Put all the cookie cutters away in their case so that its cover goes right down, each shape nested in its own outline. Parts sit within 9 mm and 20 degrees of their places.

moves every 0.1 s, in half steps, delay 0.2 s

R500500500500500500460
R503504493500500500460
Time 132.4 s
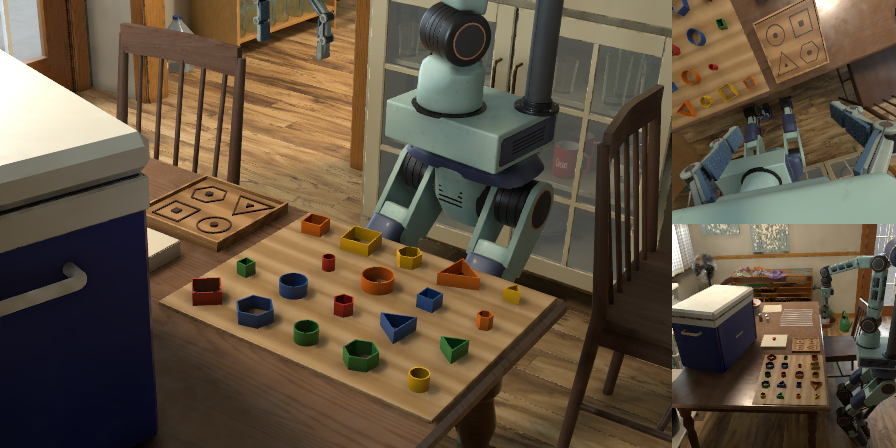C528 R482657712500600500425500566138e562565741

R505512482500500500460
R510524464500500500460
R516536445500500500460
R519548432500500500460
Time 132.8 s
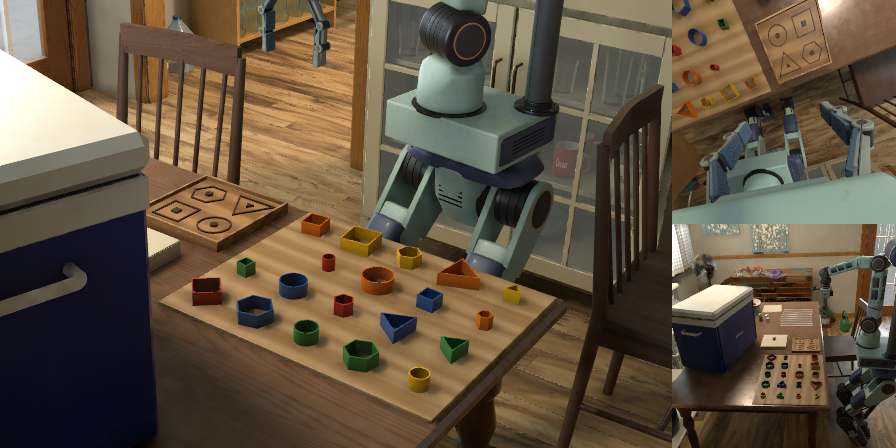C528 R483659709500600500425500566108e562565740

R520560426500500500460
R520568426500500500463
R520576430
R518580434
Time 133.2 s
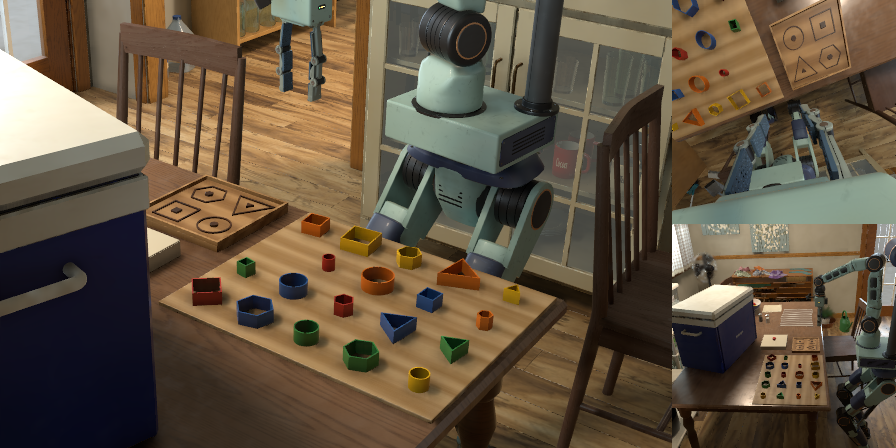C528 R487670694500600501425499566050e557565737

R518584437
R518582437
R518584437
R519582436
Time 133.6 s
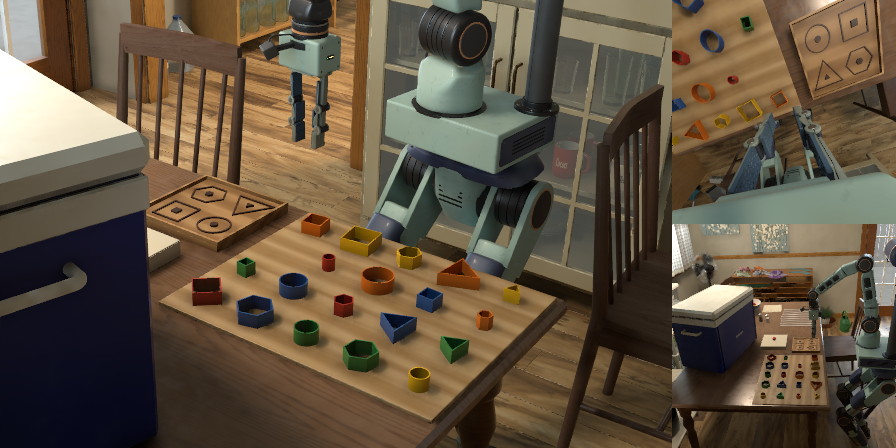C528 R491688680500600501425499566035e546567728

R520576433
R521568428
R519560422
R520552423
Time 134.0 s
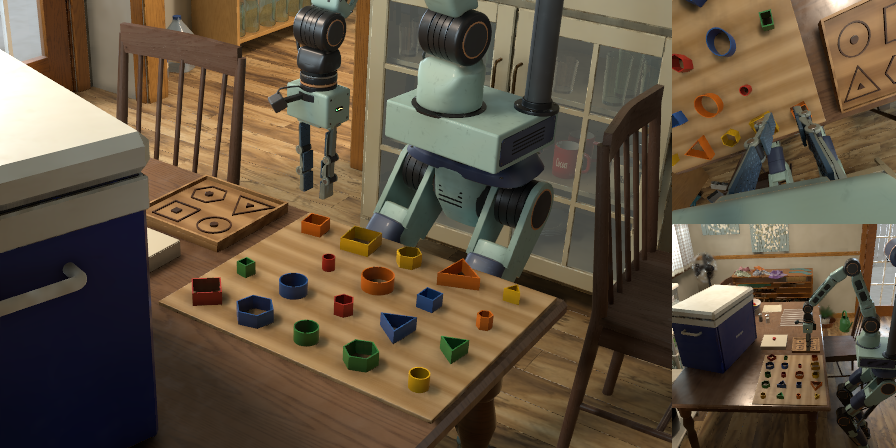C528 R495706665500600501425500566035e535572715

R519542429
R515532441
R511522459
R506514477
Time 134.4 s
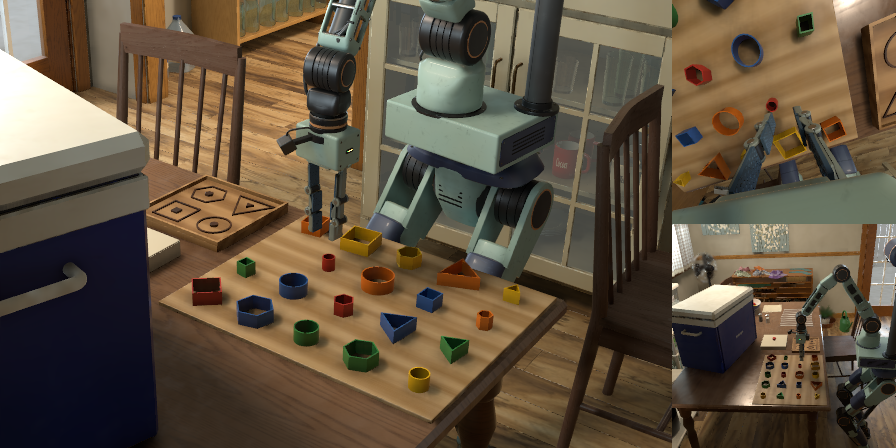C528 R499715650500600501425500566035e529580700

R502508489
hold
hold
R501502502
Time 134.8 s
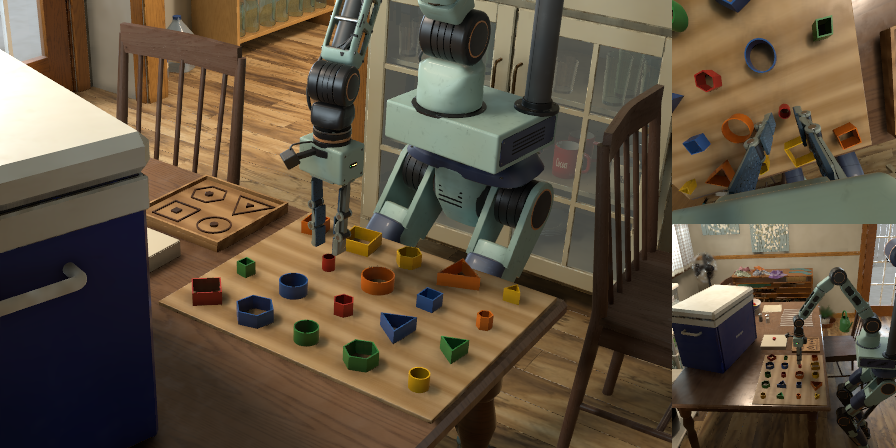C528 R501719644500600500425500566035e528583695

R502516499498500501500
R499530496
R498536497
R499532498
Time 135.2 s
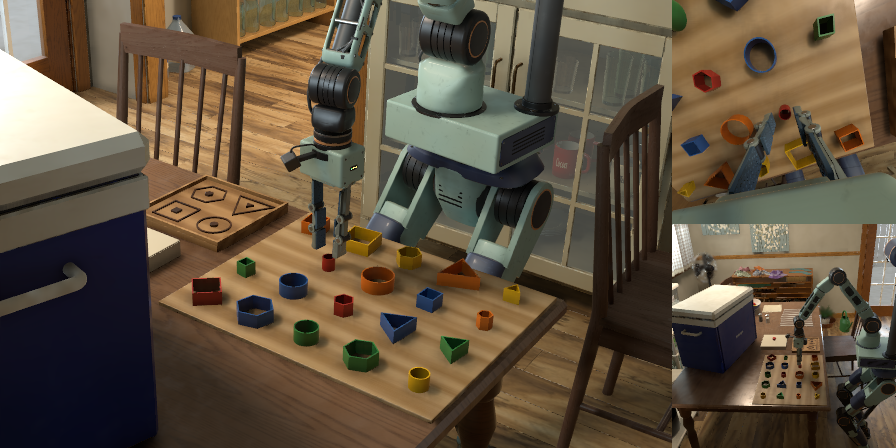C528 R501721644500600499425500566035e527583694

R500520500
R500508500
hold
hold
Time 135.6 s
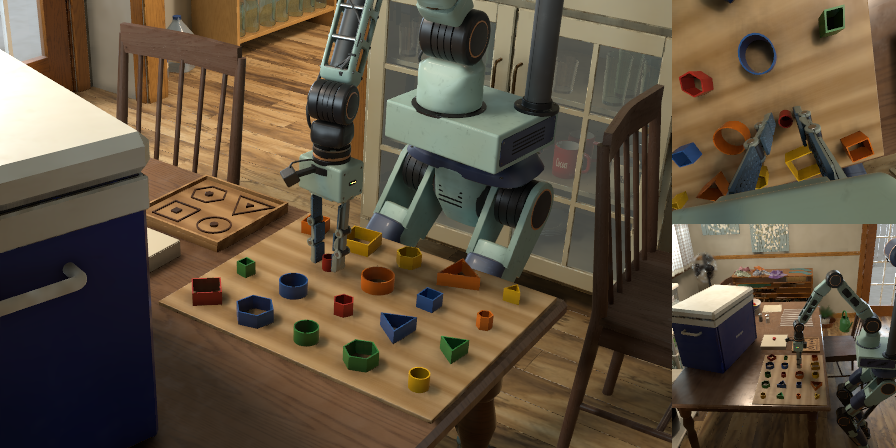C528 R501727643500600500425500566035e525587691

R500500500500500500484
hold
hold
hold
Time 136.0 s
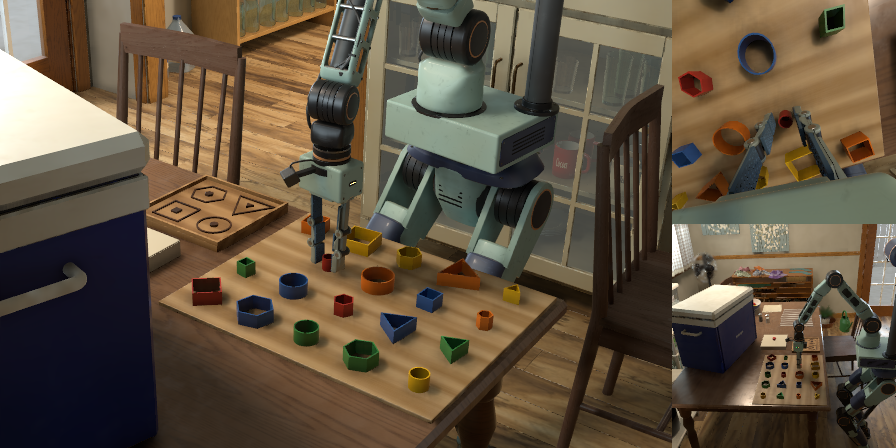C528 R501727643500600499425500566034e525587691

R500496500
R500480500
R498460501500500500494
R490452507
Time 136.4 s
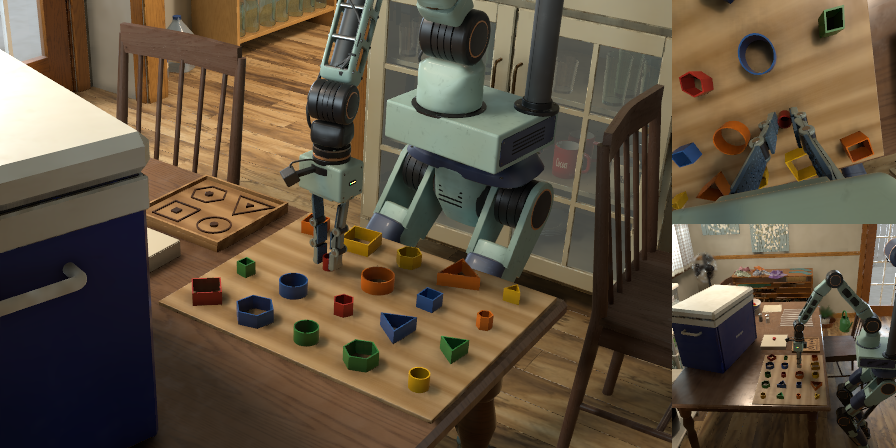C528 R501727644500600499425500566023e525587691

R480454514
R462462526
R447470536
R432486546
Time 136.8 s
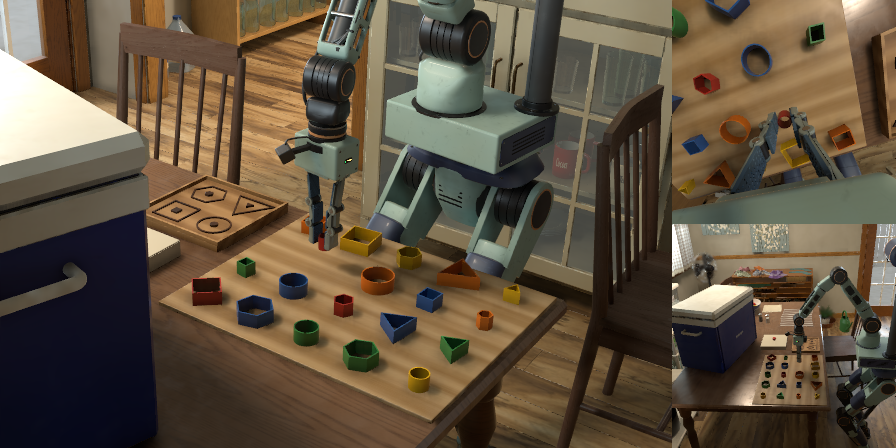C528 R498717646499600499425500566022e527582697

R424496552
R421500554
R420500552
R420500552
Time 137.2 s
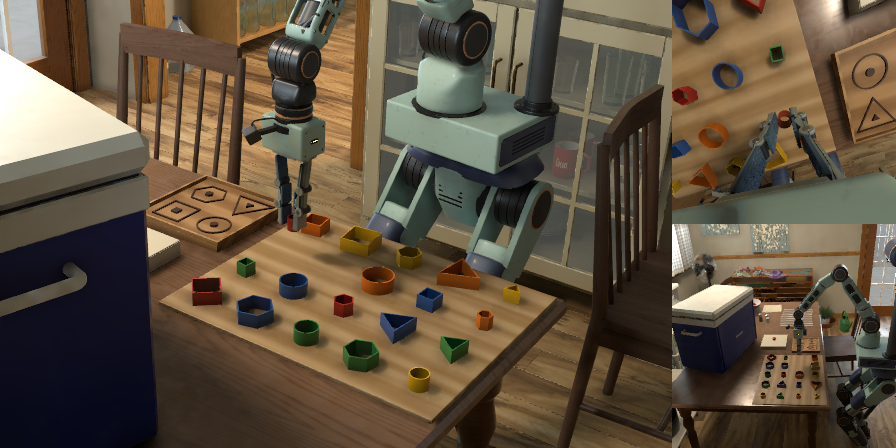C528 R482714656500600499425500566022e523581703

R421502554
R419500555
R421502554
R429510548
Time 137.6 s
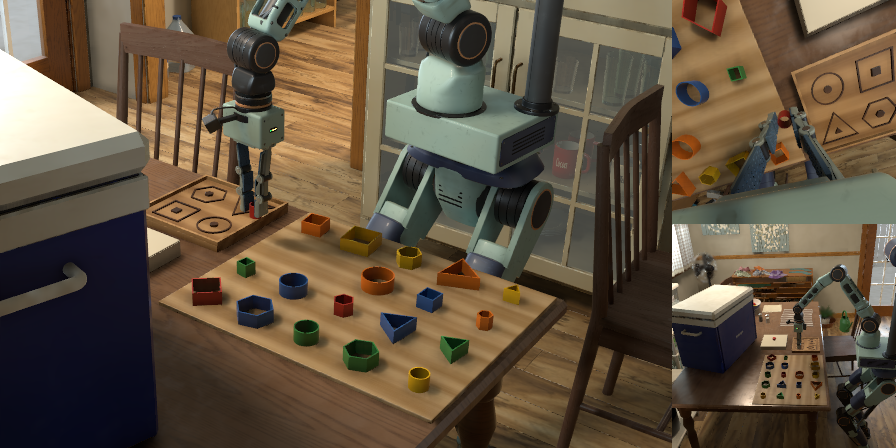C528 R465714668500600499425500566022e515583708

R439520542
R455530530
R472536519
R484530508
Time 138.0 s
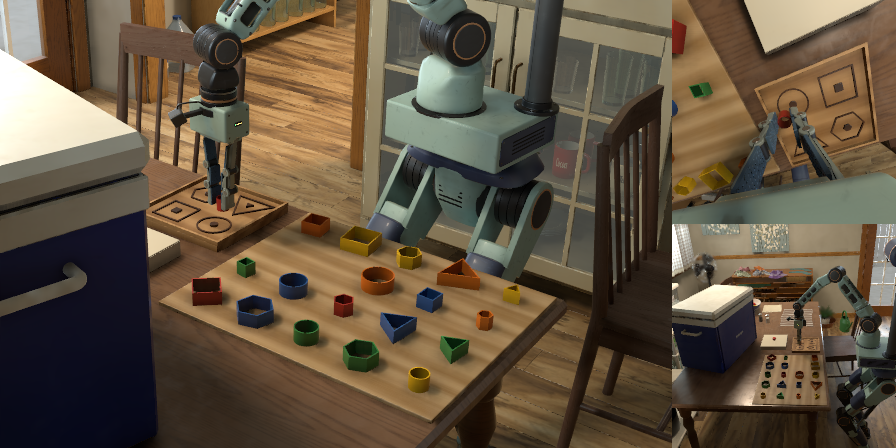C528 R451716677500600499425500566022e506587712

R495518503
R498508501
R500502500
hold
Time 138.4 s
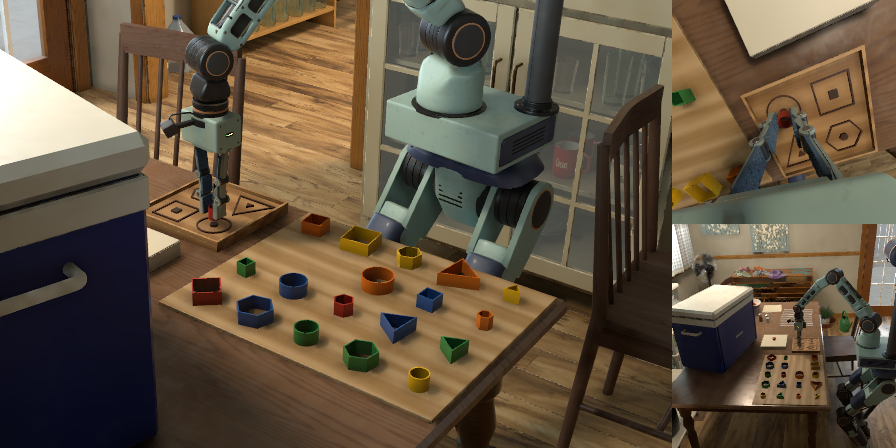C528 R447722680500600499425500566022e502591712

hold
R501504497
R501510497
R501512497
R499512498
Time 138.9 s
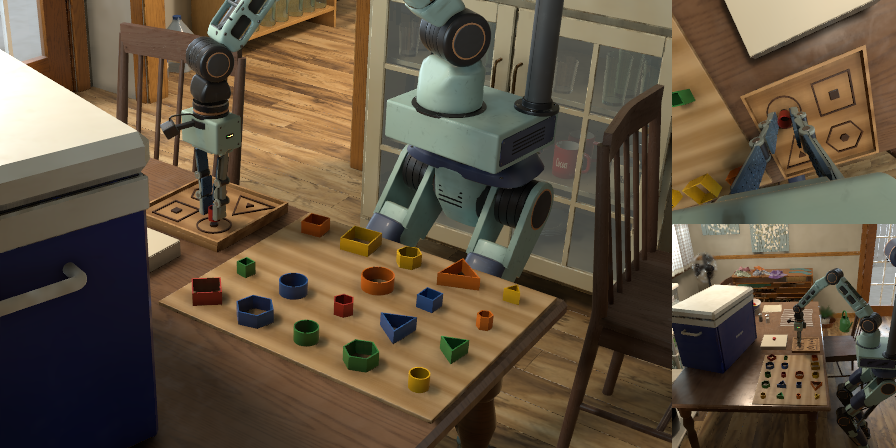C528 R447723679499600499425500566022e502591712

R500510500
R500508500500500500510
R500504500500500500508
hold
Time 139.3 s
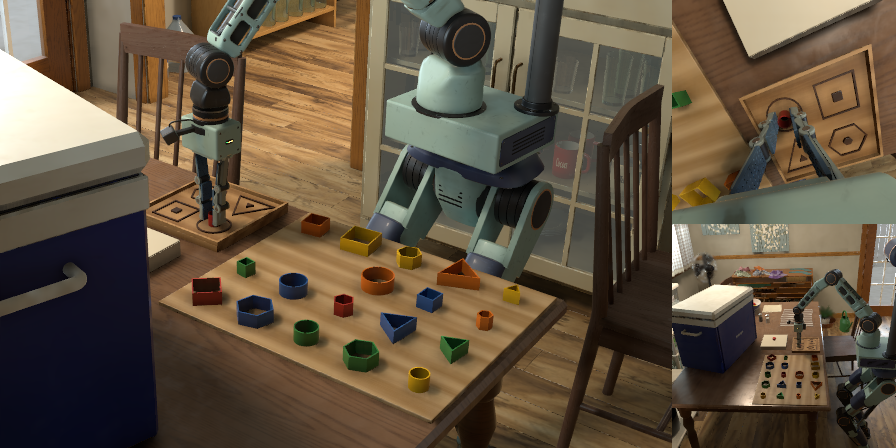C528 R447725679499600499425500566022e501593711

hold
R500496500
R500480500
R503464498
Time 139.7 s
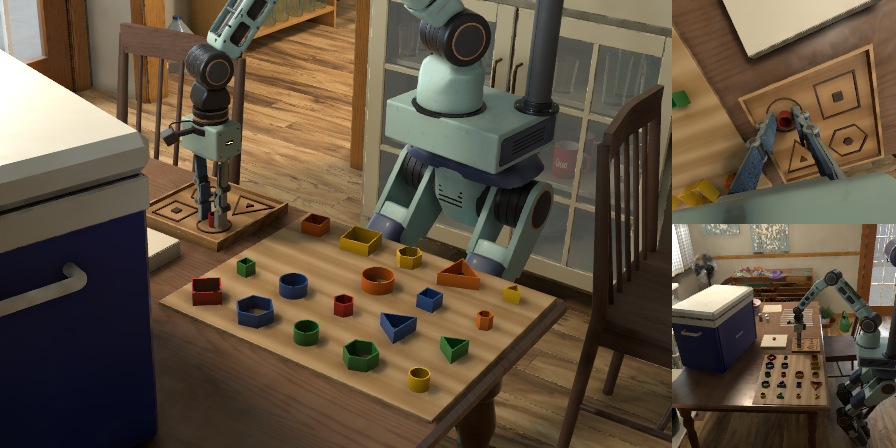C528 R447726679499600500425500566031e500593711

R509464489
R517474476498500501513
R531482457
R543486439498500501500
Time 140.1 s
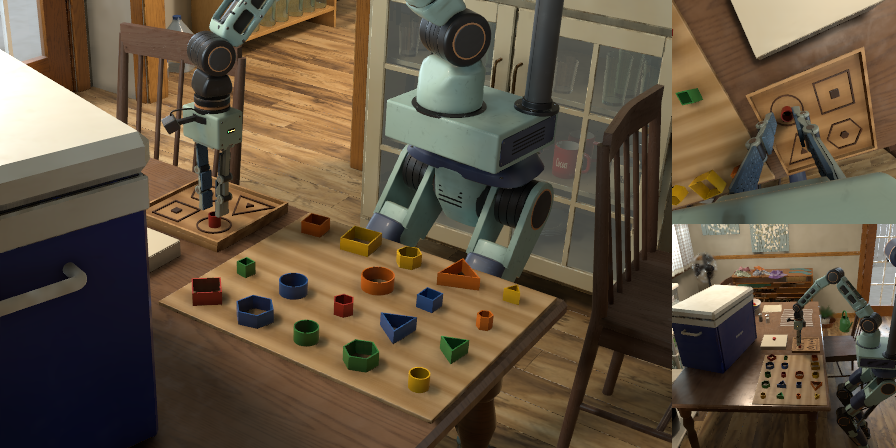C528 R448719677499600499425500566031e503590712

R555492421
R562498414498500501500
R566500409
R566500409497500502500
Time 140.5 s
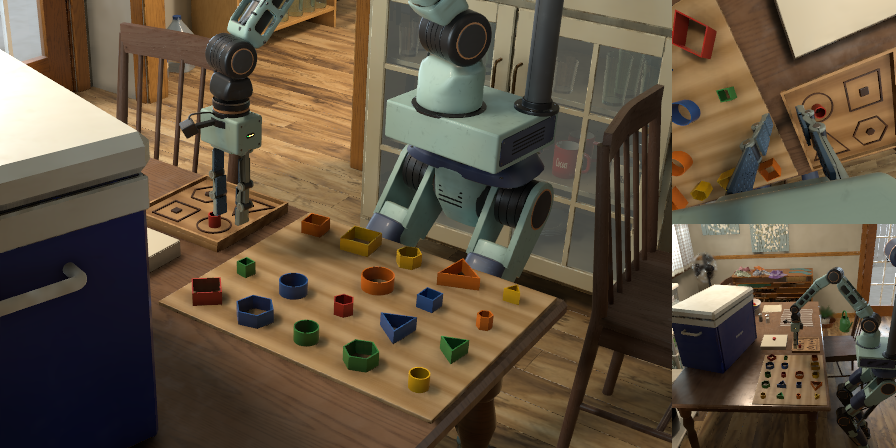C528 R458717663498600498425500566044e509587707

R566500409
R564500410498500501500
R565500407498500501500
R566500409497500502500
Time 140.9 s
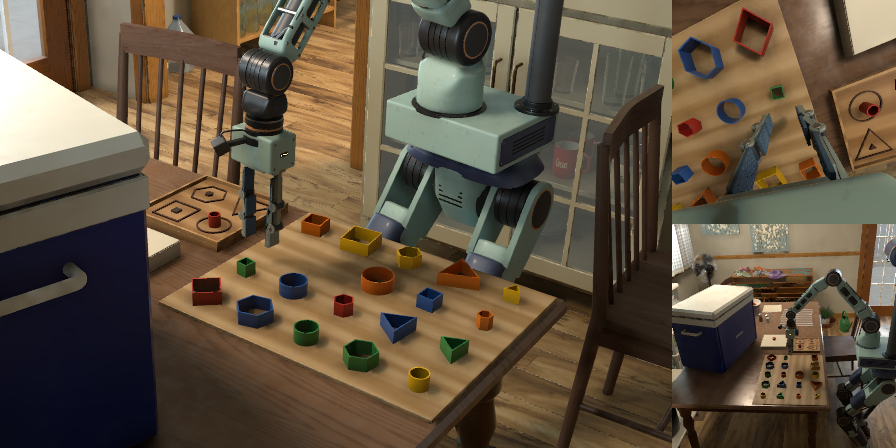C528 R471717646497600497425500566044e516588697

R564500410
R566500409497500502500
R566500409
R566500409
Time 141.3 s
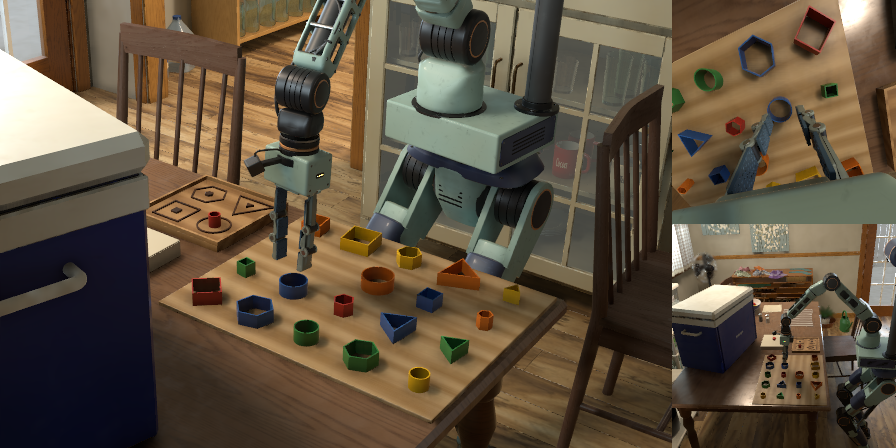C528 R488716623495600496425499566044e523591687

R564500410496500501500
R565500407
R565500407497498502500
R565502407
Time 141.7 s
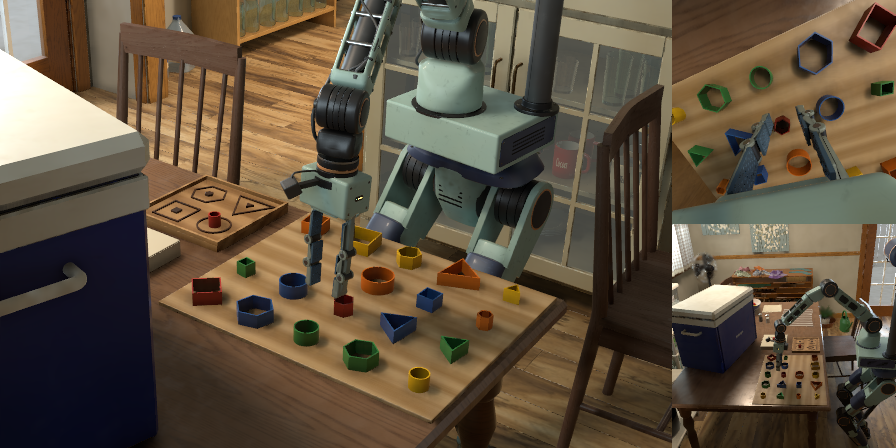C528 R502717603494600494425500566044e530596677

R566500409497500502500
R568500408
R566500409496500501500
R564502410496500501500
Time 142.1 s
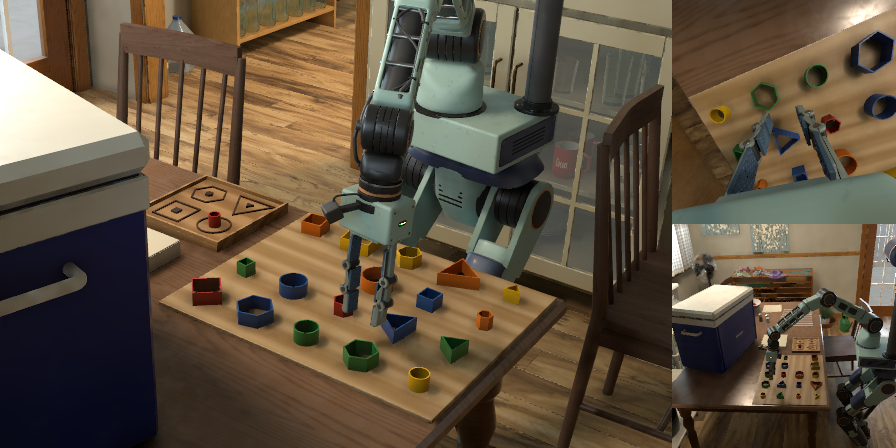C528 R517716583493600493425499566044e538606666

R558504419497500502500
R551510429
R534514447496500501500
R522518465
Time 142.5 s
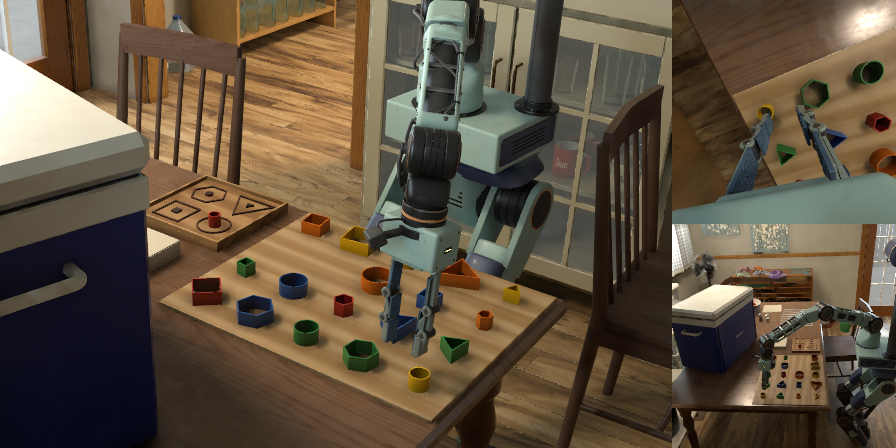C528 R531717565492599492425499566044e546621656

R512512482
R506508491498498501500
R499502496
hold
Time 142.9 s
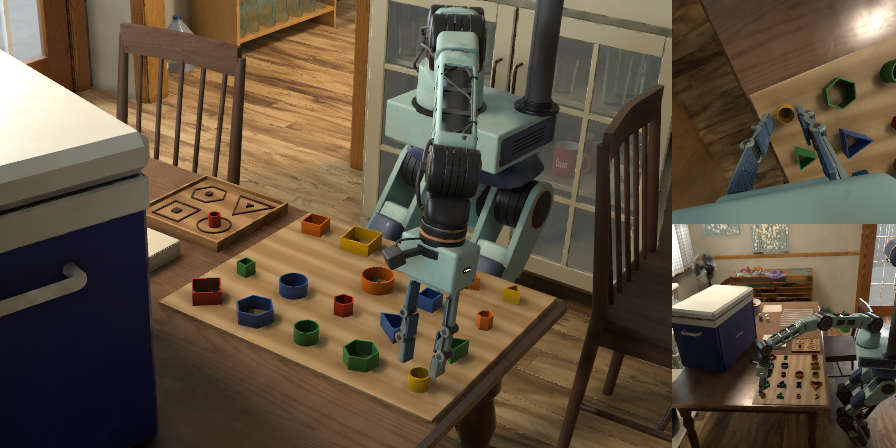C528 R535720559492599491425500567044e549633651

hold
hold
R499512503
R496524505
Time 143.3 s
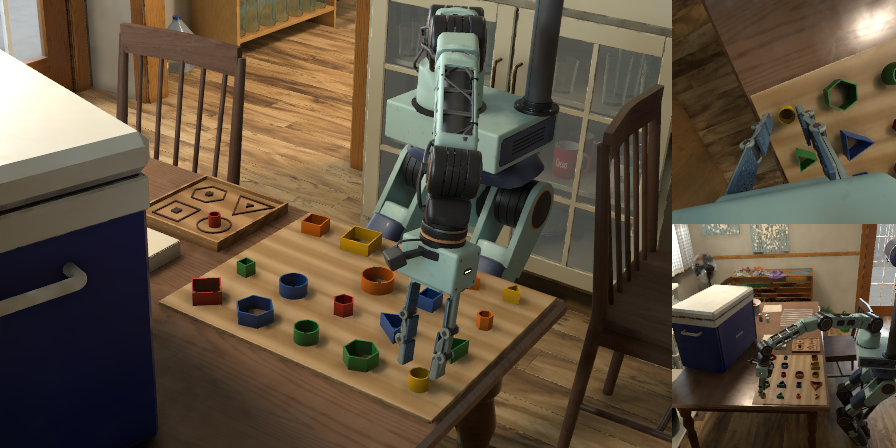C528 R535721558491599490425500566044e549634651

R496528505
R498524501
R500516500
hold
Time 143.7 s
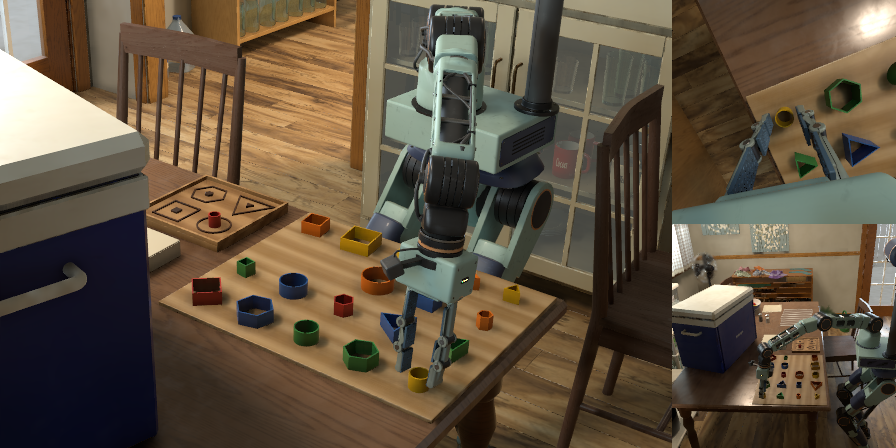C528 R534725559492599490425500566044e549634651

hold
R500500500499500498484
hold
hold
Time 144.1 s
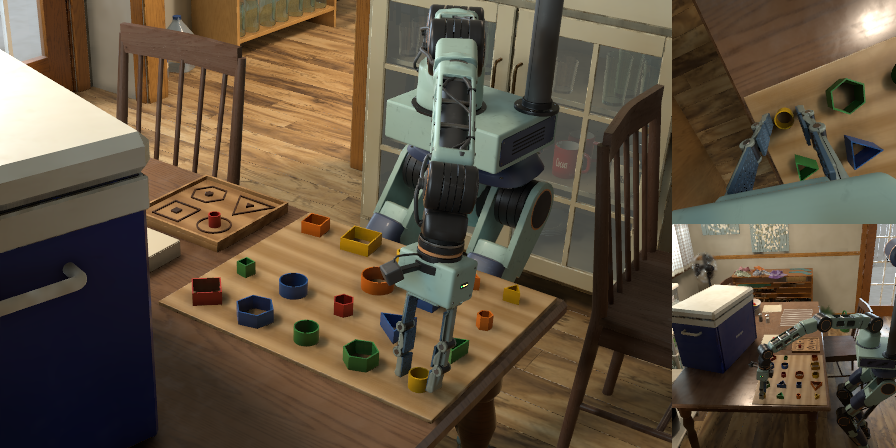C528 R534727559492599490425500566044e549635651

hold
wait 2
R500496500500500500494
R500478500
R499460503
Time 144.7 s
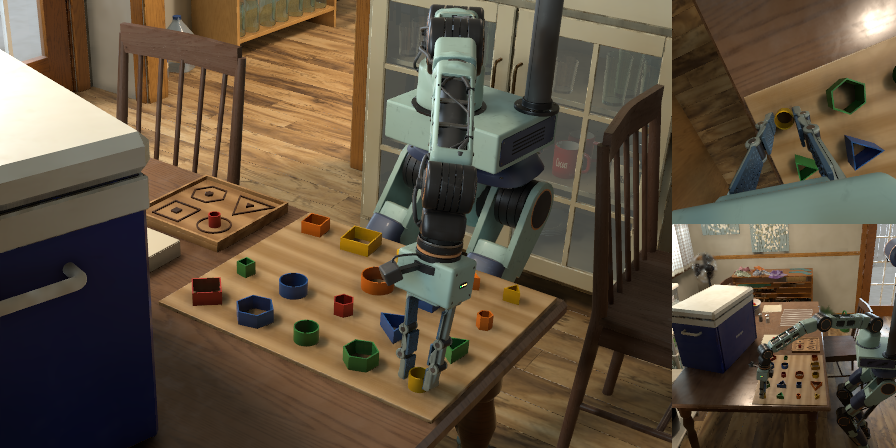C528 R534727559492599490425501566031e549635651

R492450513
R483452524
R469460543
R457472561
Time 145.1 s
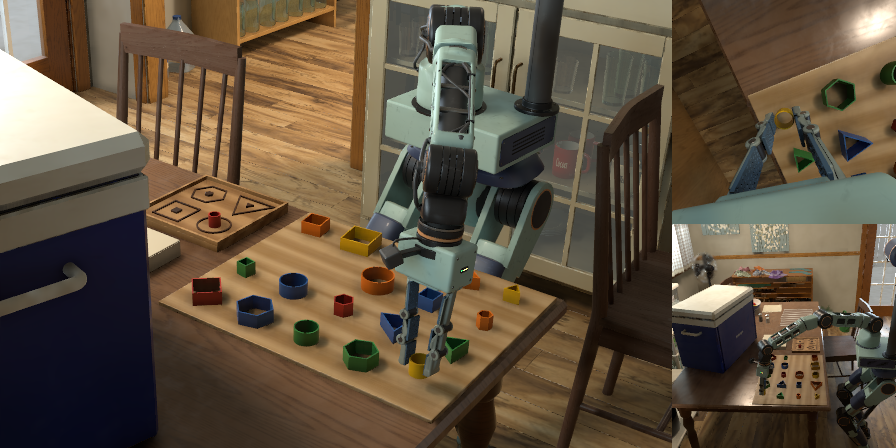C528 R534721559492599489425501566031e549629652

R442484578e464418546
R437494589
R437500592
R435502593503502501500
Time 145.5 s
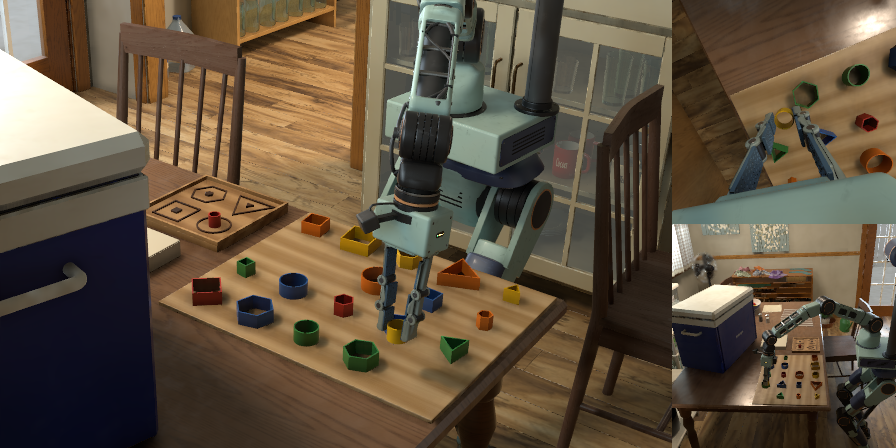C528 R527713570492599489425501566031e543612661

R435502593
R433500594
R435500593
R437500592
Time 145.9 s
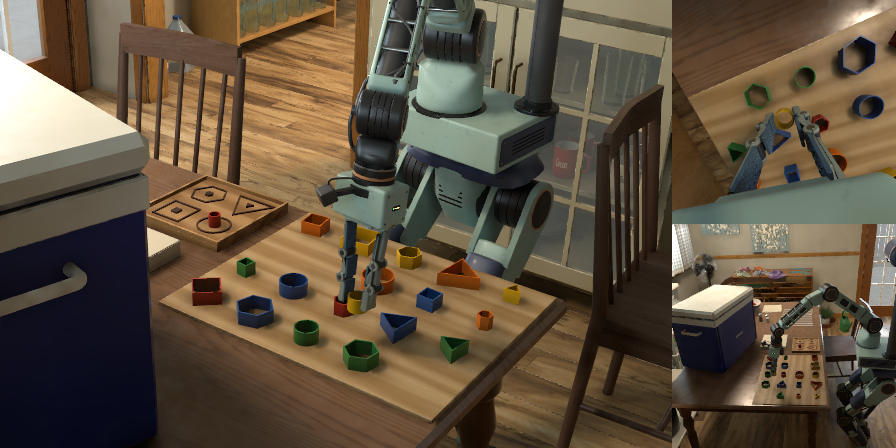C528 R510713592492599489425501566031e536598672

R435500593
R436500590
R434500591
R435500593
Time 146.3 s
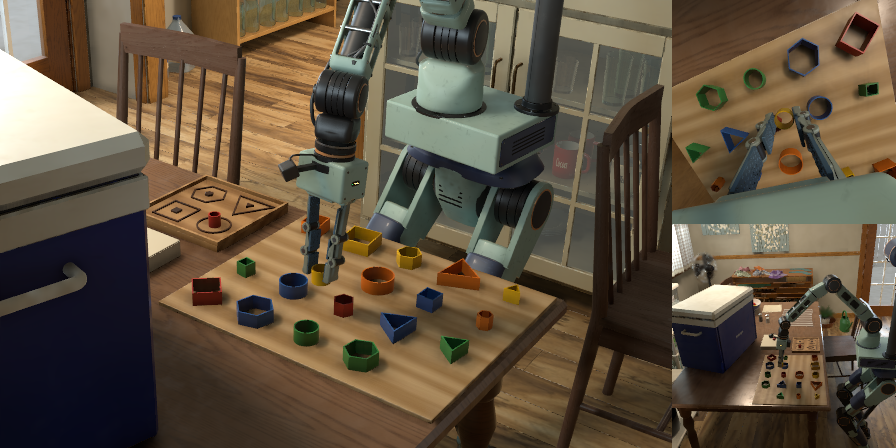C528 R496713612492599489425501566031e530590684

R437500592
R437500592
R436500590
R434500591
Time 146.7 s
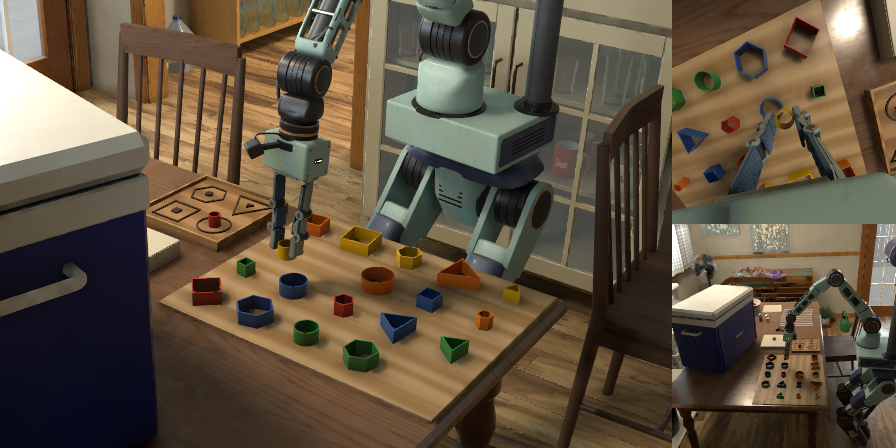C528 R482713633492599489425501566031e524585695

R434500591
R434500591
R436500590
R437500589
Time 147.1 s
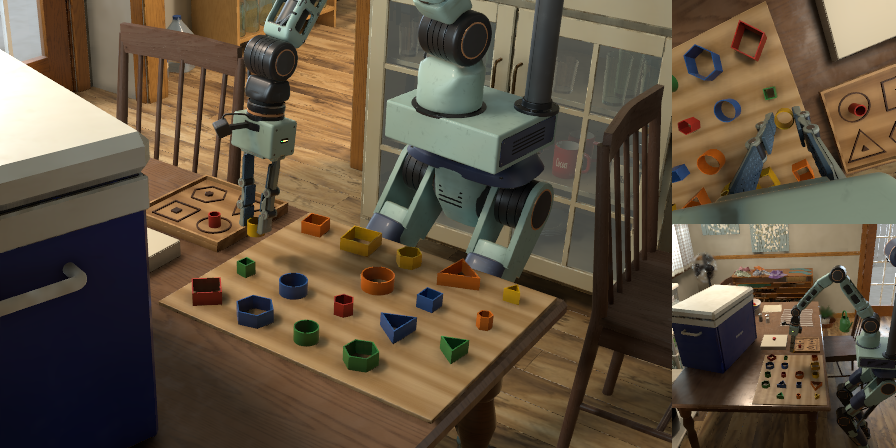C528 R467713653492599490425501566031e517583705

R443504583
R449510571
R462516550
R476518533
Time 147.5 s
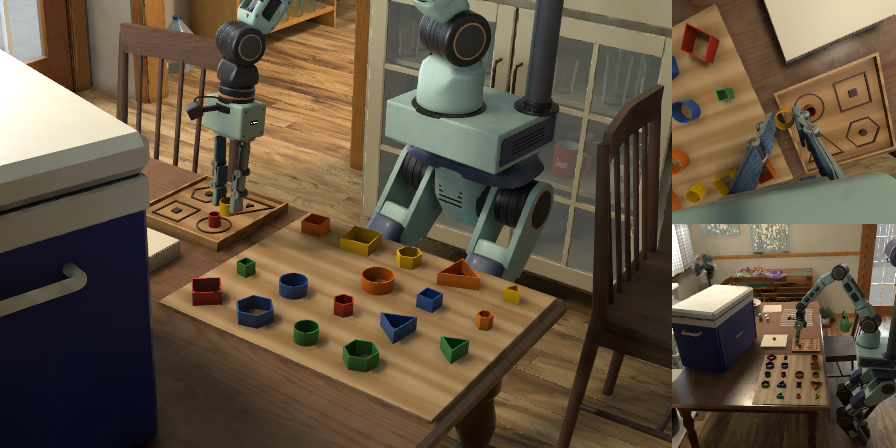C528 R454714672492599490425501566031e511583715

R488514518
R497508507
R500504500
hold
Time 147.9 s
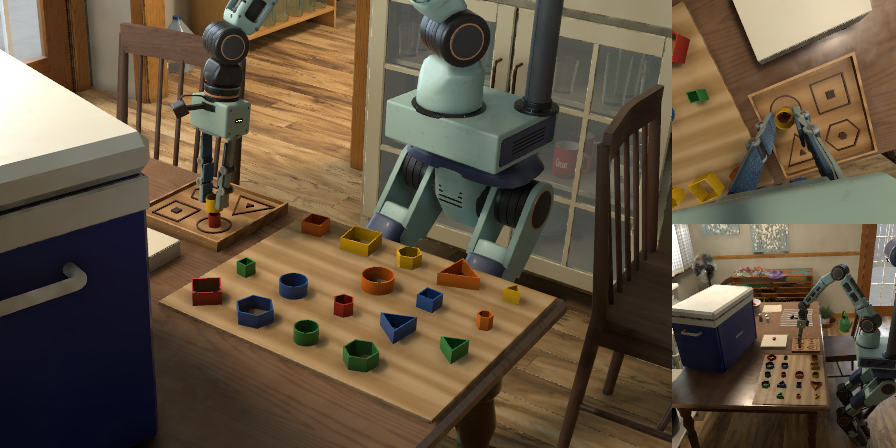C528 R448717680491599490425500566031e507585718

hold
hold
R499510498
R499520498
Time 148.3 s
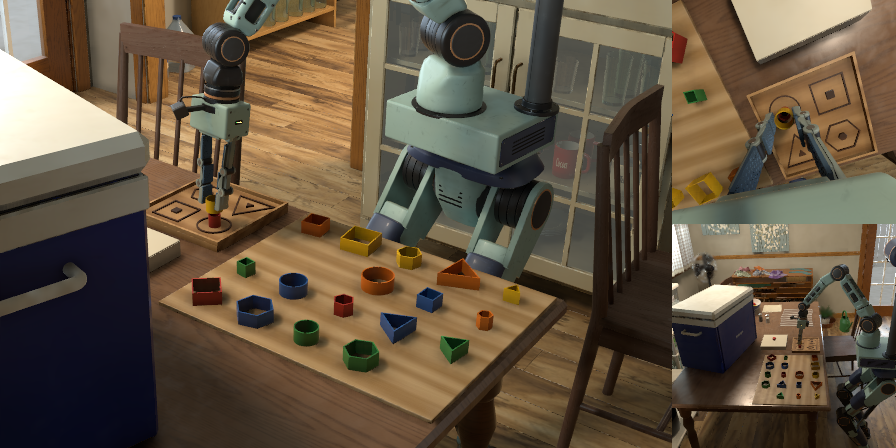C528 R447717680491599490425500566031e507585718

R499530498
R500534500
R500528500
R500514500500500500510
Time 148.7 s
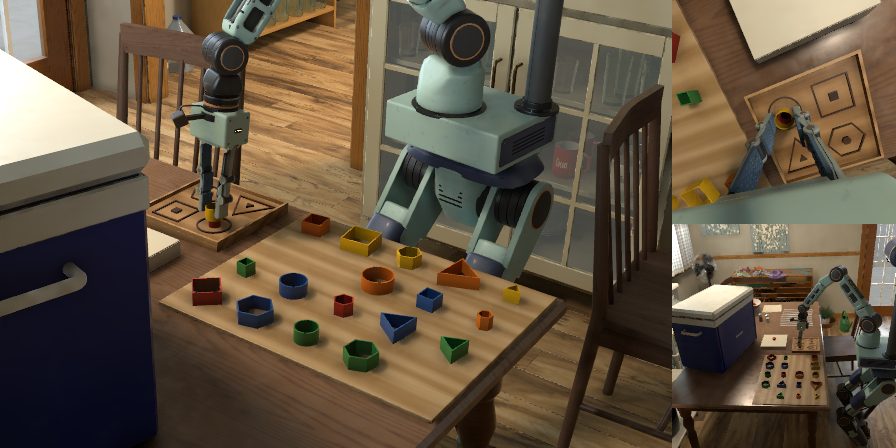C528 R447722680492599490425500566031e505587717

R502506499500500500508
hold
hold
R500496500
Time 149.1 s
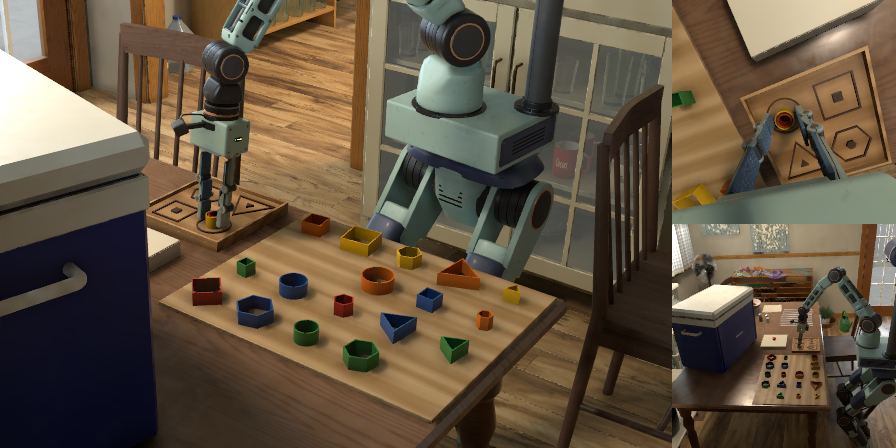C528 R447725679491599490425500566039e502589716

R500480500
R501464497
R507464488502500499500
R512472475502500499512
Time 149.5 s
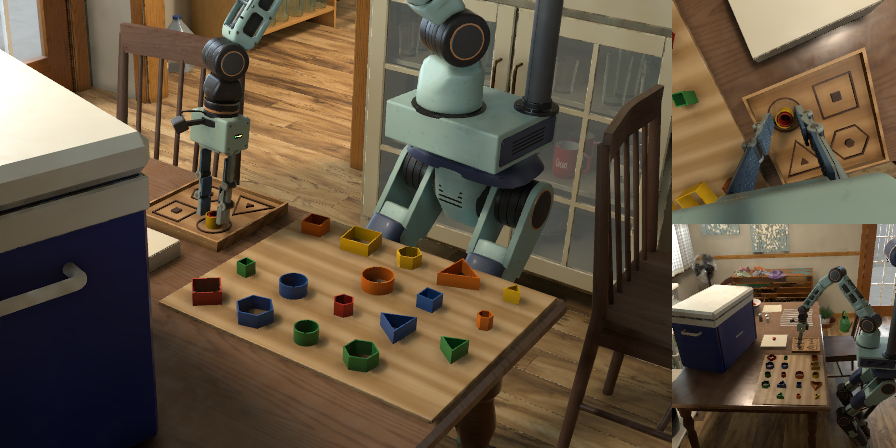C528 R447723679491599490425500566039e503588716

R521482457502500499500
R529486439503500498500
R536492422
R541498411503500498500
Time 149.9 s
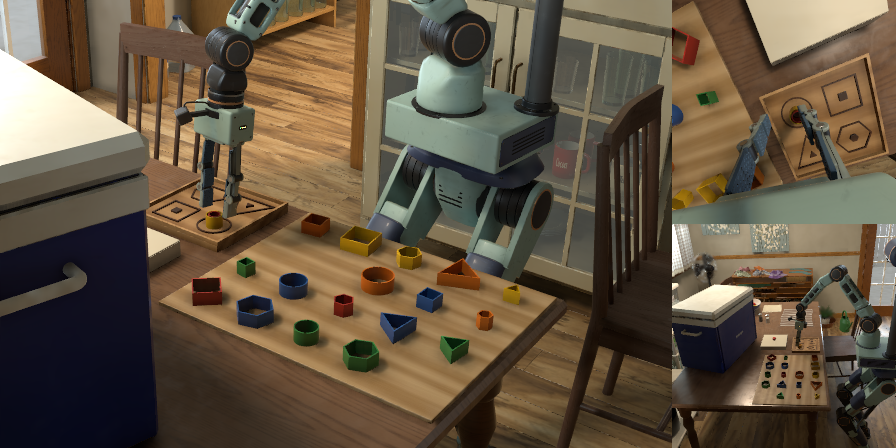C528 R450717674492599491425500566050e508585714

R545500409
R546500408501500497500
R545500409501500497500
R543500407
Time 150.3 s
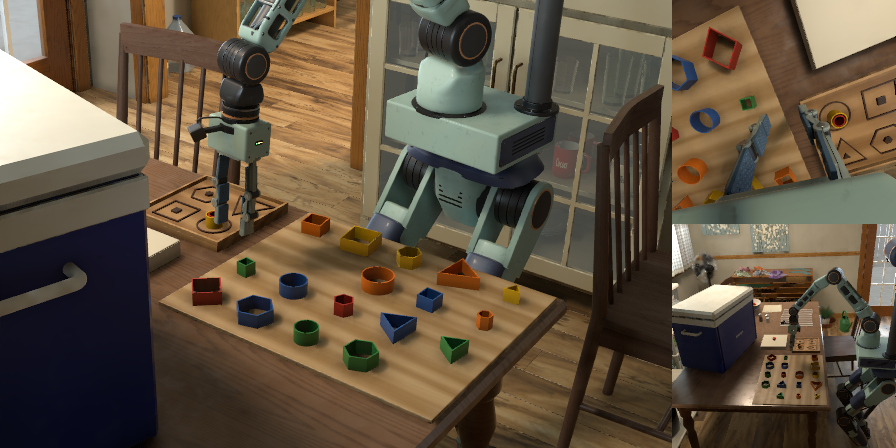C528 R460716653494600494425500566051e512587704

R545502406502498499500
R545500406503498498500
R545500406502500496500
R543500407
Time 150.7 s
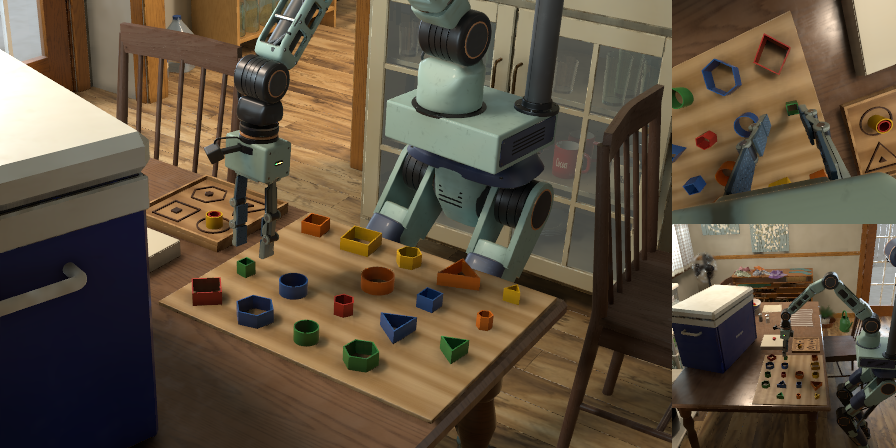C528 R469716636495600495425500566051e515591693

R545500409502500499500
R545500409502500499500
R545500406501500497500
R543502410501500497500
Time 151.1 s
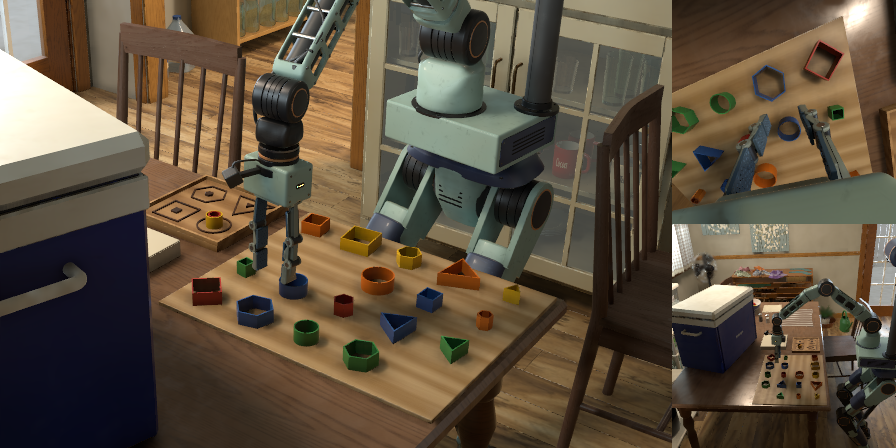C528 R479716616497600497425500566051e519599681

R540506417
R534510429502500499500
R524516450
R516520467499500498500
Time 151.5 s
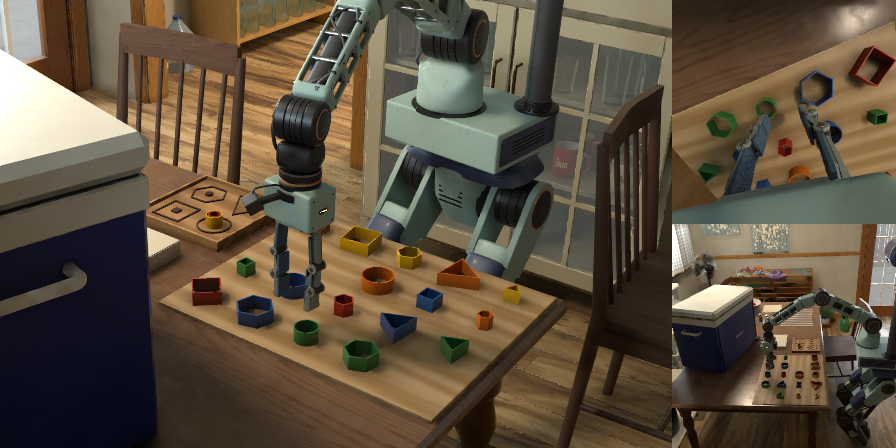C528 R489717594499600499425500566051e523610670

R508516483
R503510493
hold
hold
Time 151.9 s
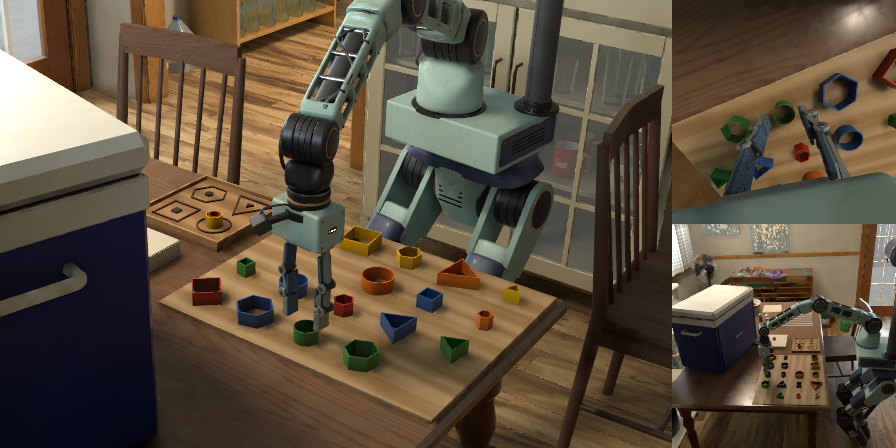C528 R492720588500600500425500566051e524618664

hold
R500512500
R500522500
R500528500
R500522500
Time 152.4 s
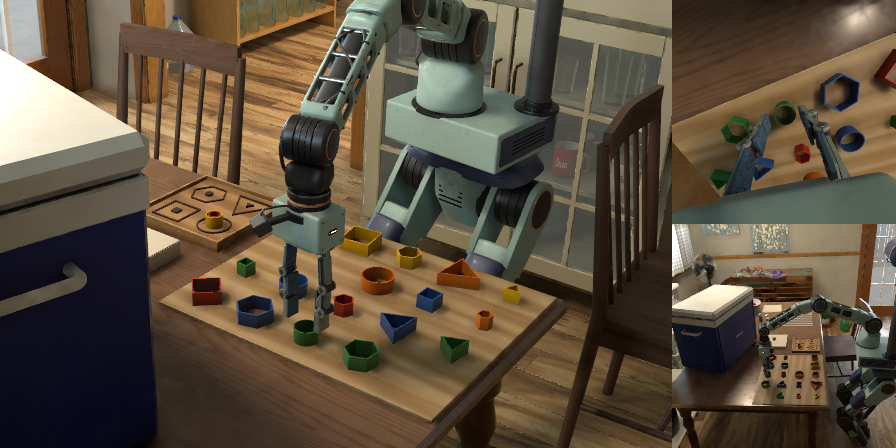C528 R492722588500600499425501566051e524619664

R500514500
hold
R500502500
R500500500500500500484
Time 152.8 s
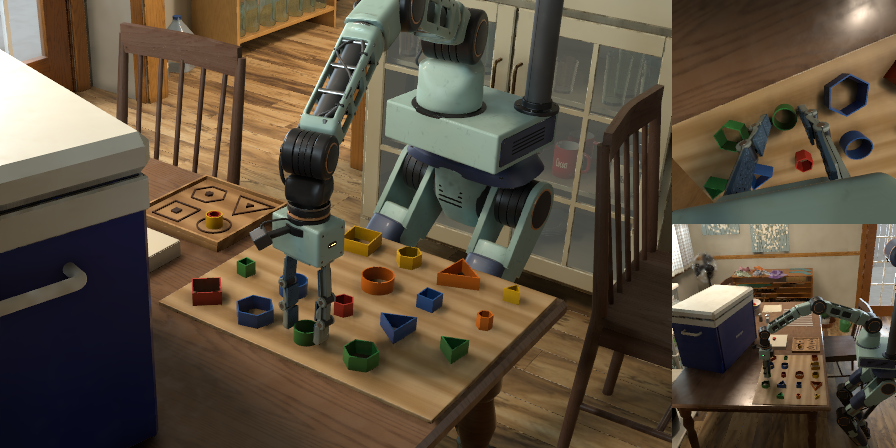C528 R493726588500600499425501566051e523621663

hold
hold
hold
hold
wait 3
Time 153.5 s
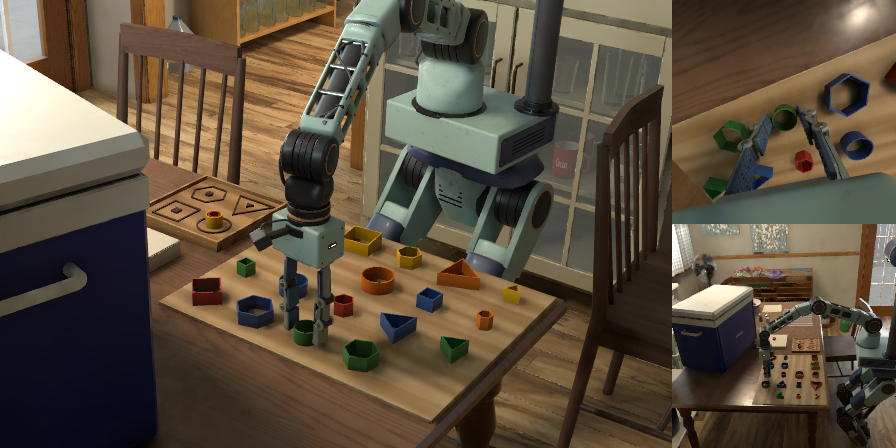C528 R493727588500600499425500566043e523621663

R500498500
R500480500500500500494
R499460503
R495450513
R488452525
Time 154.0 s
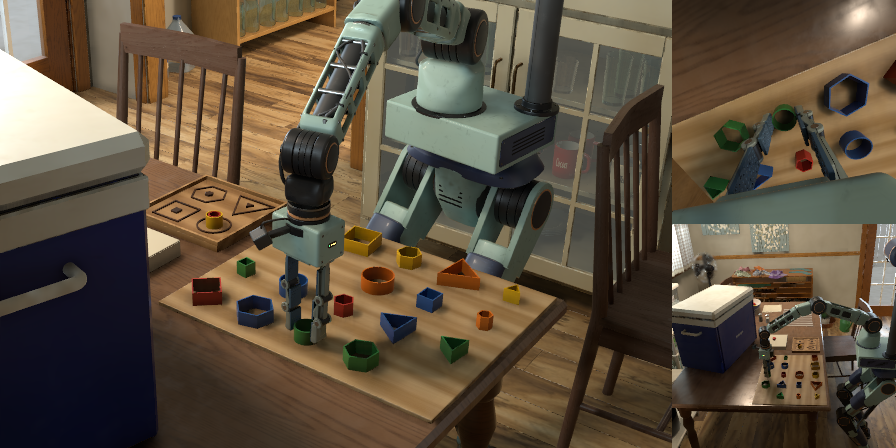C528 R492725588500600499425500566039e524620663

R478462542
R468472560
R461484578502500499500e475450549
R458494587
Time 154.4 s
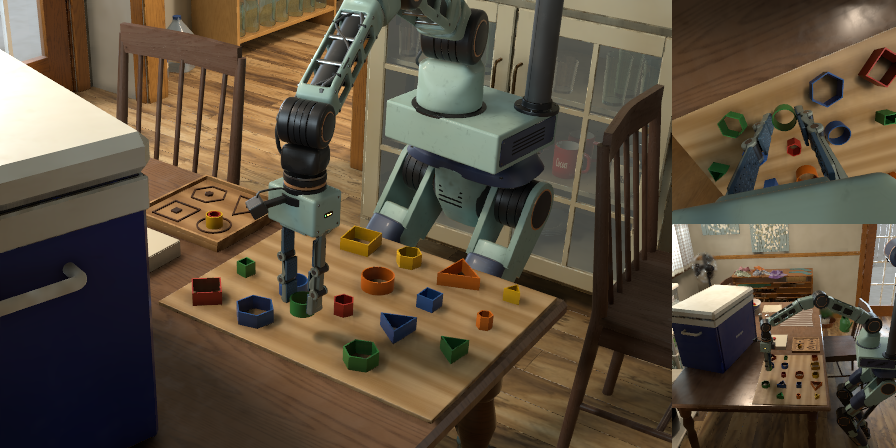C528 R490715593500600499425501566039e523611668

R455500591
R455500594
R455500594
R455500594
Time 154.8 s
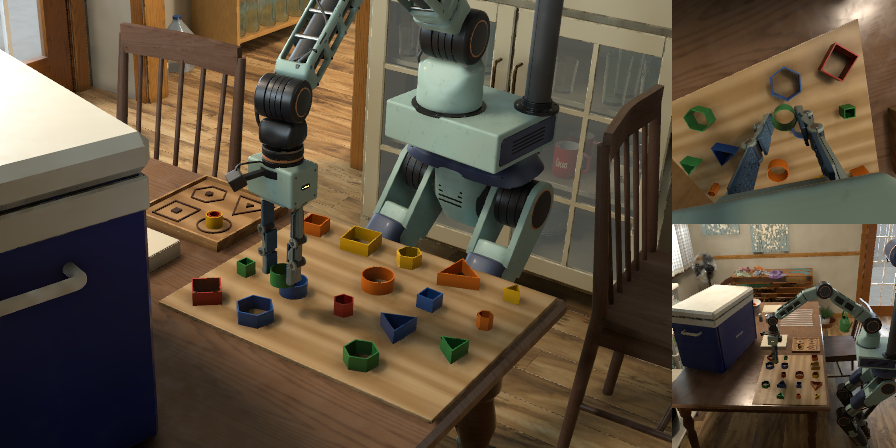C528 R481713611500600499425501566039e518601679

R454500592
R454500592
R457500593
R455500591
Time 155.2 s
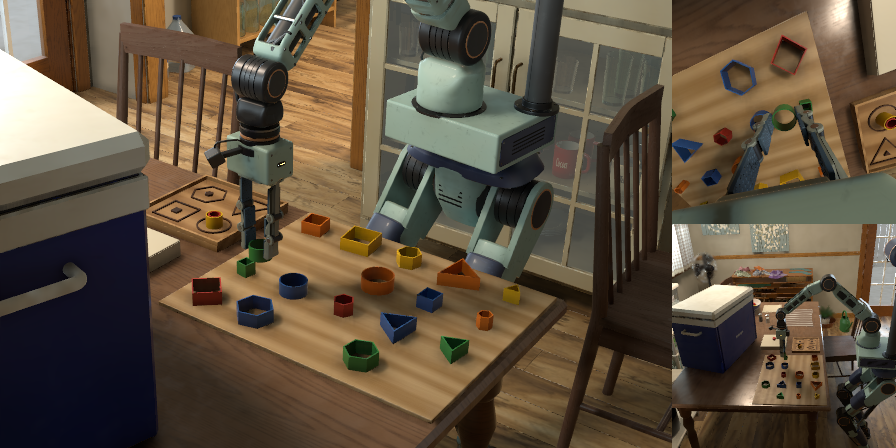C528 R471713632500600499425501566039e515593690

R455498591
R454500592
R455500591
R455502591
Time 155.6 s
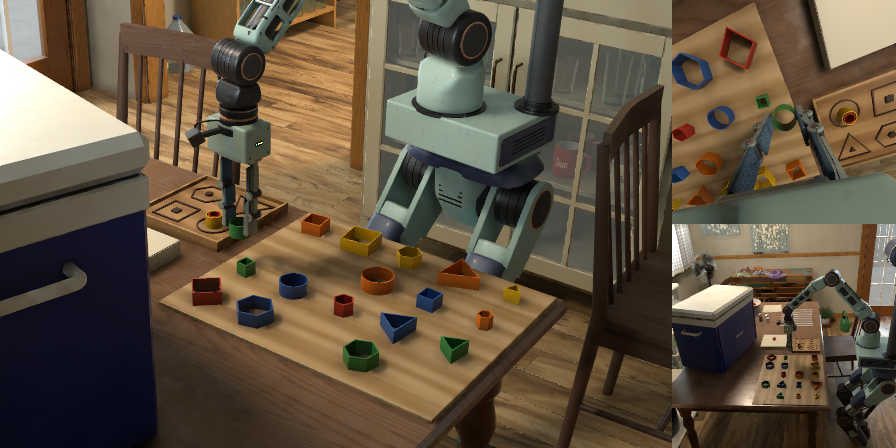C528 R461713652500600499425500566039e511589701

R460504583
R466508571
R475514549
R483518531
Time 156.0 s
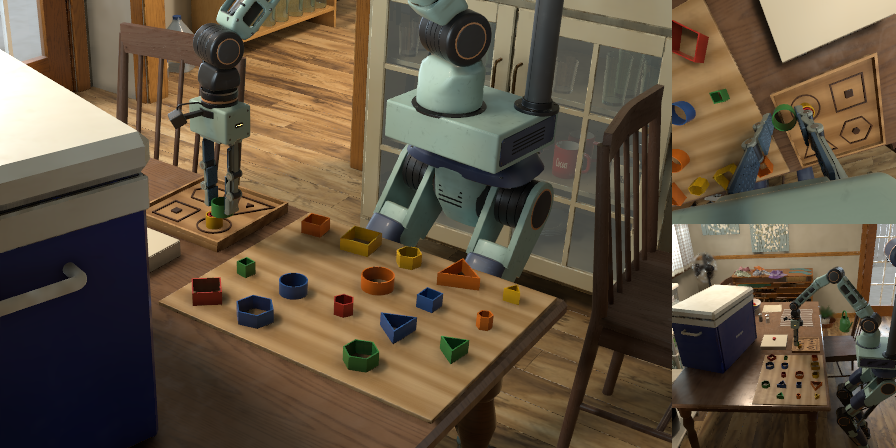C528 R451714671500600499425501566039e507587710

R491514516
R497508507
hold
hold
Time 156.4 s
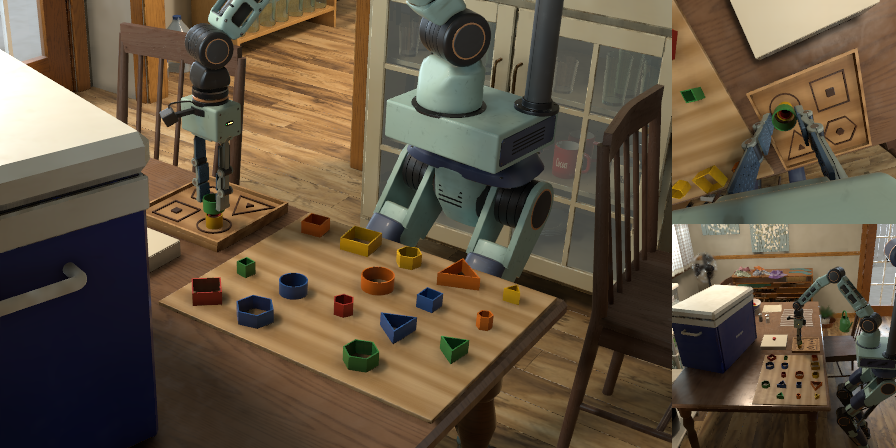C528 R447717679500600499425500566039e504589713

hold
R500510500
R499522498
R499532498
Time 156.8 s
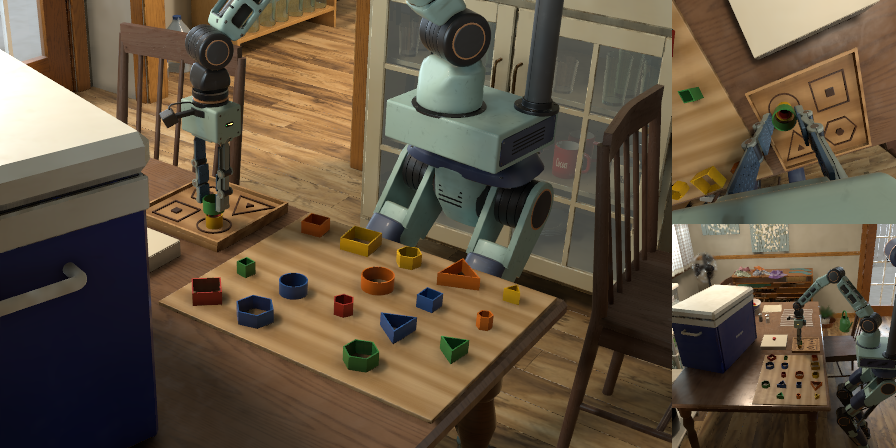C528 R447717679500600500425500566039e504589713

R500534500
R501526502
R500514500500500500510
R500506500500500500508
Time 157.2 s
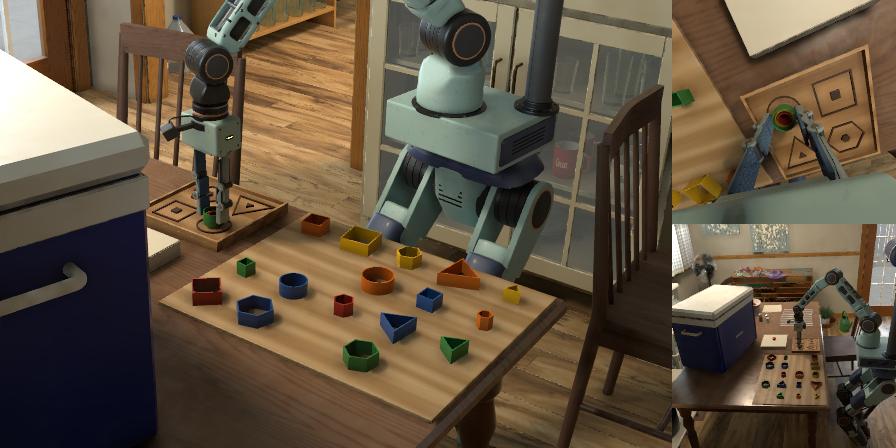C528 R447724679500600500425500566039e501592711

hold
hold
R500496500
R502480499
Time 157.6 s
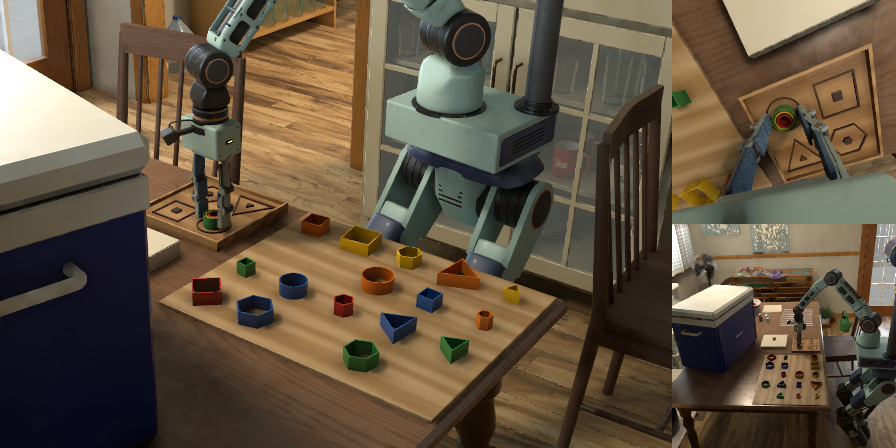C528 R447725679500600500425500566048e500593711

R503466498
R508464490
R514474478500500500513
R528482459
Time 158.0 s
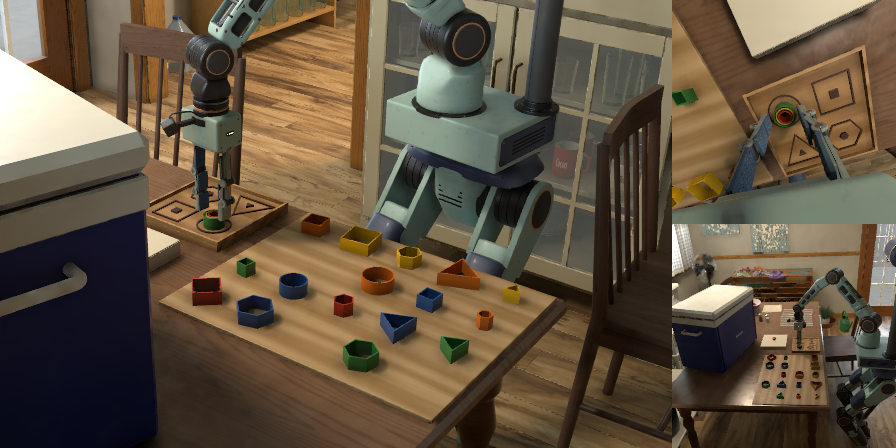C528 R447720679499600499425500566047e502591712

R539486444
R550492427
R556498418
R558500415
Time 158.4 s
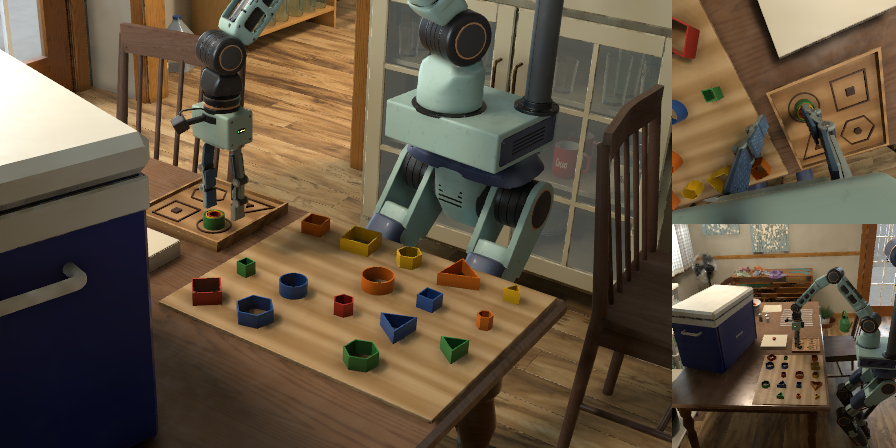C528 R454716669500600500425500566060e507588709

R559500416
R559500416
R556500416
R558500415
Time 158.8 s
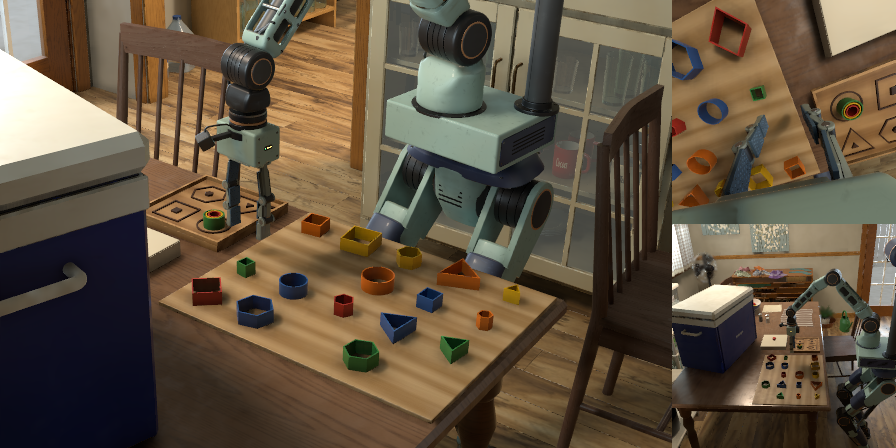C528 R465716653499600500425500566061e513588700

R557502417
R551506426
R544510436
R532516451
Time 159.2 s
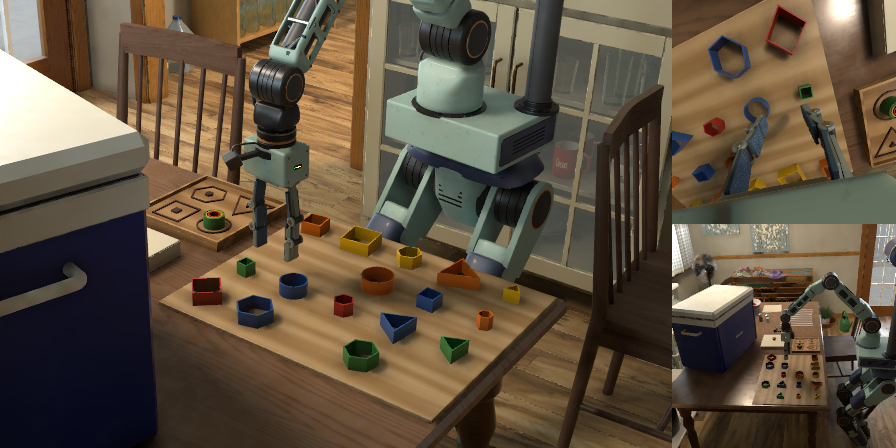C528 R480717632500600500425500566060e518591690

R522520468
R510516486
R504510495
hold
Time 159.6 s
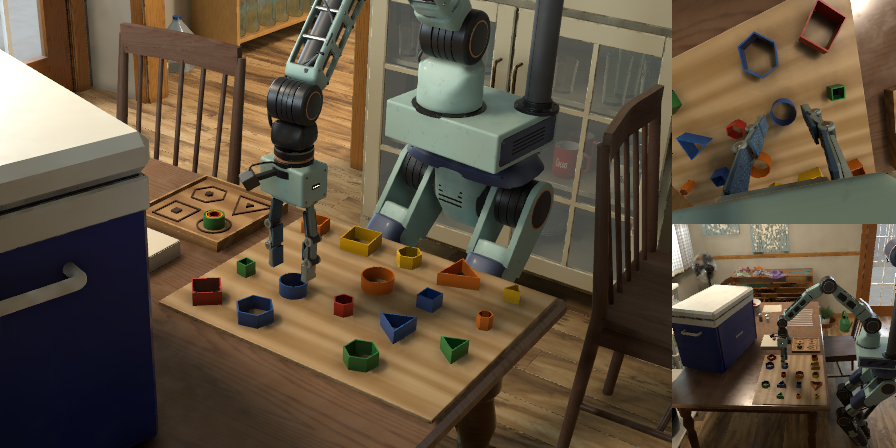C528 R486720624500600500425500566060e521595683

hold
hold
R498510501
R500522500
R500528500
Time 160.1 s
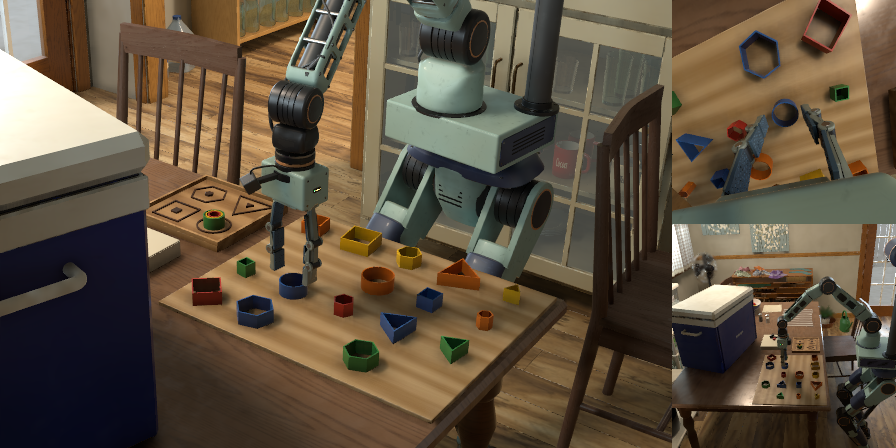C528 R486721623500600499425500566060e521596683

R500524500
R500514500
R500506500
hold
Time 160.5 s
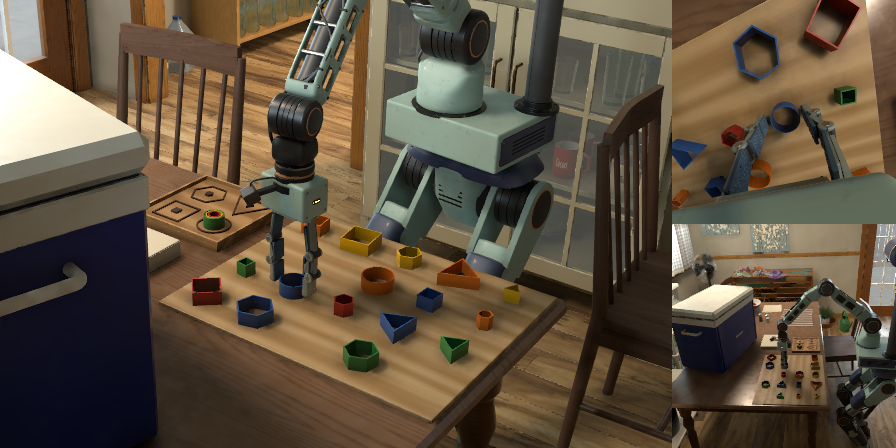C528 R486726623500600499425500566061e519598681

hold
R500500500500500500484
hold
hold
hold
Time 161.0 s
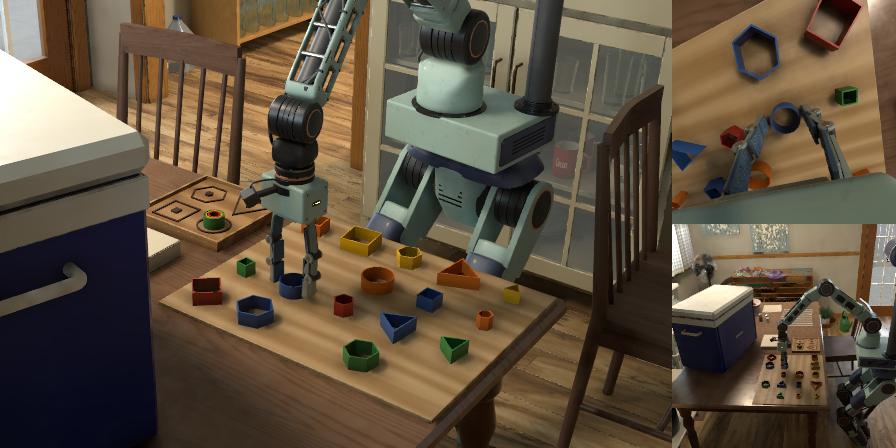C528 R486727623500600499425500566060e519599681

R500500500500500500494
hold
R500496500
R499478503
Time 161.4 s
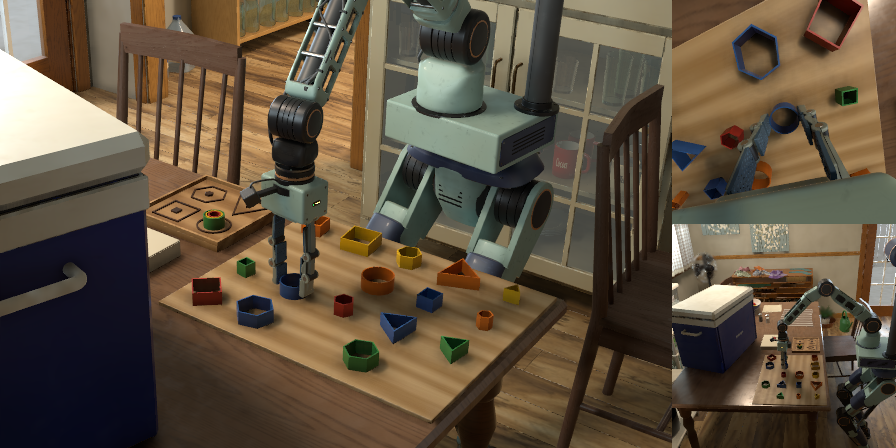C528 R486727623500600499425500566048e519599681

R498460504
R492452510
R486454522
R474460540
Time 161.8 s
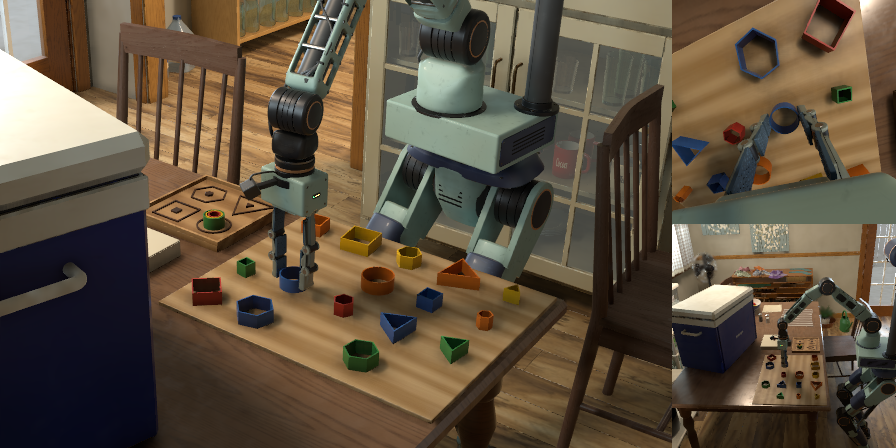C528 R486724623500600499425500566048e520596683

R462470555
R451486570
R443496580
R442500585
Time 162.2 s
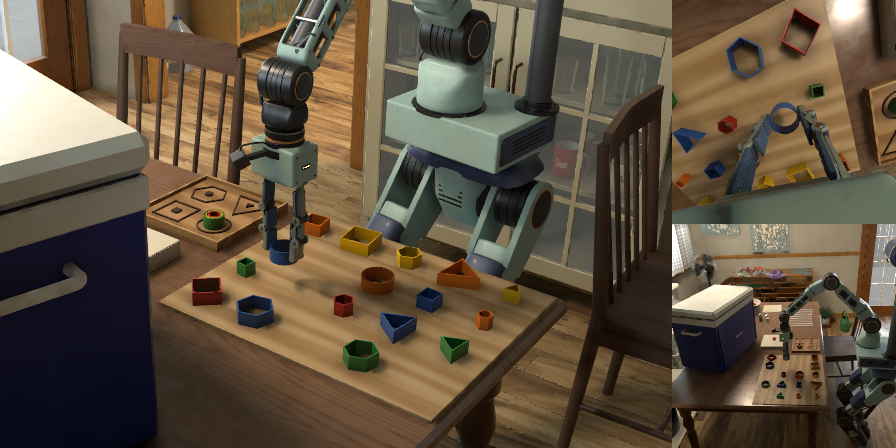C528 R482714630500600499425500566048e520590690

R444500584
R441500584
R441500584
R442500585
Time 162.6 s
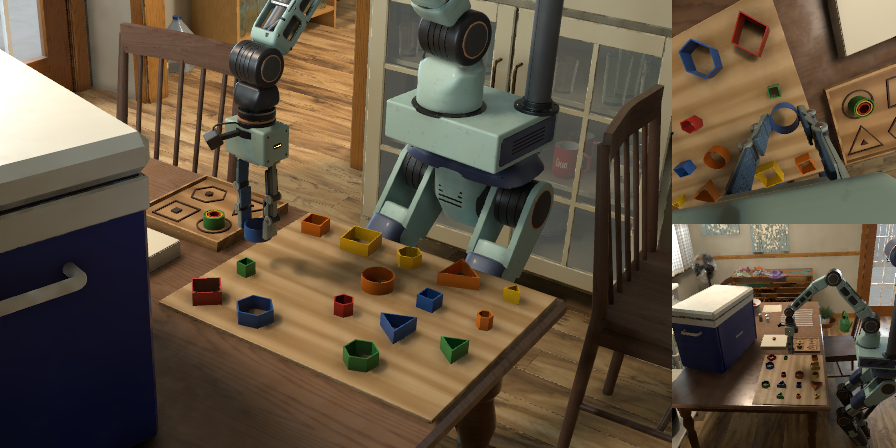C528 R468713649500600499425501566048e515587699

R444502584
R448506577
R456510564
R468514546
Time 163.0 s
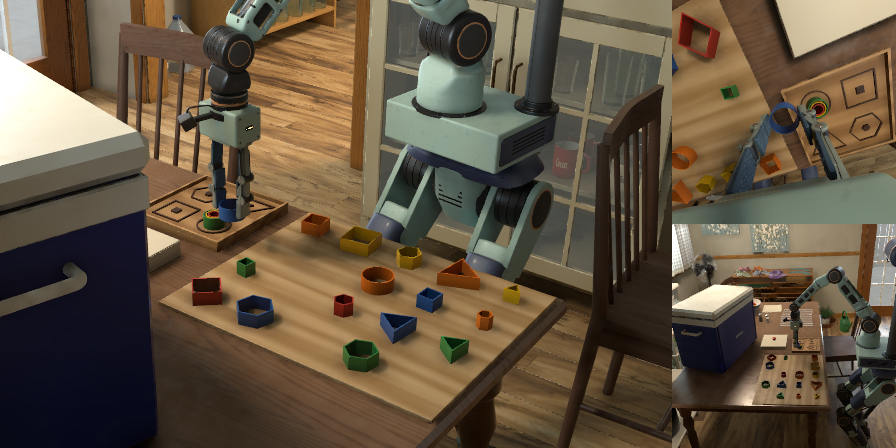C528 R455713668500600499425500566048e510586708

R477516530501500502500
R489514515
R496508505
hold
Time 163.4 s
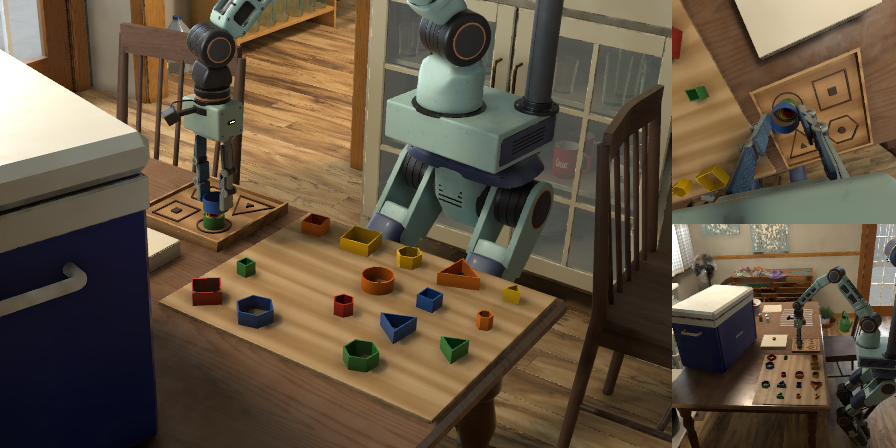C528 R448716678500600499425500566048e505588712

hold
R500500500
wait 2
R499506498
R499512498
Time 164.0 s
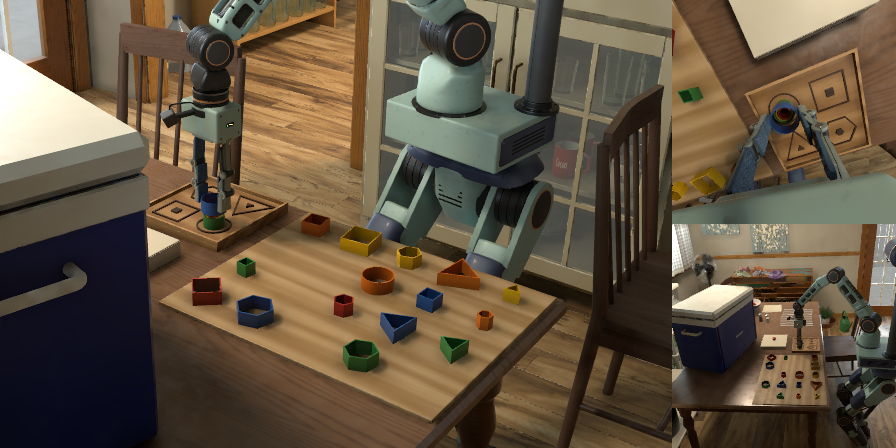C528 R447717679499600500425500566048e505589712

R499522498
R499528498
R500528500
R500522500
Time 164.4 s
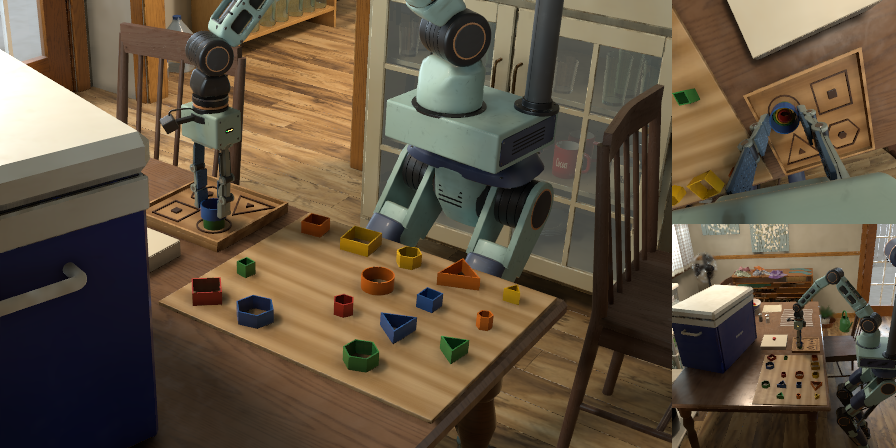C528 R447720679499600500425500566048e503590711

R500514500
R500508500500500500510
R500504500500500500508
hold
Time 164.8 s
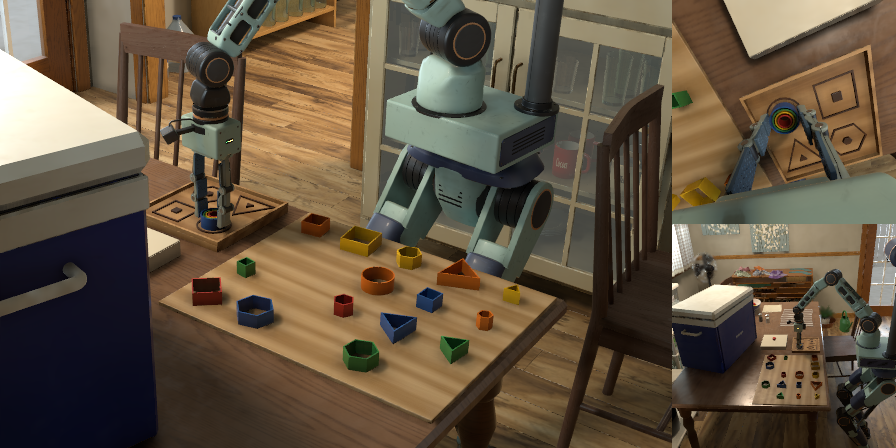C528 R447725679499600500425500566048e501592710

hold
R500496500
R500480500
R503464498
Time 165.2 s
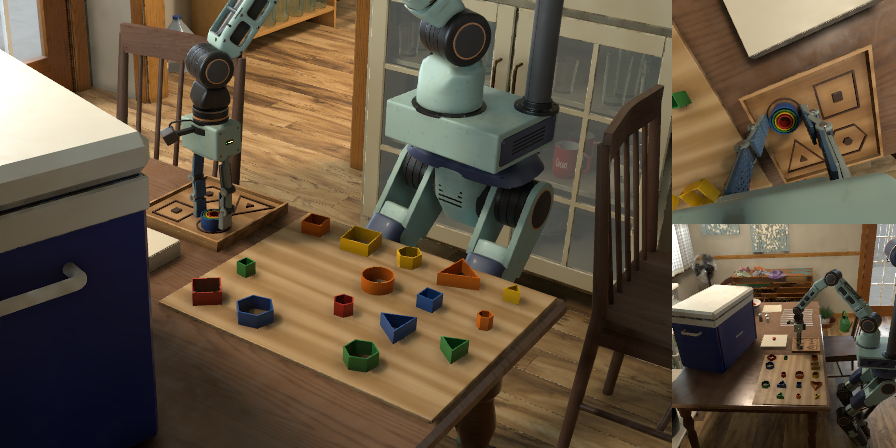C528 R447725679499600500425500566056e501593710

R512464492
R521474485500500500513
R541482475
R557486463
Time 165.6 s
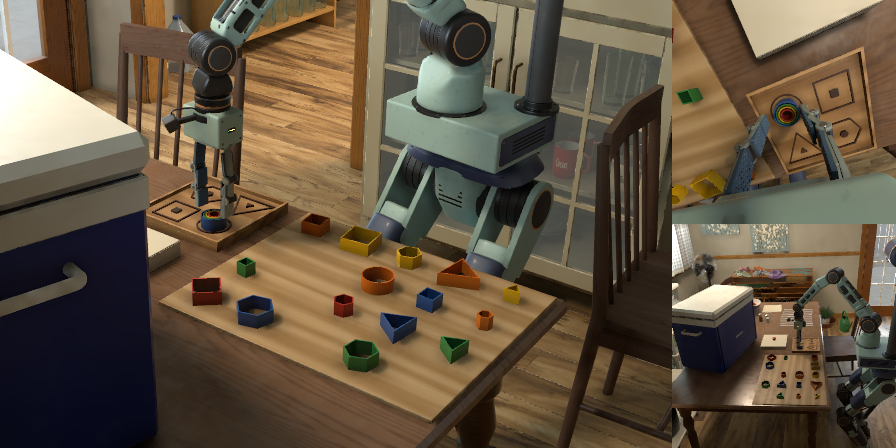C528 R448719678499600499425500566056e504589711

R569492453
R579498446
R584500443
R584500445
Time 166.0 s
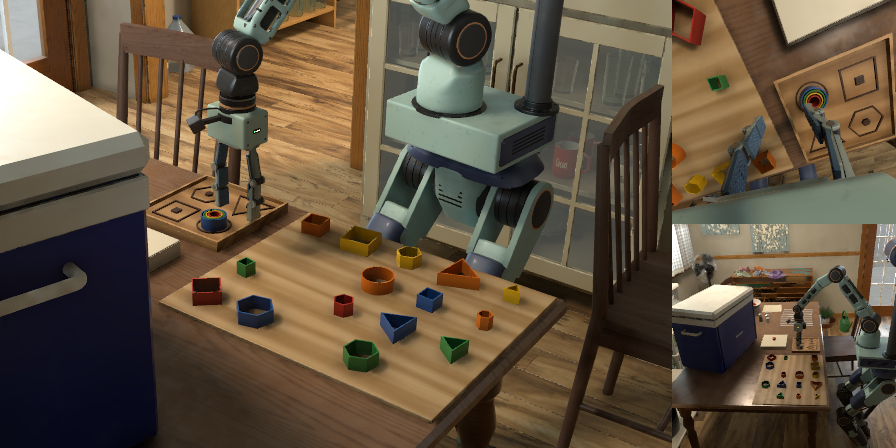C528 R461716669499600499425499566069e511585708

R583500444
R584500443
R584500443
R584500443
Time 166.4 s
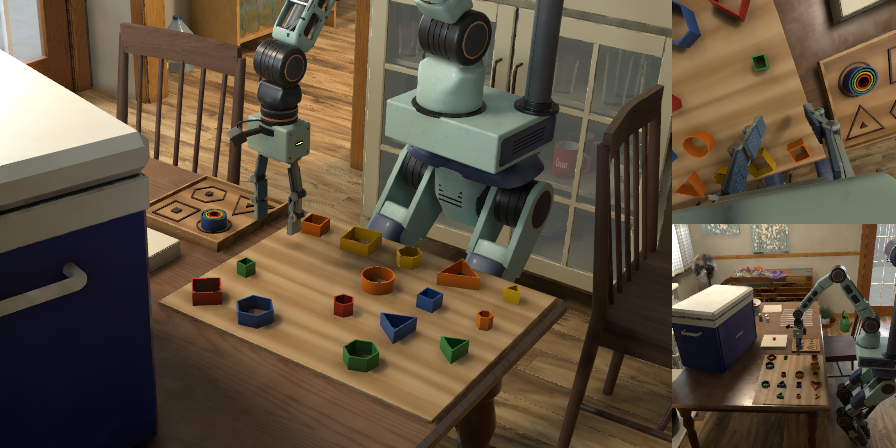C528 R478716658499600500425499566069e520582702

R584500445
R584500445
R584500443
R583502444e525506476
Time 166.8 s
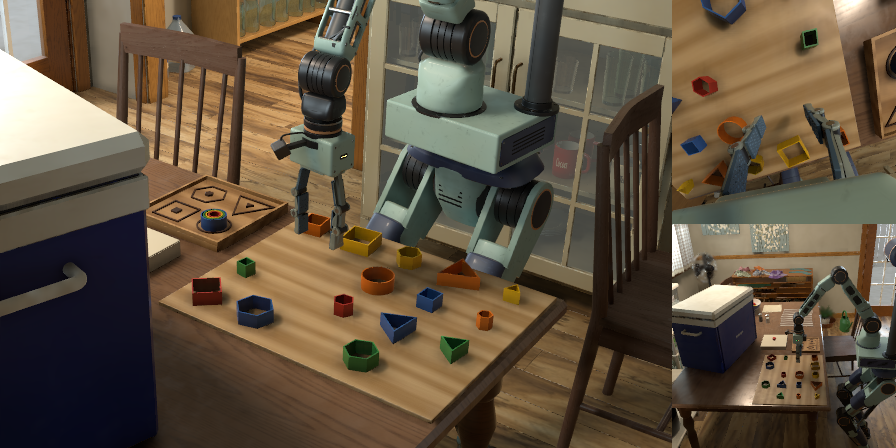C528 R499716645499600500425499566069e529581697

R574506449e520508476
R563510457499498498500e519510475
R548516467
R530520480499500498500
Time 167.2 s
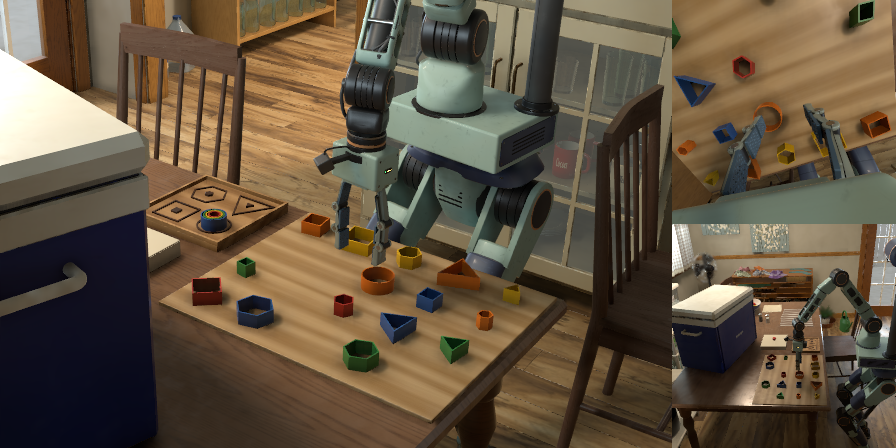C528 R514717634499600500425499566069e535583691

R515516490
R505508497
R502504499
hold
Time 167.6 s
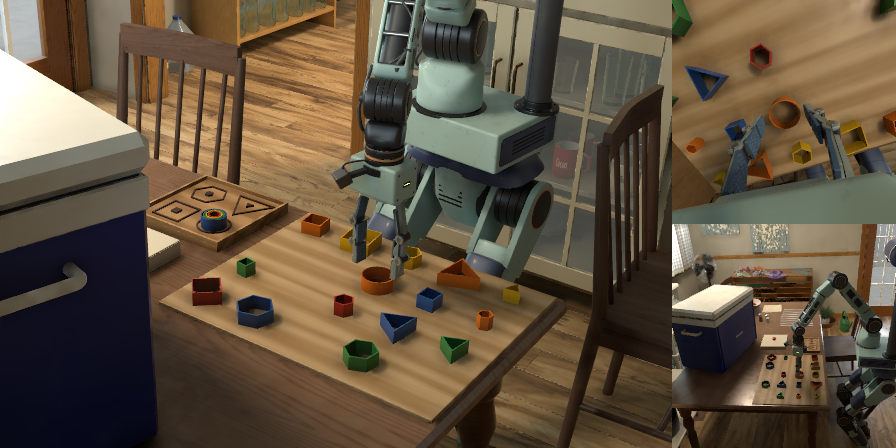C528 R522720629500600500425500566069e537585686

R500500500
hold
R500502500
R500512500
R499522503
R499524503
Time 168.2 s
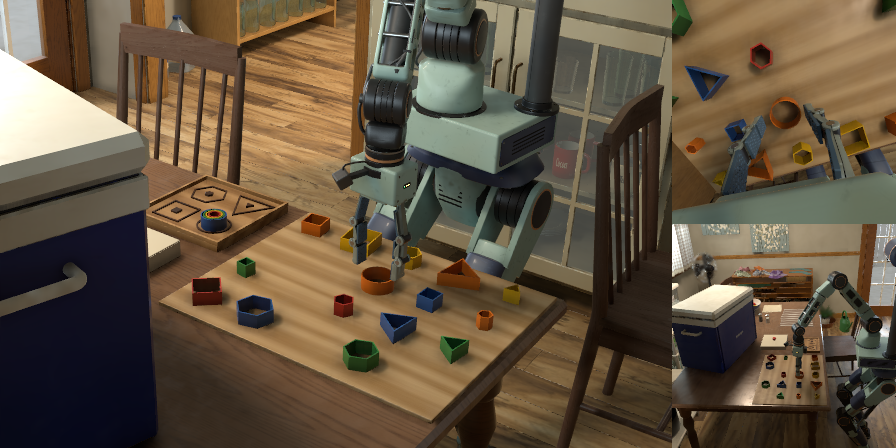C528 R522721629500600499425500566069e537585686

R500522500
R500516500
hold
hold
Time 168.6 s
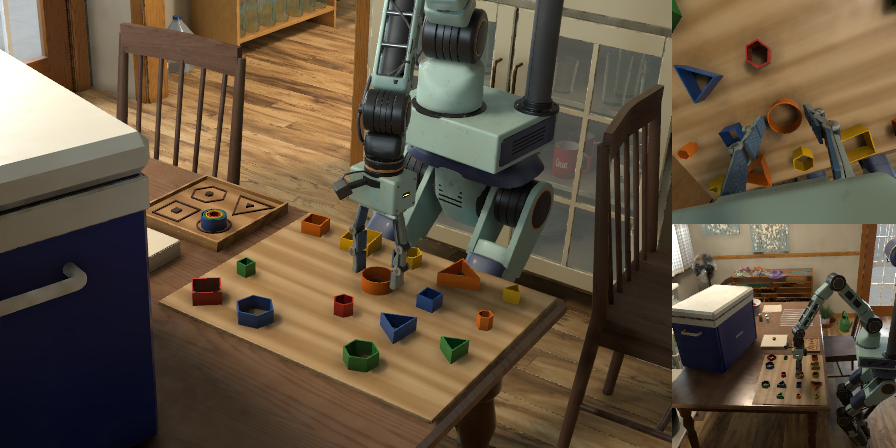C528 R522726629500600499425500566069e536588683

R500500500500500500484
hold
hold
hold
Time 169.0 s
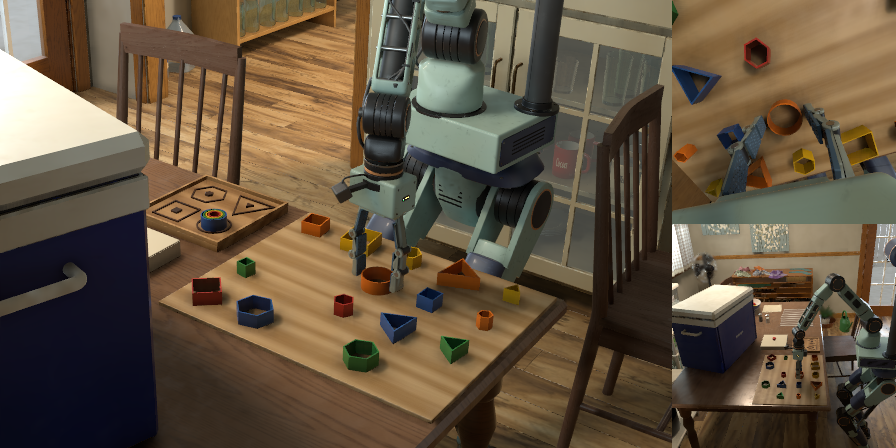C528 R522727629500600499425500566067e536588683

R500496500500500500494
R500478500
R498460501
R490452507
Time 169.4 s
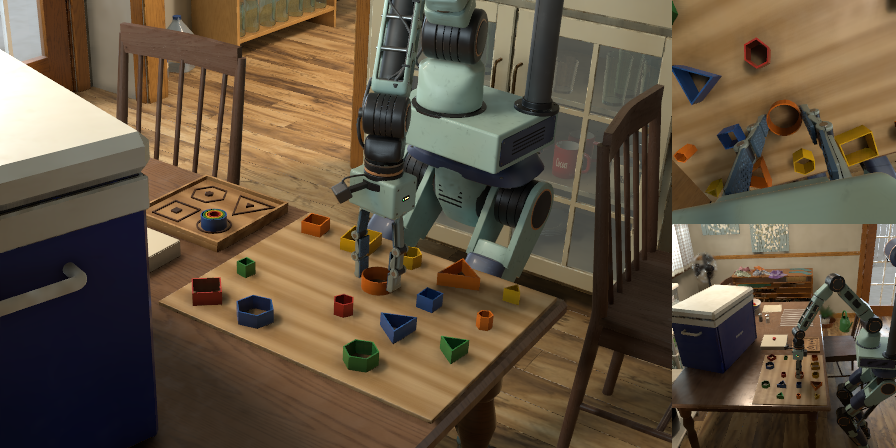C528 R522727629500600499425500566057e536588683

R479454515
R460462527
R444472538
R429486548
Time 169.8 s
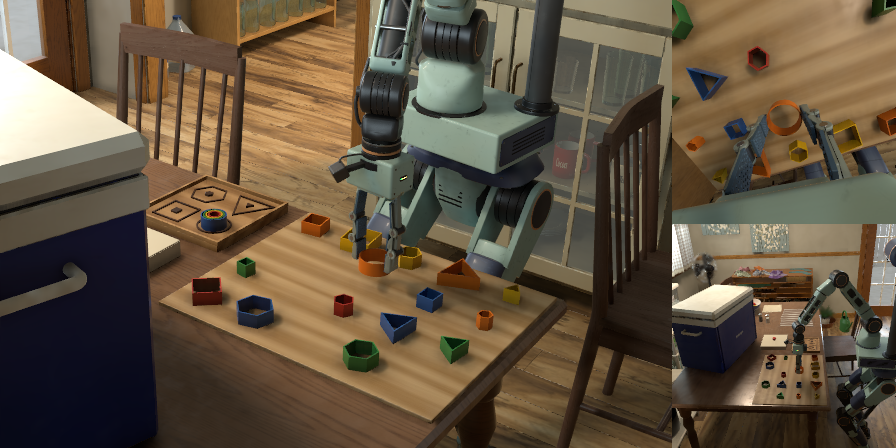C528 R520717631500600499425500566056e537583689

R421496554
R416500555
R416500557
R416500557
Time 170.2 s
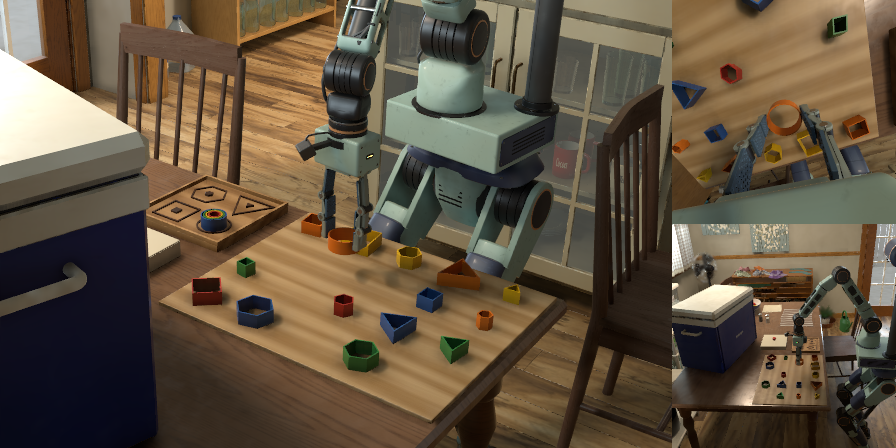C528 R505713641500600499425501566056e532580696

R417500556
R415500556
R415500556
R416500557
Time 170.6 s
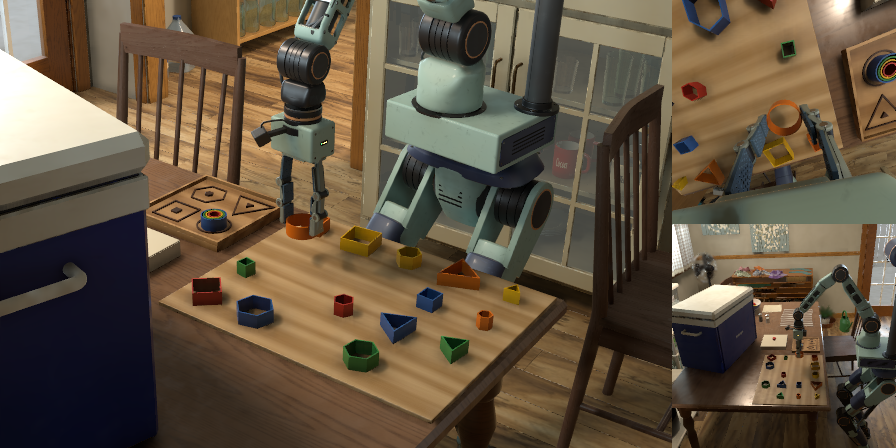C528 R486713653500600499425501566056e524580702

R417500556
R417500556
R416500555
R426504551
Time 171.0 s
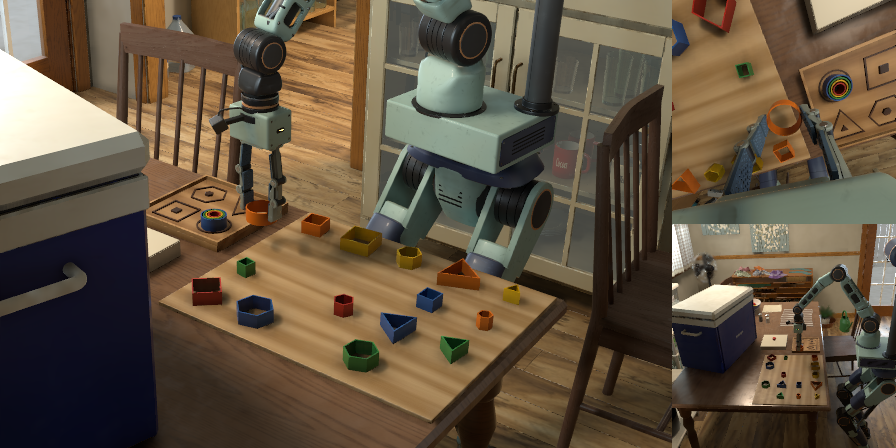C528 R468713665500600499425501566056e516583707

R436510544
R452516533
R469516521
R485514510
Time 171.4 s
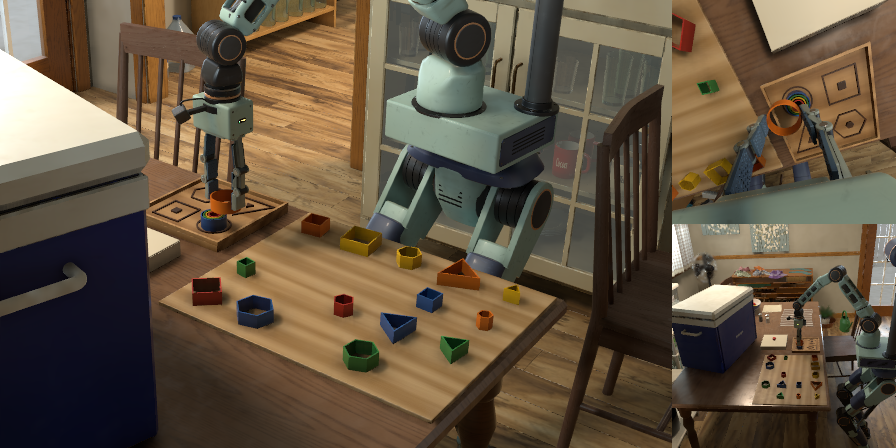C528 R451714676500600499425501566056e508586712

R495508503
hold
hold
hold
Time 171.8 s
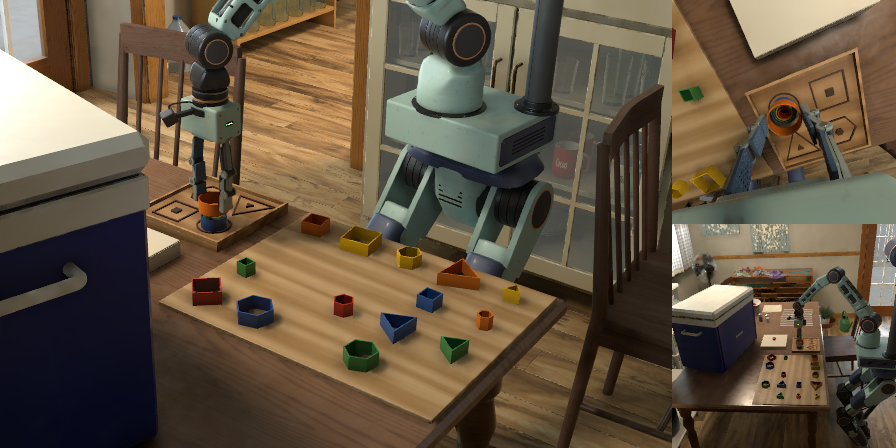C528 R447717679500600499425500566056e504589712

R499510498
R499522498
R499532498
R500532500
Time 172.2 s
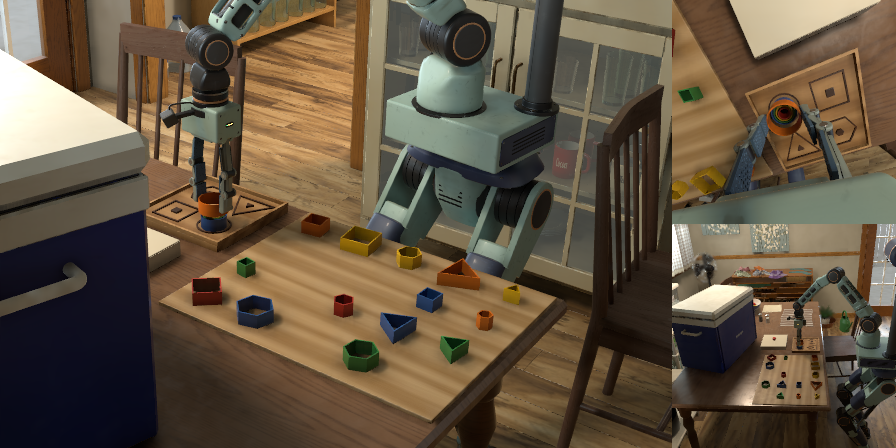C528 R447717679500600499425500566056e504589712

R500526500
R500516500500500500510
R500506500500500500508
R500502500
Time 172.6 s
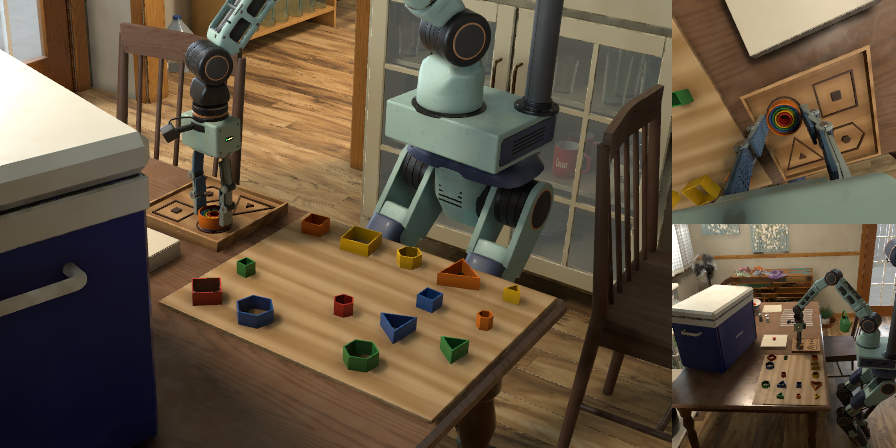C528 R447724679500600499425500566056e501592710

hold
R500498500
R500480500
R503464498
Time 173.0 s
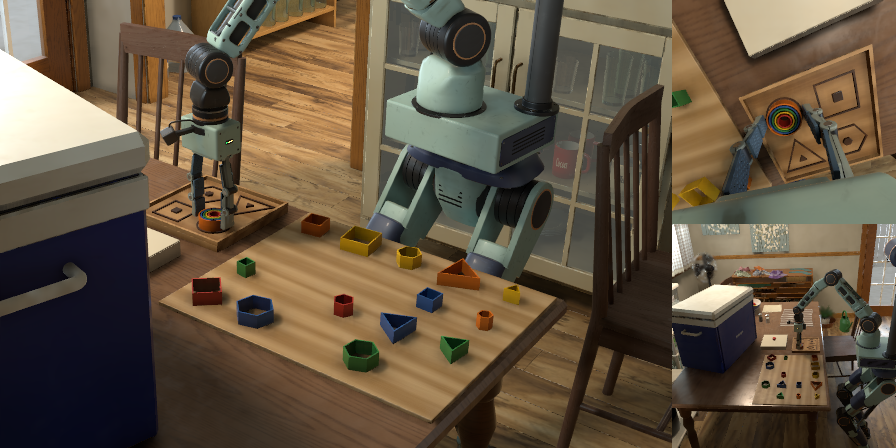C528 R447725679500600499425500566065e501593710

R512464492
R523474484500500500470
R541482472
R559486459
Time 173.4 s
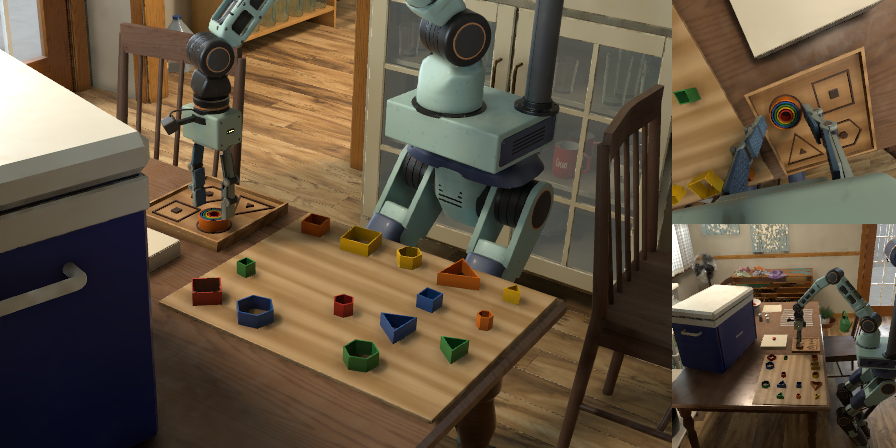C528 R448719678500600499425500566065e504590711

R574492449
R583498444
R588498440
R588500440
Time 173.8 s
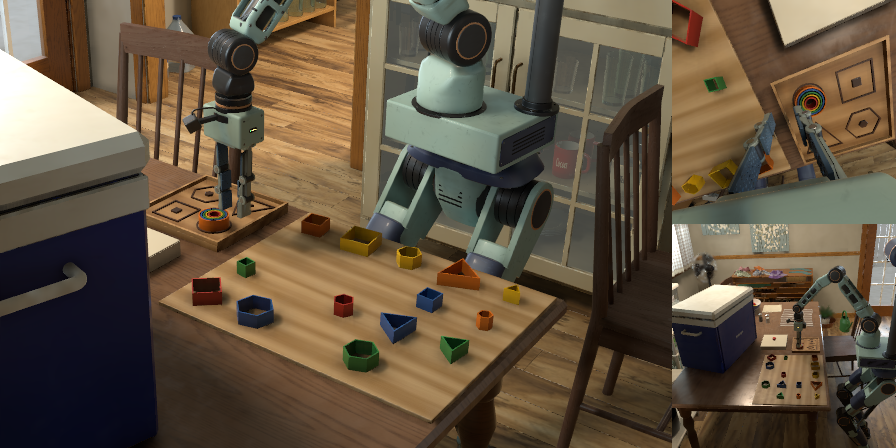C528 R460716670500600499425500566035e511585708

R588500440
R588500440
R586500441
R588500440
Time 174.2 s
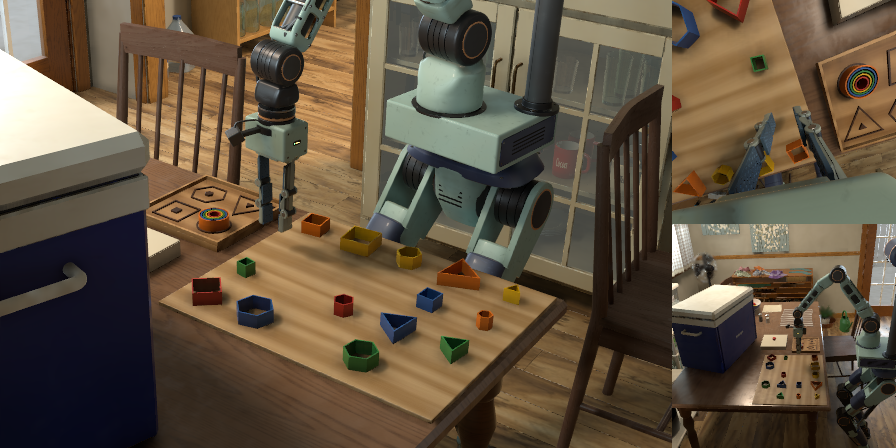C528 R479716657499600500425500566035e521582702

R588500440500502500500
R589500439
R588500440
R588500440499500498500
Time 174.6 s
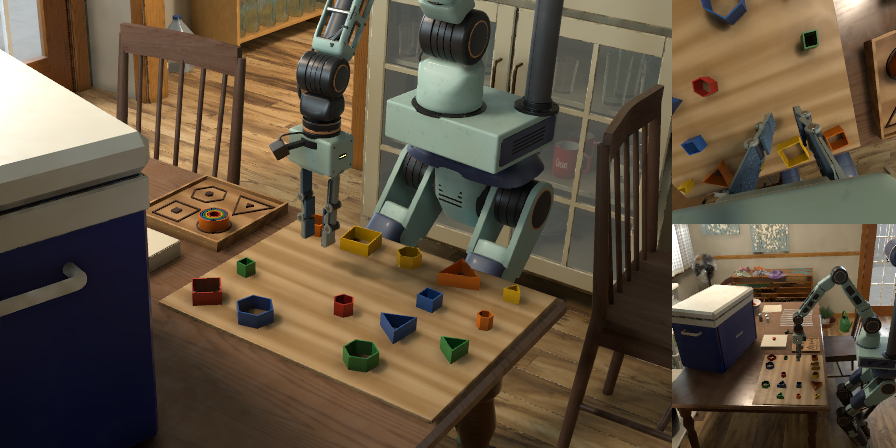C528 R496716646499600500425500566035e530582696

R585500440
R588500440
R588500440
R589500439
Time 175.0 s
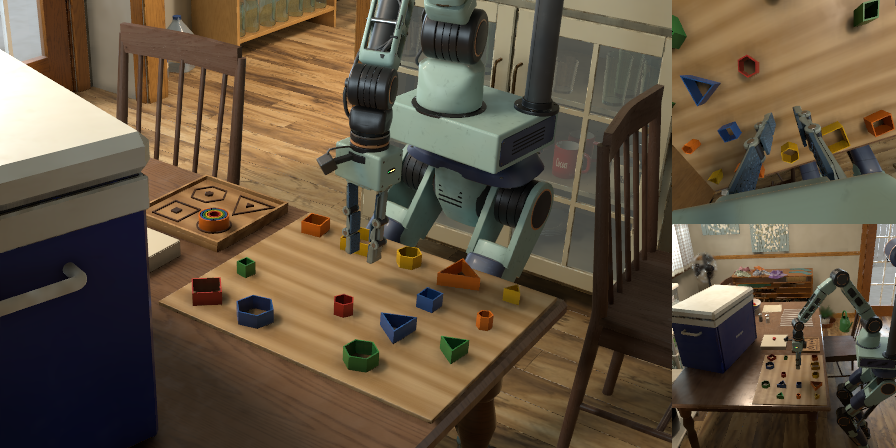C528 R518716631499600500425500566035e538583689

R588500437
R589500439
R588500440
R584502443
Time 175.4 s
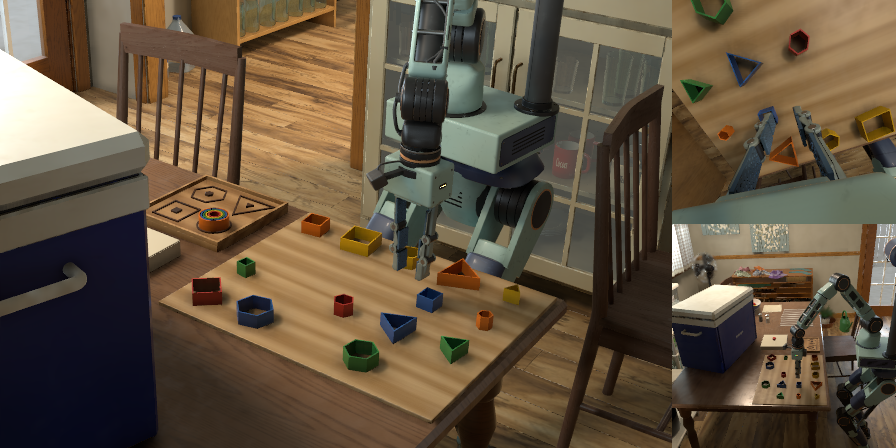C528 R537716618500600500425500567035e546586682

R578506447499502498500
R566510455
R550516466
R533520477
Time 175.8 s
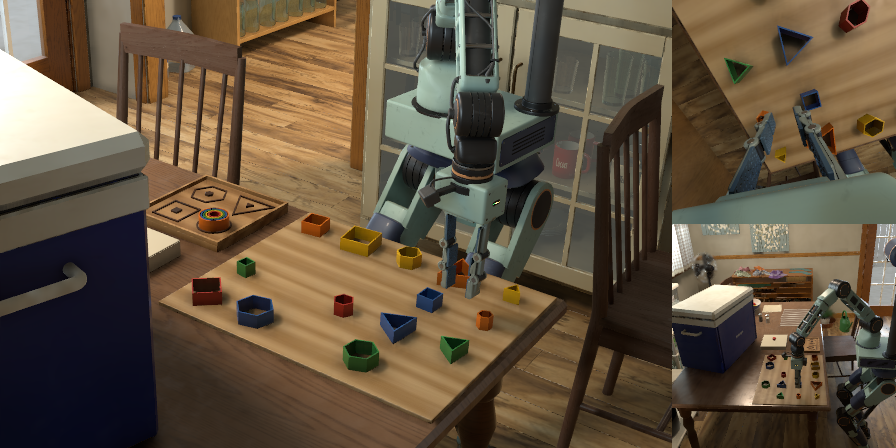C528 R556717606500600500426500567035e555592674

R515516487
R505508497
R500504500
hold
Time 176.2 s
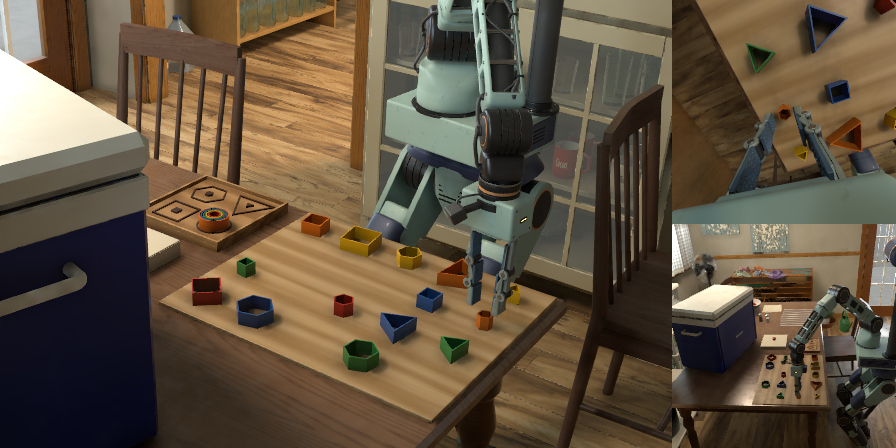C528 R564720600500600500426500567035e559597670

hold
hold
R500510500
R498522501
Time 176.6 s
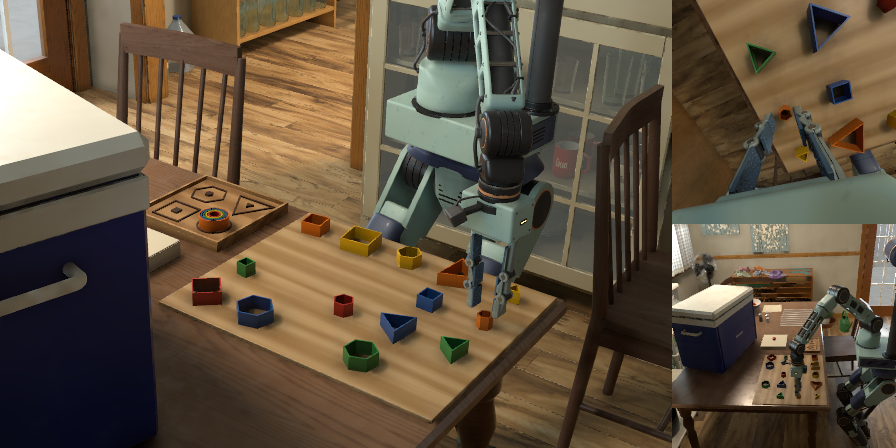C528 R564721600500600499426501567035e559597670

R498528501
R500524500
R500514500
R500506500
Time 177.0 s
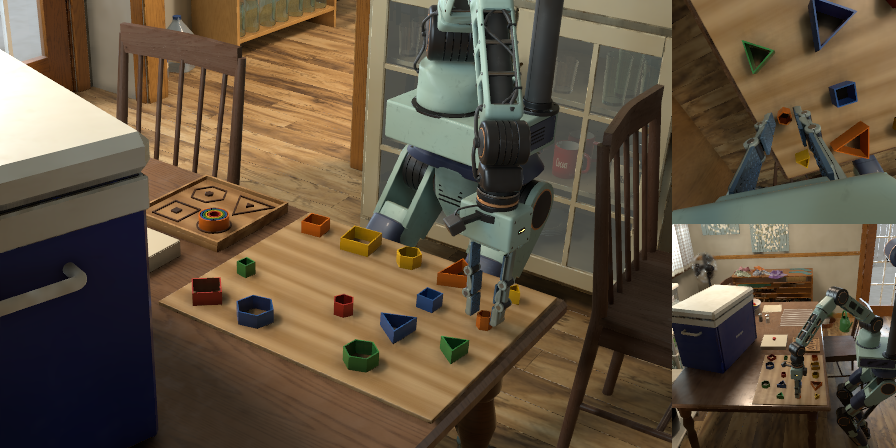C528 R564725600500600500426501567035e558599668

hold
hold
R500500500500500500484
hold
hold
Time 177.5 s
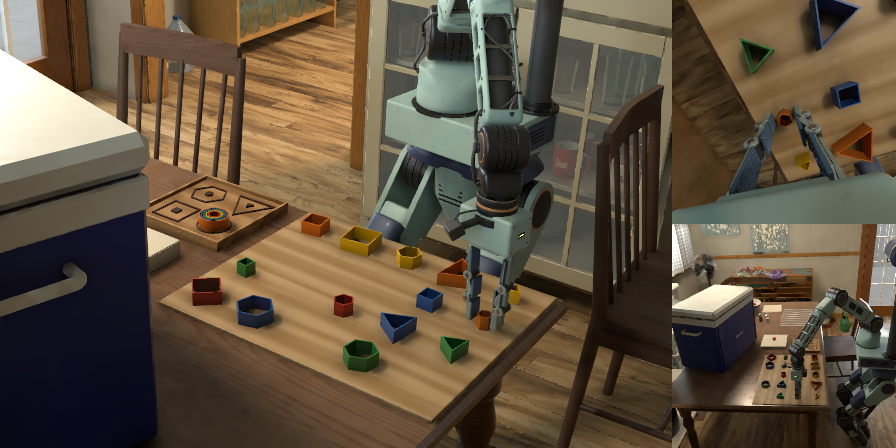C528 R564727600500600499426501567035e559600667

hold
R500496500
R500478500
R498460501500500500494
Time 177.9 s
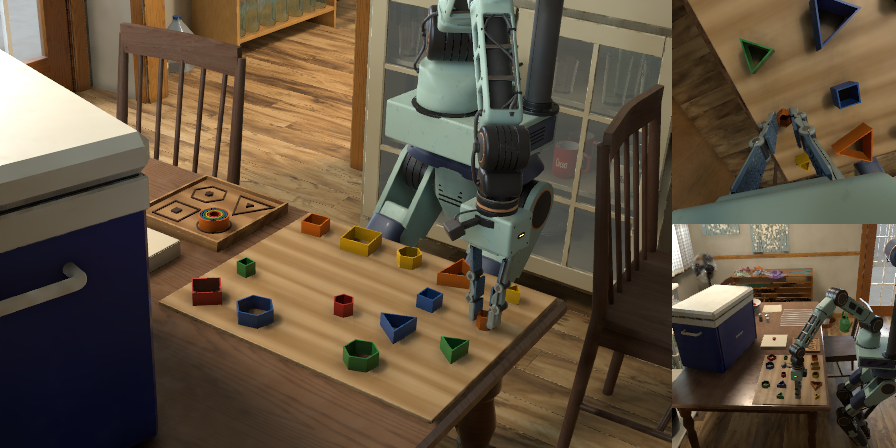C528 R564727600500600499426501567023e559600667

R490452510500502500500
R479452519500504500500
R463460535500506500500
R449472549500506500500
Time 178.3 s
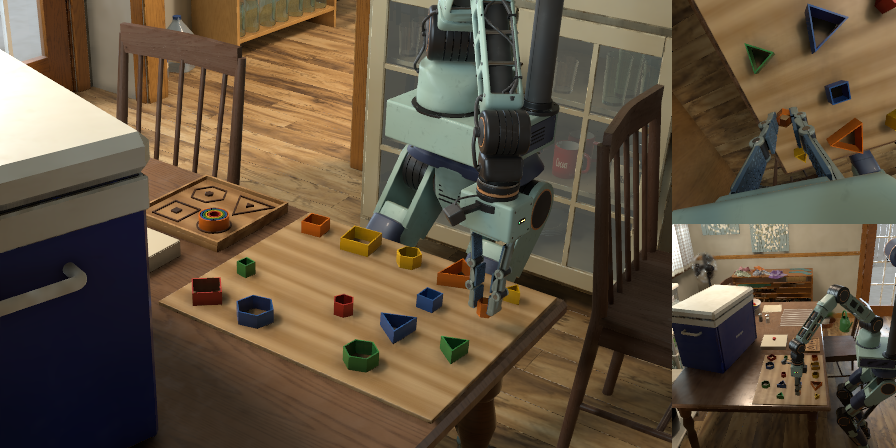C528 R563720601500600499426501568022e558595671

R434486560502506499500
R424496569503508501500
R420500574501508502500
R421500573501506502500
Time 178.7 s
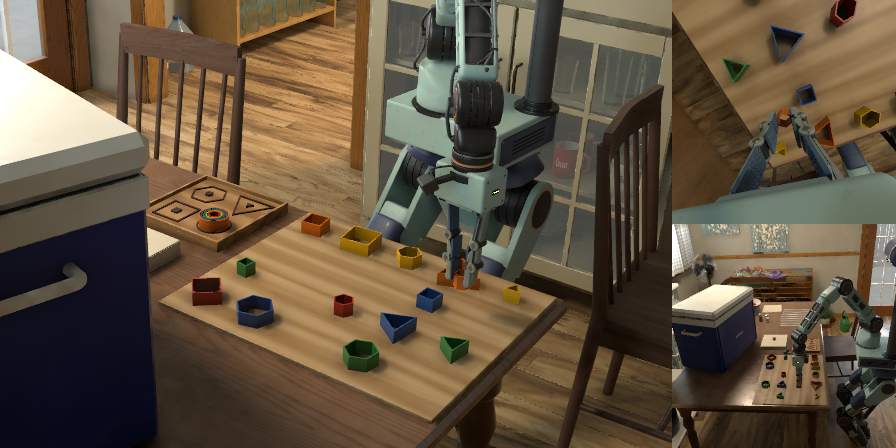C528 R554713609500600498429501570022e553587679

R421500573502506499500
R423500572502508499500
R421500573501508502500
R421500573501506502500
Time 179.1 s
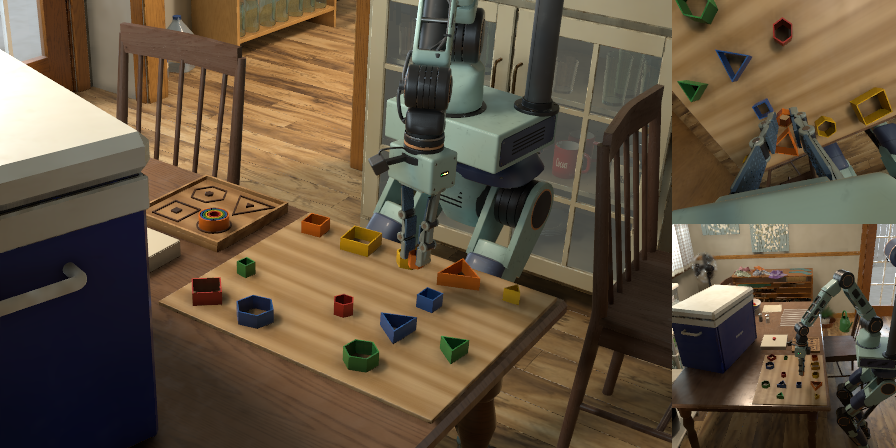C528 R535713627500600499433501574022e547581689

R421500573501506502500
R421500573502506499500
R423500572502506499500
R421500573501508502500
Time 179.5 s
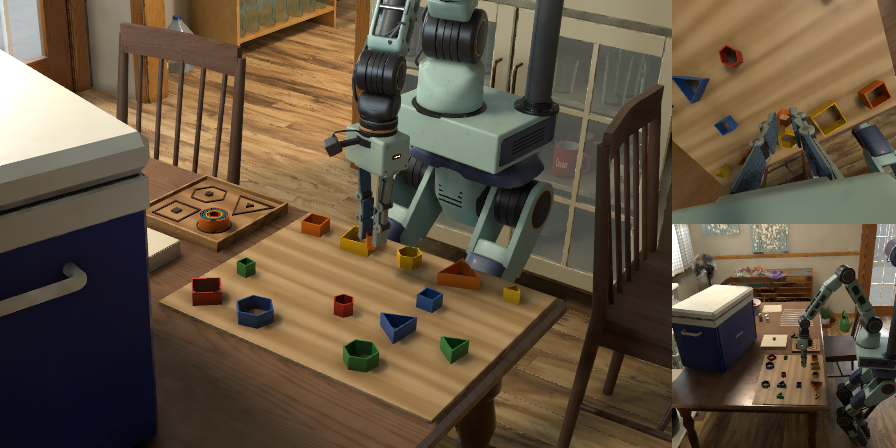C528 R517713643500600499437501578022e540577697

R421500573501508502500
R421500573501508502500
R420500571500506500500
R420500571500506500500
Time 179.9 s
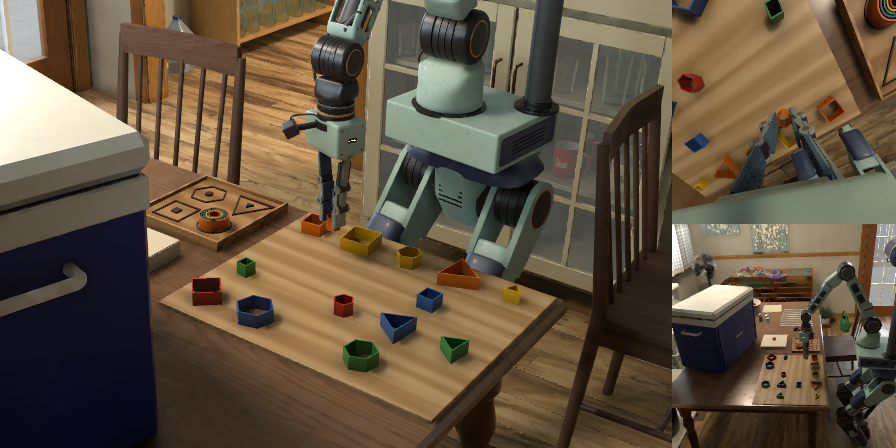C528 R502713656500600499441501581022e534576704

R421500573501508502500
R421500573501508502500
R421500573501506502500
R421500573501506502500
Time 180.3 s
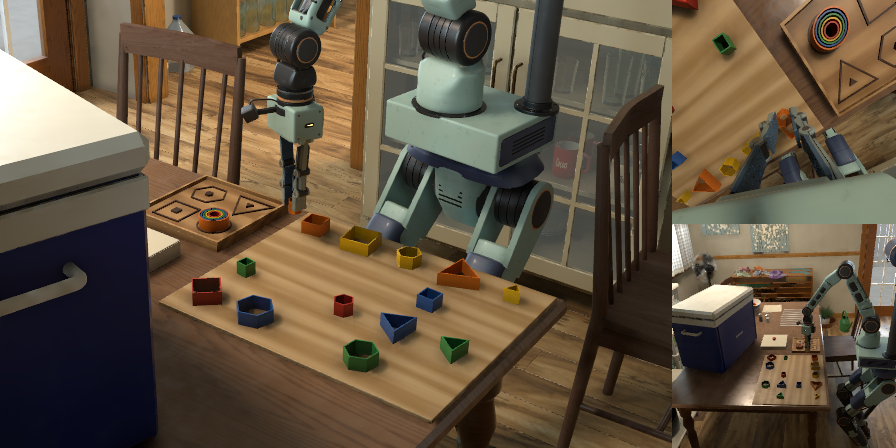C528 R482713674500600499446501584022e527576710

R421500573501506502500
R420500571501508502500
R420500571500508500500
R423502572500506500500
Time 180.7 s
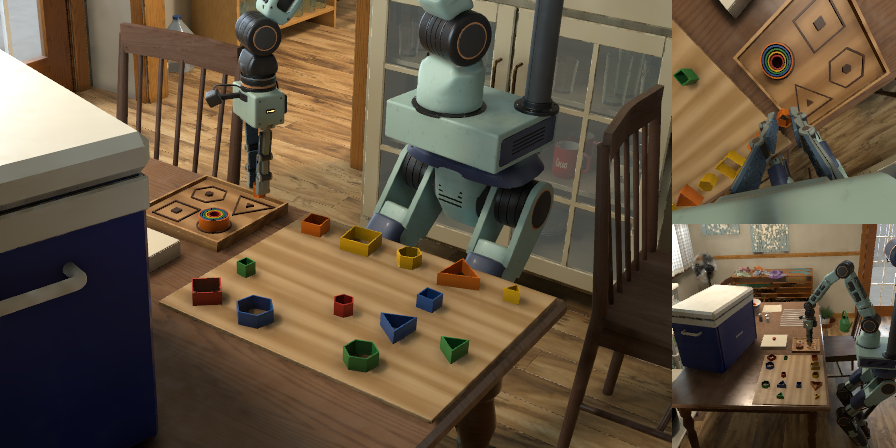C528 R465713690500600499450501586022e519578715

R430510565501506502500
R441518555501506502500
R455530540501506502500
R471538525501504502500
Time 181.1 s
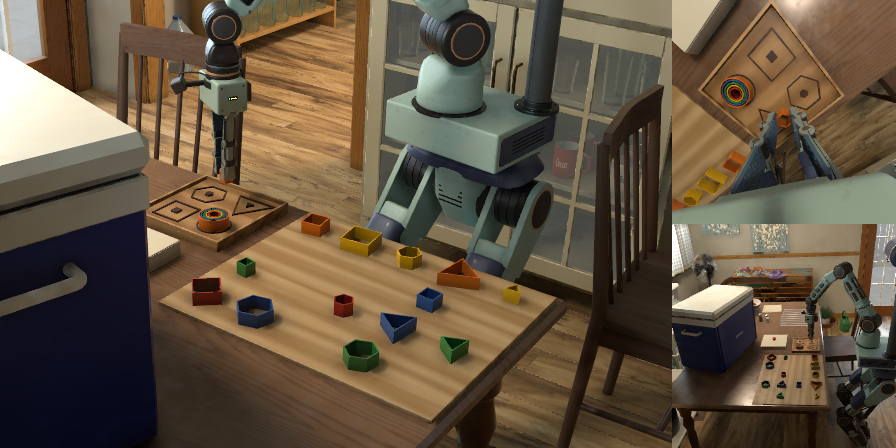C528 R450714704500600499454501589022e510582720

R486530512501502502500
R496518505
R498506501
hold
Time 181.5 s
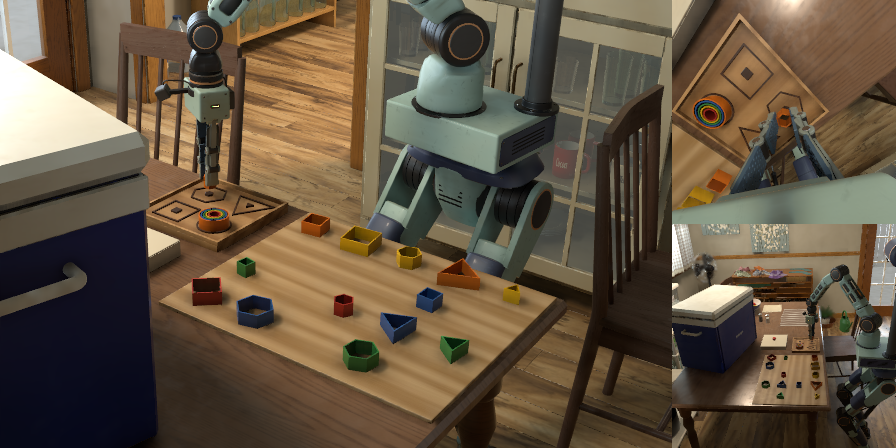C528 R441721712500600500457500590022e502588721

hold
hold
R500506500
R497512499
R497514499
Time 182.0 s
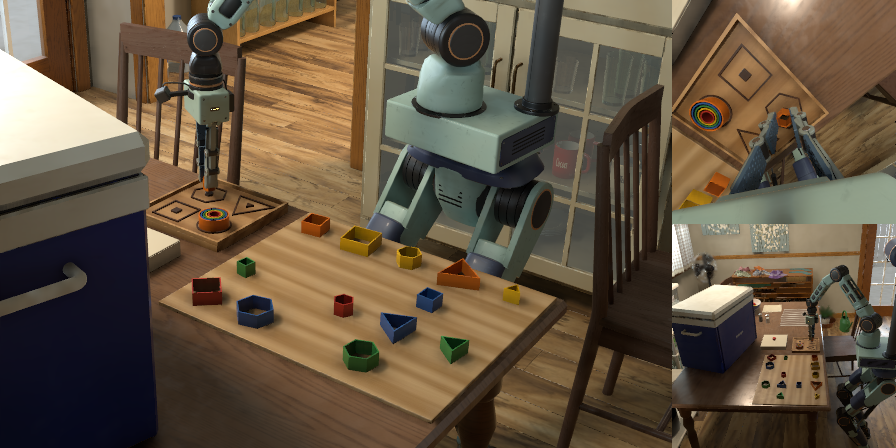C528 R441722712499600500457500590022e502588721

R500512500
R500508500
R500506500500500500510
R500504500500500500508
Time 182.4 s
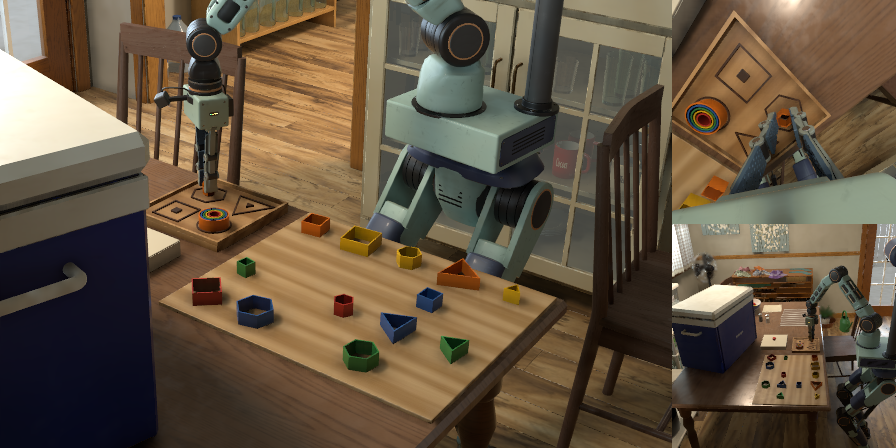C528 R441724712500600500457500590022e500590721

hold
R500500500
R500496500
R500480500
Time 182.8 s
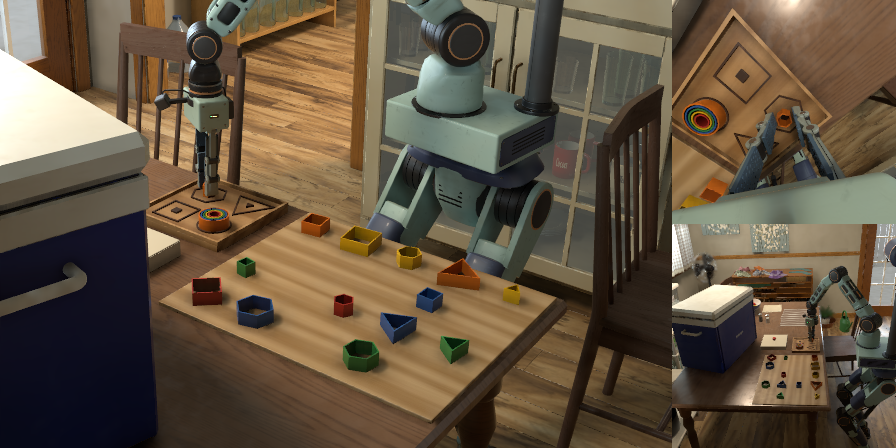C528 R441725712500600500457500590031e500590721

R501464497
R508464487
R516474474500500500513
R528482456
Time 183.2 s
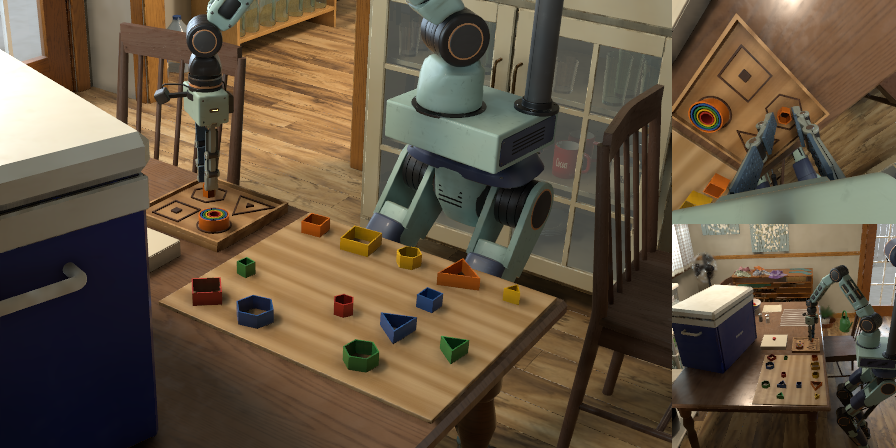C528 R441721712499600500457500590031e502588721

R540486439500498500500
R550492420
R556498411
R558500407
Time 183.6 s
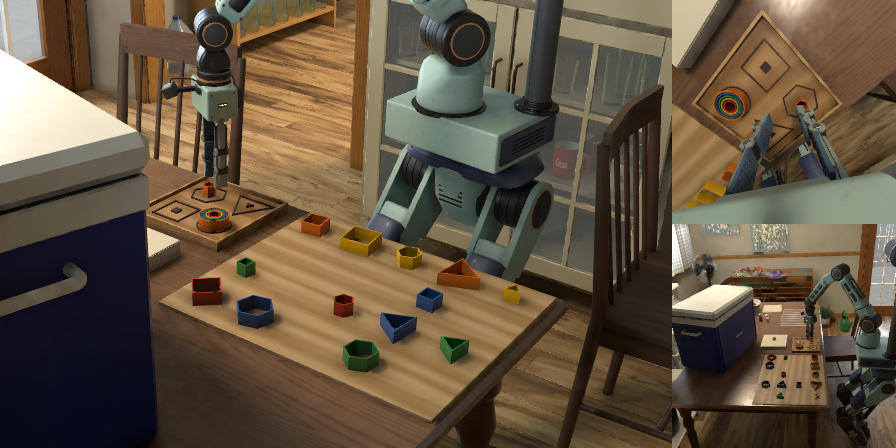C528 R446717705499600500457500590043e508584718

R561502408499498498500
R559500406
R559500406
R558500407500498500500
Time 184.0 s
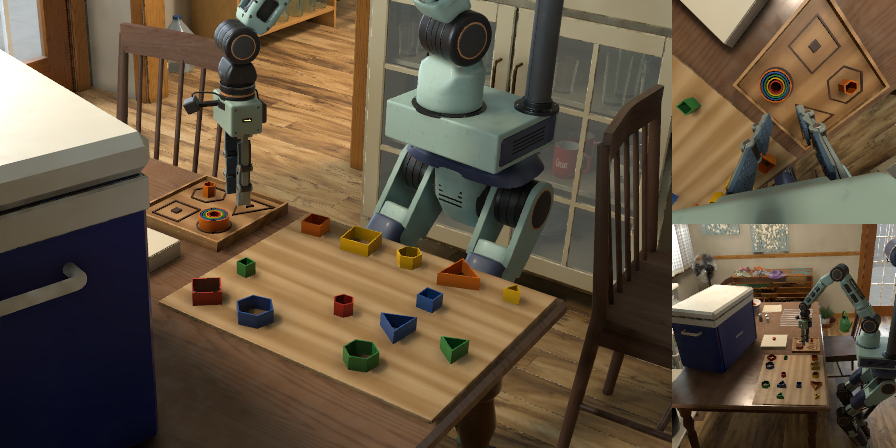C528 R460716683499600500456500590044e515582709

R559500409
R558500407
R559500406499498498500
R559502406
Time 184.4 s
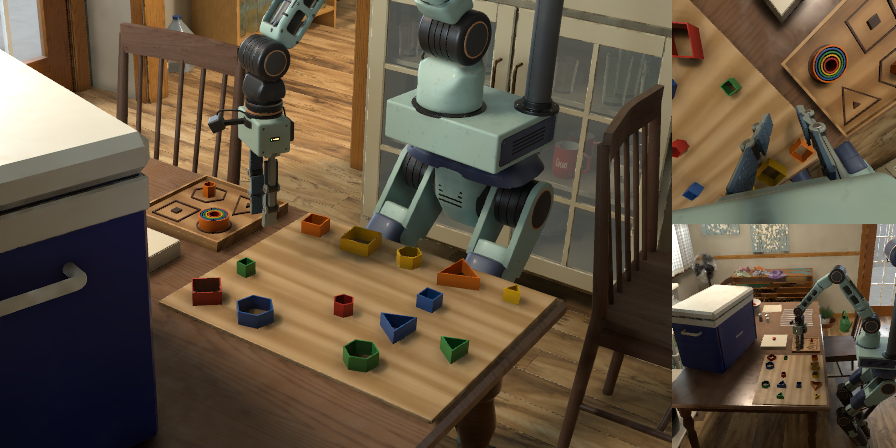C528 R471716665499600500455500589044e521583700

R559500406
R558500407
R558500407498498501500
R559500406
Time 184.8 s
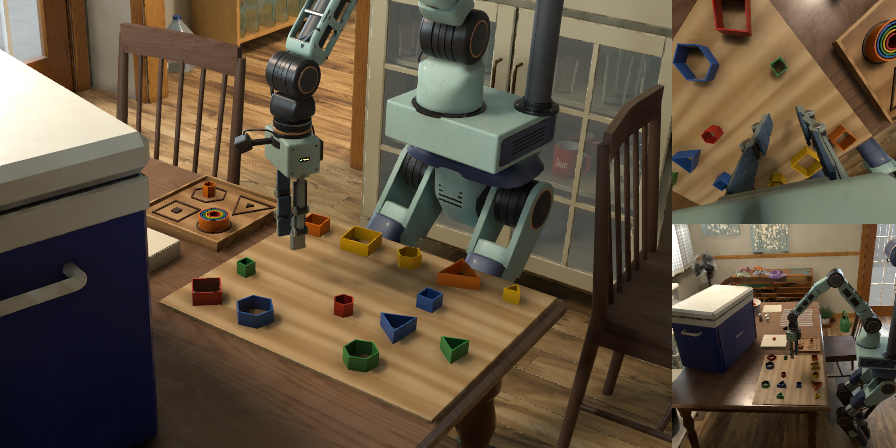C528 R486716642500600500454500589044e527586691

R559500406499498498500
R552506416499498498500
R545510428
R534516447
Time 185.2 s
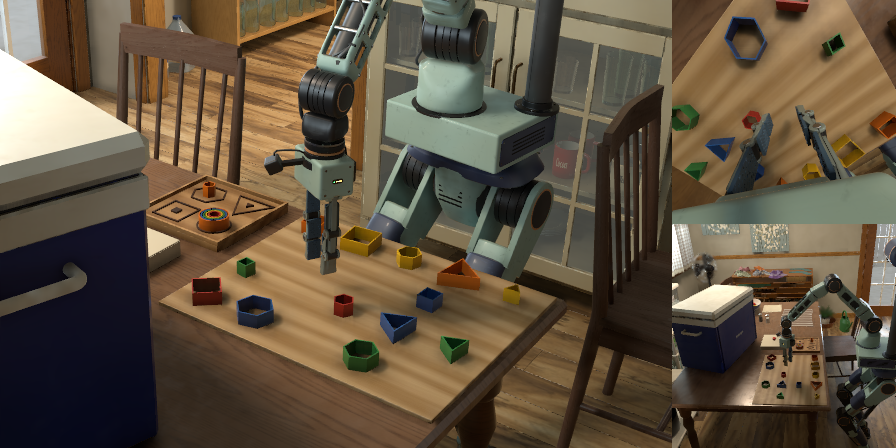C528 R499716622500600500453500588044e533591681

R521520466
R510516483
R503508493
hold
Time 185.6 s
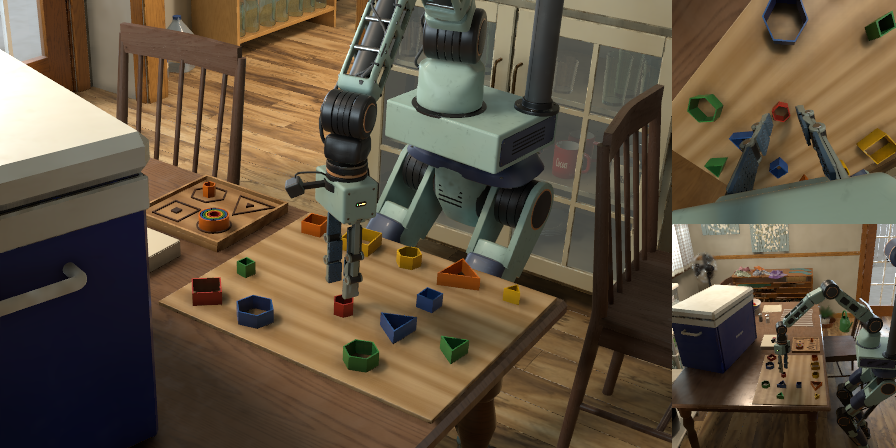C528 R507719610500600500453500588044e536597674

R498502501500498500500
hold
R500500500
R500502500
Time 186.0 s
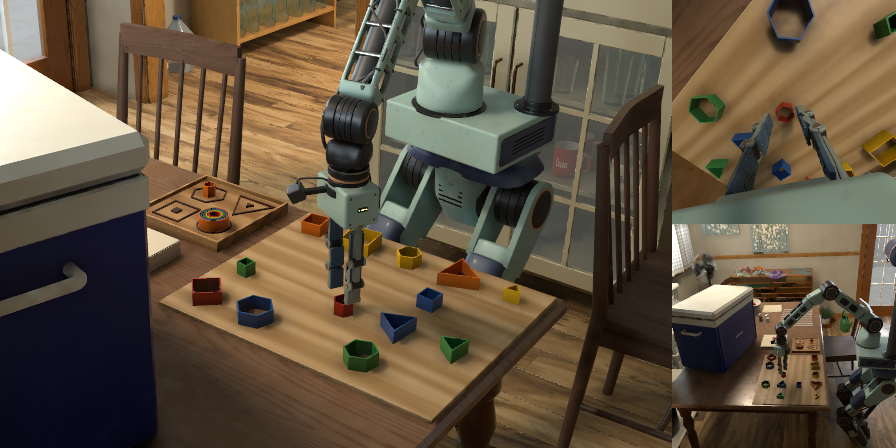C528 R507721609500600500452500588044e536598673

R500512500
R498522501
R498526501
R501524502
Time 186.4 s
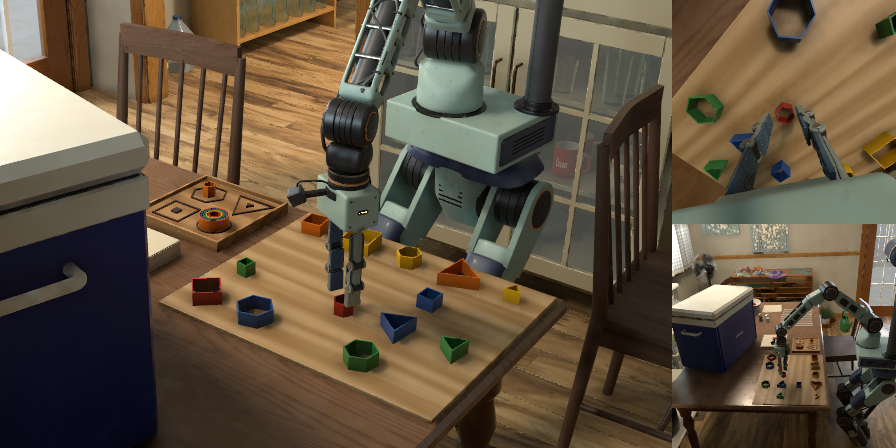C528 R507723609500600500452500588044e536598673

R500514500
R500506500
hold
hold
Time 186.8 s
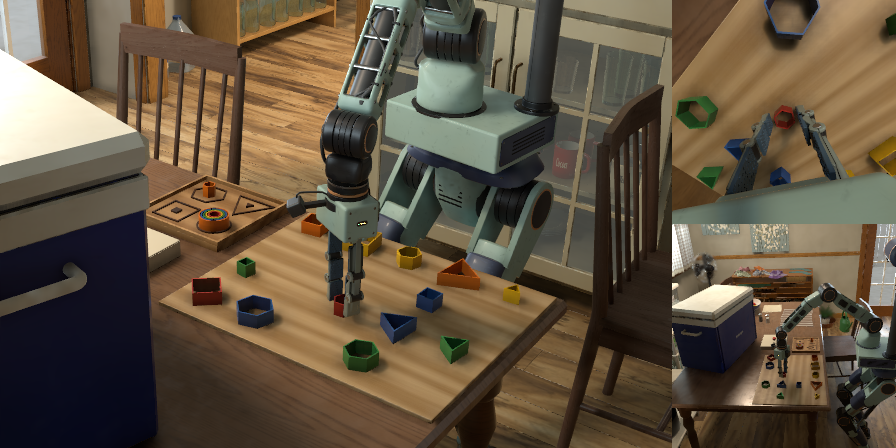C528 R507727609500600500452500588044e535600671

R500498500500500500484
hold
R500500500
hold
R500498500
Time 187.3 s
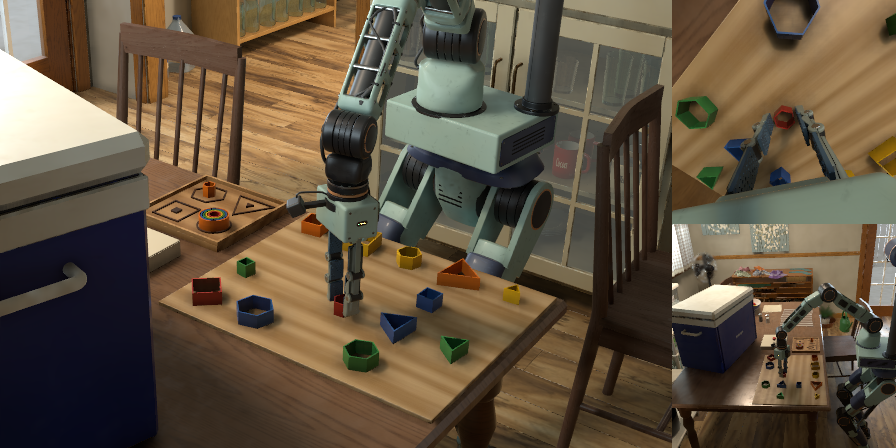C528 R507727609500600500452500588037e535600671

R500480500
R499460503500500500495
R493450512
R485454525
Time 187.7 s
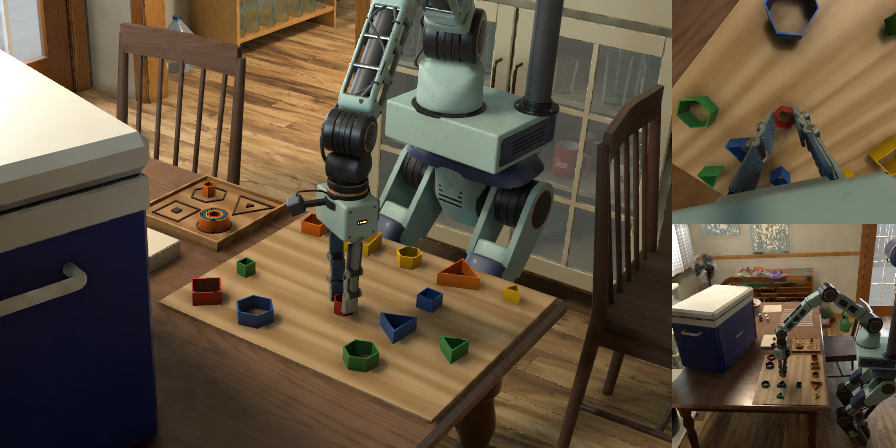C528 R507725609500600500452500588031e535600672

R472462544500502500500
R460472561
R449484578
R444496589502502499500
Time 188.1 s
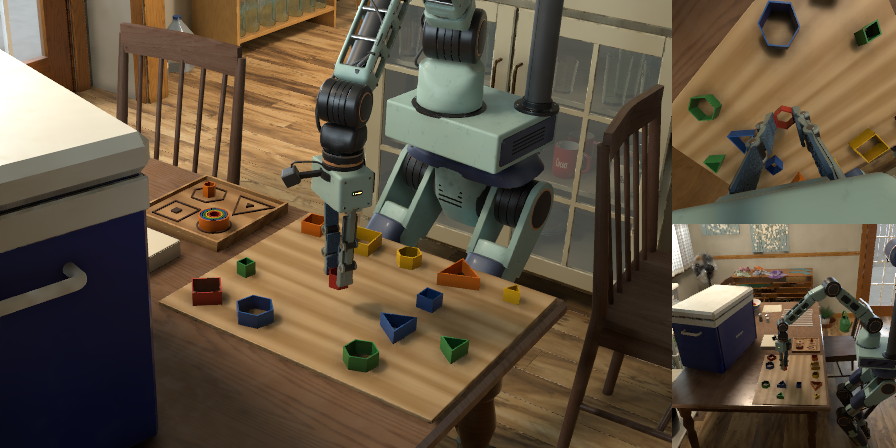C528 R504715614500600499452500588031e535593678

R442500593
R441500594
R441500594500502500500
R442500593
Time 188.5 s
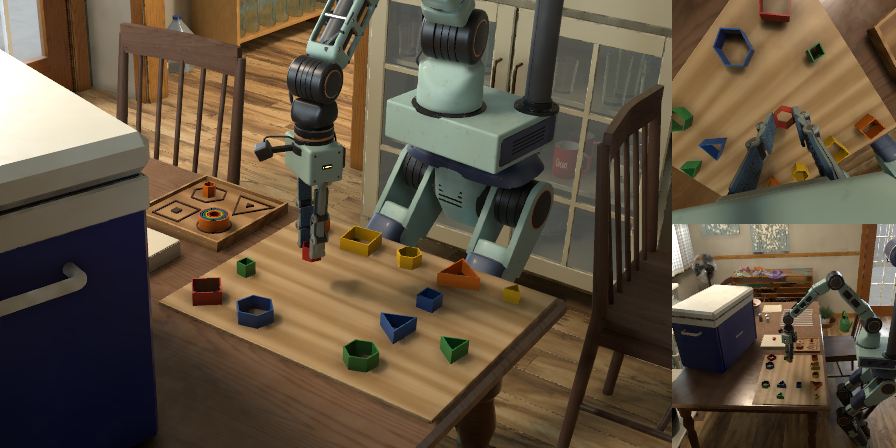C528 R492713633500600499453501589031e530586688

R442500593
R441500594503502501500
R441500594
R441500594
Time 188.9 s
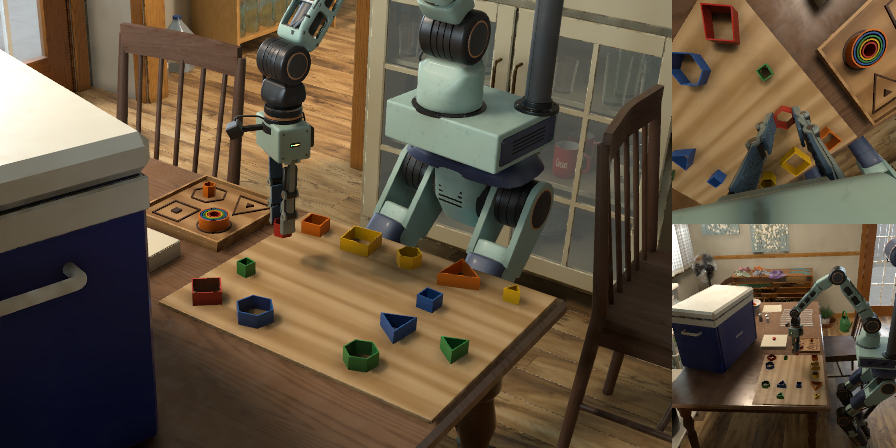C528 R479713653500600499454501589031e525582698

R442500593
R442500593500502500500
R442500593
R442500593501502502500
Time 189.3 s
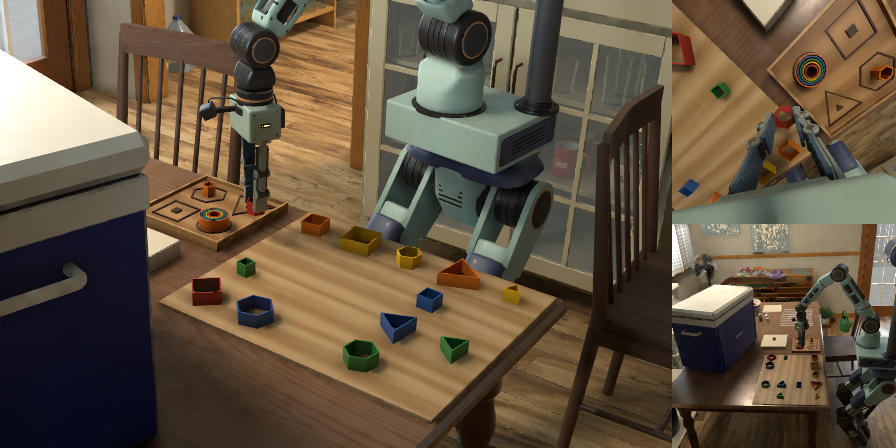C528 R466713674500600499455501589031e519581706

R442500593
R441500591
R445504583500502500500
R455510572
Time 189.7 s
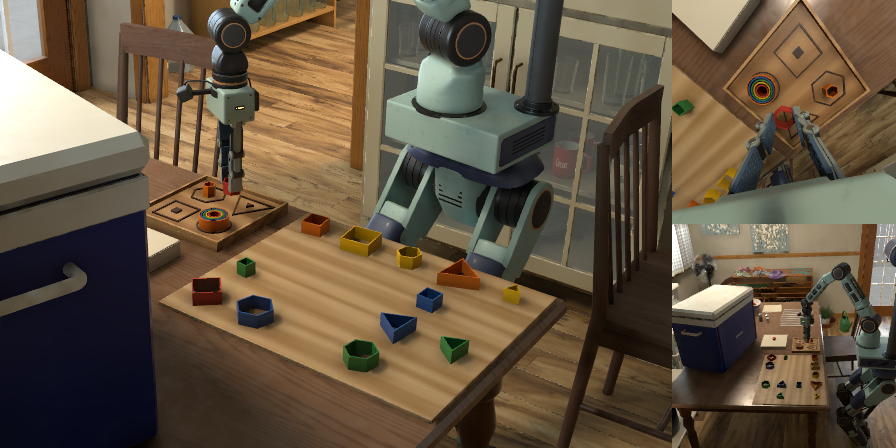C528 R453713694500600499456500590031e513582715

R468516553
R479518534501502502500
R489514515
R495508506
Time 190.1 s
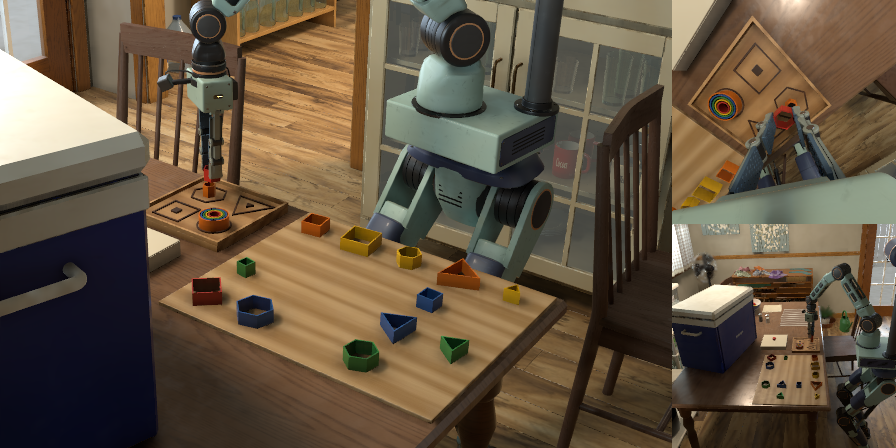C528 R443715710500600499457501590031e506585721

hold
hold
hold
R499504498
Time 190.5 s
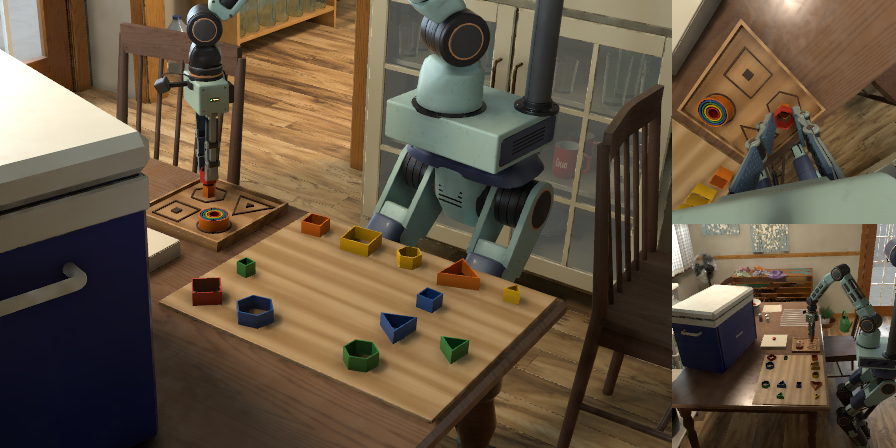C528 R441717712499600499458500591031e504586721

R497510499
R497522499
R500530500
R500530500
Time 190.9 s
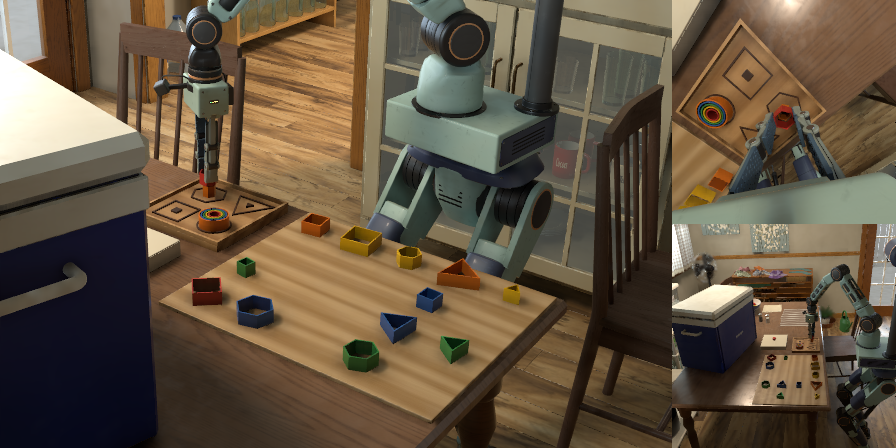C528 R441719712499600499458500591031e503587721

R500522500
R500514500
R500508500500500500510
R500504500500500500508
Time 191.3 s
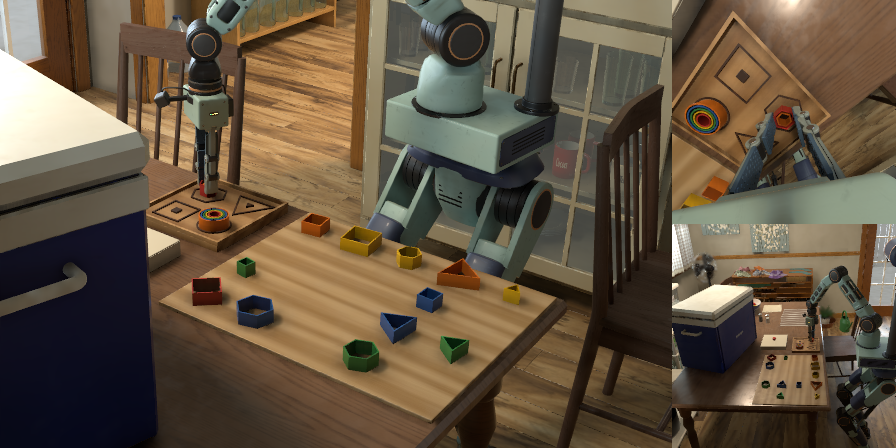C528 R441725712500600499458500591031e500590721

hold
hold
R502496499
R502480499
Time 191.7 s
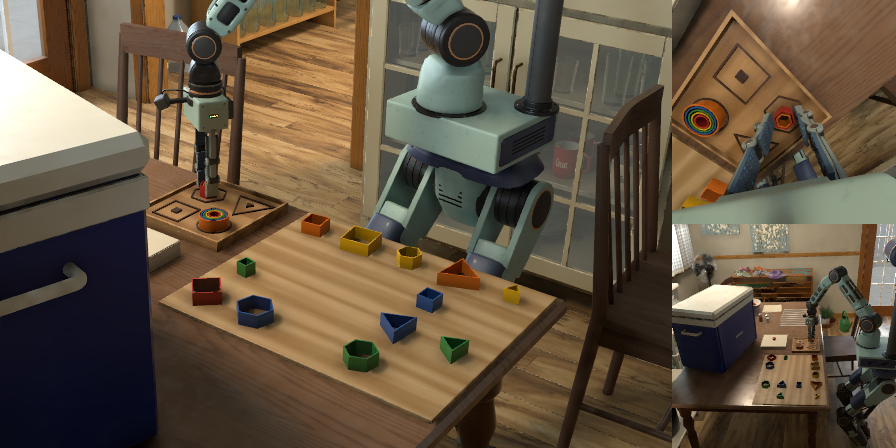C528 R441725712499600499458500591039e500590721

R502464499
R510464493500498500500
R524474486500496500513
R541482475500494500500
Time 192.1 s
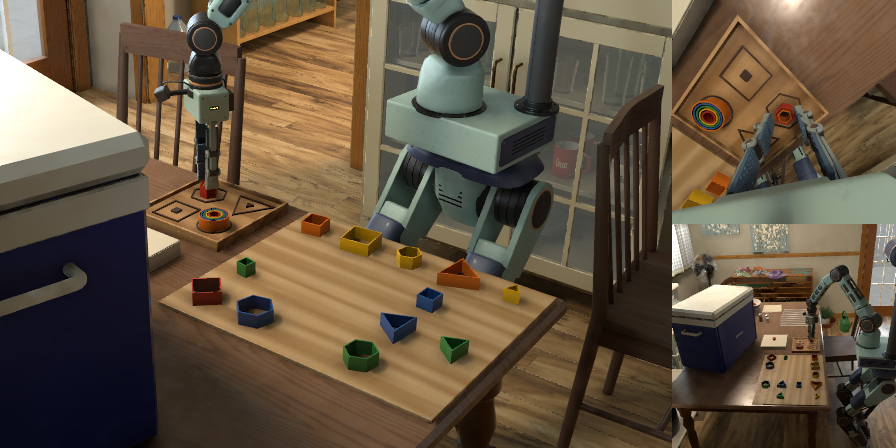C528 R441720712499600499458500591039e502588721

R557486463500494500500
R572492453502492499500
R582498446502492499500
R585500444499494498500
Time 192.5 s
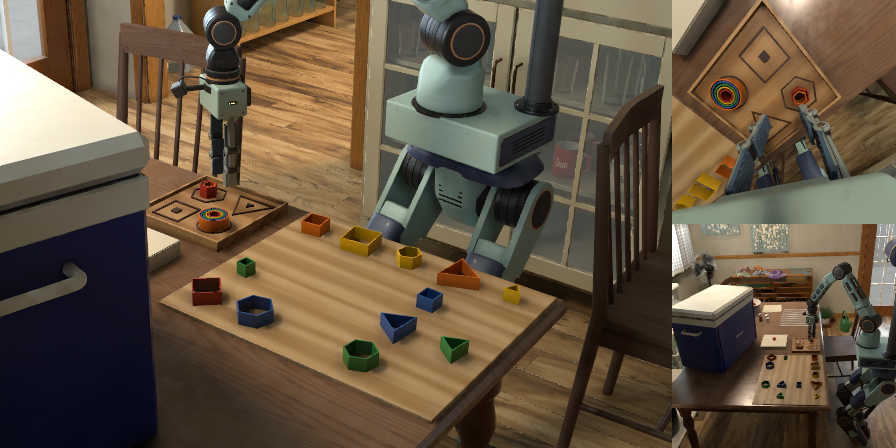C528 R452716705499600499454500589052e509583720

R587500443499494498500
R587500443499494498500
R587500443500492500500
R585500444500492500500
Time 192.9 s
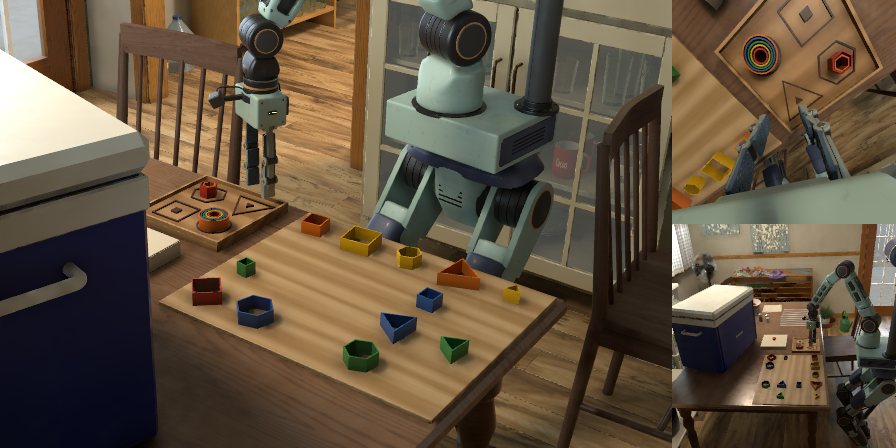C528 R470716693499600499449500586052e519578716

R585500444499494498500
R585500444501494497500
R585500444501492497500
R585500444499492498500
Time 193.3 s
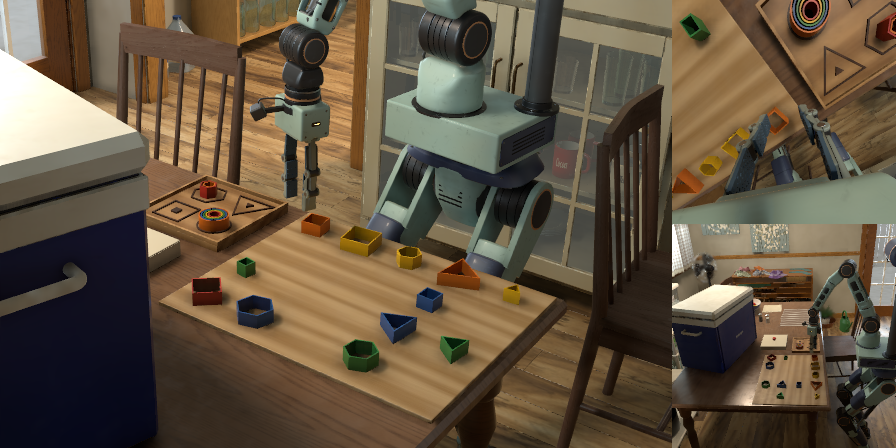C528 R489716681499600499445500583052e529575712

R584500445499494498500
R585500444500494500500
R587500443500494500500
R587500443499492498500
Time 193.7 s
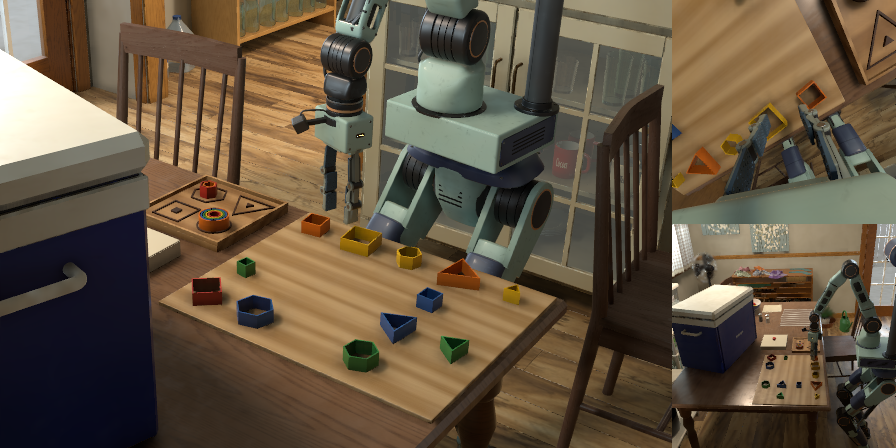C528 R508716669499600500440500580052e537573708

R581500445499492498500
R574506449499494498500
R567510457499494498500
R549516469499494498500
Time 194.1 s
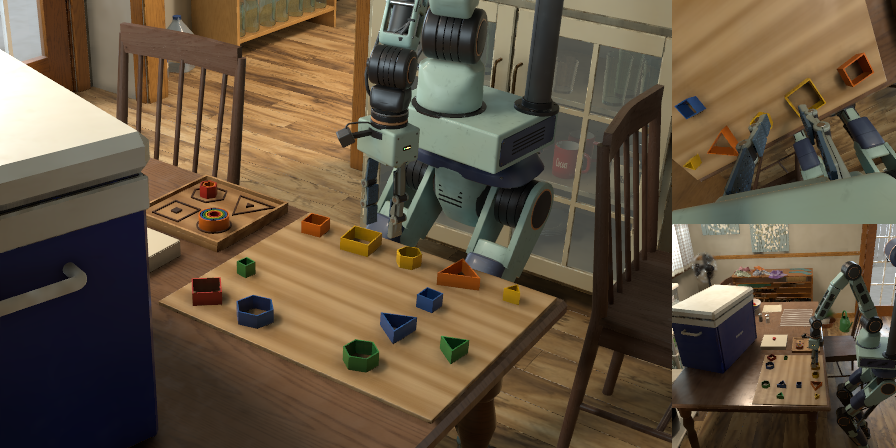C528 R527716657499600500436500577052e545573703

R530520480499496498500
R514516488
R505510497
hold
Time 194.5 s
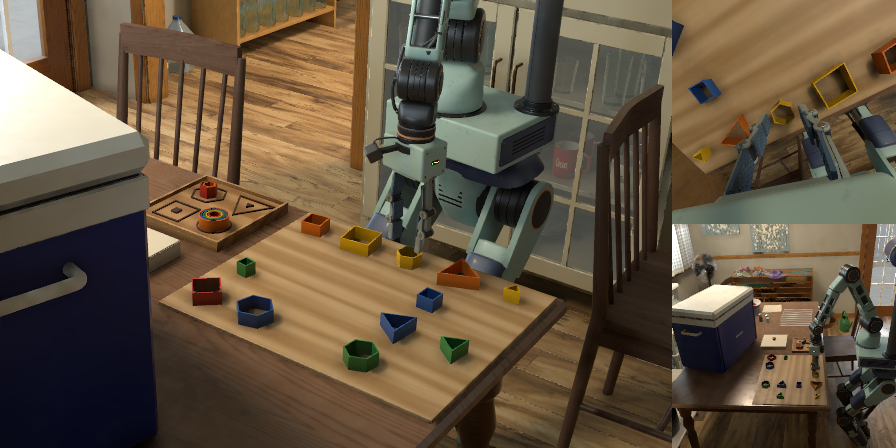C528 R536720650500600500433500575052e548576697

hold
hold
R500512500
R500522500500498500500
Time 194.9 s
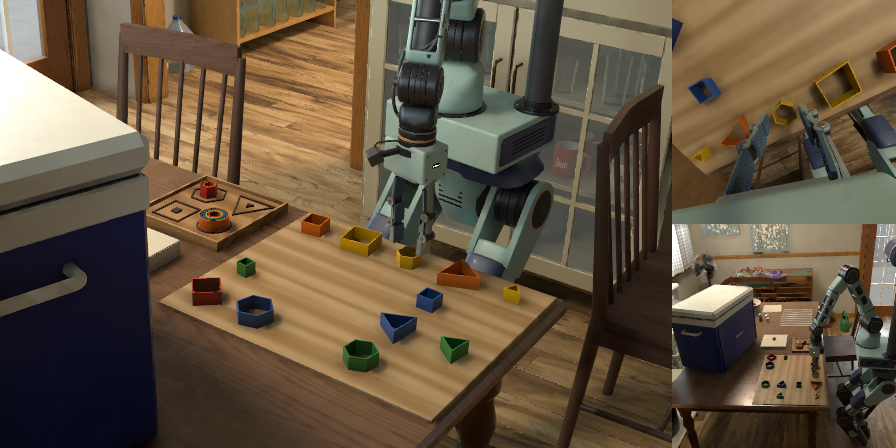C528 R536721650500600499433500575052e548576696

R500526500
R501524502
R500516500
R500506500
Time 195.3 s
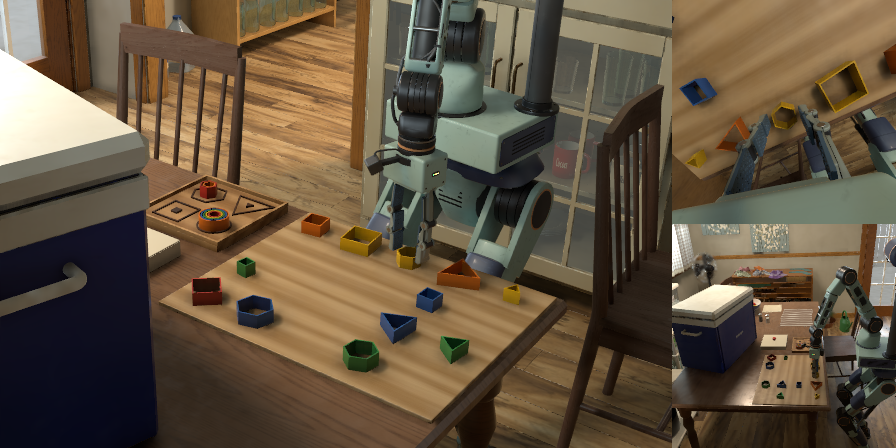C528 R537725650500600499433501574052e547578693

hold
R500500500500500500484
hold
hold
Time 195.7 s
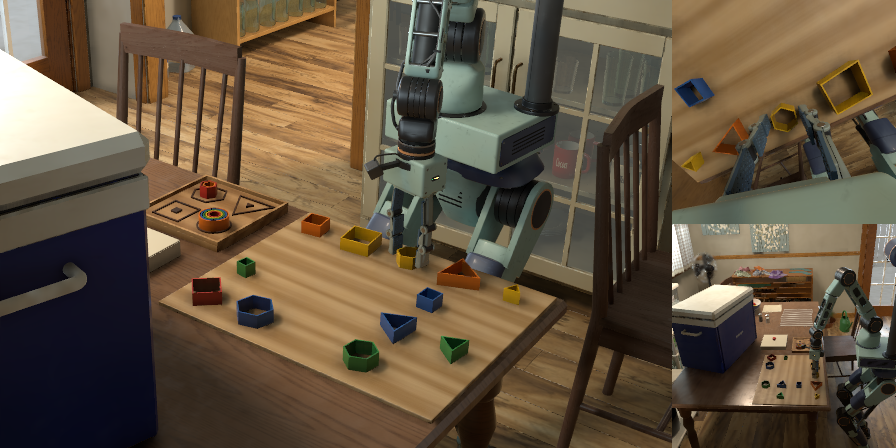C528 R537727650500600499433501574052e547579691

hold
R500496500500500500494
R500478500
R498460501
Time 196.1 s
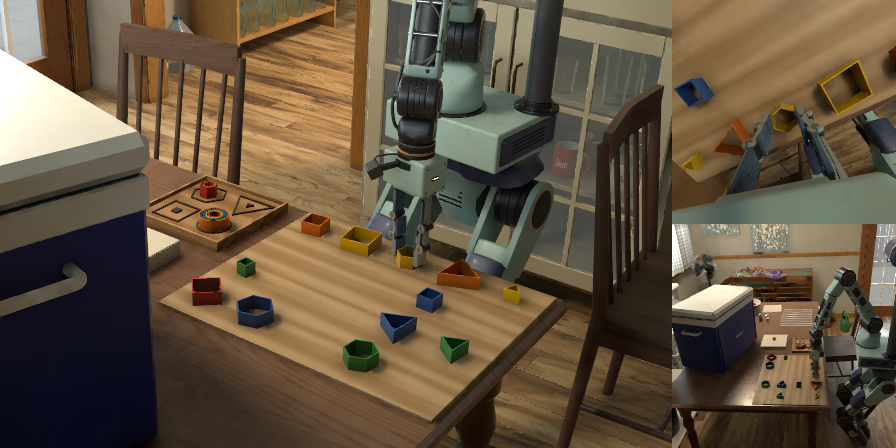C528 R537727650500600500433500574039e547579691

R490452507500502500500
R477454516500504500500
R460462527500506500500
R443472537500506500500
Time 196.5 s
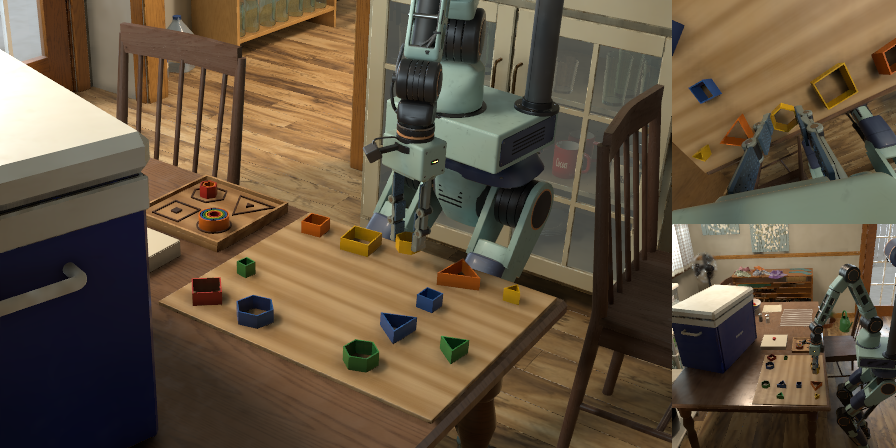C528 R535718651500600499434501575039e548576697

R428486547500506500500
R418496554500508500500
R415500556501508502500
R415500556503506501500
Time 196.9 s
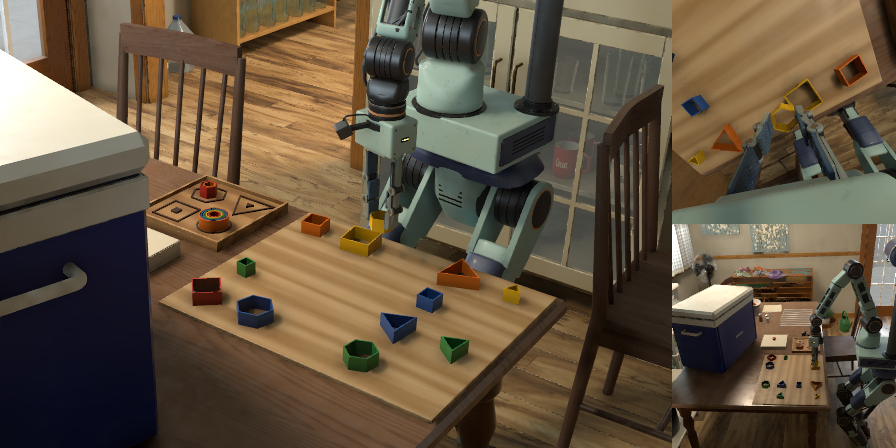C528 R521713660500600499437501578039e545572706

R415500556501506502500
R415500556501508502500
R415500556501508502500
R415500556501506502500
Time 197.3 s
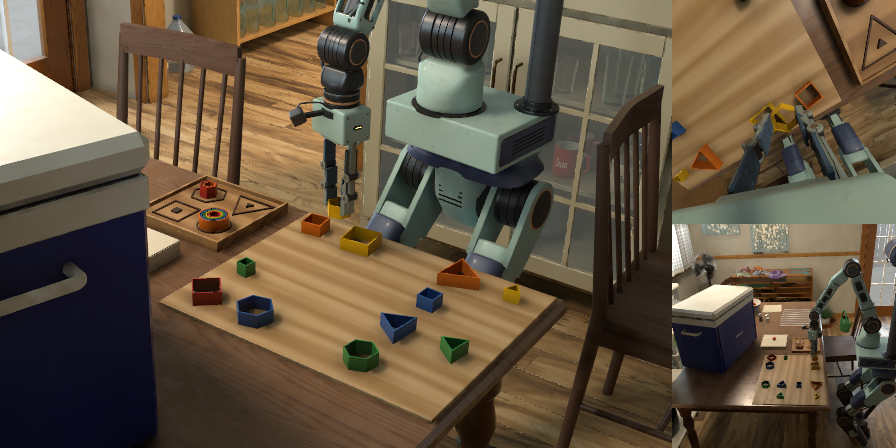C528 R505713671500600499441501581039e538572711

R415500556501506502500
R415500556501508502500
R415502556500508500500
R415500556500506500500
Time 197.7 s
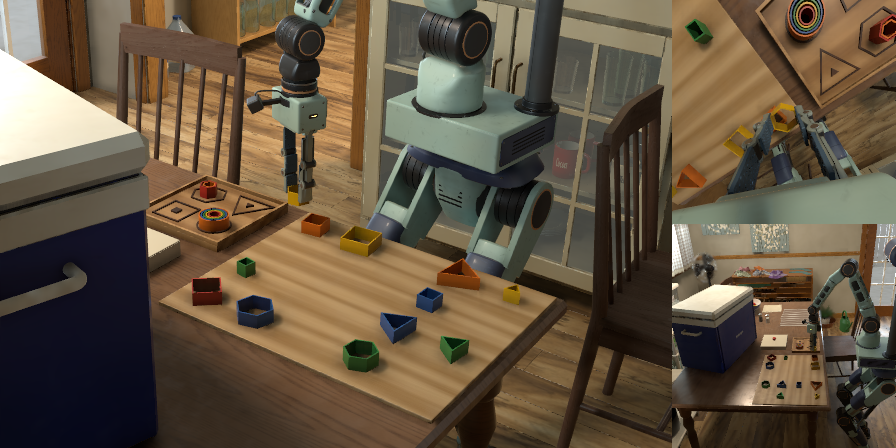C528 R484713685500600499446501584039e531573714

R415500556501506502500
R415500556501508502500
R415500556501508502500
R416500555501506502500
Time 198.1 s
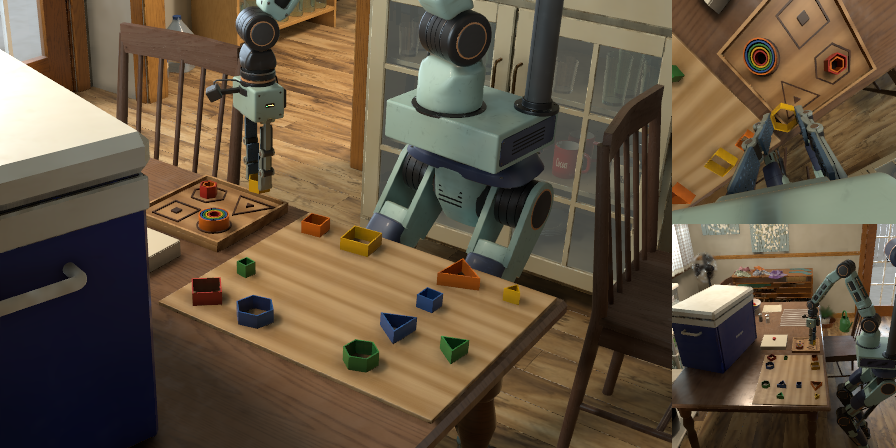C528 R467713696500600499450501586039e521577716

R423504550501506502500
R434510542499506503500
R451514531499506503500
R469516519
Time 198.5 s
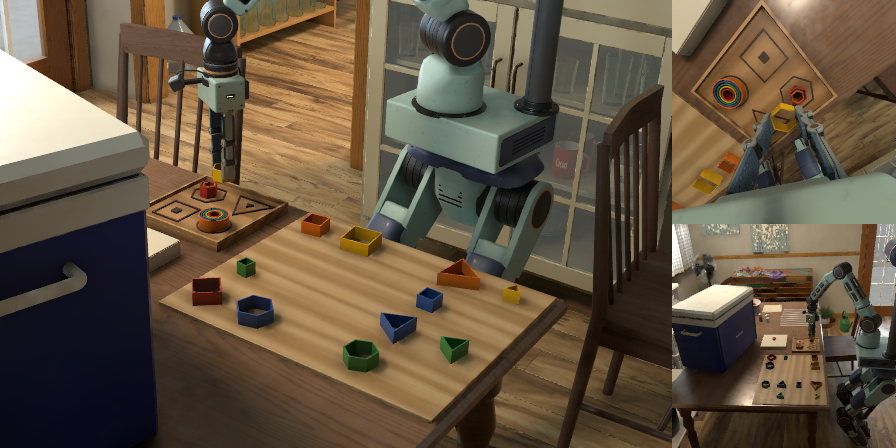C528 R447714708500600500455500589039e510582719

R485514510501502502500
R495510503
hold
hold
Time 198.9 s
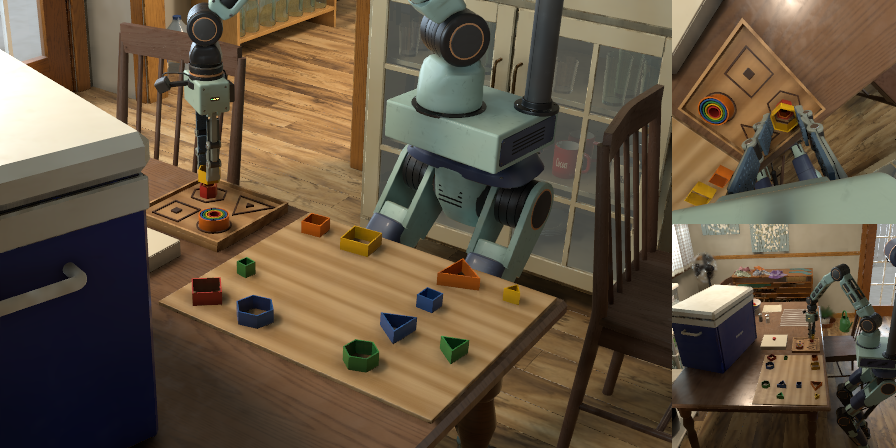C528 R441717712500600500457500590039e505586720

R500500500
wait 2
R500504500
R499512498
R497522499
R500530500
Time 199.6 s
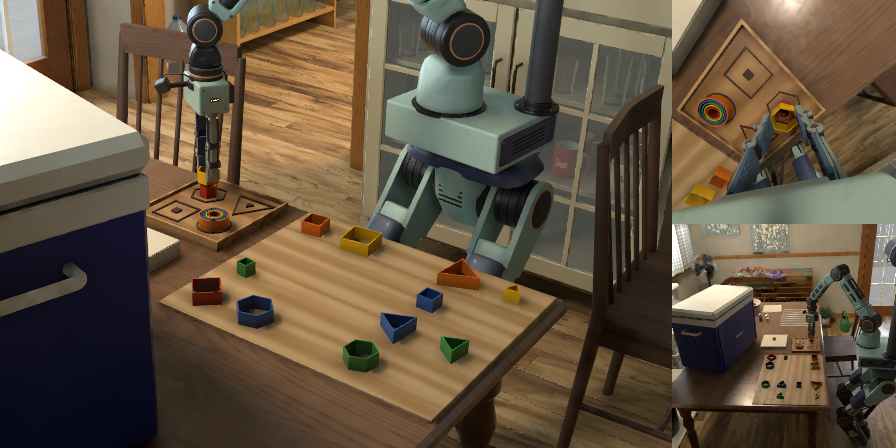C528 R441717712499600500457500590039e504586720

R500528500
R500522500
R500514500
R500508500500502500510
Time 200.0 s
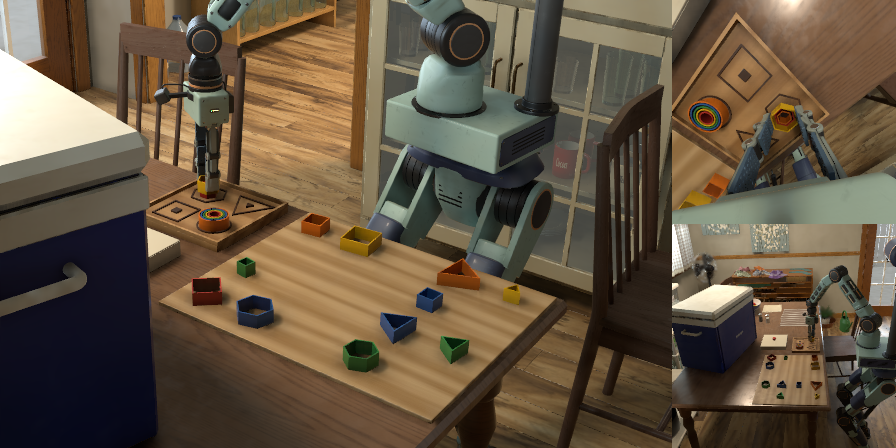C528 R441722712499600500457500590039e501589720

R500504500500502500509
R500500500500500500500
hold
R500496500
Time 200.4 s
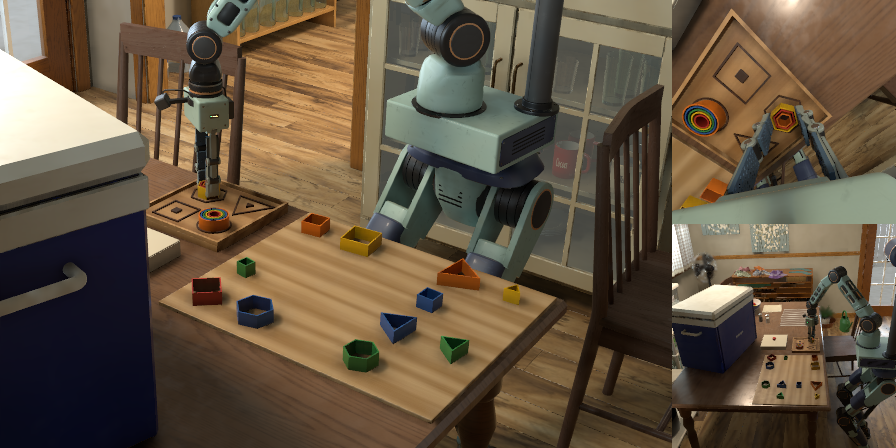C528 R441725712499600500458500591045e500590719

R500482500
R501466497
R508464487500498500500
R514472474500496500512
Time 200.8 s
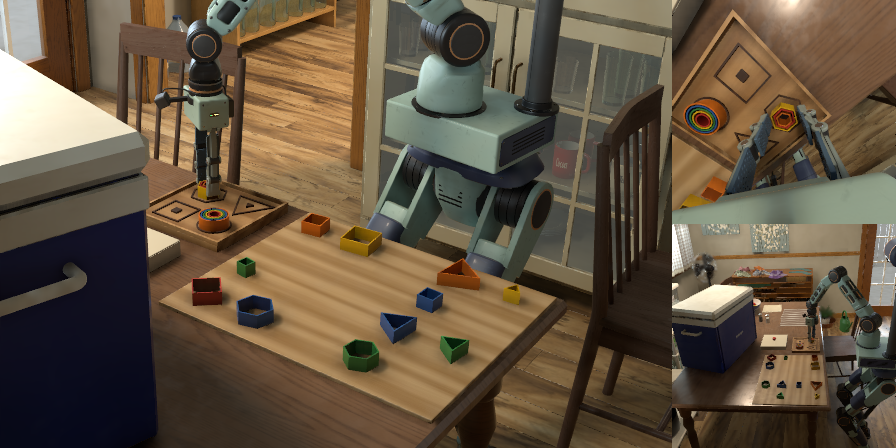C528 R441725712500600500458500591048e501589719

R523480455500494500500
R535488437499494498500
R543494417500494500500
R548498407500492500500
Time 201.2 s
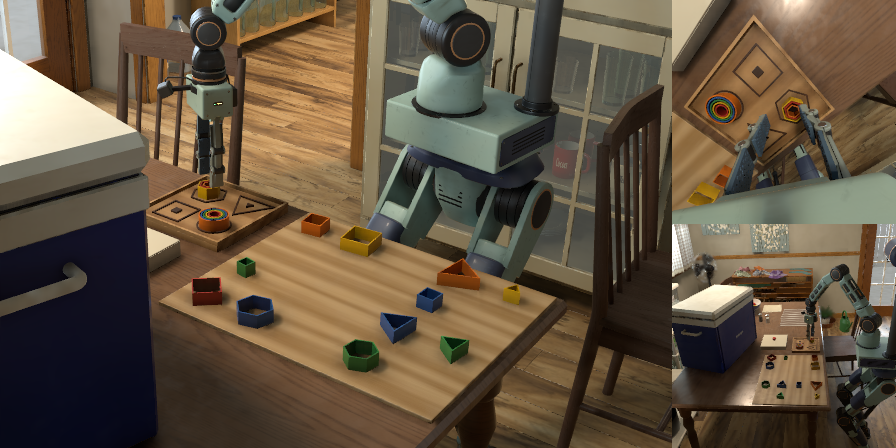C528 R444717707499600500455500589059e506585718

R550500403500492500500
R549500401500494500500
R548500404499494498500
R548500404499492498500
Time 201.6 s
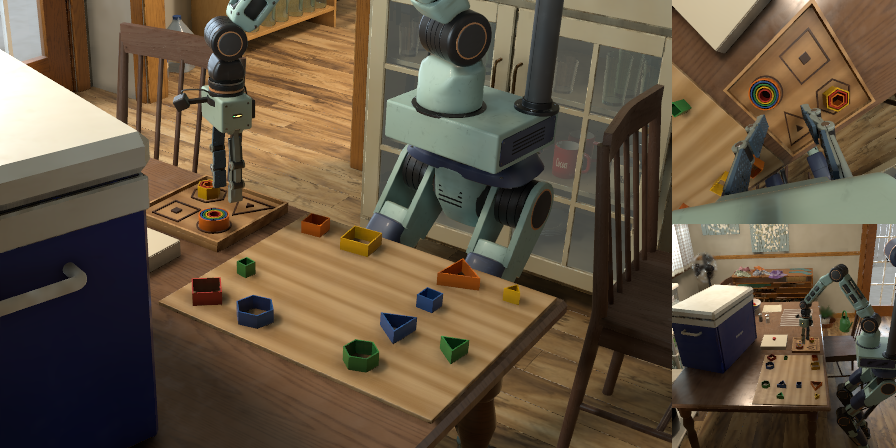C528 R453716690499600499451500587060e512584710

R548500404500492500500
R550500403500492500500
R552500402499494498500
R550500403499494498500
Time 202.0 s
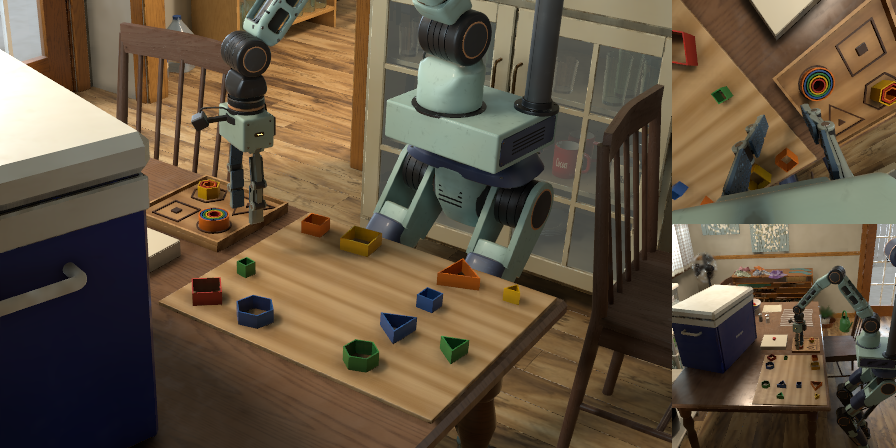C528 R465716666499600500446500584060e517585701

R550500403500492500500
R548500404500492500500
R550500403498494501500
R548500404497494499500
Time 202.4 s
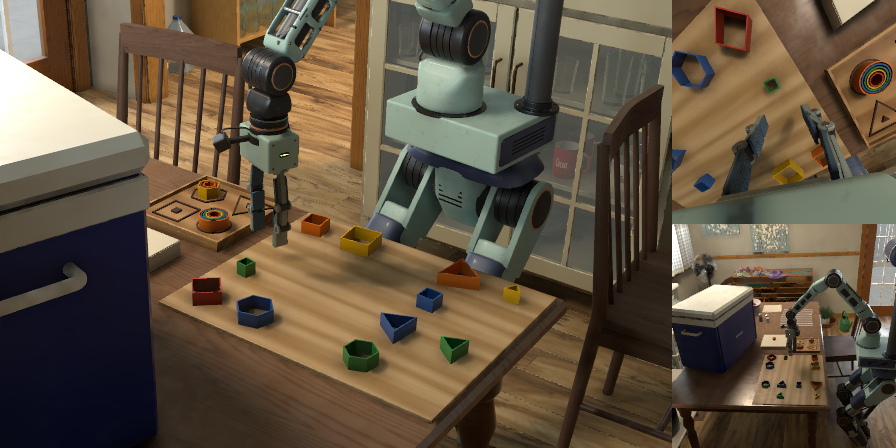C528 R475716647500600500442500582060e522588691

R550500403497492499500
R548500404500492500500
R550500403500494500500
R550500403498494501500
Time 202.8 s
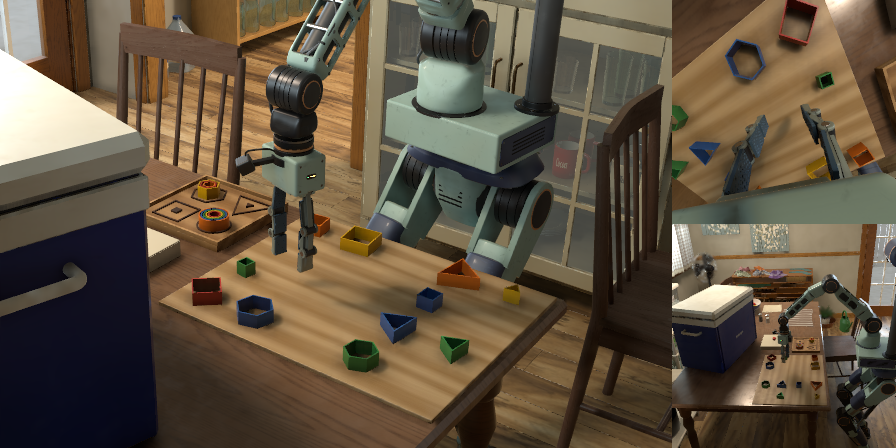C528 R487716624500600499437500578060e527593682

R548502404497492499500
R550500403499492498500
R550500403500492500500
R551502405498492501500
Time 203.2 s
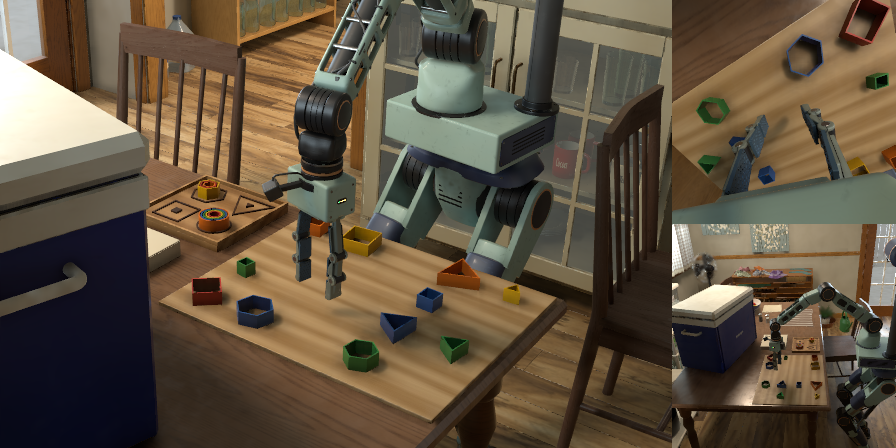C528 R498716602500600500433500575060e531602671

R545506414497494499500
R537510426497494499500
R528516445498494501500
R518520463498496501500
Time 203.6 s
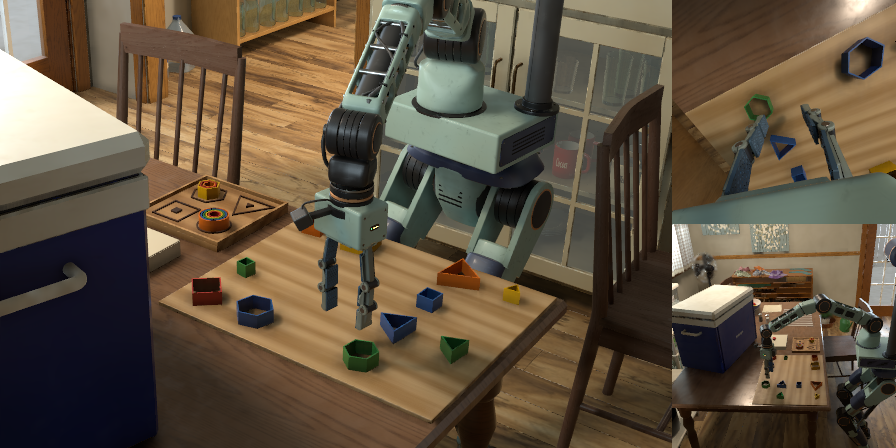C528 R509717582500600500430500571060e535616660

R508516480
R502508492
hold
R500500500
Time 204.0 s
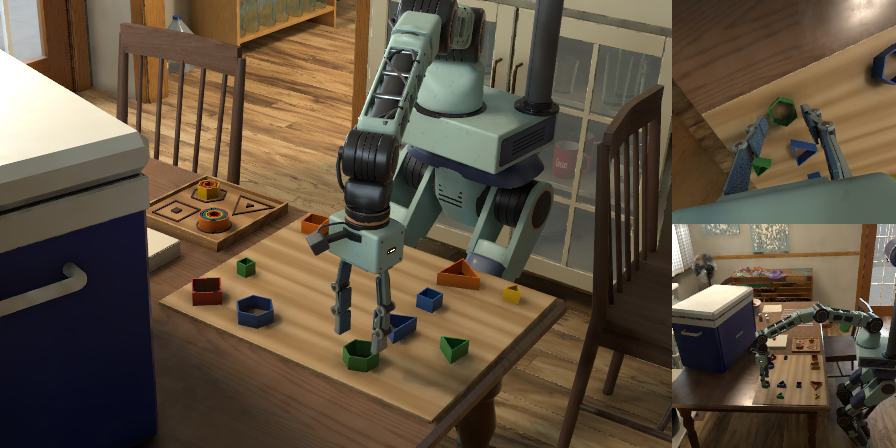C528 R513720574500600500428500569060e537627655

hold
hold
R500512500
R500524500
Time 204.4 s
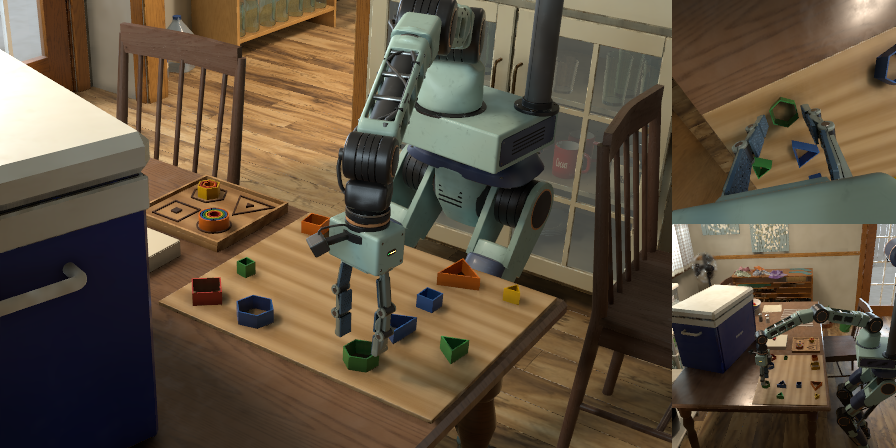C528 R513721574500600499428500569060e537627655

R500528500
R500522500
R500514500
R500506500
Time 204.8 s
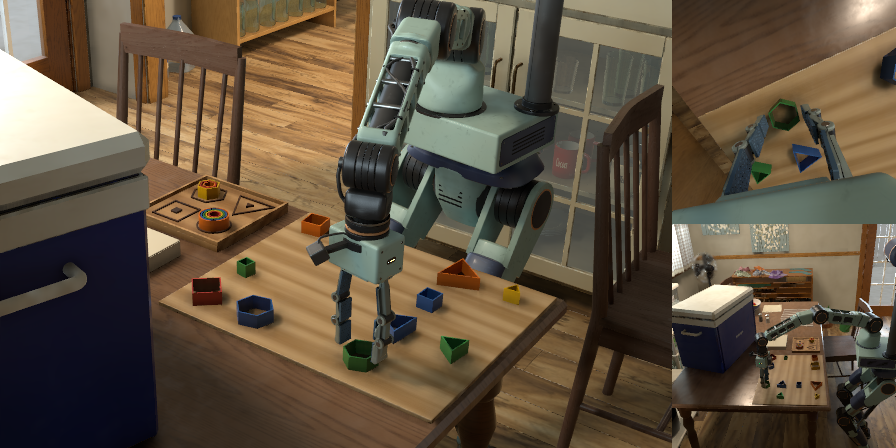C528 R513725573500600499428500569060e537629655

R500502500
R500500500500500500484
hold
hold
hold
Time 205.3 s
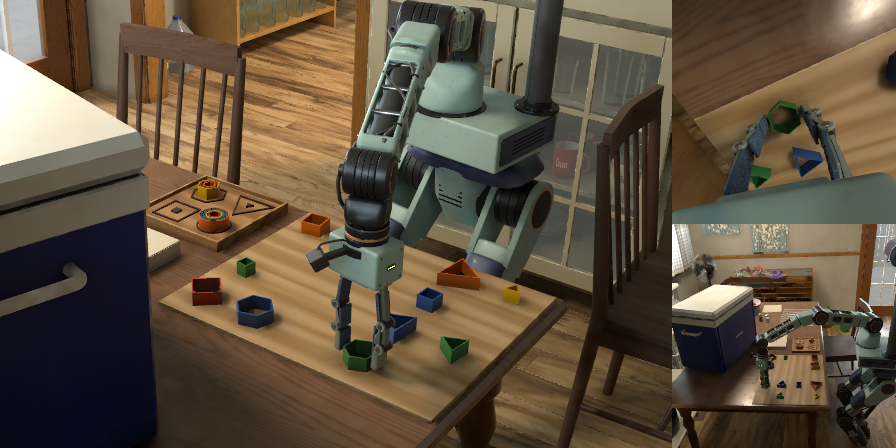C528 R513727573500600499428500569060e537630655

hold
hold
hold
hold
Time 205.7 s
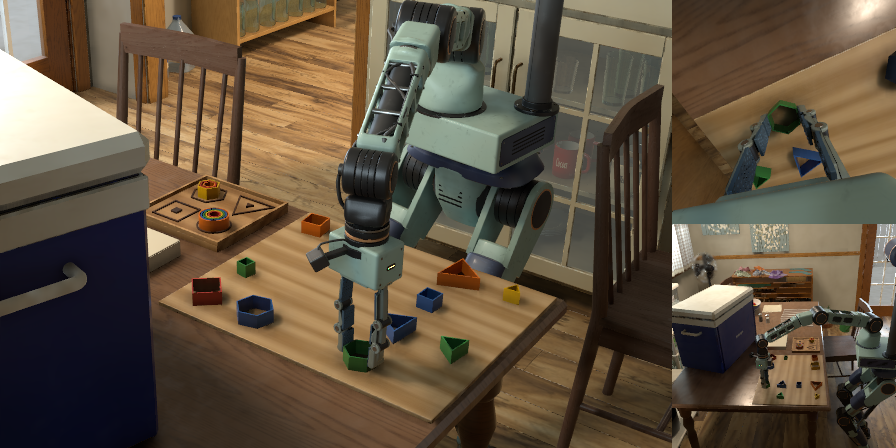C528 R513726573500600499428500569048e537630655

R500496500500500500495
R500480500
R498460504
R493452512500502500500
R486454526
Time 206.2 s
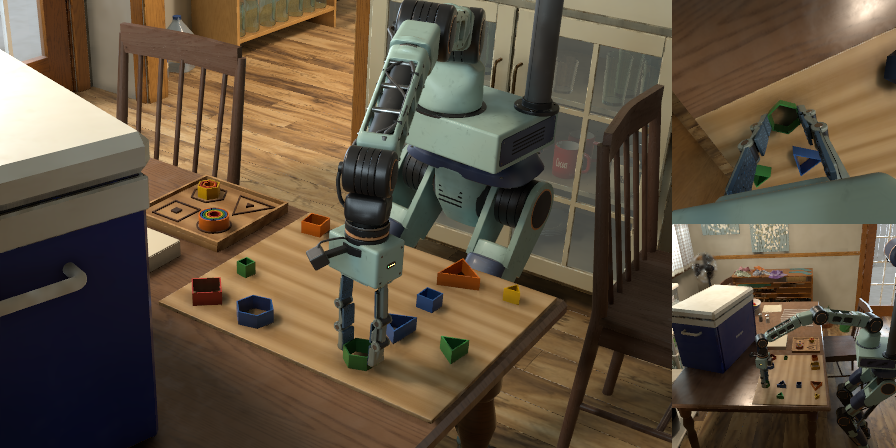C528 R513725573500600499428500569047e537629655

R476462546502506499500
R465470565502508499500
R457484583500508500500
R452494593500506500500
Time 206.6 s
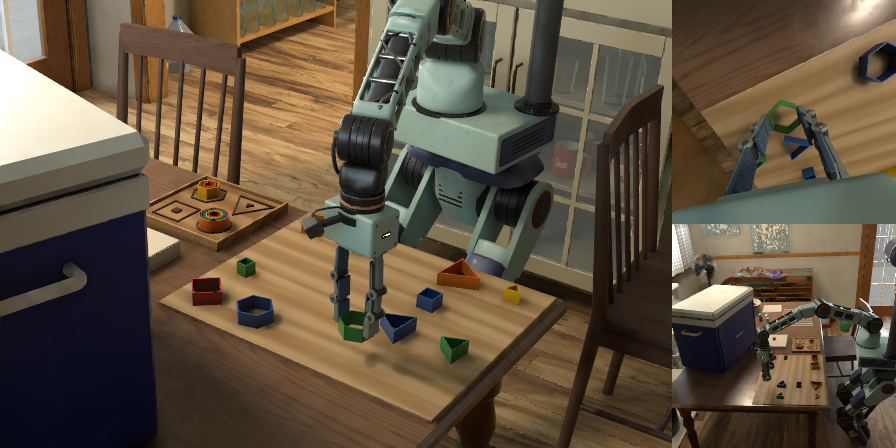C528 R510715579500600499429501571047e536618659

R450498597502506499500
R450500597502508499500
R450500597503508501500
R452500596503506501500
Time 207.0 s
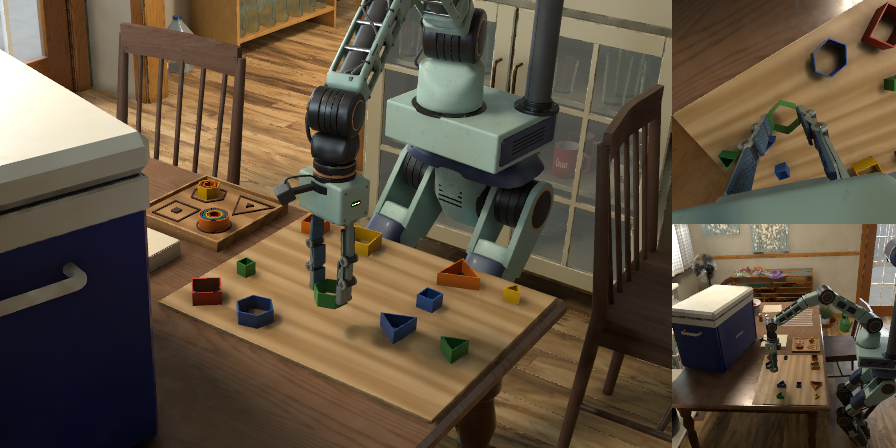C528 R500713598500600499433501574047e532602670

R450500597502506499500
R450500597500508500500
R452500596500508500500
R452500596503506501500
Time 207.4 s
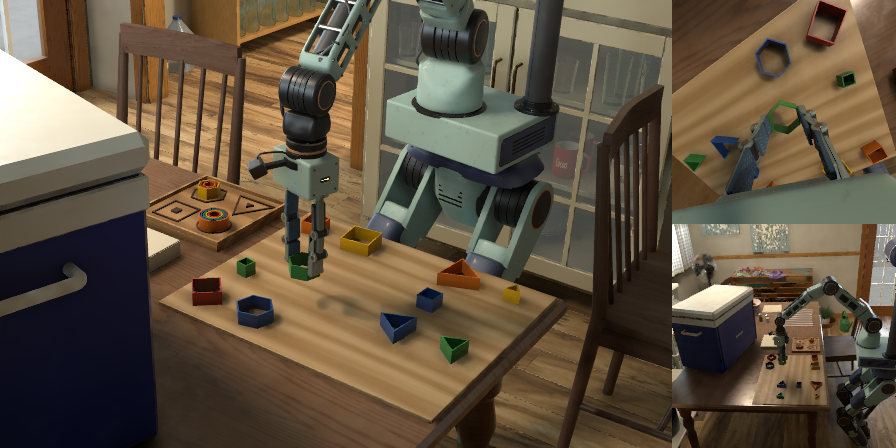C528 R489713619500600499437501577047e528593681

R450500597503506501500
R450500597502506499500
R450500597500508500500
R452500596500508500500
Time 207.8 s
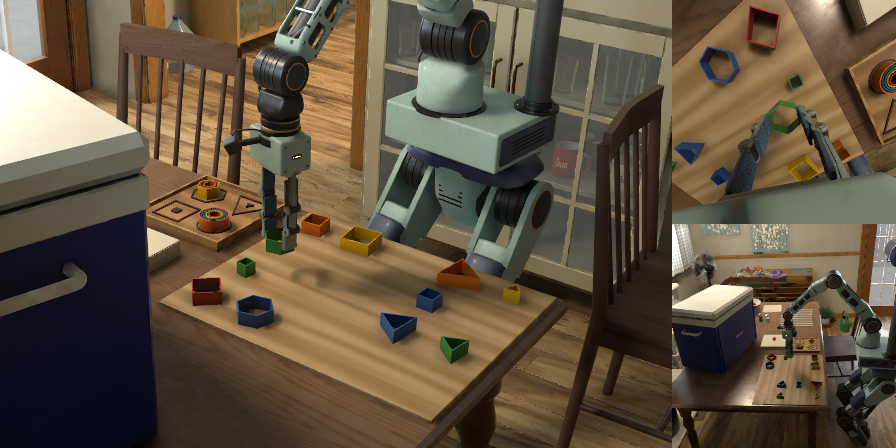C528 R478713641500600499441501581047e524587691

R452500596503506501500
R450500597503506501500
R450500597500508500500
R450500597500508500500
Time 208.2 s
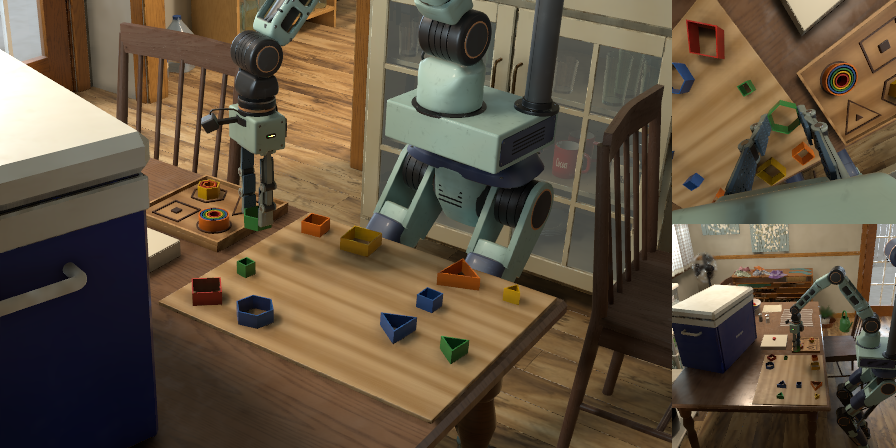C528 R467713662500600499445501584047e520584701

R452500596503506501500
R450500597503506501500
R450500597500508500500
R451500594500508500500
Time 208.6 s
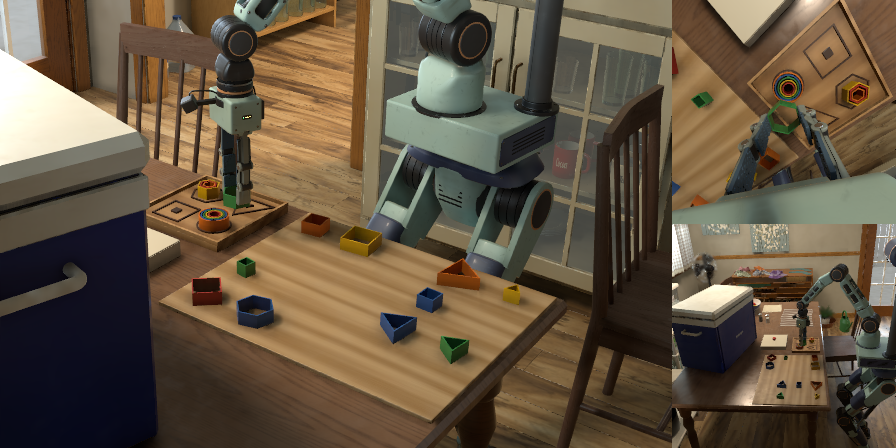C528 R456713683500600500450500586047e515582710

R457504585501506502500
R463510574501506502500
R471514554501506502500
R480516535
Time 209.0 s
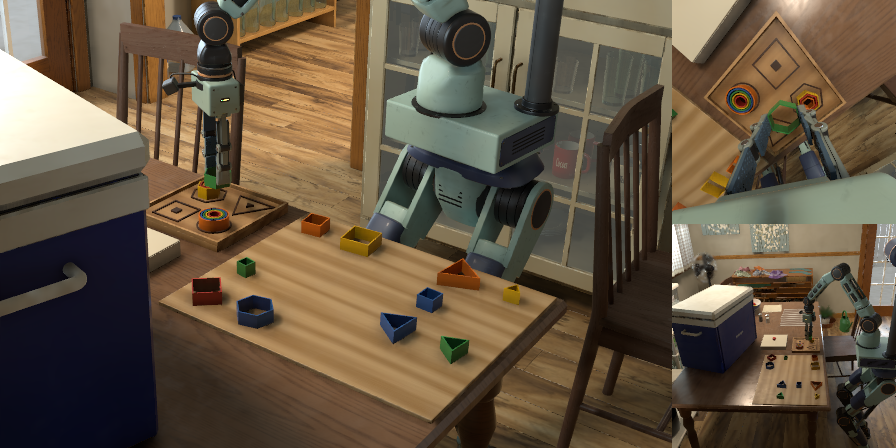C528 R447713701500600499454501589047e509584718

R492514517500502500500
R497510507500502500500
hold
hold
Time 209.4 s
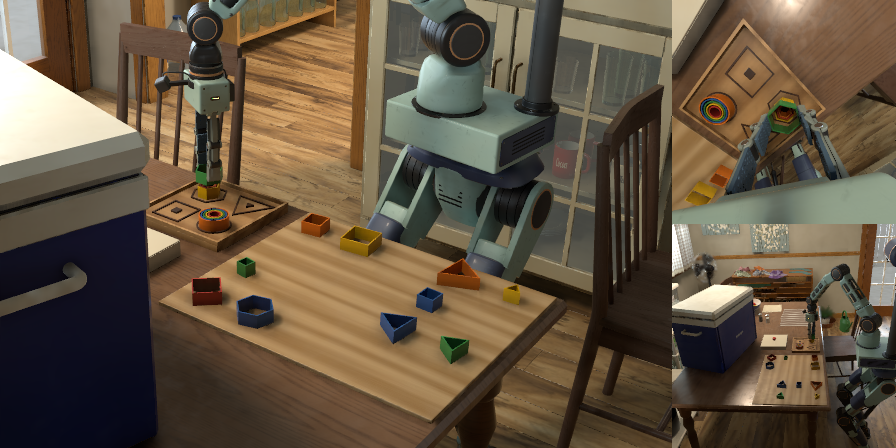C528 R441716712499600500457500590047e505586721

hold
R498504501
R497512499
R499522498
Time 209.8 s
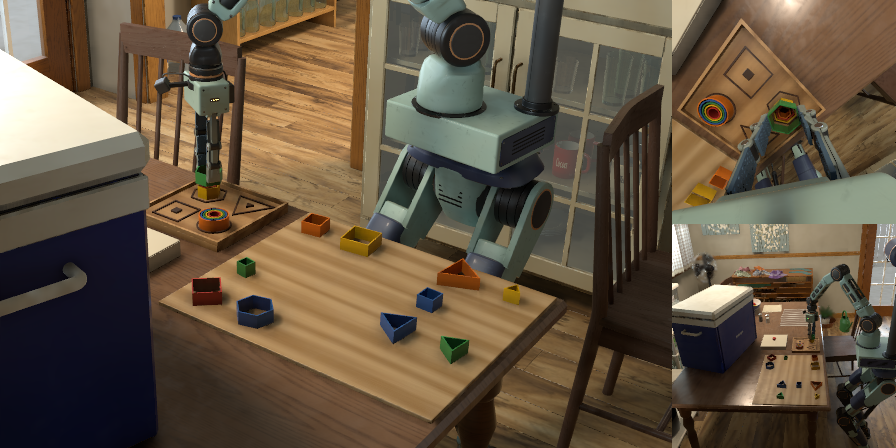C528 R441717712499600500458500591047e504586720

R500528500
R500528500
R500524500
R500516500
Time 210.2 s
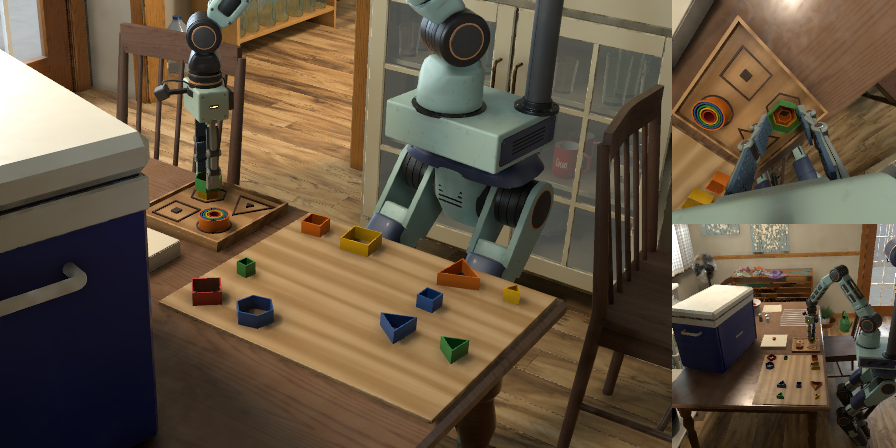C528 R441721712500600500458500591047e502588720

R500508500500500500510
R500502500500500500509
hold
hold
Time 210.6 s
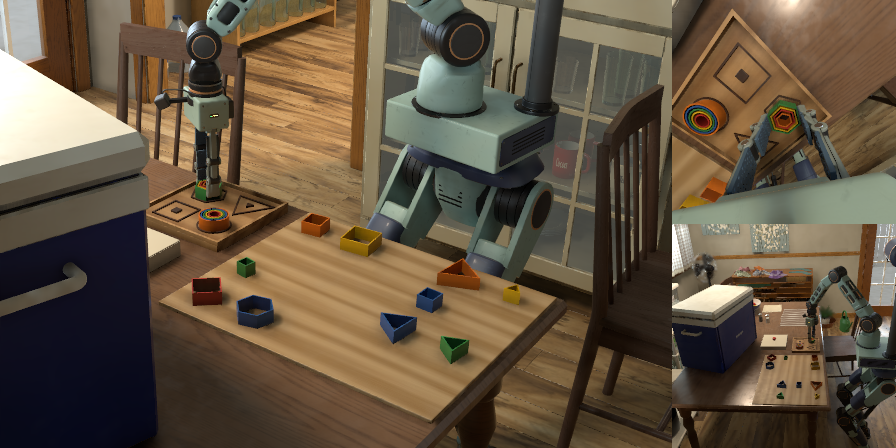C528 R441725712500600500457500591048e500590719

R500496500
R500480500
R501464497
R504464488
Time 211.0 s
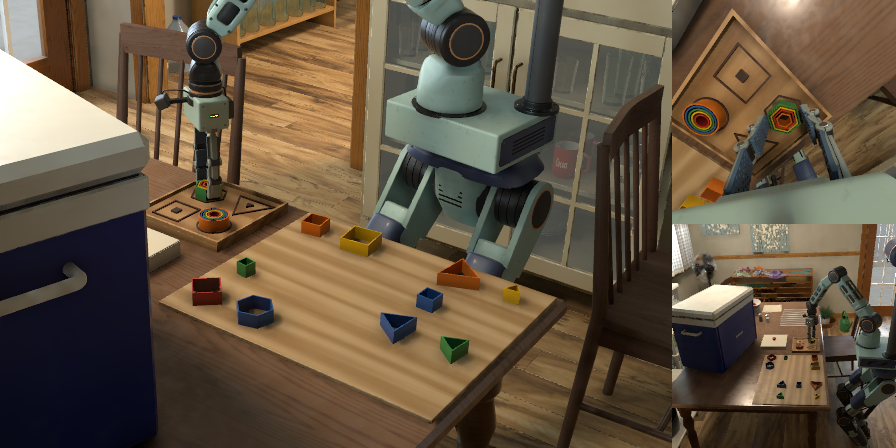C528 R441725712500600500458500591056e500590720

R508474473500496500512
R513482452500494500500
R518488434500494500500
R523494417500494500500
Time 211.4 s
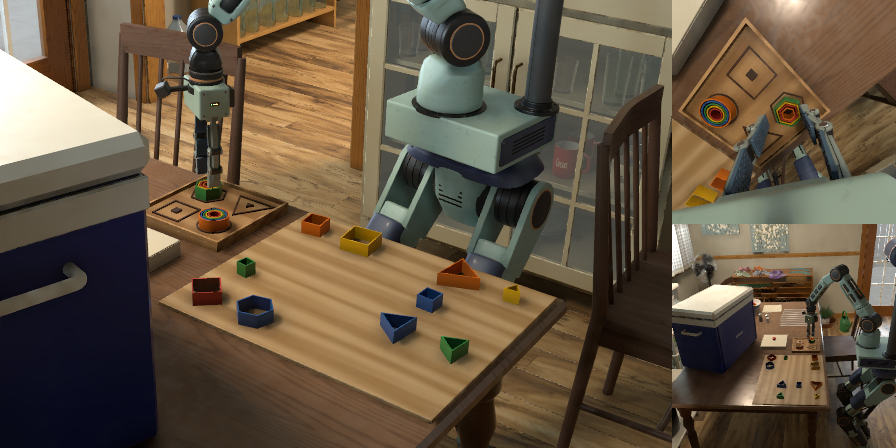C528 R442718709499600499456500590056e504586719

R525498405500494500500
R526500400500494500500
R527500402500494500500
R527500402499494498500
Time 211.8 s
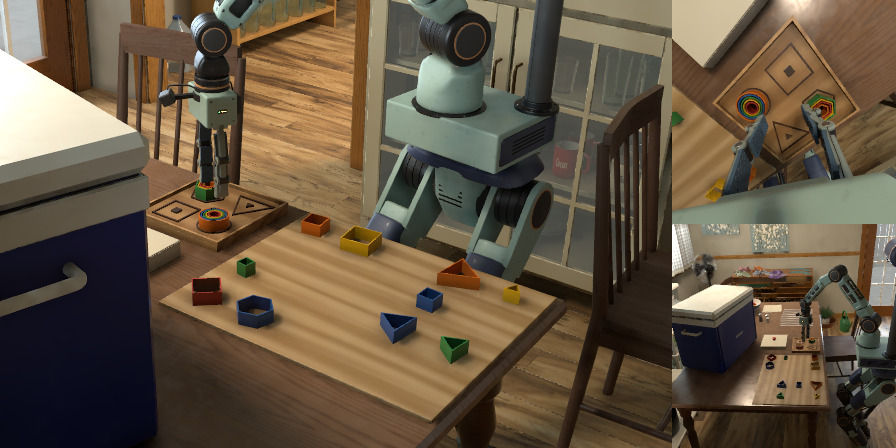C528 R446716695499600500453500588061e508586712

R527500402499494498500
R526500403500494500500
R527500402500494500500
R528500399498494501500
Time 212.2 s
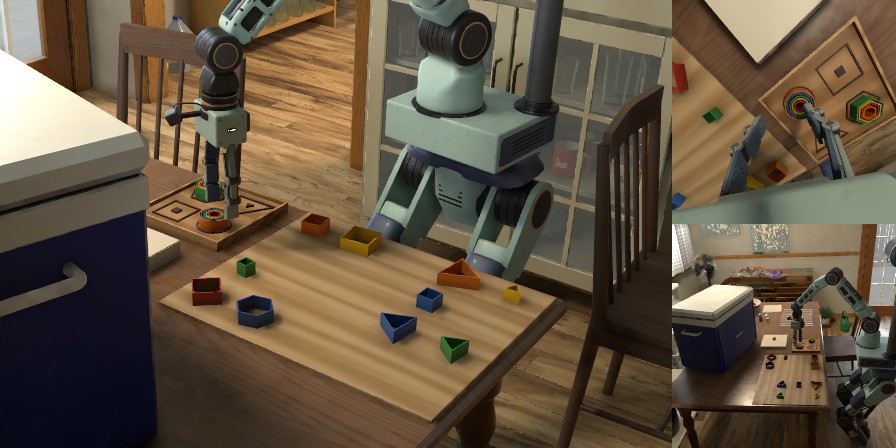C528 R453716670500600500449500586068e511588702

R529500400498494501500
R527500402500494500500
R526502403499494498500
R526502400497494499500
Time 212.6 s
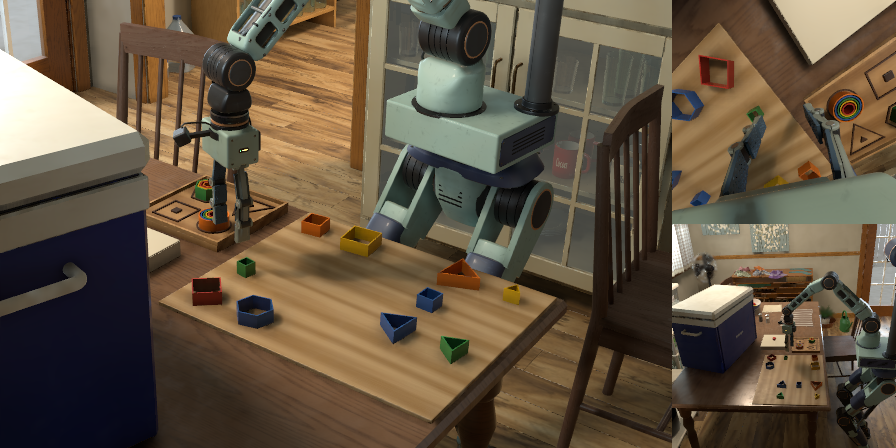C528 R458716651500600500445500584068e514593692

R527500402498494501500
R527498402498494501500
R527502402500494500500
R524506411500494500500
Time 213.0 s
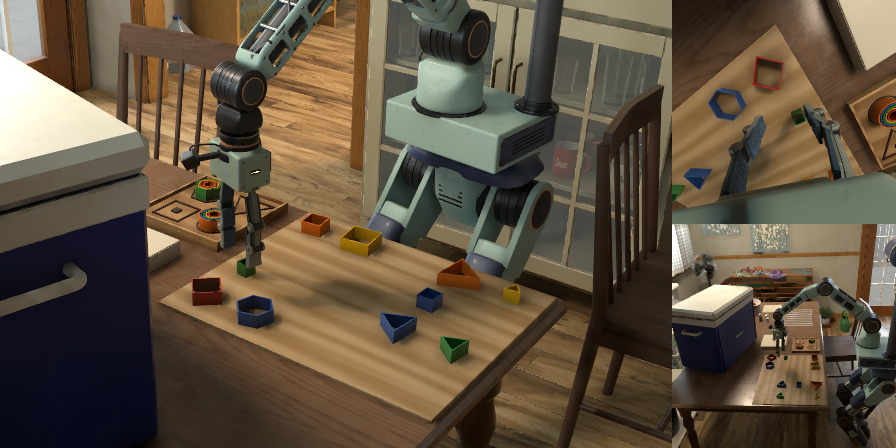C528 R465716627500600500441500581068e516600682

R520510423498494501500
R514516447497494499500
R510520464
R504516481498498501500
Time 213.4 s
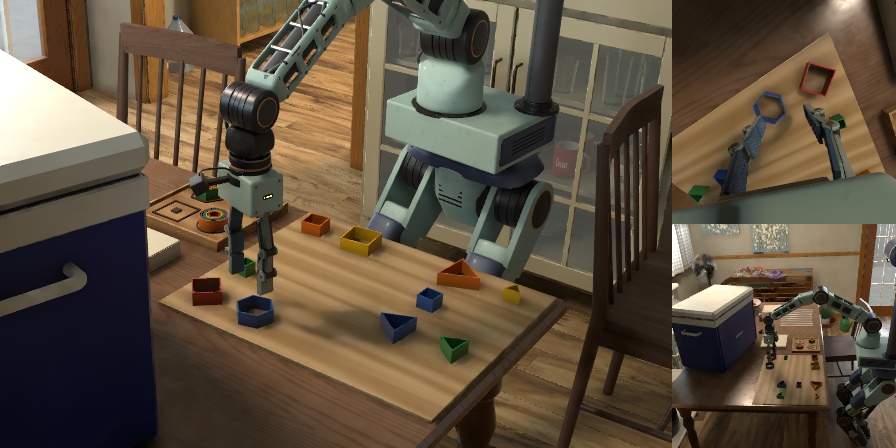C528 R470717608500600500438500578068e517610672

R503510493
hold
hold
hold
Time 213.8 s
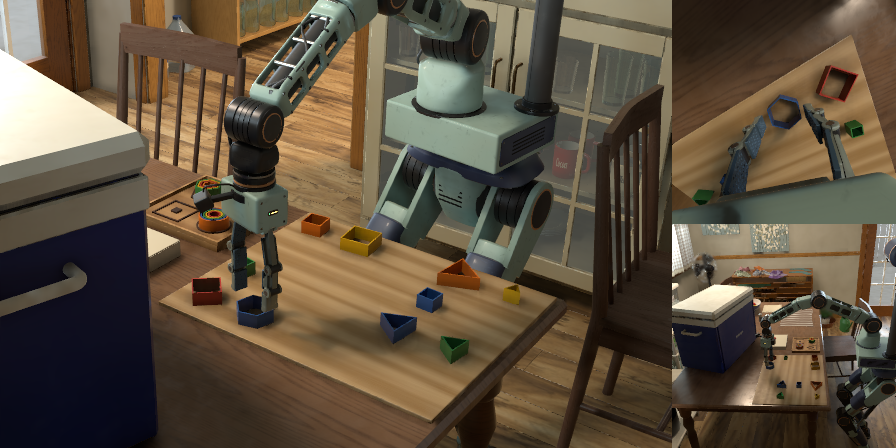C528 R472721603500600500436500577068e517615669

R500510500
R500522500
R500528500
R500524500
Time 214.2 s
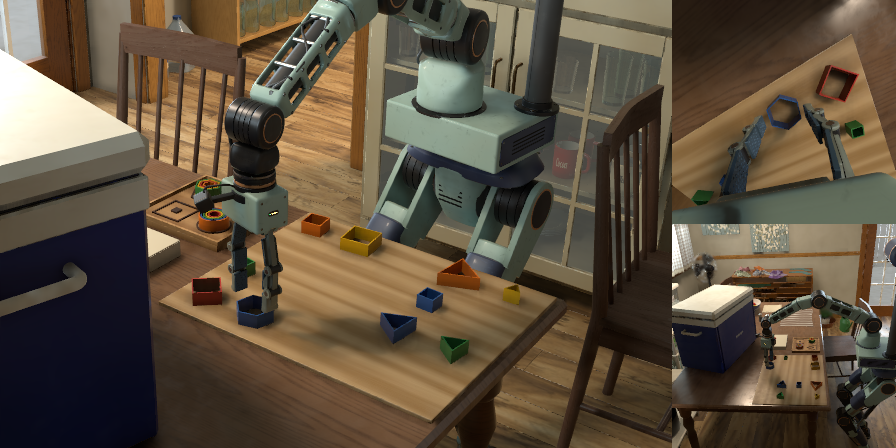C528 R472721603500600499436500577068e517615669

R500514500
R500506500
hold
hold
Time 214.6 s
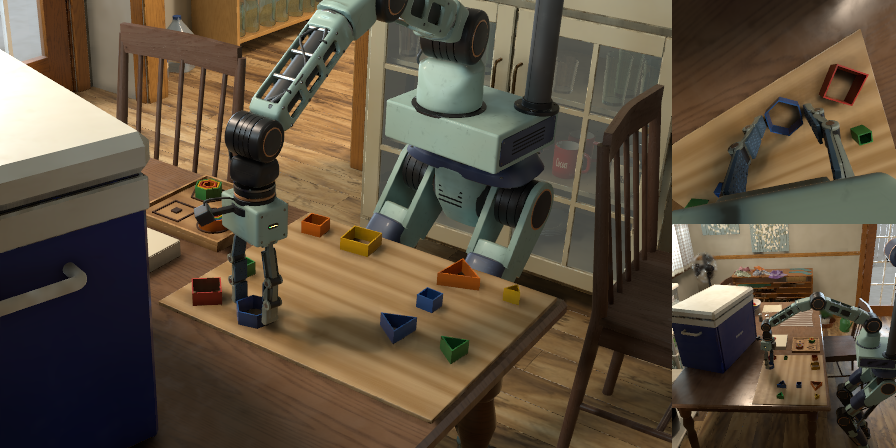C528 R472726603500600499436500577068e517618668

R500500500500500500484
hold
hold
hold
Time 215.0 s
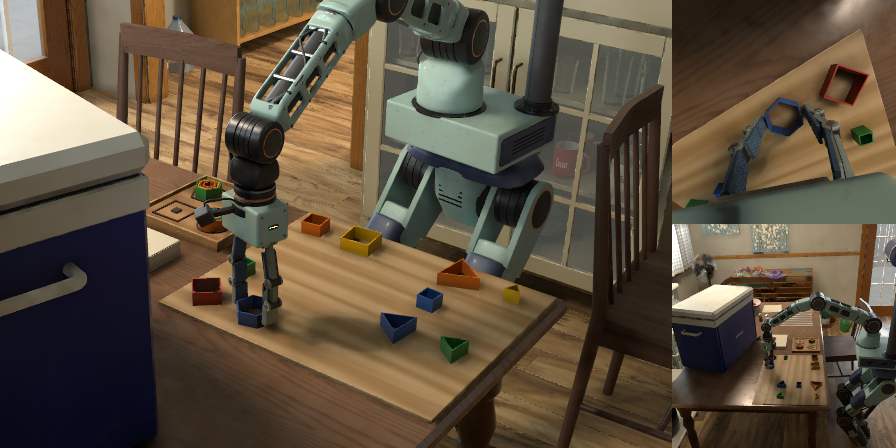C528 R472727603500600499436500577068e517618668

R500496500
R500478500
R499460503500500500495
R496450512500502500500
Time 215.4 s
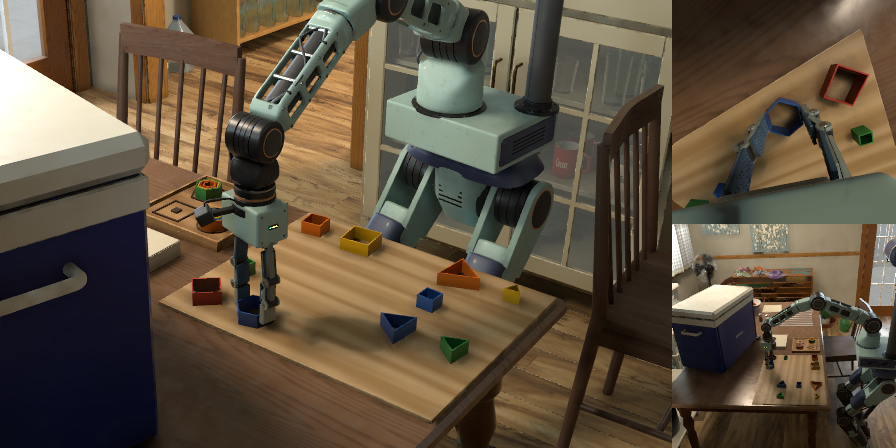C528 R472726603500600499436500577056e517617668

R492454527502504499500
R487462548502504499500
R482472566500506500500
R477484583500506500500
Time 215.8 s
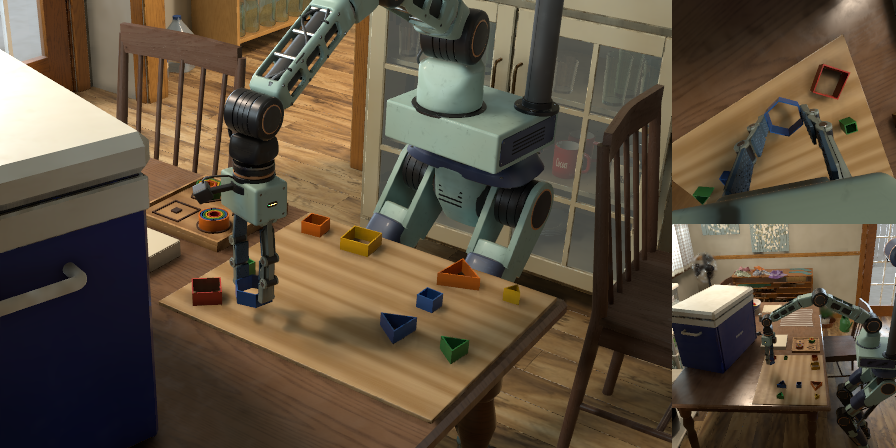C528 R471718605499600499437500577056e518611672

R475494595500506500500
R473500598502506499500
R473500598502506499500
R473500598502506499500
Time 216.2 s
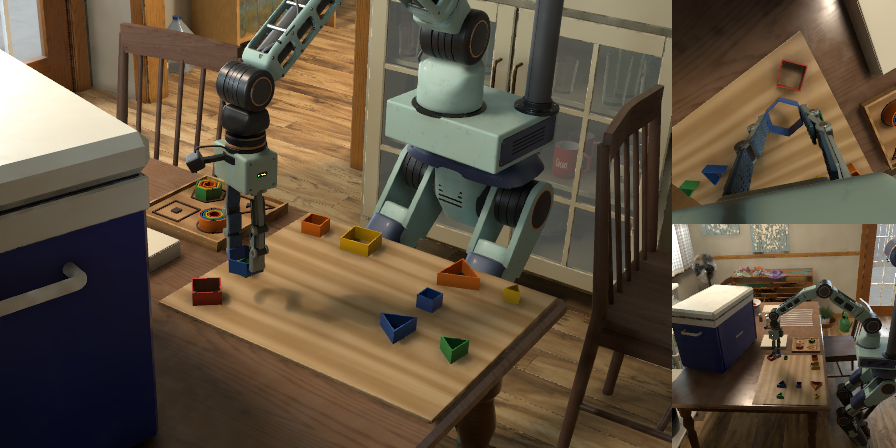C528 R466713623499600499440501580056e517600681

R474500600502506499500
R472500601500506500500
R473500598500506500500
R473500598502506499500
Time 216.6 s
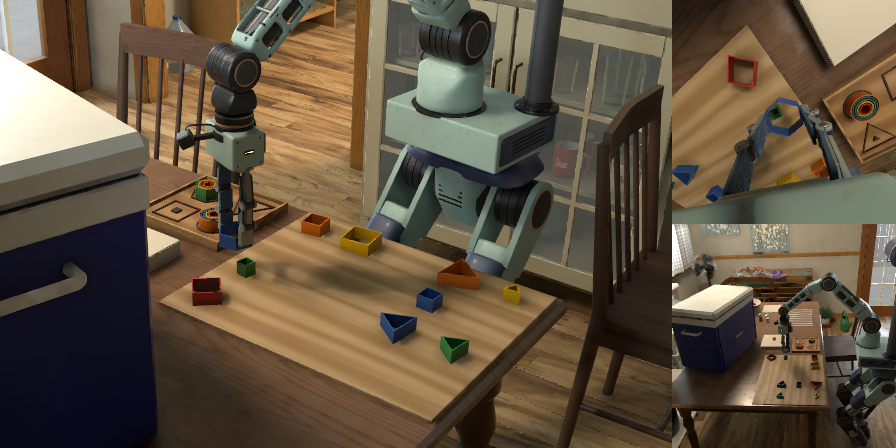C528 R460713645500600499444501583056e515592692

R474500597502506499500
R473500598500506500500
R474498600501506502500
R473500598503506501500
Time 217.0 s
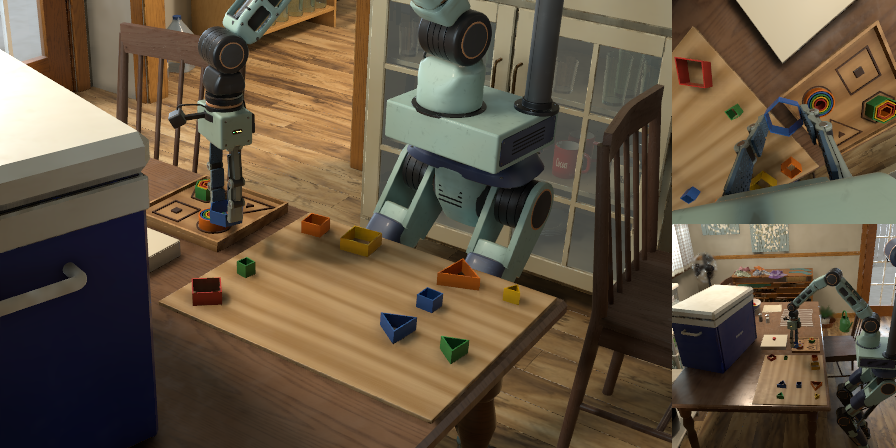C528 R454713666500600499448501585056e512587702

R473500598502506499500
R473500598502506499500
R473500598500506500500
R478506588500506500500
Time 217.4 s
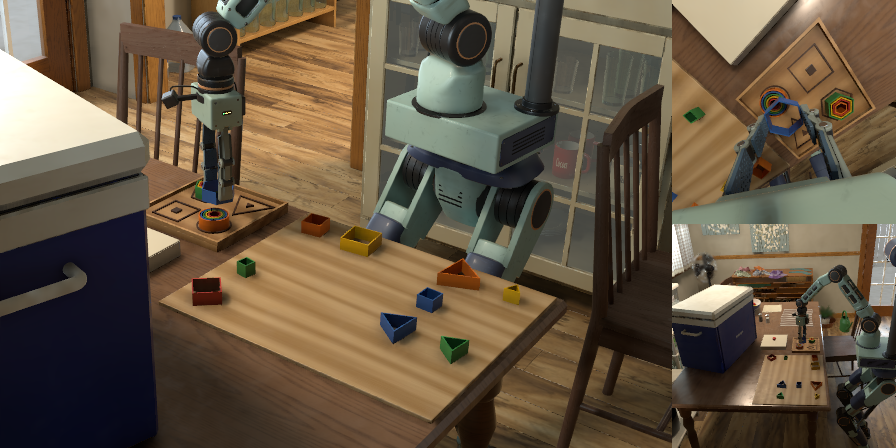C528 R448713688500600499452500588056e510585711

R479510575501506502500
R484514555503506501500
R490516536
R495514518
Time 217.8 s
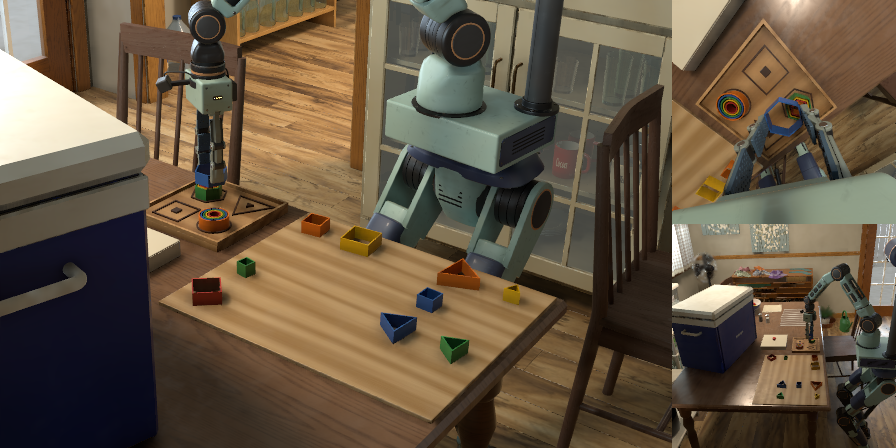C528 R443714707500600499456501590056e507585719

R497508507
hold
hold
hold
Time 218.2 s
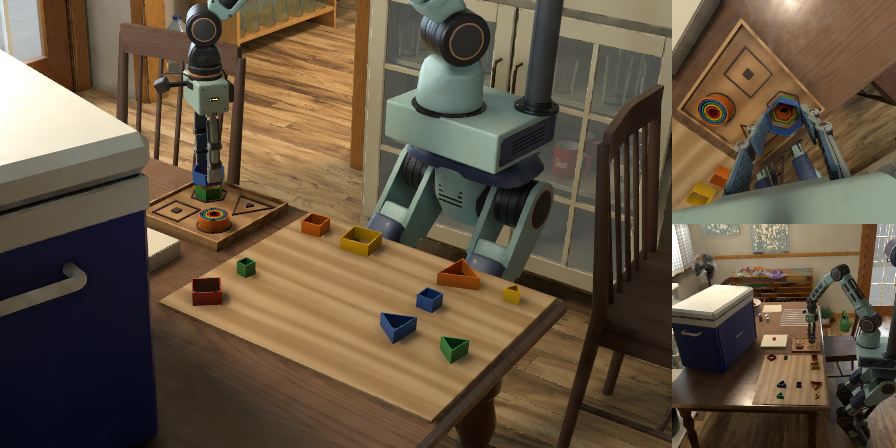C528 R441717712500600500457500590056e504586720

R500510500
R500522500498500501500
R500532500
R500534500
R500526500
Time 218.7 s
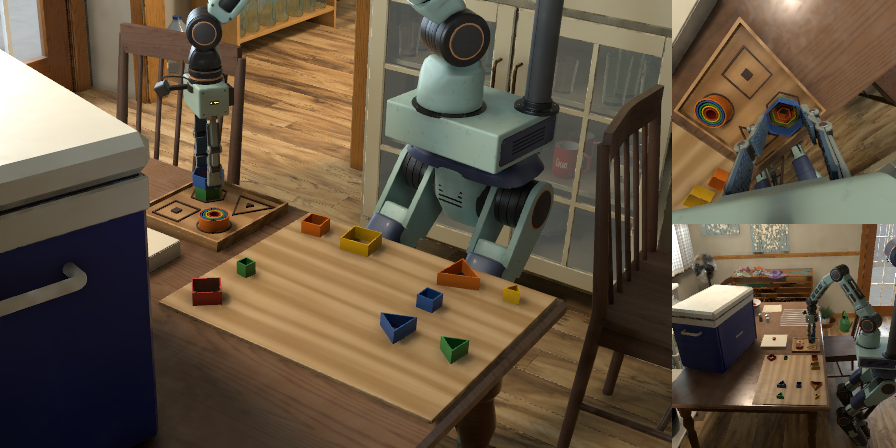C528 R441720712499600500457500590056e503587720

R500516500500500500510
R500506500500500500509
hold
hold
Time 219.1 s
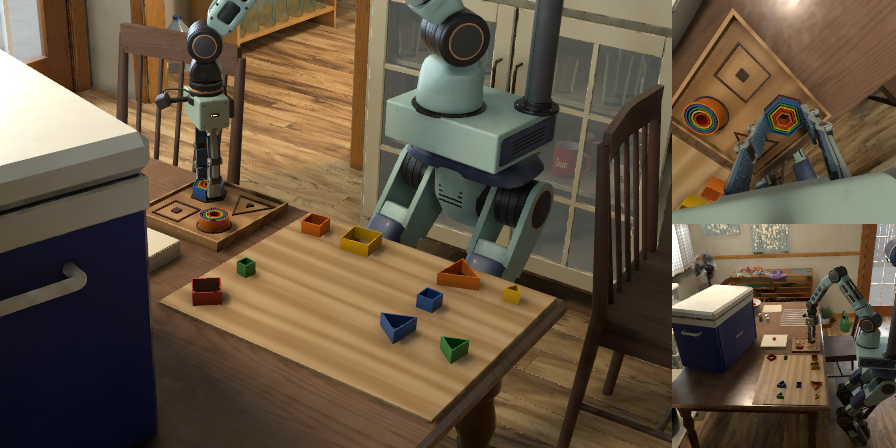C528 R441725712499600499457500590056e500590720

R500496500
R500480500
R501466497
R504464488500498500500
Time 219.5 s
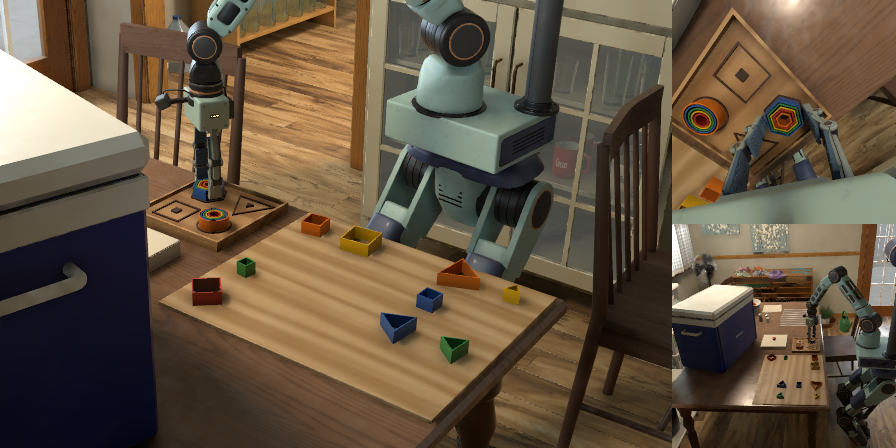C528 R441725712500600499457500590065e500590720

R509474474500494500470
R514480454500490500500
R522486437500488500500
R525492420500488500500
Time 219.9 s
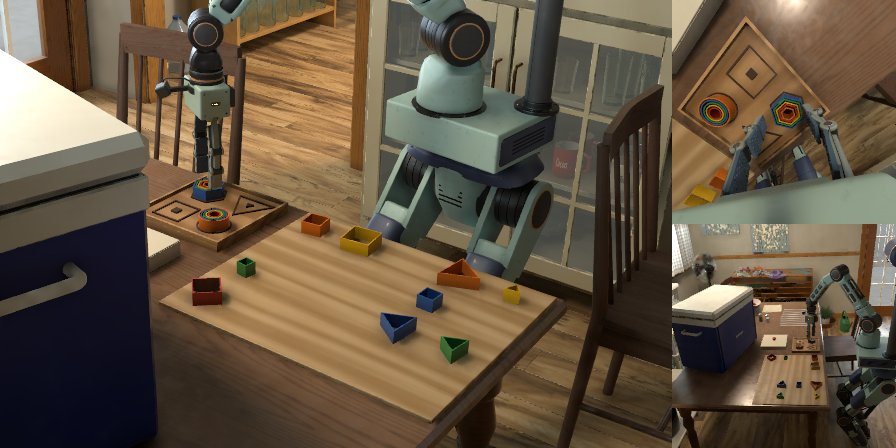C528 R442718710499600499455500590064e504586720

R528498410500490500500
R531502404502490499500
R531502404500488500500
R530500402500488500500
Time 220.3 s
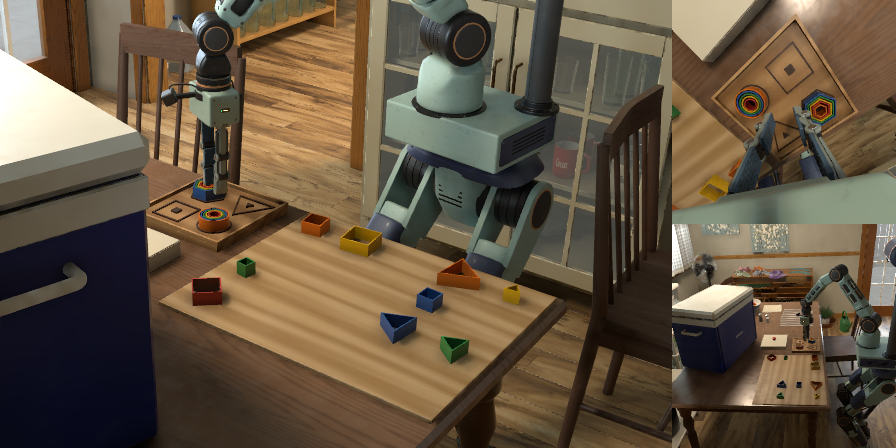C528 R447716693499600499448500585035e508585713

R529500405499488498500
R529500405499488498500
R531500406498488501500
R531500404498488501500
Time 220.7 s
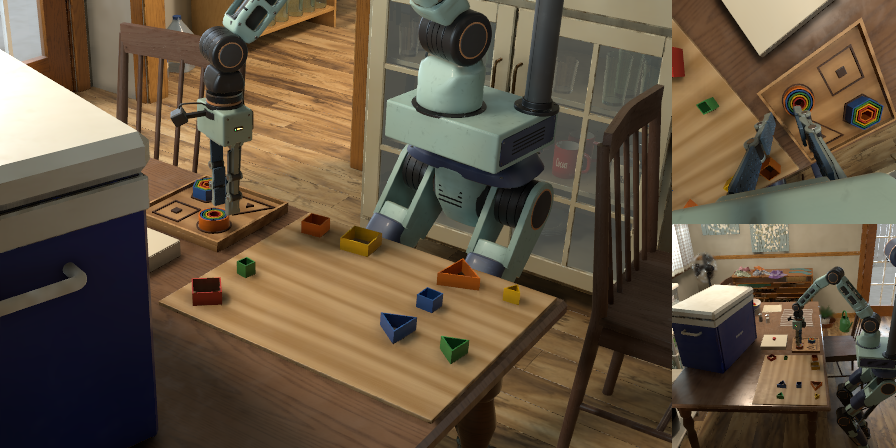C528 R454716672500600500440500580035e511587704

R531502406500488500500
R526504414500488500500
R523510427499490498500
R517516447497492499500
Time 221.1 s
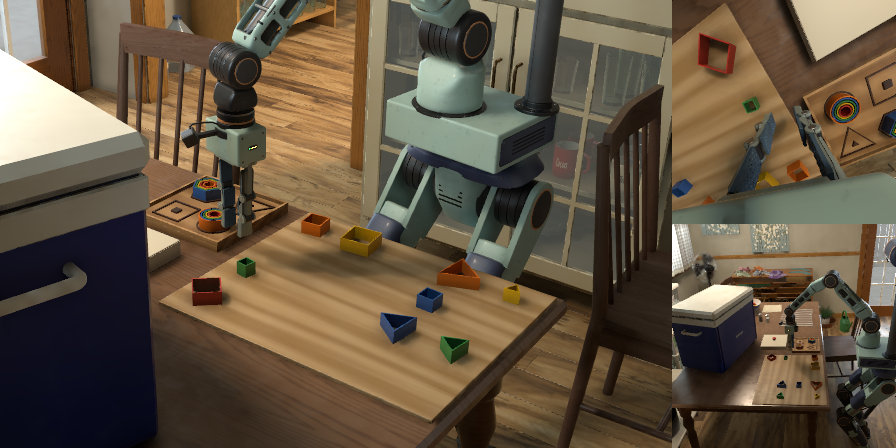C528 R461716651500600500433500575035e514591695

R512520465498492501500
R505514482
R500510493
R500504500
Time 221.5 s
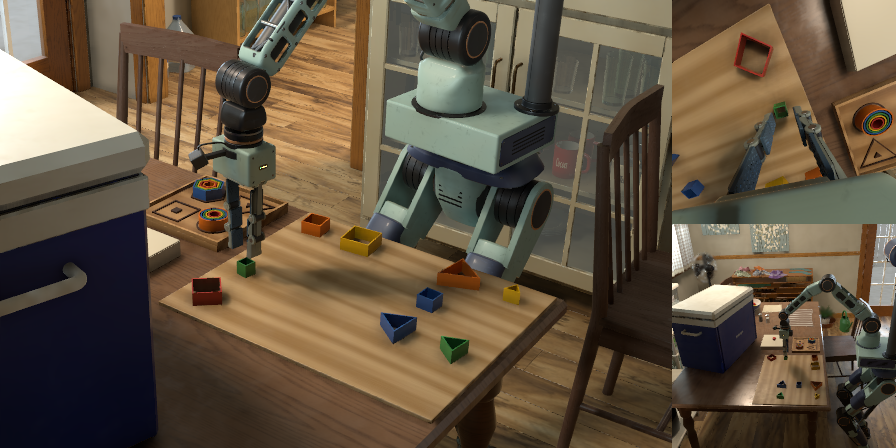C528 R465719640500600500429500571035e514595688

hold
hold
hold
R500512500
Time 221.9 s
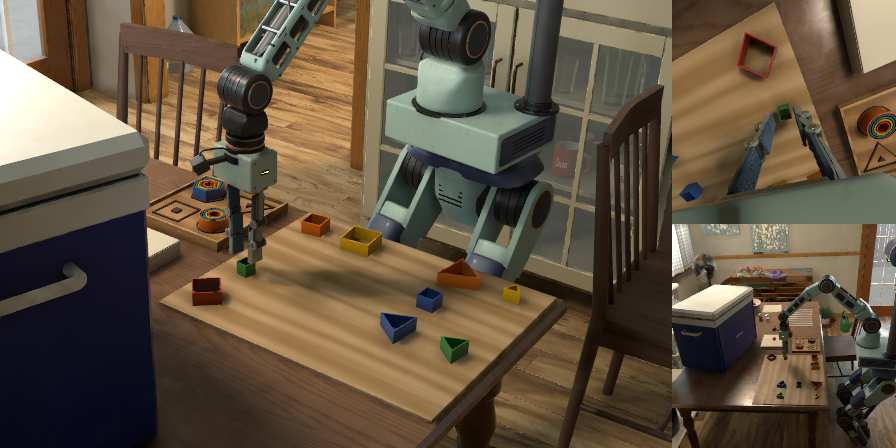C528 R465721638500600499428500570035e514596688

R500522500
R500526500
R500524500
R500516500
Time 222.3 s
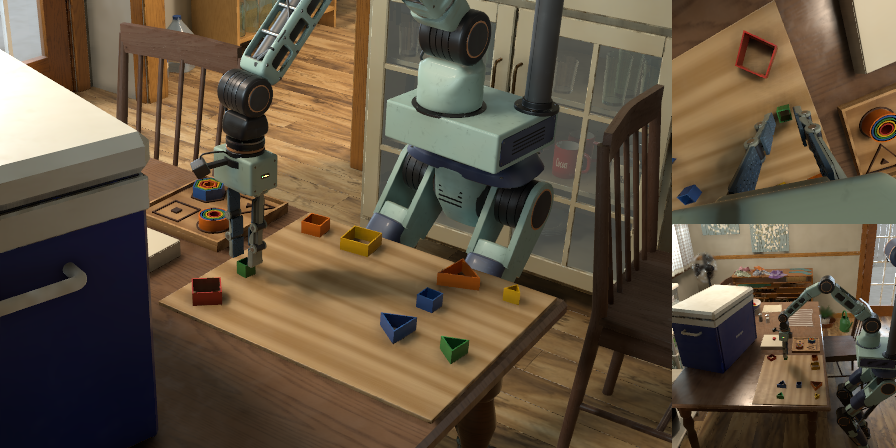C528 R465723638500600499428500570035e513597687

R500506500
hold
R500500500500500500484
hold
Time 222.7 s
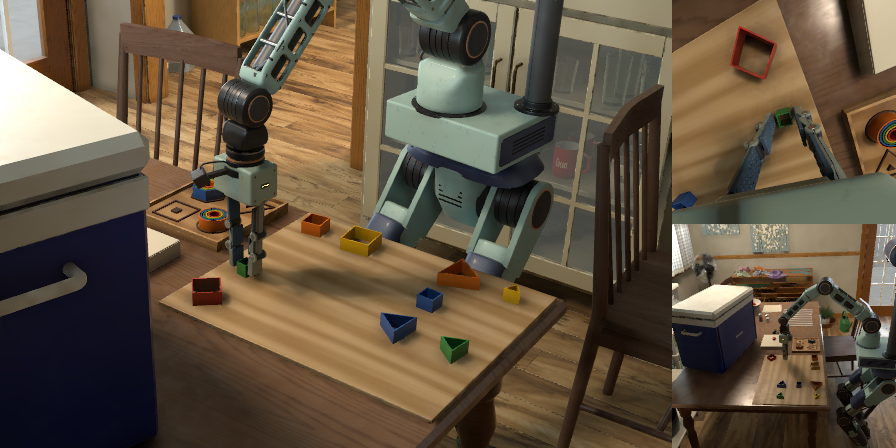C528 R465727638500600499428500570035e512599686

hold
hold
R500496500
R500480500
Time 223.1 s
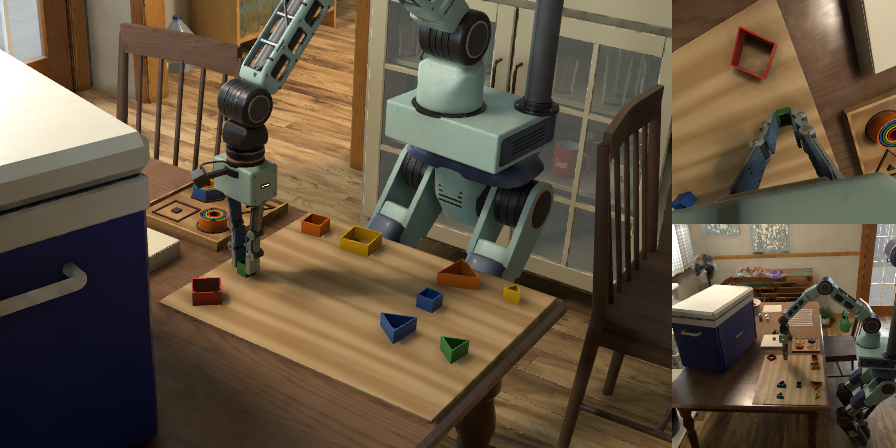C528 R465727638500600499428500570023e512599686

R499460503500500500495
R492450510
R484452523502498499500
R473462538502496499500
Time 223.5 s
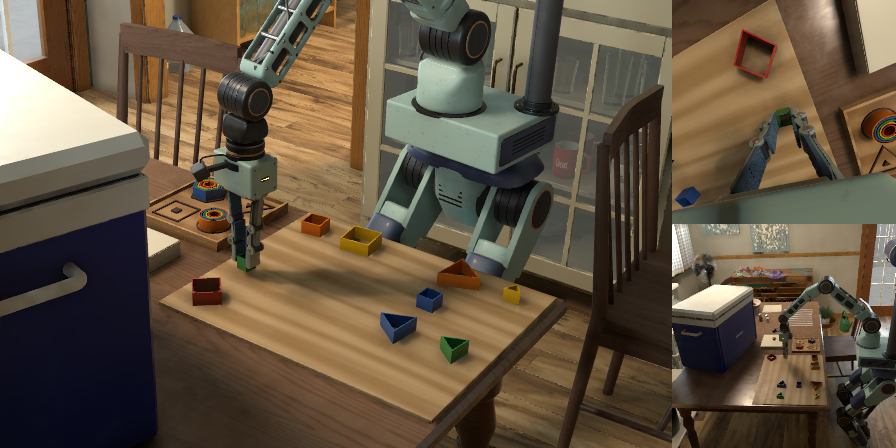C528 R465722638499600499428500570022e514597687

R464472554500494500500
R452484569500494500500
R448496579500494500500
R444502582500494500500
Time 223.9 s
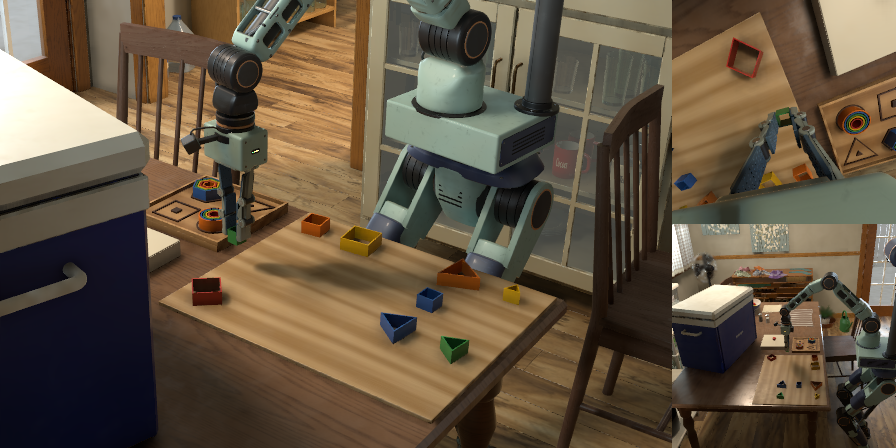C528 R460714646499600499426500567022e513592694

R443500583500494500500
R444500582500494500500
R444500582501494502500
R444500582503494501500
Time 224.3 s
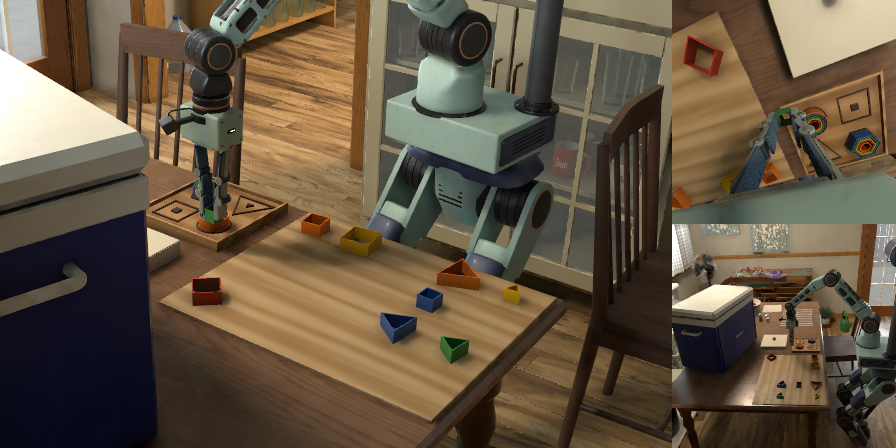C528 R448713664500600499423500564022e507591703

R446502580502494499500
R451510574500494500500
R456520564499494503500
R468530546501496502500
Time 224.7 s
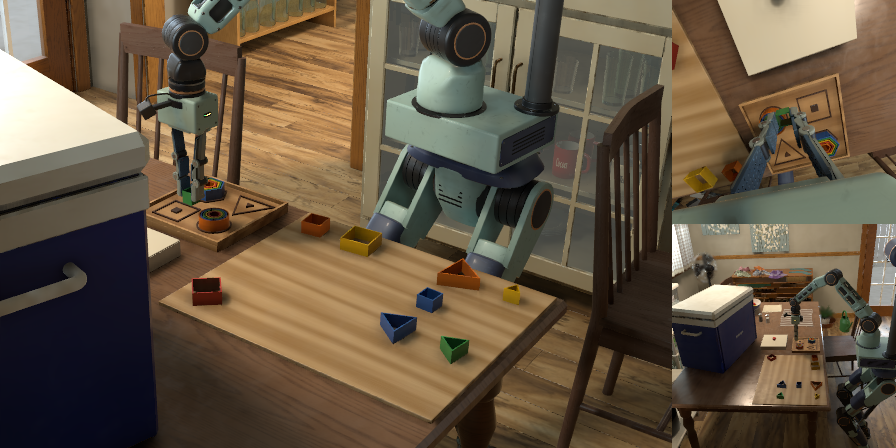C528 R436713681500600500420500560022e501592711

R479536529
R490530514500498500500
R496518505
R500508500
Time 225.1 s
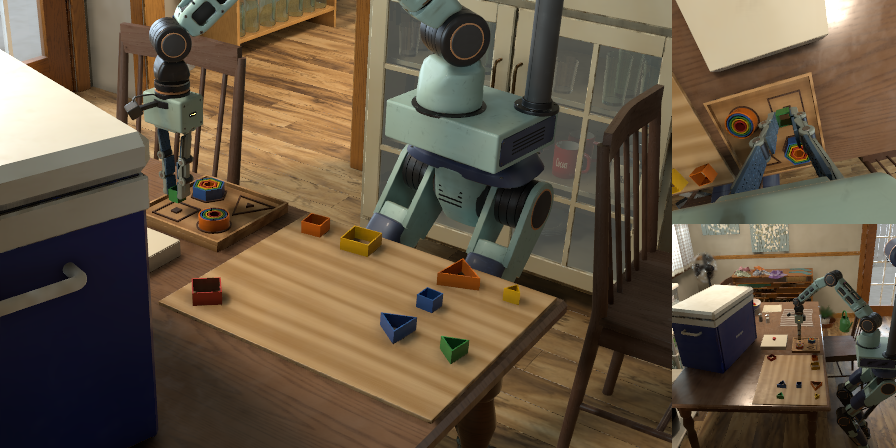C528 R428719692500600500418500558022e495597715

R500502500
hold
hold
R500508500
R500518500
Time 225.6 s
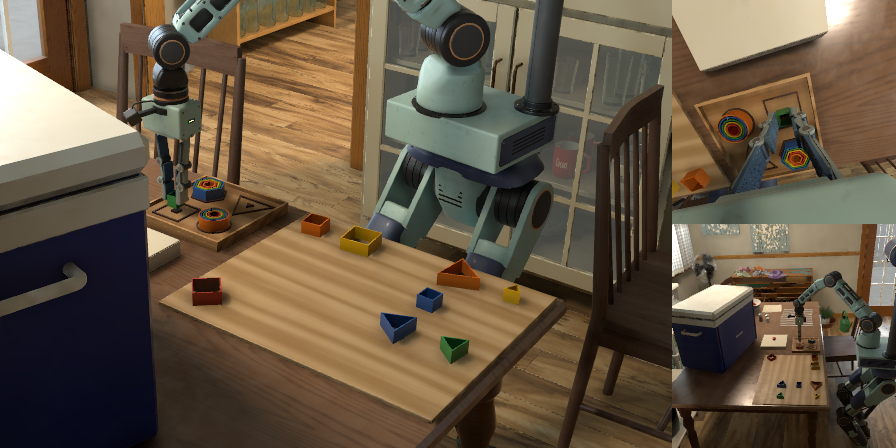C528 R428722693500600499418500557022e494598715

R500518500
R500512500500500500510
R500506500500500500508
hold
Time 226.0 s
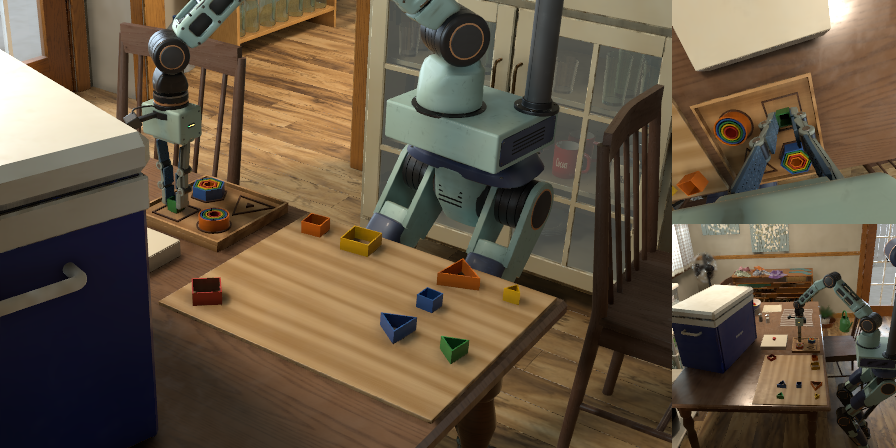C528 R428724693500600499418500557022e493599715

hold
R500496500
R500480500
R503466498
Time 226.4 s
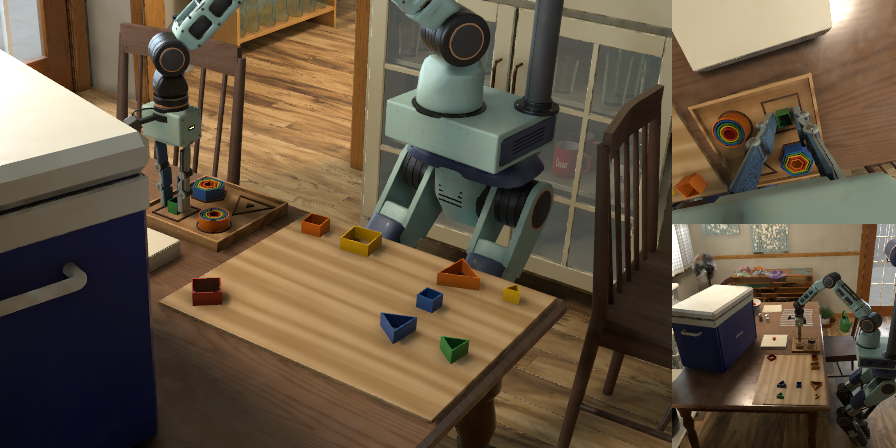C528 R428725693500600499418500557031e492600715

R512464492
R523472484500500500513
R541480472
R558486461
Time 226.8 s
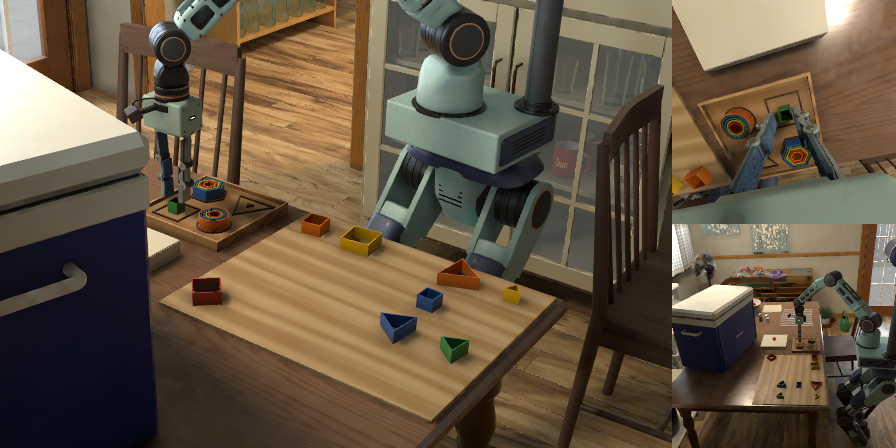C528 R429719692500600499418500557031e495596715

R573492450500502500500
R581498445
R586500441
R588500440
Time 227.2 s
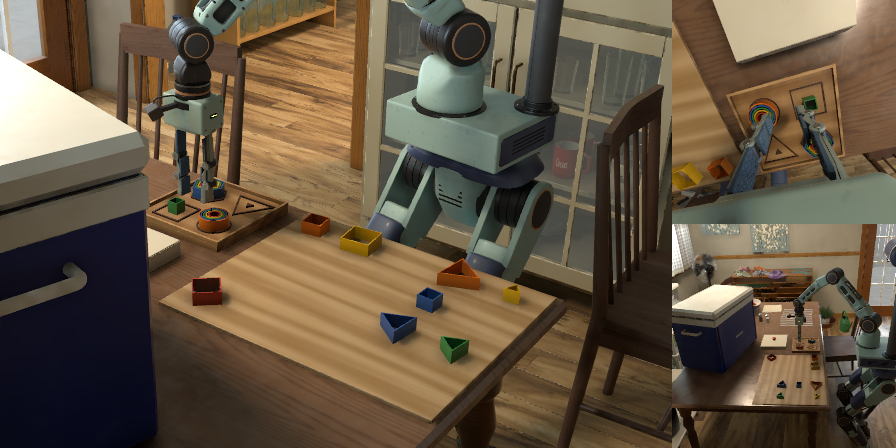C528 R441716684499600499418500558044e503590712

R586500441
R588500440
R586500441501502497500
R586500441
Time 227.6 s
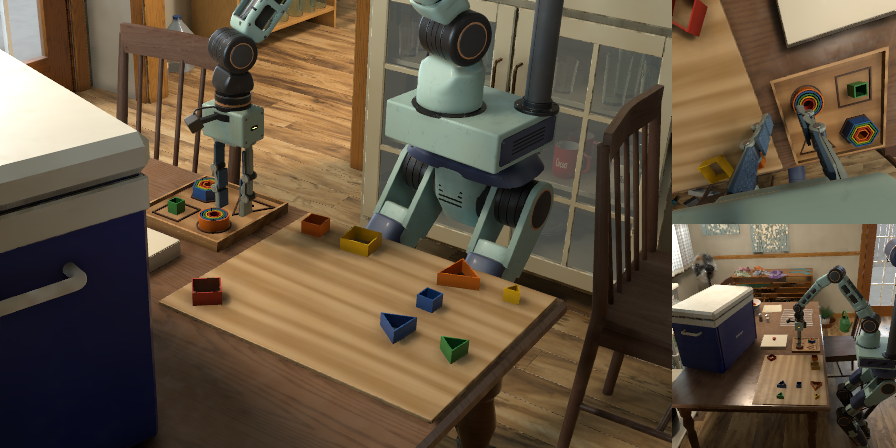C528 R460716671499600499419500558044e513585707

R586500441
R586500441
R588500440500502500500
R586500441
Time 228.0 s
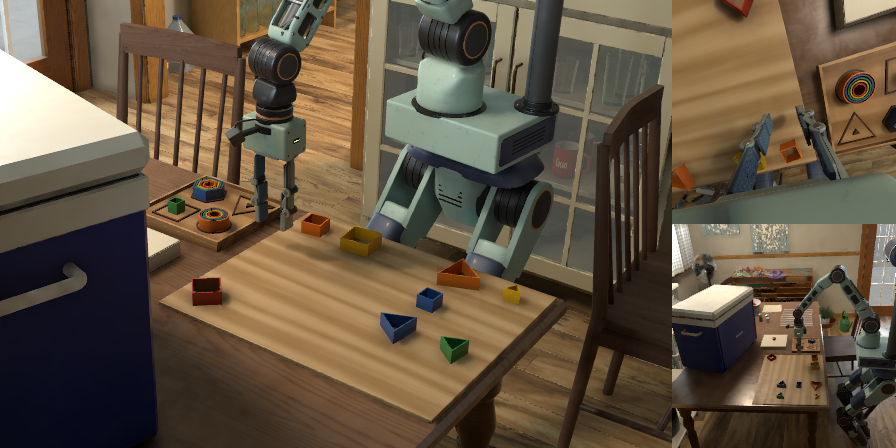C528 R479716658500600500419500559044e522582701

R586500441
R586500441
R586500441
R586500441
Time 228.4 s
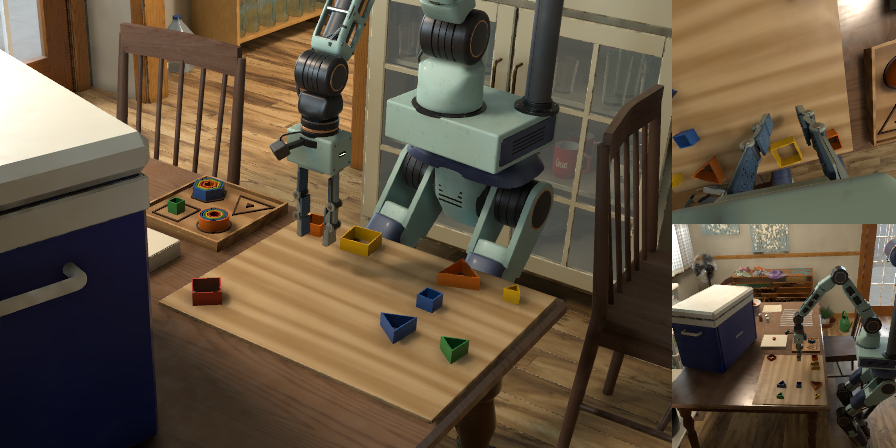C528 R498716646499600500420500560044e531581695

R586500441499502498500
R586500439
R586500441
R584502443
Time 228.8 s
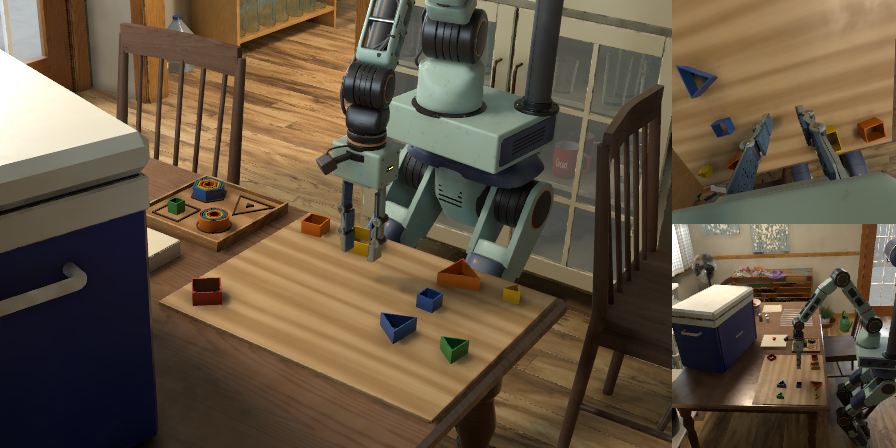C528 R517716633500600500420500560044e539582689

R576506448
R566510455
R548516467
R531520479499502498500
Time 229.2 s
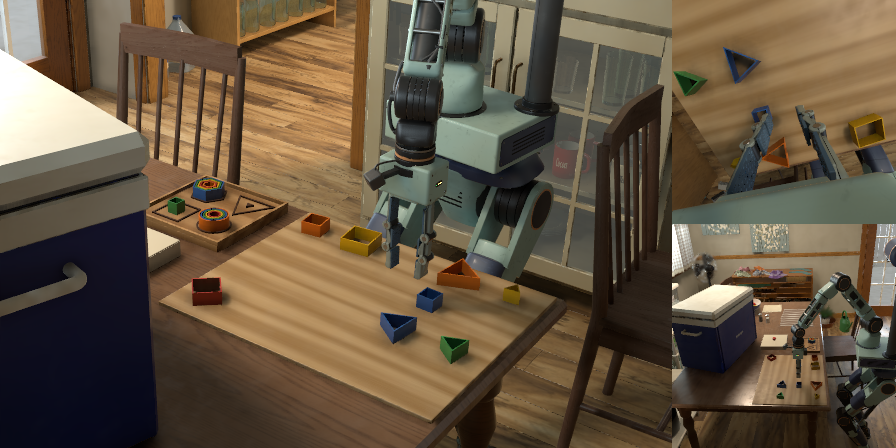C528 R533717622500600500420500560044e547585682

R515516487
R505508494
R500504500498500501500
hold
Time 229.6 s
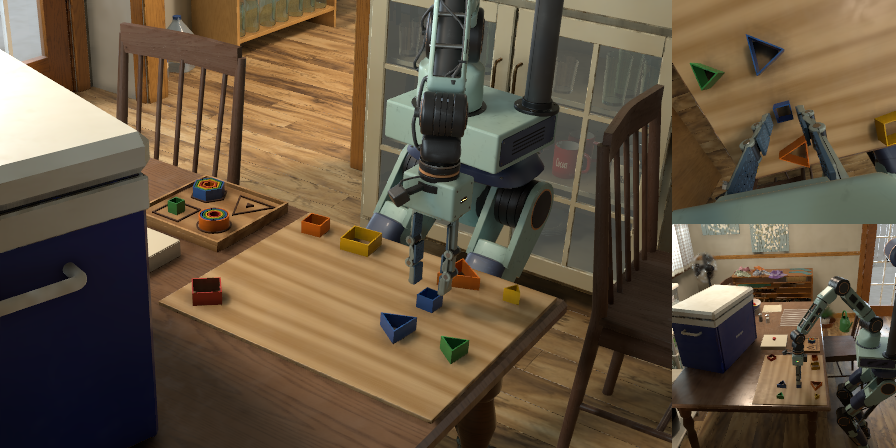C528 R543720615500600500421500561044e550589678

hold
hold
R500510500
R500522500
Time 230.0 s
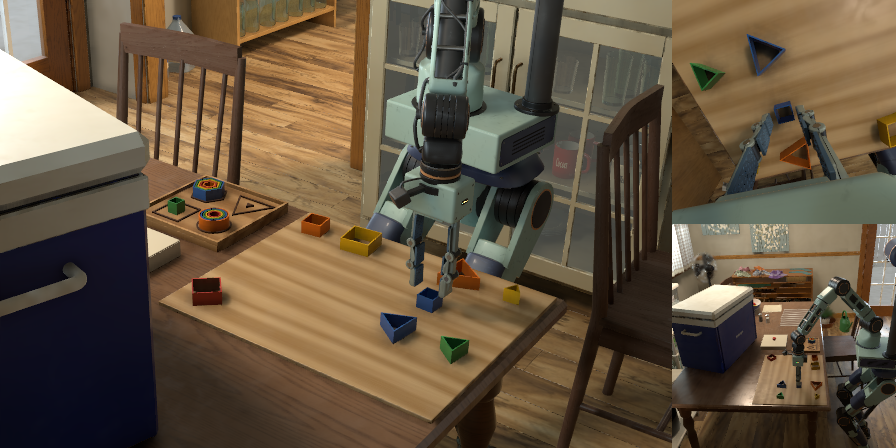C528 R543721615500600499421500561044e551589678

R500528500
R500524500
R500514500
R500506500
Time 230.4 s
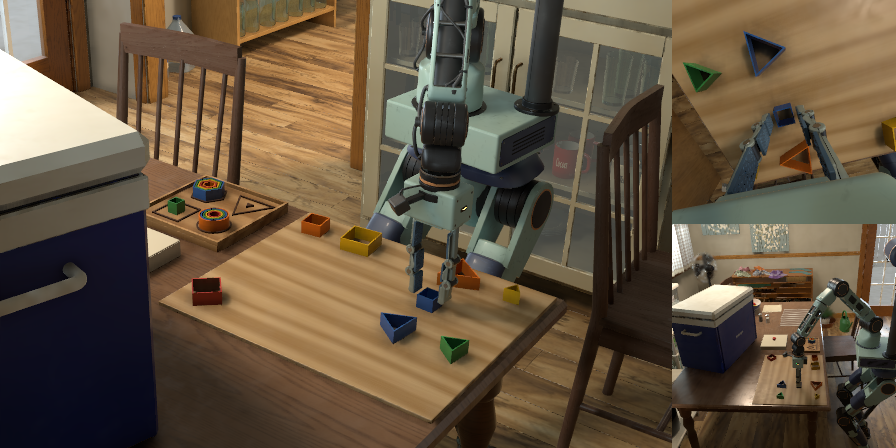C528 R543724615500600499421500561044e550591676

hold
hold
R500500500500498500484
hold
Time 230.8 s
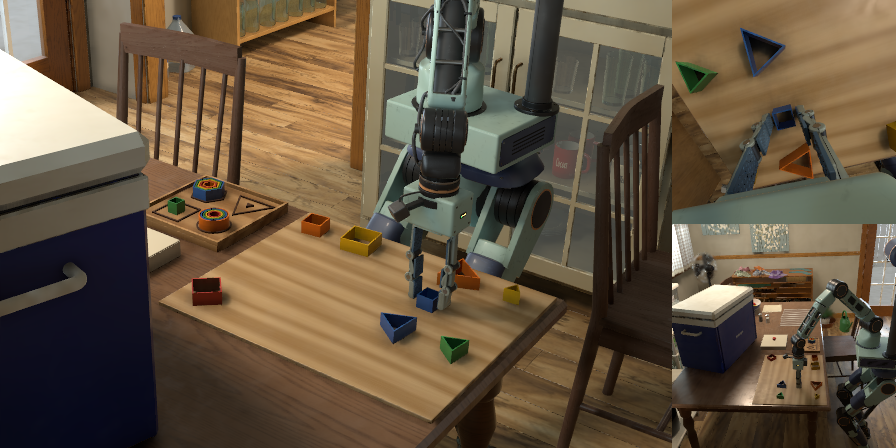C528 R543727615500600499421500561044e550592675

hold
hold
R500496500
R500478500
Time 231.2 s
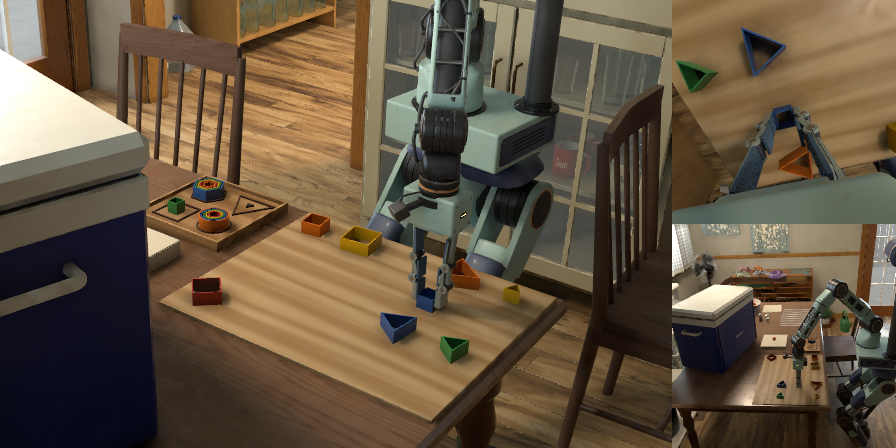C528 R543727615500600499420500560031e550592675

R497460502500500500495
R488452508
R477454516
R460462527
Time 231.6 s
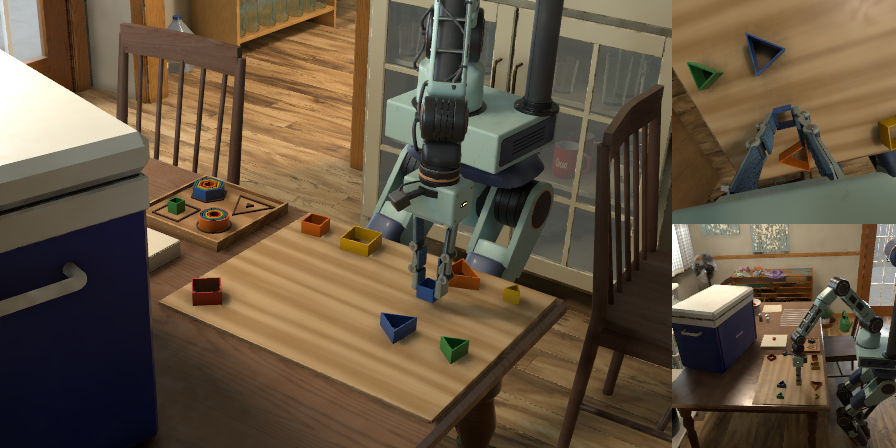C528 R542721616500600499420501560031e550589677

R444472538
R427484550
R417496556
R414500559
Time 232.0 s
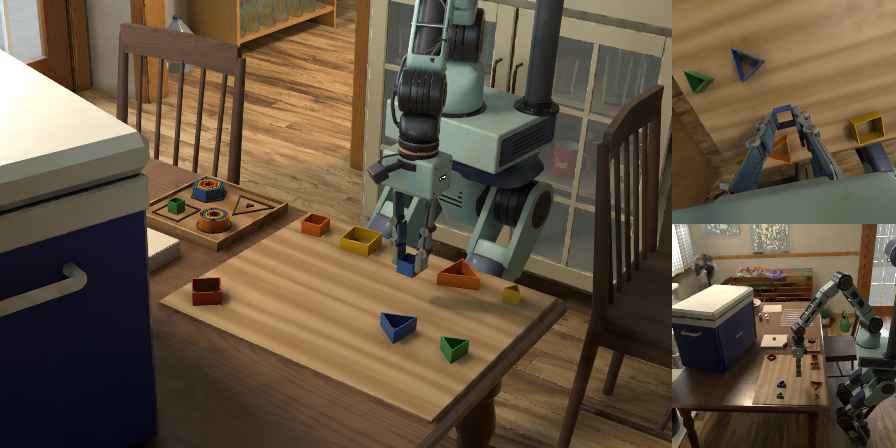C528 R532713622500600499420501560031e547584685

R414500559500498500500
R415500560
R414500559
R413500557
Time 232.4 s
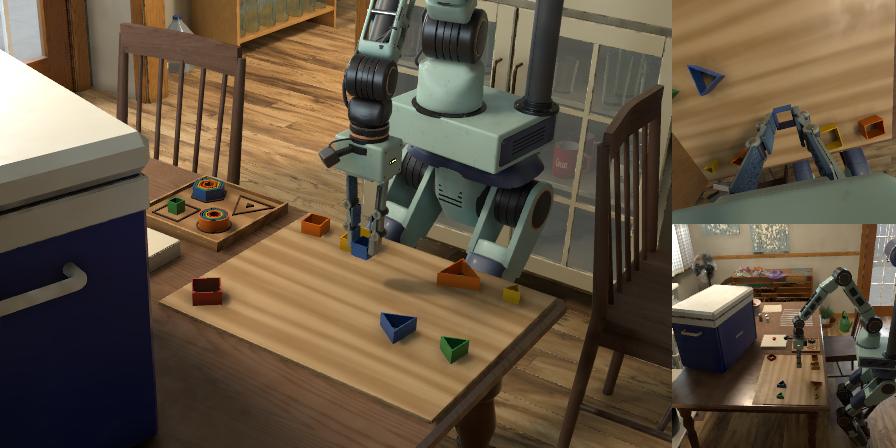C528 R514713635500600499420501560031e539581692

R412500560503500501500
R414500561
R412500560501498502500
R414502559
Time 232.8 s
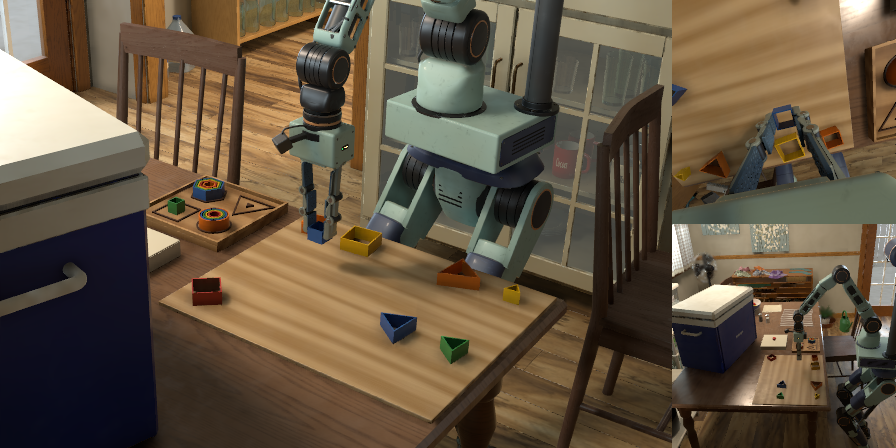C528 R494713648500600499420501559031e531580697

R414500559
R412500560
R412500560
R414500559500498500500
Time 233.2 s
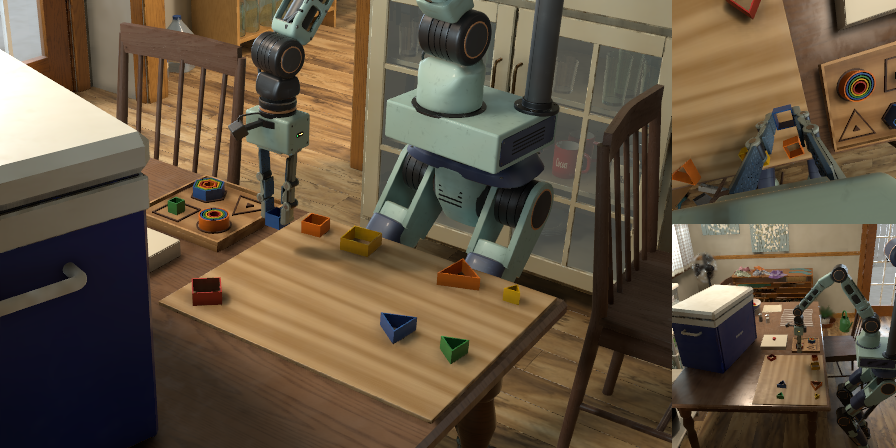C528 R475713661500600499419500559031e523581703

R416500557
R416500557
R413500557
R414500559
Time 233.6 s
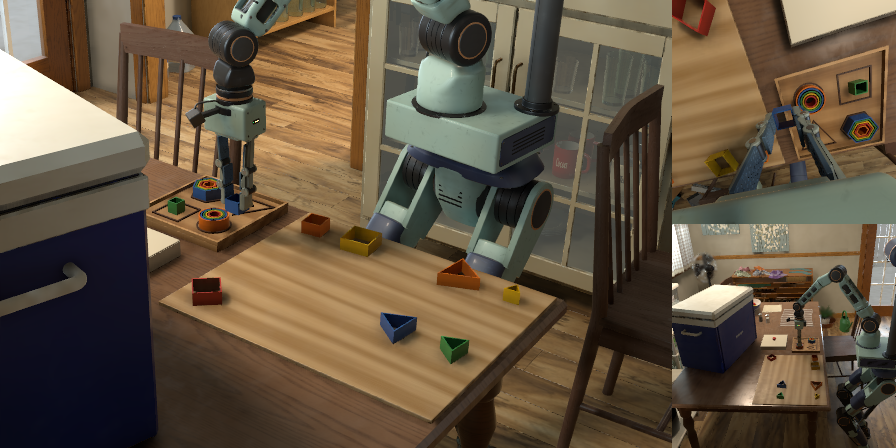C528 R456713674501600499419501558031e513584708

R416500557
R422504553499498503500
R434510545
R452516533
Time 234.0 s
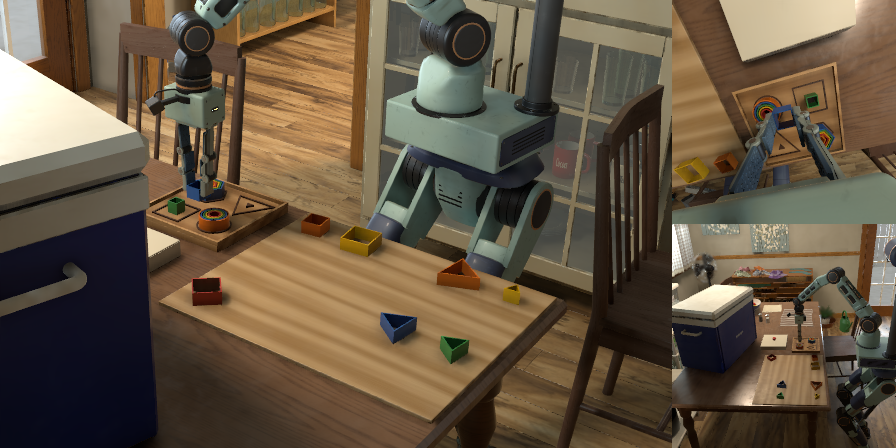C528 R438713686501600499418501558031e503589713

R470518520
R484514508501500502500
R493508505
hold
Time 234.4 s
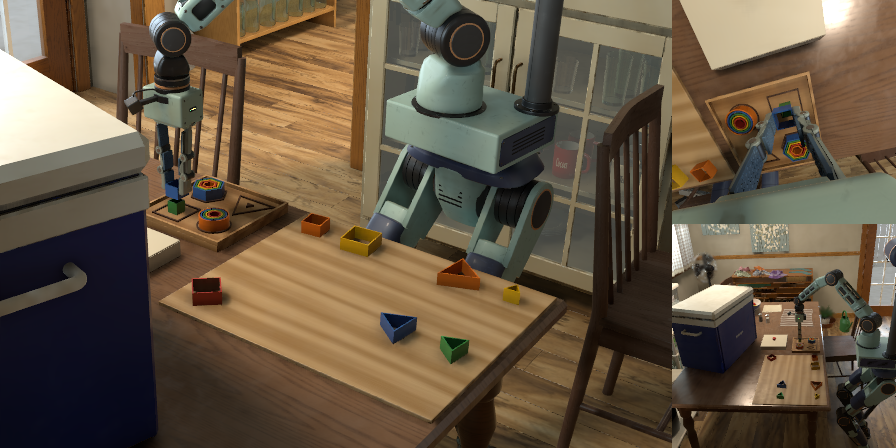C528 R428716693500600499418500557031e496595716

hold
hold
R500510500
R500520500
R500530500
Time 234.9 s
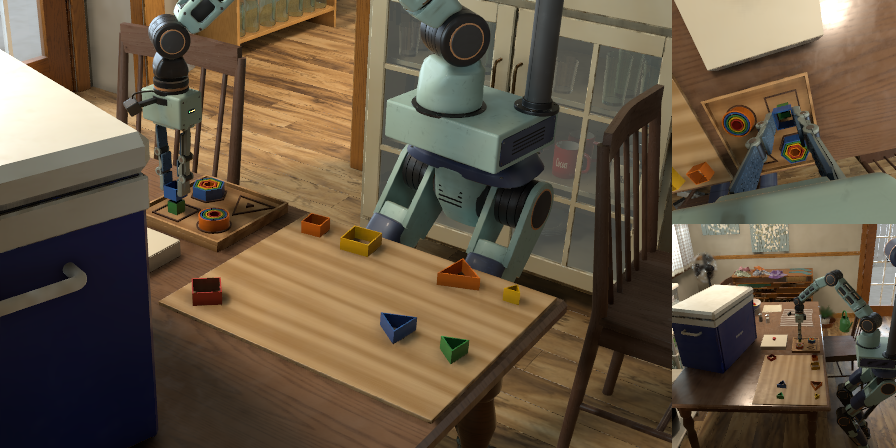C528 R428717693499600499418500557031e496595716

R500534500
R500528500
R499516498500500500510
R500506500500500500509
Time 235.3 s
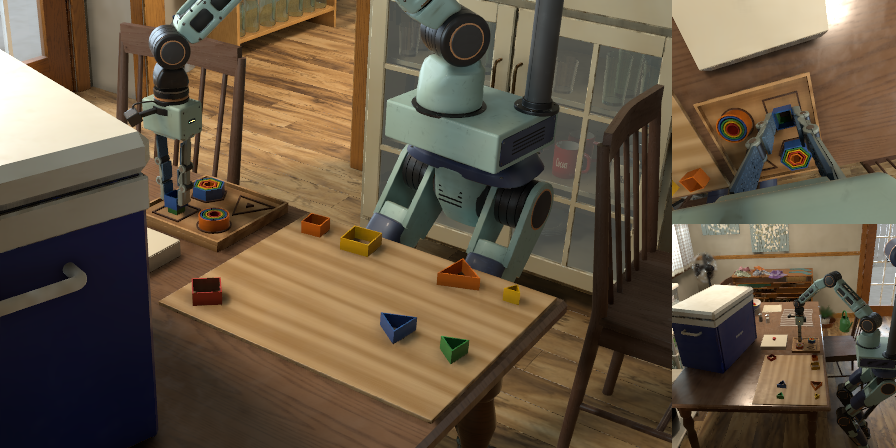C528 R428723693500600499418500557031e493598715

Re502502492
hold
R502496499
R502480499
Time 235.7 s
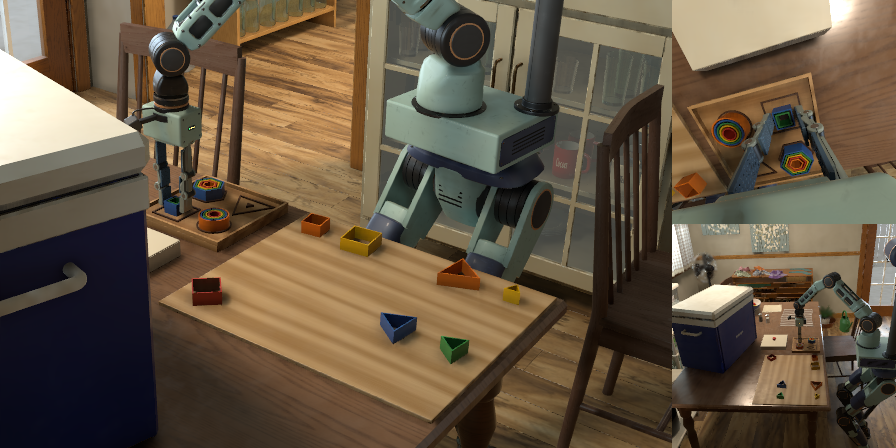C528 R428725693500600499418500557040e493600714

R503466501
R512464497500498500500
R525472495500496500512
R546480490
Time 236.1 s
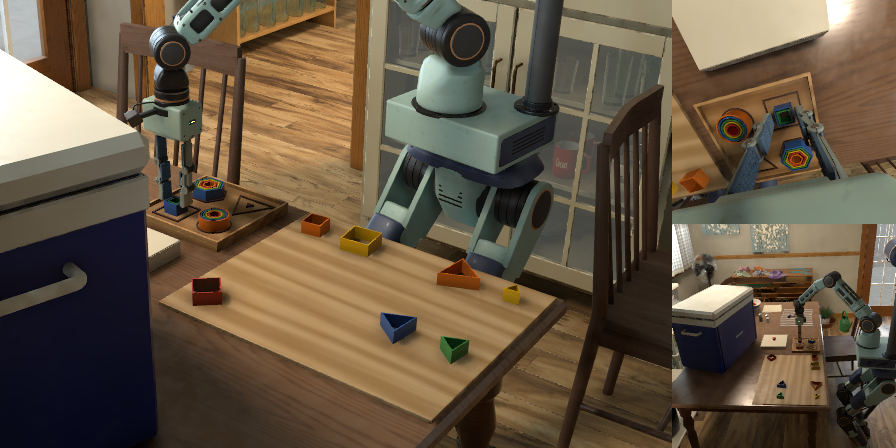C528 R428721693499600499418500557040e495597714

R566486487500496500500
R582494482500494500500
R594498482502494499500
R600500480502496499500
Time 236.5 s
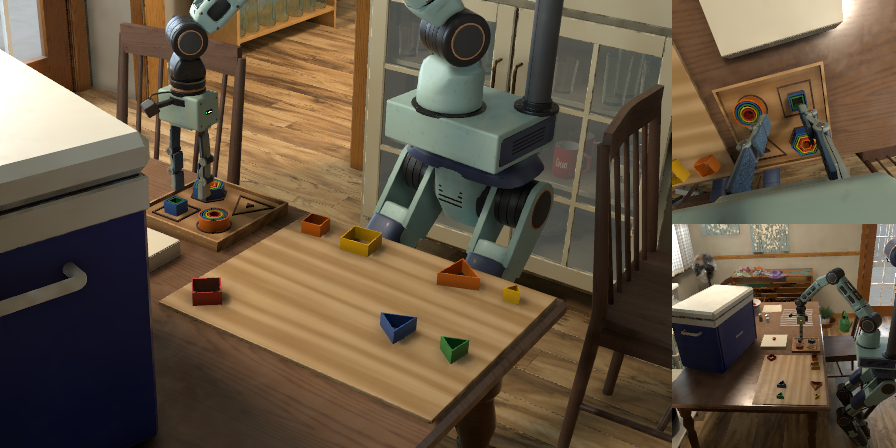C528 R438717691499600499416500555052e502590714

R600500480499496498500
R600500480499496498500
R600500480501494497500
R599500478501494497500
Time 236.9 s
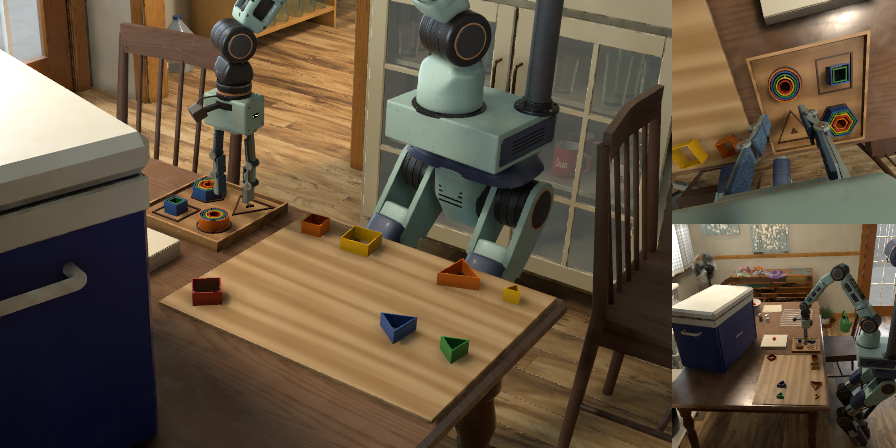C528 R459716687499600499414499552052e513582714

R597500480502496499500
R590504482500496500500
R576510484499494498500
R555516489
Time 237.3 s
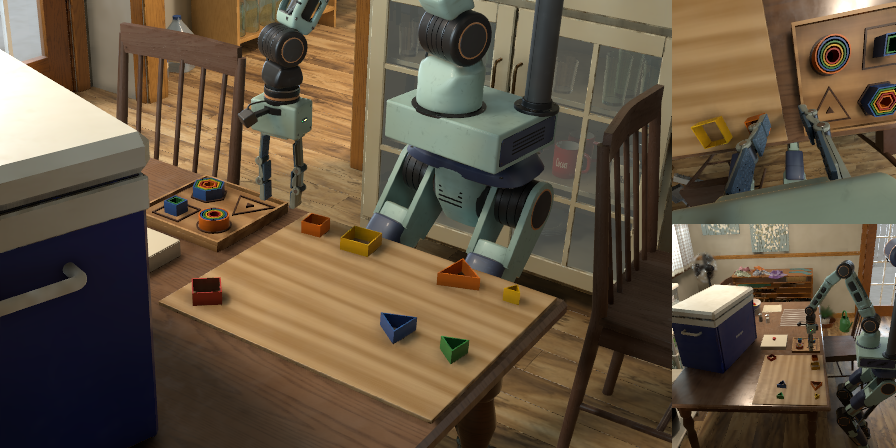C528 R481716682499600500413499549052e525576713

R536520492501496497500
R518516498
R504510499
R500504500
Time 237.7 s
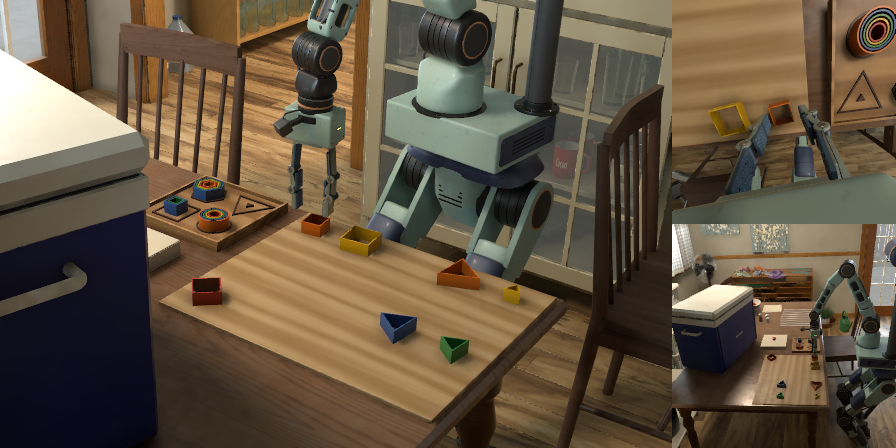C528 R493719680499600499411500546052e529575711

hold
hold
R500512500500502500500
R500524500
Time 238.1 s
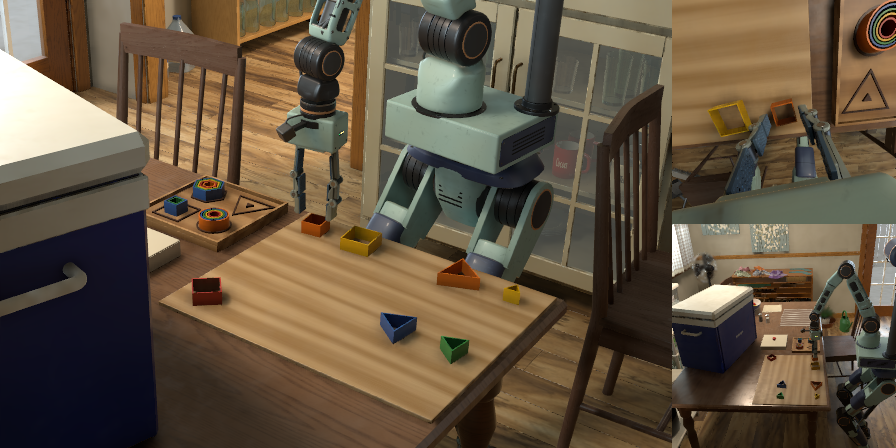C528 R494721680500600500411500545052e528576710

R500526500
R500522500
R500514500
R500506500
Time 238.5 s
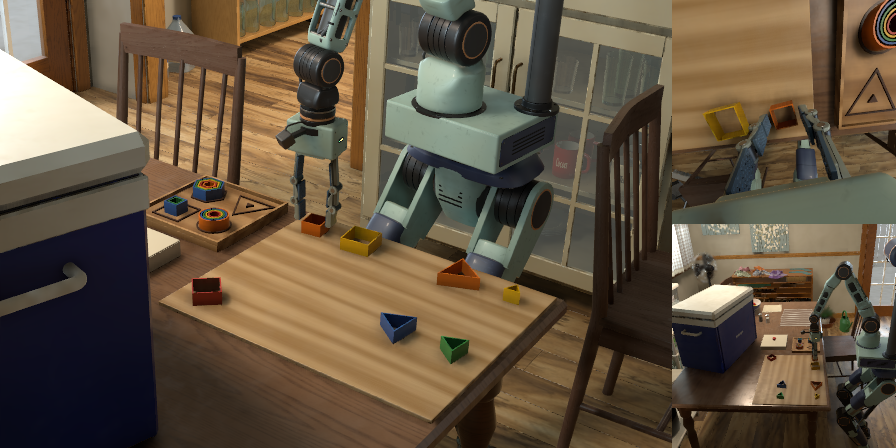C528 R494725680500600500411500546052e525577708

R500502500
hold
R500500500500500500484
hold
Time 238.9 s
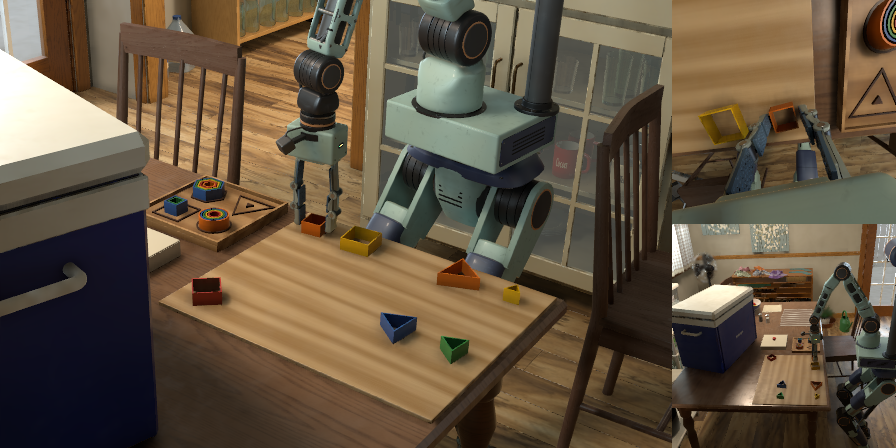C528 R494727680500600500411500546052e524579707

hold
hold
R500496500
R500480500
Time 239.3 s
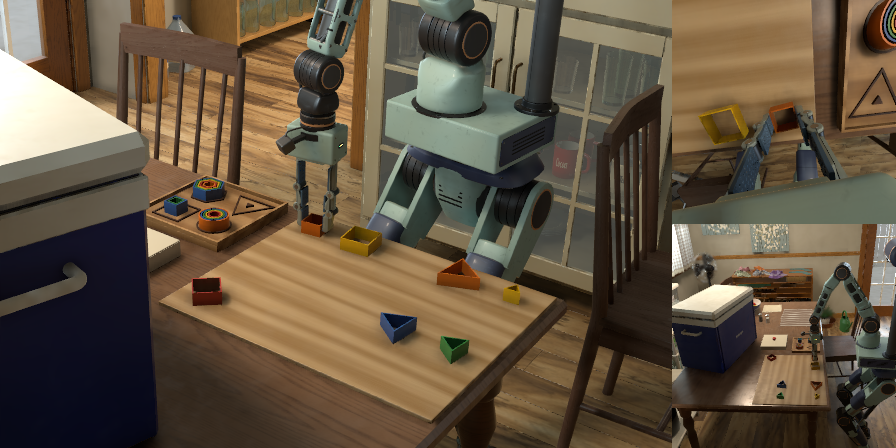C528 R494727680500600500411500546039e524579707

R497460499500500500495
R487452502
R475452505500502500500
R454462510500504500500
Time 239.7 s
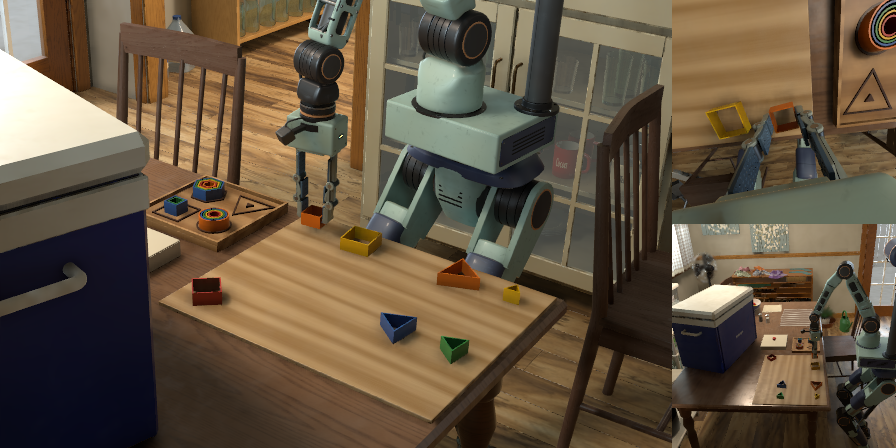C528 R494722680500600499411500546039e527576709

R434472513500506500500
R415486517500506500500
R404496519500504500500
R401500519501504502500
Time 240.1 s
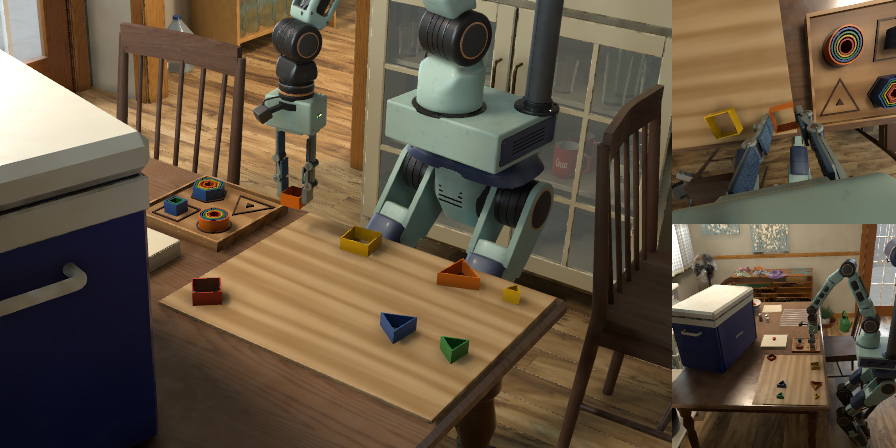C528 R482713682500600499413500549039e528574714

R400502520501506502500
R401502519
R400500520498504501500
R400500520499506503500
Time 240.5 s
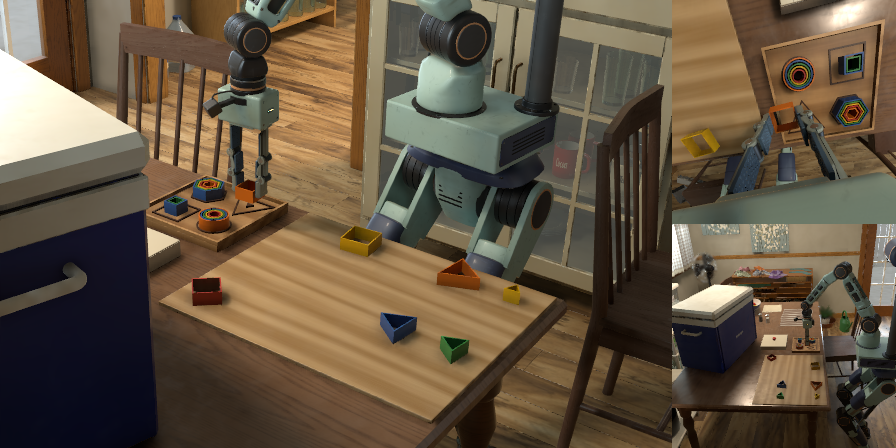C528 R463713686500600500414500552039e517580714

R403500520499506503500
R411504519501504502500
R424508516501504502500
R444514509499504503500
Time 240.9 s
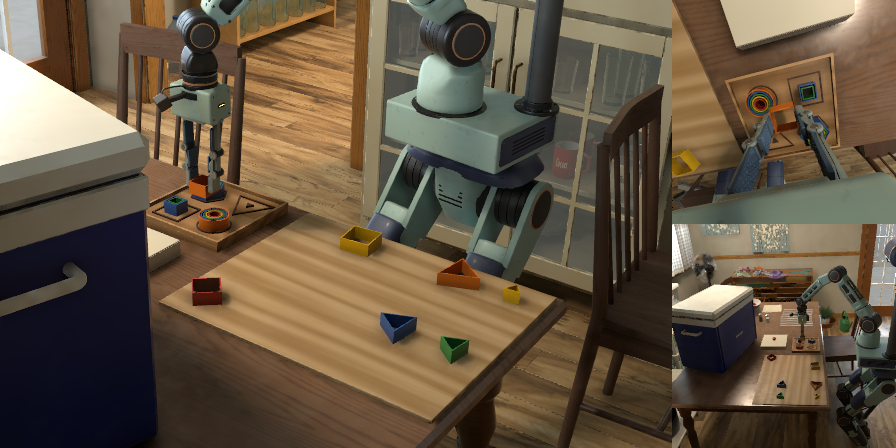C528 R439713691500600499417501555039e505587715

R466518506
R483514504
R493508500
hold
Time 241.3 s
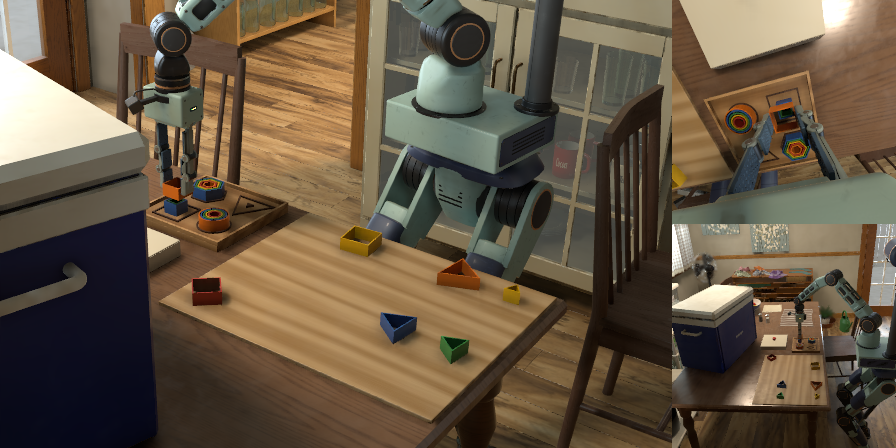C528 R428716693500600499418500557039e497595715

hold
hold
R500504500
R499512498500502500500
R499522498
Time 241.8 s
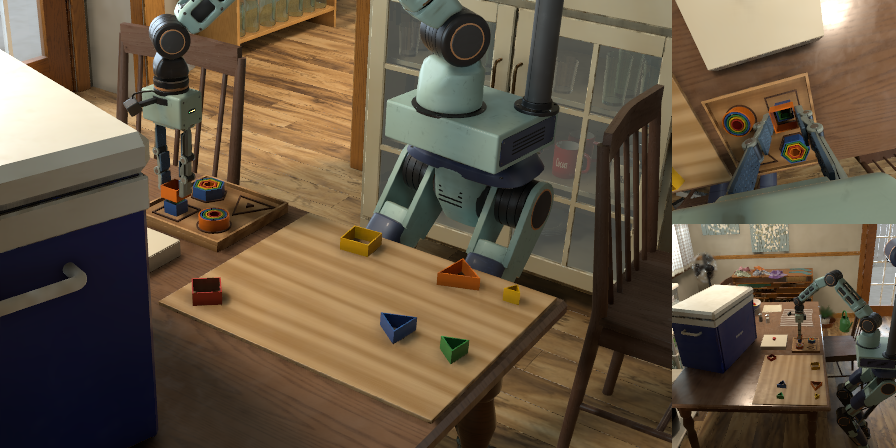C528 R428717693499600499418500557039e496595715

R499528498
R500530500
R500524500
R500514500
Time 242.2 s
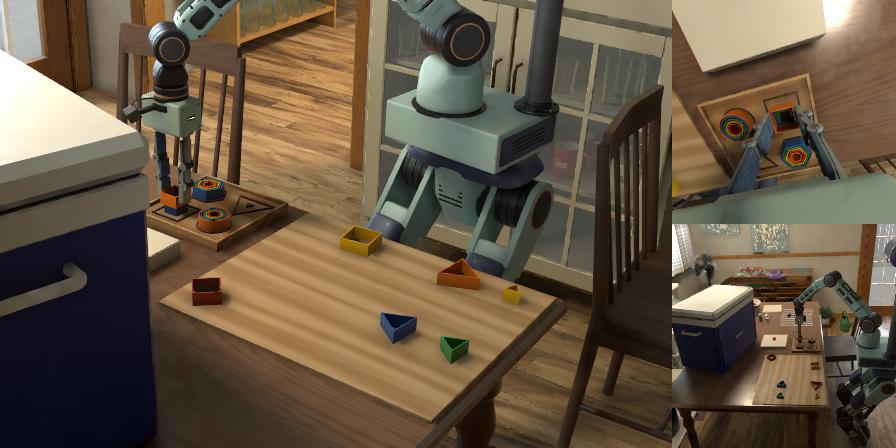C528 R428720693499600499418500558039e495598714

R500508500500500500510
R501504502500500500509
hold
hold
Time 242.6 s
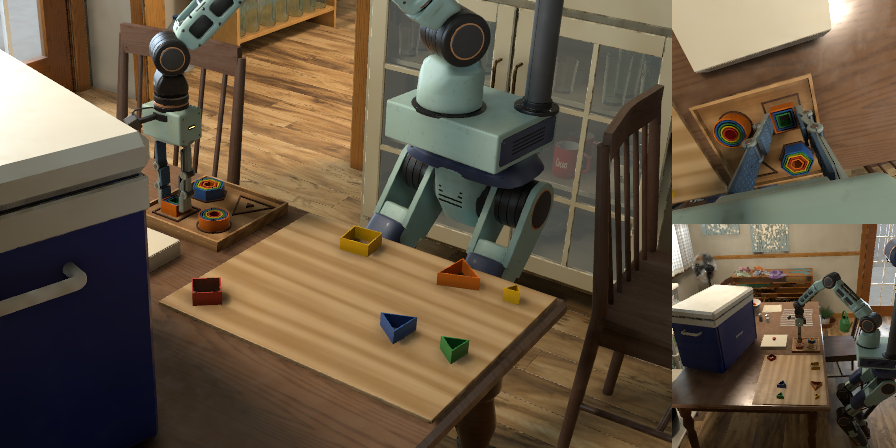C528 R428725693499600499418500558041e493599714

R499496498
R499480498
R501464497
R505464489500506500500
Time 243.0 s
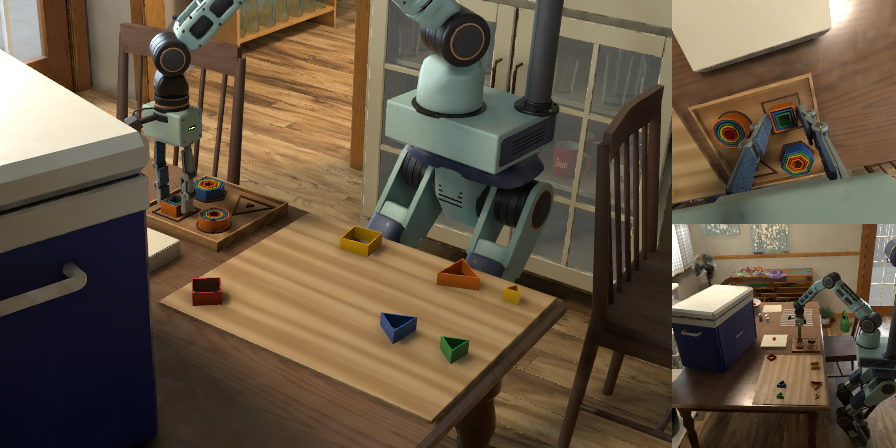C528 R428725693499600499418500558048e493599714

R509474474502514499512
R514482454502520499500
R519486436500524500500
R524492418500526500500
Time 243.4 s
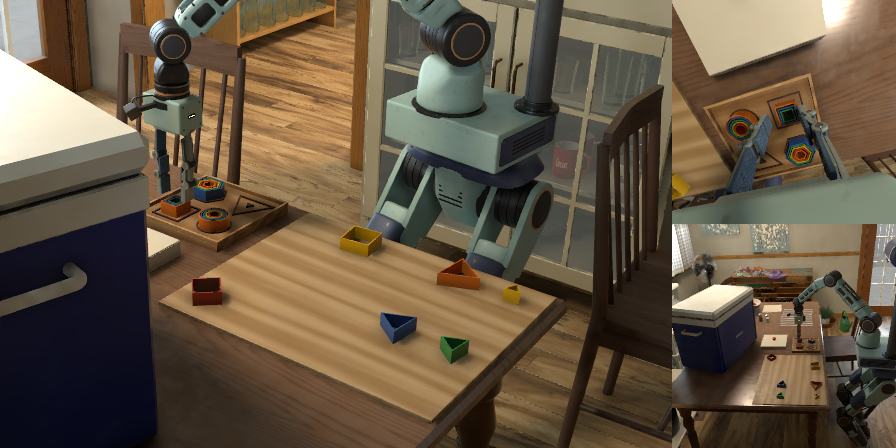C528 R429718690499600500421500562049e496596713

R526498407500526500500
R528502403500526500500
R530502402500526500500
R530500402500526500500
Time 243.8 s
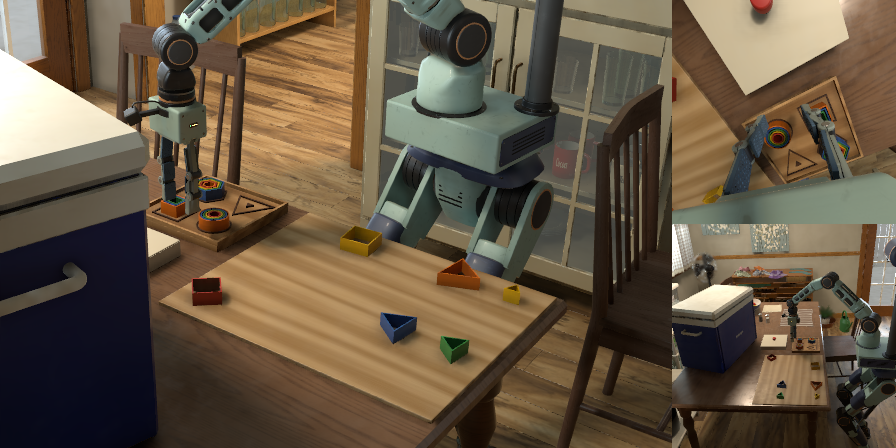C528 R434716673500600500434500575060e500597703

R528500403498526501500
R528500403497526499500
R528500403499526498500
R528500403500526500500
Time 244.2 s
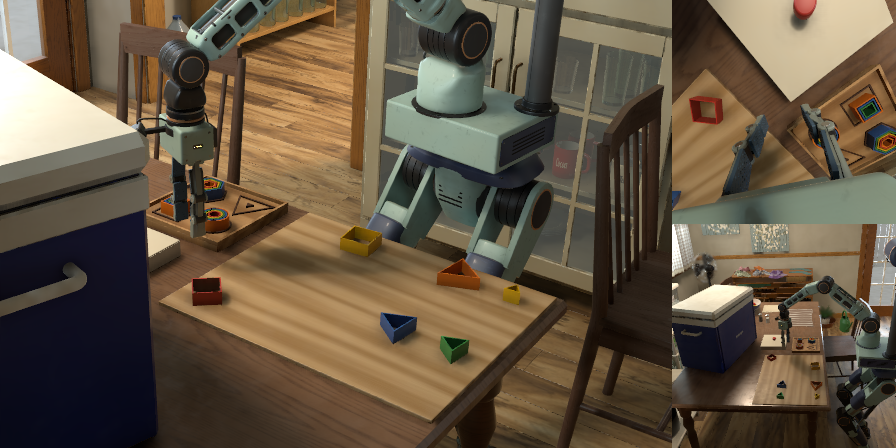C528 R440716652500600500451500587060e505601692

R529502405498526501500
R527504412498526501500
R521510428500526500500
R516516445500522500500
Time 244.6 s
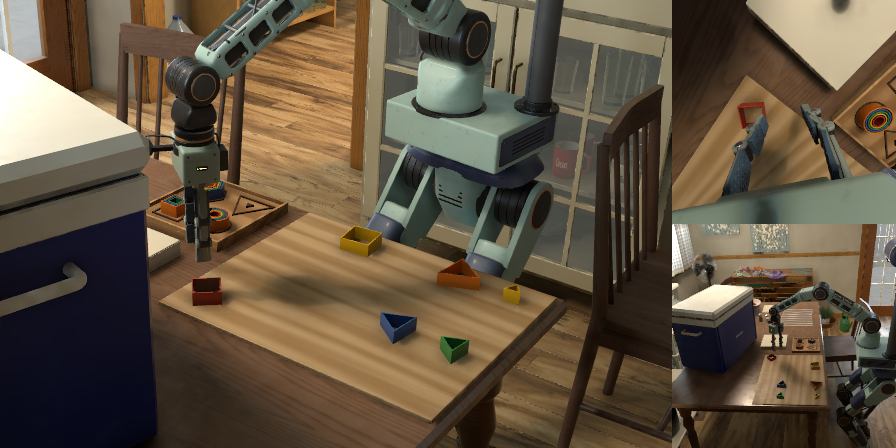C528 R447716631500600500469500595060e508608681

R511520463498516501500
R505516482
R501510494
R499504498
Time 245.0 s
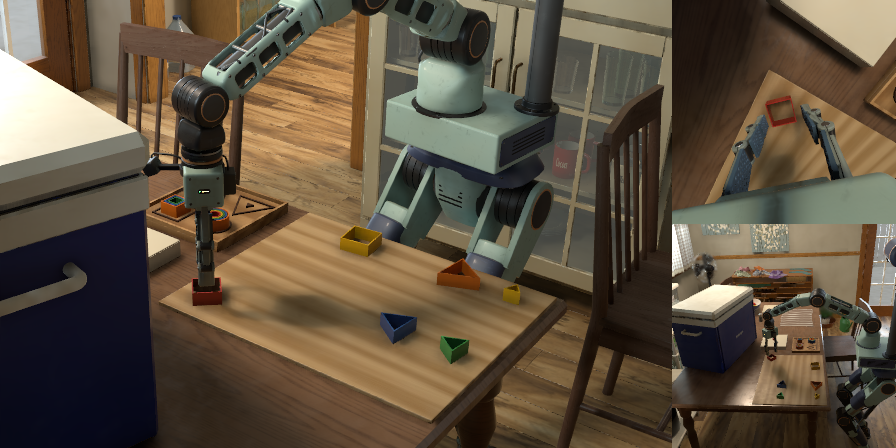C528 R451720618500600500485500599060e510616674

hold
hold
hold
R498510501
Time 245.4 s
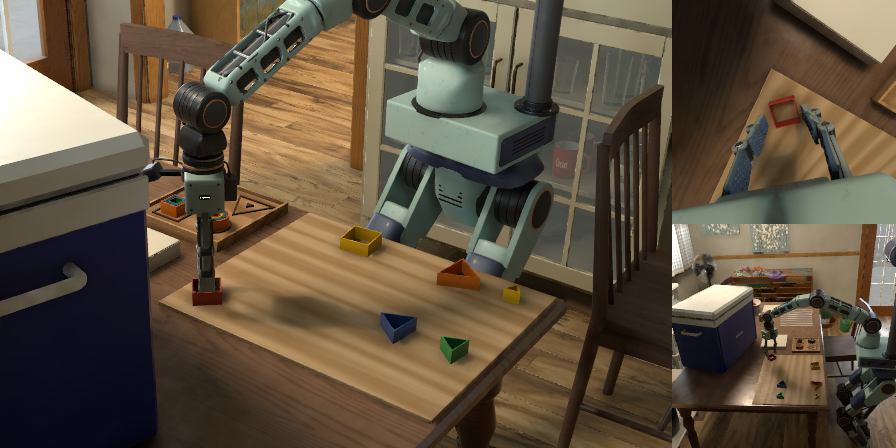C528 R451721617500600499486500599060e510617673

R498522501
R500528500
R500524500
R500516500
hold
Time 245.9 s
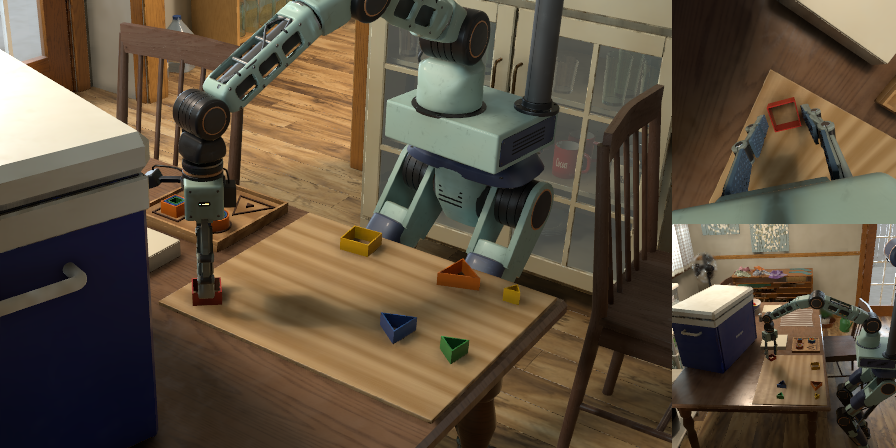C528 R451724617500600499486500599060e509619673

hold
R500500500500500500484
hold
hold
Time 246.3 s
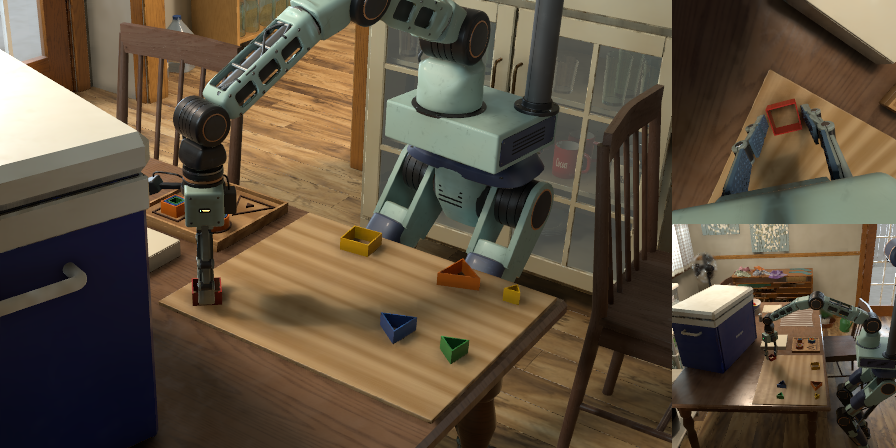C528 R451727617500600499486501599060e509620672

hold
R500496500
R500478500
R499460503500500500495
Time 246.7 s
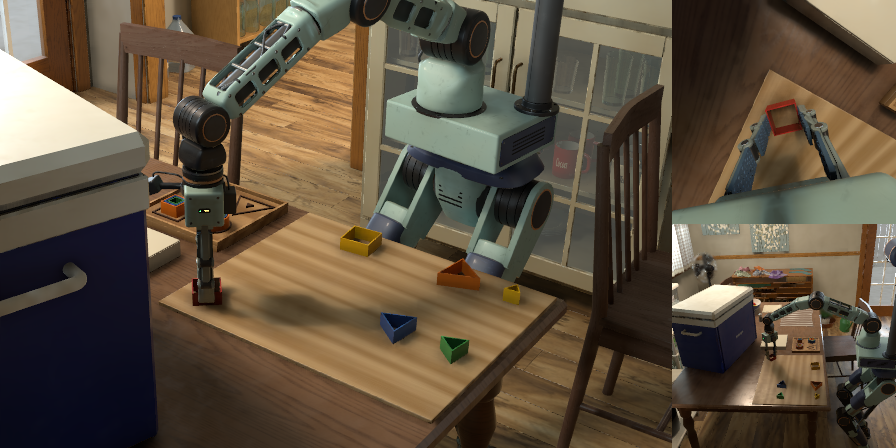C528 R451727617500600499486500599047e509620672

R496452512500494500500
R494454526502486499500
R487460545502480499500
R481472564500476500500
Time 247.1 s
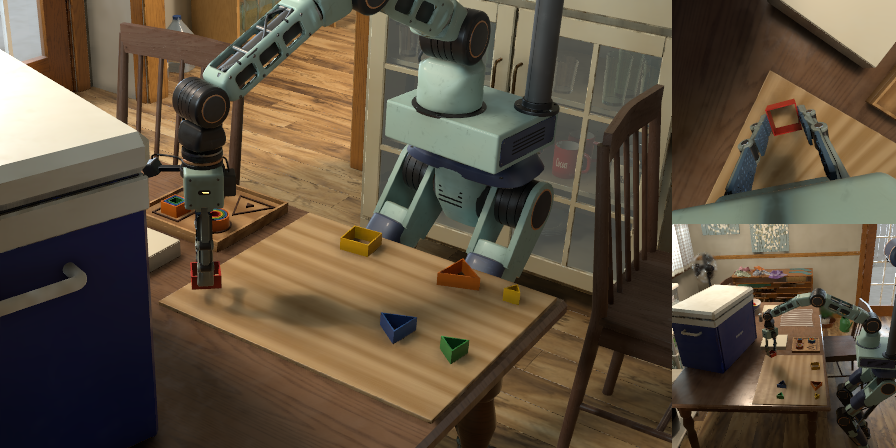C528 R450718619499600499482501598047e510615674

R476486582499474498500
R472494594501474497500
R470500598502474499500
R472500597500474500500
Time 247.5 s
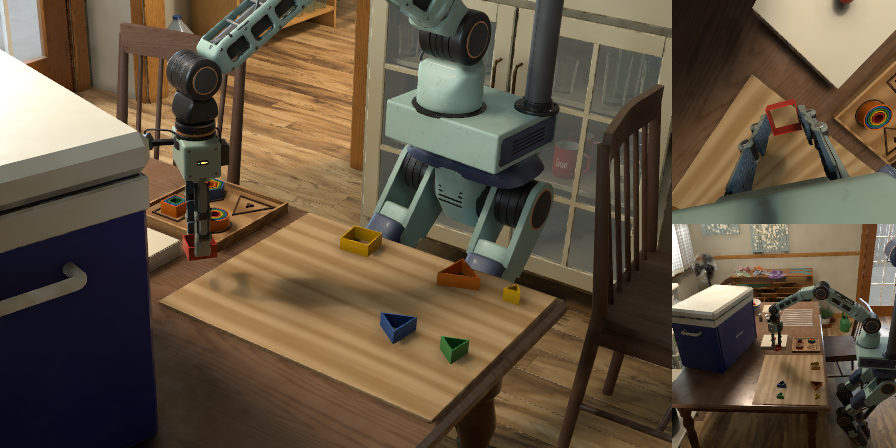C528 R446713634500600499465501593047e509606682

R472500597500474500500
R472500597502474499500
R472500597503474501500
R472500597501474502500
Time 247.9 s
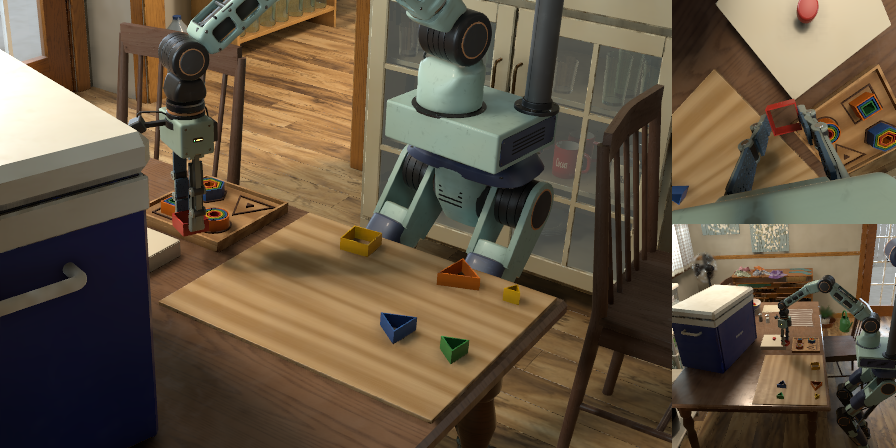C528 R440713653500600499449501586047e505599694

R472498597500474500500
R473500596502474499500
R475504587502474499500
R479510575500476500500
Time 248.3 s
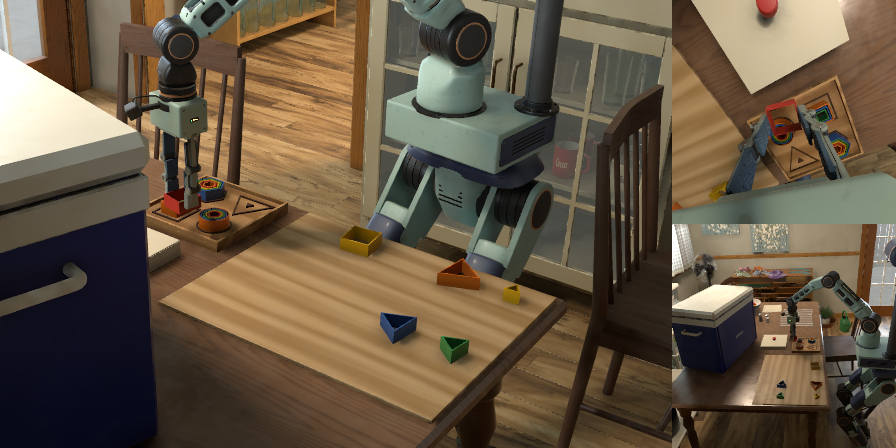C528 R433713677500600499431500572047e501595705

R484516555500480500500
R488518535501484502500
R494514516
R499508506
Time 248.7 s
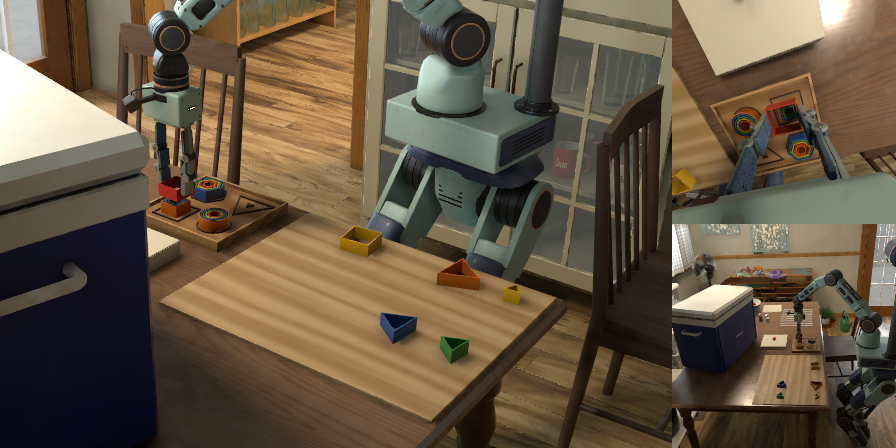C528 R428716692500600499420500560047e497595714

R501504502500498500500
hold
hold
hold
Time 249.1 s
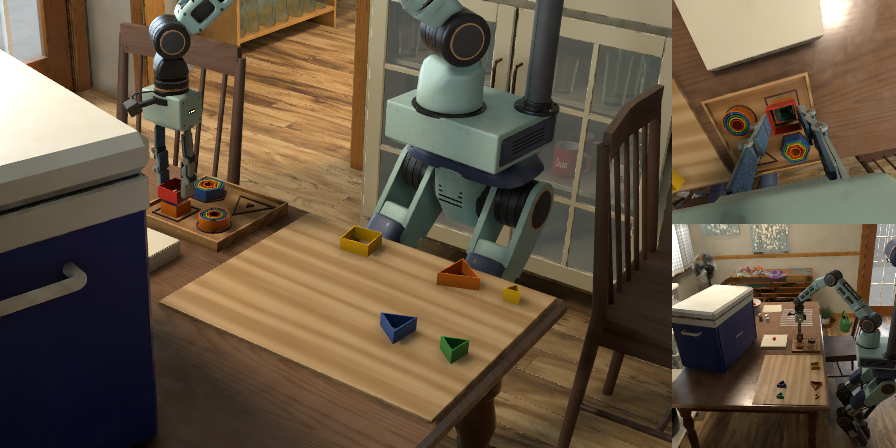C528 R428717693499600500418500557047e496596715

R499504498
R499510498
R499522498
R500530500
R500530500
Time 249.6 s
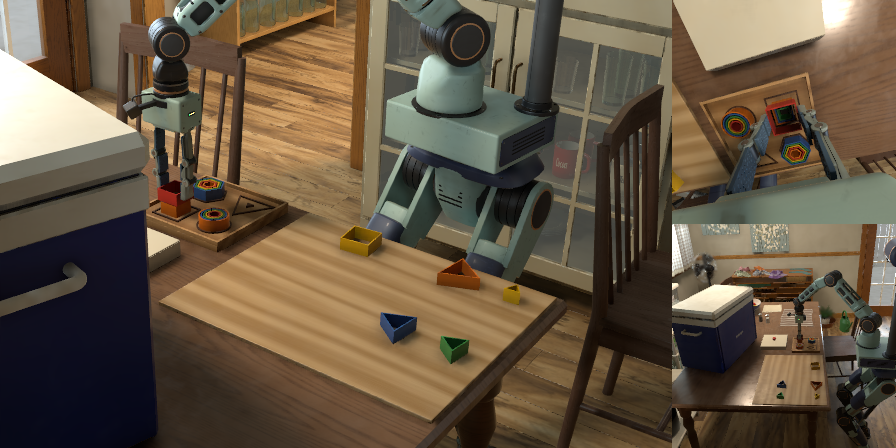C528 R428719693499600500418500557047e496596715

R500522500
R500514500
R500508500500500500510
R500504500500500500509
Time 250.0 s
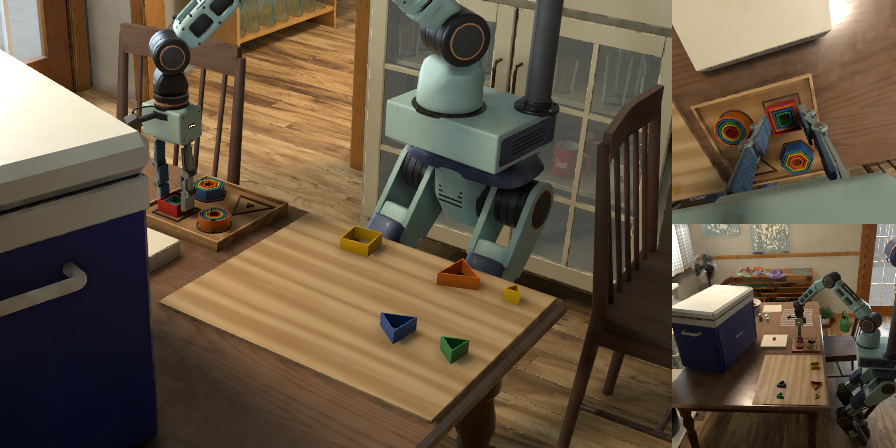C528 R428724693499600500418500557047e493599714

hold
hold
R501496502
R501480502
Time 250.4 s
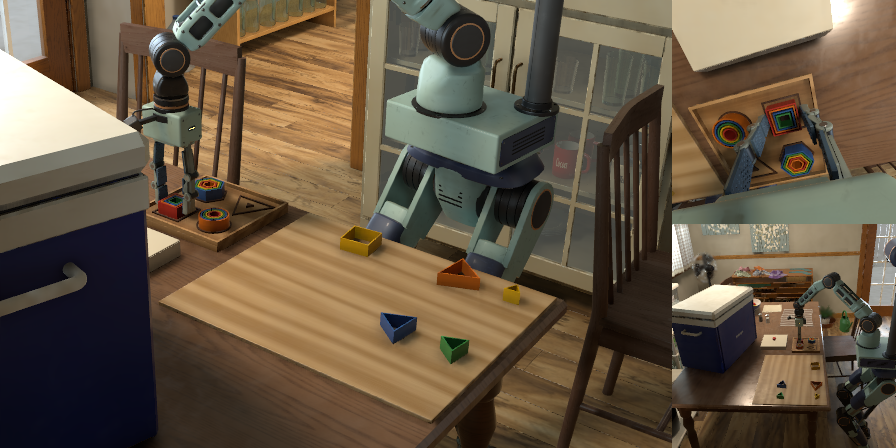C528 R428725693499600500418500557056e493600714

R502464499
R511464495
R526472492500498500512
R546482486
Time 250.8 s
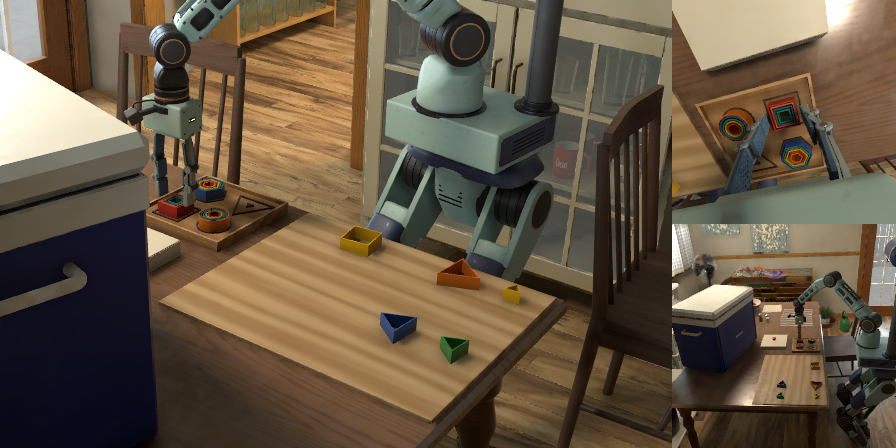C528 R428720693499600500418500557056e495597714

R566486479499496498500
R583492472
R595498469502496499500
R598500470
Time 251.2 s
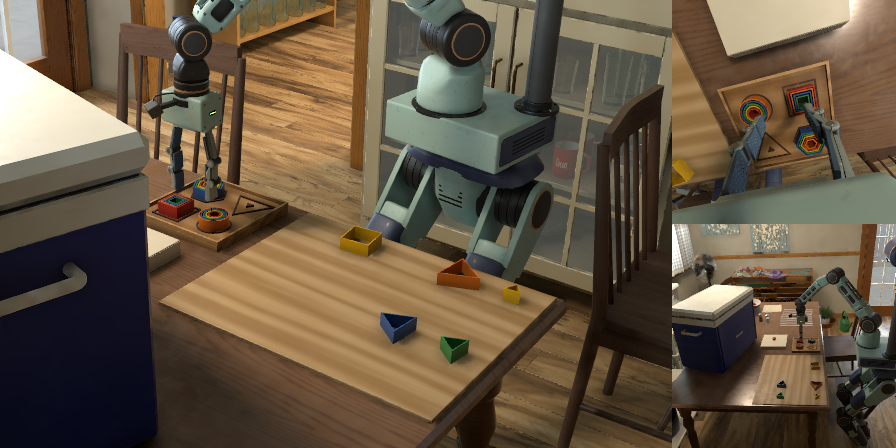C528 R440716689500600499417500555068e501591714

R598500470500498500500
R600500468499496498500
R600500468
R600500468501496497500
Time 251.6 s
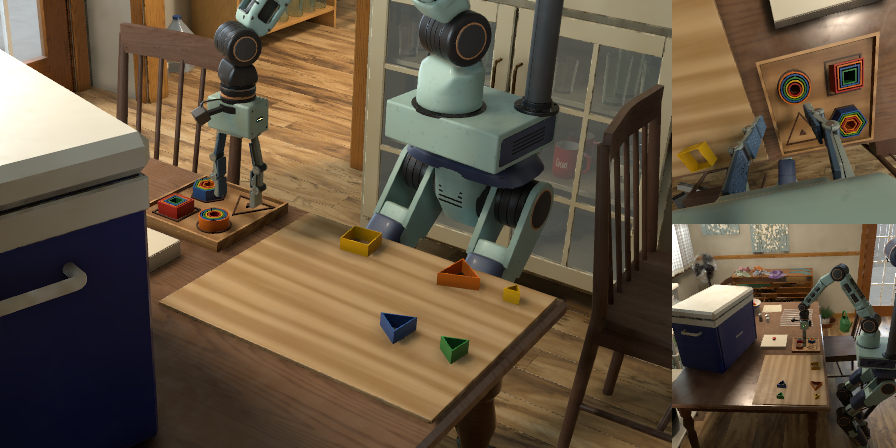C528 R461716682499600500415499553068e513583712

R600500468
R600500468500496500500
R600500468500496500500
R598500470
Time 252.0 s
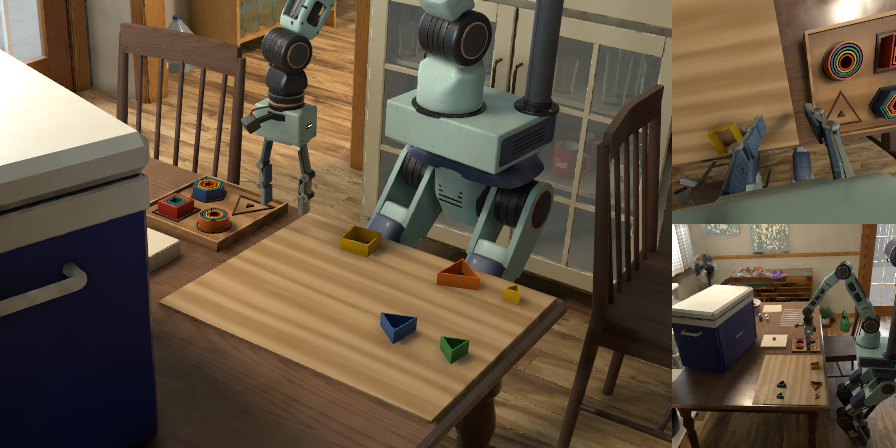C528 R480716676500600500414500551068e524577710

R595502469501496497500
R586504470
R575510475499496498500
R556516483
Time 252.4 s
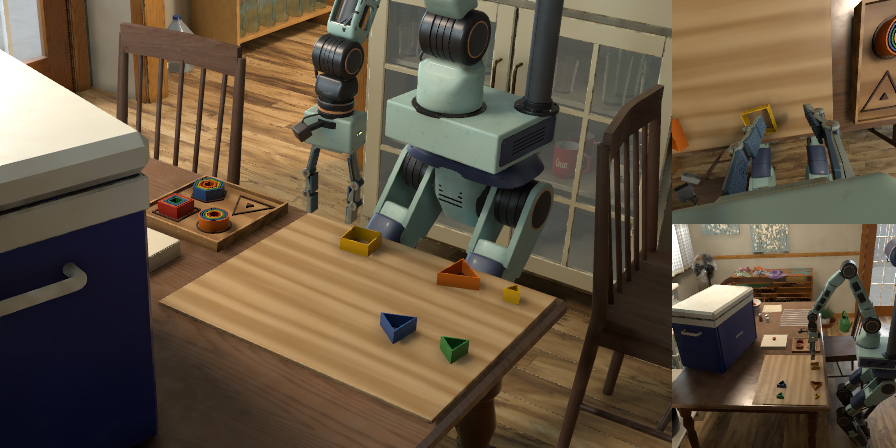C528 R502716669499600500413499549068e534574708

R537520490
R518516495
R505510497
hold
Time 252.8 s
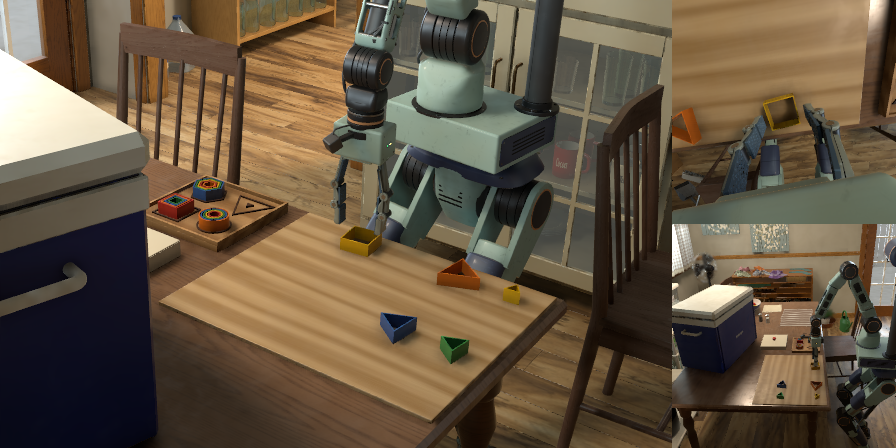C528 R515720665499600499412500547068e538574705

hold
hold
R500510500
R500522500
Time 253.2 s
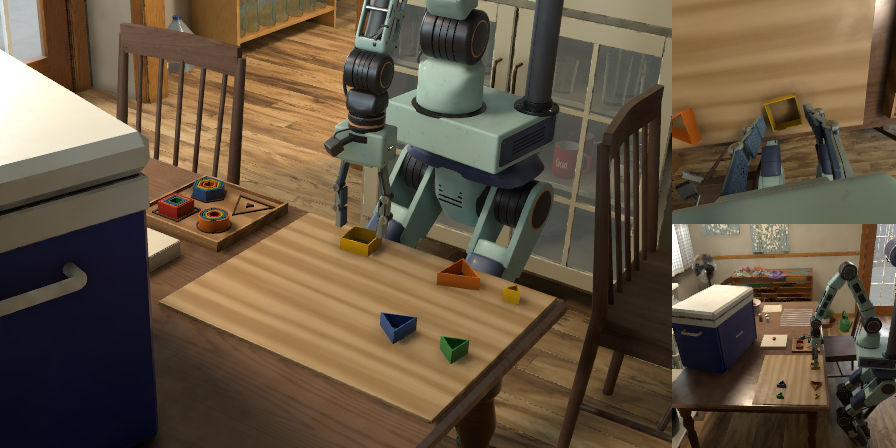C528 R515721665500600499412500547068e538575704

R500528500
R500524500
R500514500
R500506500
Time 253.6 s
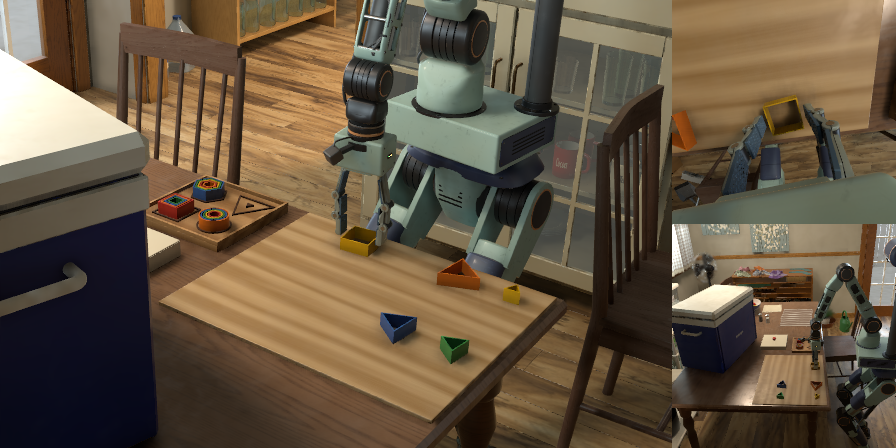C528 R515726665500600499412500547068e536577701

hold
hold
R500500500500500500484
hold
hold
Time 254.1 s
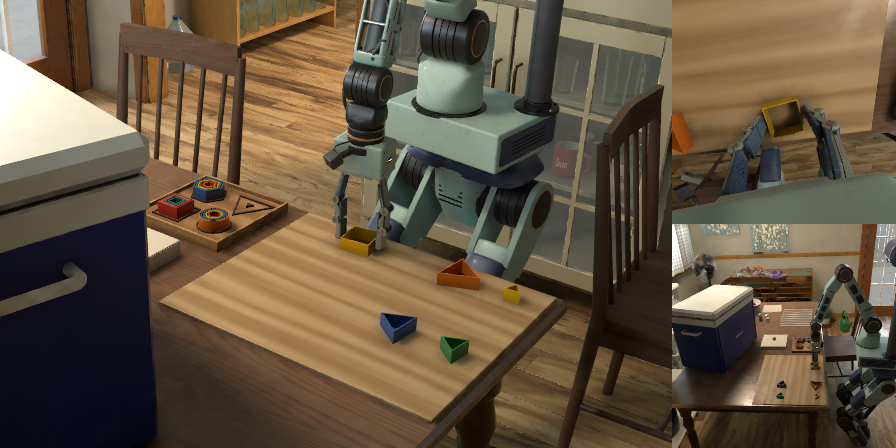C528 R516727665500600499412500547068e535578699

hold
R500496500
R500478500
R498460501500500500495
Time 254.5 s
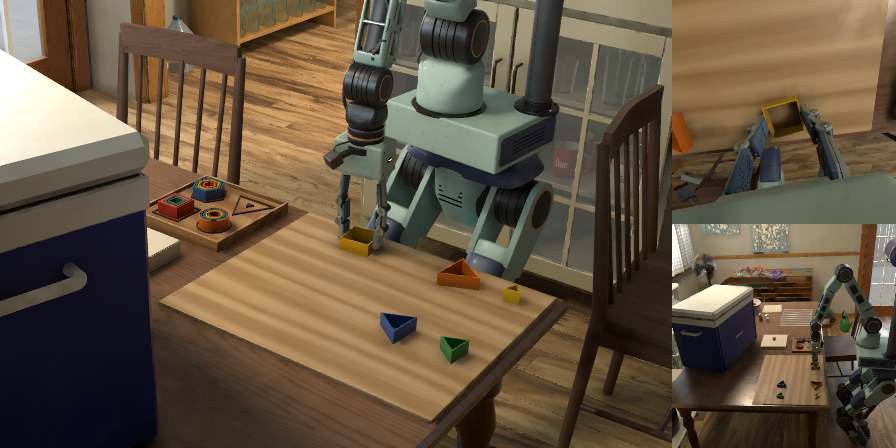C528 R516727665500600499412500547056e535578699

R489452505
R474454508
R453462513502502499500
R434472521502504499500
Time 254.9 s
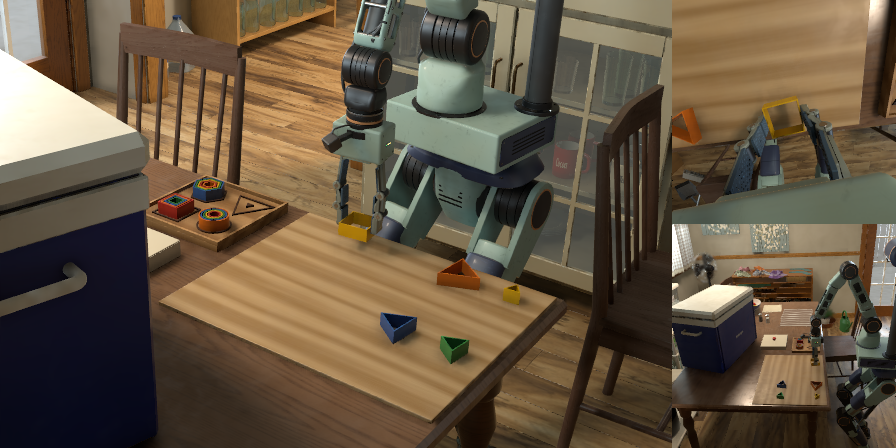C528 R514718666500600499412500547056e538574705

R417486528500504500500
R408496531500504500500
R402500530501504502500
R400500532501504502500
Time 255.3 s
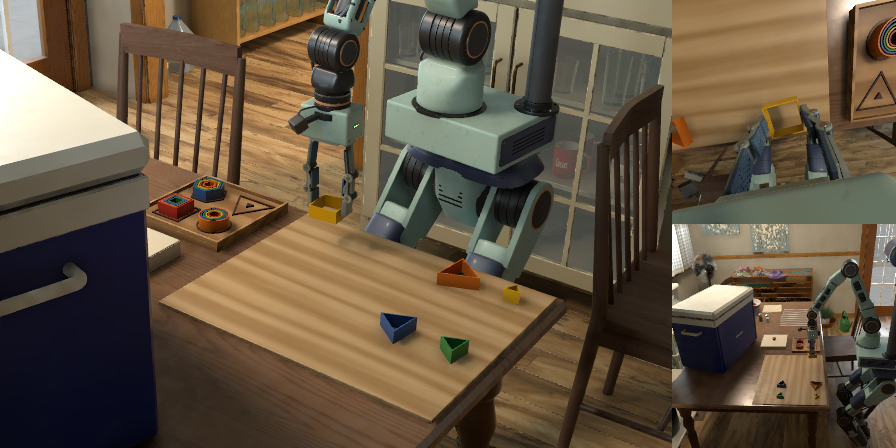C528 R498713671500600499413501549056e535573710

R400500532e459518497
R403500532499502503500
R402500530499504503500
R400500532
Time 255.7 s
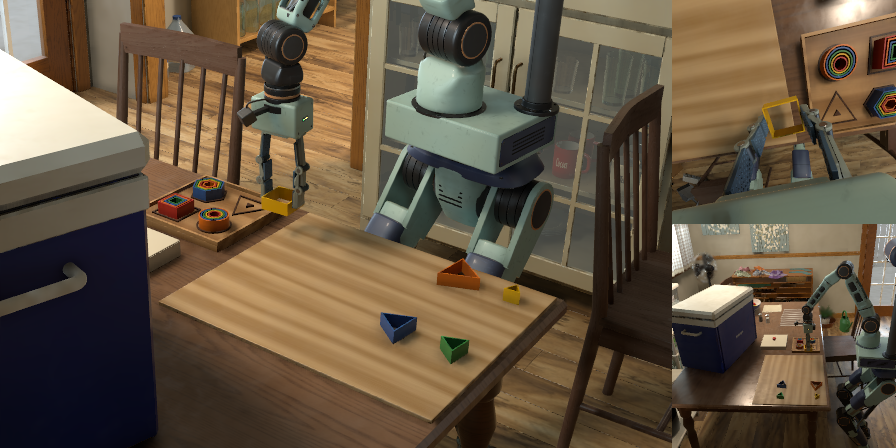C528 R476713677501600500414501552056e525577711

R399500533500504500500
R402500533
R403500532499504503500
R404502529
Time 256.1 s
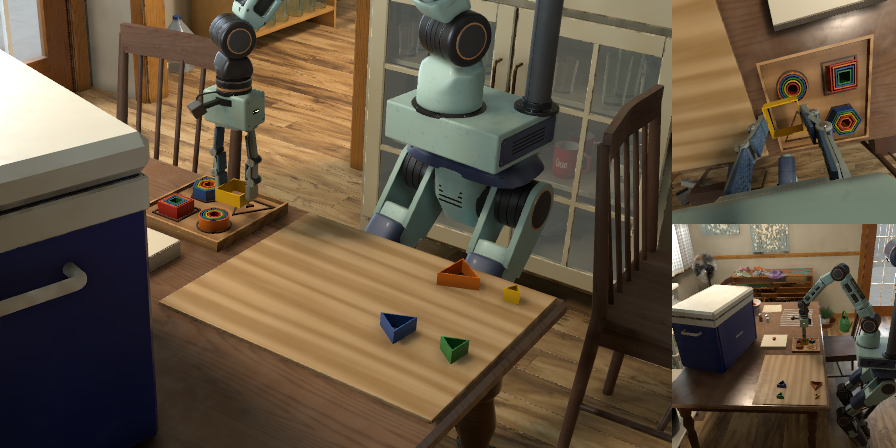C528 R455713684501600499416501554056e514582712

R412504526501504502500
R425510525
R446514517
R465516512499502503500
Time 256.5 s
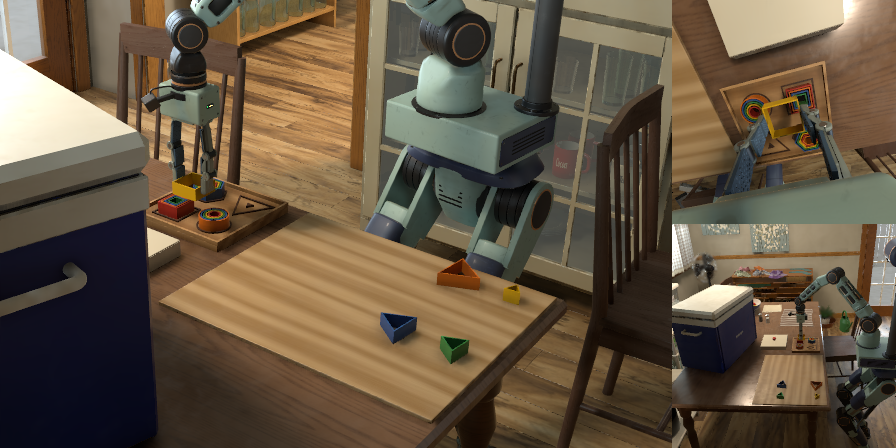C528 R435714691501600500417501556056e503590713

R482514505
R492508503
R500504500
hold
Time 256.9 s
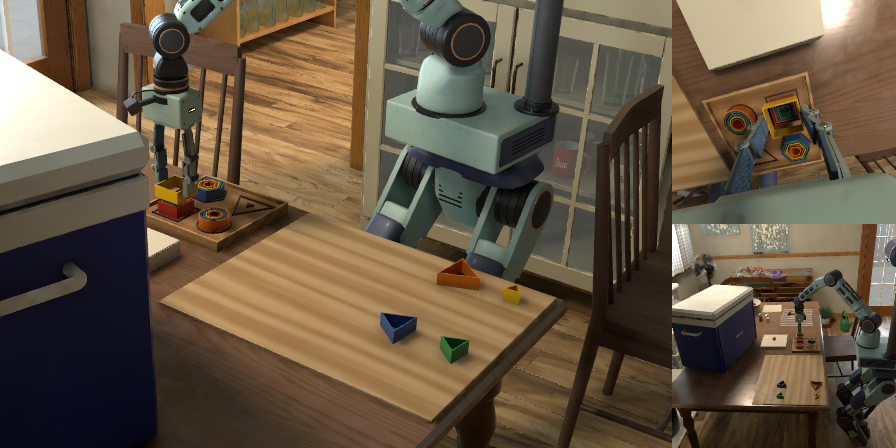C528 R428717693500600500418500557056e497595714

R500500500
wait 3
R499504498
R499512498
R499522498
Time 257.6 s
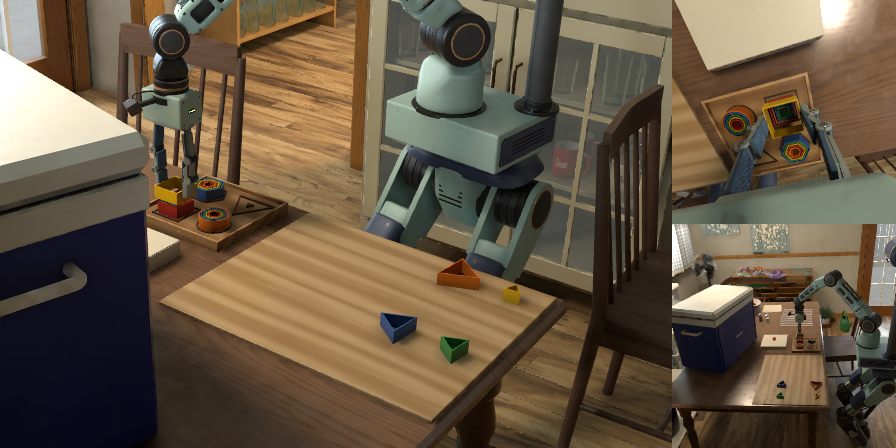C528 R428717693499600500418500557056e497596714

R500530500
R500528500
R500524500
R500514500
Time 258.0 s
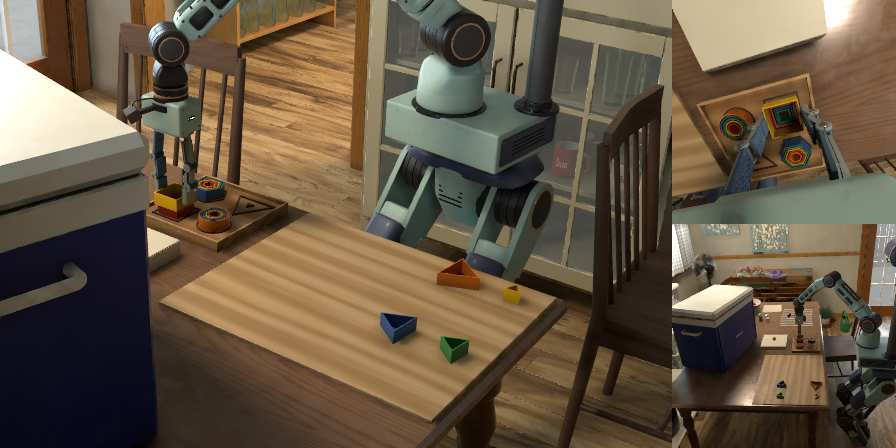C528 R428721693500600500418500557056e495598713

R500508500500500500510
R500502500500500500509
hold
R500500500
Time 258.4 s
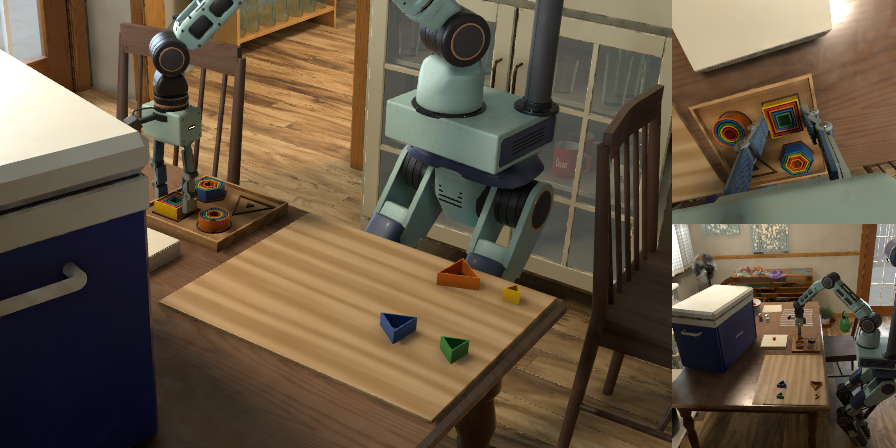C528 R428725693500600500418500557057e493600712

R500498500
R500480500
R504464499
R514464495500502500500
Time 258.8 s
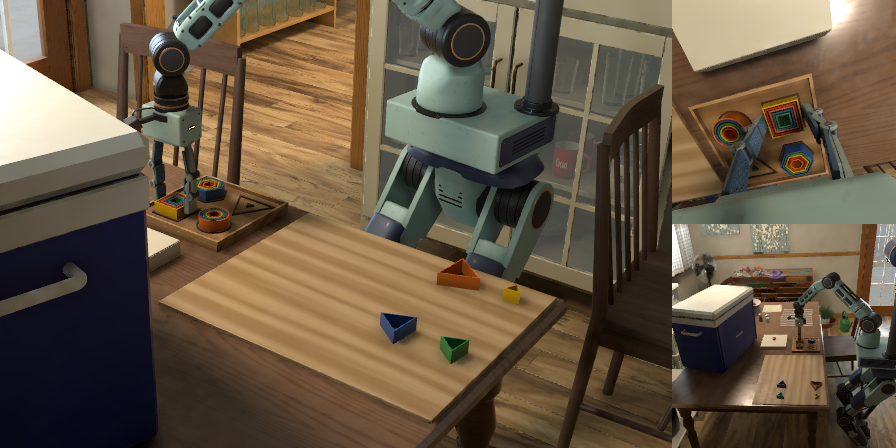C528 R428725693500600500418500557065e493600712

R525474488500506500473
R545482477500506500500
R565486468500506500500
R582492461500508500500
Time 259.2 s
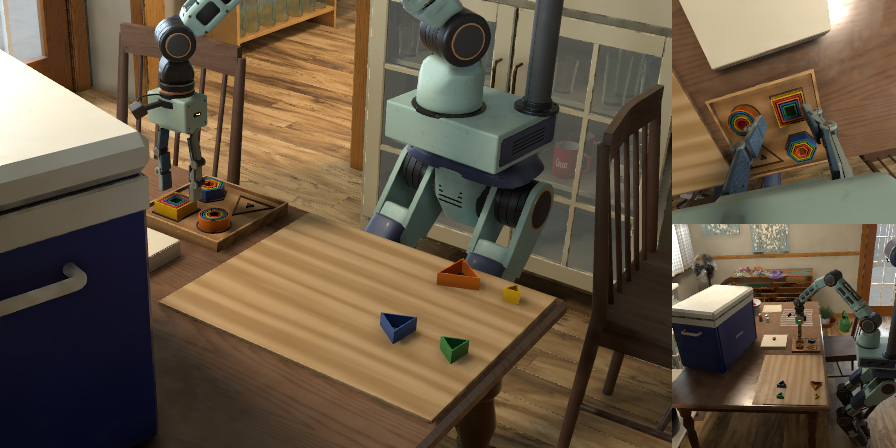C528 R431718692499600499419500559064e498595713

R593498456501508497500
R597500453501508497500
R597500453500508500500
R597498453500508500500
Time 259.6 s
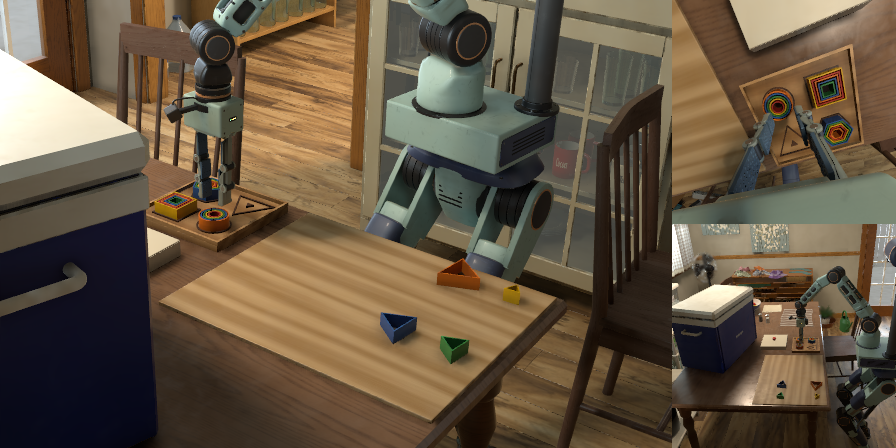C528 R450716682499600500423500563038e508587709

R598500452501508497500
R597500453501508497500
R597500453499508498500
R597500453499508498500
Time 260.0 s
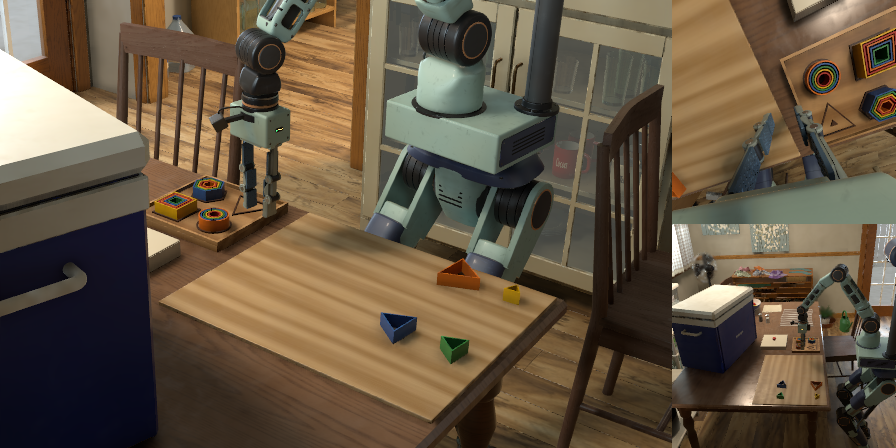C528 R472716672499600500427500568038e520582705

R598500452499508498500
R598500452500506500500
R597500453502506499500
R598500452501508497500
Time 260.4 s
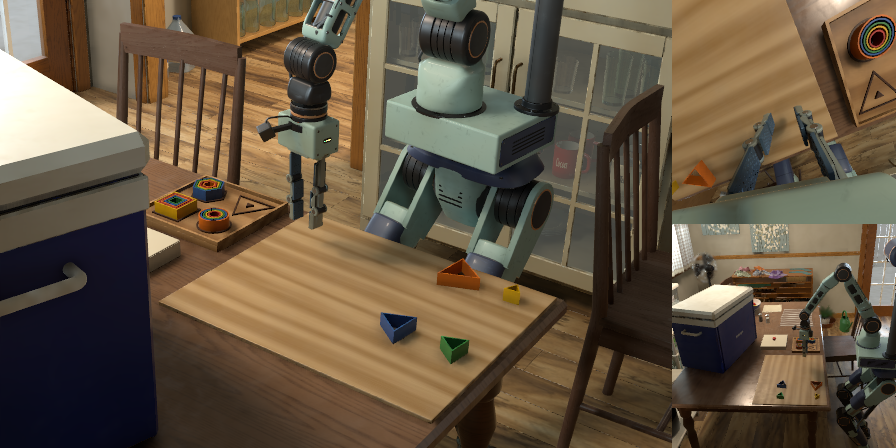C528 R493716661499600499431500573038e531578702

R598500452499508498500
R598500452499508498500
R598500452499508498500
R597500453499508498500
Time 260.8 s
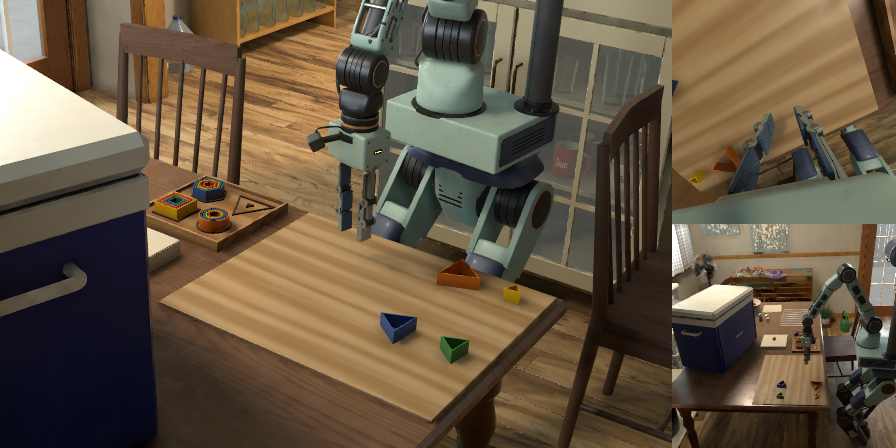C528 R512716652499600500435500576038e541577698

R597500453500508500500
R597500453500508500500
R597500451499508498500
R598500452499506498500
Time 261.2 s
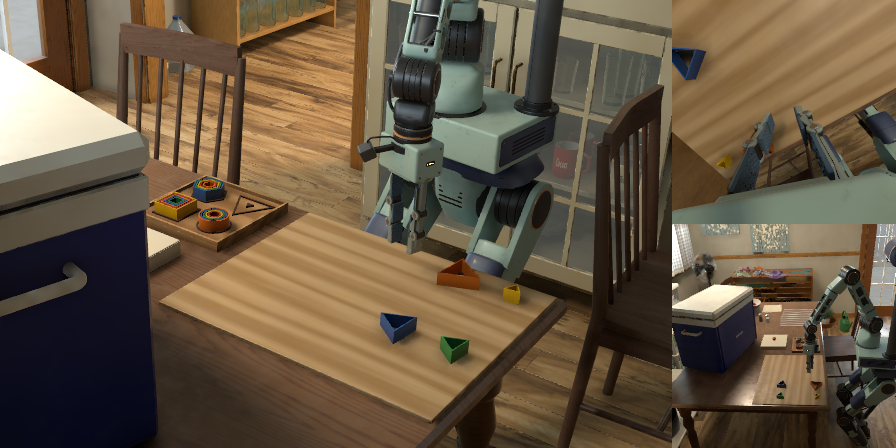C528 R536716641499600500440500580038e551577694

R597500453499506498500
R598502452499508498500
R595502452499508498500
R587504457499508498500
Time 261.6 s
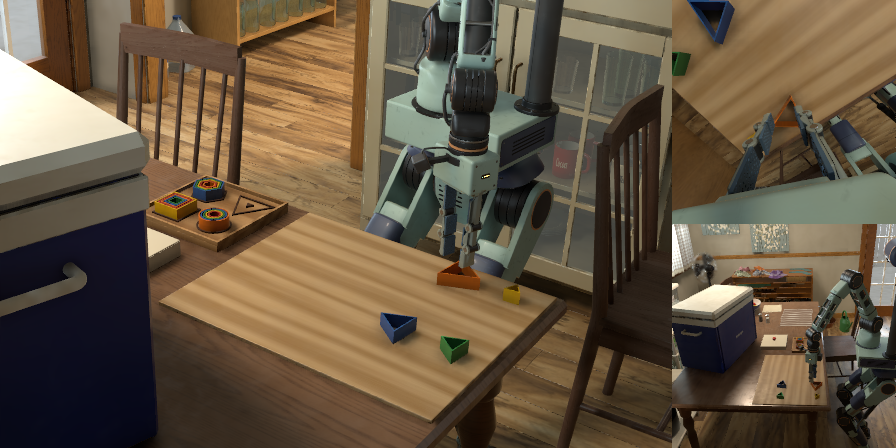C528 R558716631500600500445500583038e561580689

R575510464499508498500
R554516473500506500500
R534520482500504500500
R518516490
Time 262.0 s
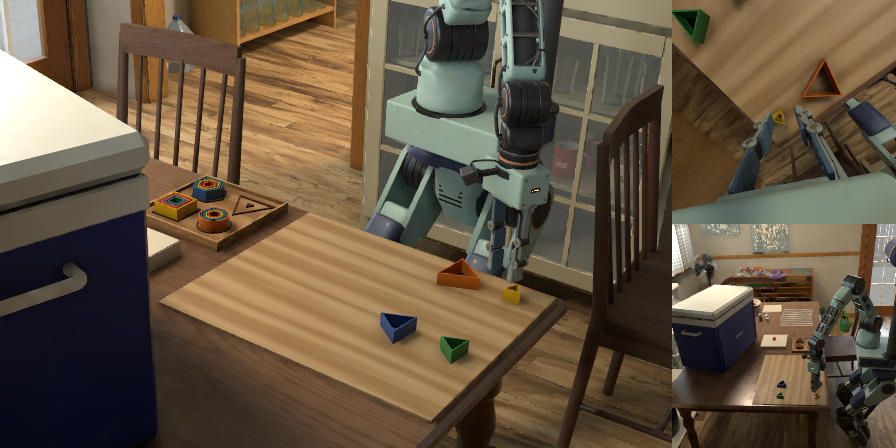C528 R576718622500600500450500587038e570584684

R507508495
R502504499
hold
hold
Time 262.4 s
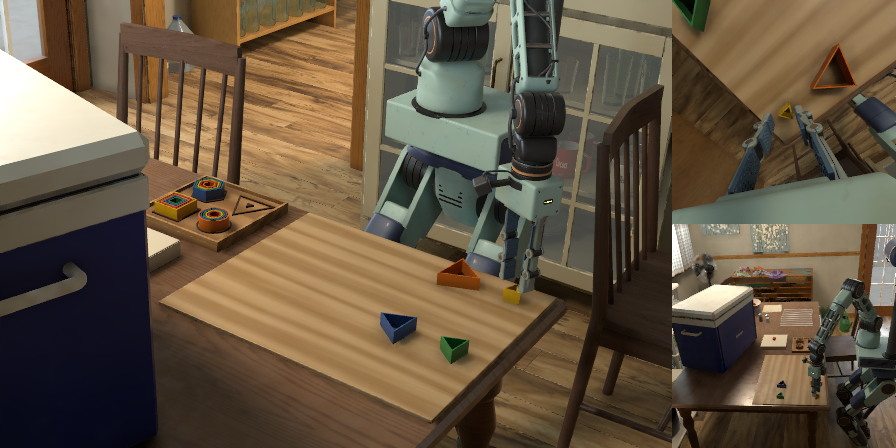C528 R579721620500600500451500587038e573587681

hold
R498510501500502500500
R498522501
R500528500
R500524500
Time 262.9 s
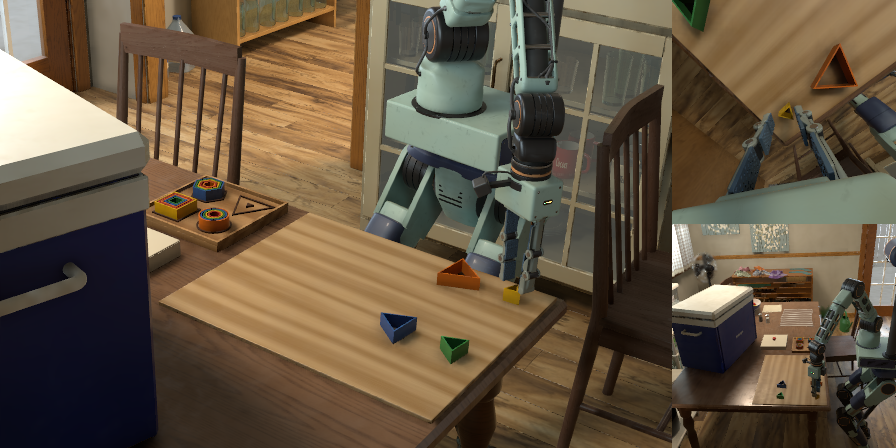C528 R579722620500600500451500587038e573588680

R500514500
hold
R500500500
R500500500499500498484
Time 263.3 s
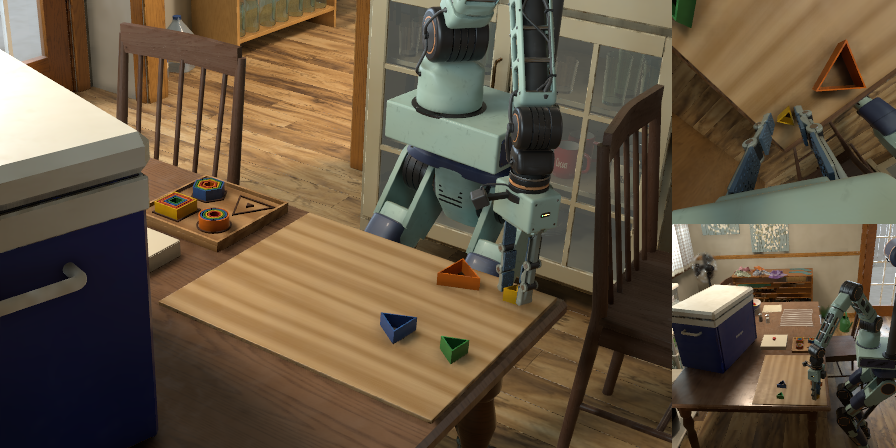C528 R579727620500600500452500588038e573590678

hold
hold
hold
R500498500500500500495
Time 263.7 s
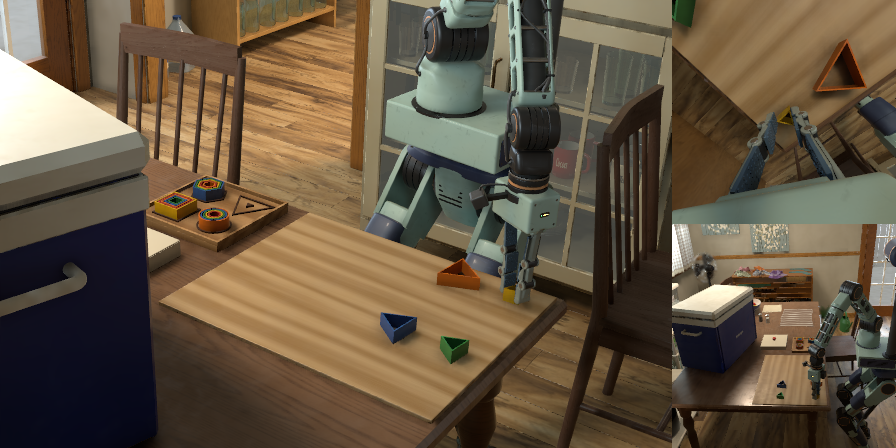C528 R579727620501600500452501588025e573590678

R500480500
R498460501
R488450508500496500500
R477454516501490502500
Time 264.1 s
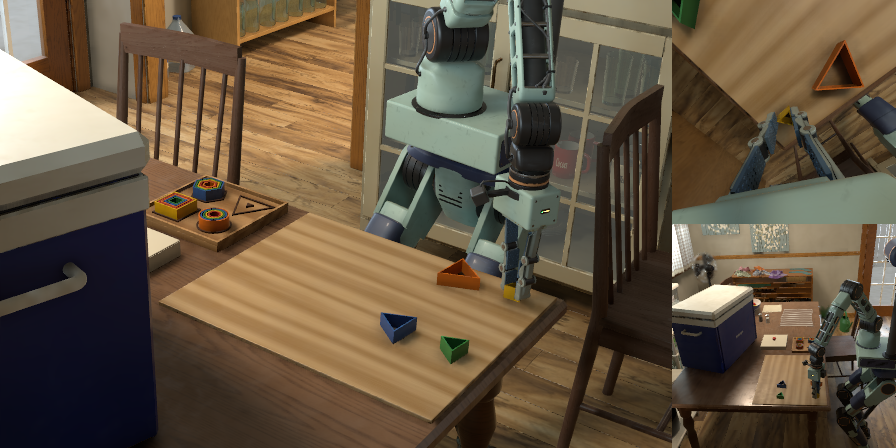C528 R579724620501600499452501588025e573589679

R459462528501484502500
R442472539500482500500
R427484552500480500500
R417496559503480501500
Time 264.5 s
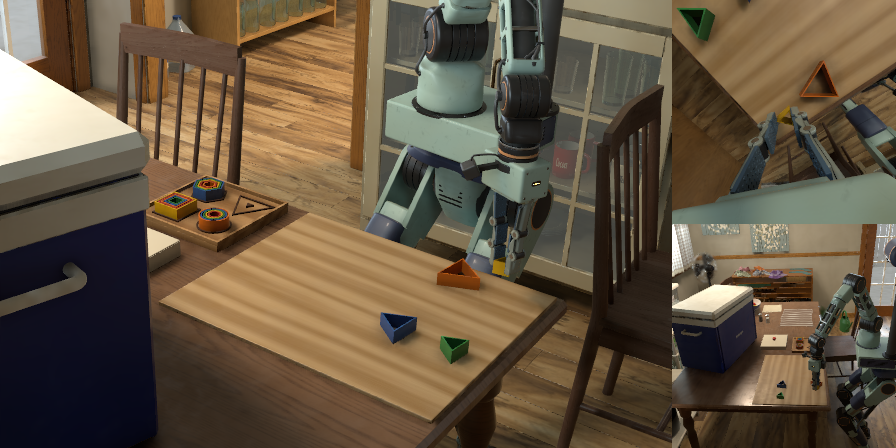C528 R572714625500600499444501583025e569583686

R414500561503482501500
R414500561501482502500
R414500561500480500500
R414500559501480502500
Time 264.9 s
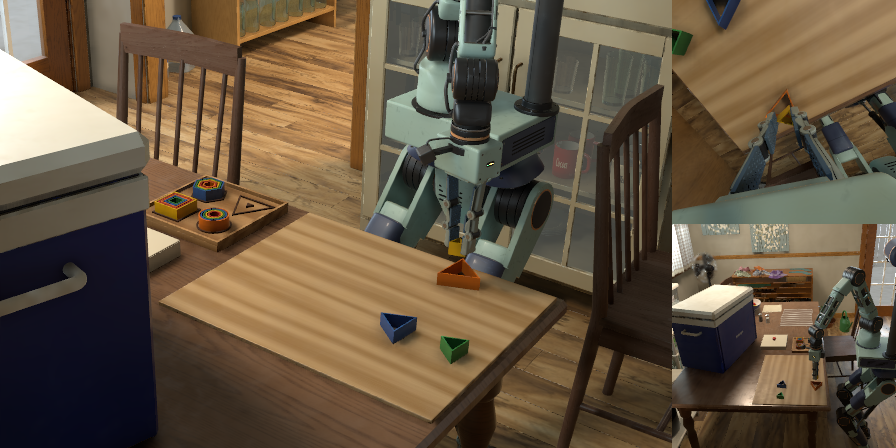C528 R554713638501600499433501574025e560577694

R412500560501480502500
R414500561501480502500
R412500563501480502500
R415500560501480502500
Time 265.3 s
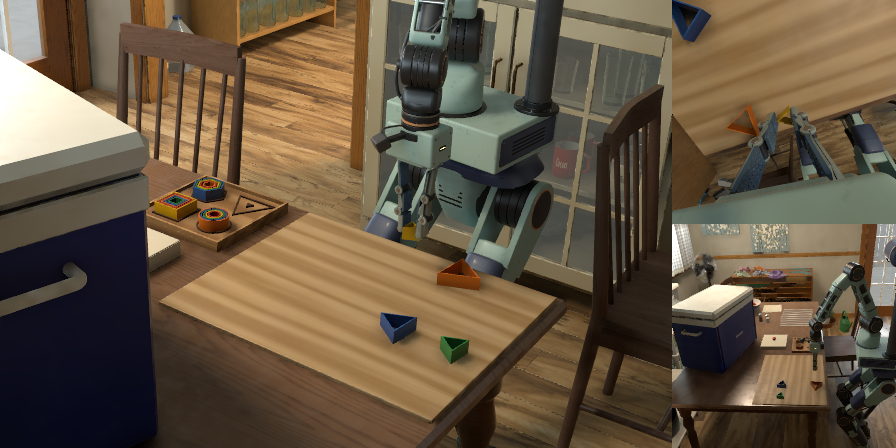C528 R535713651500600499422501563025e551573701

R415500560501480502500
R412500560501482502500
R412500560501482502500
R414500561501480502500
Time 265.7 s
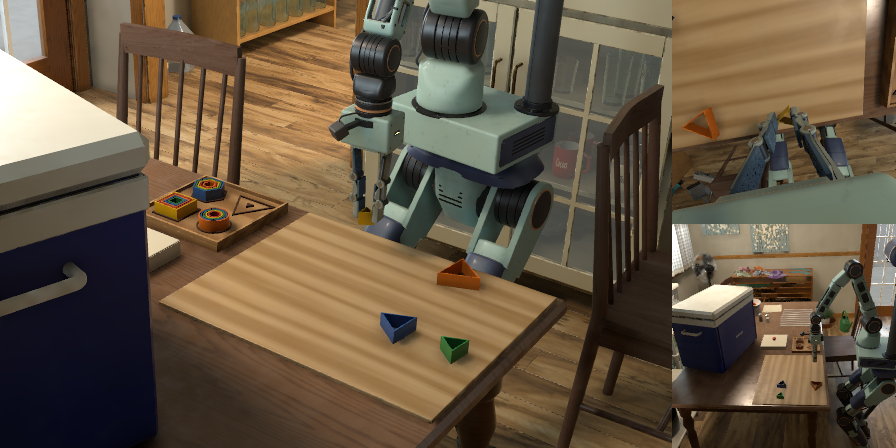C528 R516713664500600499414501551025e544572708

R414500561501478502500
R412502560501480502500
R412502560503480501500
R414500561503480501500e463508510
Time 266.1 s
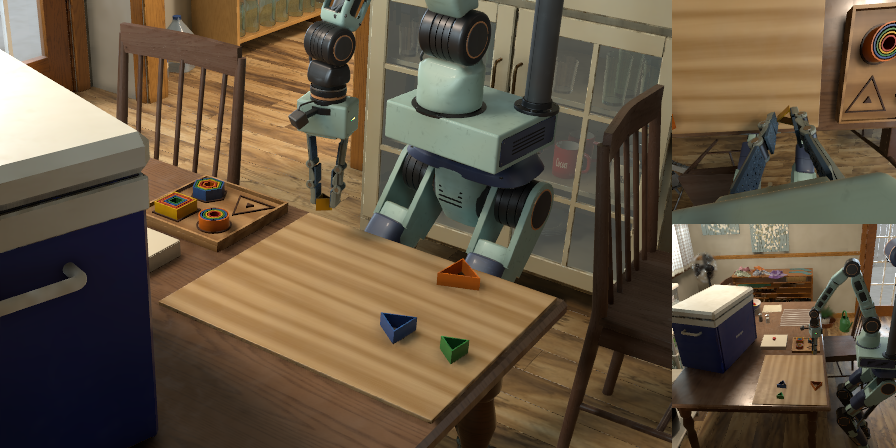C528 R499713676500600499408500539025e536572713

R414498559501480502500e462510512
R414502559499480503500e457512515
R421510554499482503500e454516514
R434520545501482502500e454520510
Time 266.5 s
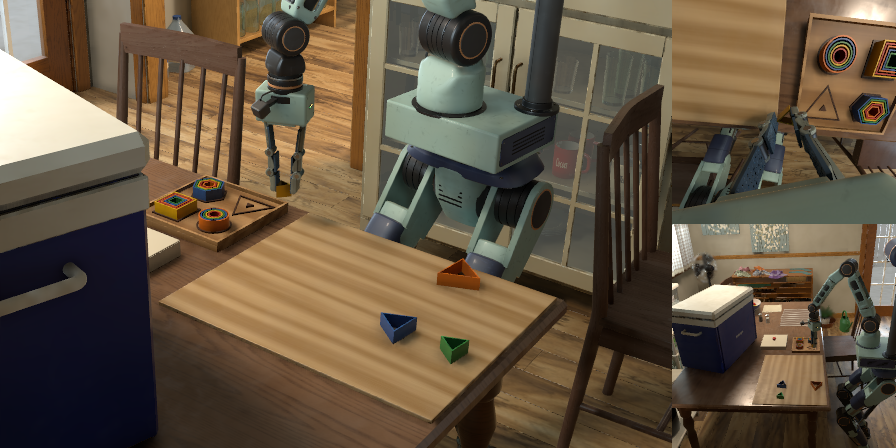C528 R480713689500600500403500525025e527574716

R452530533501484502500e456524503
R469536521500488500500
R483530511
R495518503501498502500
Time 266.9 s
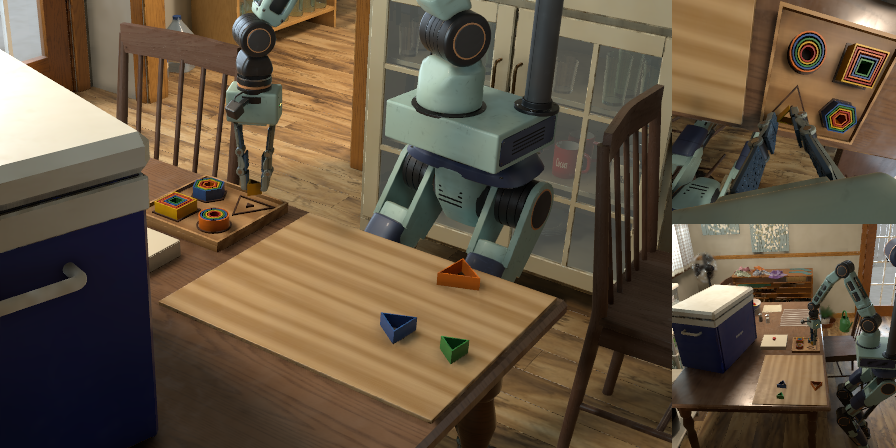C528 R465717699500600500401500511025e517579718

R500506500
hold
hold
R500506500
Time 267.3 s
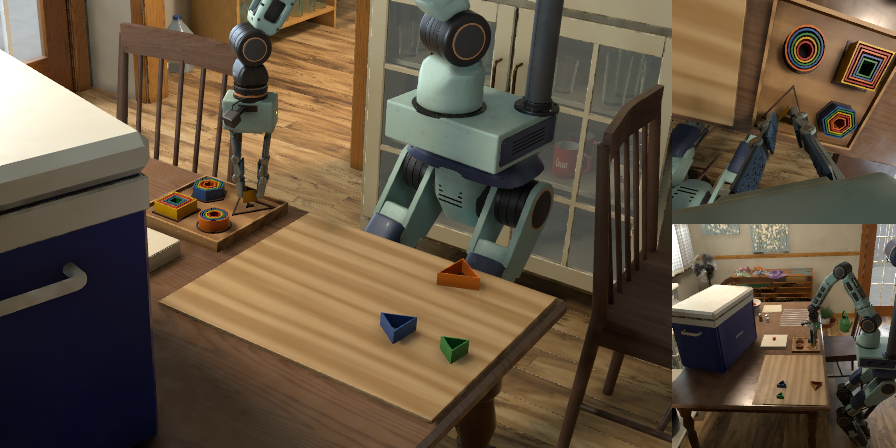C528 R463722700500600500400500509025e513581718

R500512500
R500514500
R502512499
R500510500
R499506498498498501510
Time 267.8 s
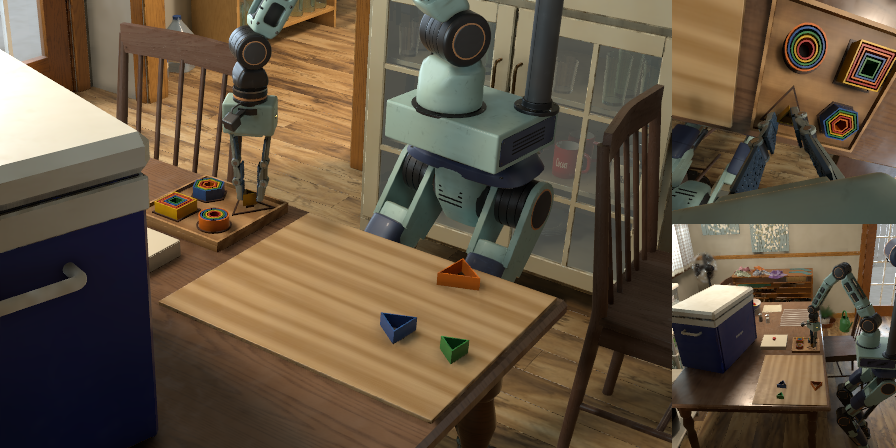C528 R463723700500600500400500509025e511582717

R499504498498498501509
R500502500500500500500
R501500502
R500496500
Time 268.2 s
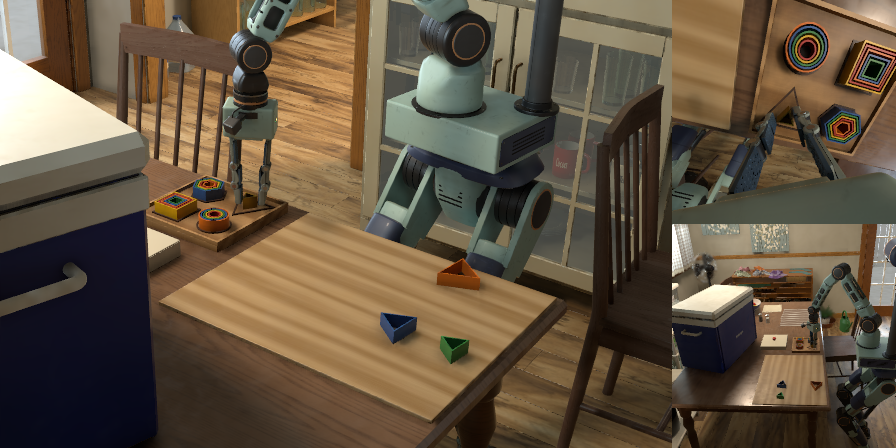C528 R463725700499600499400499508034e510583717

R502480499
R502464496
R508464490500504500500
R517474479500508500516
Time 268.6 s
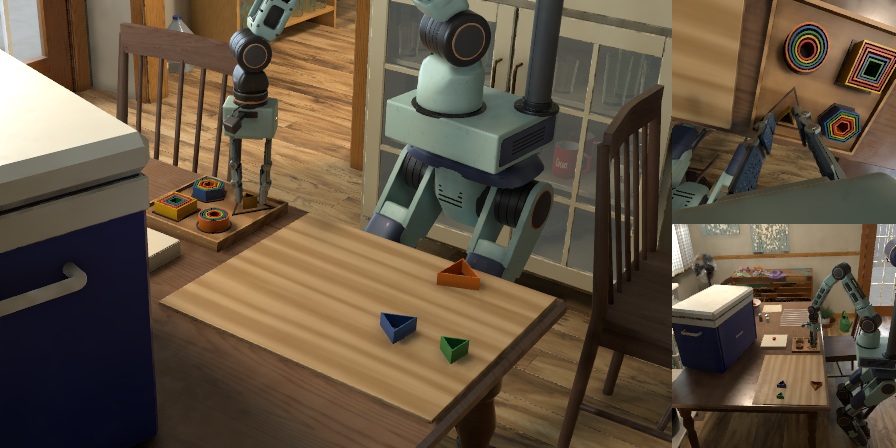C528 R463724700499600500400499508034e511582717

R530482458500510500500
R542486440500512500500
R555494424501514497500
R561498412499514498500
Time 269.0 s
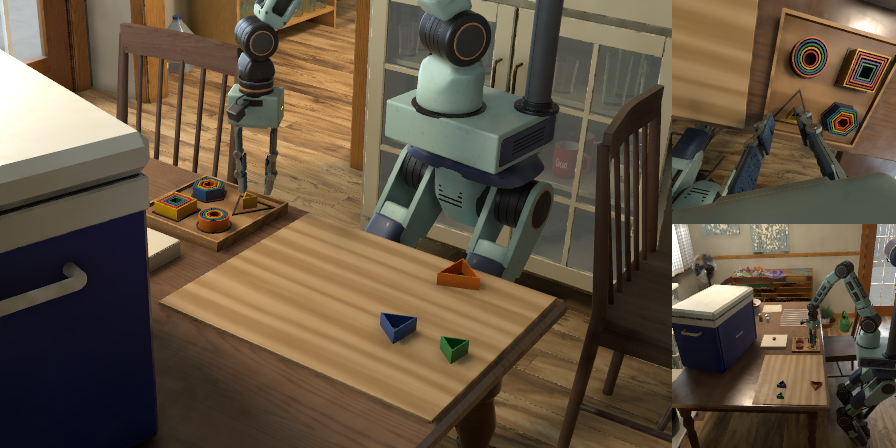C528 R467717695499600499401499513041e518578717

R562500409500512500500
R564500410500512500500
R564500410499514498500
R562500409499514498500
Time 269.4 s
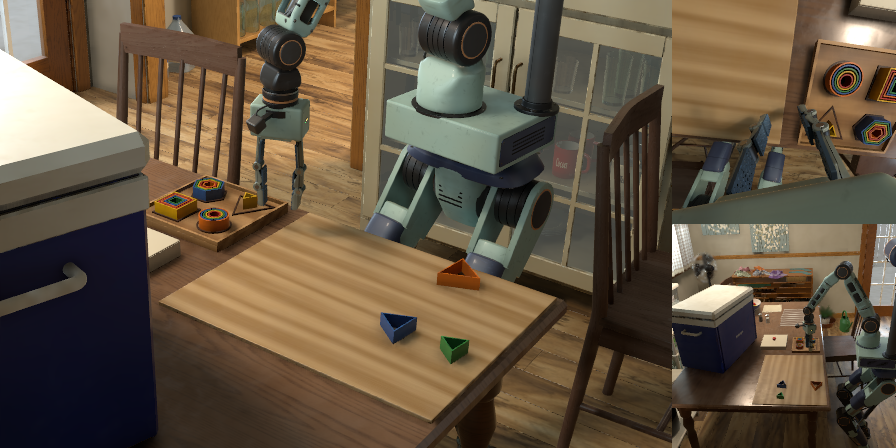C528 R479716677499600500403499523050e525578709

R562500409500512500500
R563500411500512500500
R564500410497514499500
R563500408497514499500
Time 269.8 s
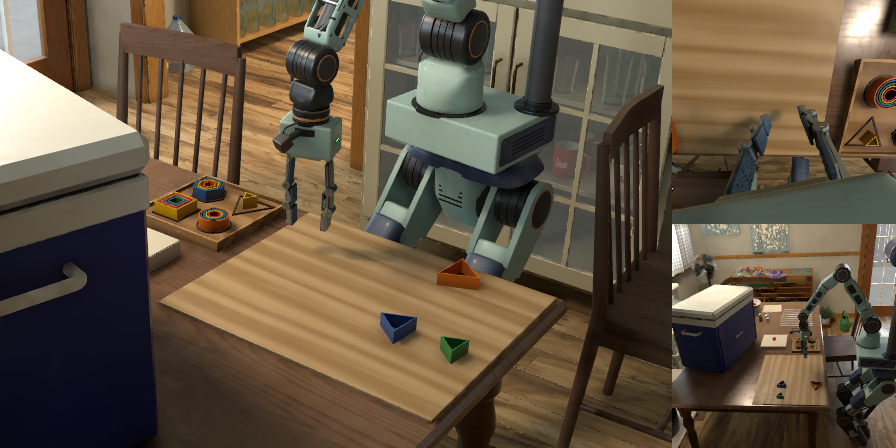C528 R493716657500600500405499532050e531579699

R563500411499514498500
R562500409499512498500
R562500409500512500500
R563500408498514501500
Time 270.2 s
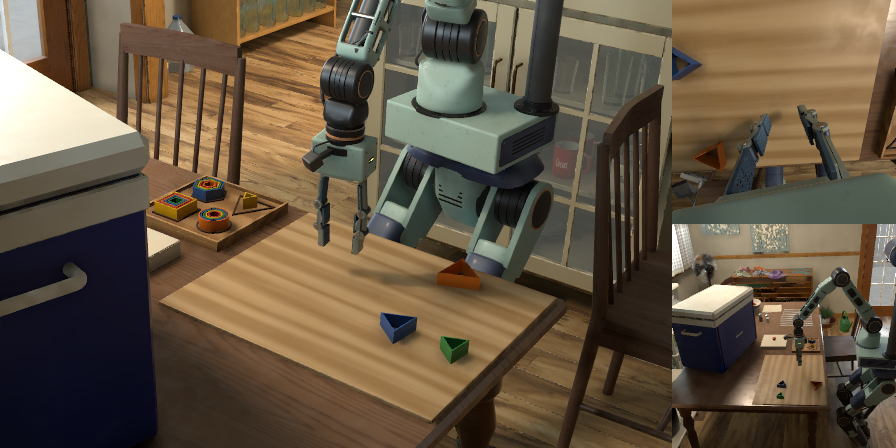C528 R508716638500600500409500542050e538582690

R563500408497514499500
R563500411499512498500e537532455
R564500410499512498500
R564500410498512501500
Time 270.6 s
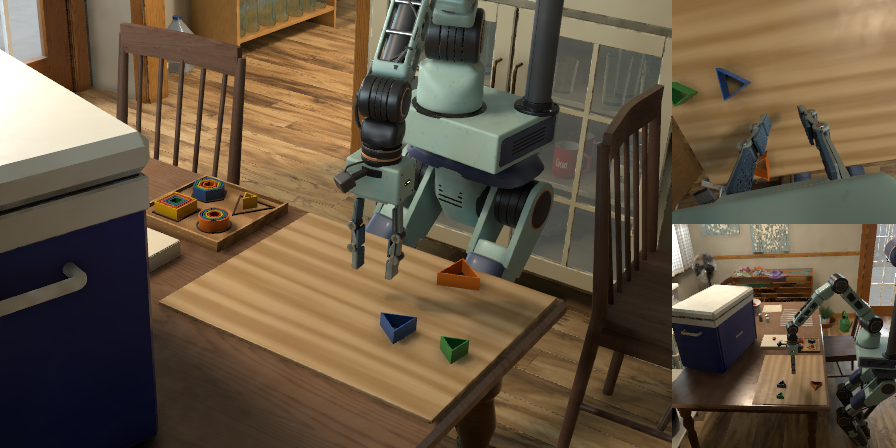C528 R522716618500600500414500551050e545588680

R563500408498514501500
R563502411497514499500
R557506417497514499500
R548510431499512498500
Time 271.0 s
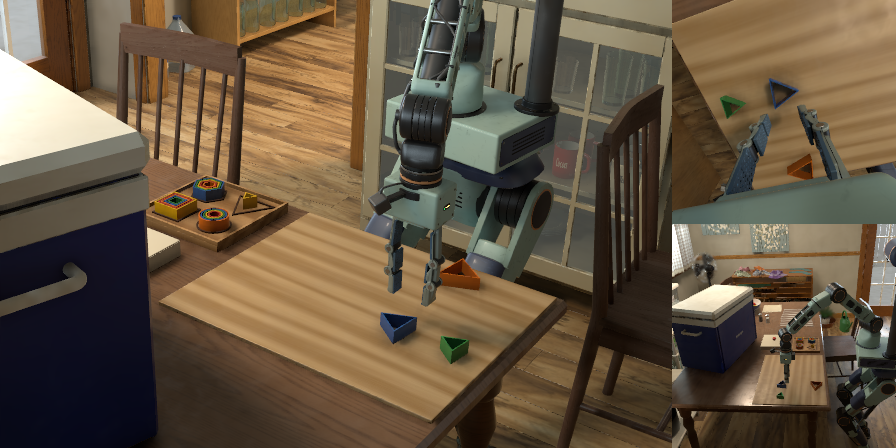C528 R536716598500600500420500559050e553598669

R534516450499510498500
R522520468497508499500
R512516482
R504508492
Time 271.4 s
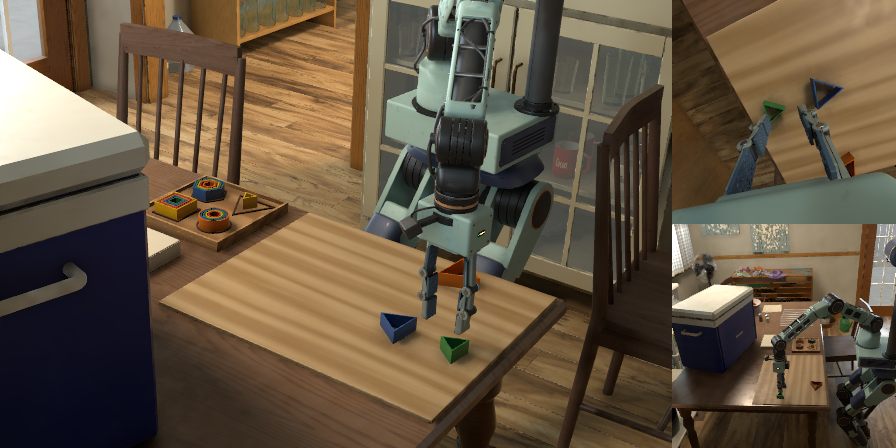C528 R546718583500600500426500567050e558609661

R499504498
R500502500500500500500
hold
hold
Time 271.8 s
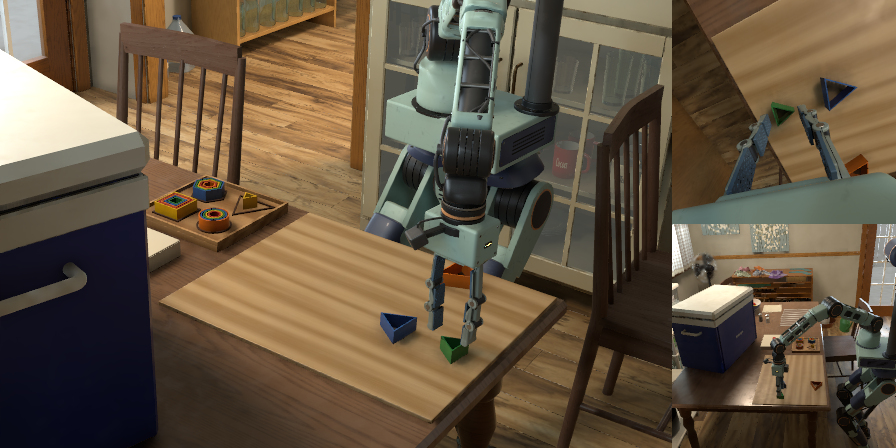C528 R548721581500600499427501568050e559612659

R498510501
R500522500
R500528500
R500524500
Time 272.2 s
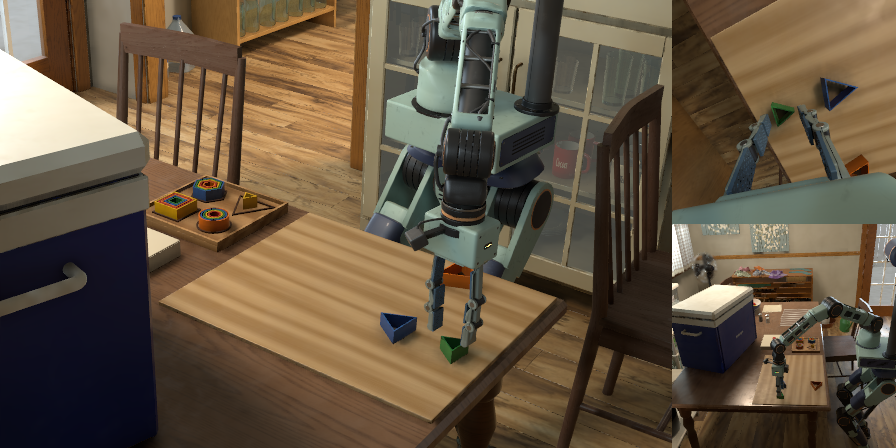C528 R548722581500600499427501568050e559612659

R500514500
R500506500
hold
R500500500500500500484
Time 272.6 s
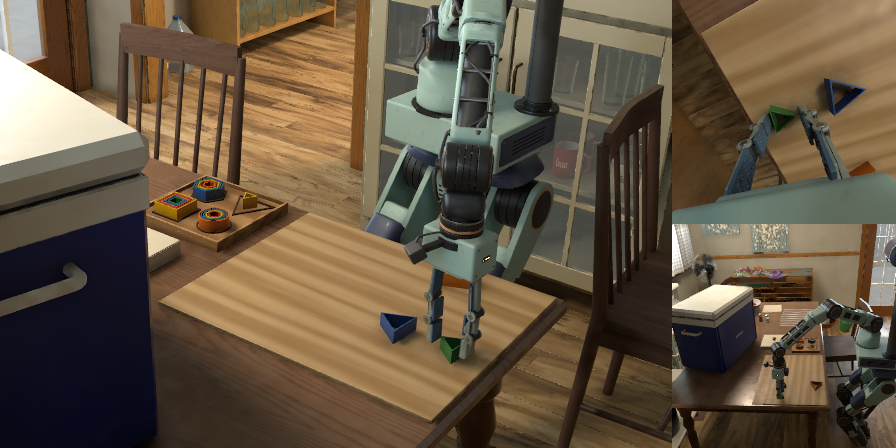C528 R548726581500600500427501568050e559615658

hold
hold
hold
R500496500
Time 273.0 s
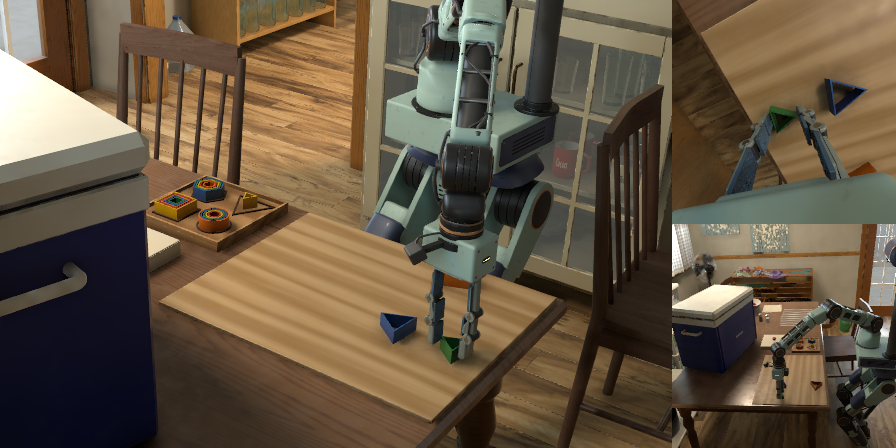C528 R548727581500600499427501568045e559615658

R500478500
R498460504500502500495
R492452513
R483454524500504500500
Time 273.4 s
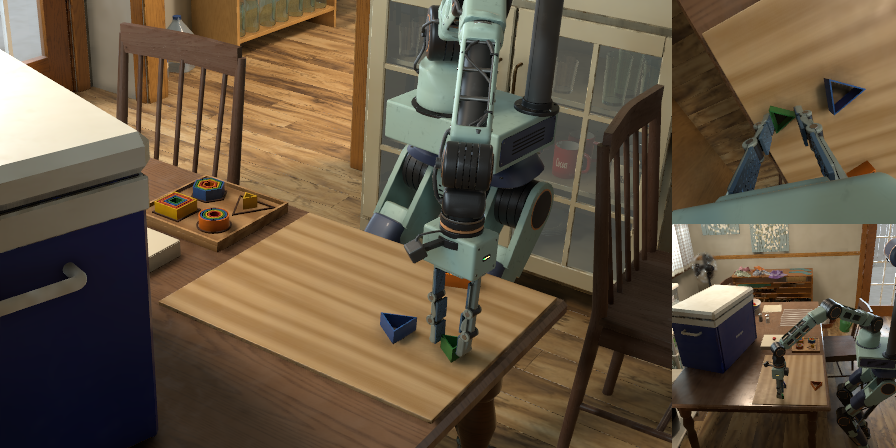C528 R548725581500600500427501568037e559614658

R468462541500506500500
R457472561502508499500
R445484579502508499500
R439494588500506500500
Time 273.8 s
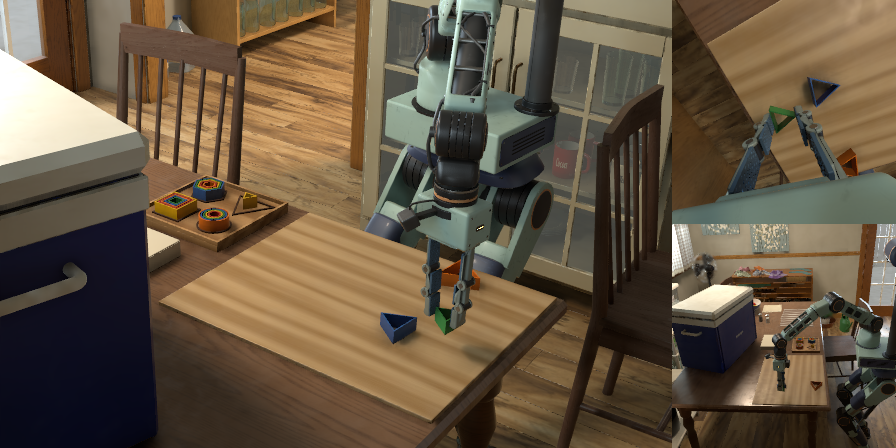C528 R545716584500600499428501570037e558604664

R435500593501508502500
R435500593503508501500
R435500593503508501500
R436500590502508499500
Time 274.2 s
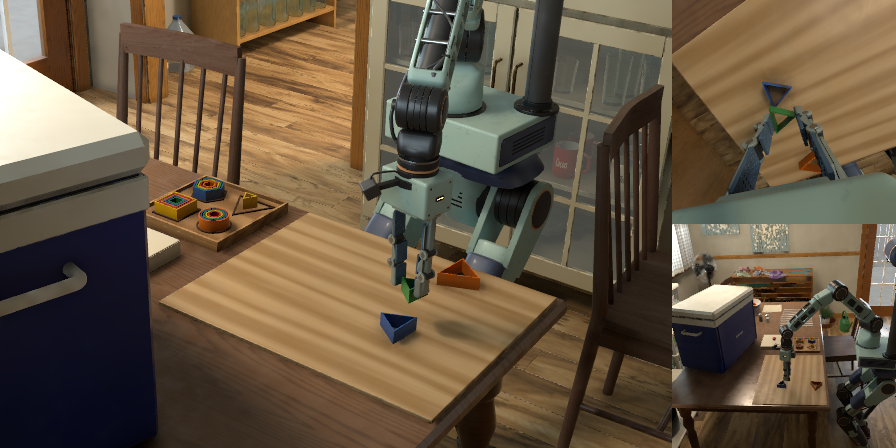C528 R531713604500600498433501574037e553592674

R434500591503508501500
R434500591501506502500
R437500592501506502500
R437500592502508499500
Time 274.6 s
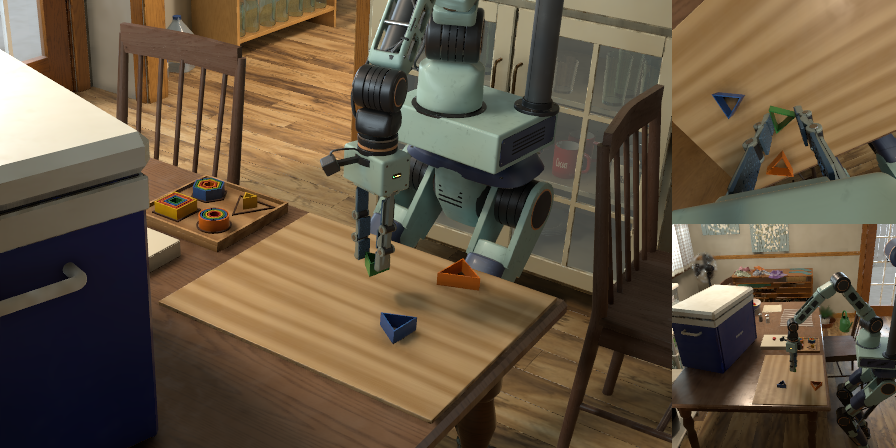C528 R517713624500600499438501578037e546585684

R437500592502508499500
R435500593501508502500
R434498591501508502500
R436500590502508499500e478490527
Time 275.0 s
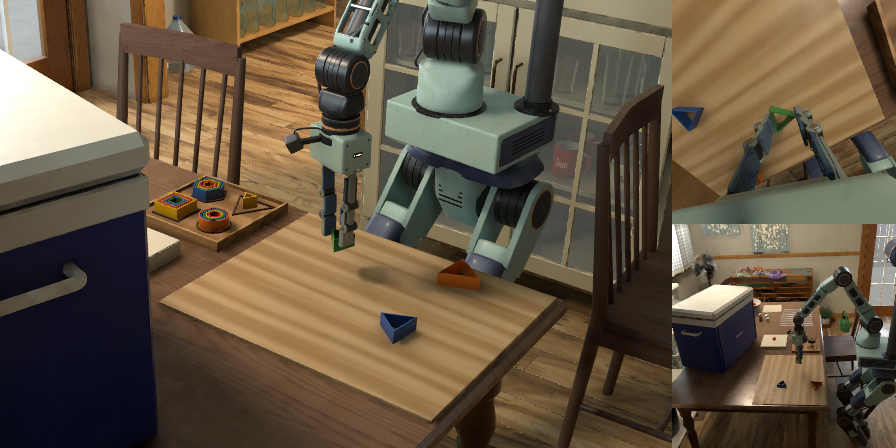C528 R504713642500600499441501581037e540580693

R436502590502508499500
R437500592501508502500
R435498593501508502500
R435500593501506502500
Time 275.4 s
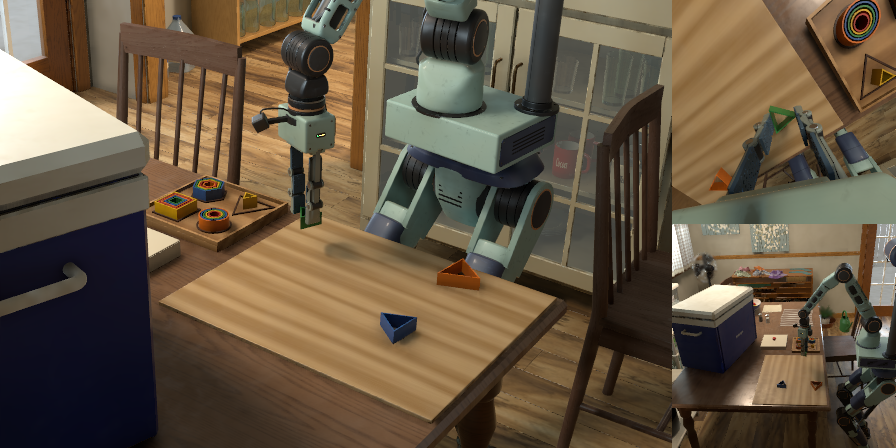C528 R490713662501600499446501584037e534577700

R436502590500506500500
R437502589502508499500
R442504581503508501500
R448508569501508502500
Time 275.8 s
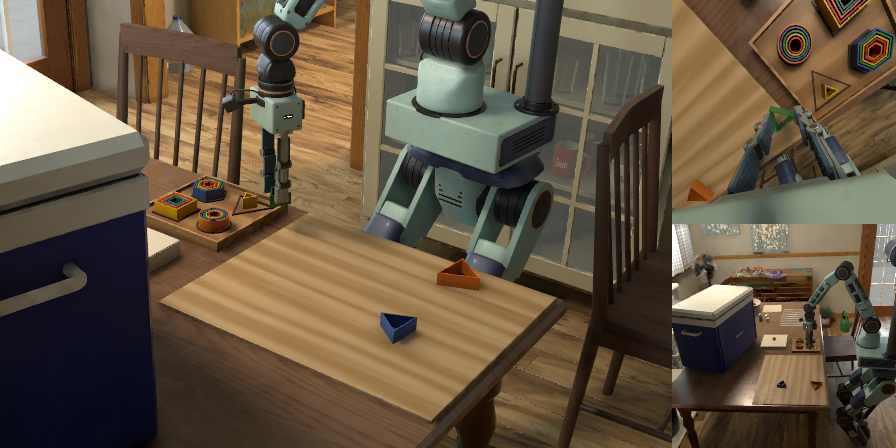C528 R476713682500600499451501587037e527577707

R464514551501506502500
R476518533501504502500
R489514515
R496508505
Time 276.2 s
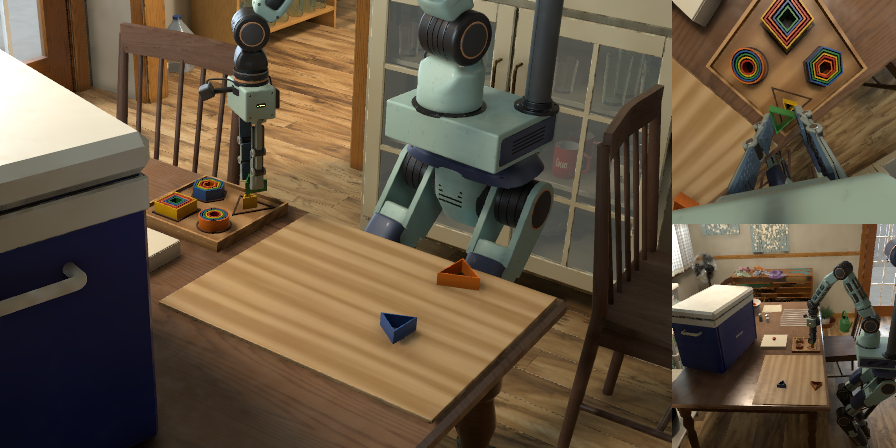C528 R463715700500600499456501590037e520579711

hold
hold
R500500500
hold
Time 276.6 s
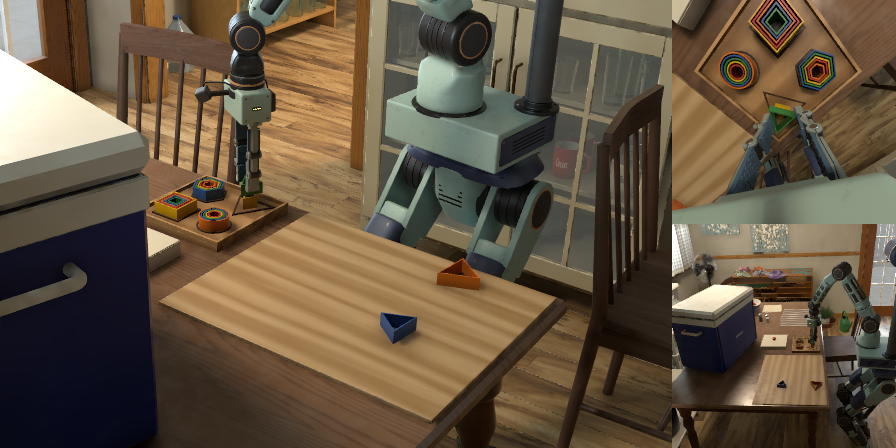C528 R461717702499600500457500590037e518580711

hold
R500504500
R497512499
R497522499
R500528500
R501528502
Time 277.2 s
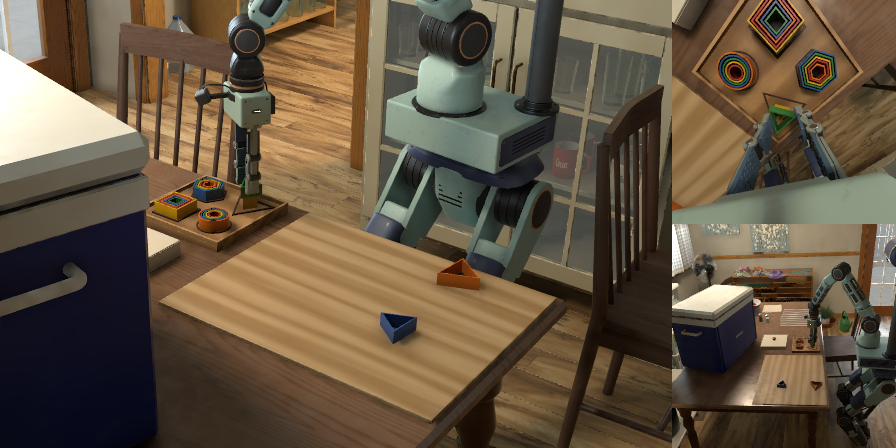C528 R461719702500600500457500590037e517581711

R500524500
R500516500
R500508500500502500510
R500502500500502500509
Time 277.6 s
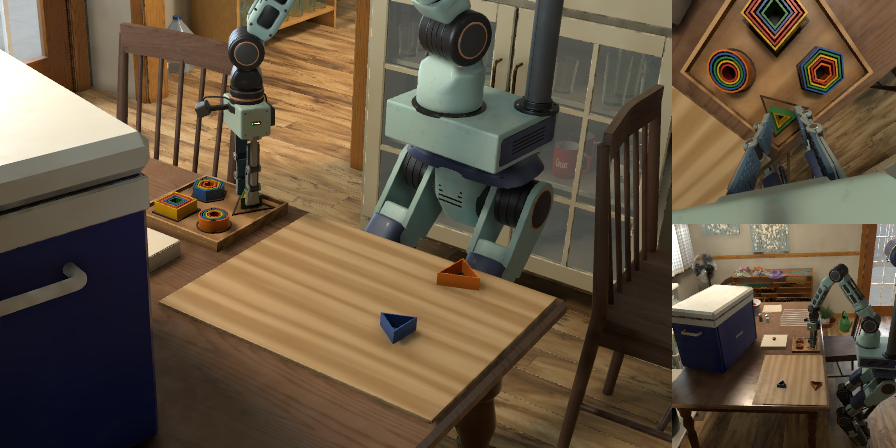C528 R461724702500600500457500590037e513583710

R500500500500500500500
hold
R500496500
R500480500
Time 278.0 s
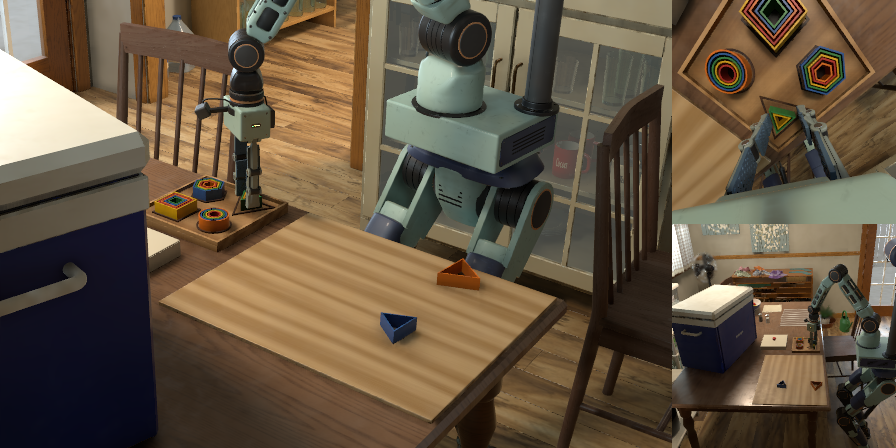C528 R461725702500600500457500590046e512584709

R502464496
R508464487500498500500
R515474475500494500516
R527482455500492500500
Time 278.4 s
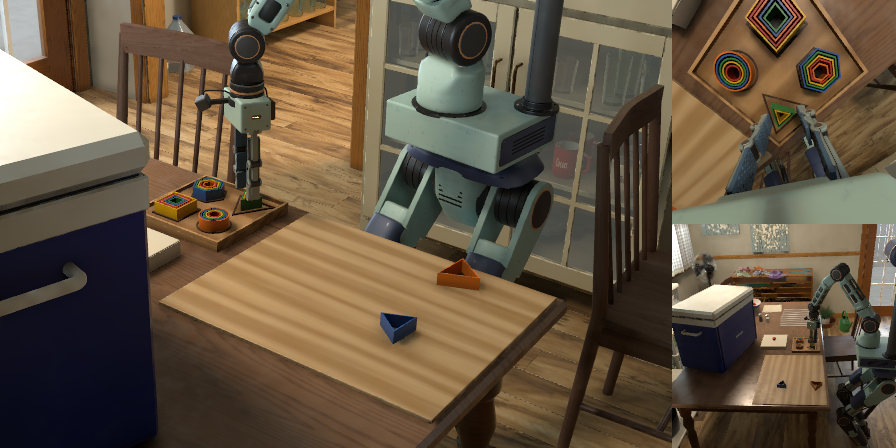C528 R461721702499600500458500591046e515582710

R539486437500492500500
R551494419500490500500
R556498408500490500500
R558500405500490500500
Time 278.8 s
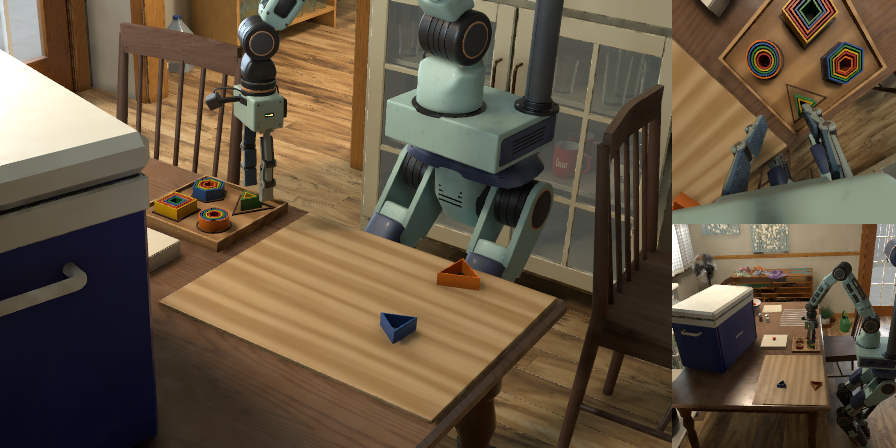C528 R467717692499600499453500588062e522579708

R558500405499490498500
R559500402499490498500
R557500403499492498500
R558500405500492500500
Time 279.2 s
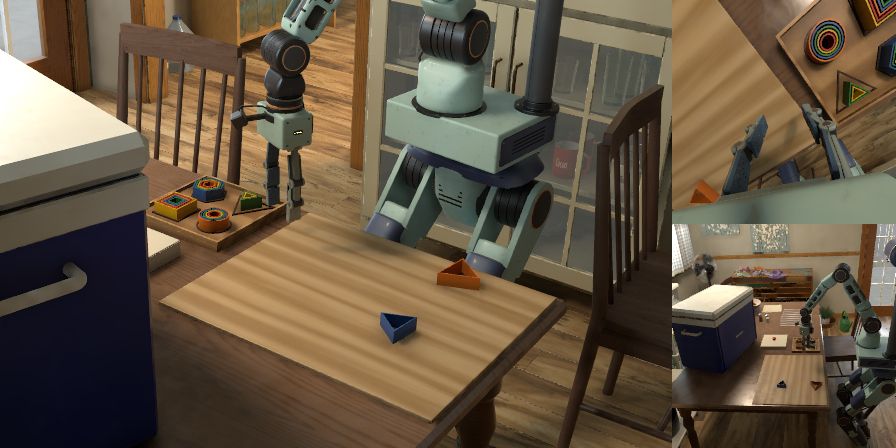C528 R480716672499600500446500584062e529579701

R558500405500490500500
R558500405499490498500
R558500405499490498500
R560500403497490499500e533522456
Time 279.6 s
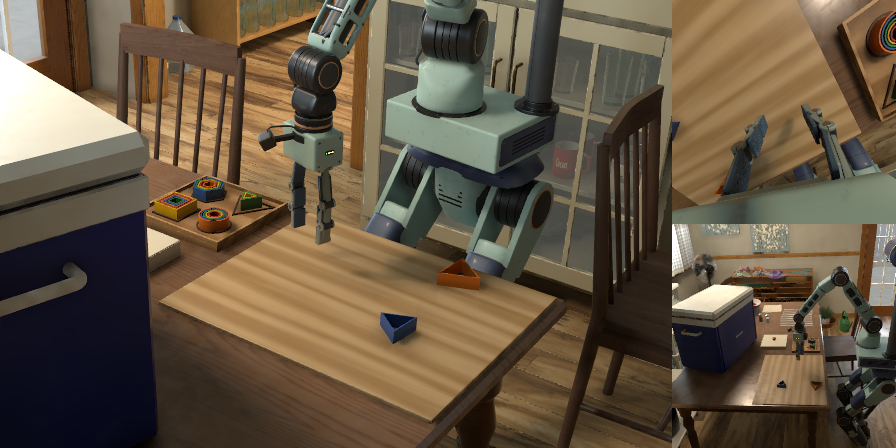C528 R494716648500600500440500580062e535581693

R557500403498490501500e533524456
R556500404498492501500e527528458
R558500405499492498500
R560500403499490498500
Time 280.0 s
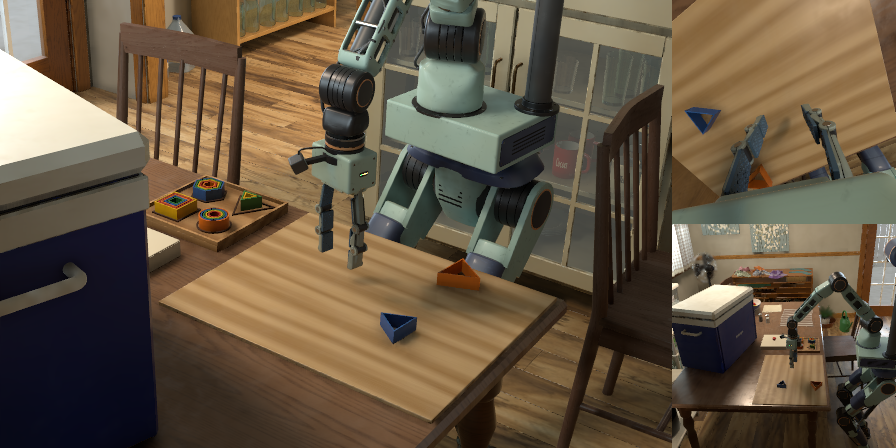C528 R507716627500600500434500575062e542586683

R557502406498490501500
R551506415498490501500
R546510425497490499500
R532516447499492498500
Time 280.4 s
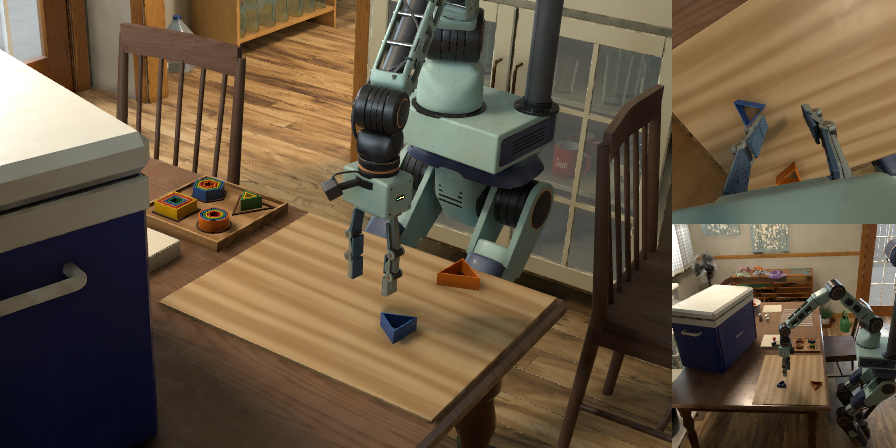C528 R520716606500600500429500571062e547594673

R521520466499494498500
R509516482
R503510493
R502504499498500501500
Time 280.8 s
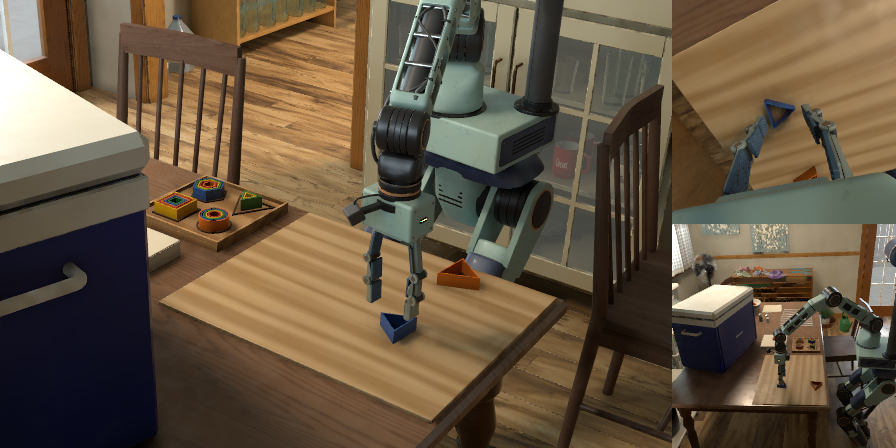C528 R527720596501600500425500567062e549602666

hold
hold
hold
R500510500
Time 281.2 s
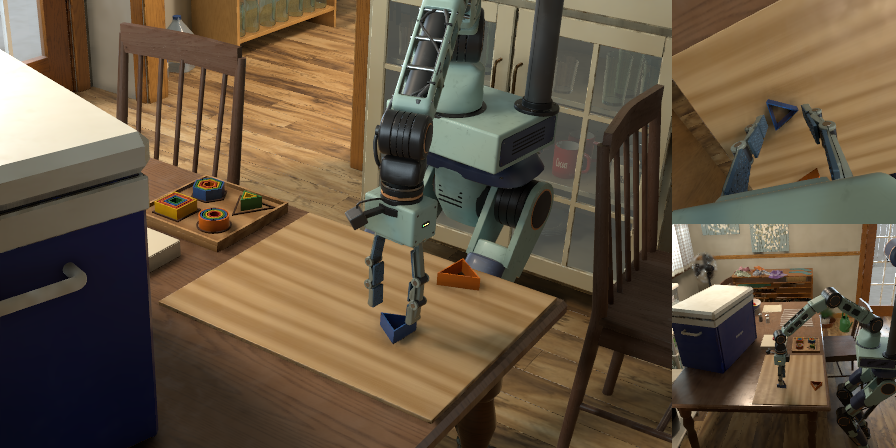C528 R527721596500600499425500567062e550602666

R500522500
R500528500
R500524500
R500514500
R500506500
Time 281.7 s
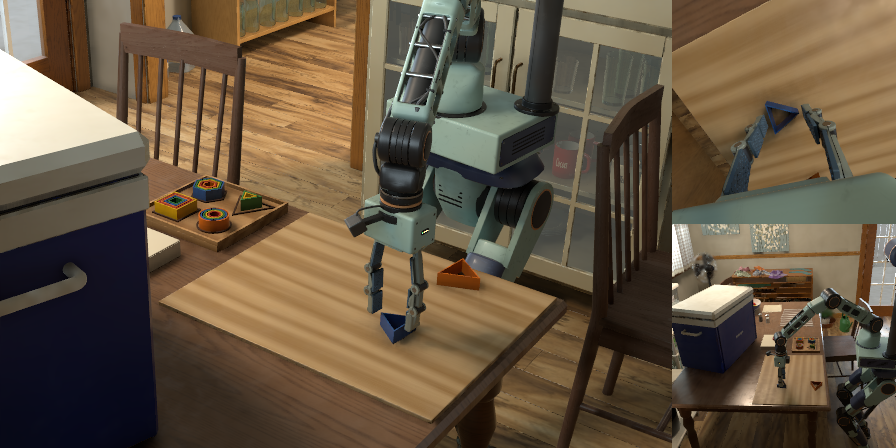C528 R527724596500600499425500567062e549604664

hold
R500500500500500500484
hold
hold
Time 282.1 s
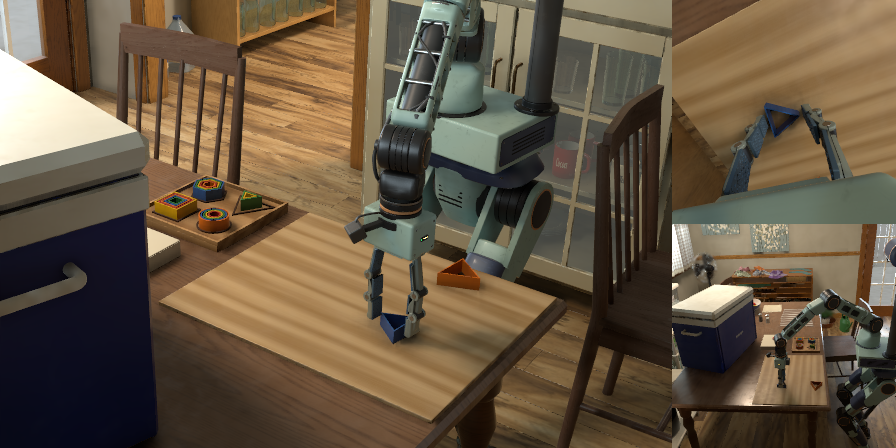C528 R527727596500600499425501567062e549605664

hold
R500496500
R501480502
R498460504500500500495
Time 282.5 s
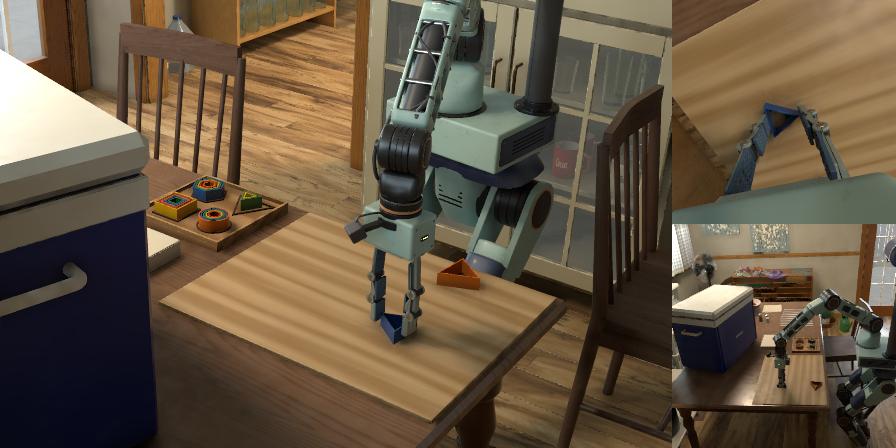C528 R527727596500600499425501567050e549605664

R492450513500502500500
R485452525500506500500
R473462545502508499500
R461472563502508499500
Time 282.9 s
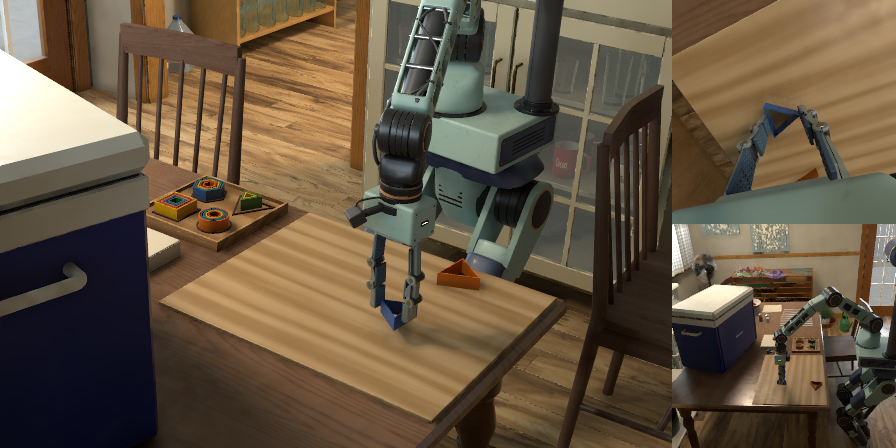C528 R526719597500600499426501567050e550601667

R449486581500510500500
R442496593500510500500
R443500597502510499500
R442500595503510501500
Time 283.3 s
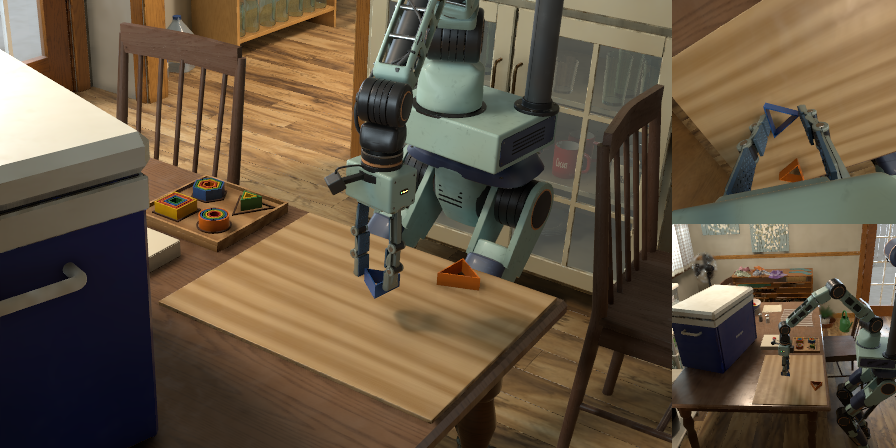C528 R518713610500600499430501572050e547591676

R443500597503508501500
R443500597502508499500
R440500597500510500500
R440500597501510502500
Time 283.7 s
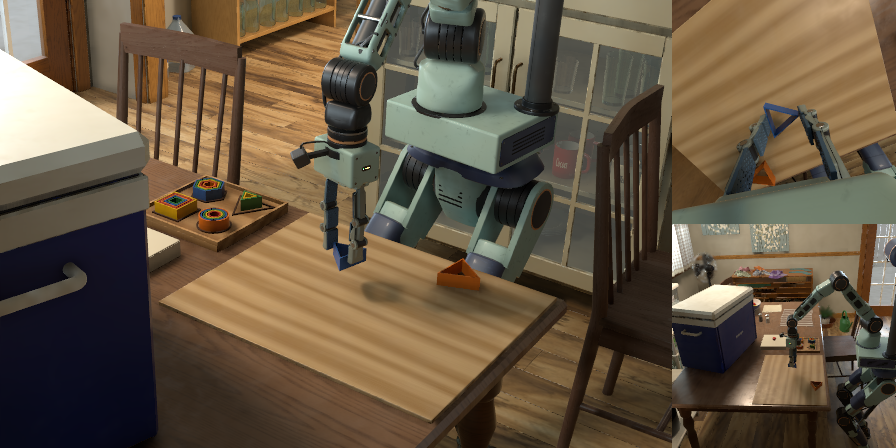C528 R507713628500600499435501576050e541584686

R440500597503510501500
R442500595502510499500
R443500597500510500500e480490531
R441498598501508502500e480492531
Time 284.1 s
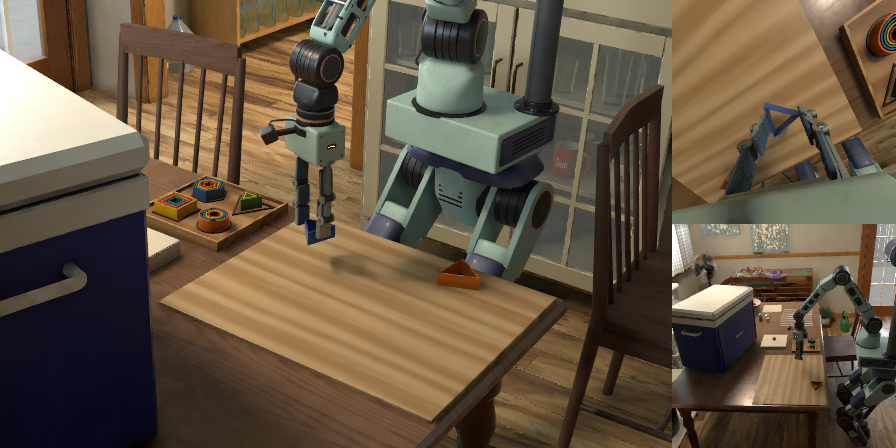C528 R492713652500600499441501581050e536580695

R443500594503508501500
R442502595503510501500
R440500597501510502500
R442500595500510500500
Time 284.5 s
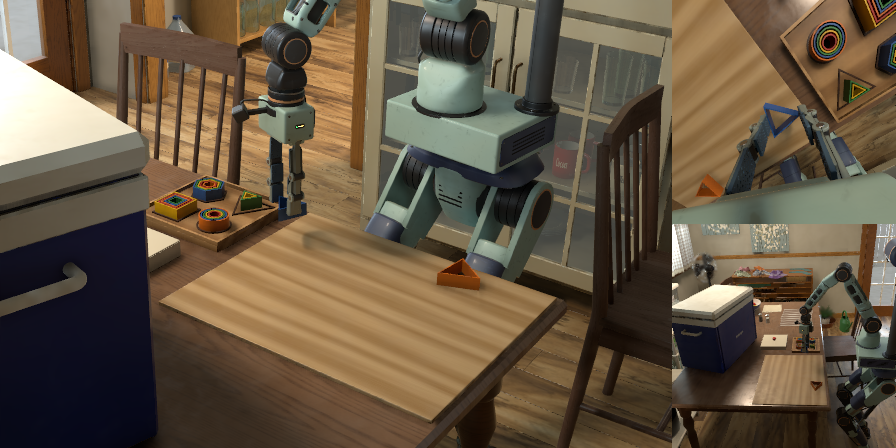C528 R479713673500600499447501585050e530578703

R449504585500510500500
R455510572501508502500
R466514553501508502500
R478516535
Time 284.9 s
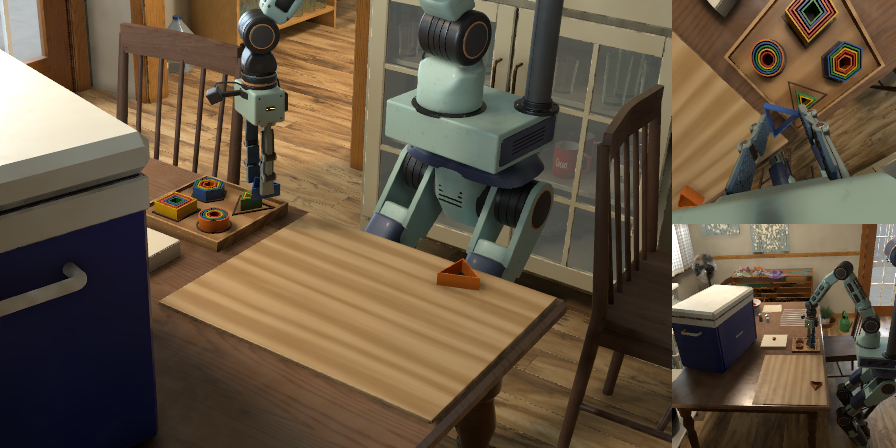C528 R467714694500600499454501589050e523578710

R490514517
R497510507501502502500
hold
hold
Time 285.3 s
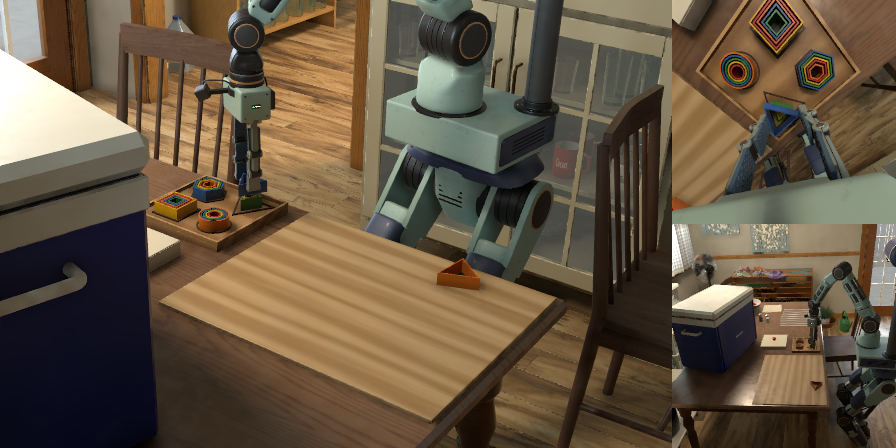C528 R461716702500600499457501590050e518580712

hold
R500504500
R498510501
R498522501
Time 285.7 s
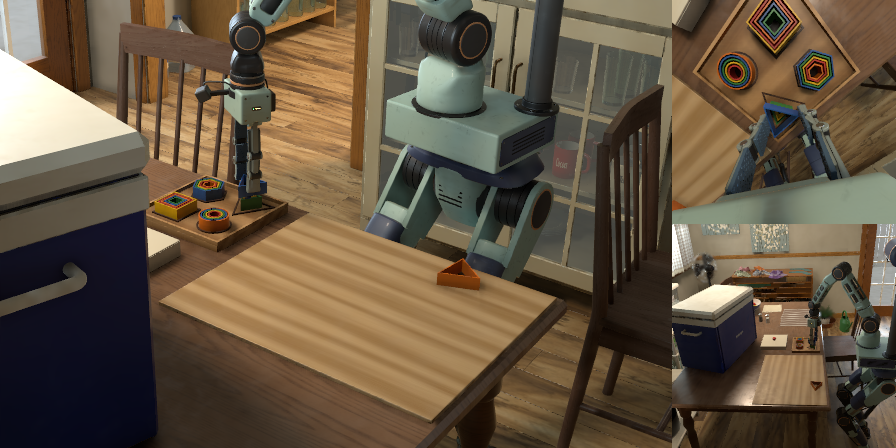C528 R461717703499600500457500591050e518580711

R499530498
R500530500
R500522500
R500514500
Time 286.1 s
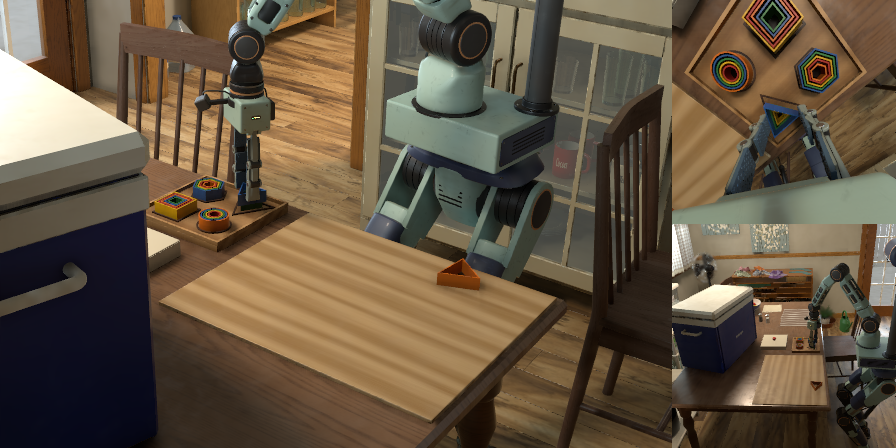C528 R461723702499600500457500590050e515582710

R500508500500500500510
R500502500500500500509
hold
hold
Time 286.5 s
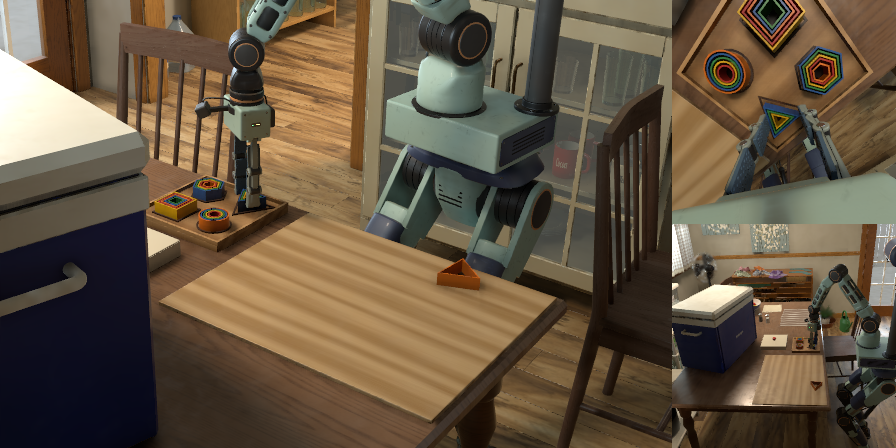C528 R461725703499600500458500591055e512584709

R500496500
R502480499
R503466498
R512464492500498500500
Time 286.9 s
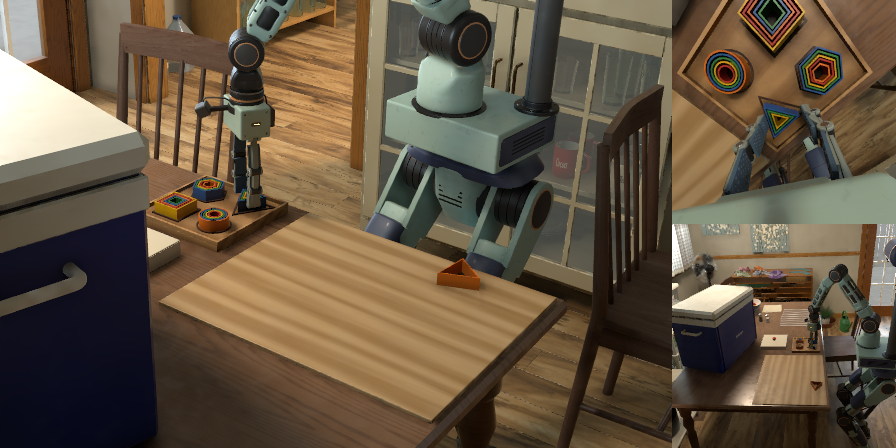C528 R461725703499600500458500591059e513584709

R523474484500496500516
R541482472502492499500
R559488459501492497500
R573492448499490498500
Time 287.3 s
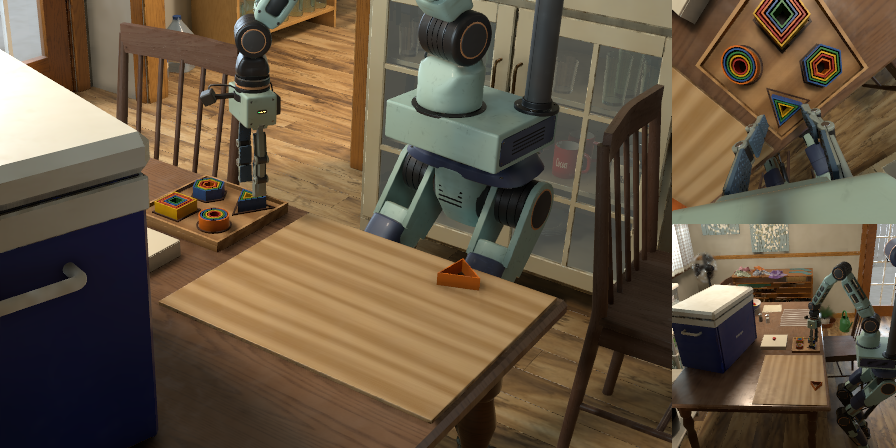C528 R465718700499600500455500590064e519580711

R583498441500490500500
R589500439500492500500
R590500436500492500500
R588500437499490498500
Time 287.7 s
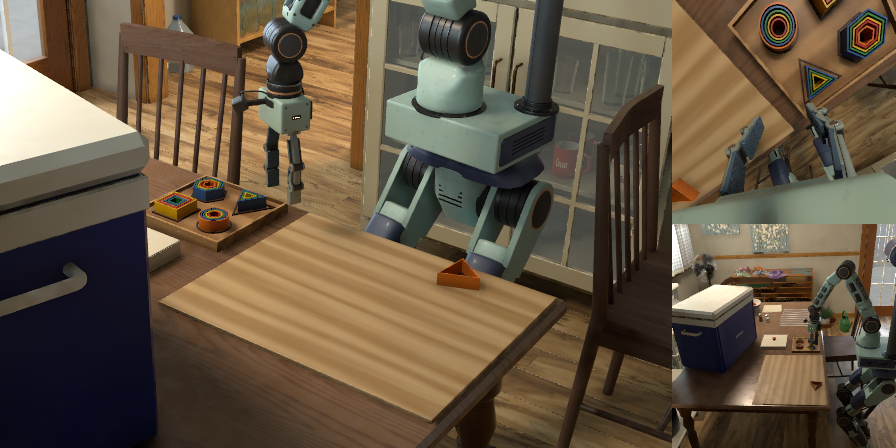C528 R479716690500600500450500587075e528576709

R590500436499490498500
R589500439499492498500
R588500440499492498500
R589500439499490498500
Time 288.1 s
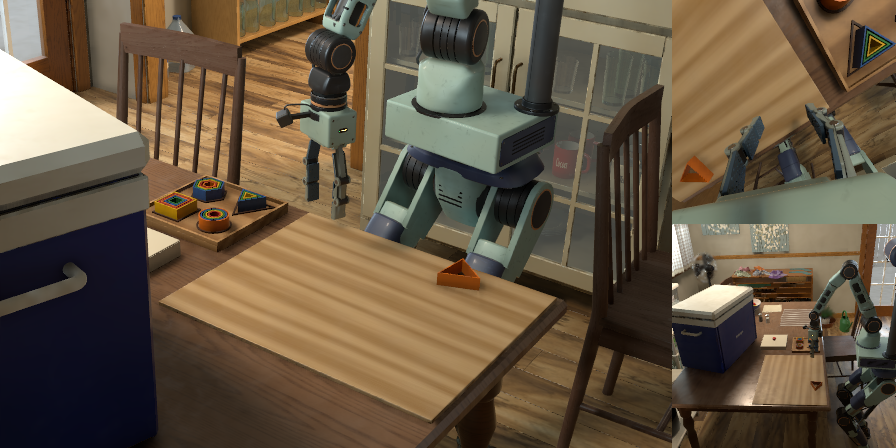C528 R501716675499600500443500582075e538574706

R588500437500490500500
R585500437500490500500
R588500437499490498500
R588500437499490498500e539508476
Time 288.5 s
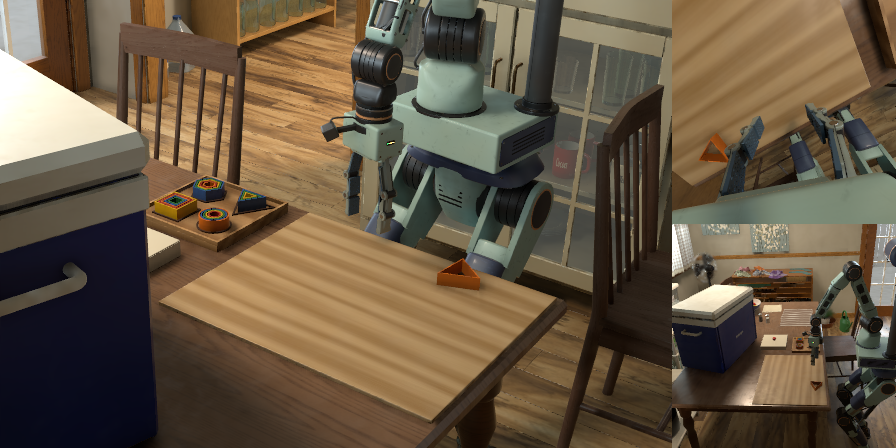C528 R518716663499600500439500579075e547573703

R588500437499492498500e541510475
R588500437499492498500e538512474
R586500439499490498500
R579504446499490498500
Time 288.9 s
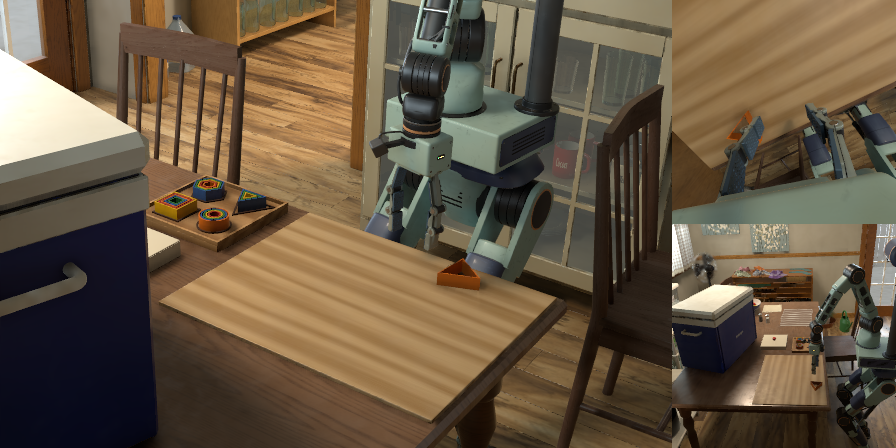C528 R540717648499600500433500574075e556575697

R568510454499492498500
R550516466499492498500
R532520476499494498500
R515516487
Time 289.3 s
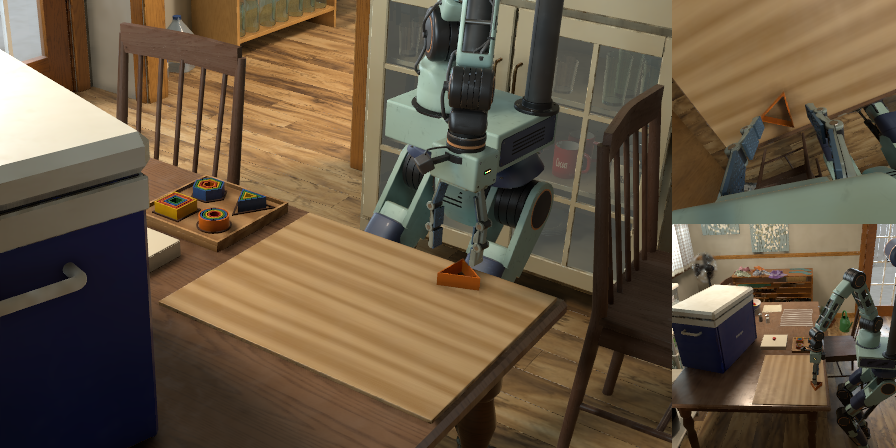C528 R556718636500600500428500569075e563578691

R505510497
hold
R500500500
hold
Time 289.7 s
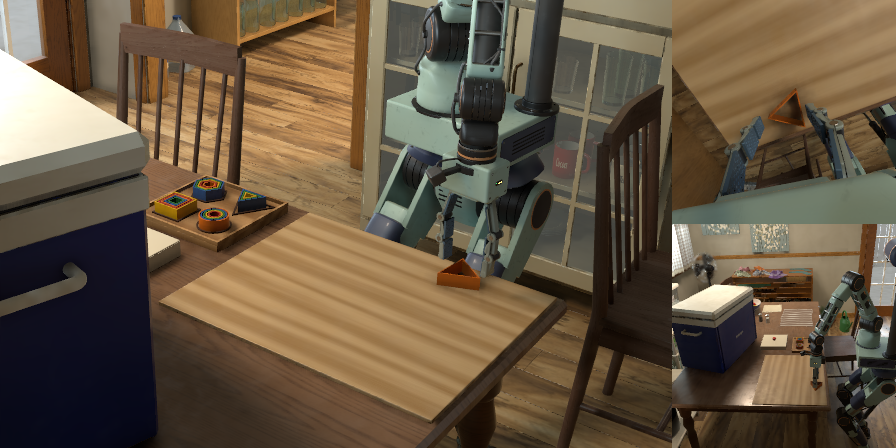C528 R560721634500600500427500568075e565581688

hold
R500512500
R500522500
R500526500
R500524500
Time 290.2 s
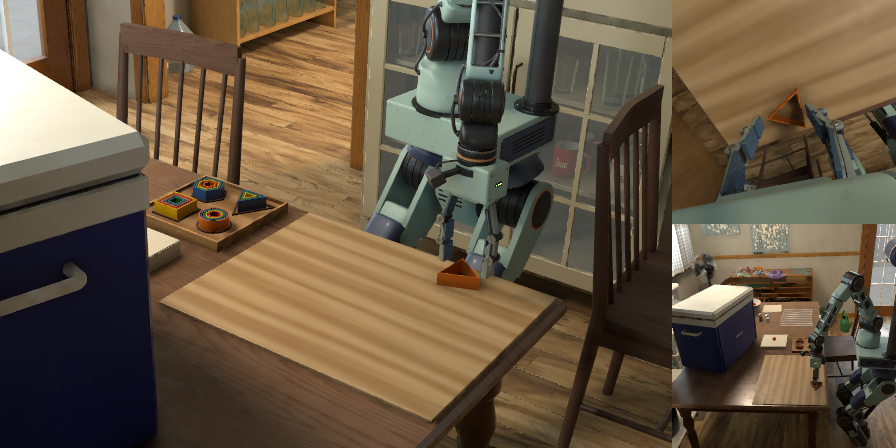C528 R560723634500600499427501568075e565581687

R500516500500498500500
hold
R500500500
R500500500500500500484
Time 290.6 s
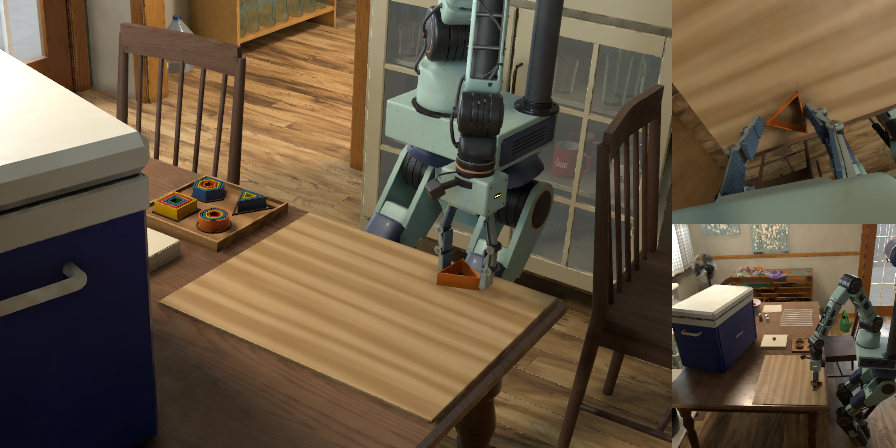C528 R560727634500600499426501567075e565584683

hold
hold
hold
R500496500
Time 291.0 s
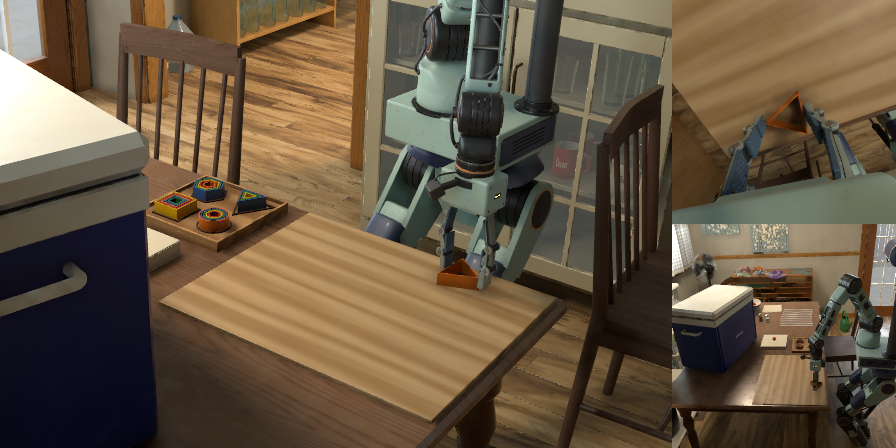C528 R560727634500600499426501567063e565584683

R500478500
R498460501500500500495
R488452508500496500500
R477454516500492500500
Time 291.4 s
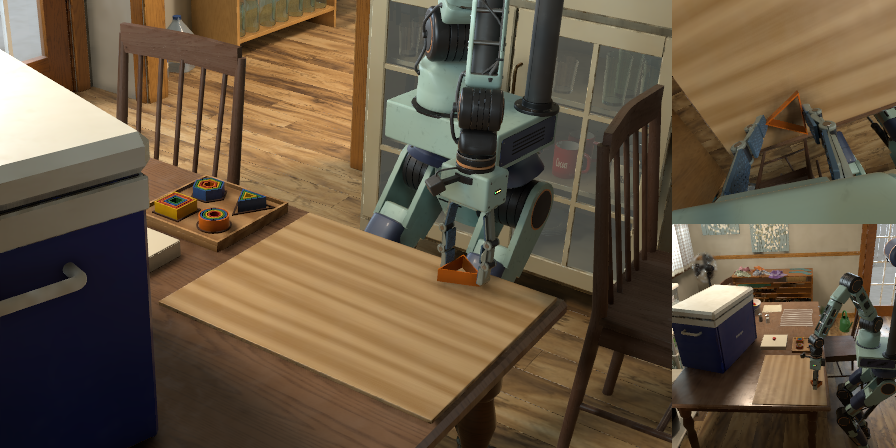C528 R560724634500600499426501567062e565583685

R459462528500488500500
R445472540501486502500
R430486550501486502500
R420496557500486500500
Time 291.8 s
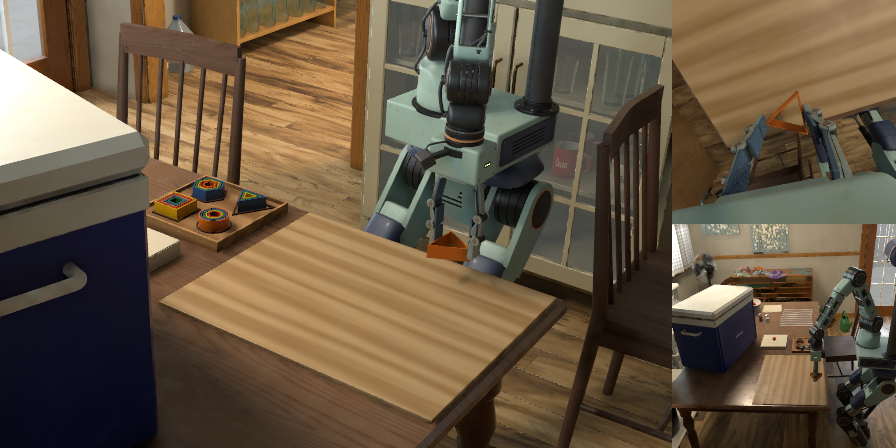C528 R553714639500600499421501562062e562577694

R414500559502484499500
R414500561503484501500
R415500560501484502500
R415500560501486502500
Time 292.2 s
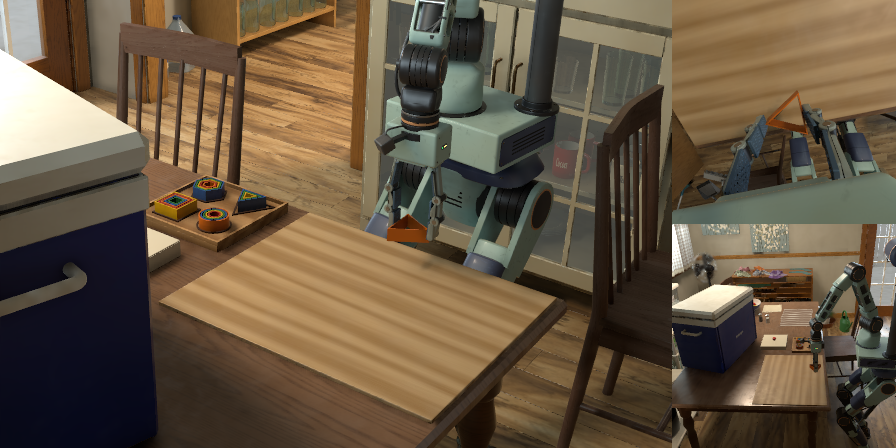C528 R535713651501600499415501552062e554573701

R415500560501486502500
R415500560501484502500
R415500560501484502500
R414500561501484502500
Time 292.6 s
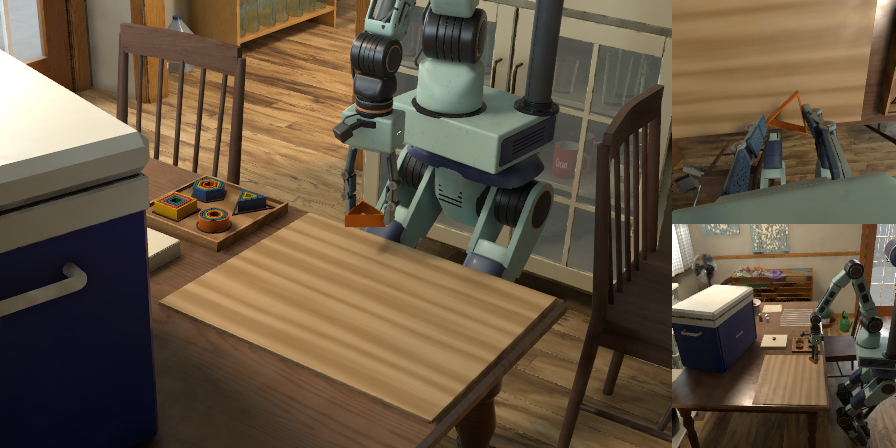C528 R519713663501600499410501544062e546572707

R414500559501484502500
R415500560501486502500
R415500560501486502500
R414500559501484502500
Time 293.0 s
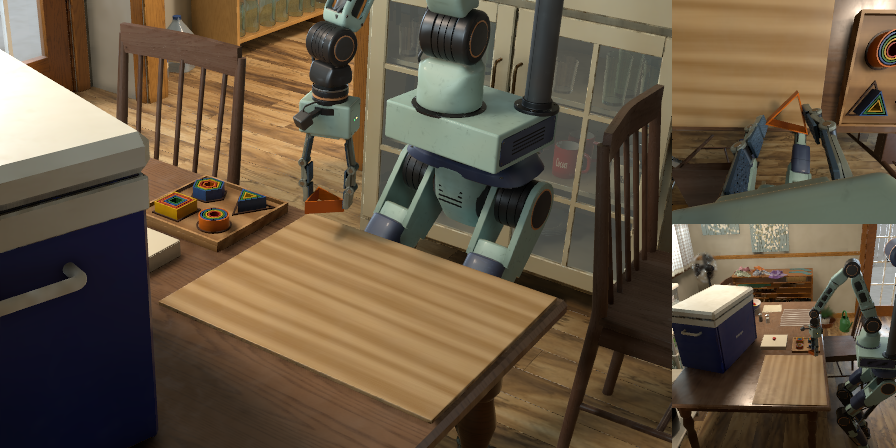C528 R498713677500600499405501531062e538572711

R414500559501484502500
R417502559501484502500
R425504553501484502500e461514507
R436510544501486502500e463516503
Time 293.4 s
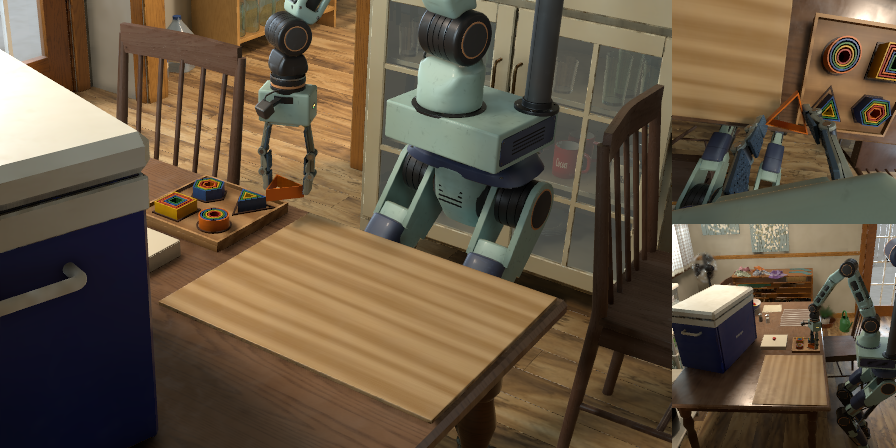C528 R479713691500600499402500520062e529574714

R452514533501488502500e467516501
R469516521499490503500
R485514510
R494508502
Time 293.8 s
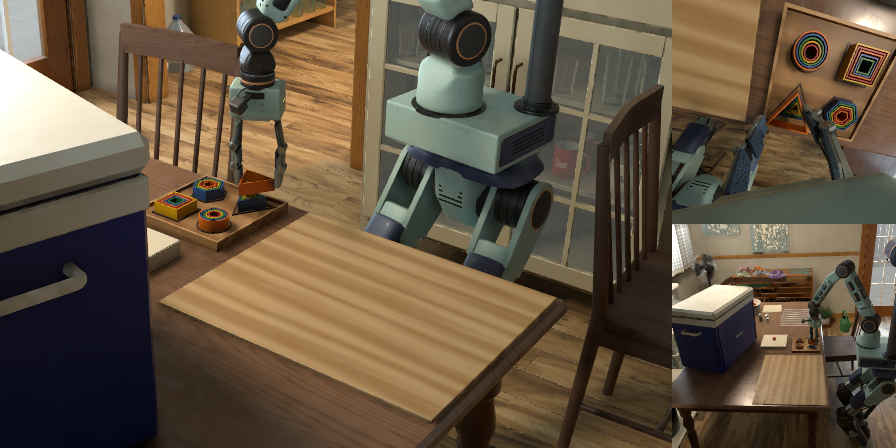C528 R466716700500600500400500510062e520577716

R497504499
hold
hold
hold
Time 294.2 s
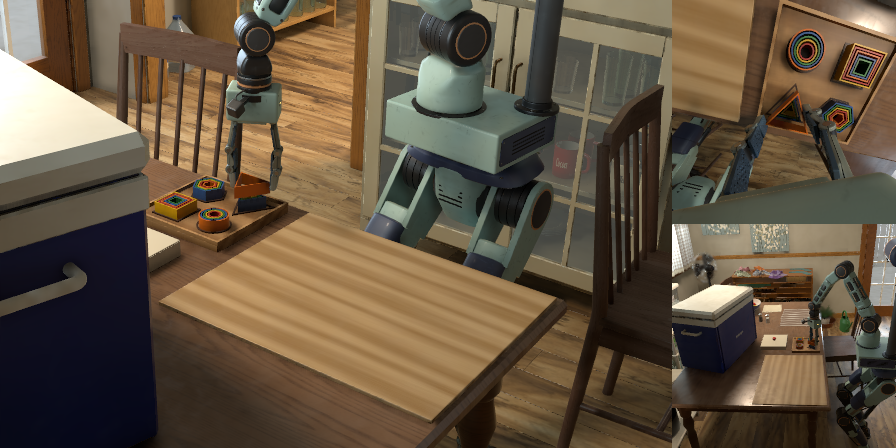C528 R464717700499600499400499509062e518578716

R502510499
R500520500
R500530500
R500534500
R500528500
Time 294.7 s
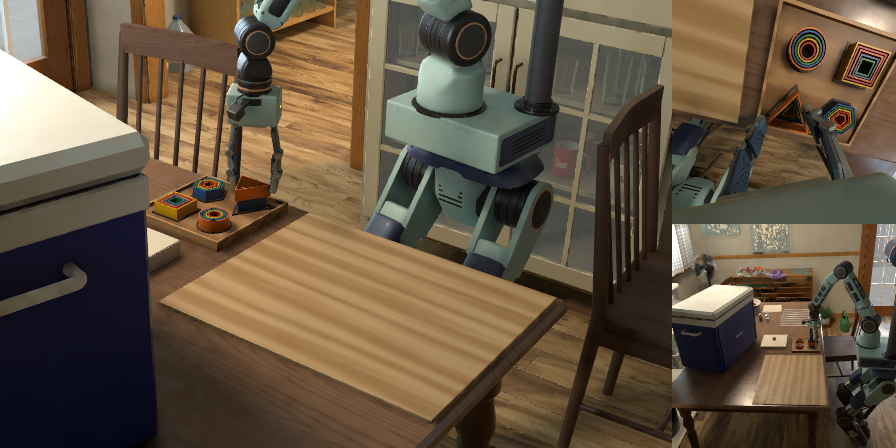C528 R465719700499600500400499509062e516580715

R499516498500500500510
R500506500500500500509
hold
hold
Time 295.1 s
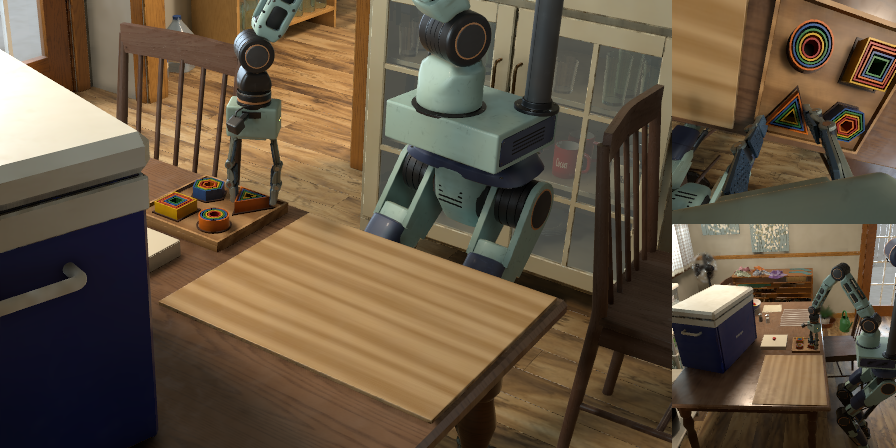C528 R464725700499600500400499509062e512582714

hold
hold
R500496500
R499480498
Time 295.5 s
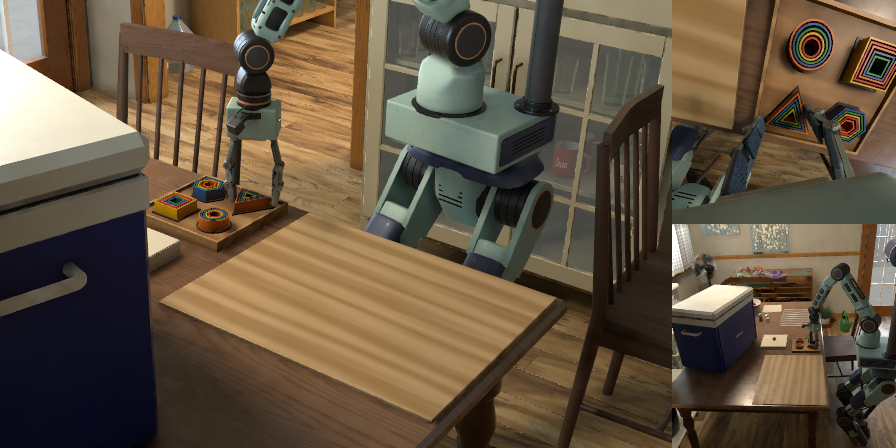C528 R464725700499600500400499509072e512582714

R498462497
R490456492499504498500
R478458486497506499470
R461466471497510499500
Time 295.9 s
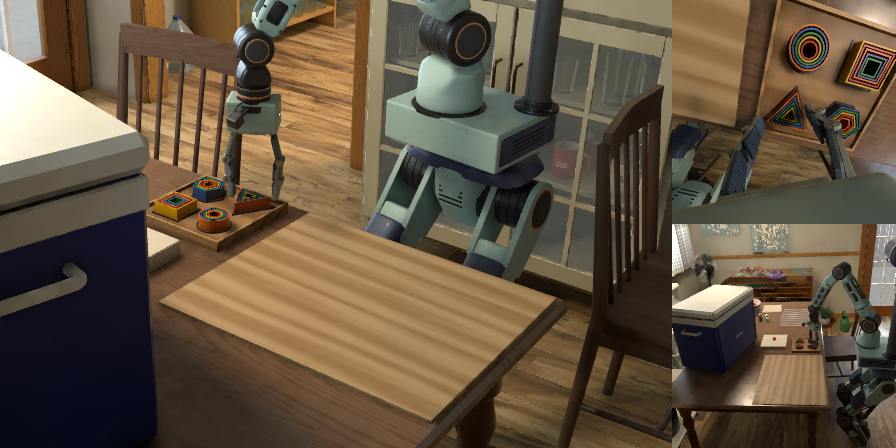C528 R464721700499600499400499509071e515580715

R445474458498512501500
R430488446497514502500
R421498440496514501500
R417502438496514501500
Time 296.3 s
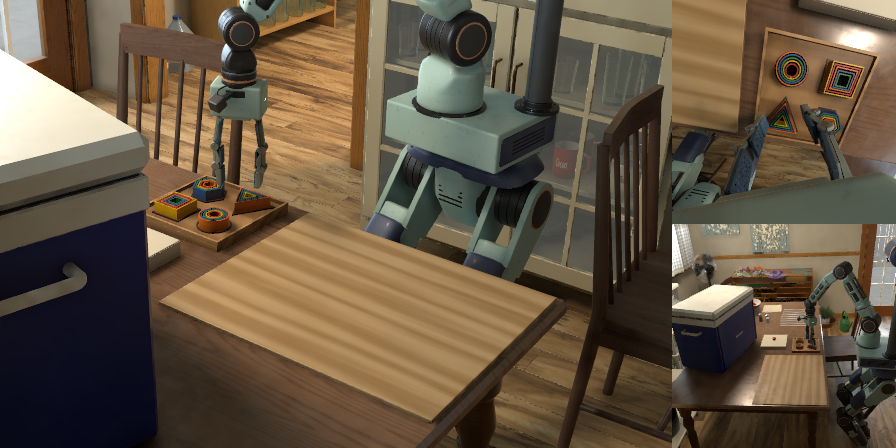C528 R456713694499600498401499516053e515580714

R416500437497512502500
R417500438495512503500
R417500438495514503500
R417500438495514503500
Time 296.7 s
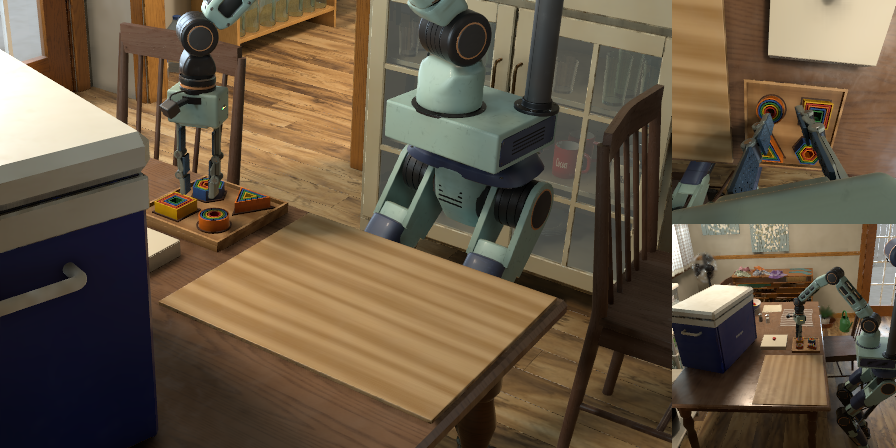C528 R438713680499600496403500526042e506590707

R416500437495512503500
R416500437495512503500
R416500437495514503500
R424502443495514503500
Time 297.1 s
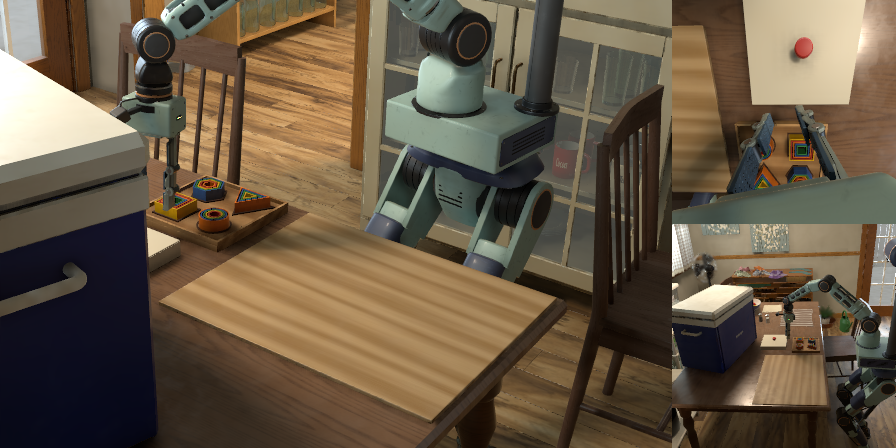C528 R420713667497600493406500535041e496604701

R435504450495512503500
R452506465495510503500
R467508476495508503500
R481506486
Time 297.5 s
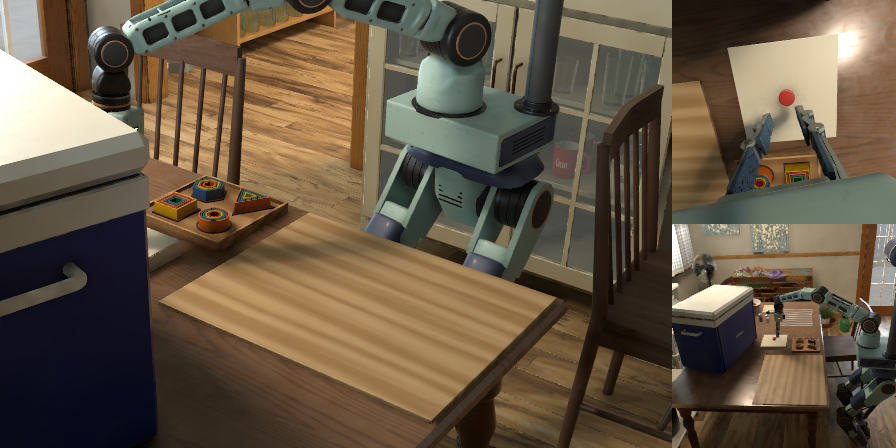C528 R404713655496599491411500545041e486624696

R493504493498502501500
hold
hold
R501512497
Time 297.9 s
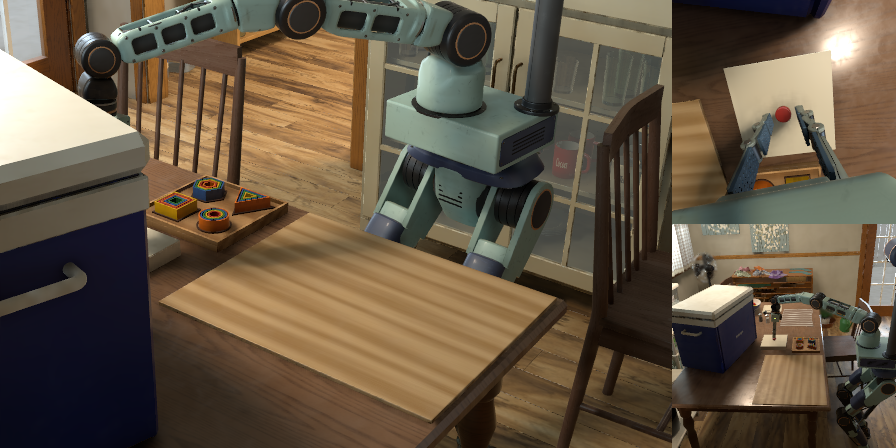C528 R400715651494599489412500548041e483633696

R503528493
R502534496
R502530499
R500518500
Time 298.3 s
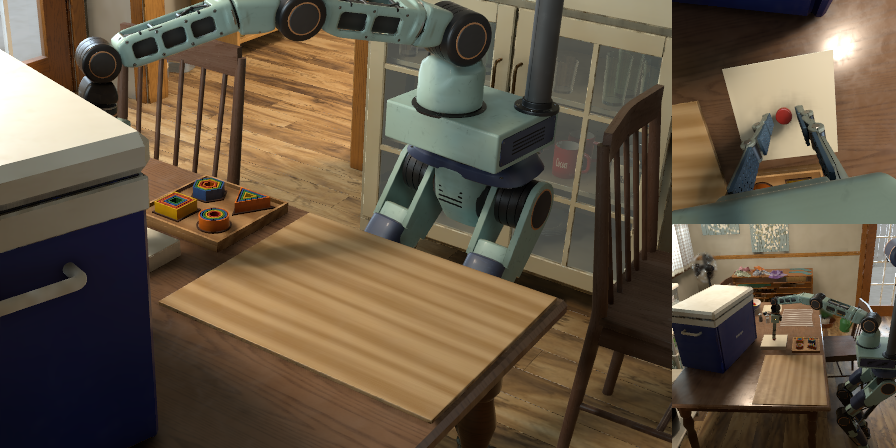C528 R400718651494599489412500548041e483634696

R500508500
hold
R500500500
hold
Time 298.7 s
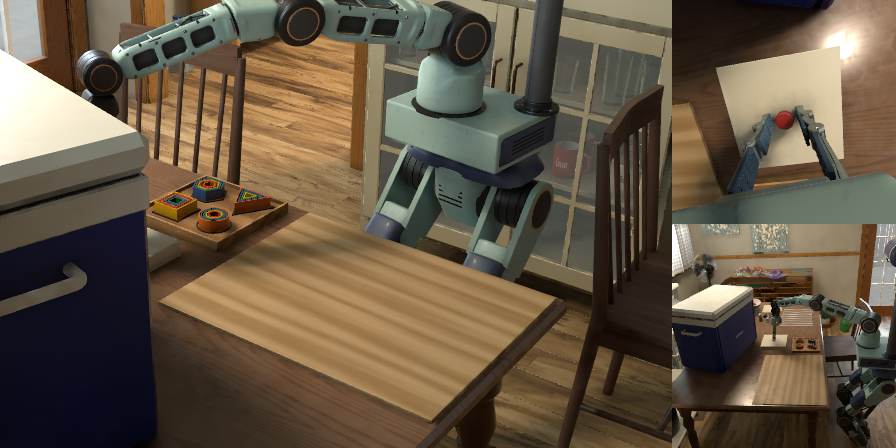C528 R400722651494599489412500548042e482636695

R500500500500500500479
hold
hold
hold
hold
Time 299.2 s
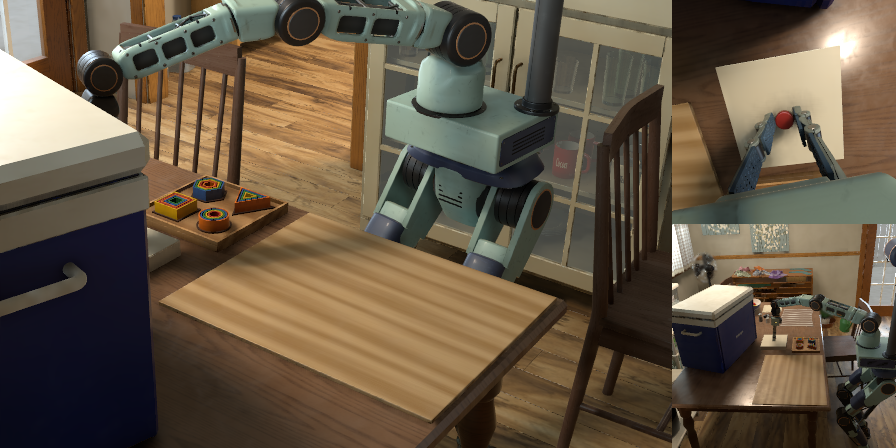C528 R400722651494599489412500548029e482636695

hold
R500486500
R500462500
R505444504
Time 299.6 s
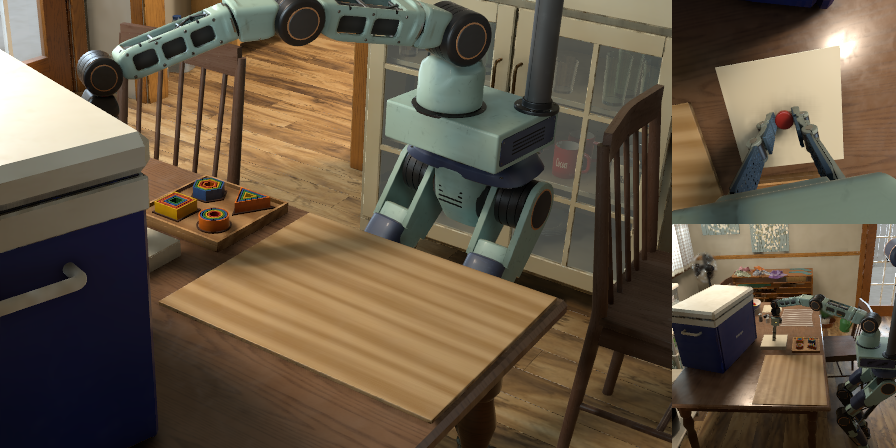C528 R400722651494599489412500548028e482636695

R512440514
R524448525
R537458540e537408508
R550474553
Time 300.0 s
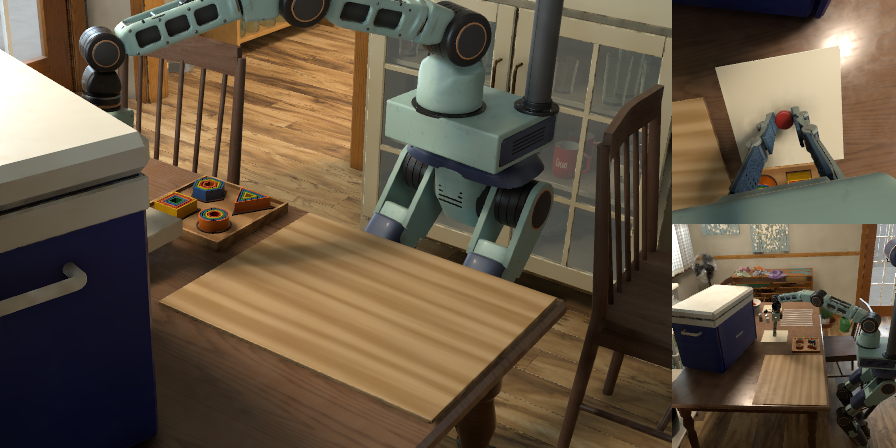C528 R402711653494599489412500548028e484628696

R560488563
R569498569
R570500571
R570500571
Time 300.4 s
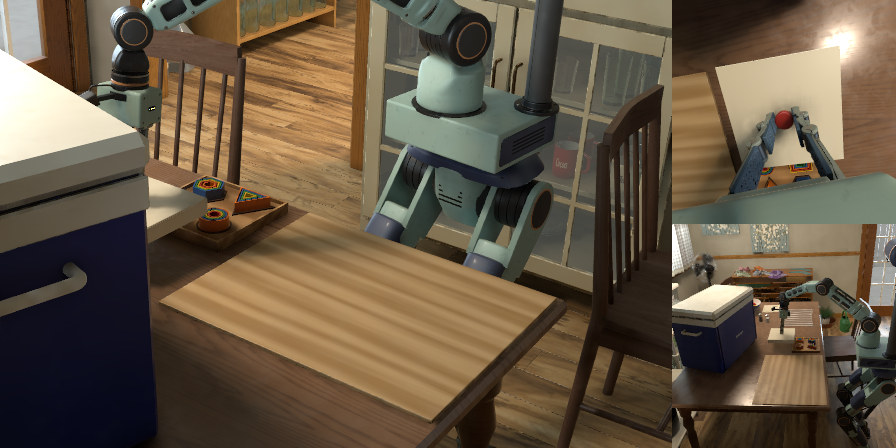C528 R413706664493599488412500548028e494607700

R566500569
R566500569
R569500569
R564500565
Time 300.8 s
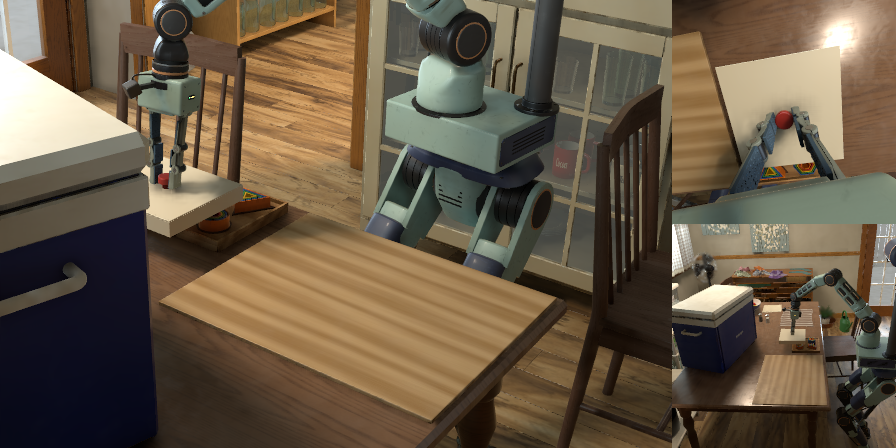C528 R428706679493599489412500548028e503592708

R557504558
R545512544
R531516532
R517516518
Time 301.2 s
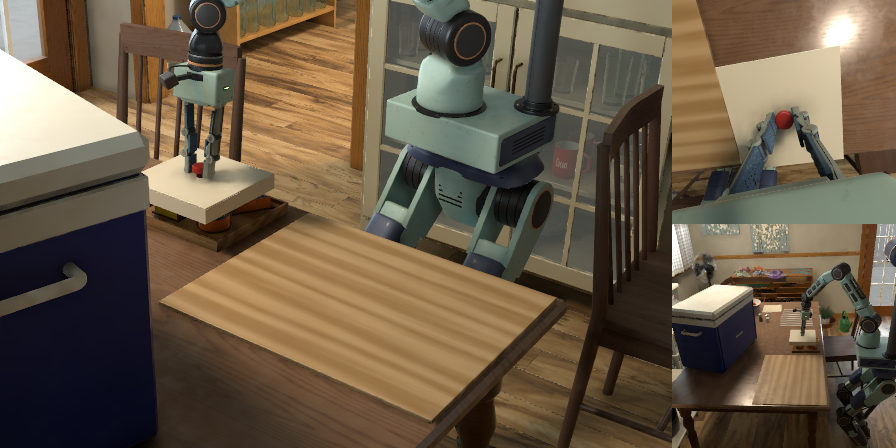C528 R440707692493599489412500548028e511582715

R508512509
hold
hold
hold
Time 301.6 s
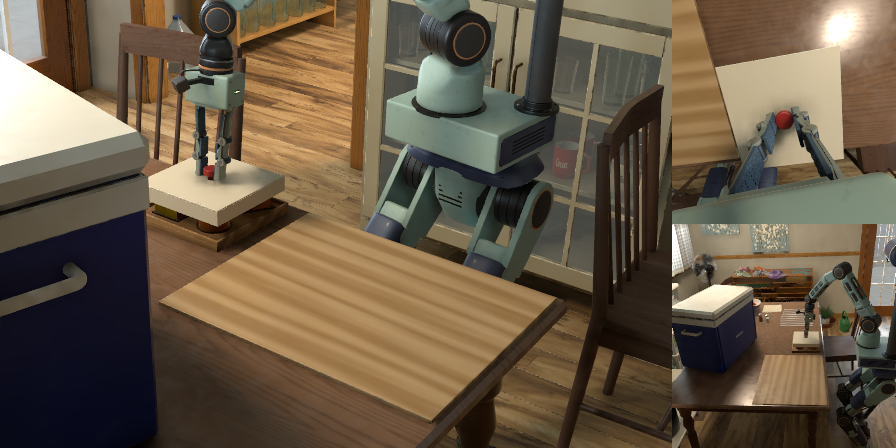C528 R445710696494599489412500548028e512581717

R498514501503500501500
R496526501506500501500
R497528499506500501500
R499520498
R501510494
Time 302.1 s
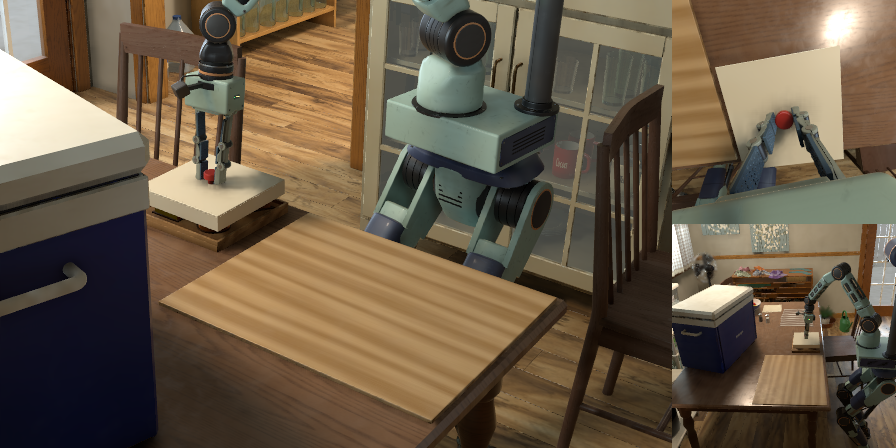C528 R444713697494599491412499548028e511583716

R500504490
R500504493498500501500
R500510500496500501500
R499512506494500499500
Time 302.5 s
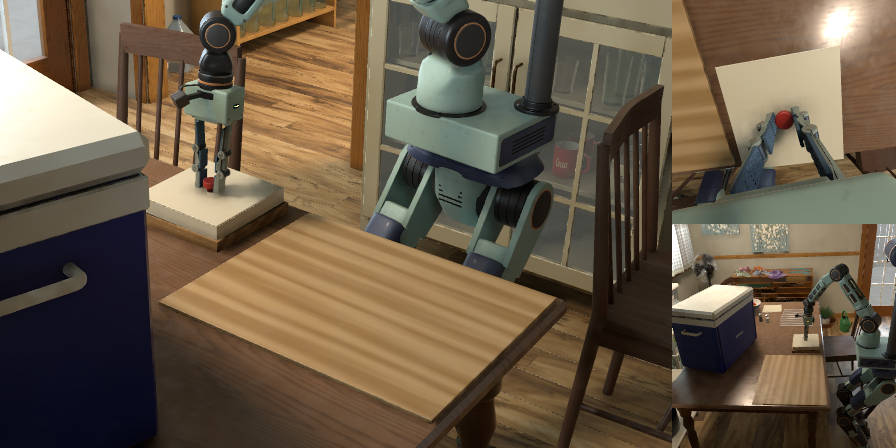C528 R444716696494599492412498548028e509584714

R501510504496500498500
hold
R501502502
hold
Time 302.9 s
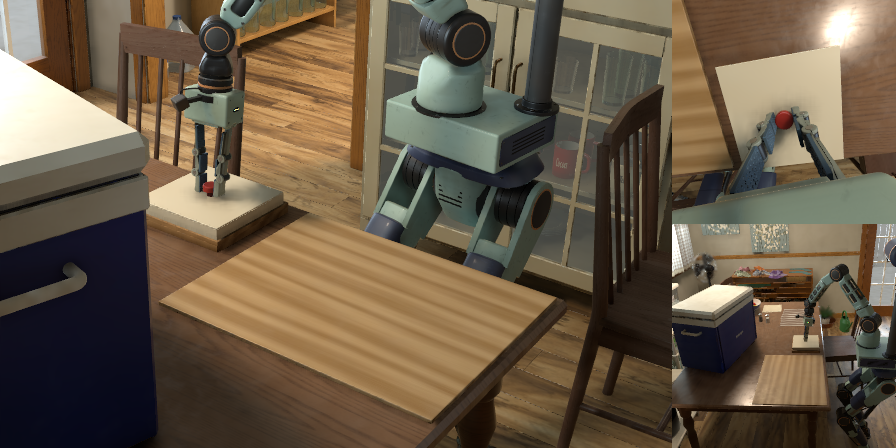C528 R444719696494599489412500548028e507585716

hold
R500502500500500500511
hold
hold
hold
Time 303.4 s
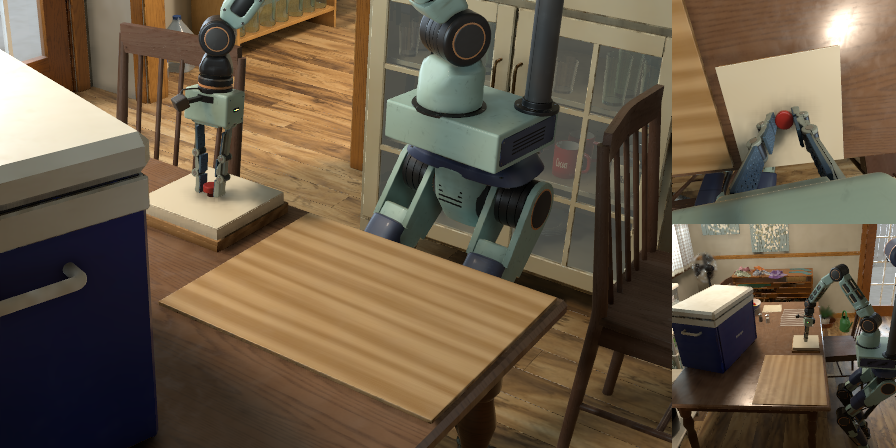C528 R444719696494599489412500548031e507585716

R500488500
R500470500
R500450500500500500520
R500432500
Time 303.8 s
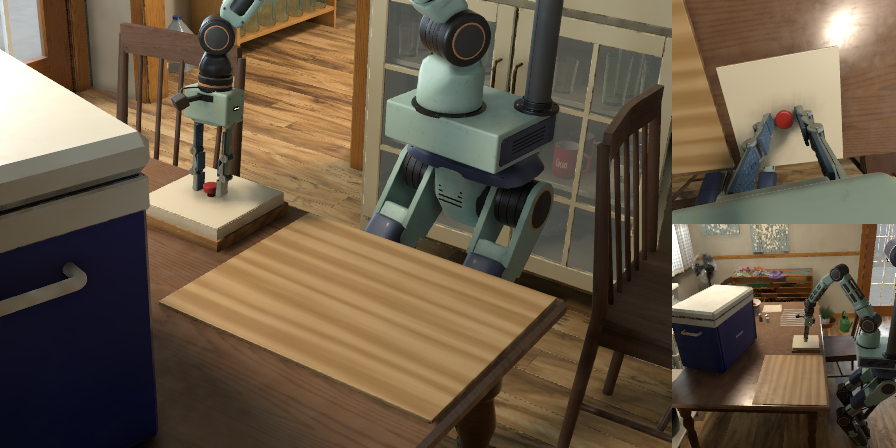C528 R444717696494599489412500548040e508585716

R500424500
R500422500
R500432500
R500450500
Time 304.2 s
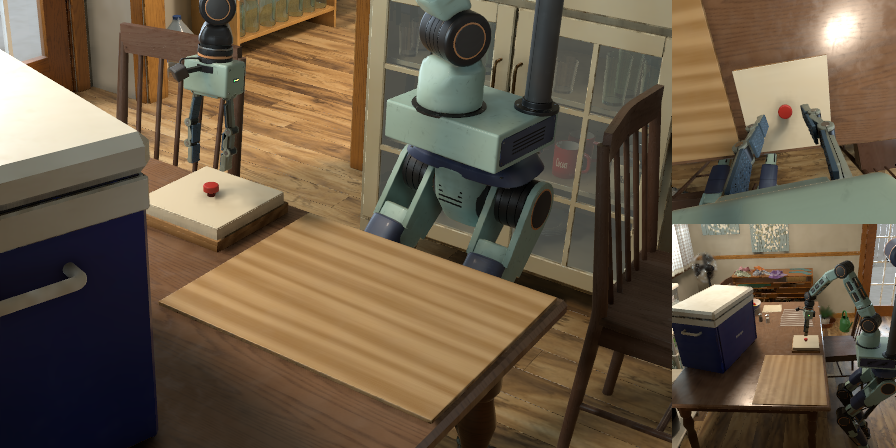C528 R444702696494599489412500548060e515579718

R499470498
hold
hold
hold
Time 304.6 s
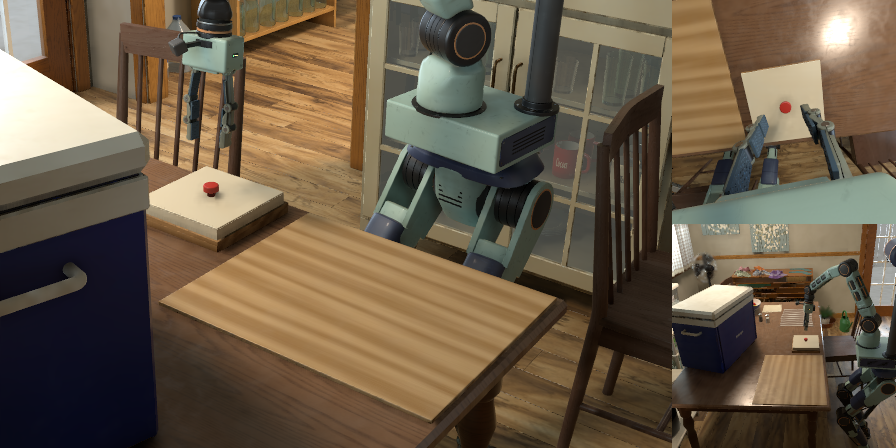C528 R444693696494599489412500548060e521576721

R500500500
hold
hold
hold
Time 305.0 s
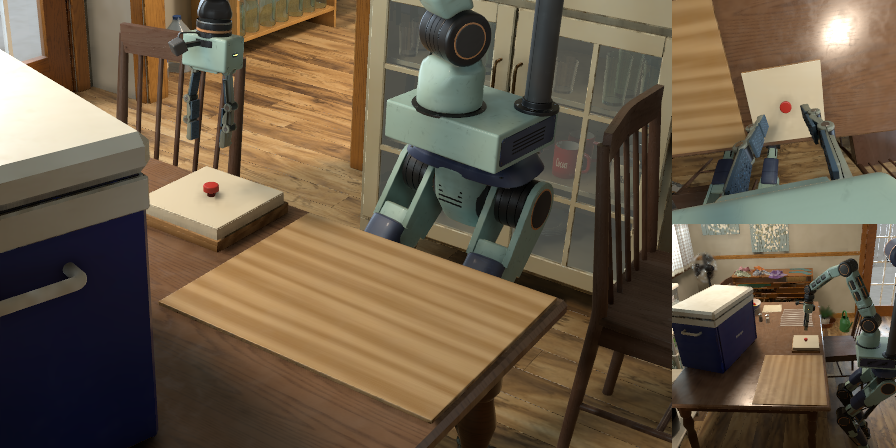C528 R444693696494599489412500548060e521576720

hold
hold
hold
hold
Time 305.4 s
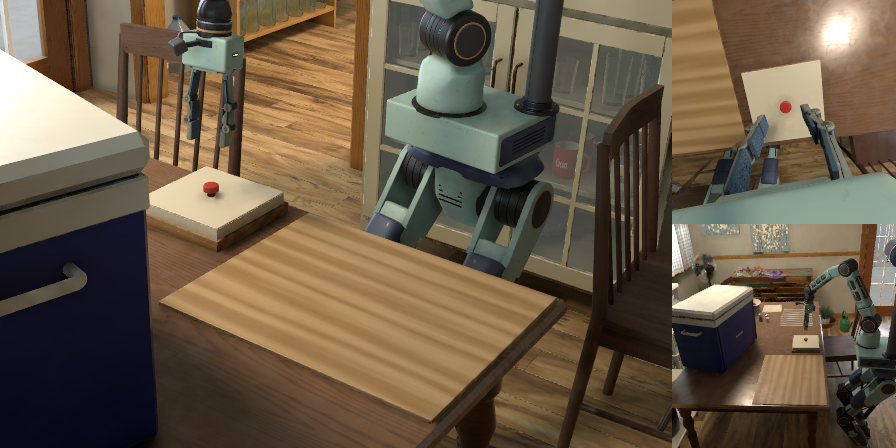C528 R444693696494599489412500548060e521576721

done
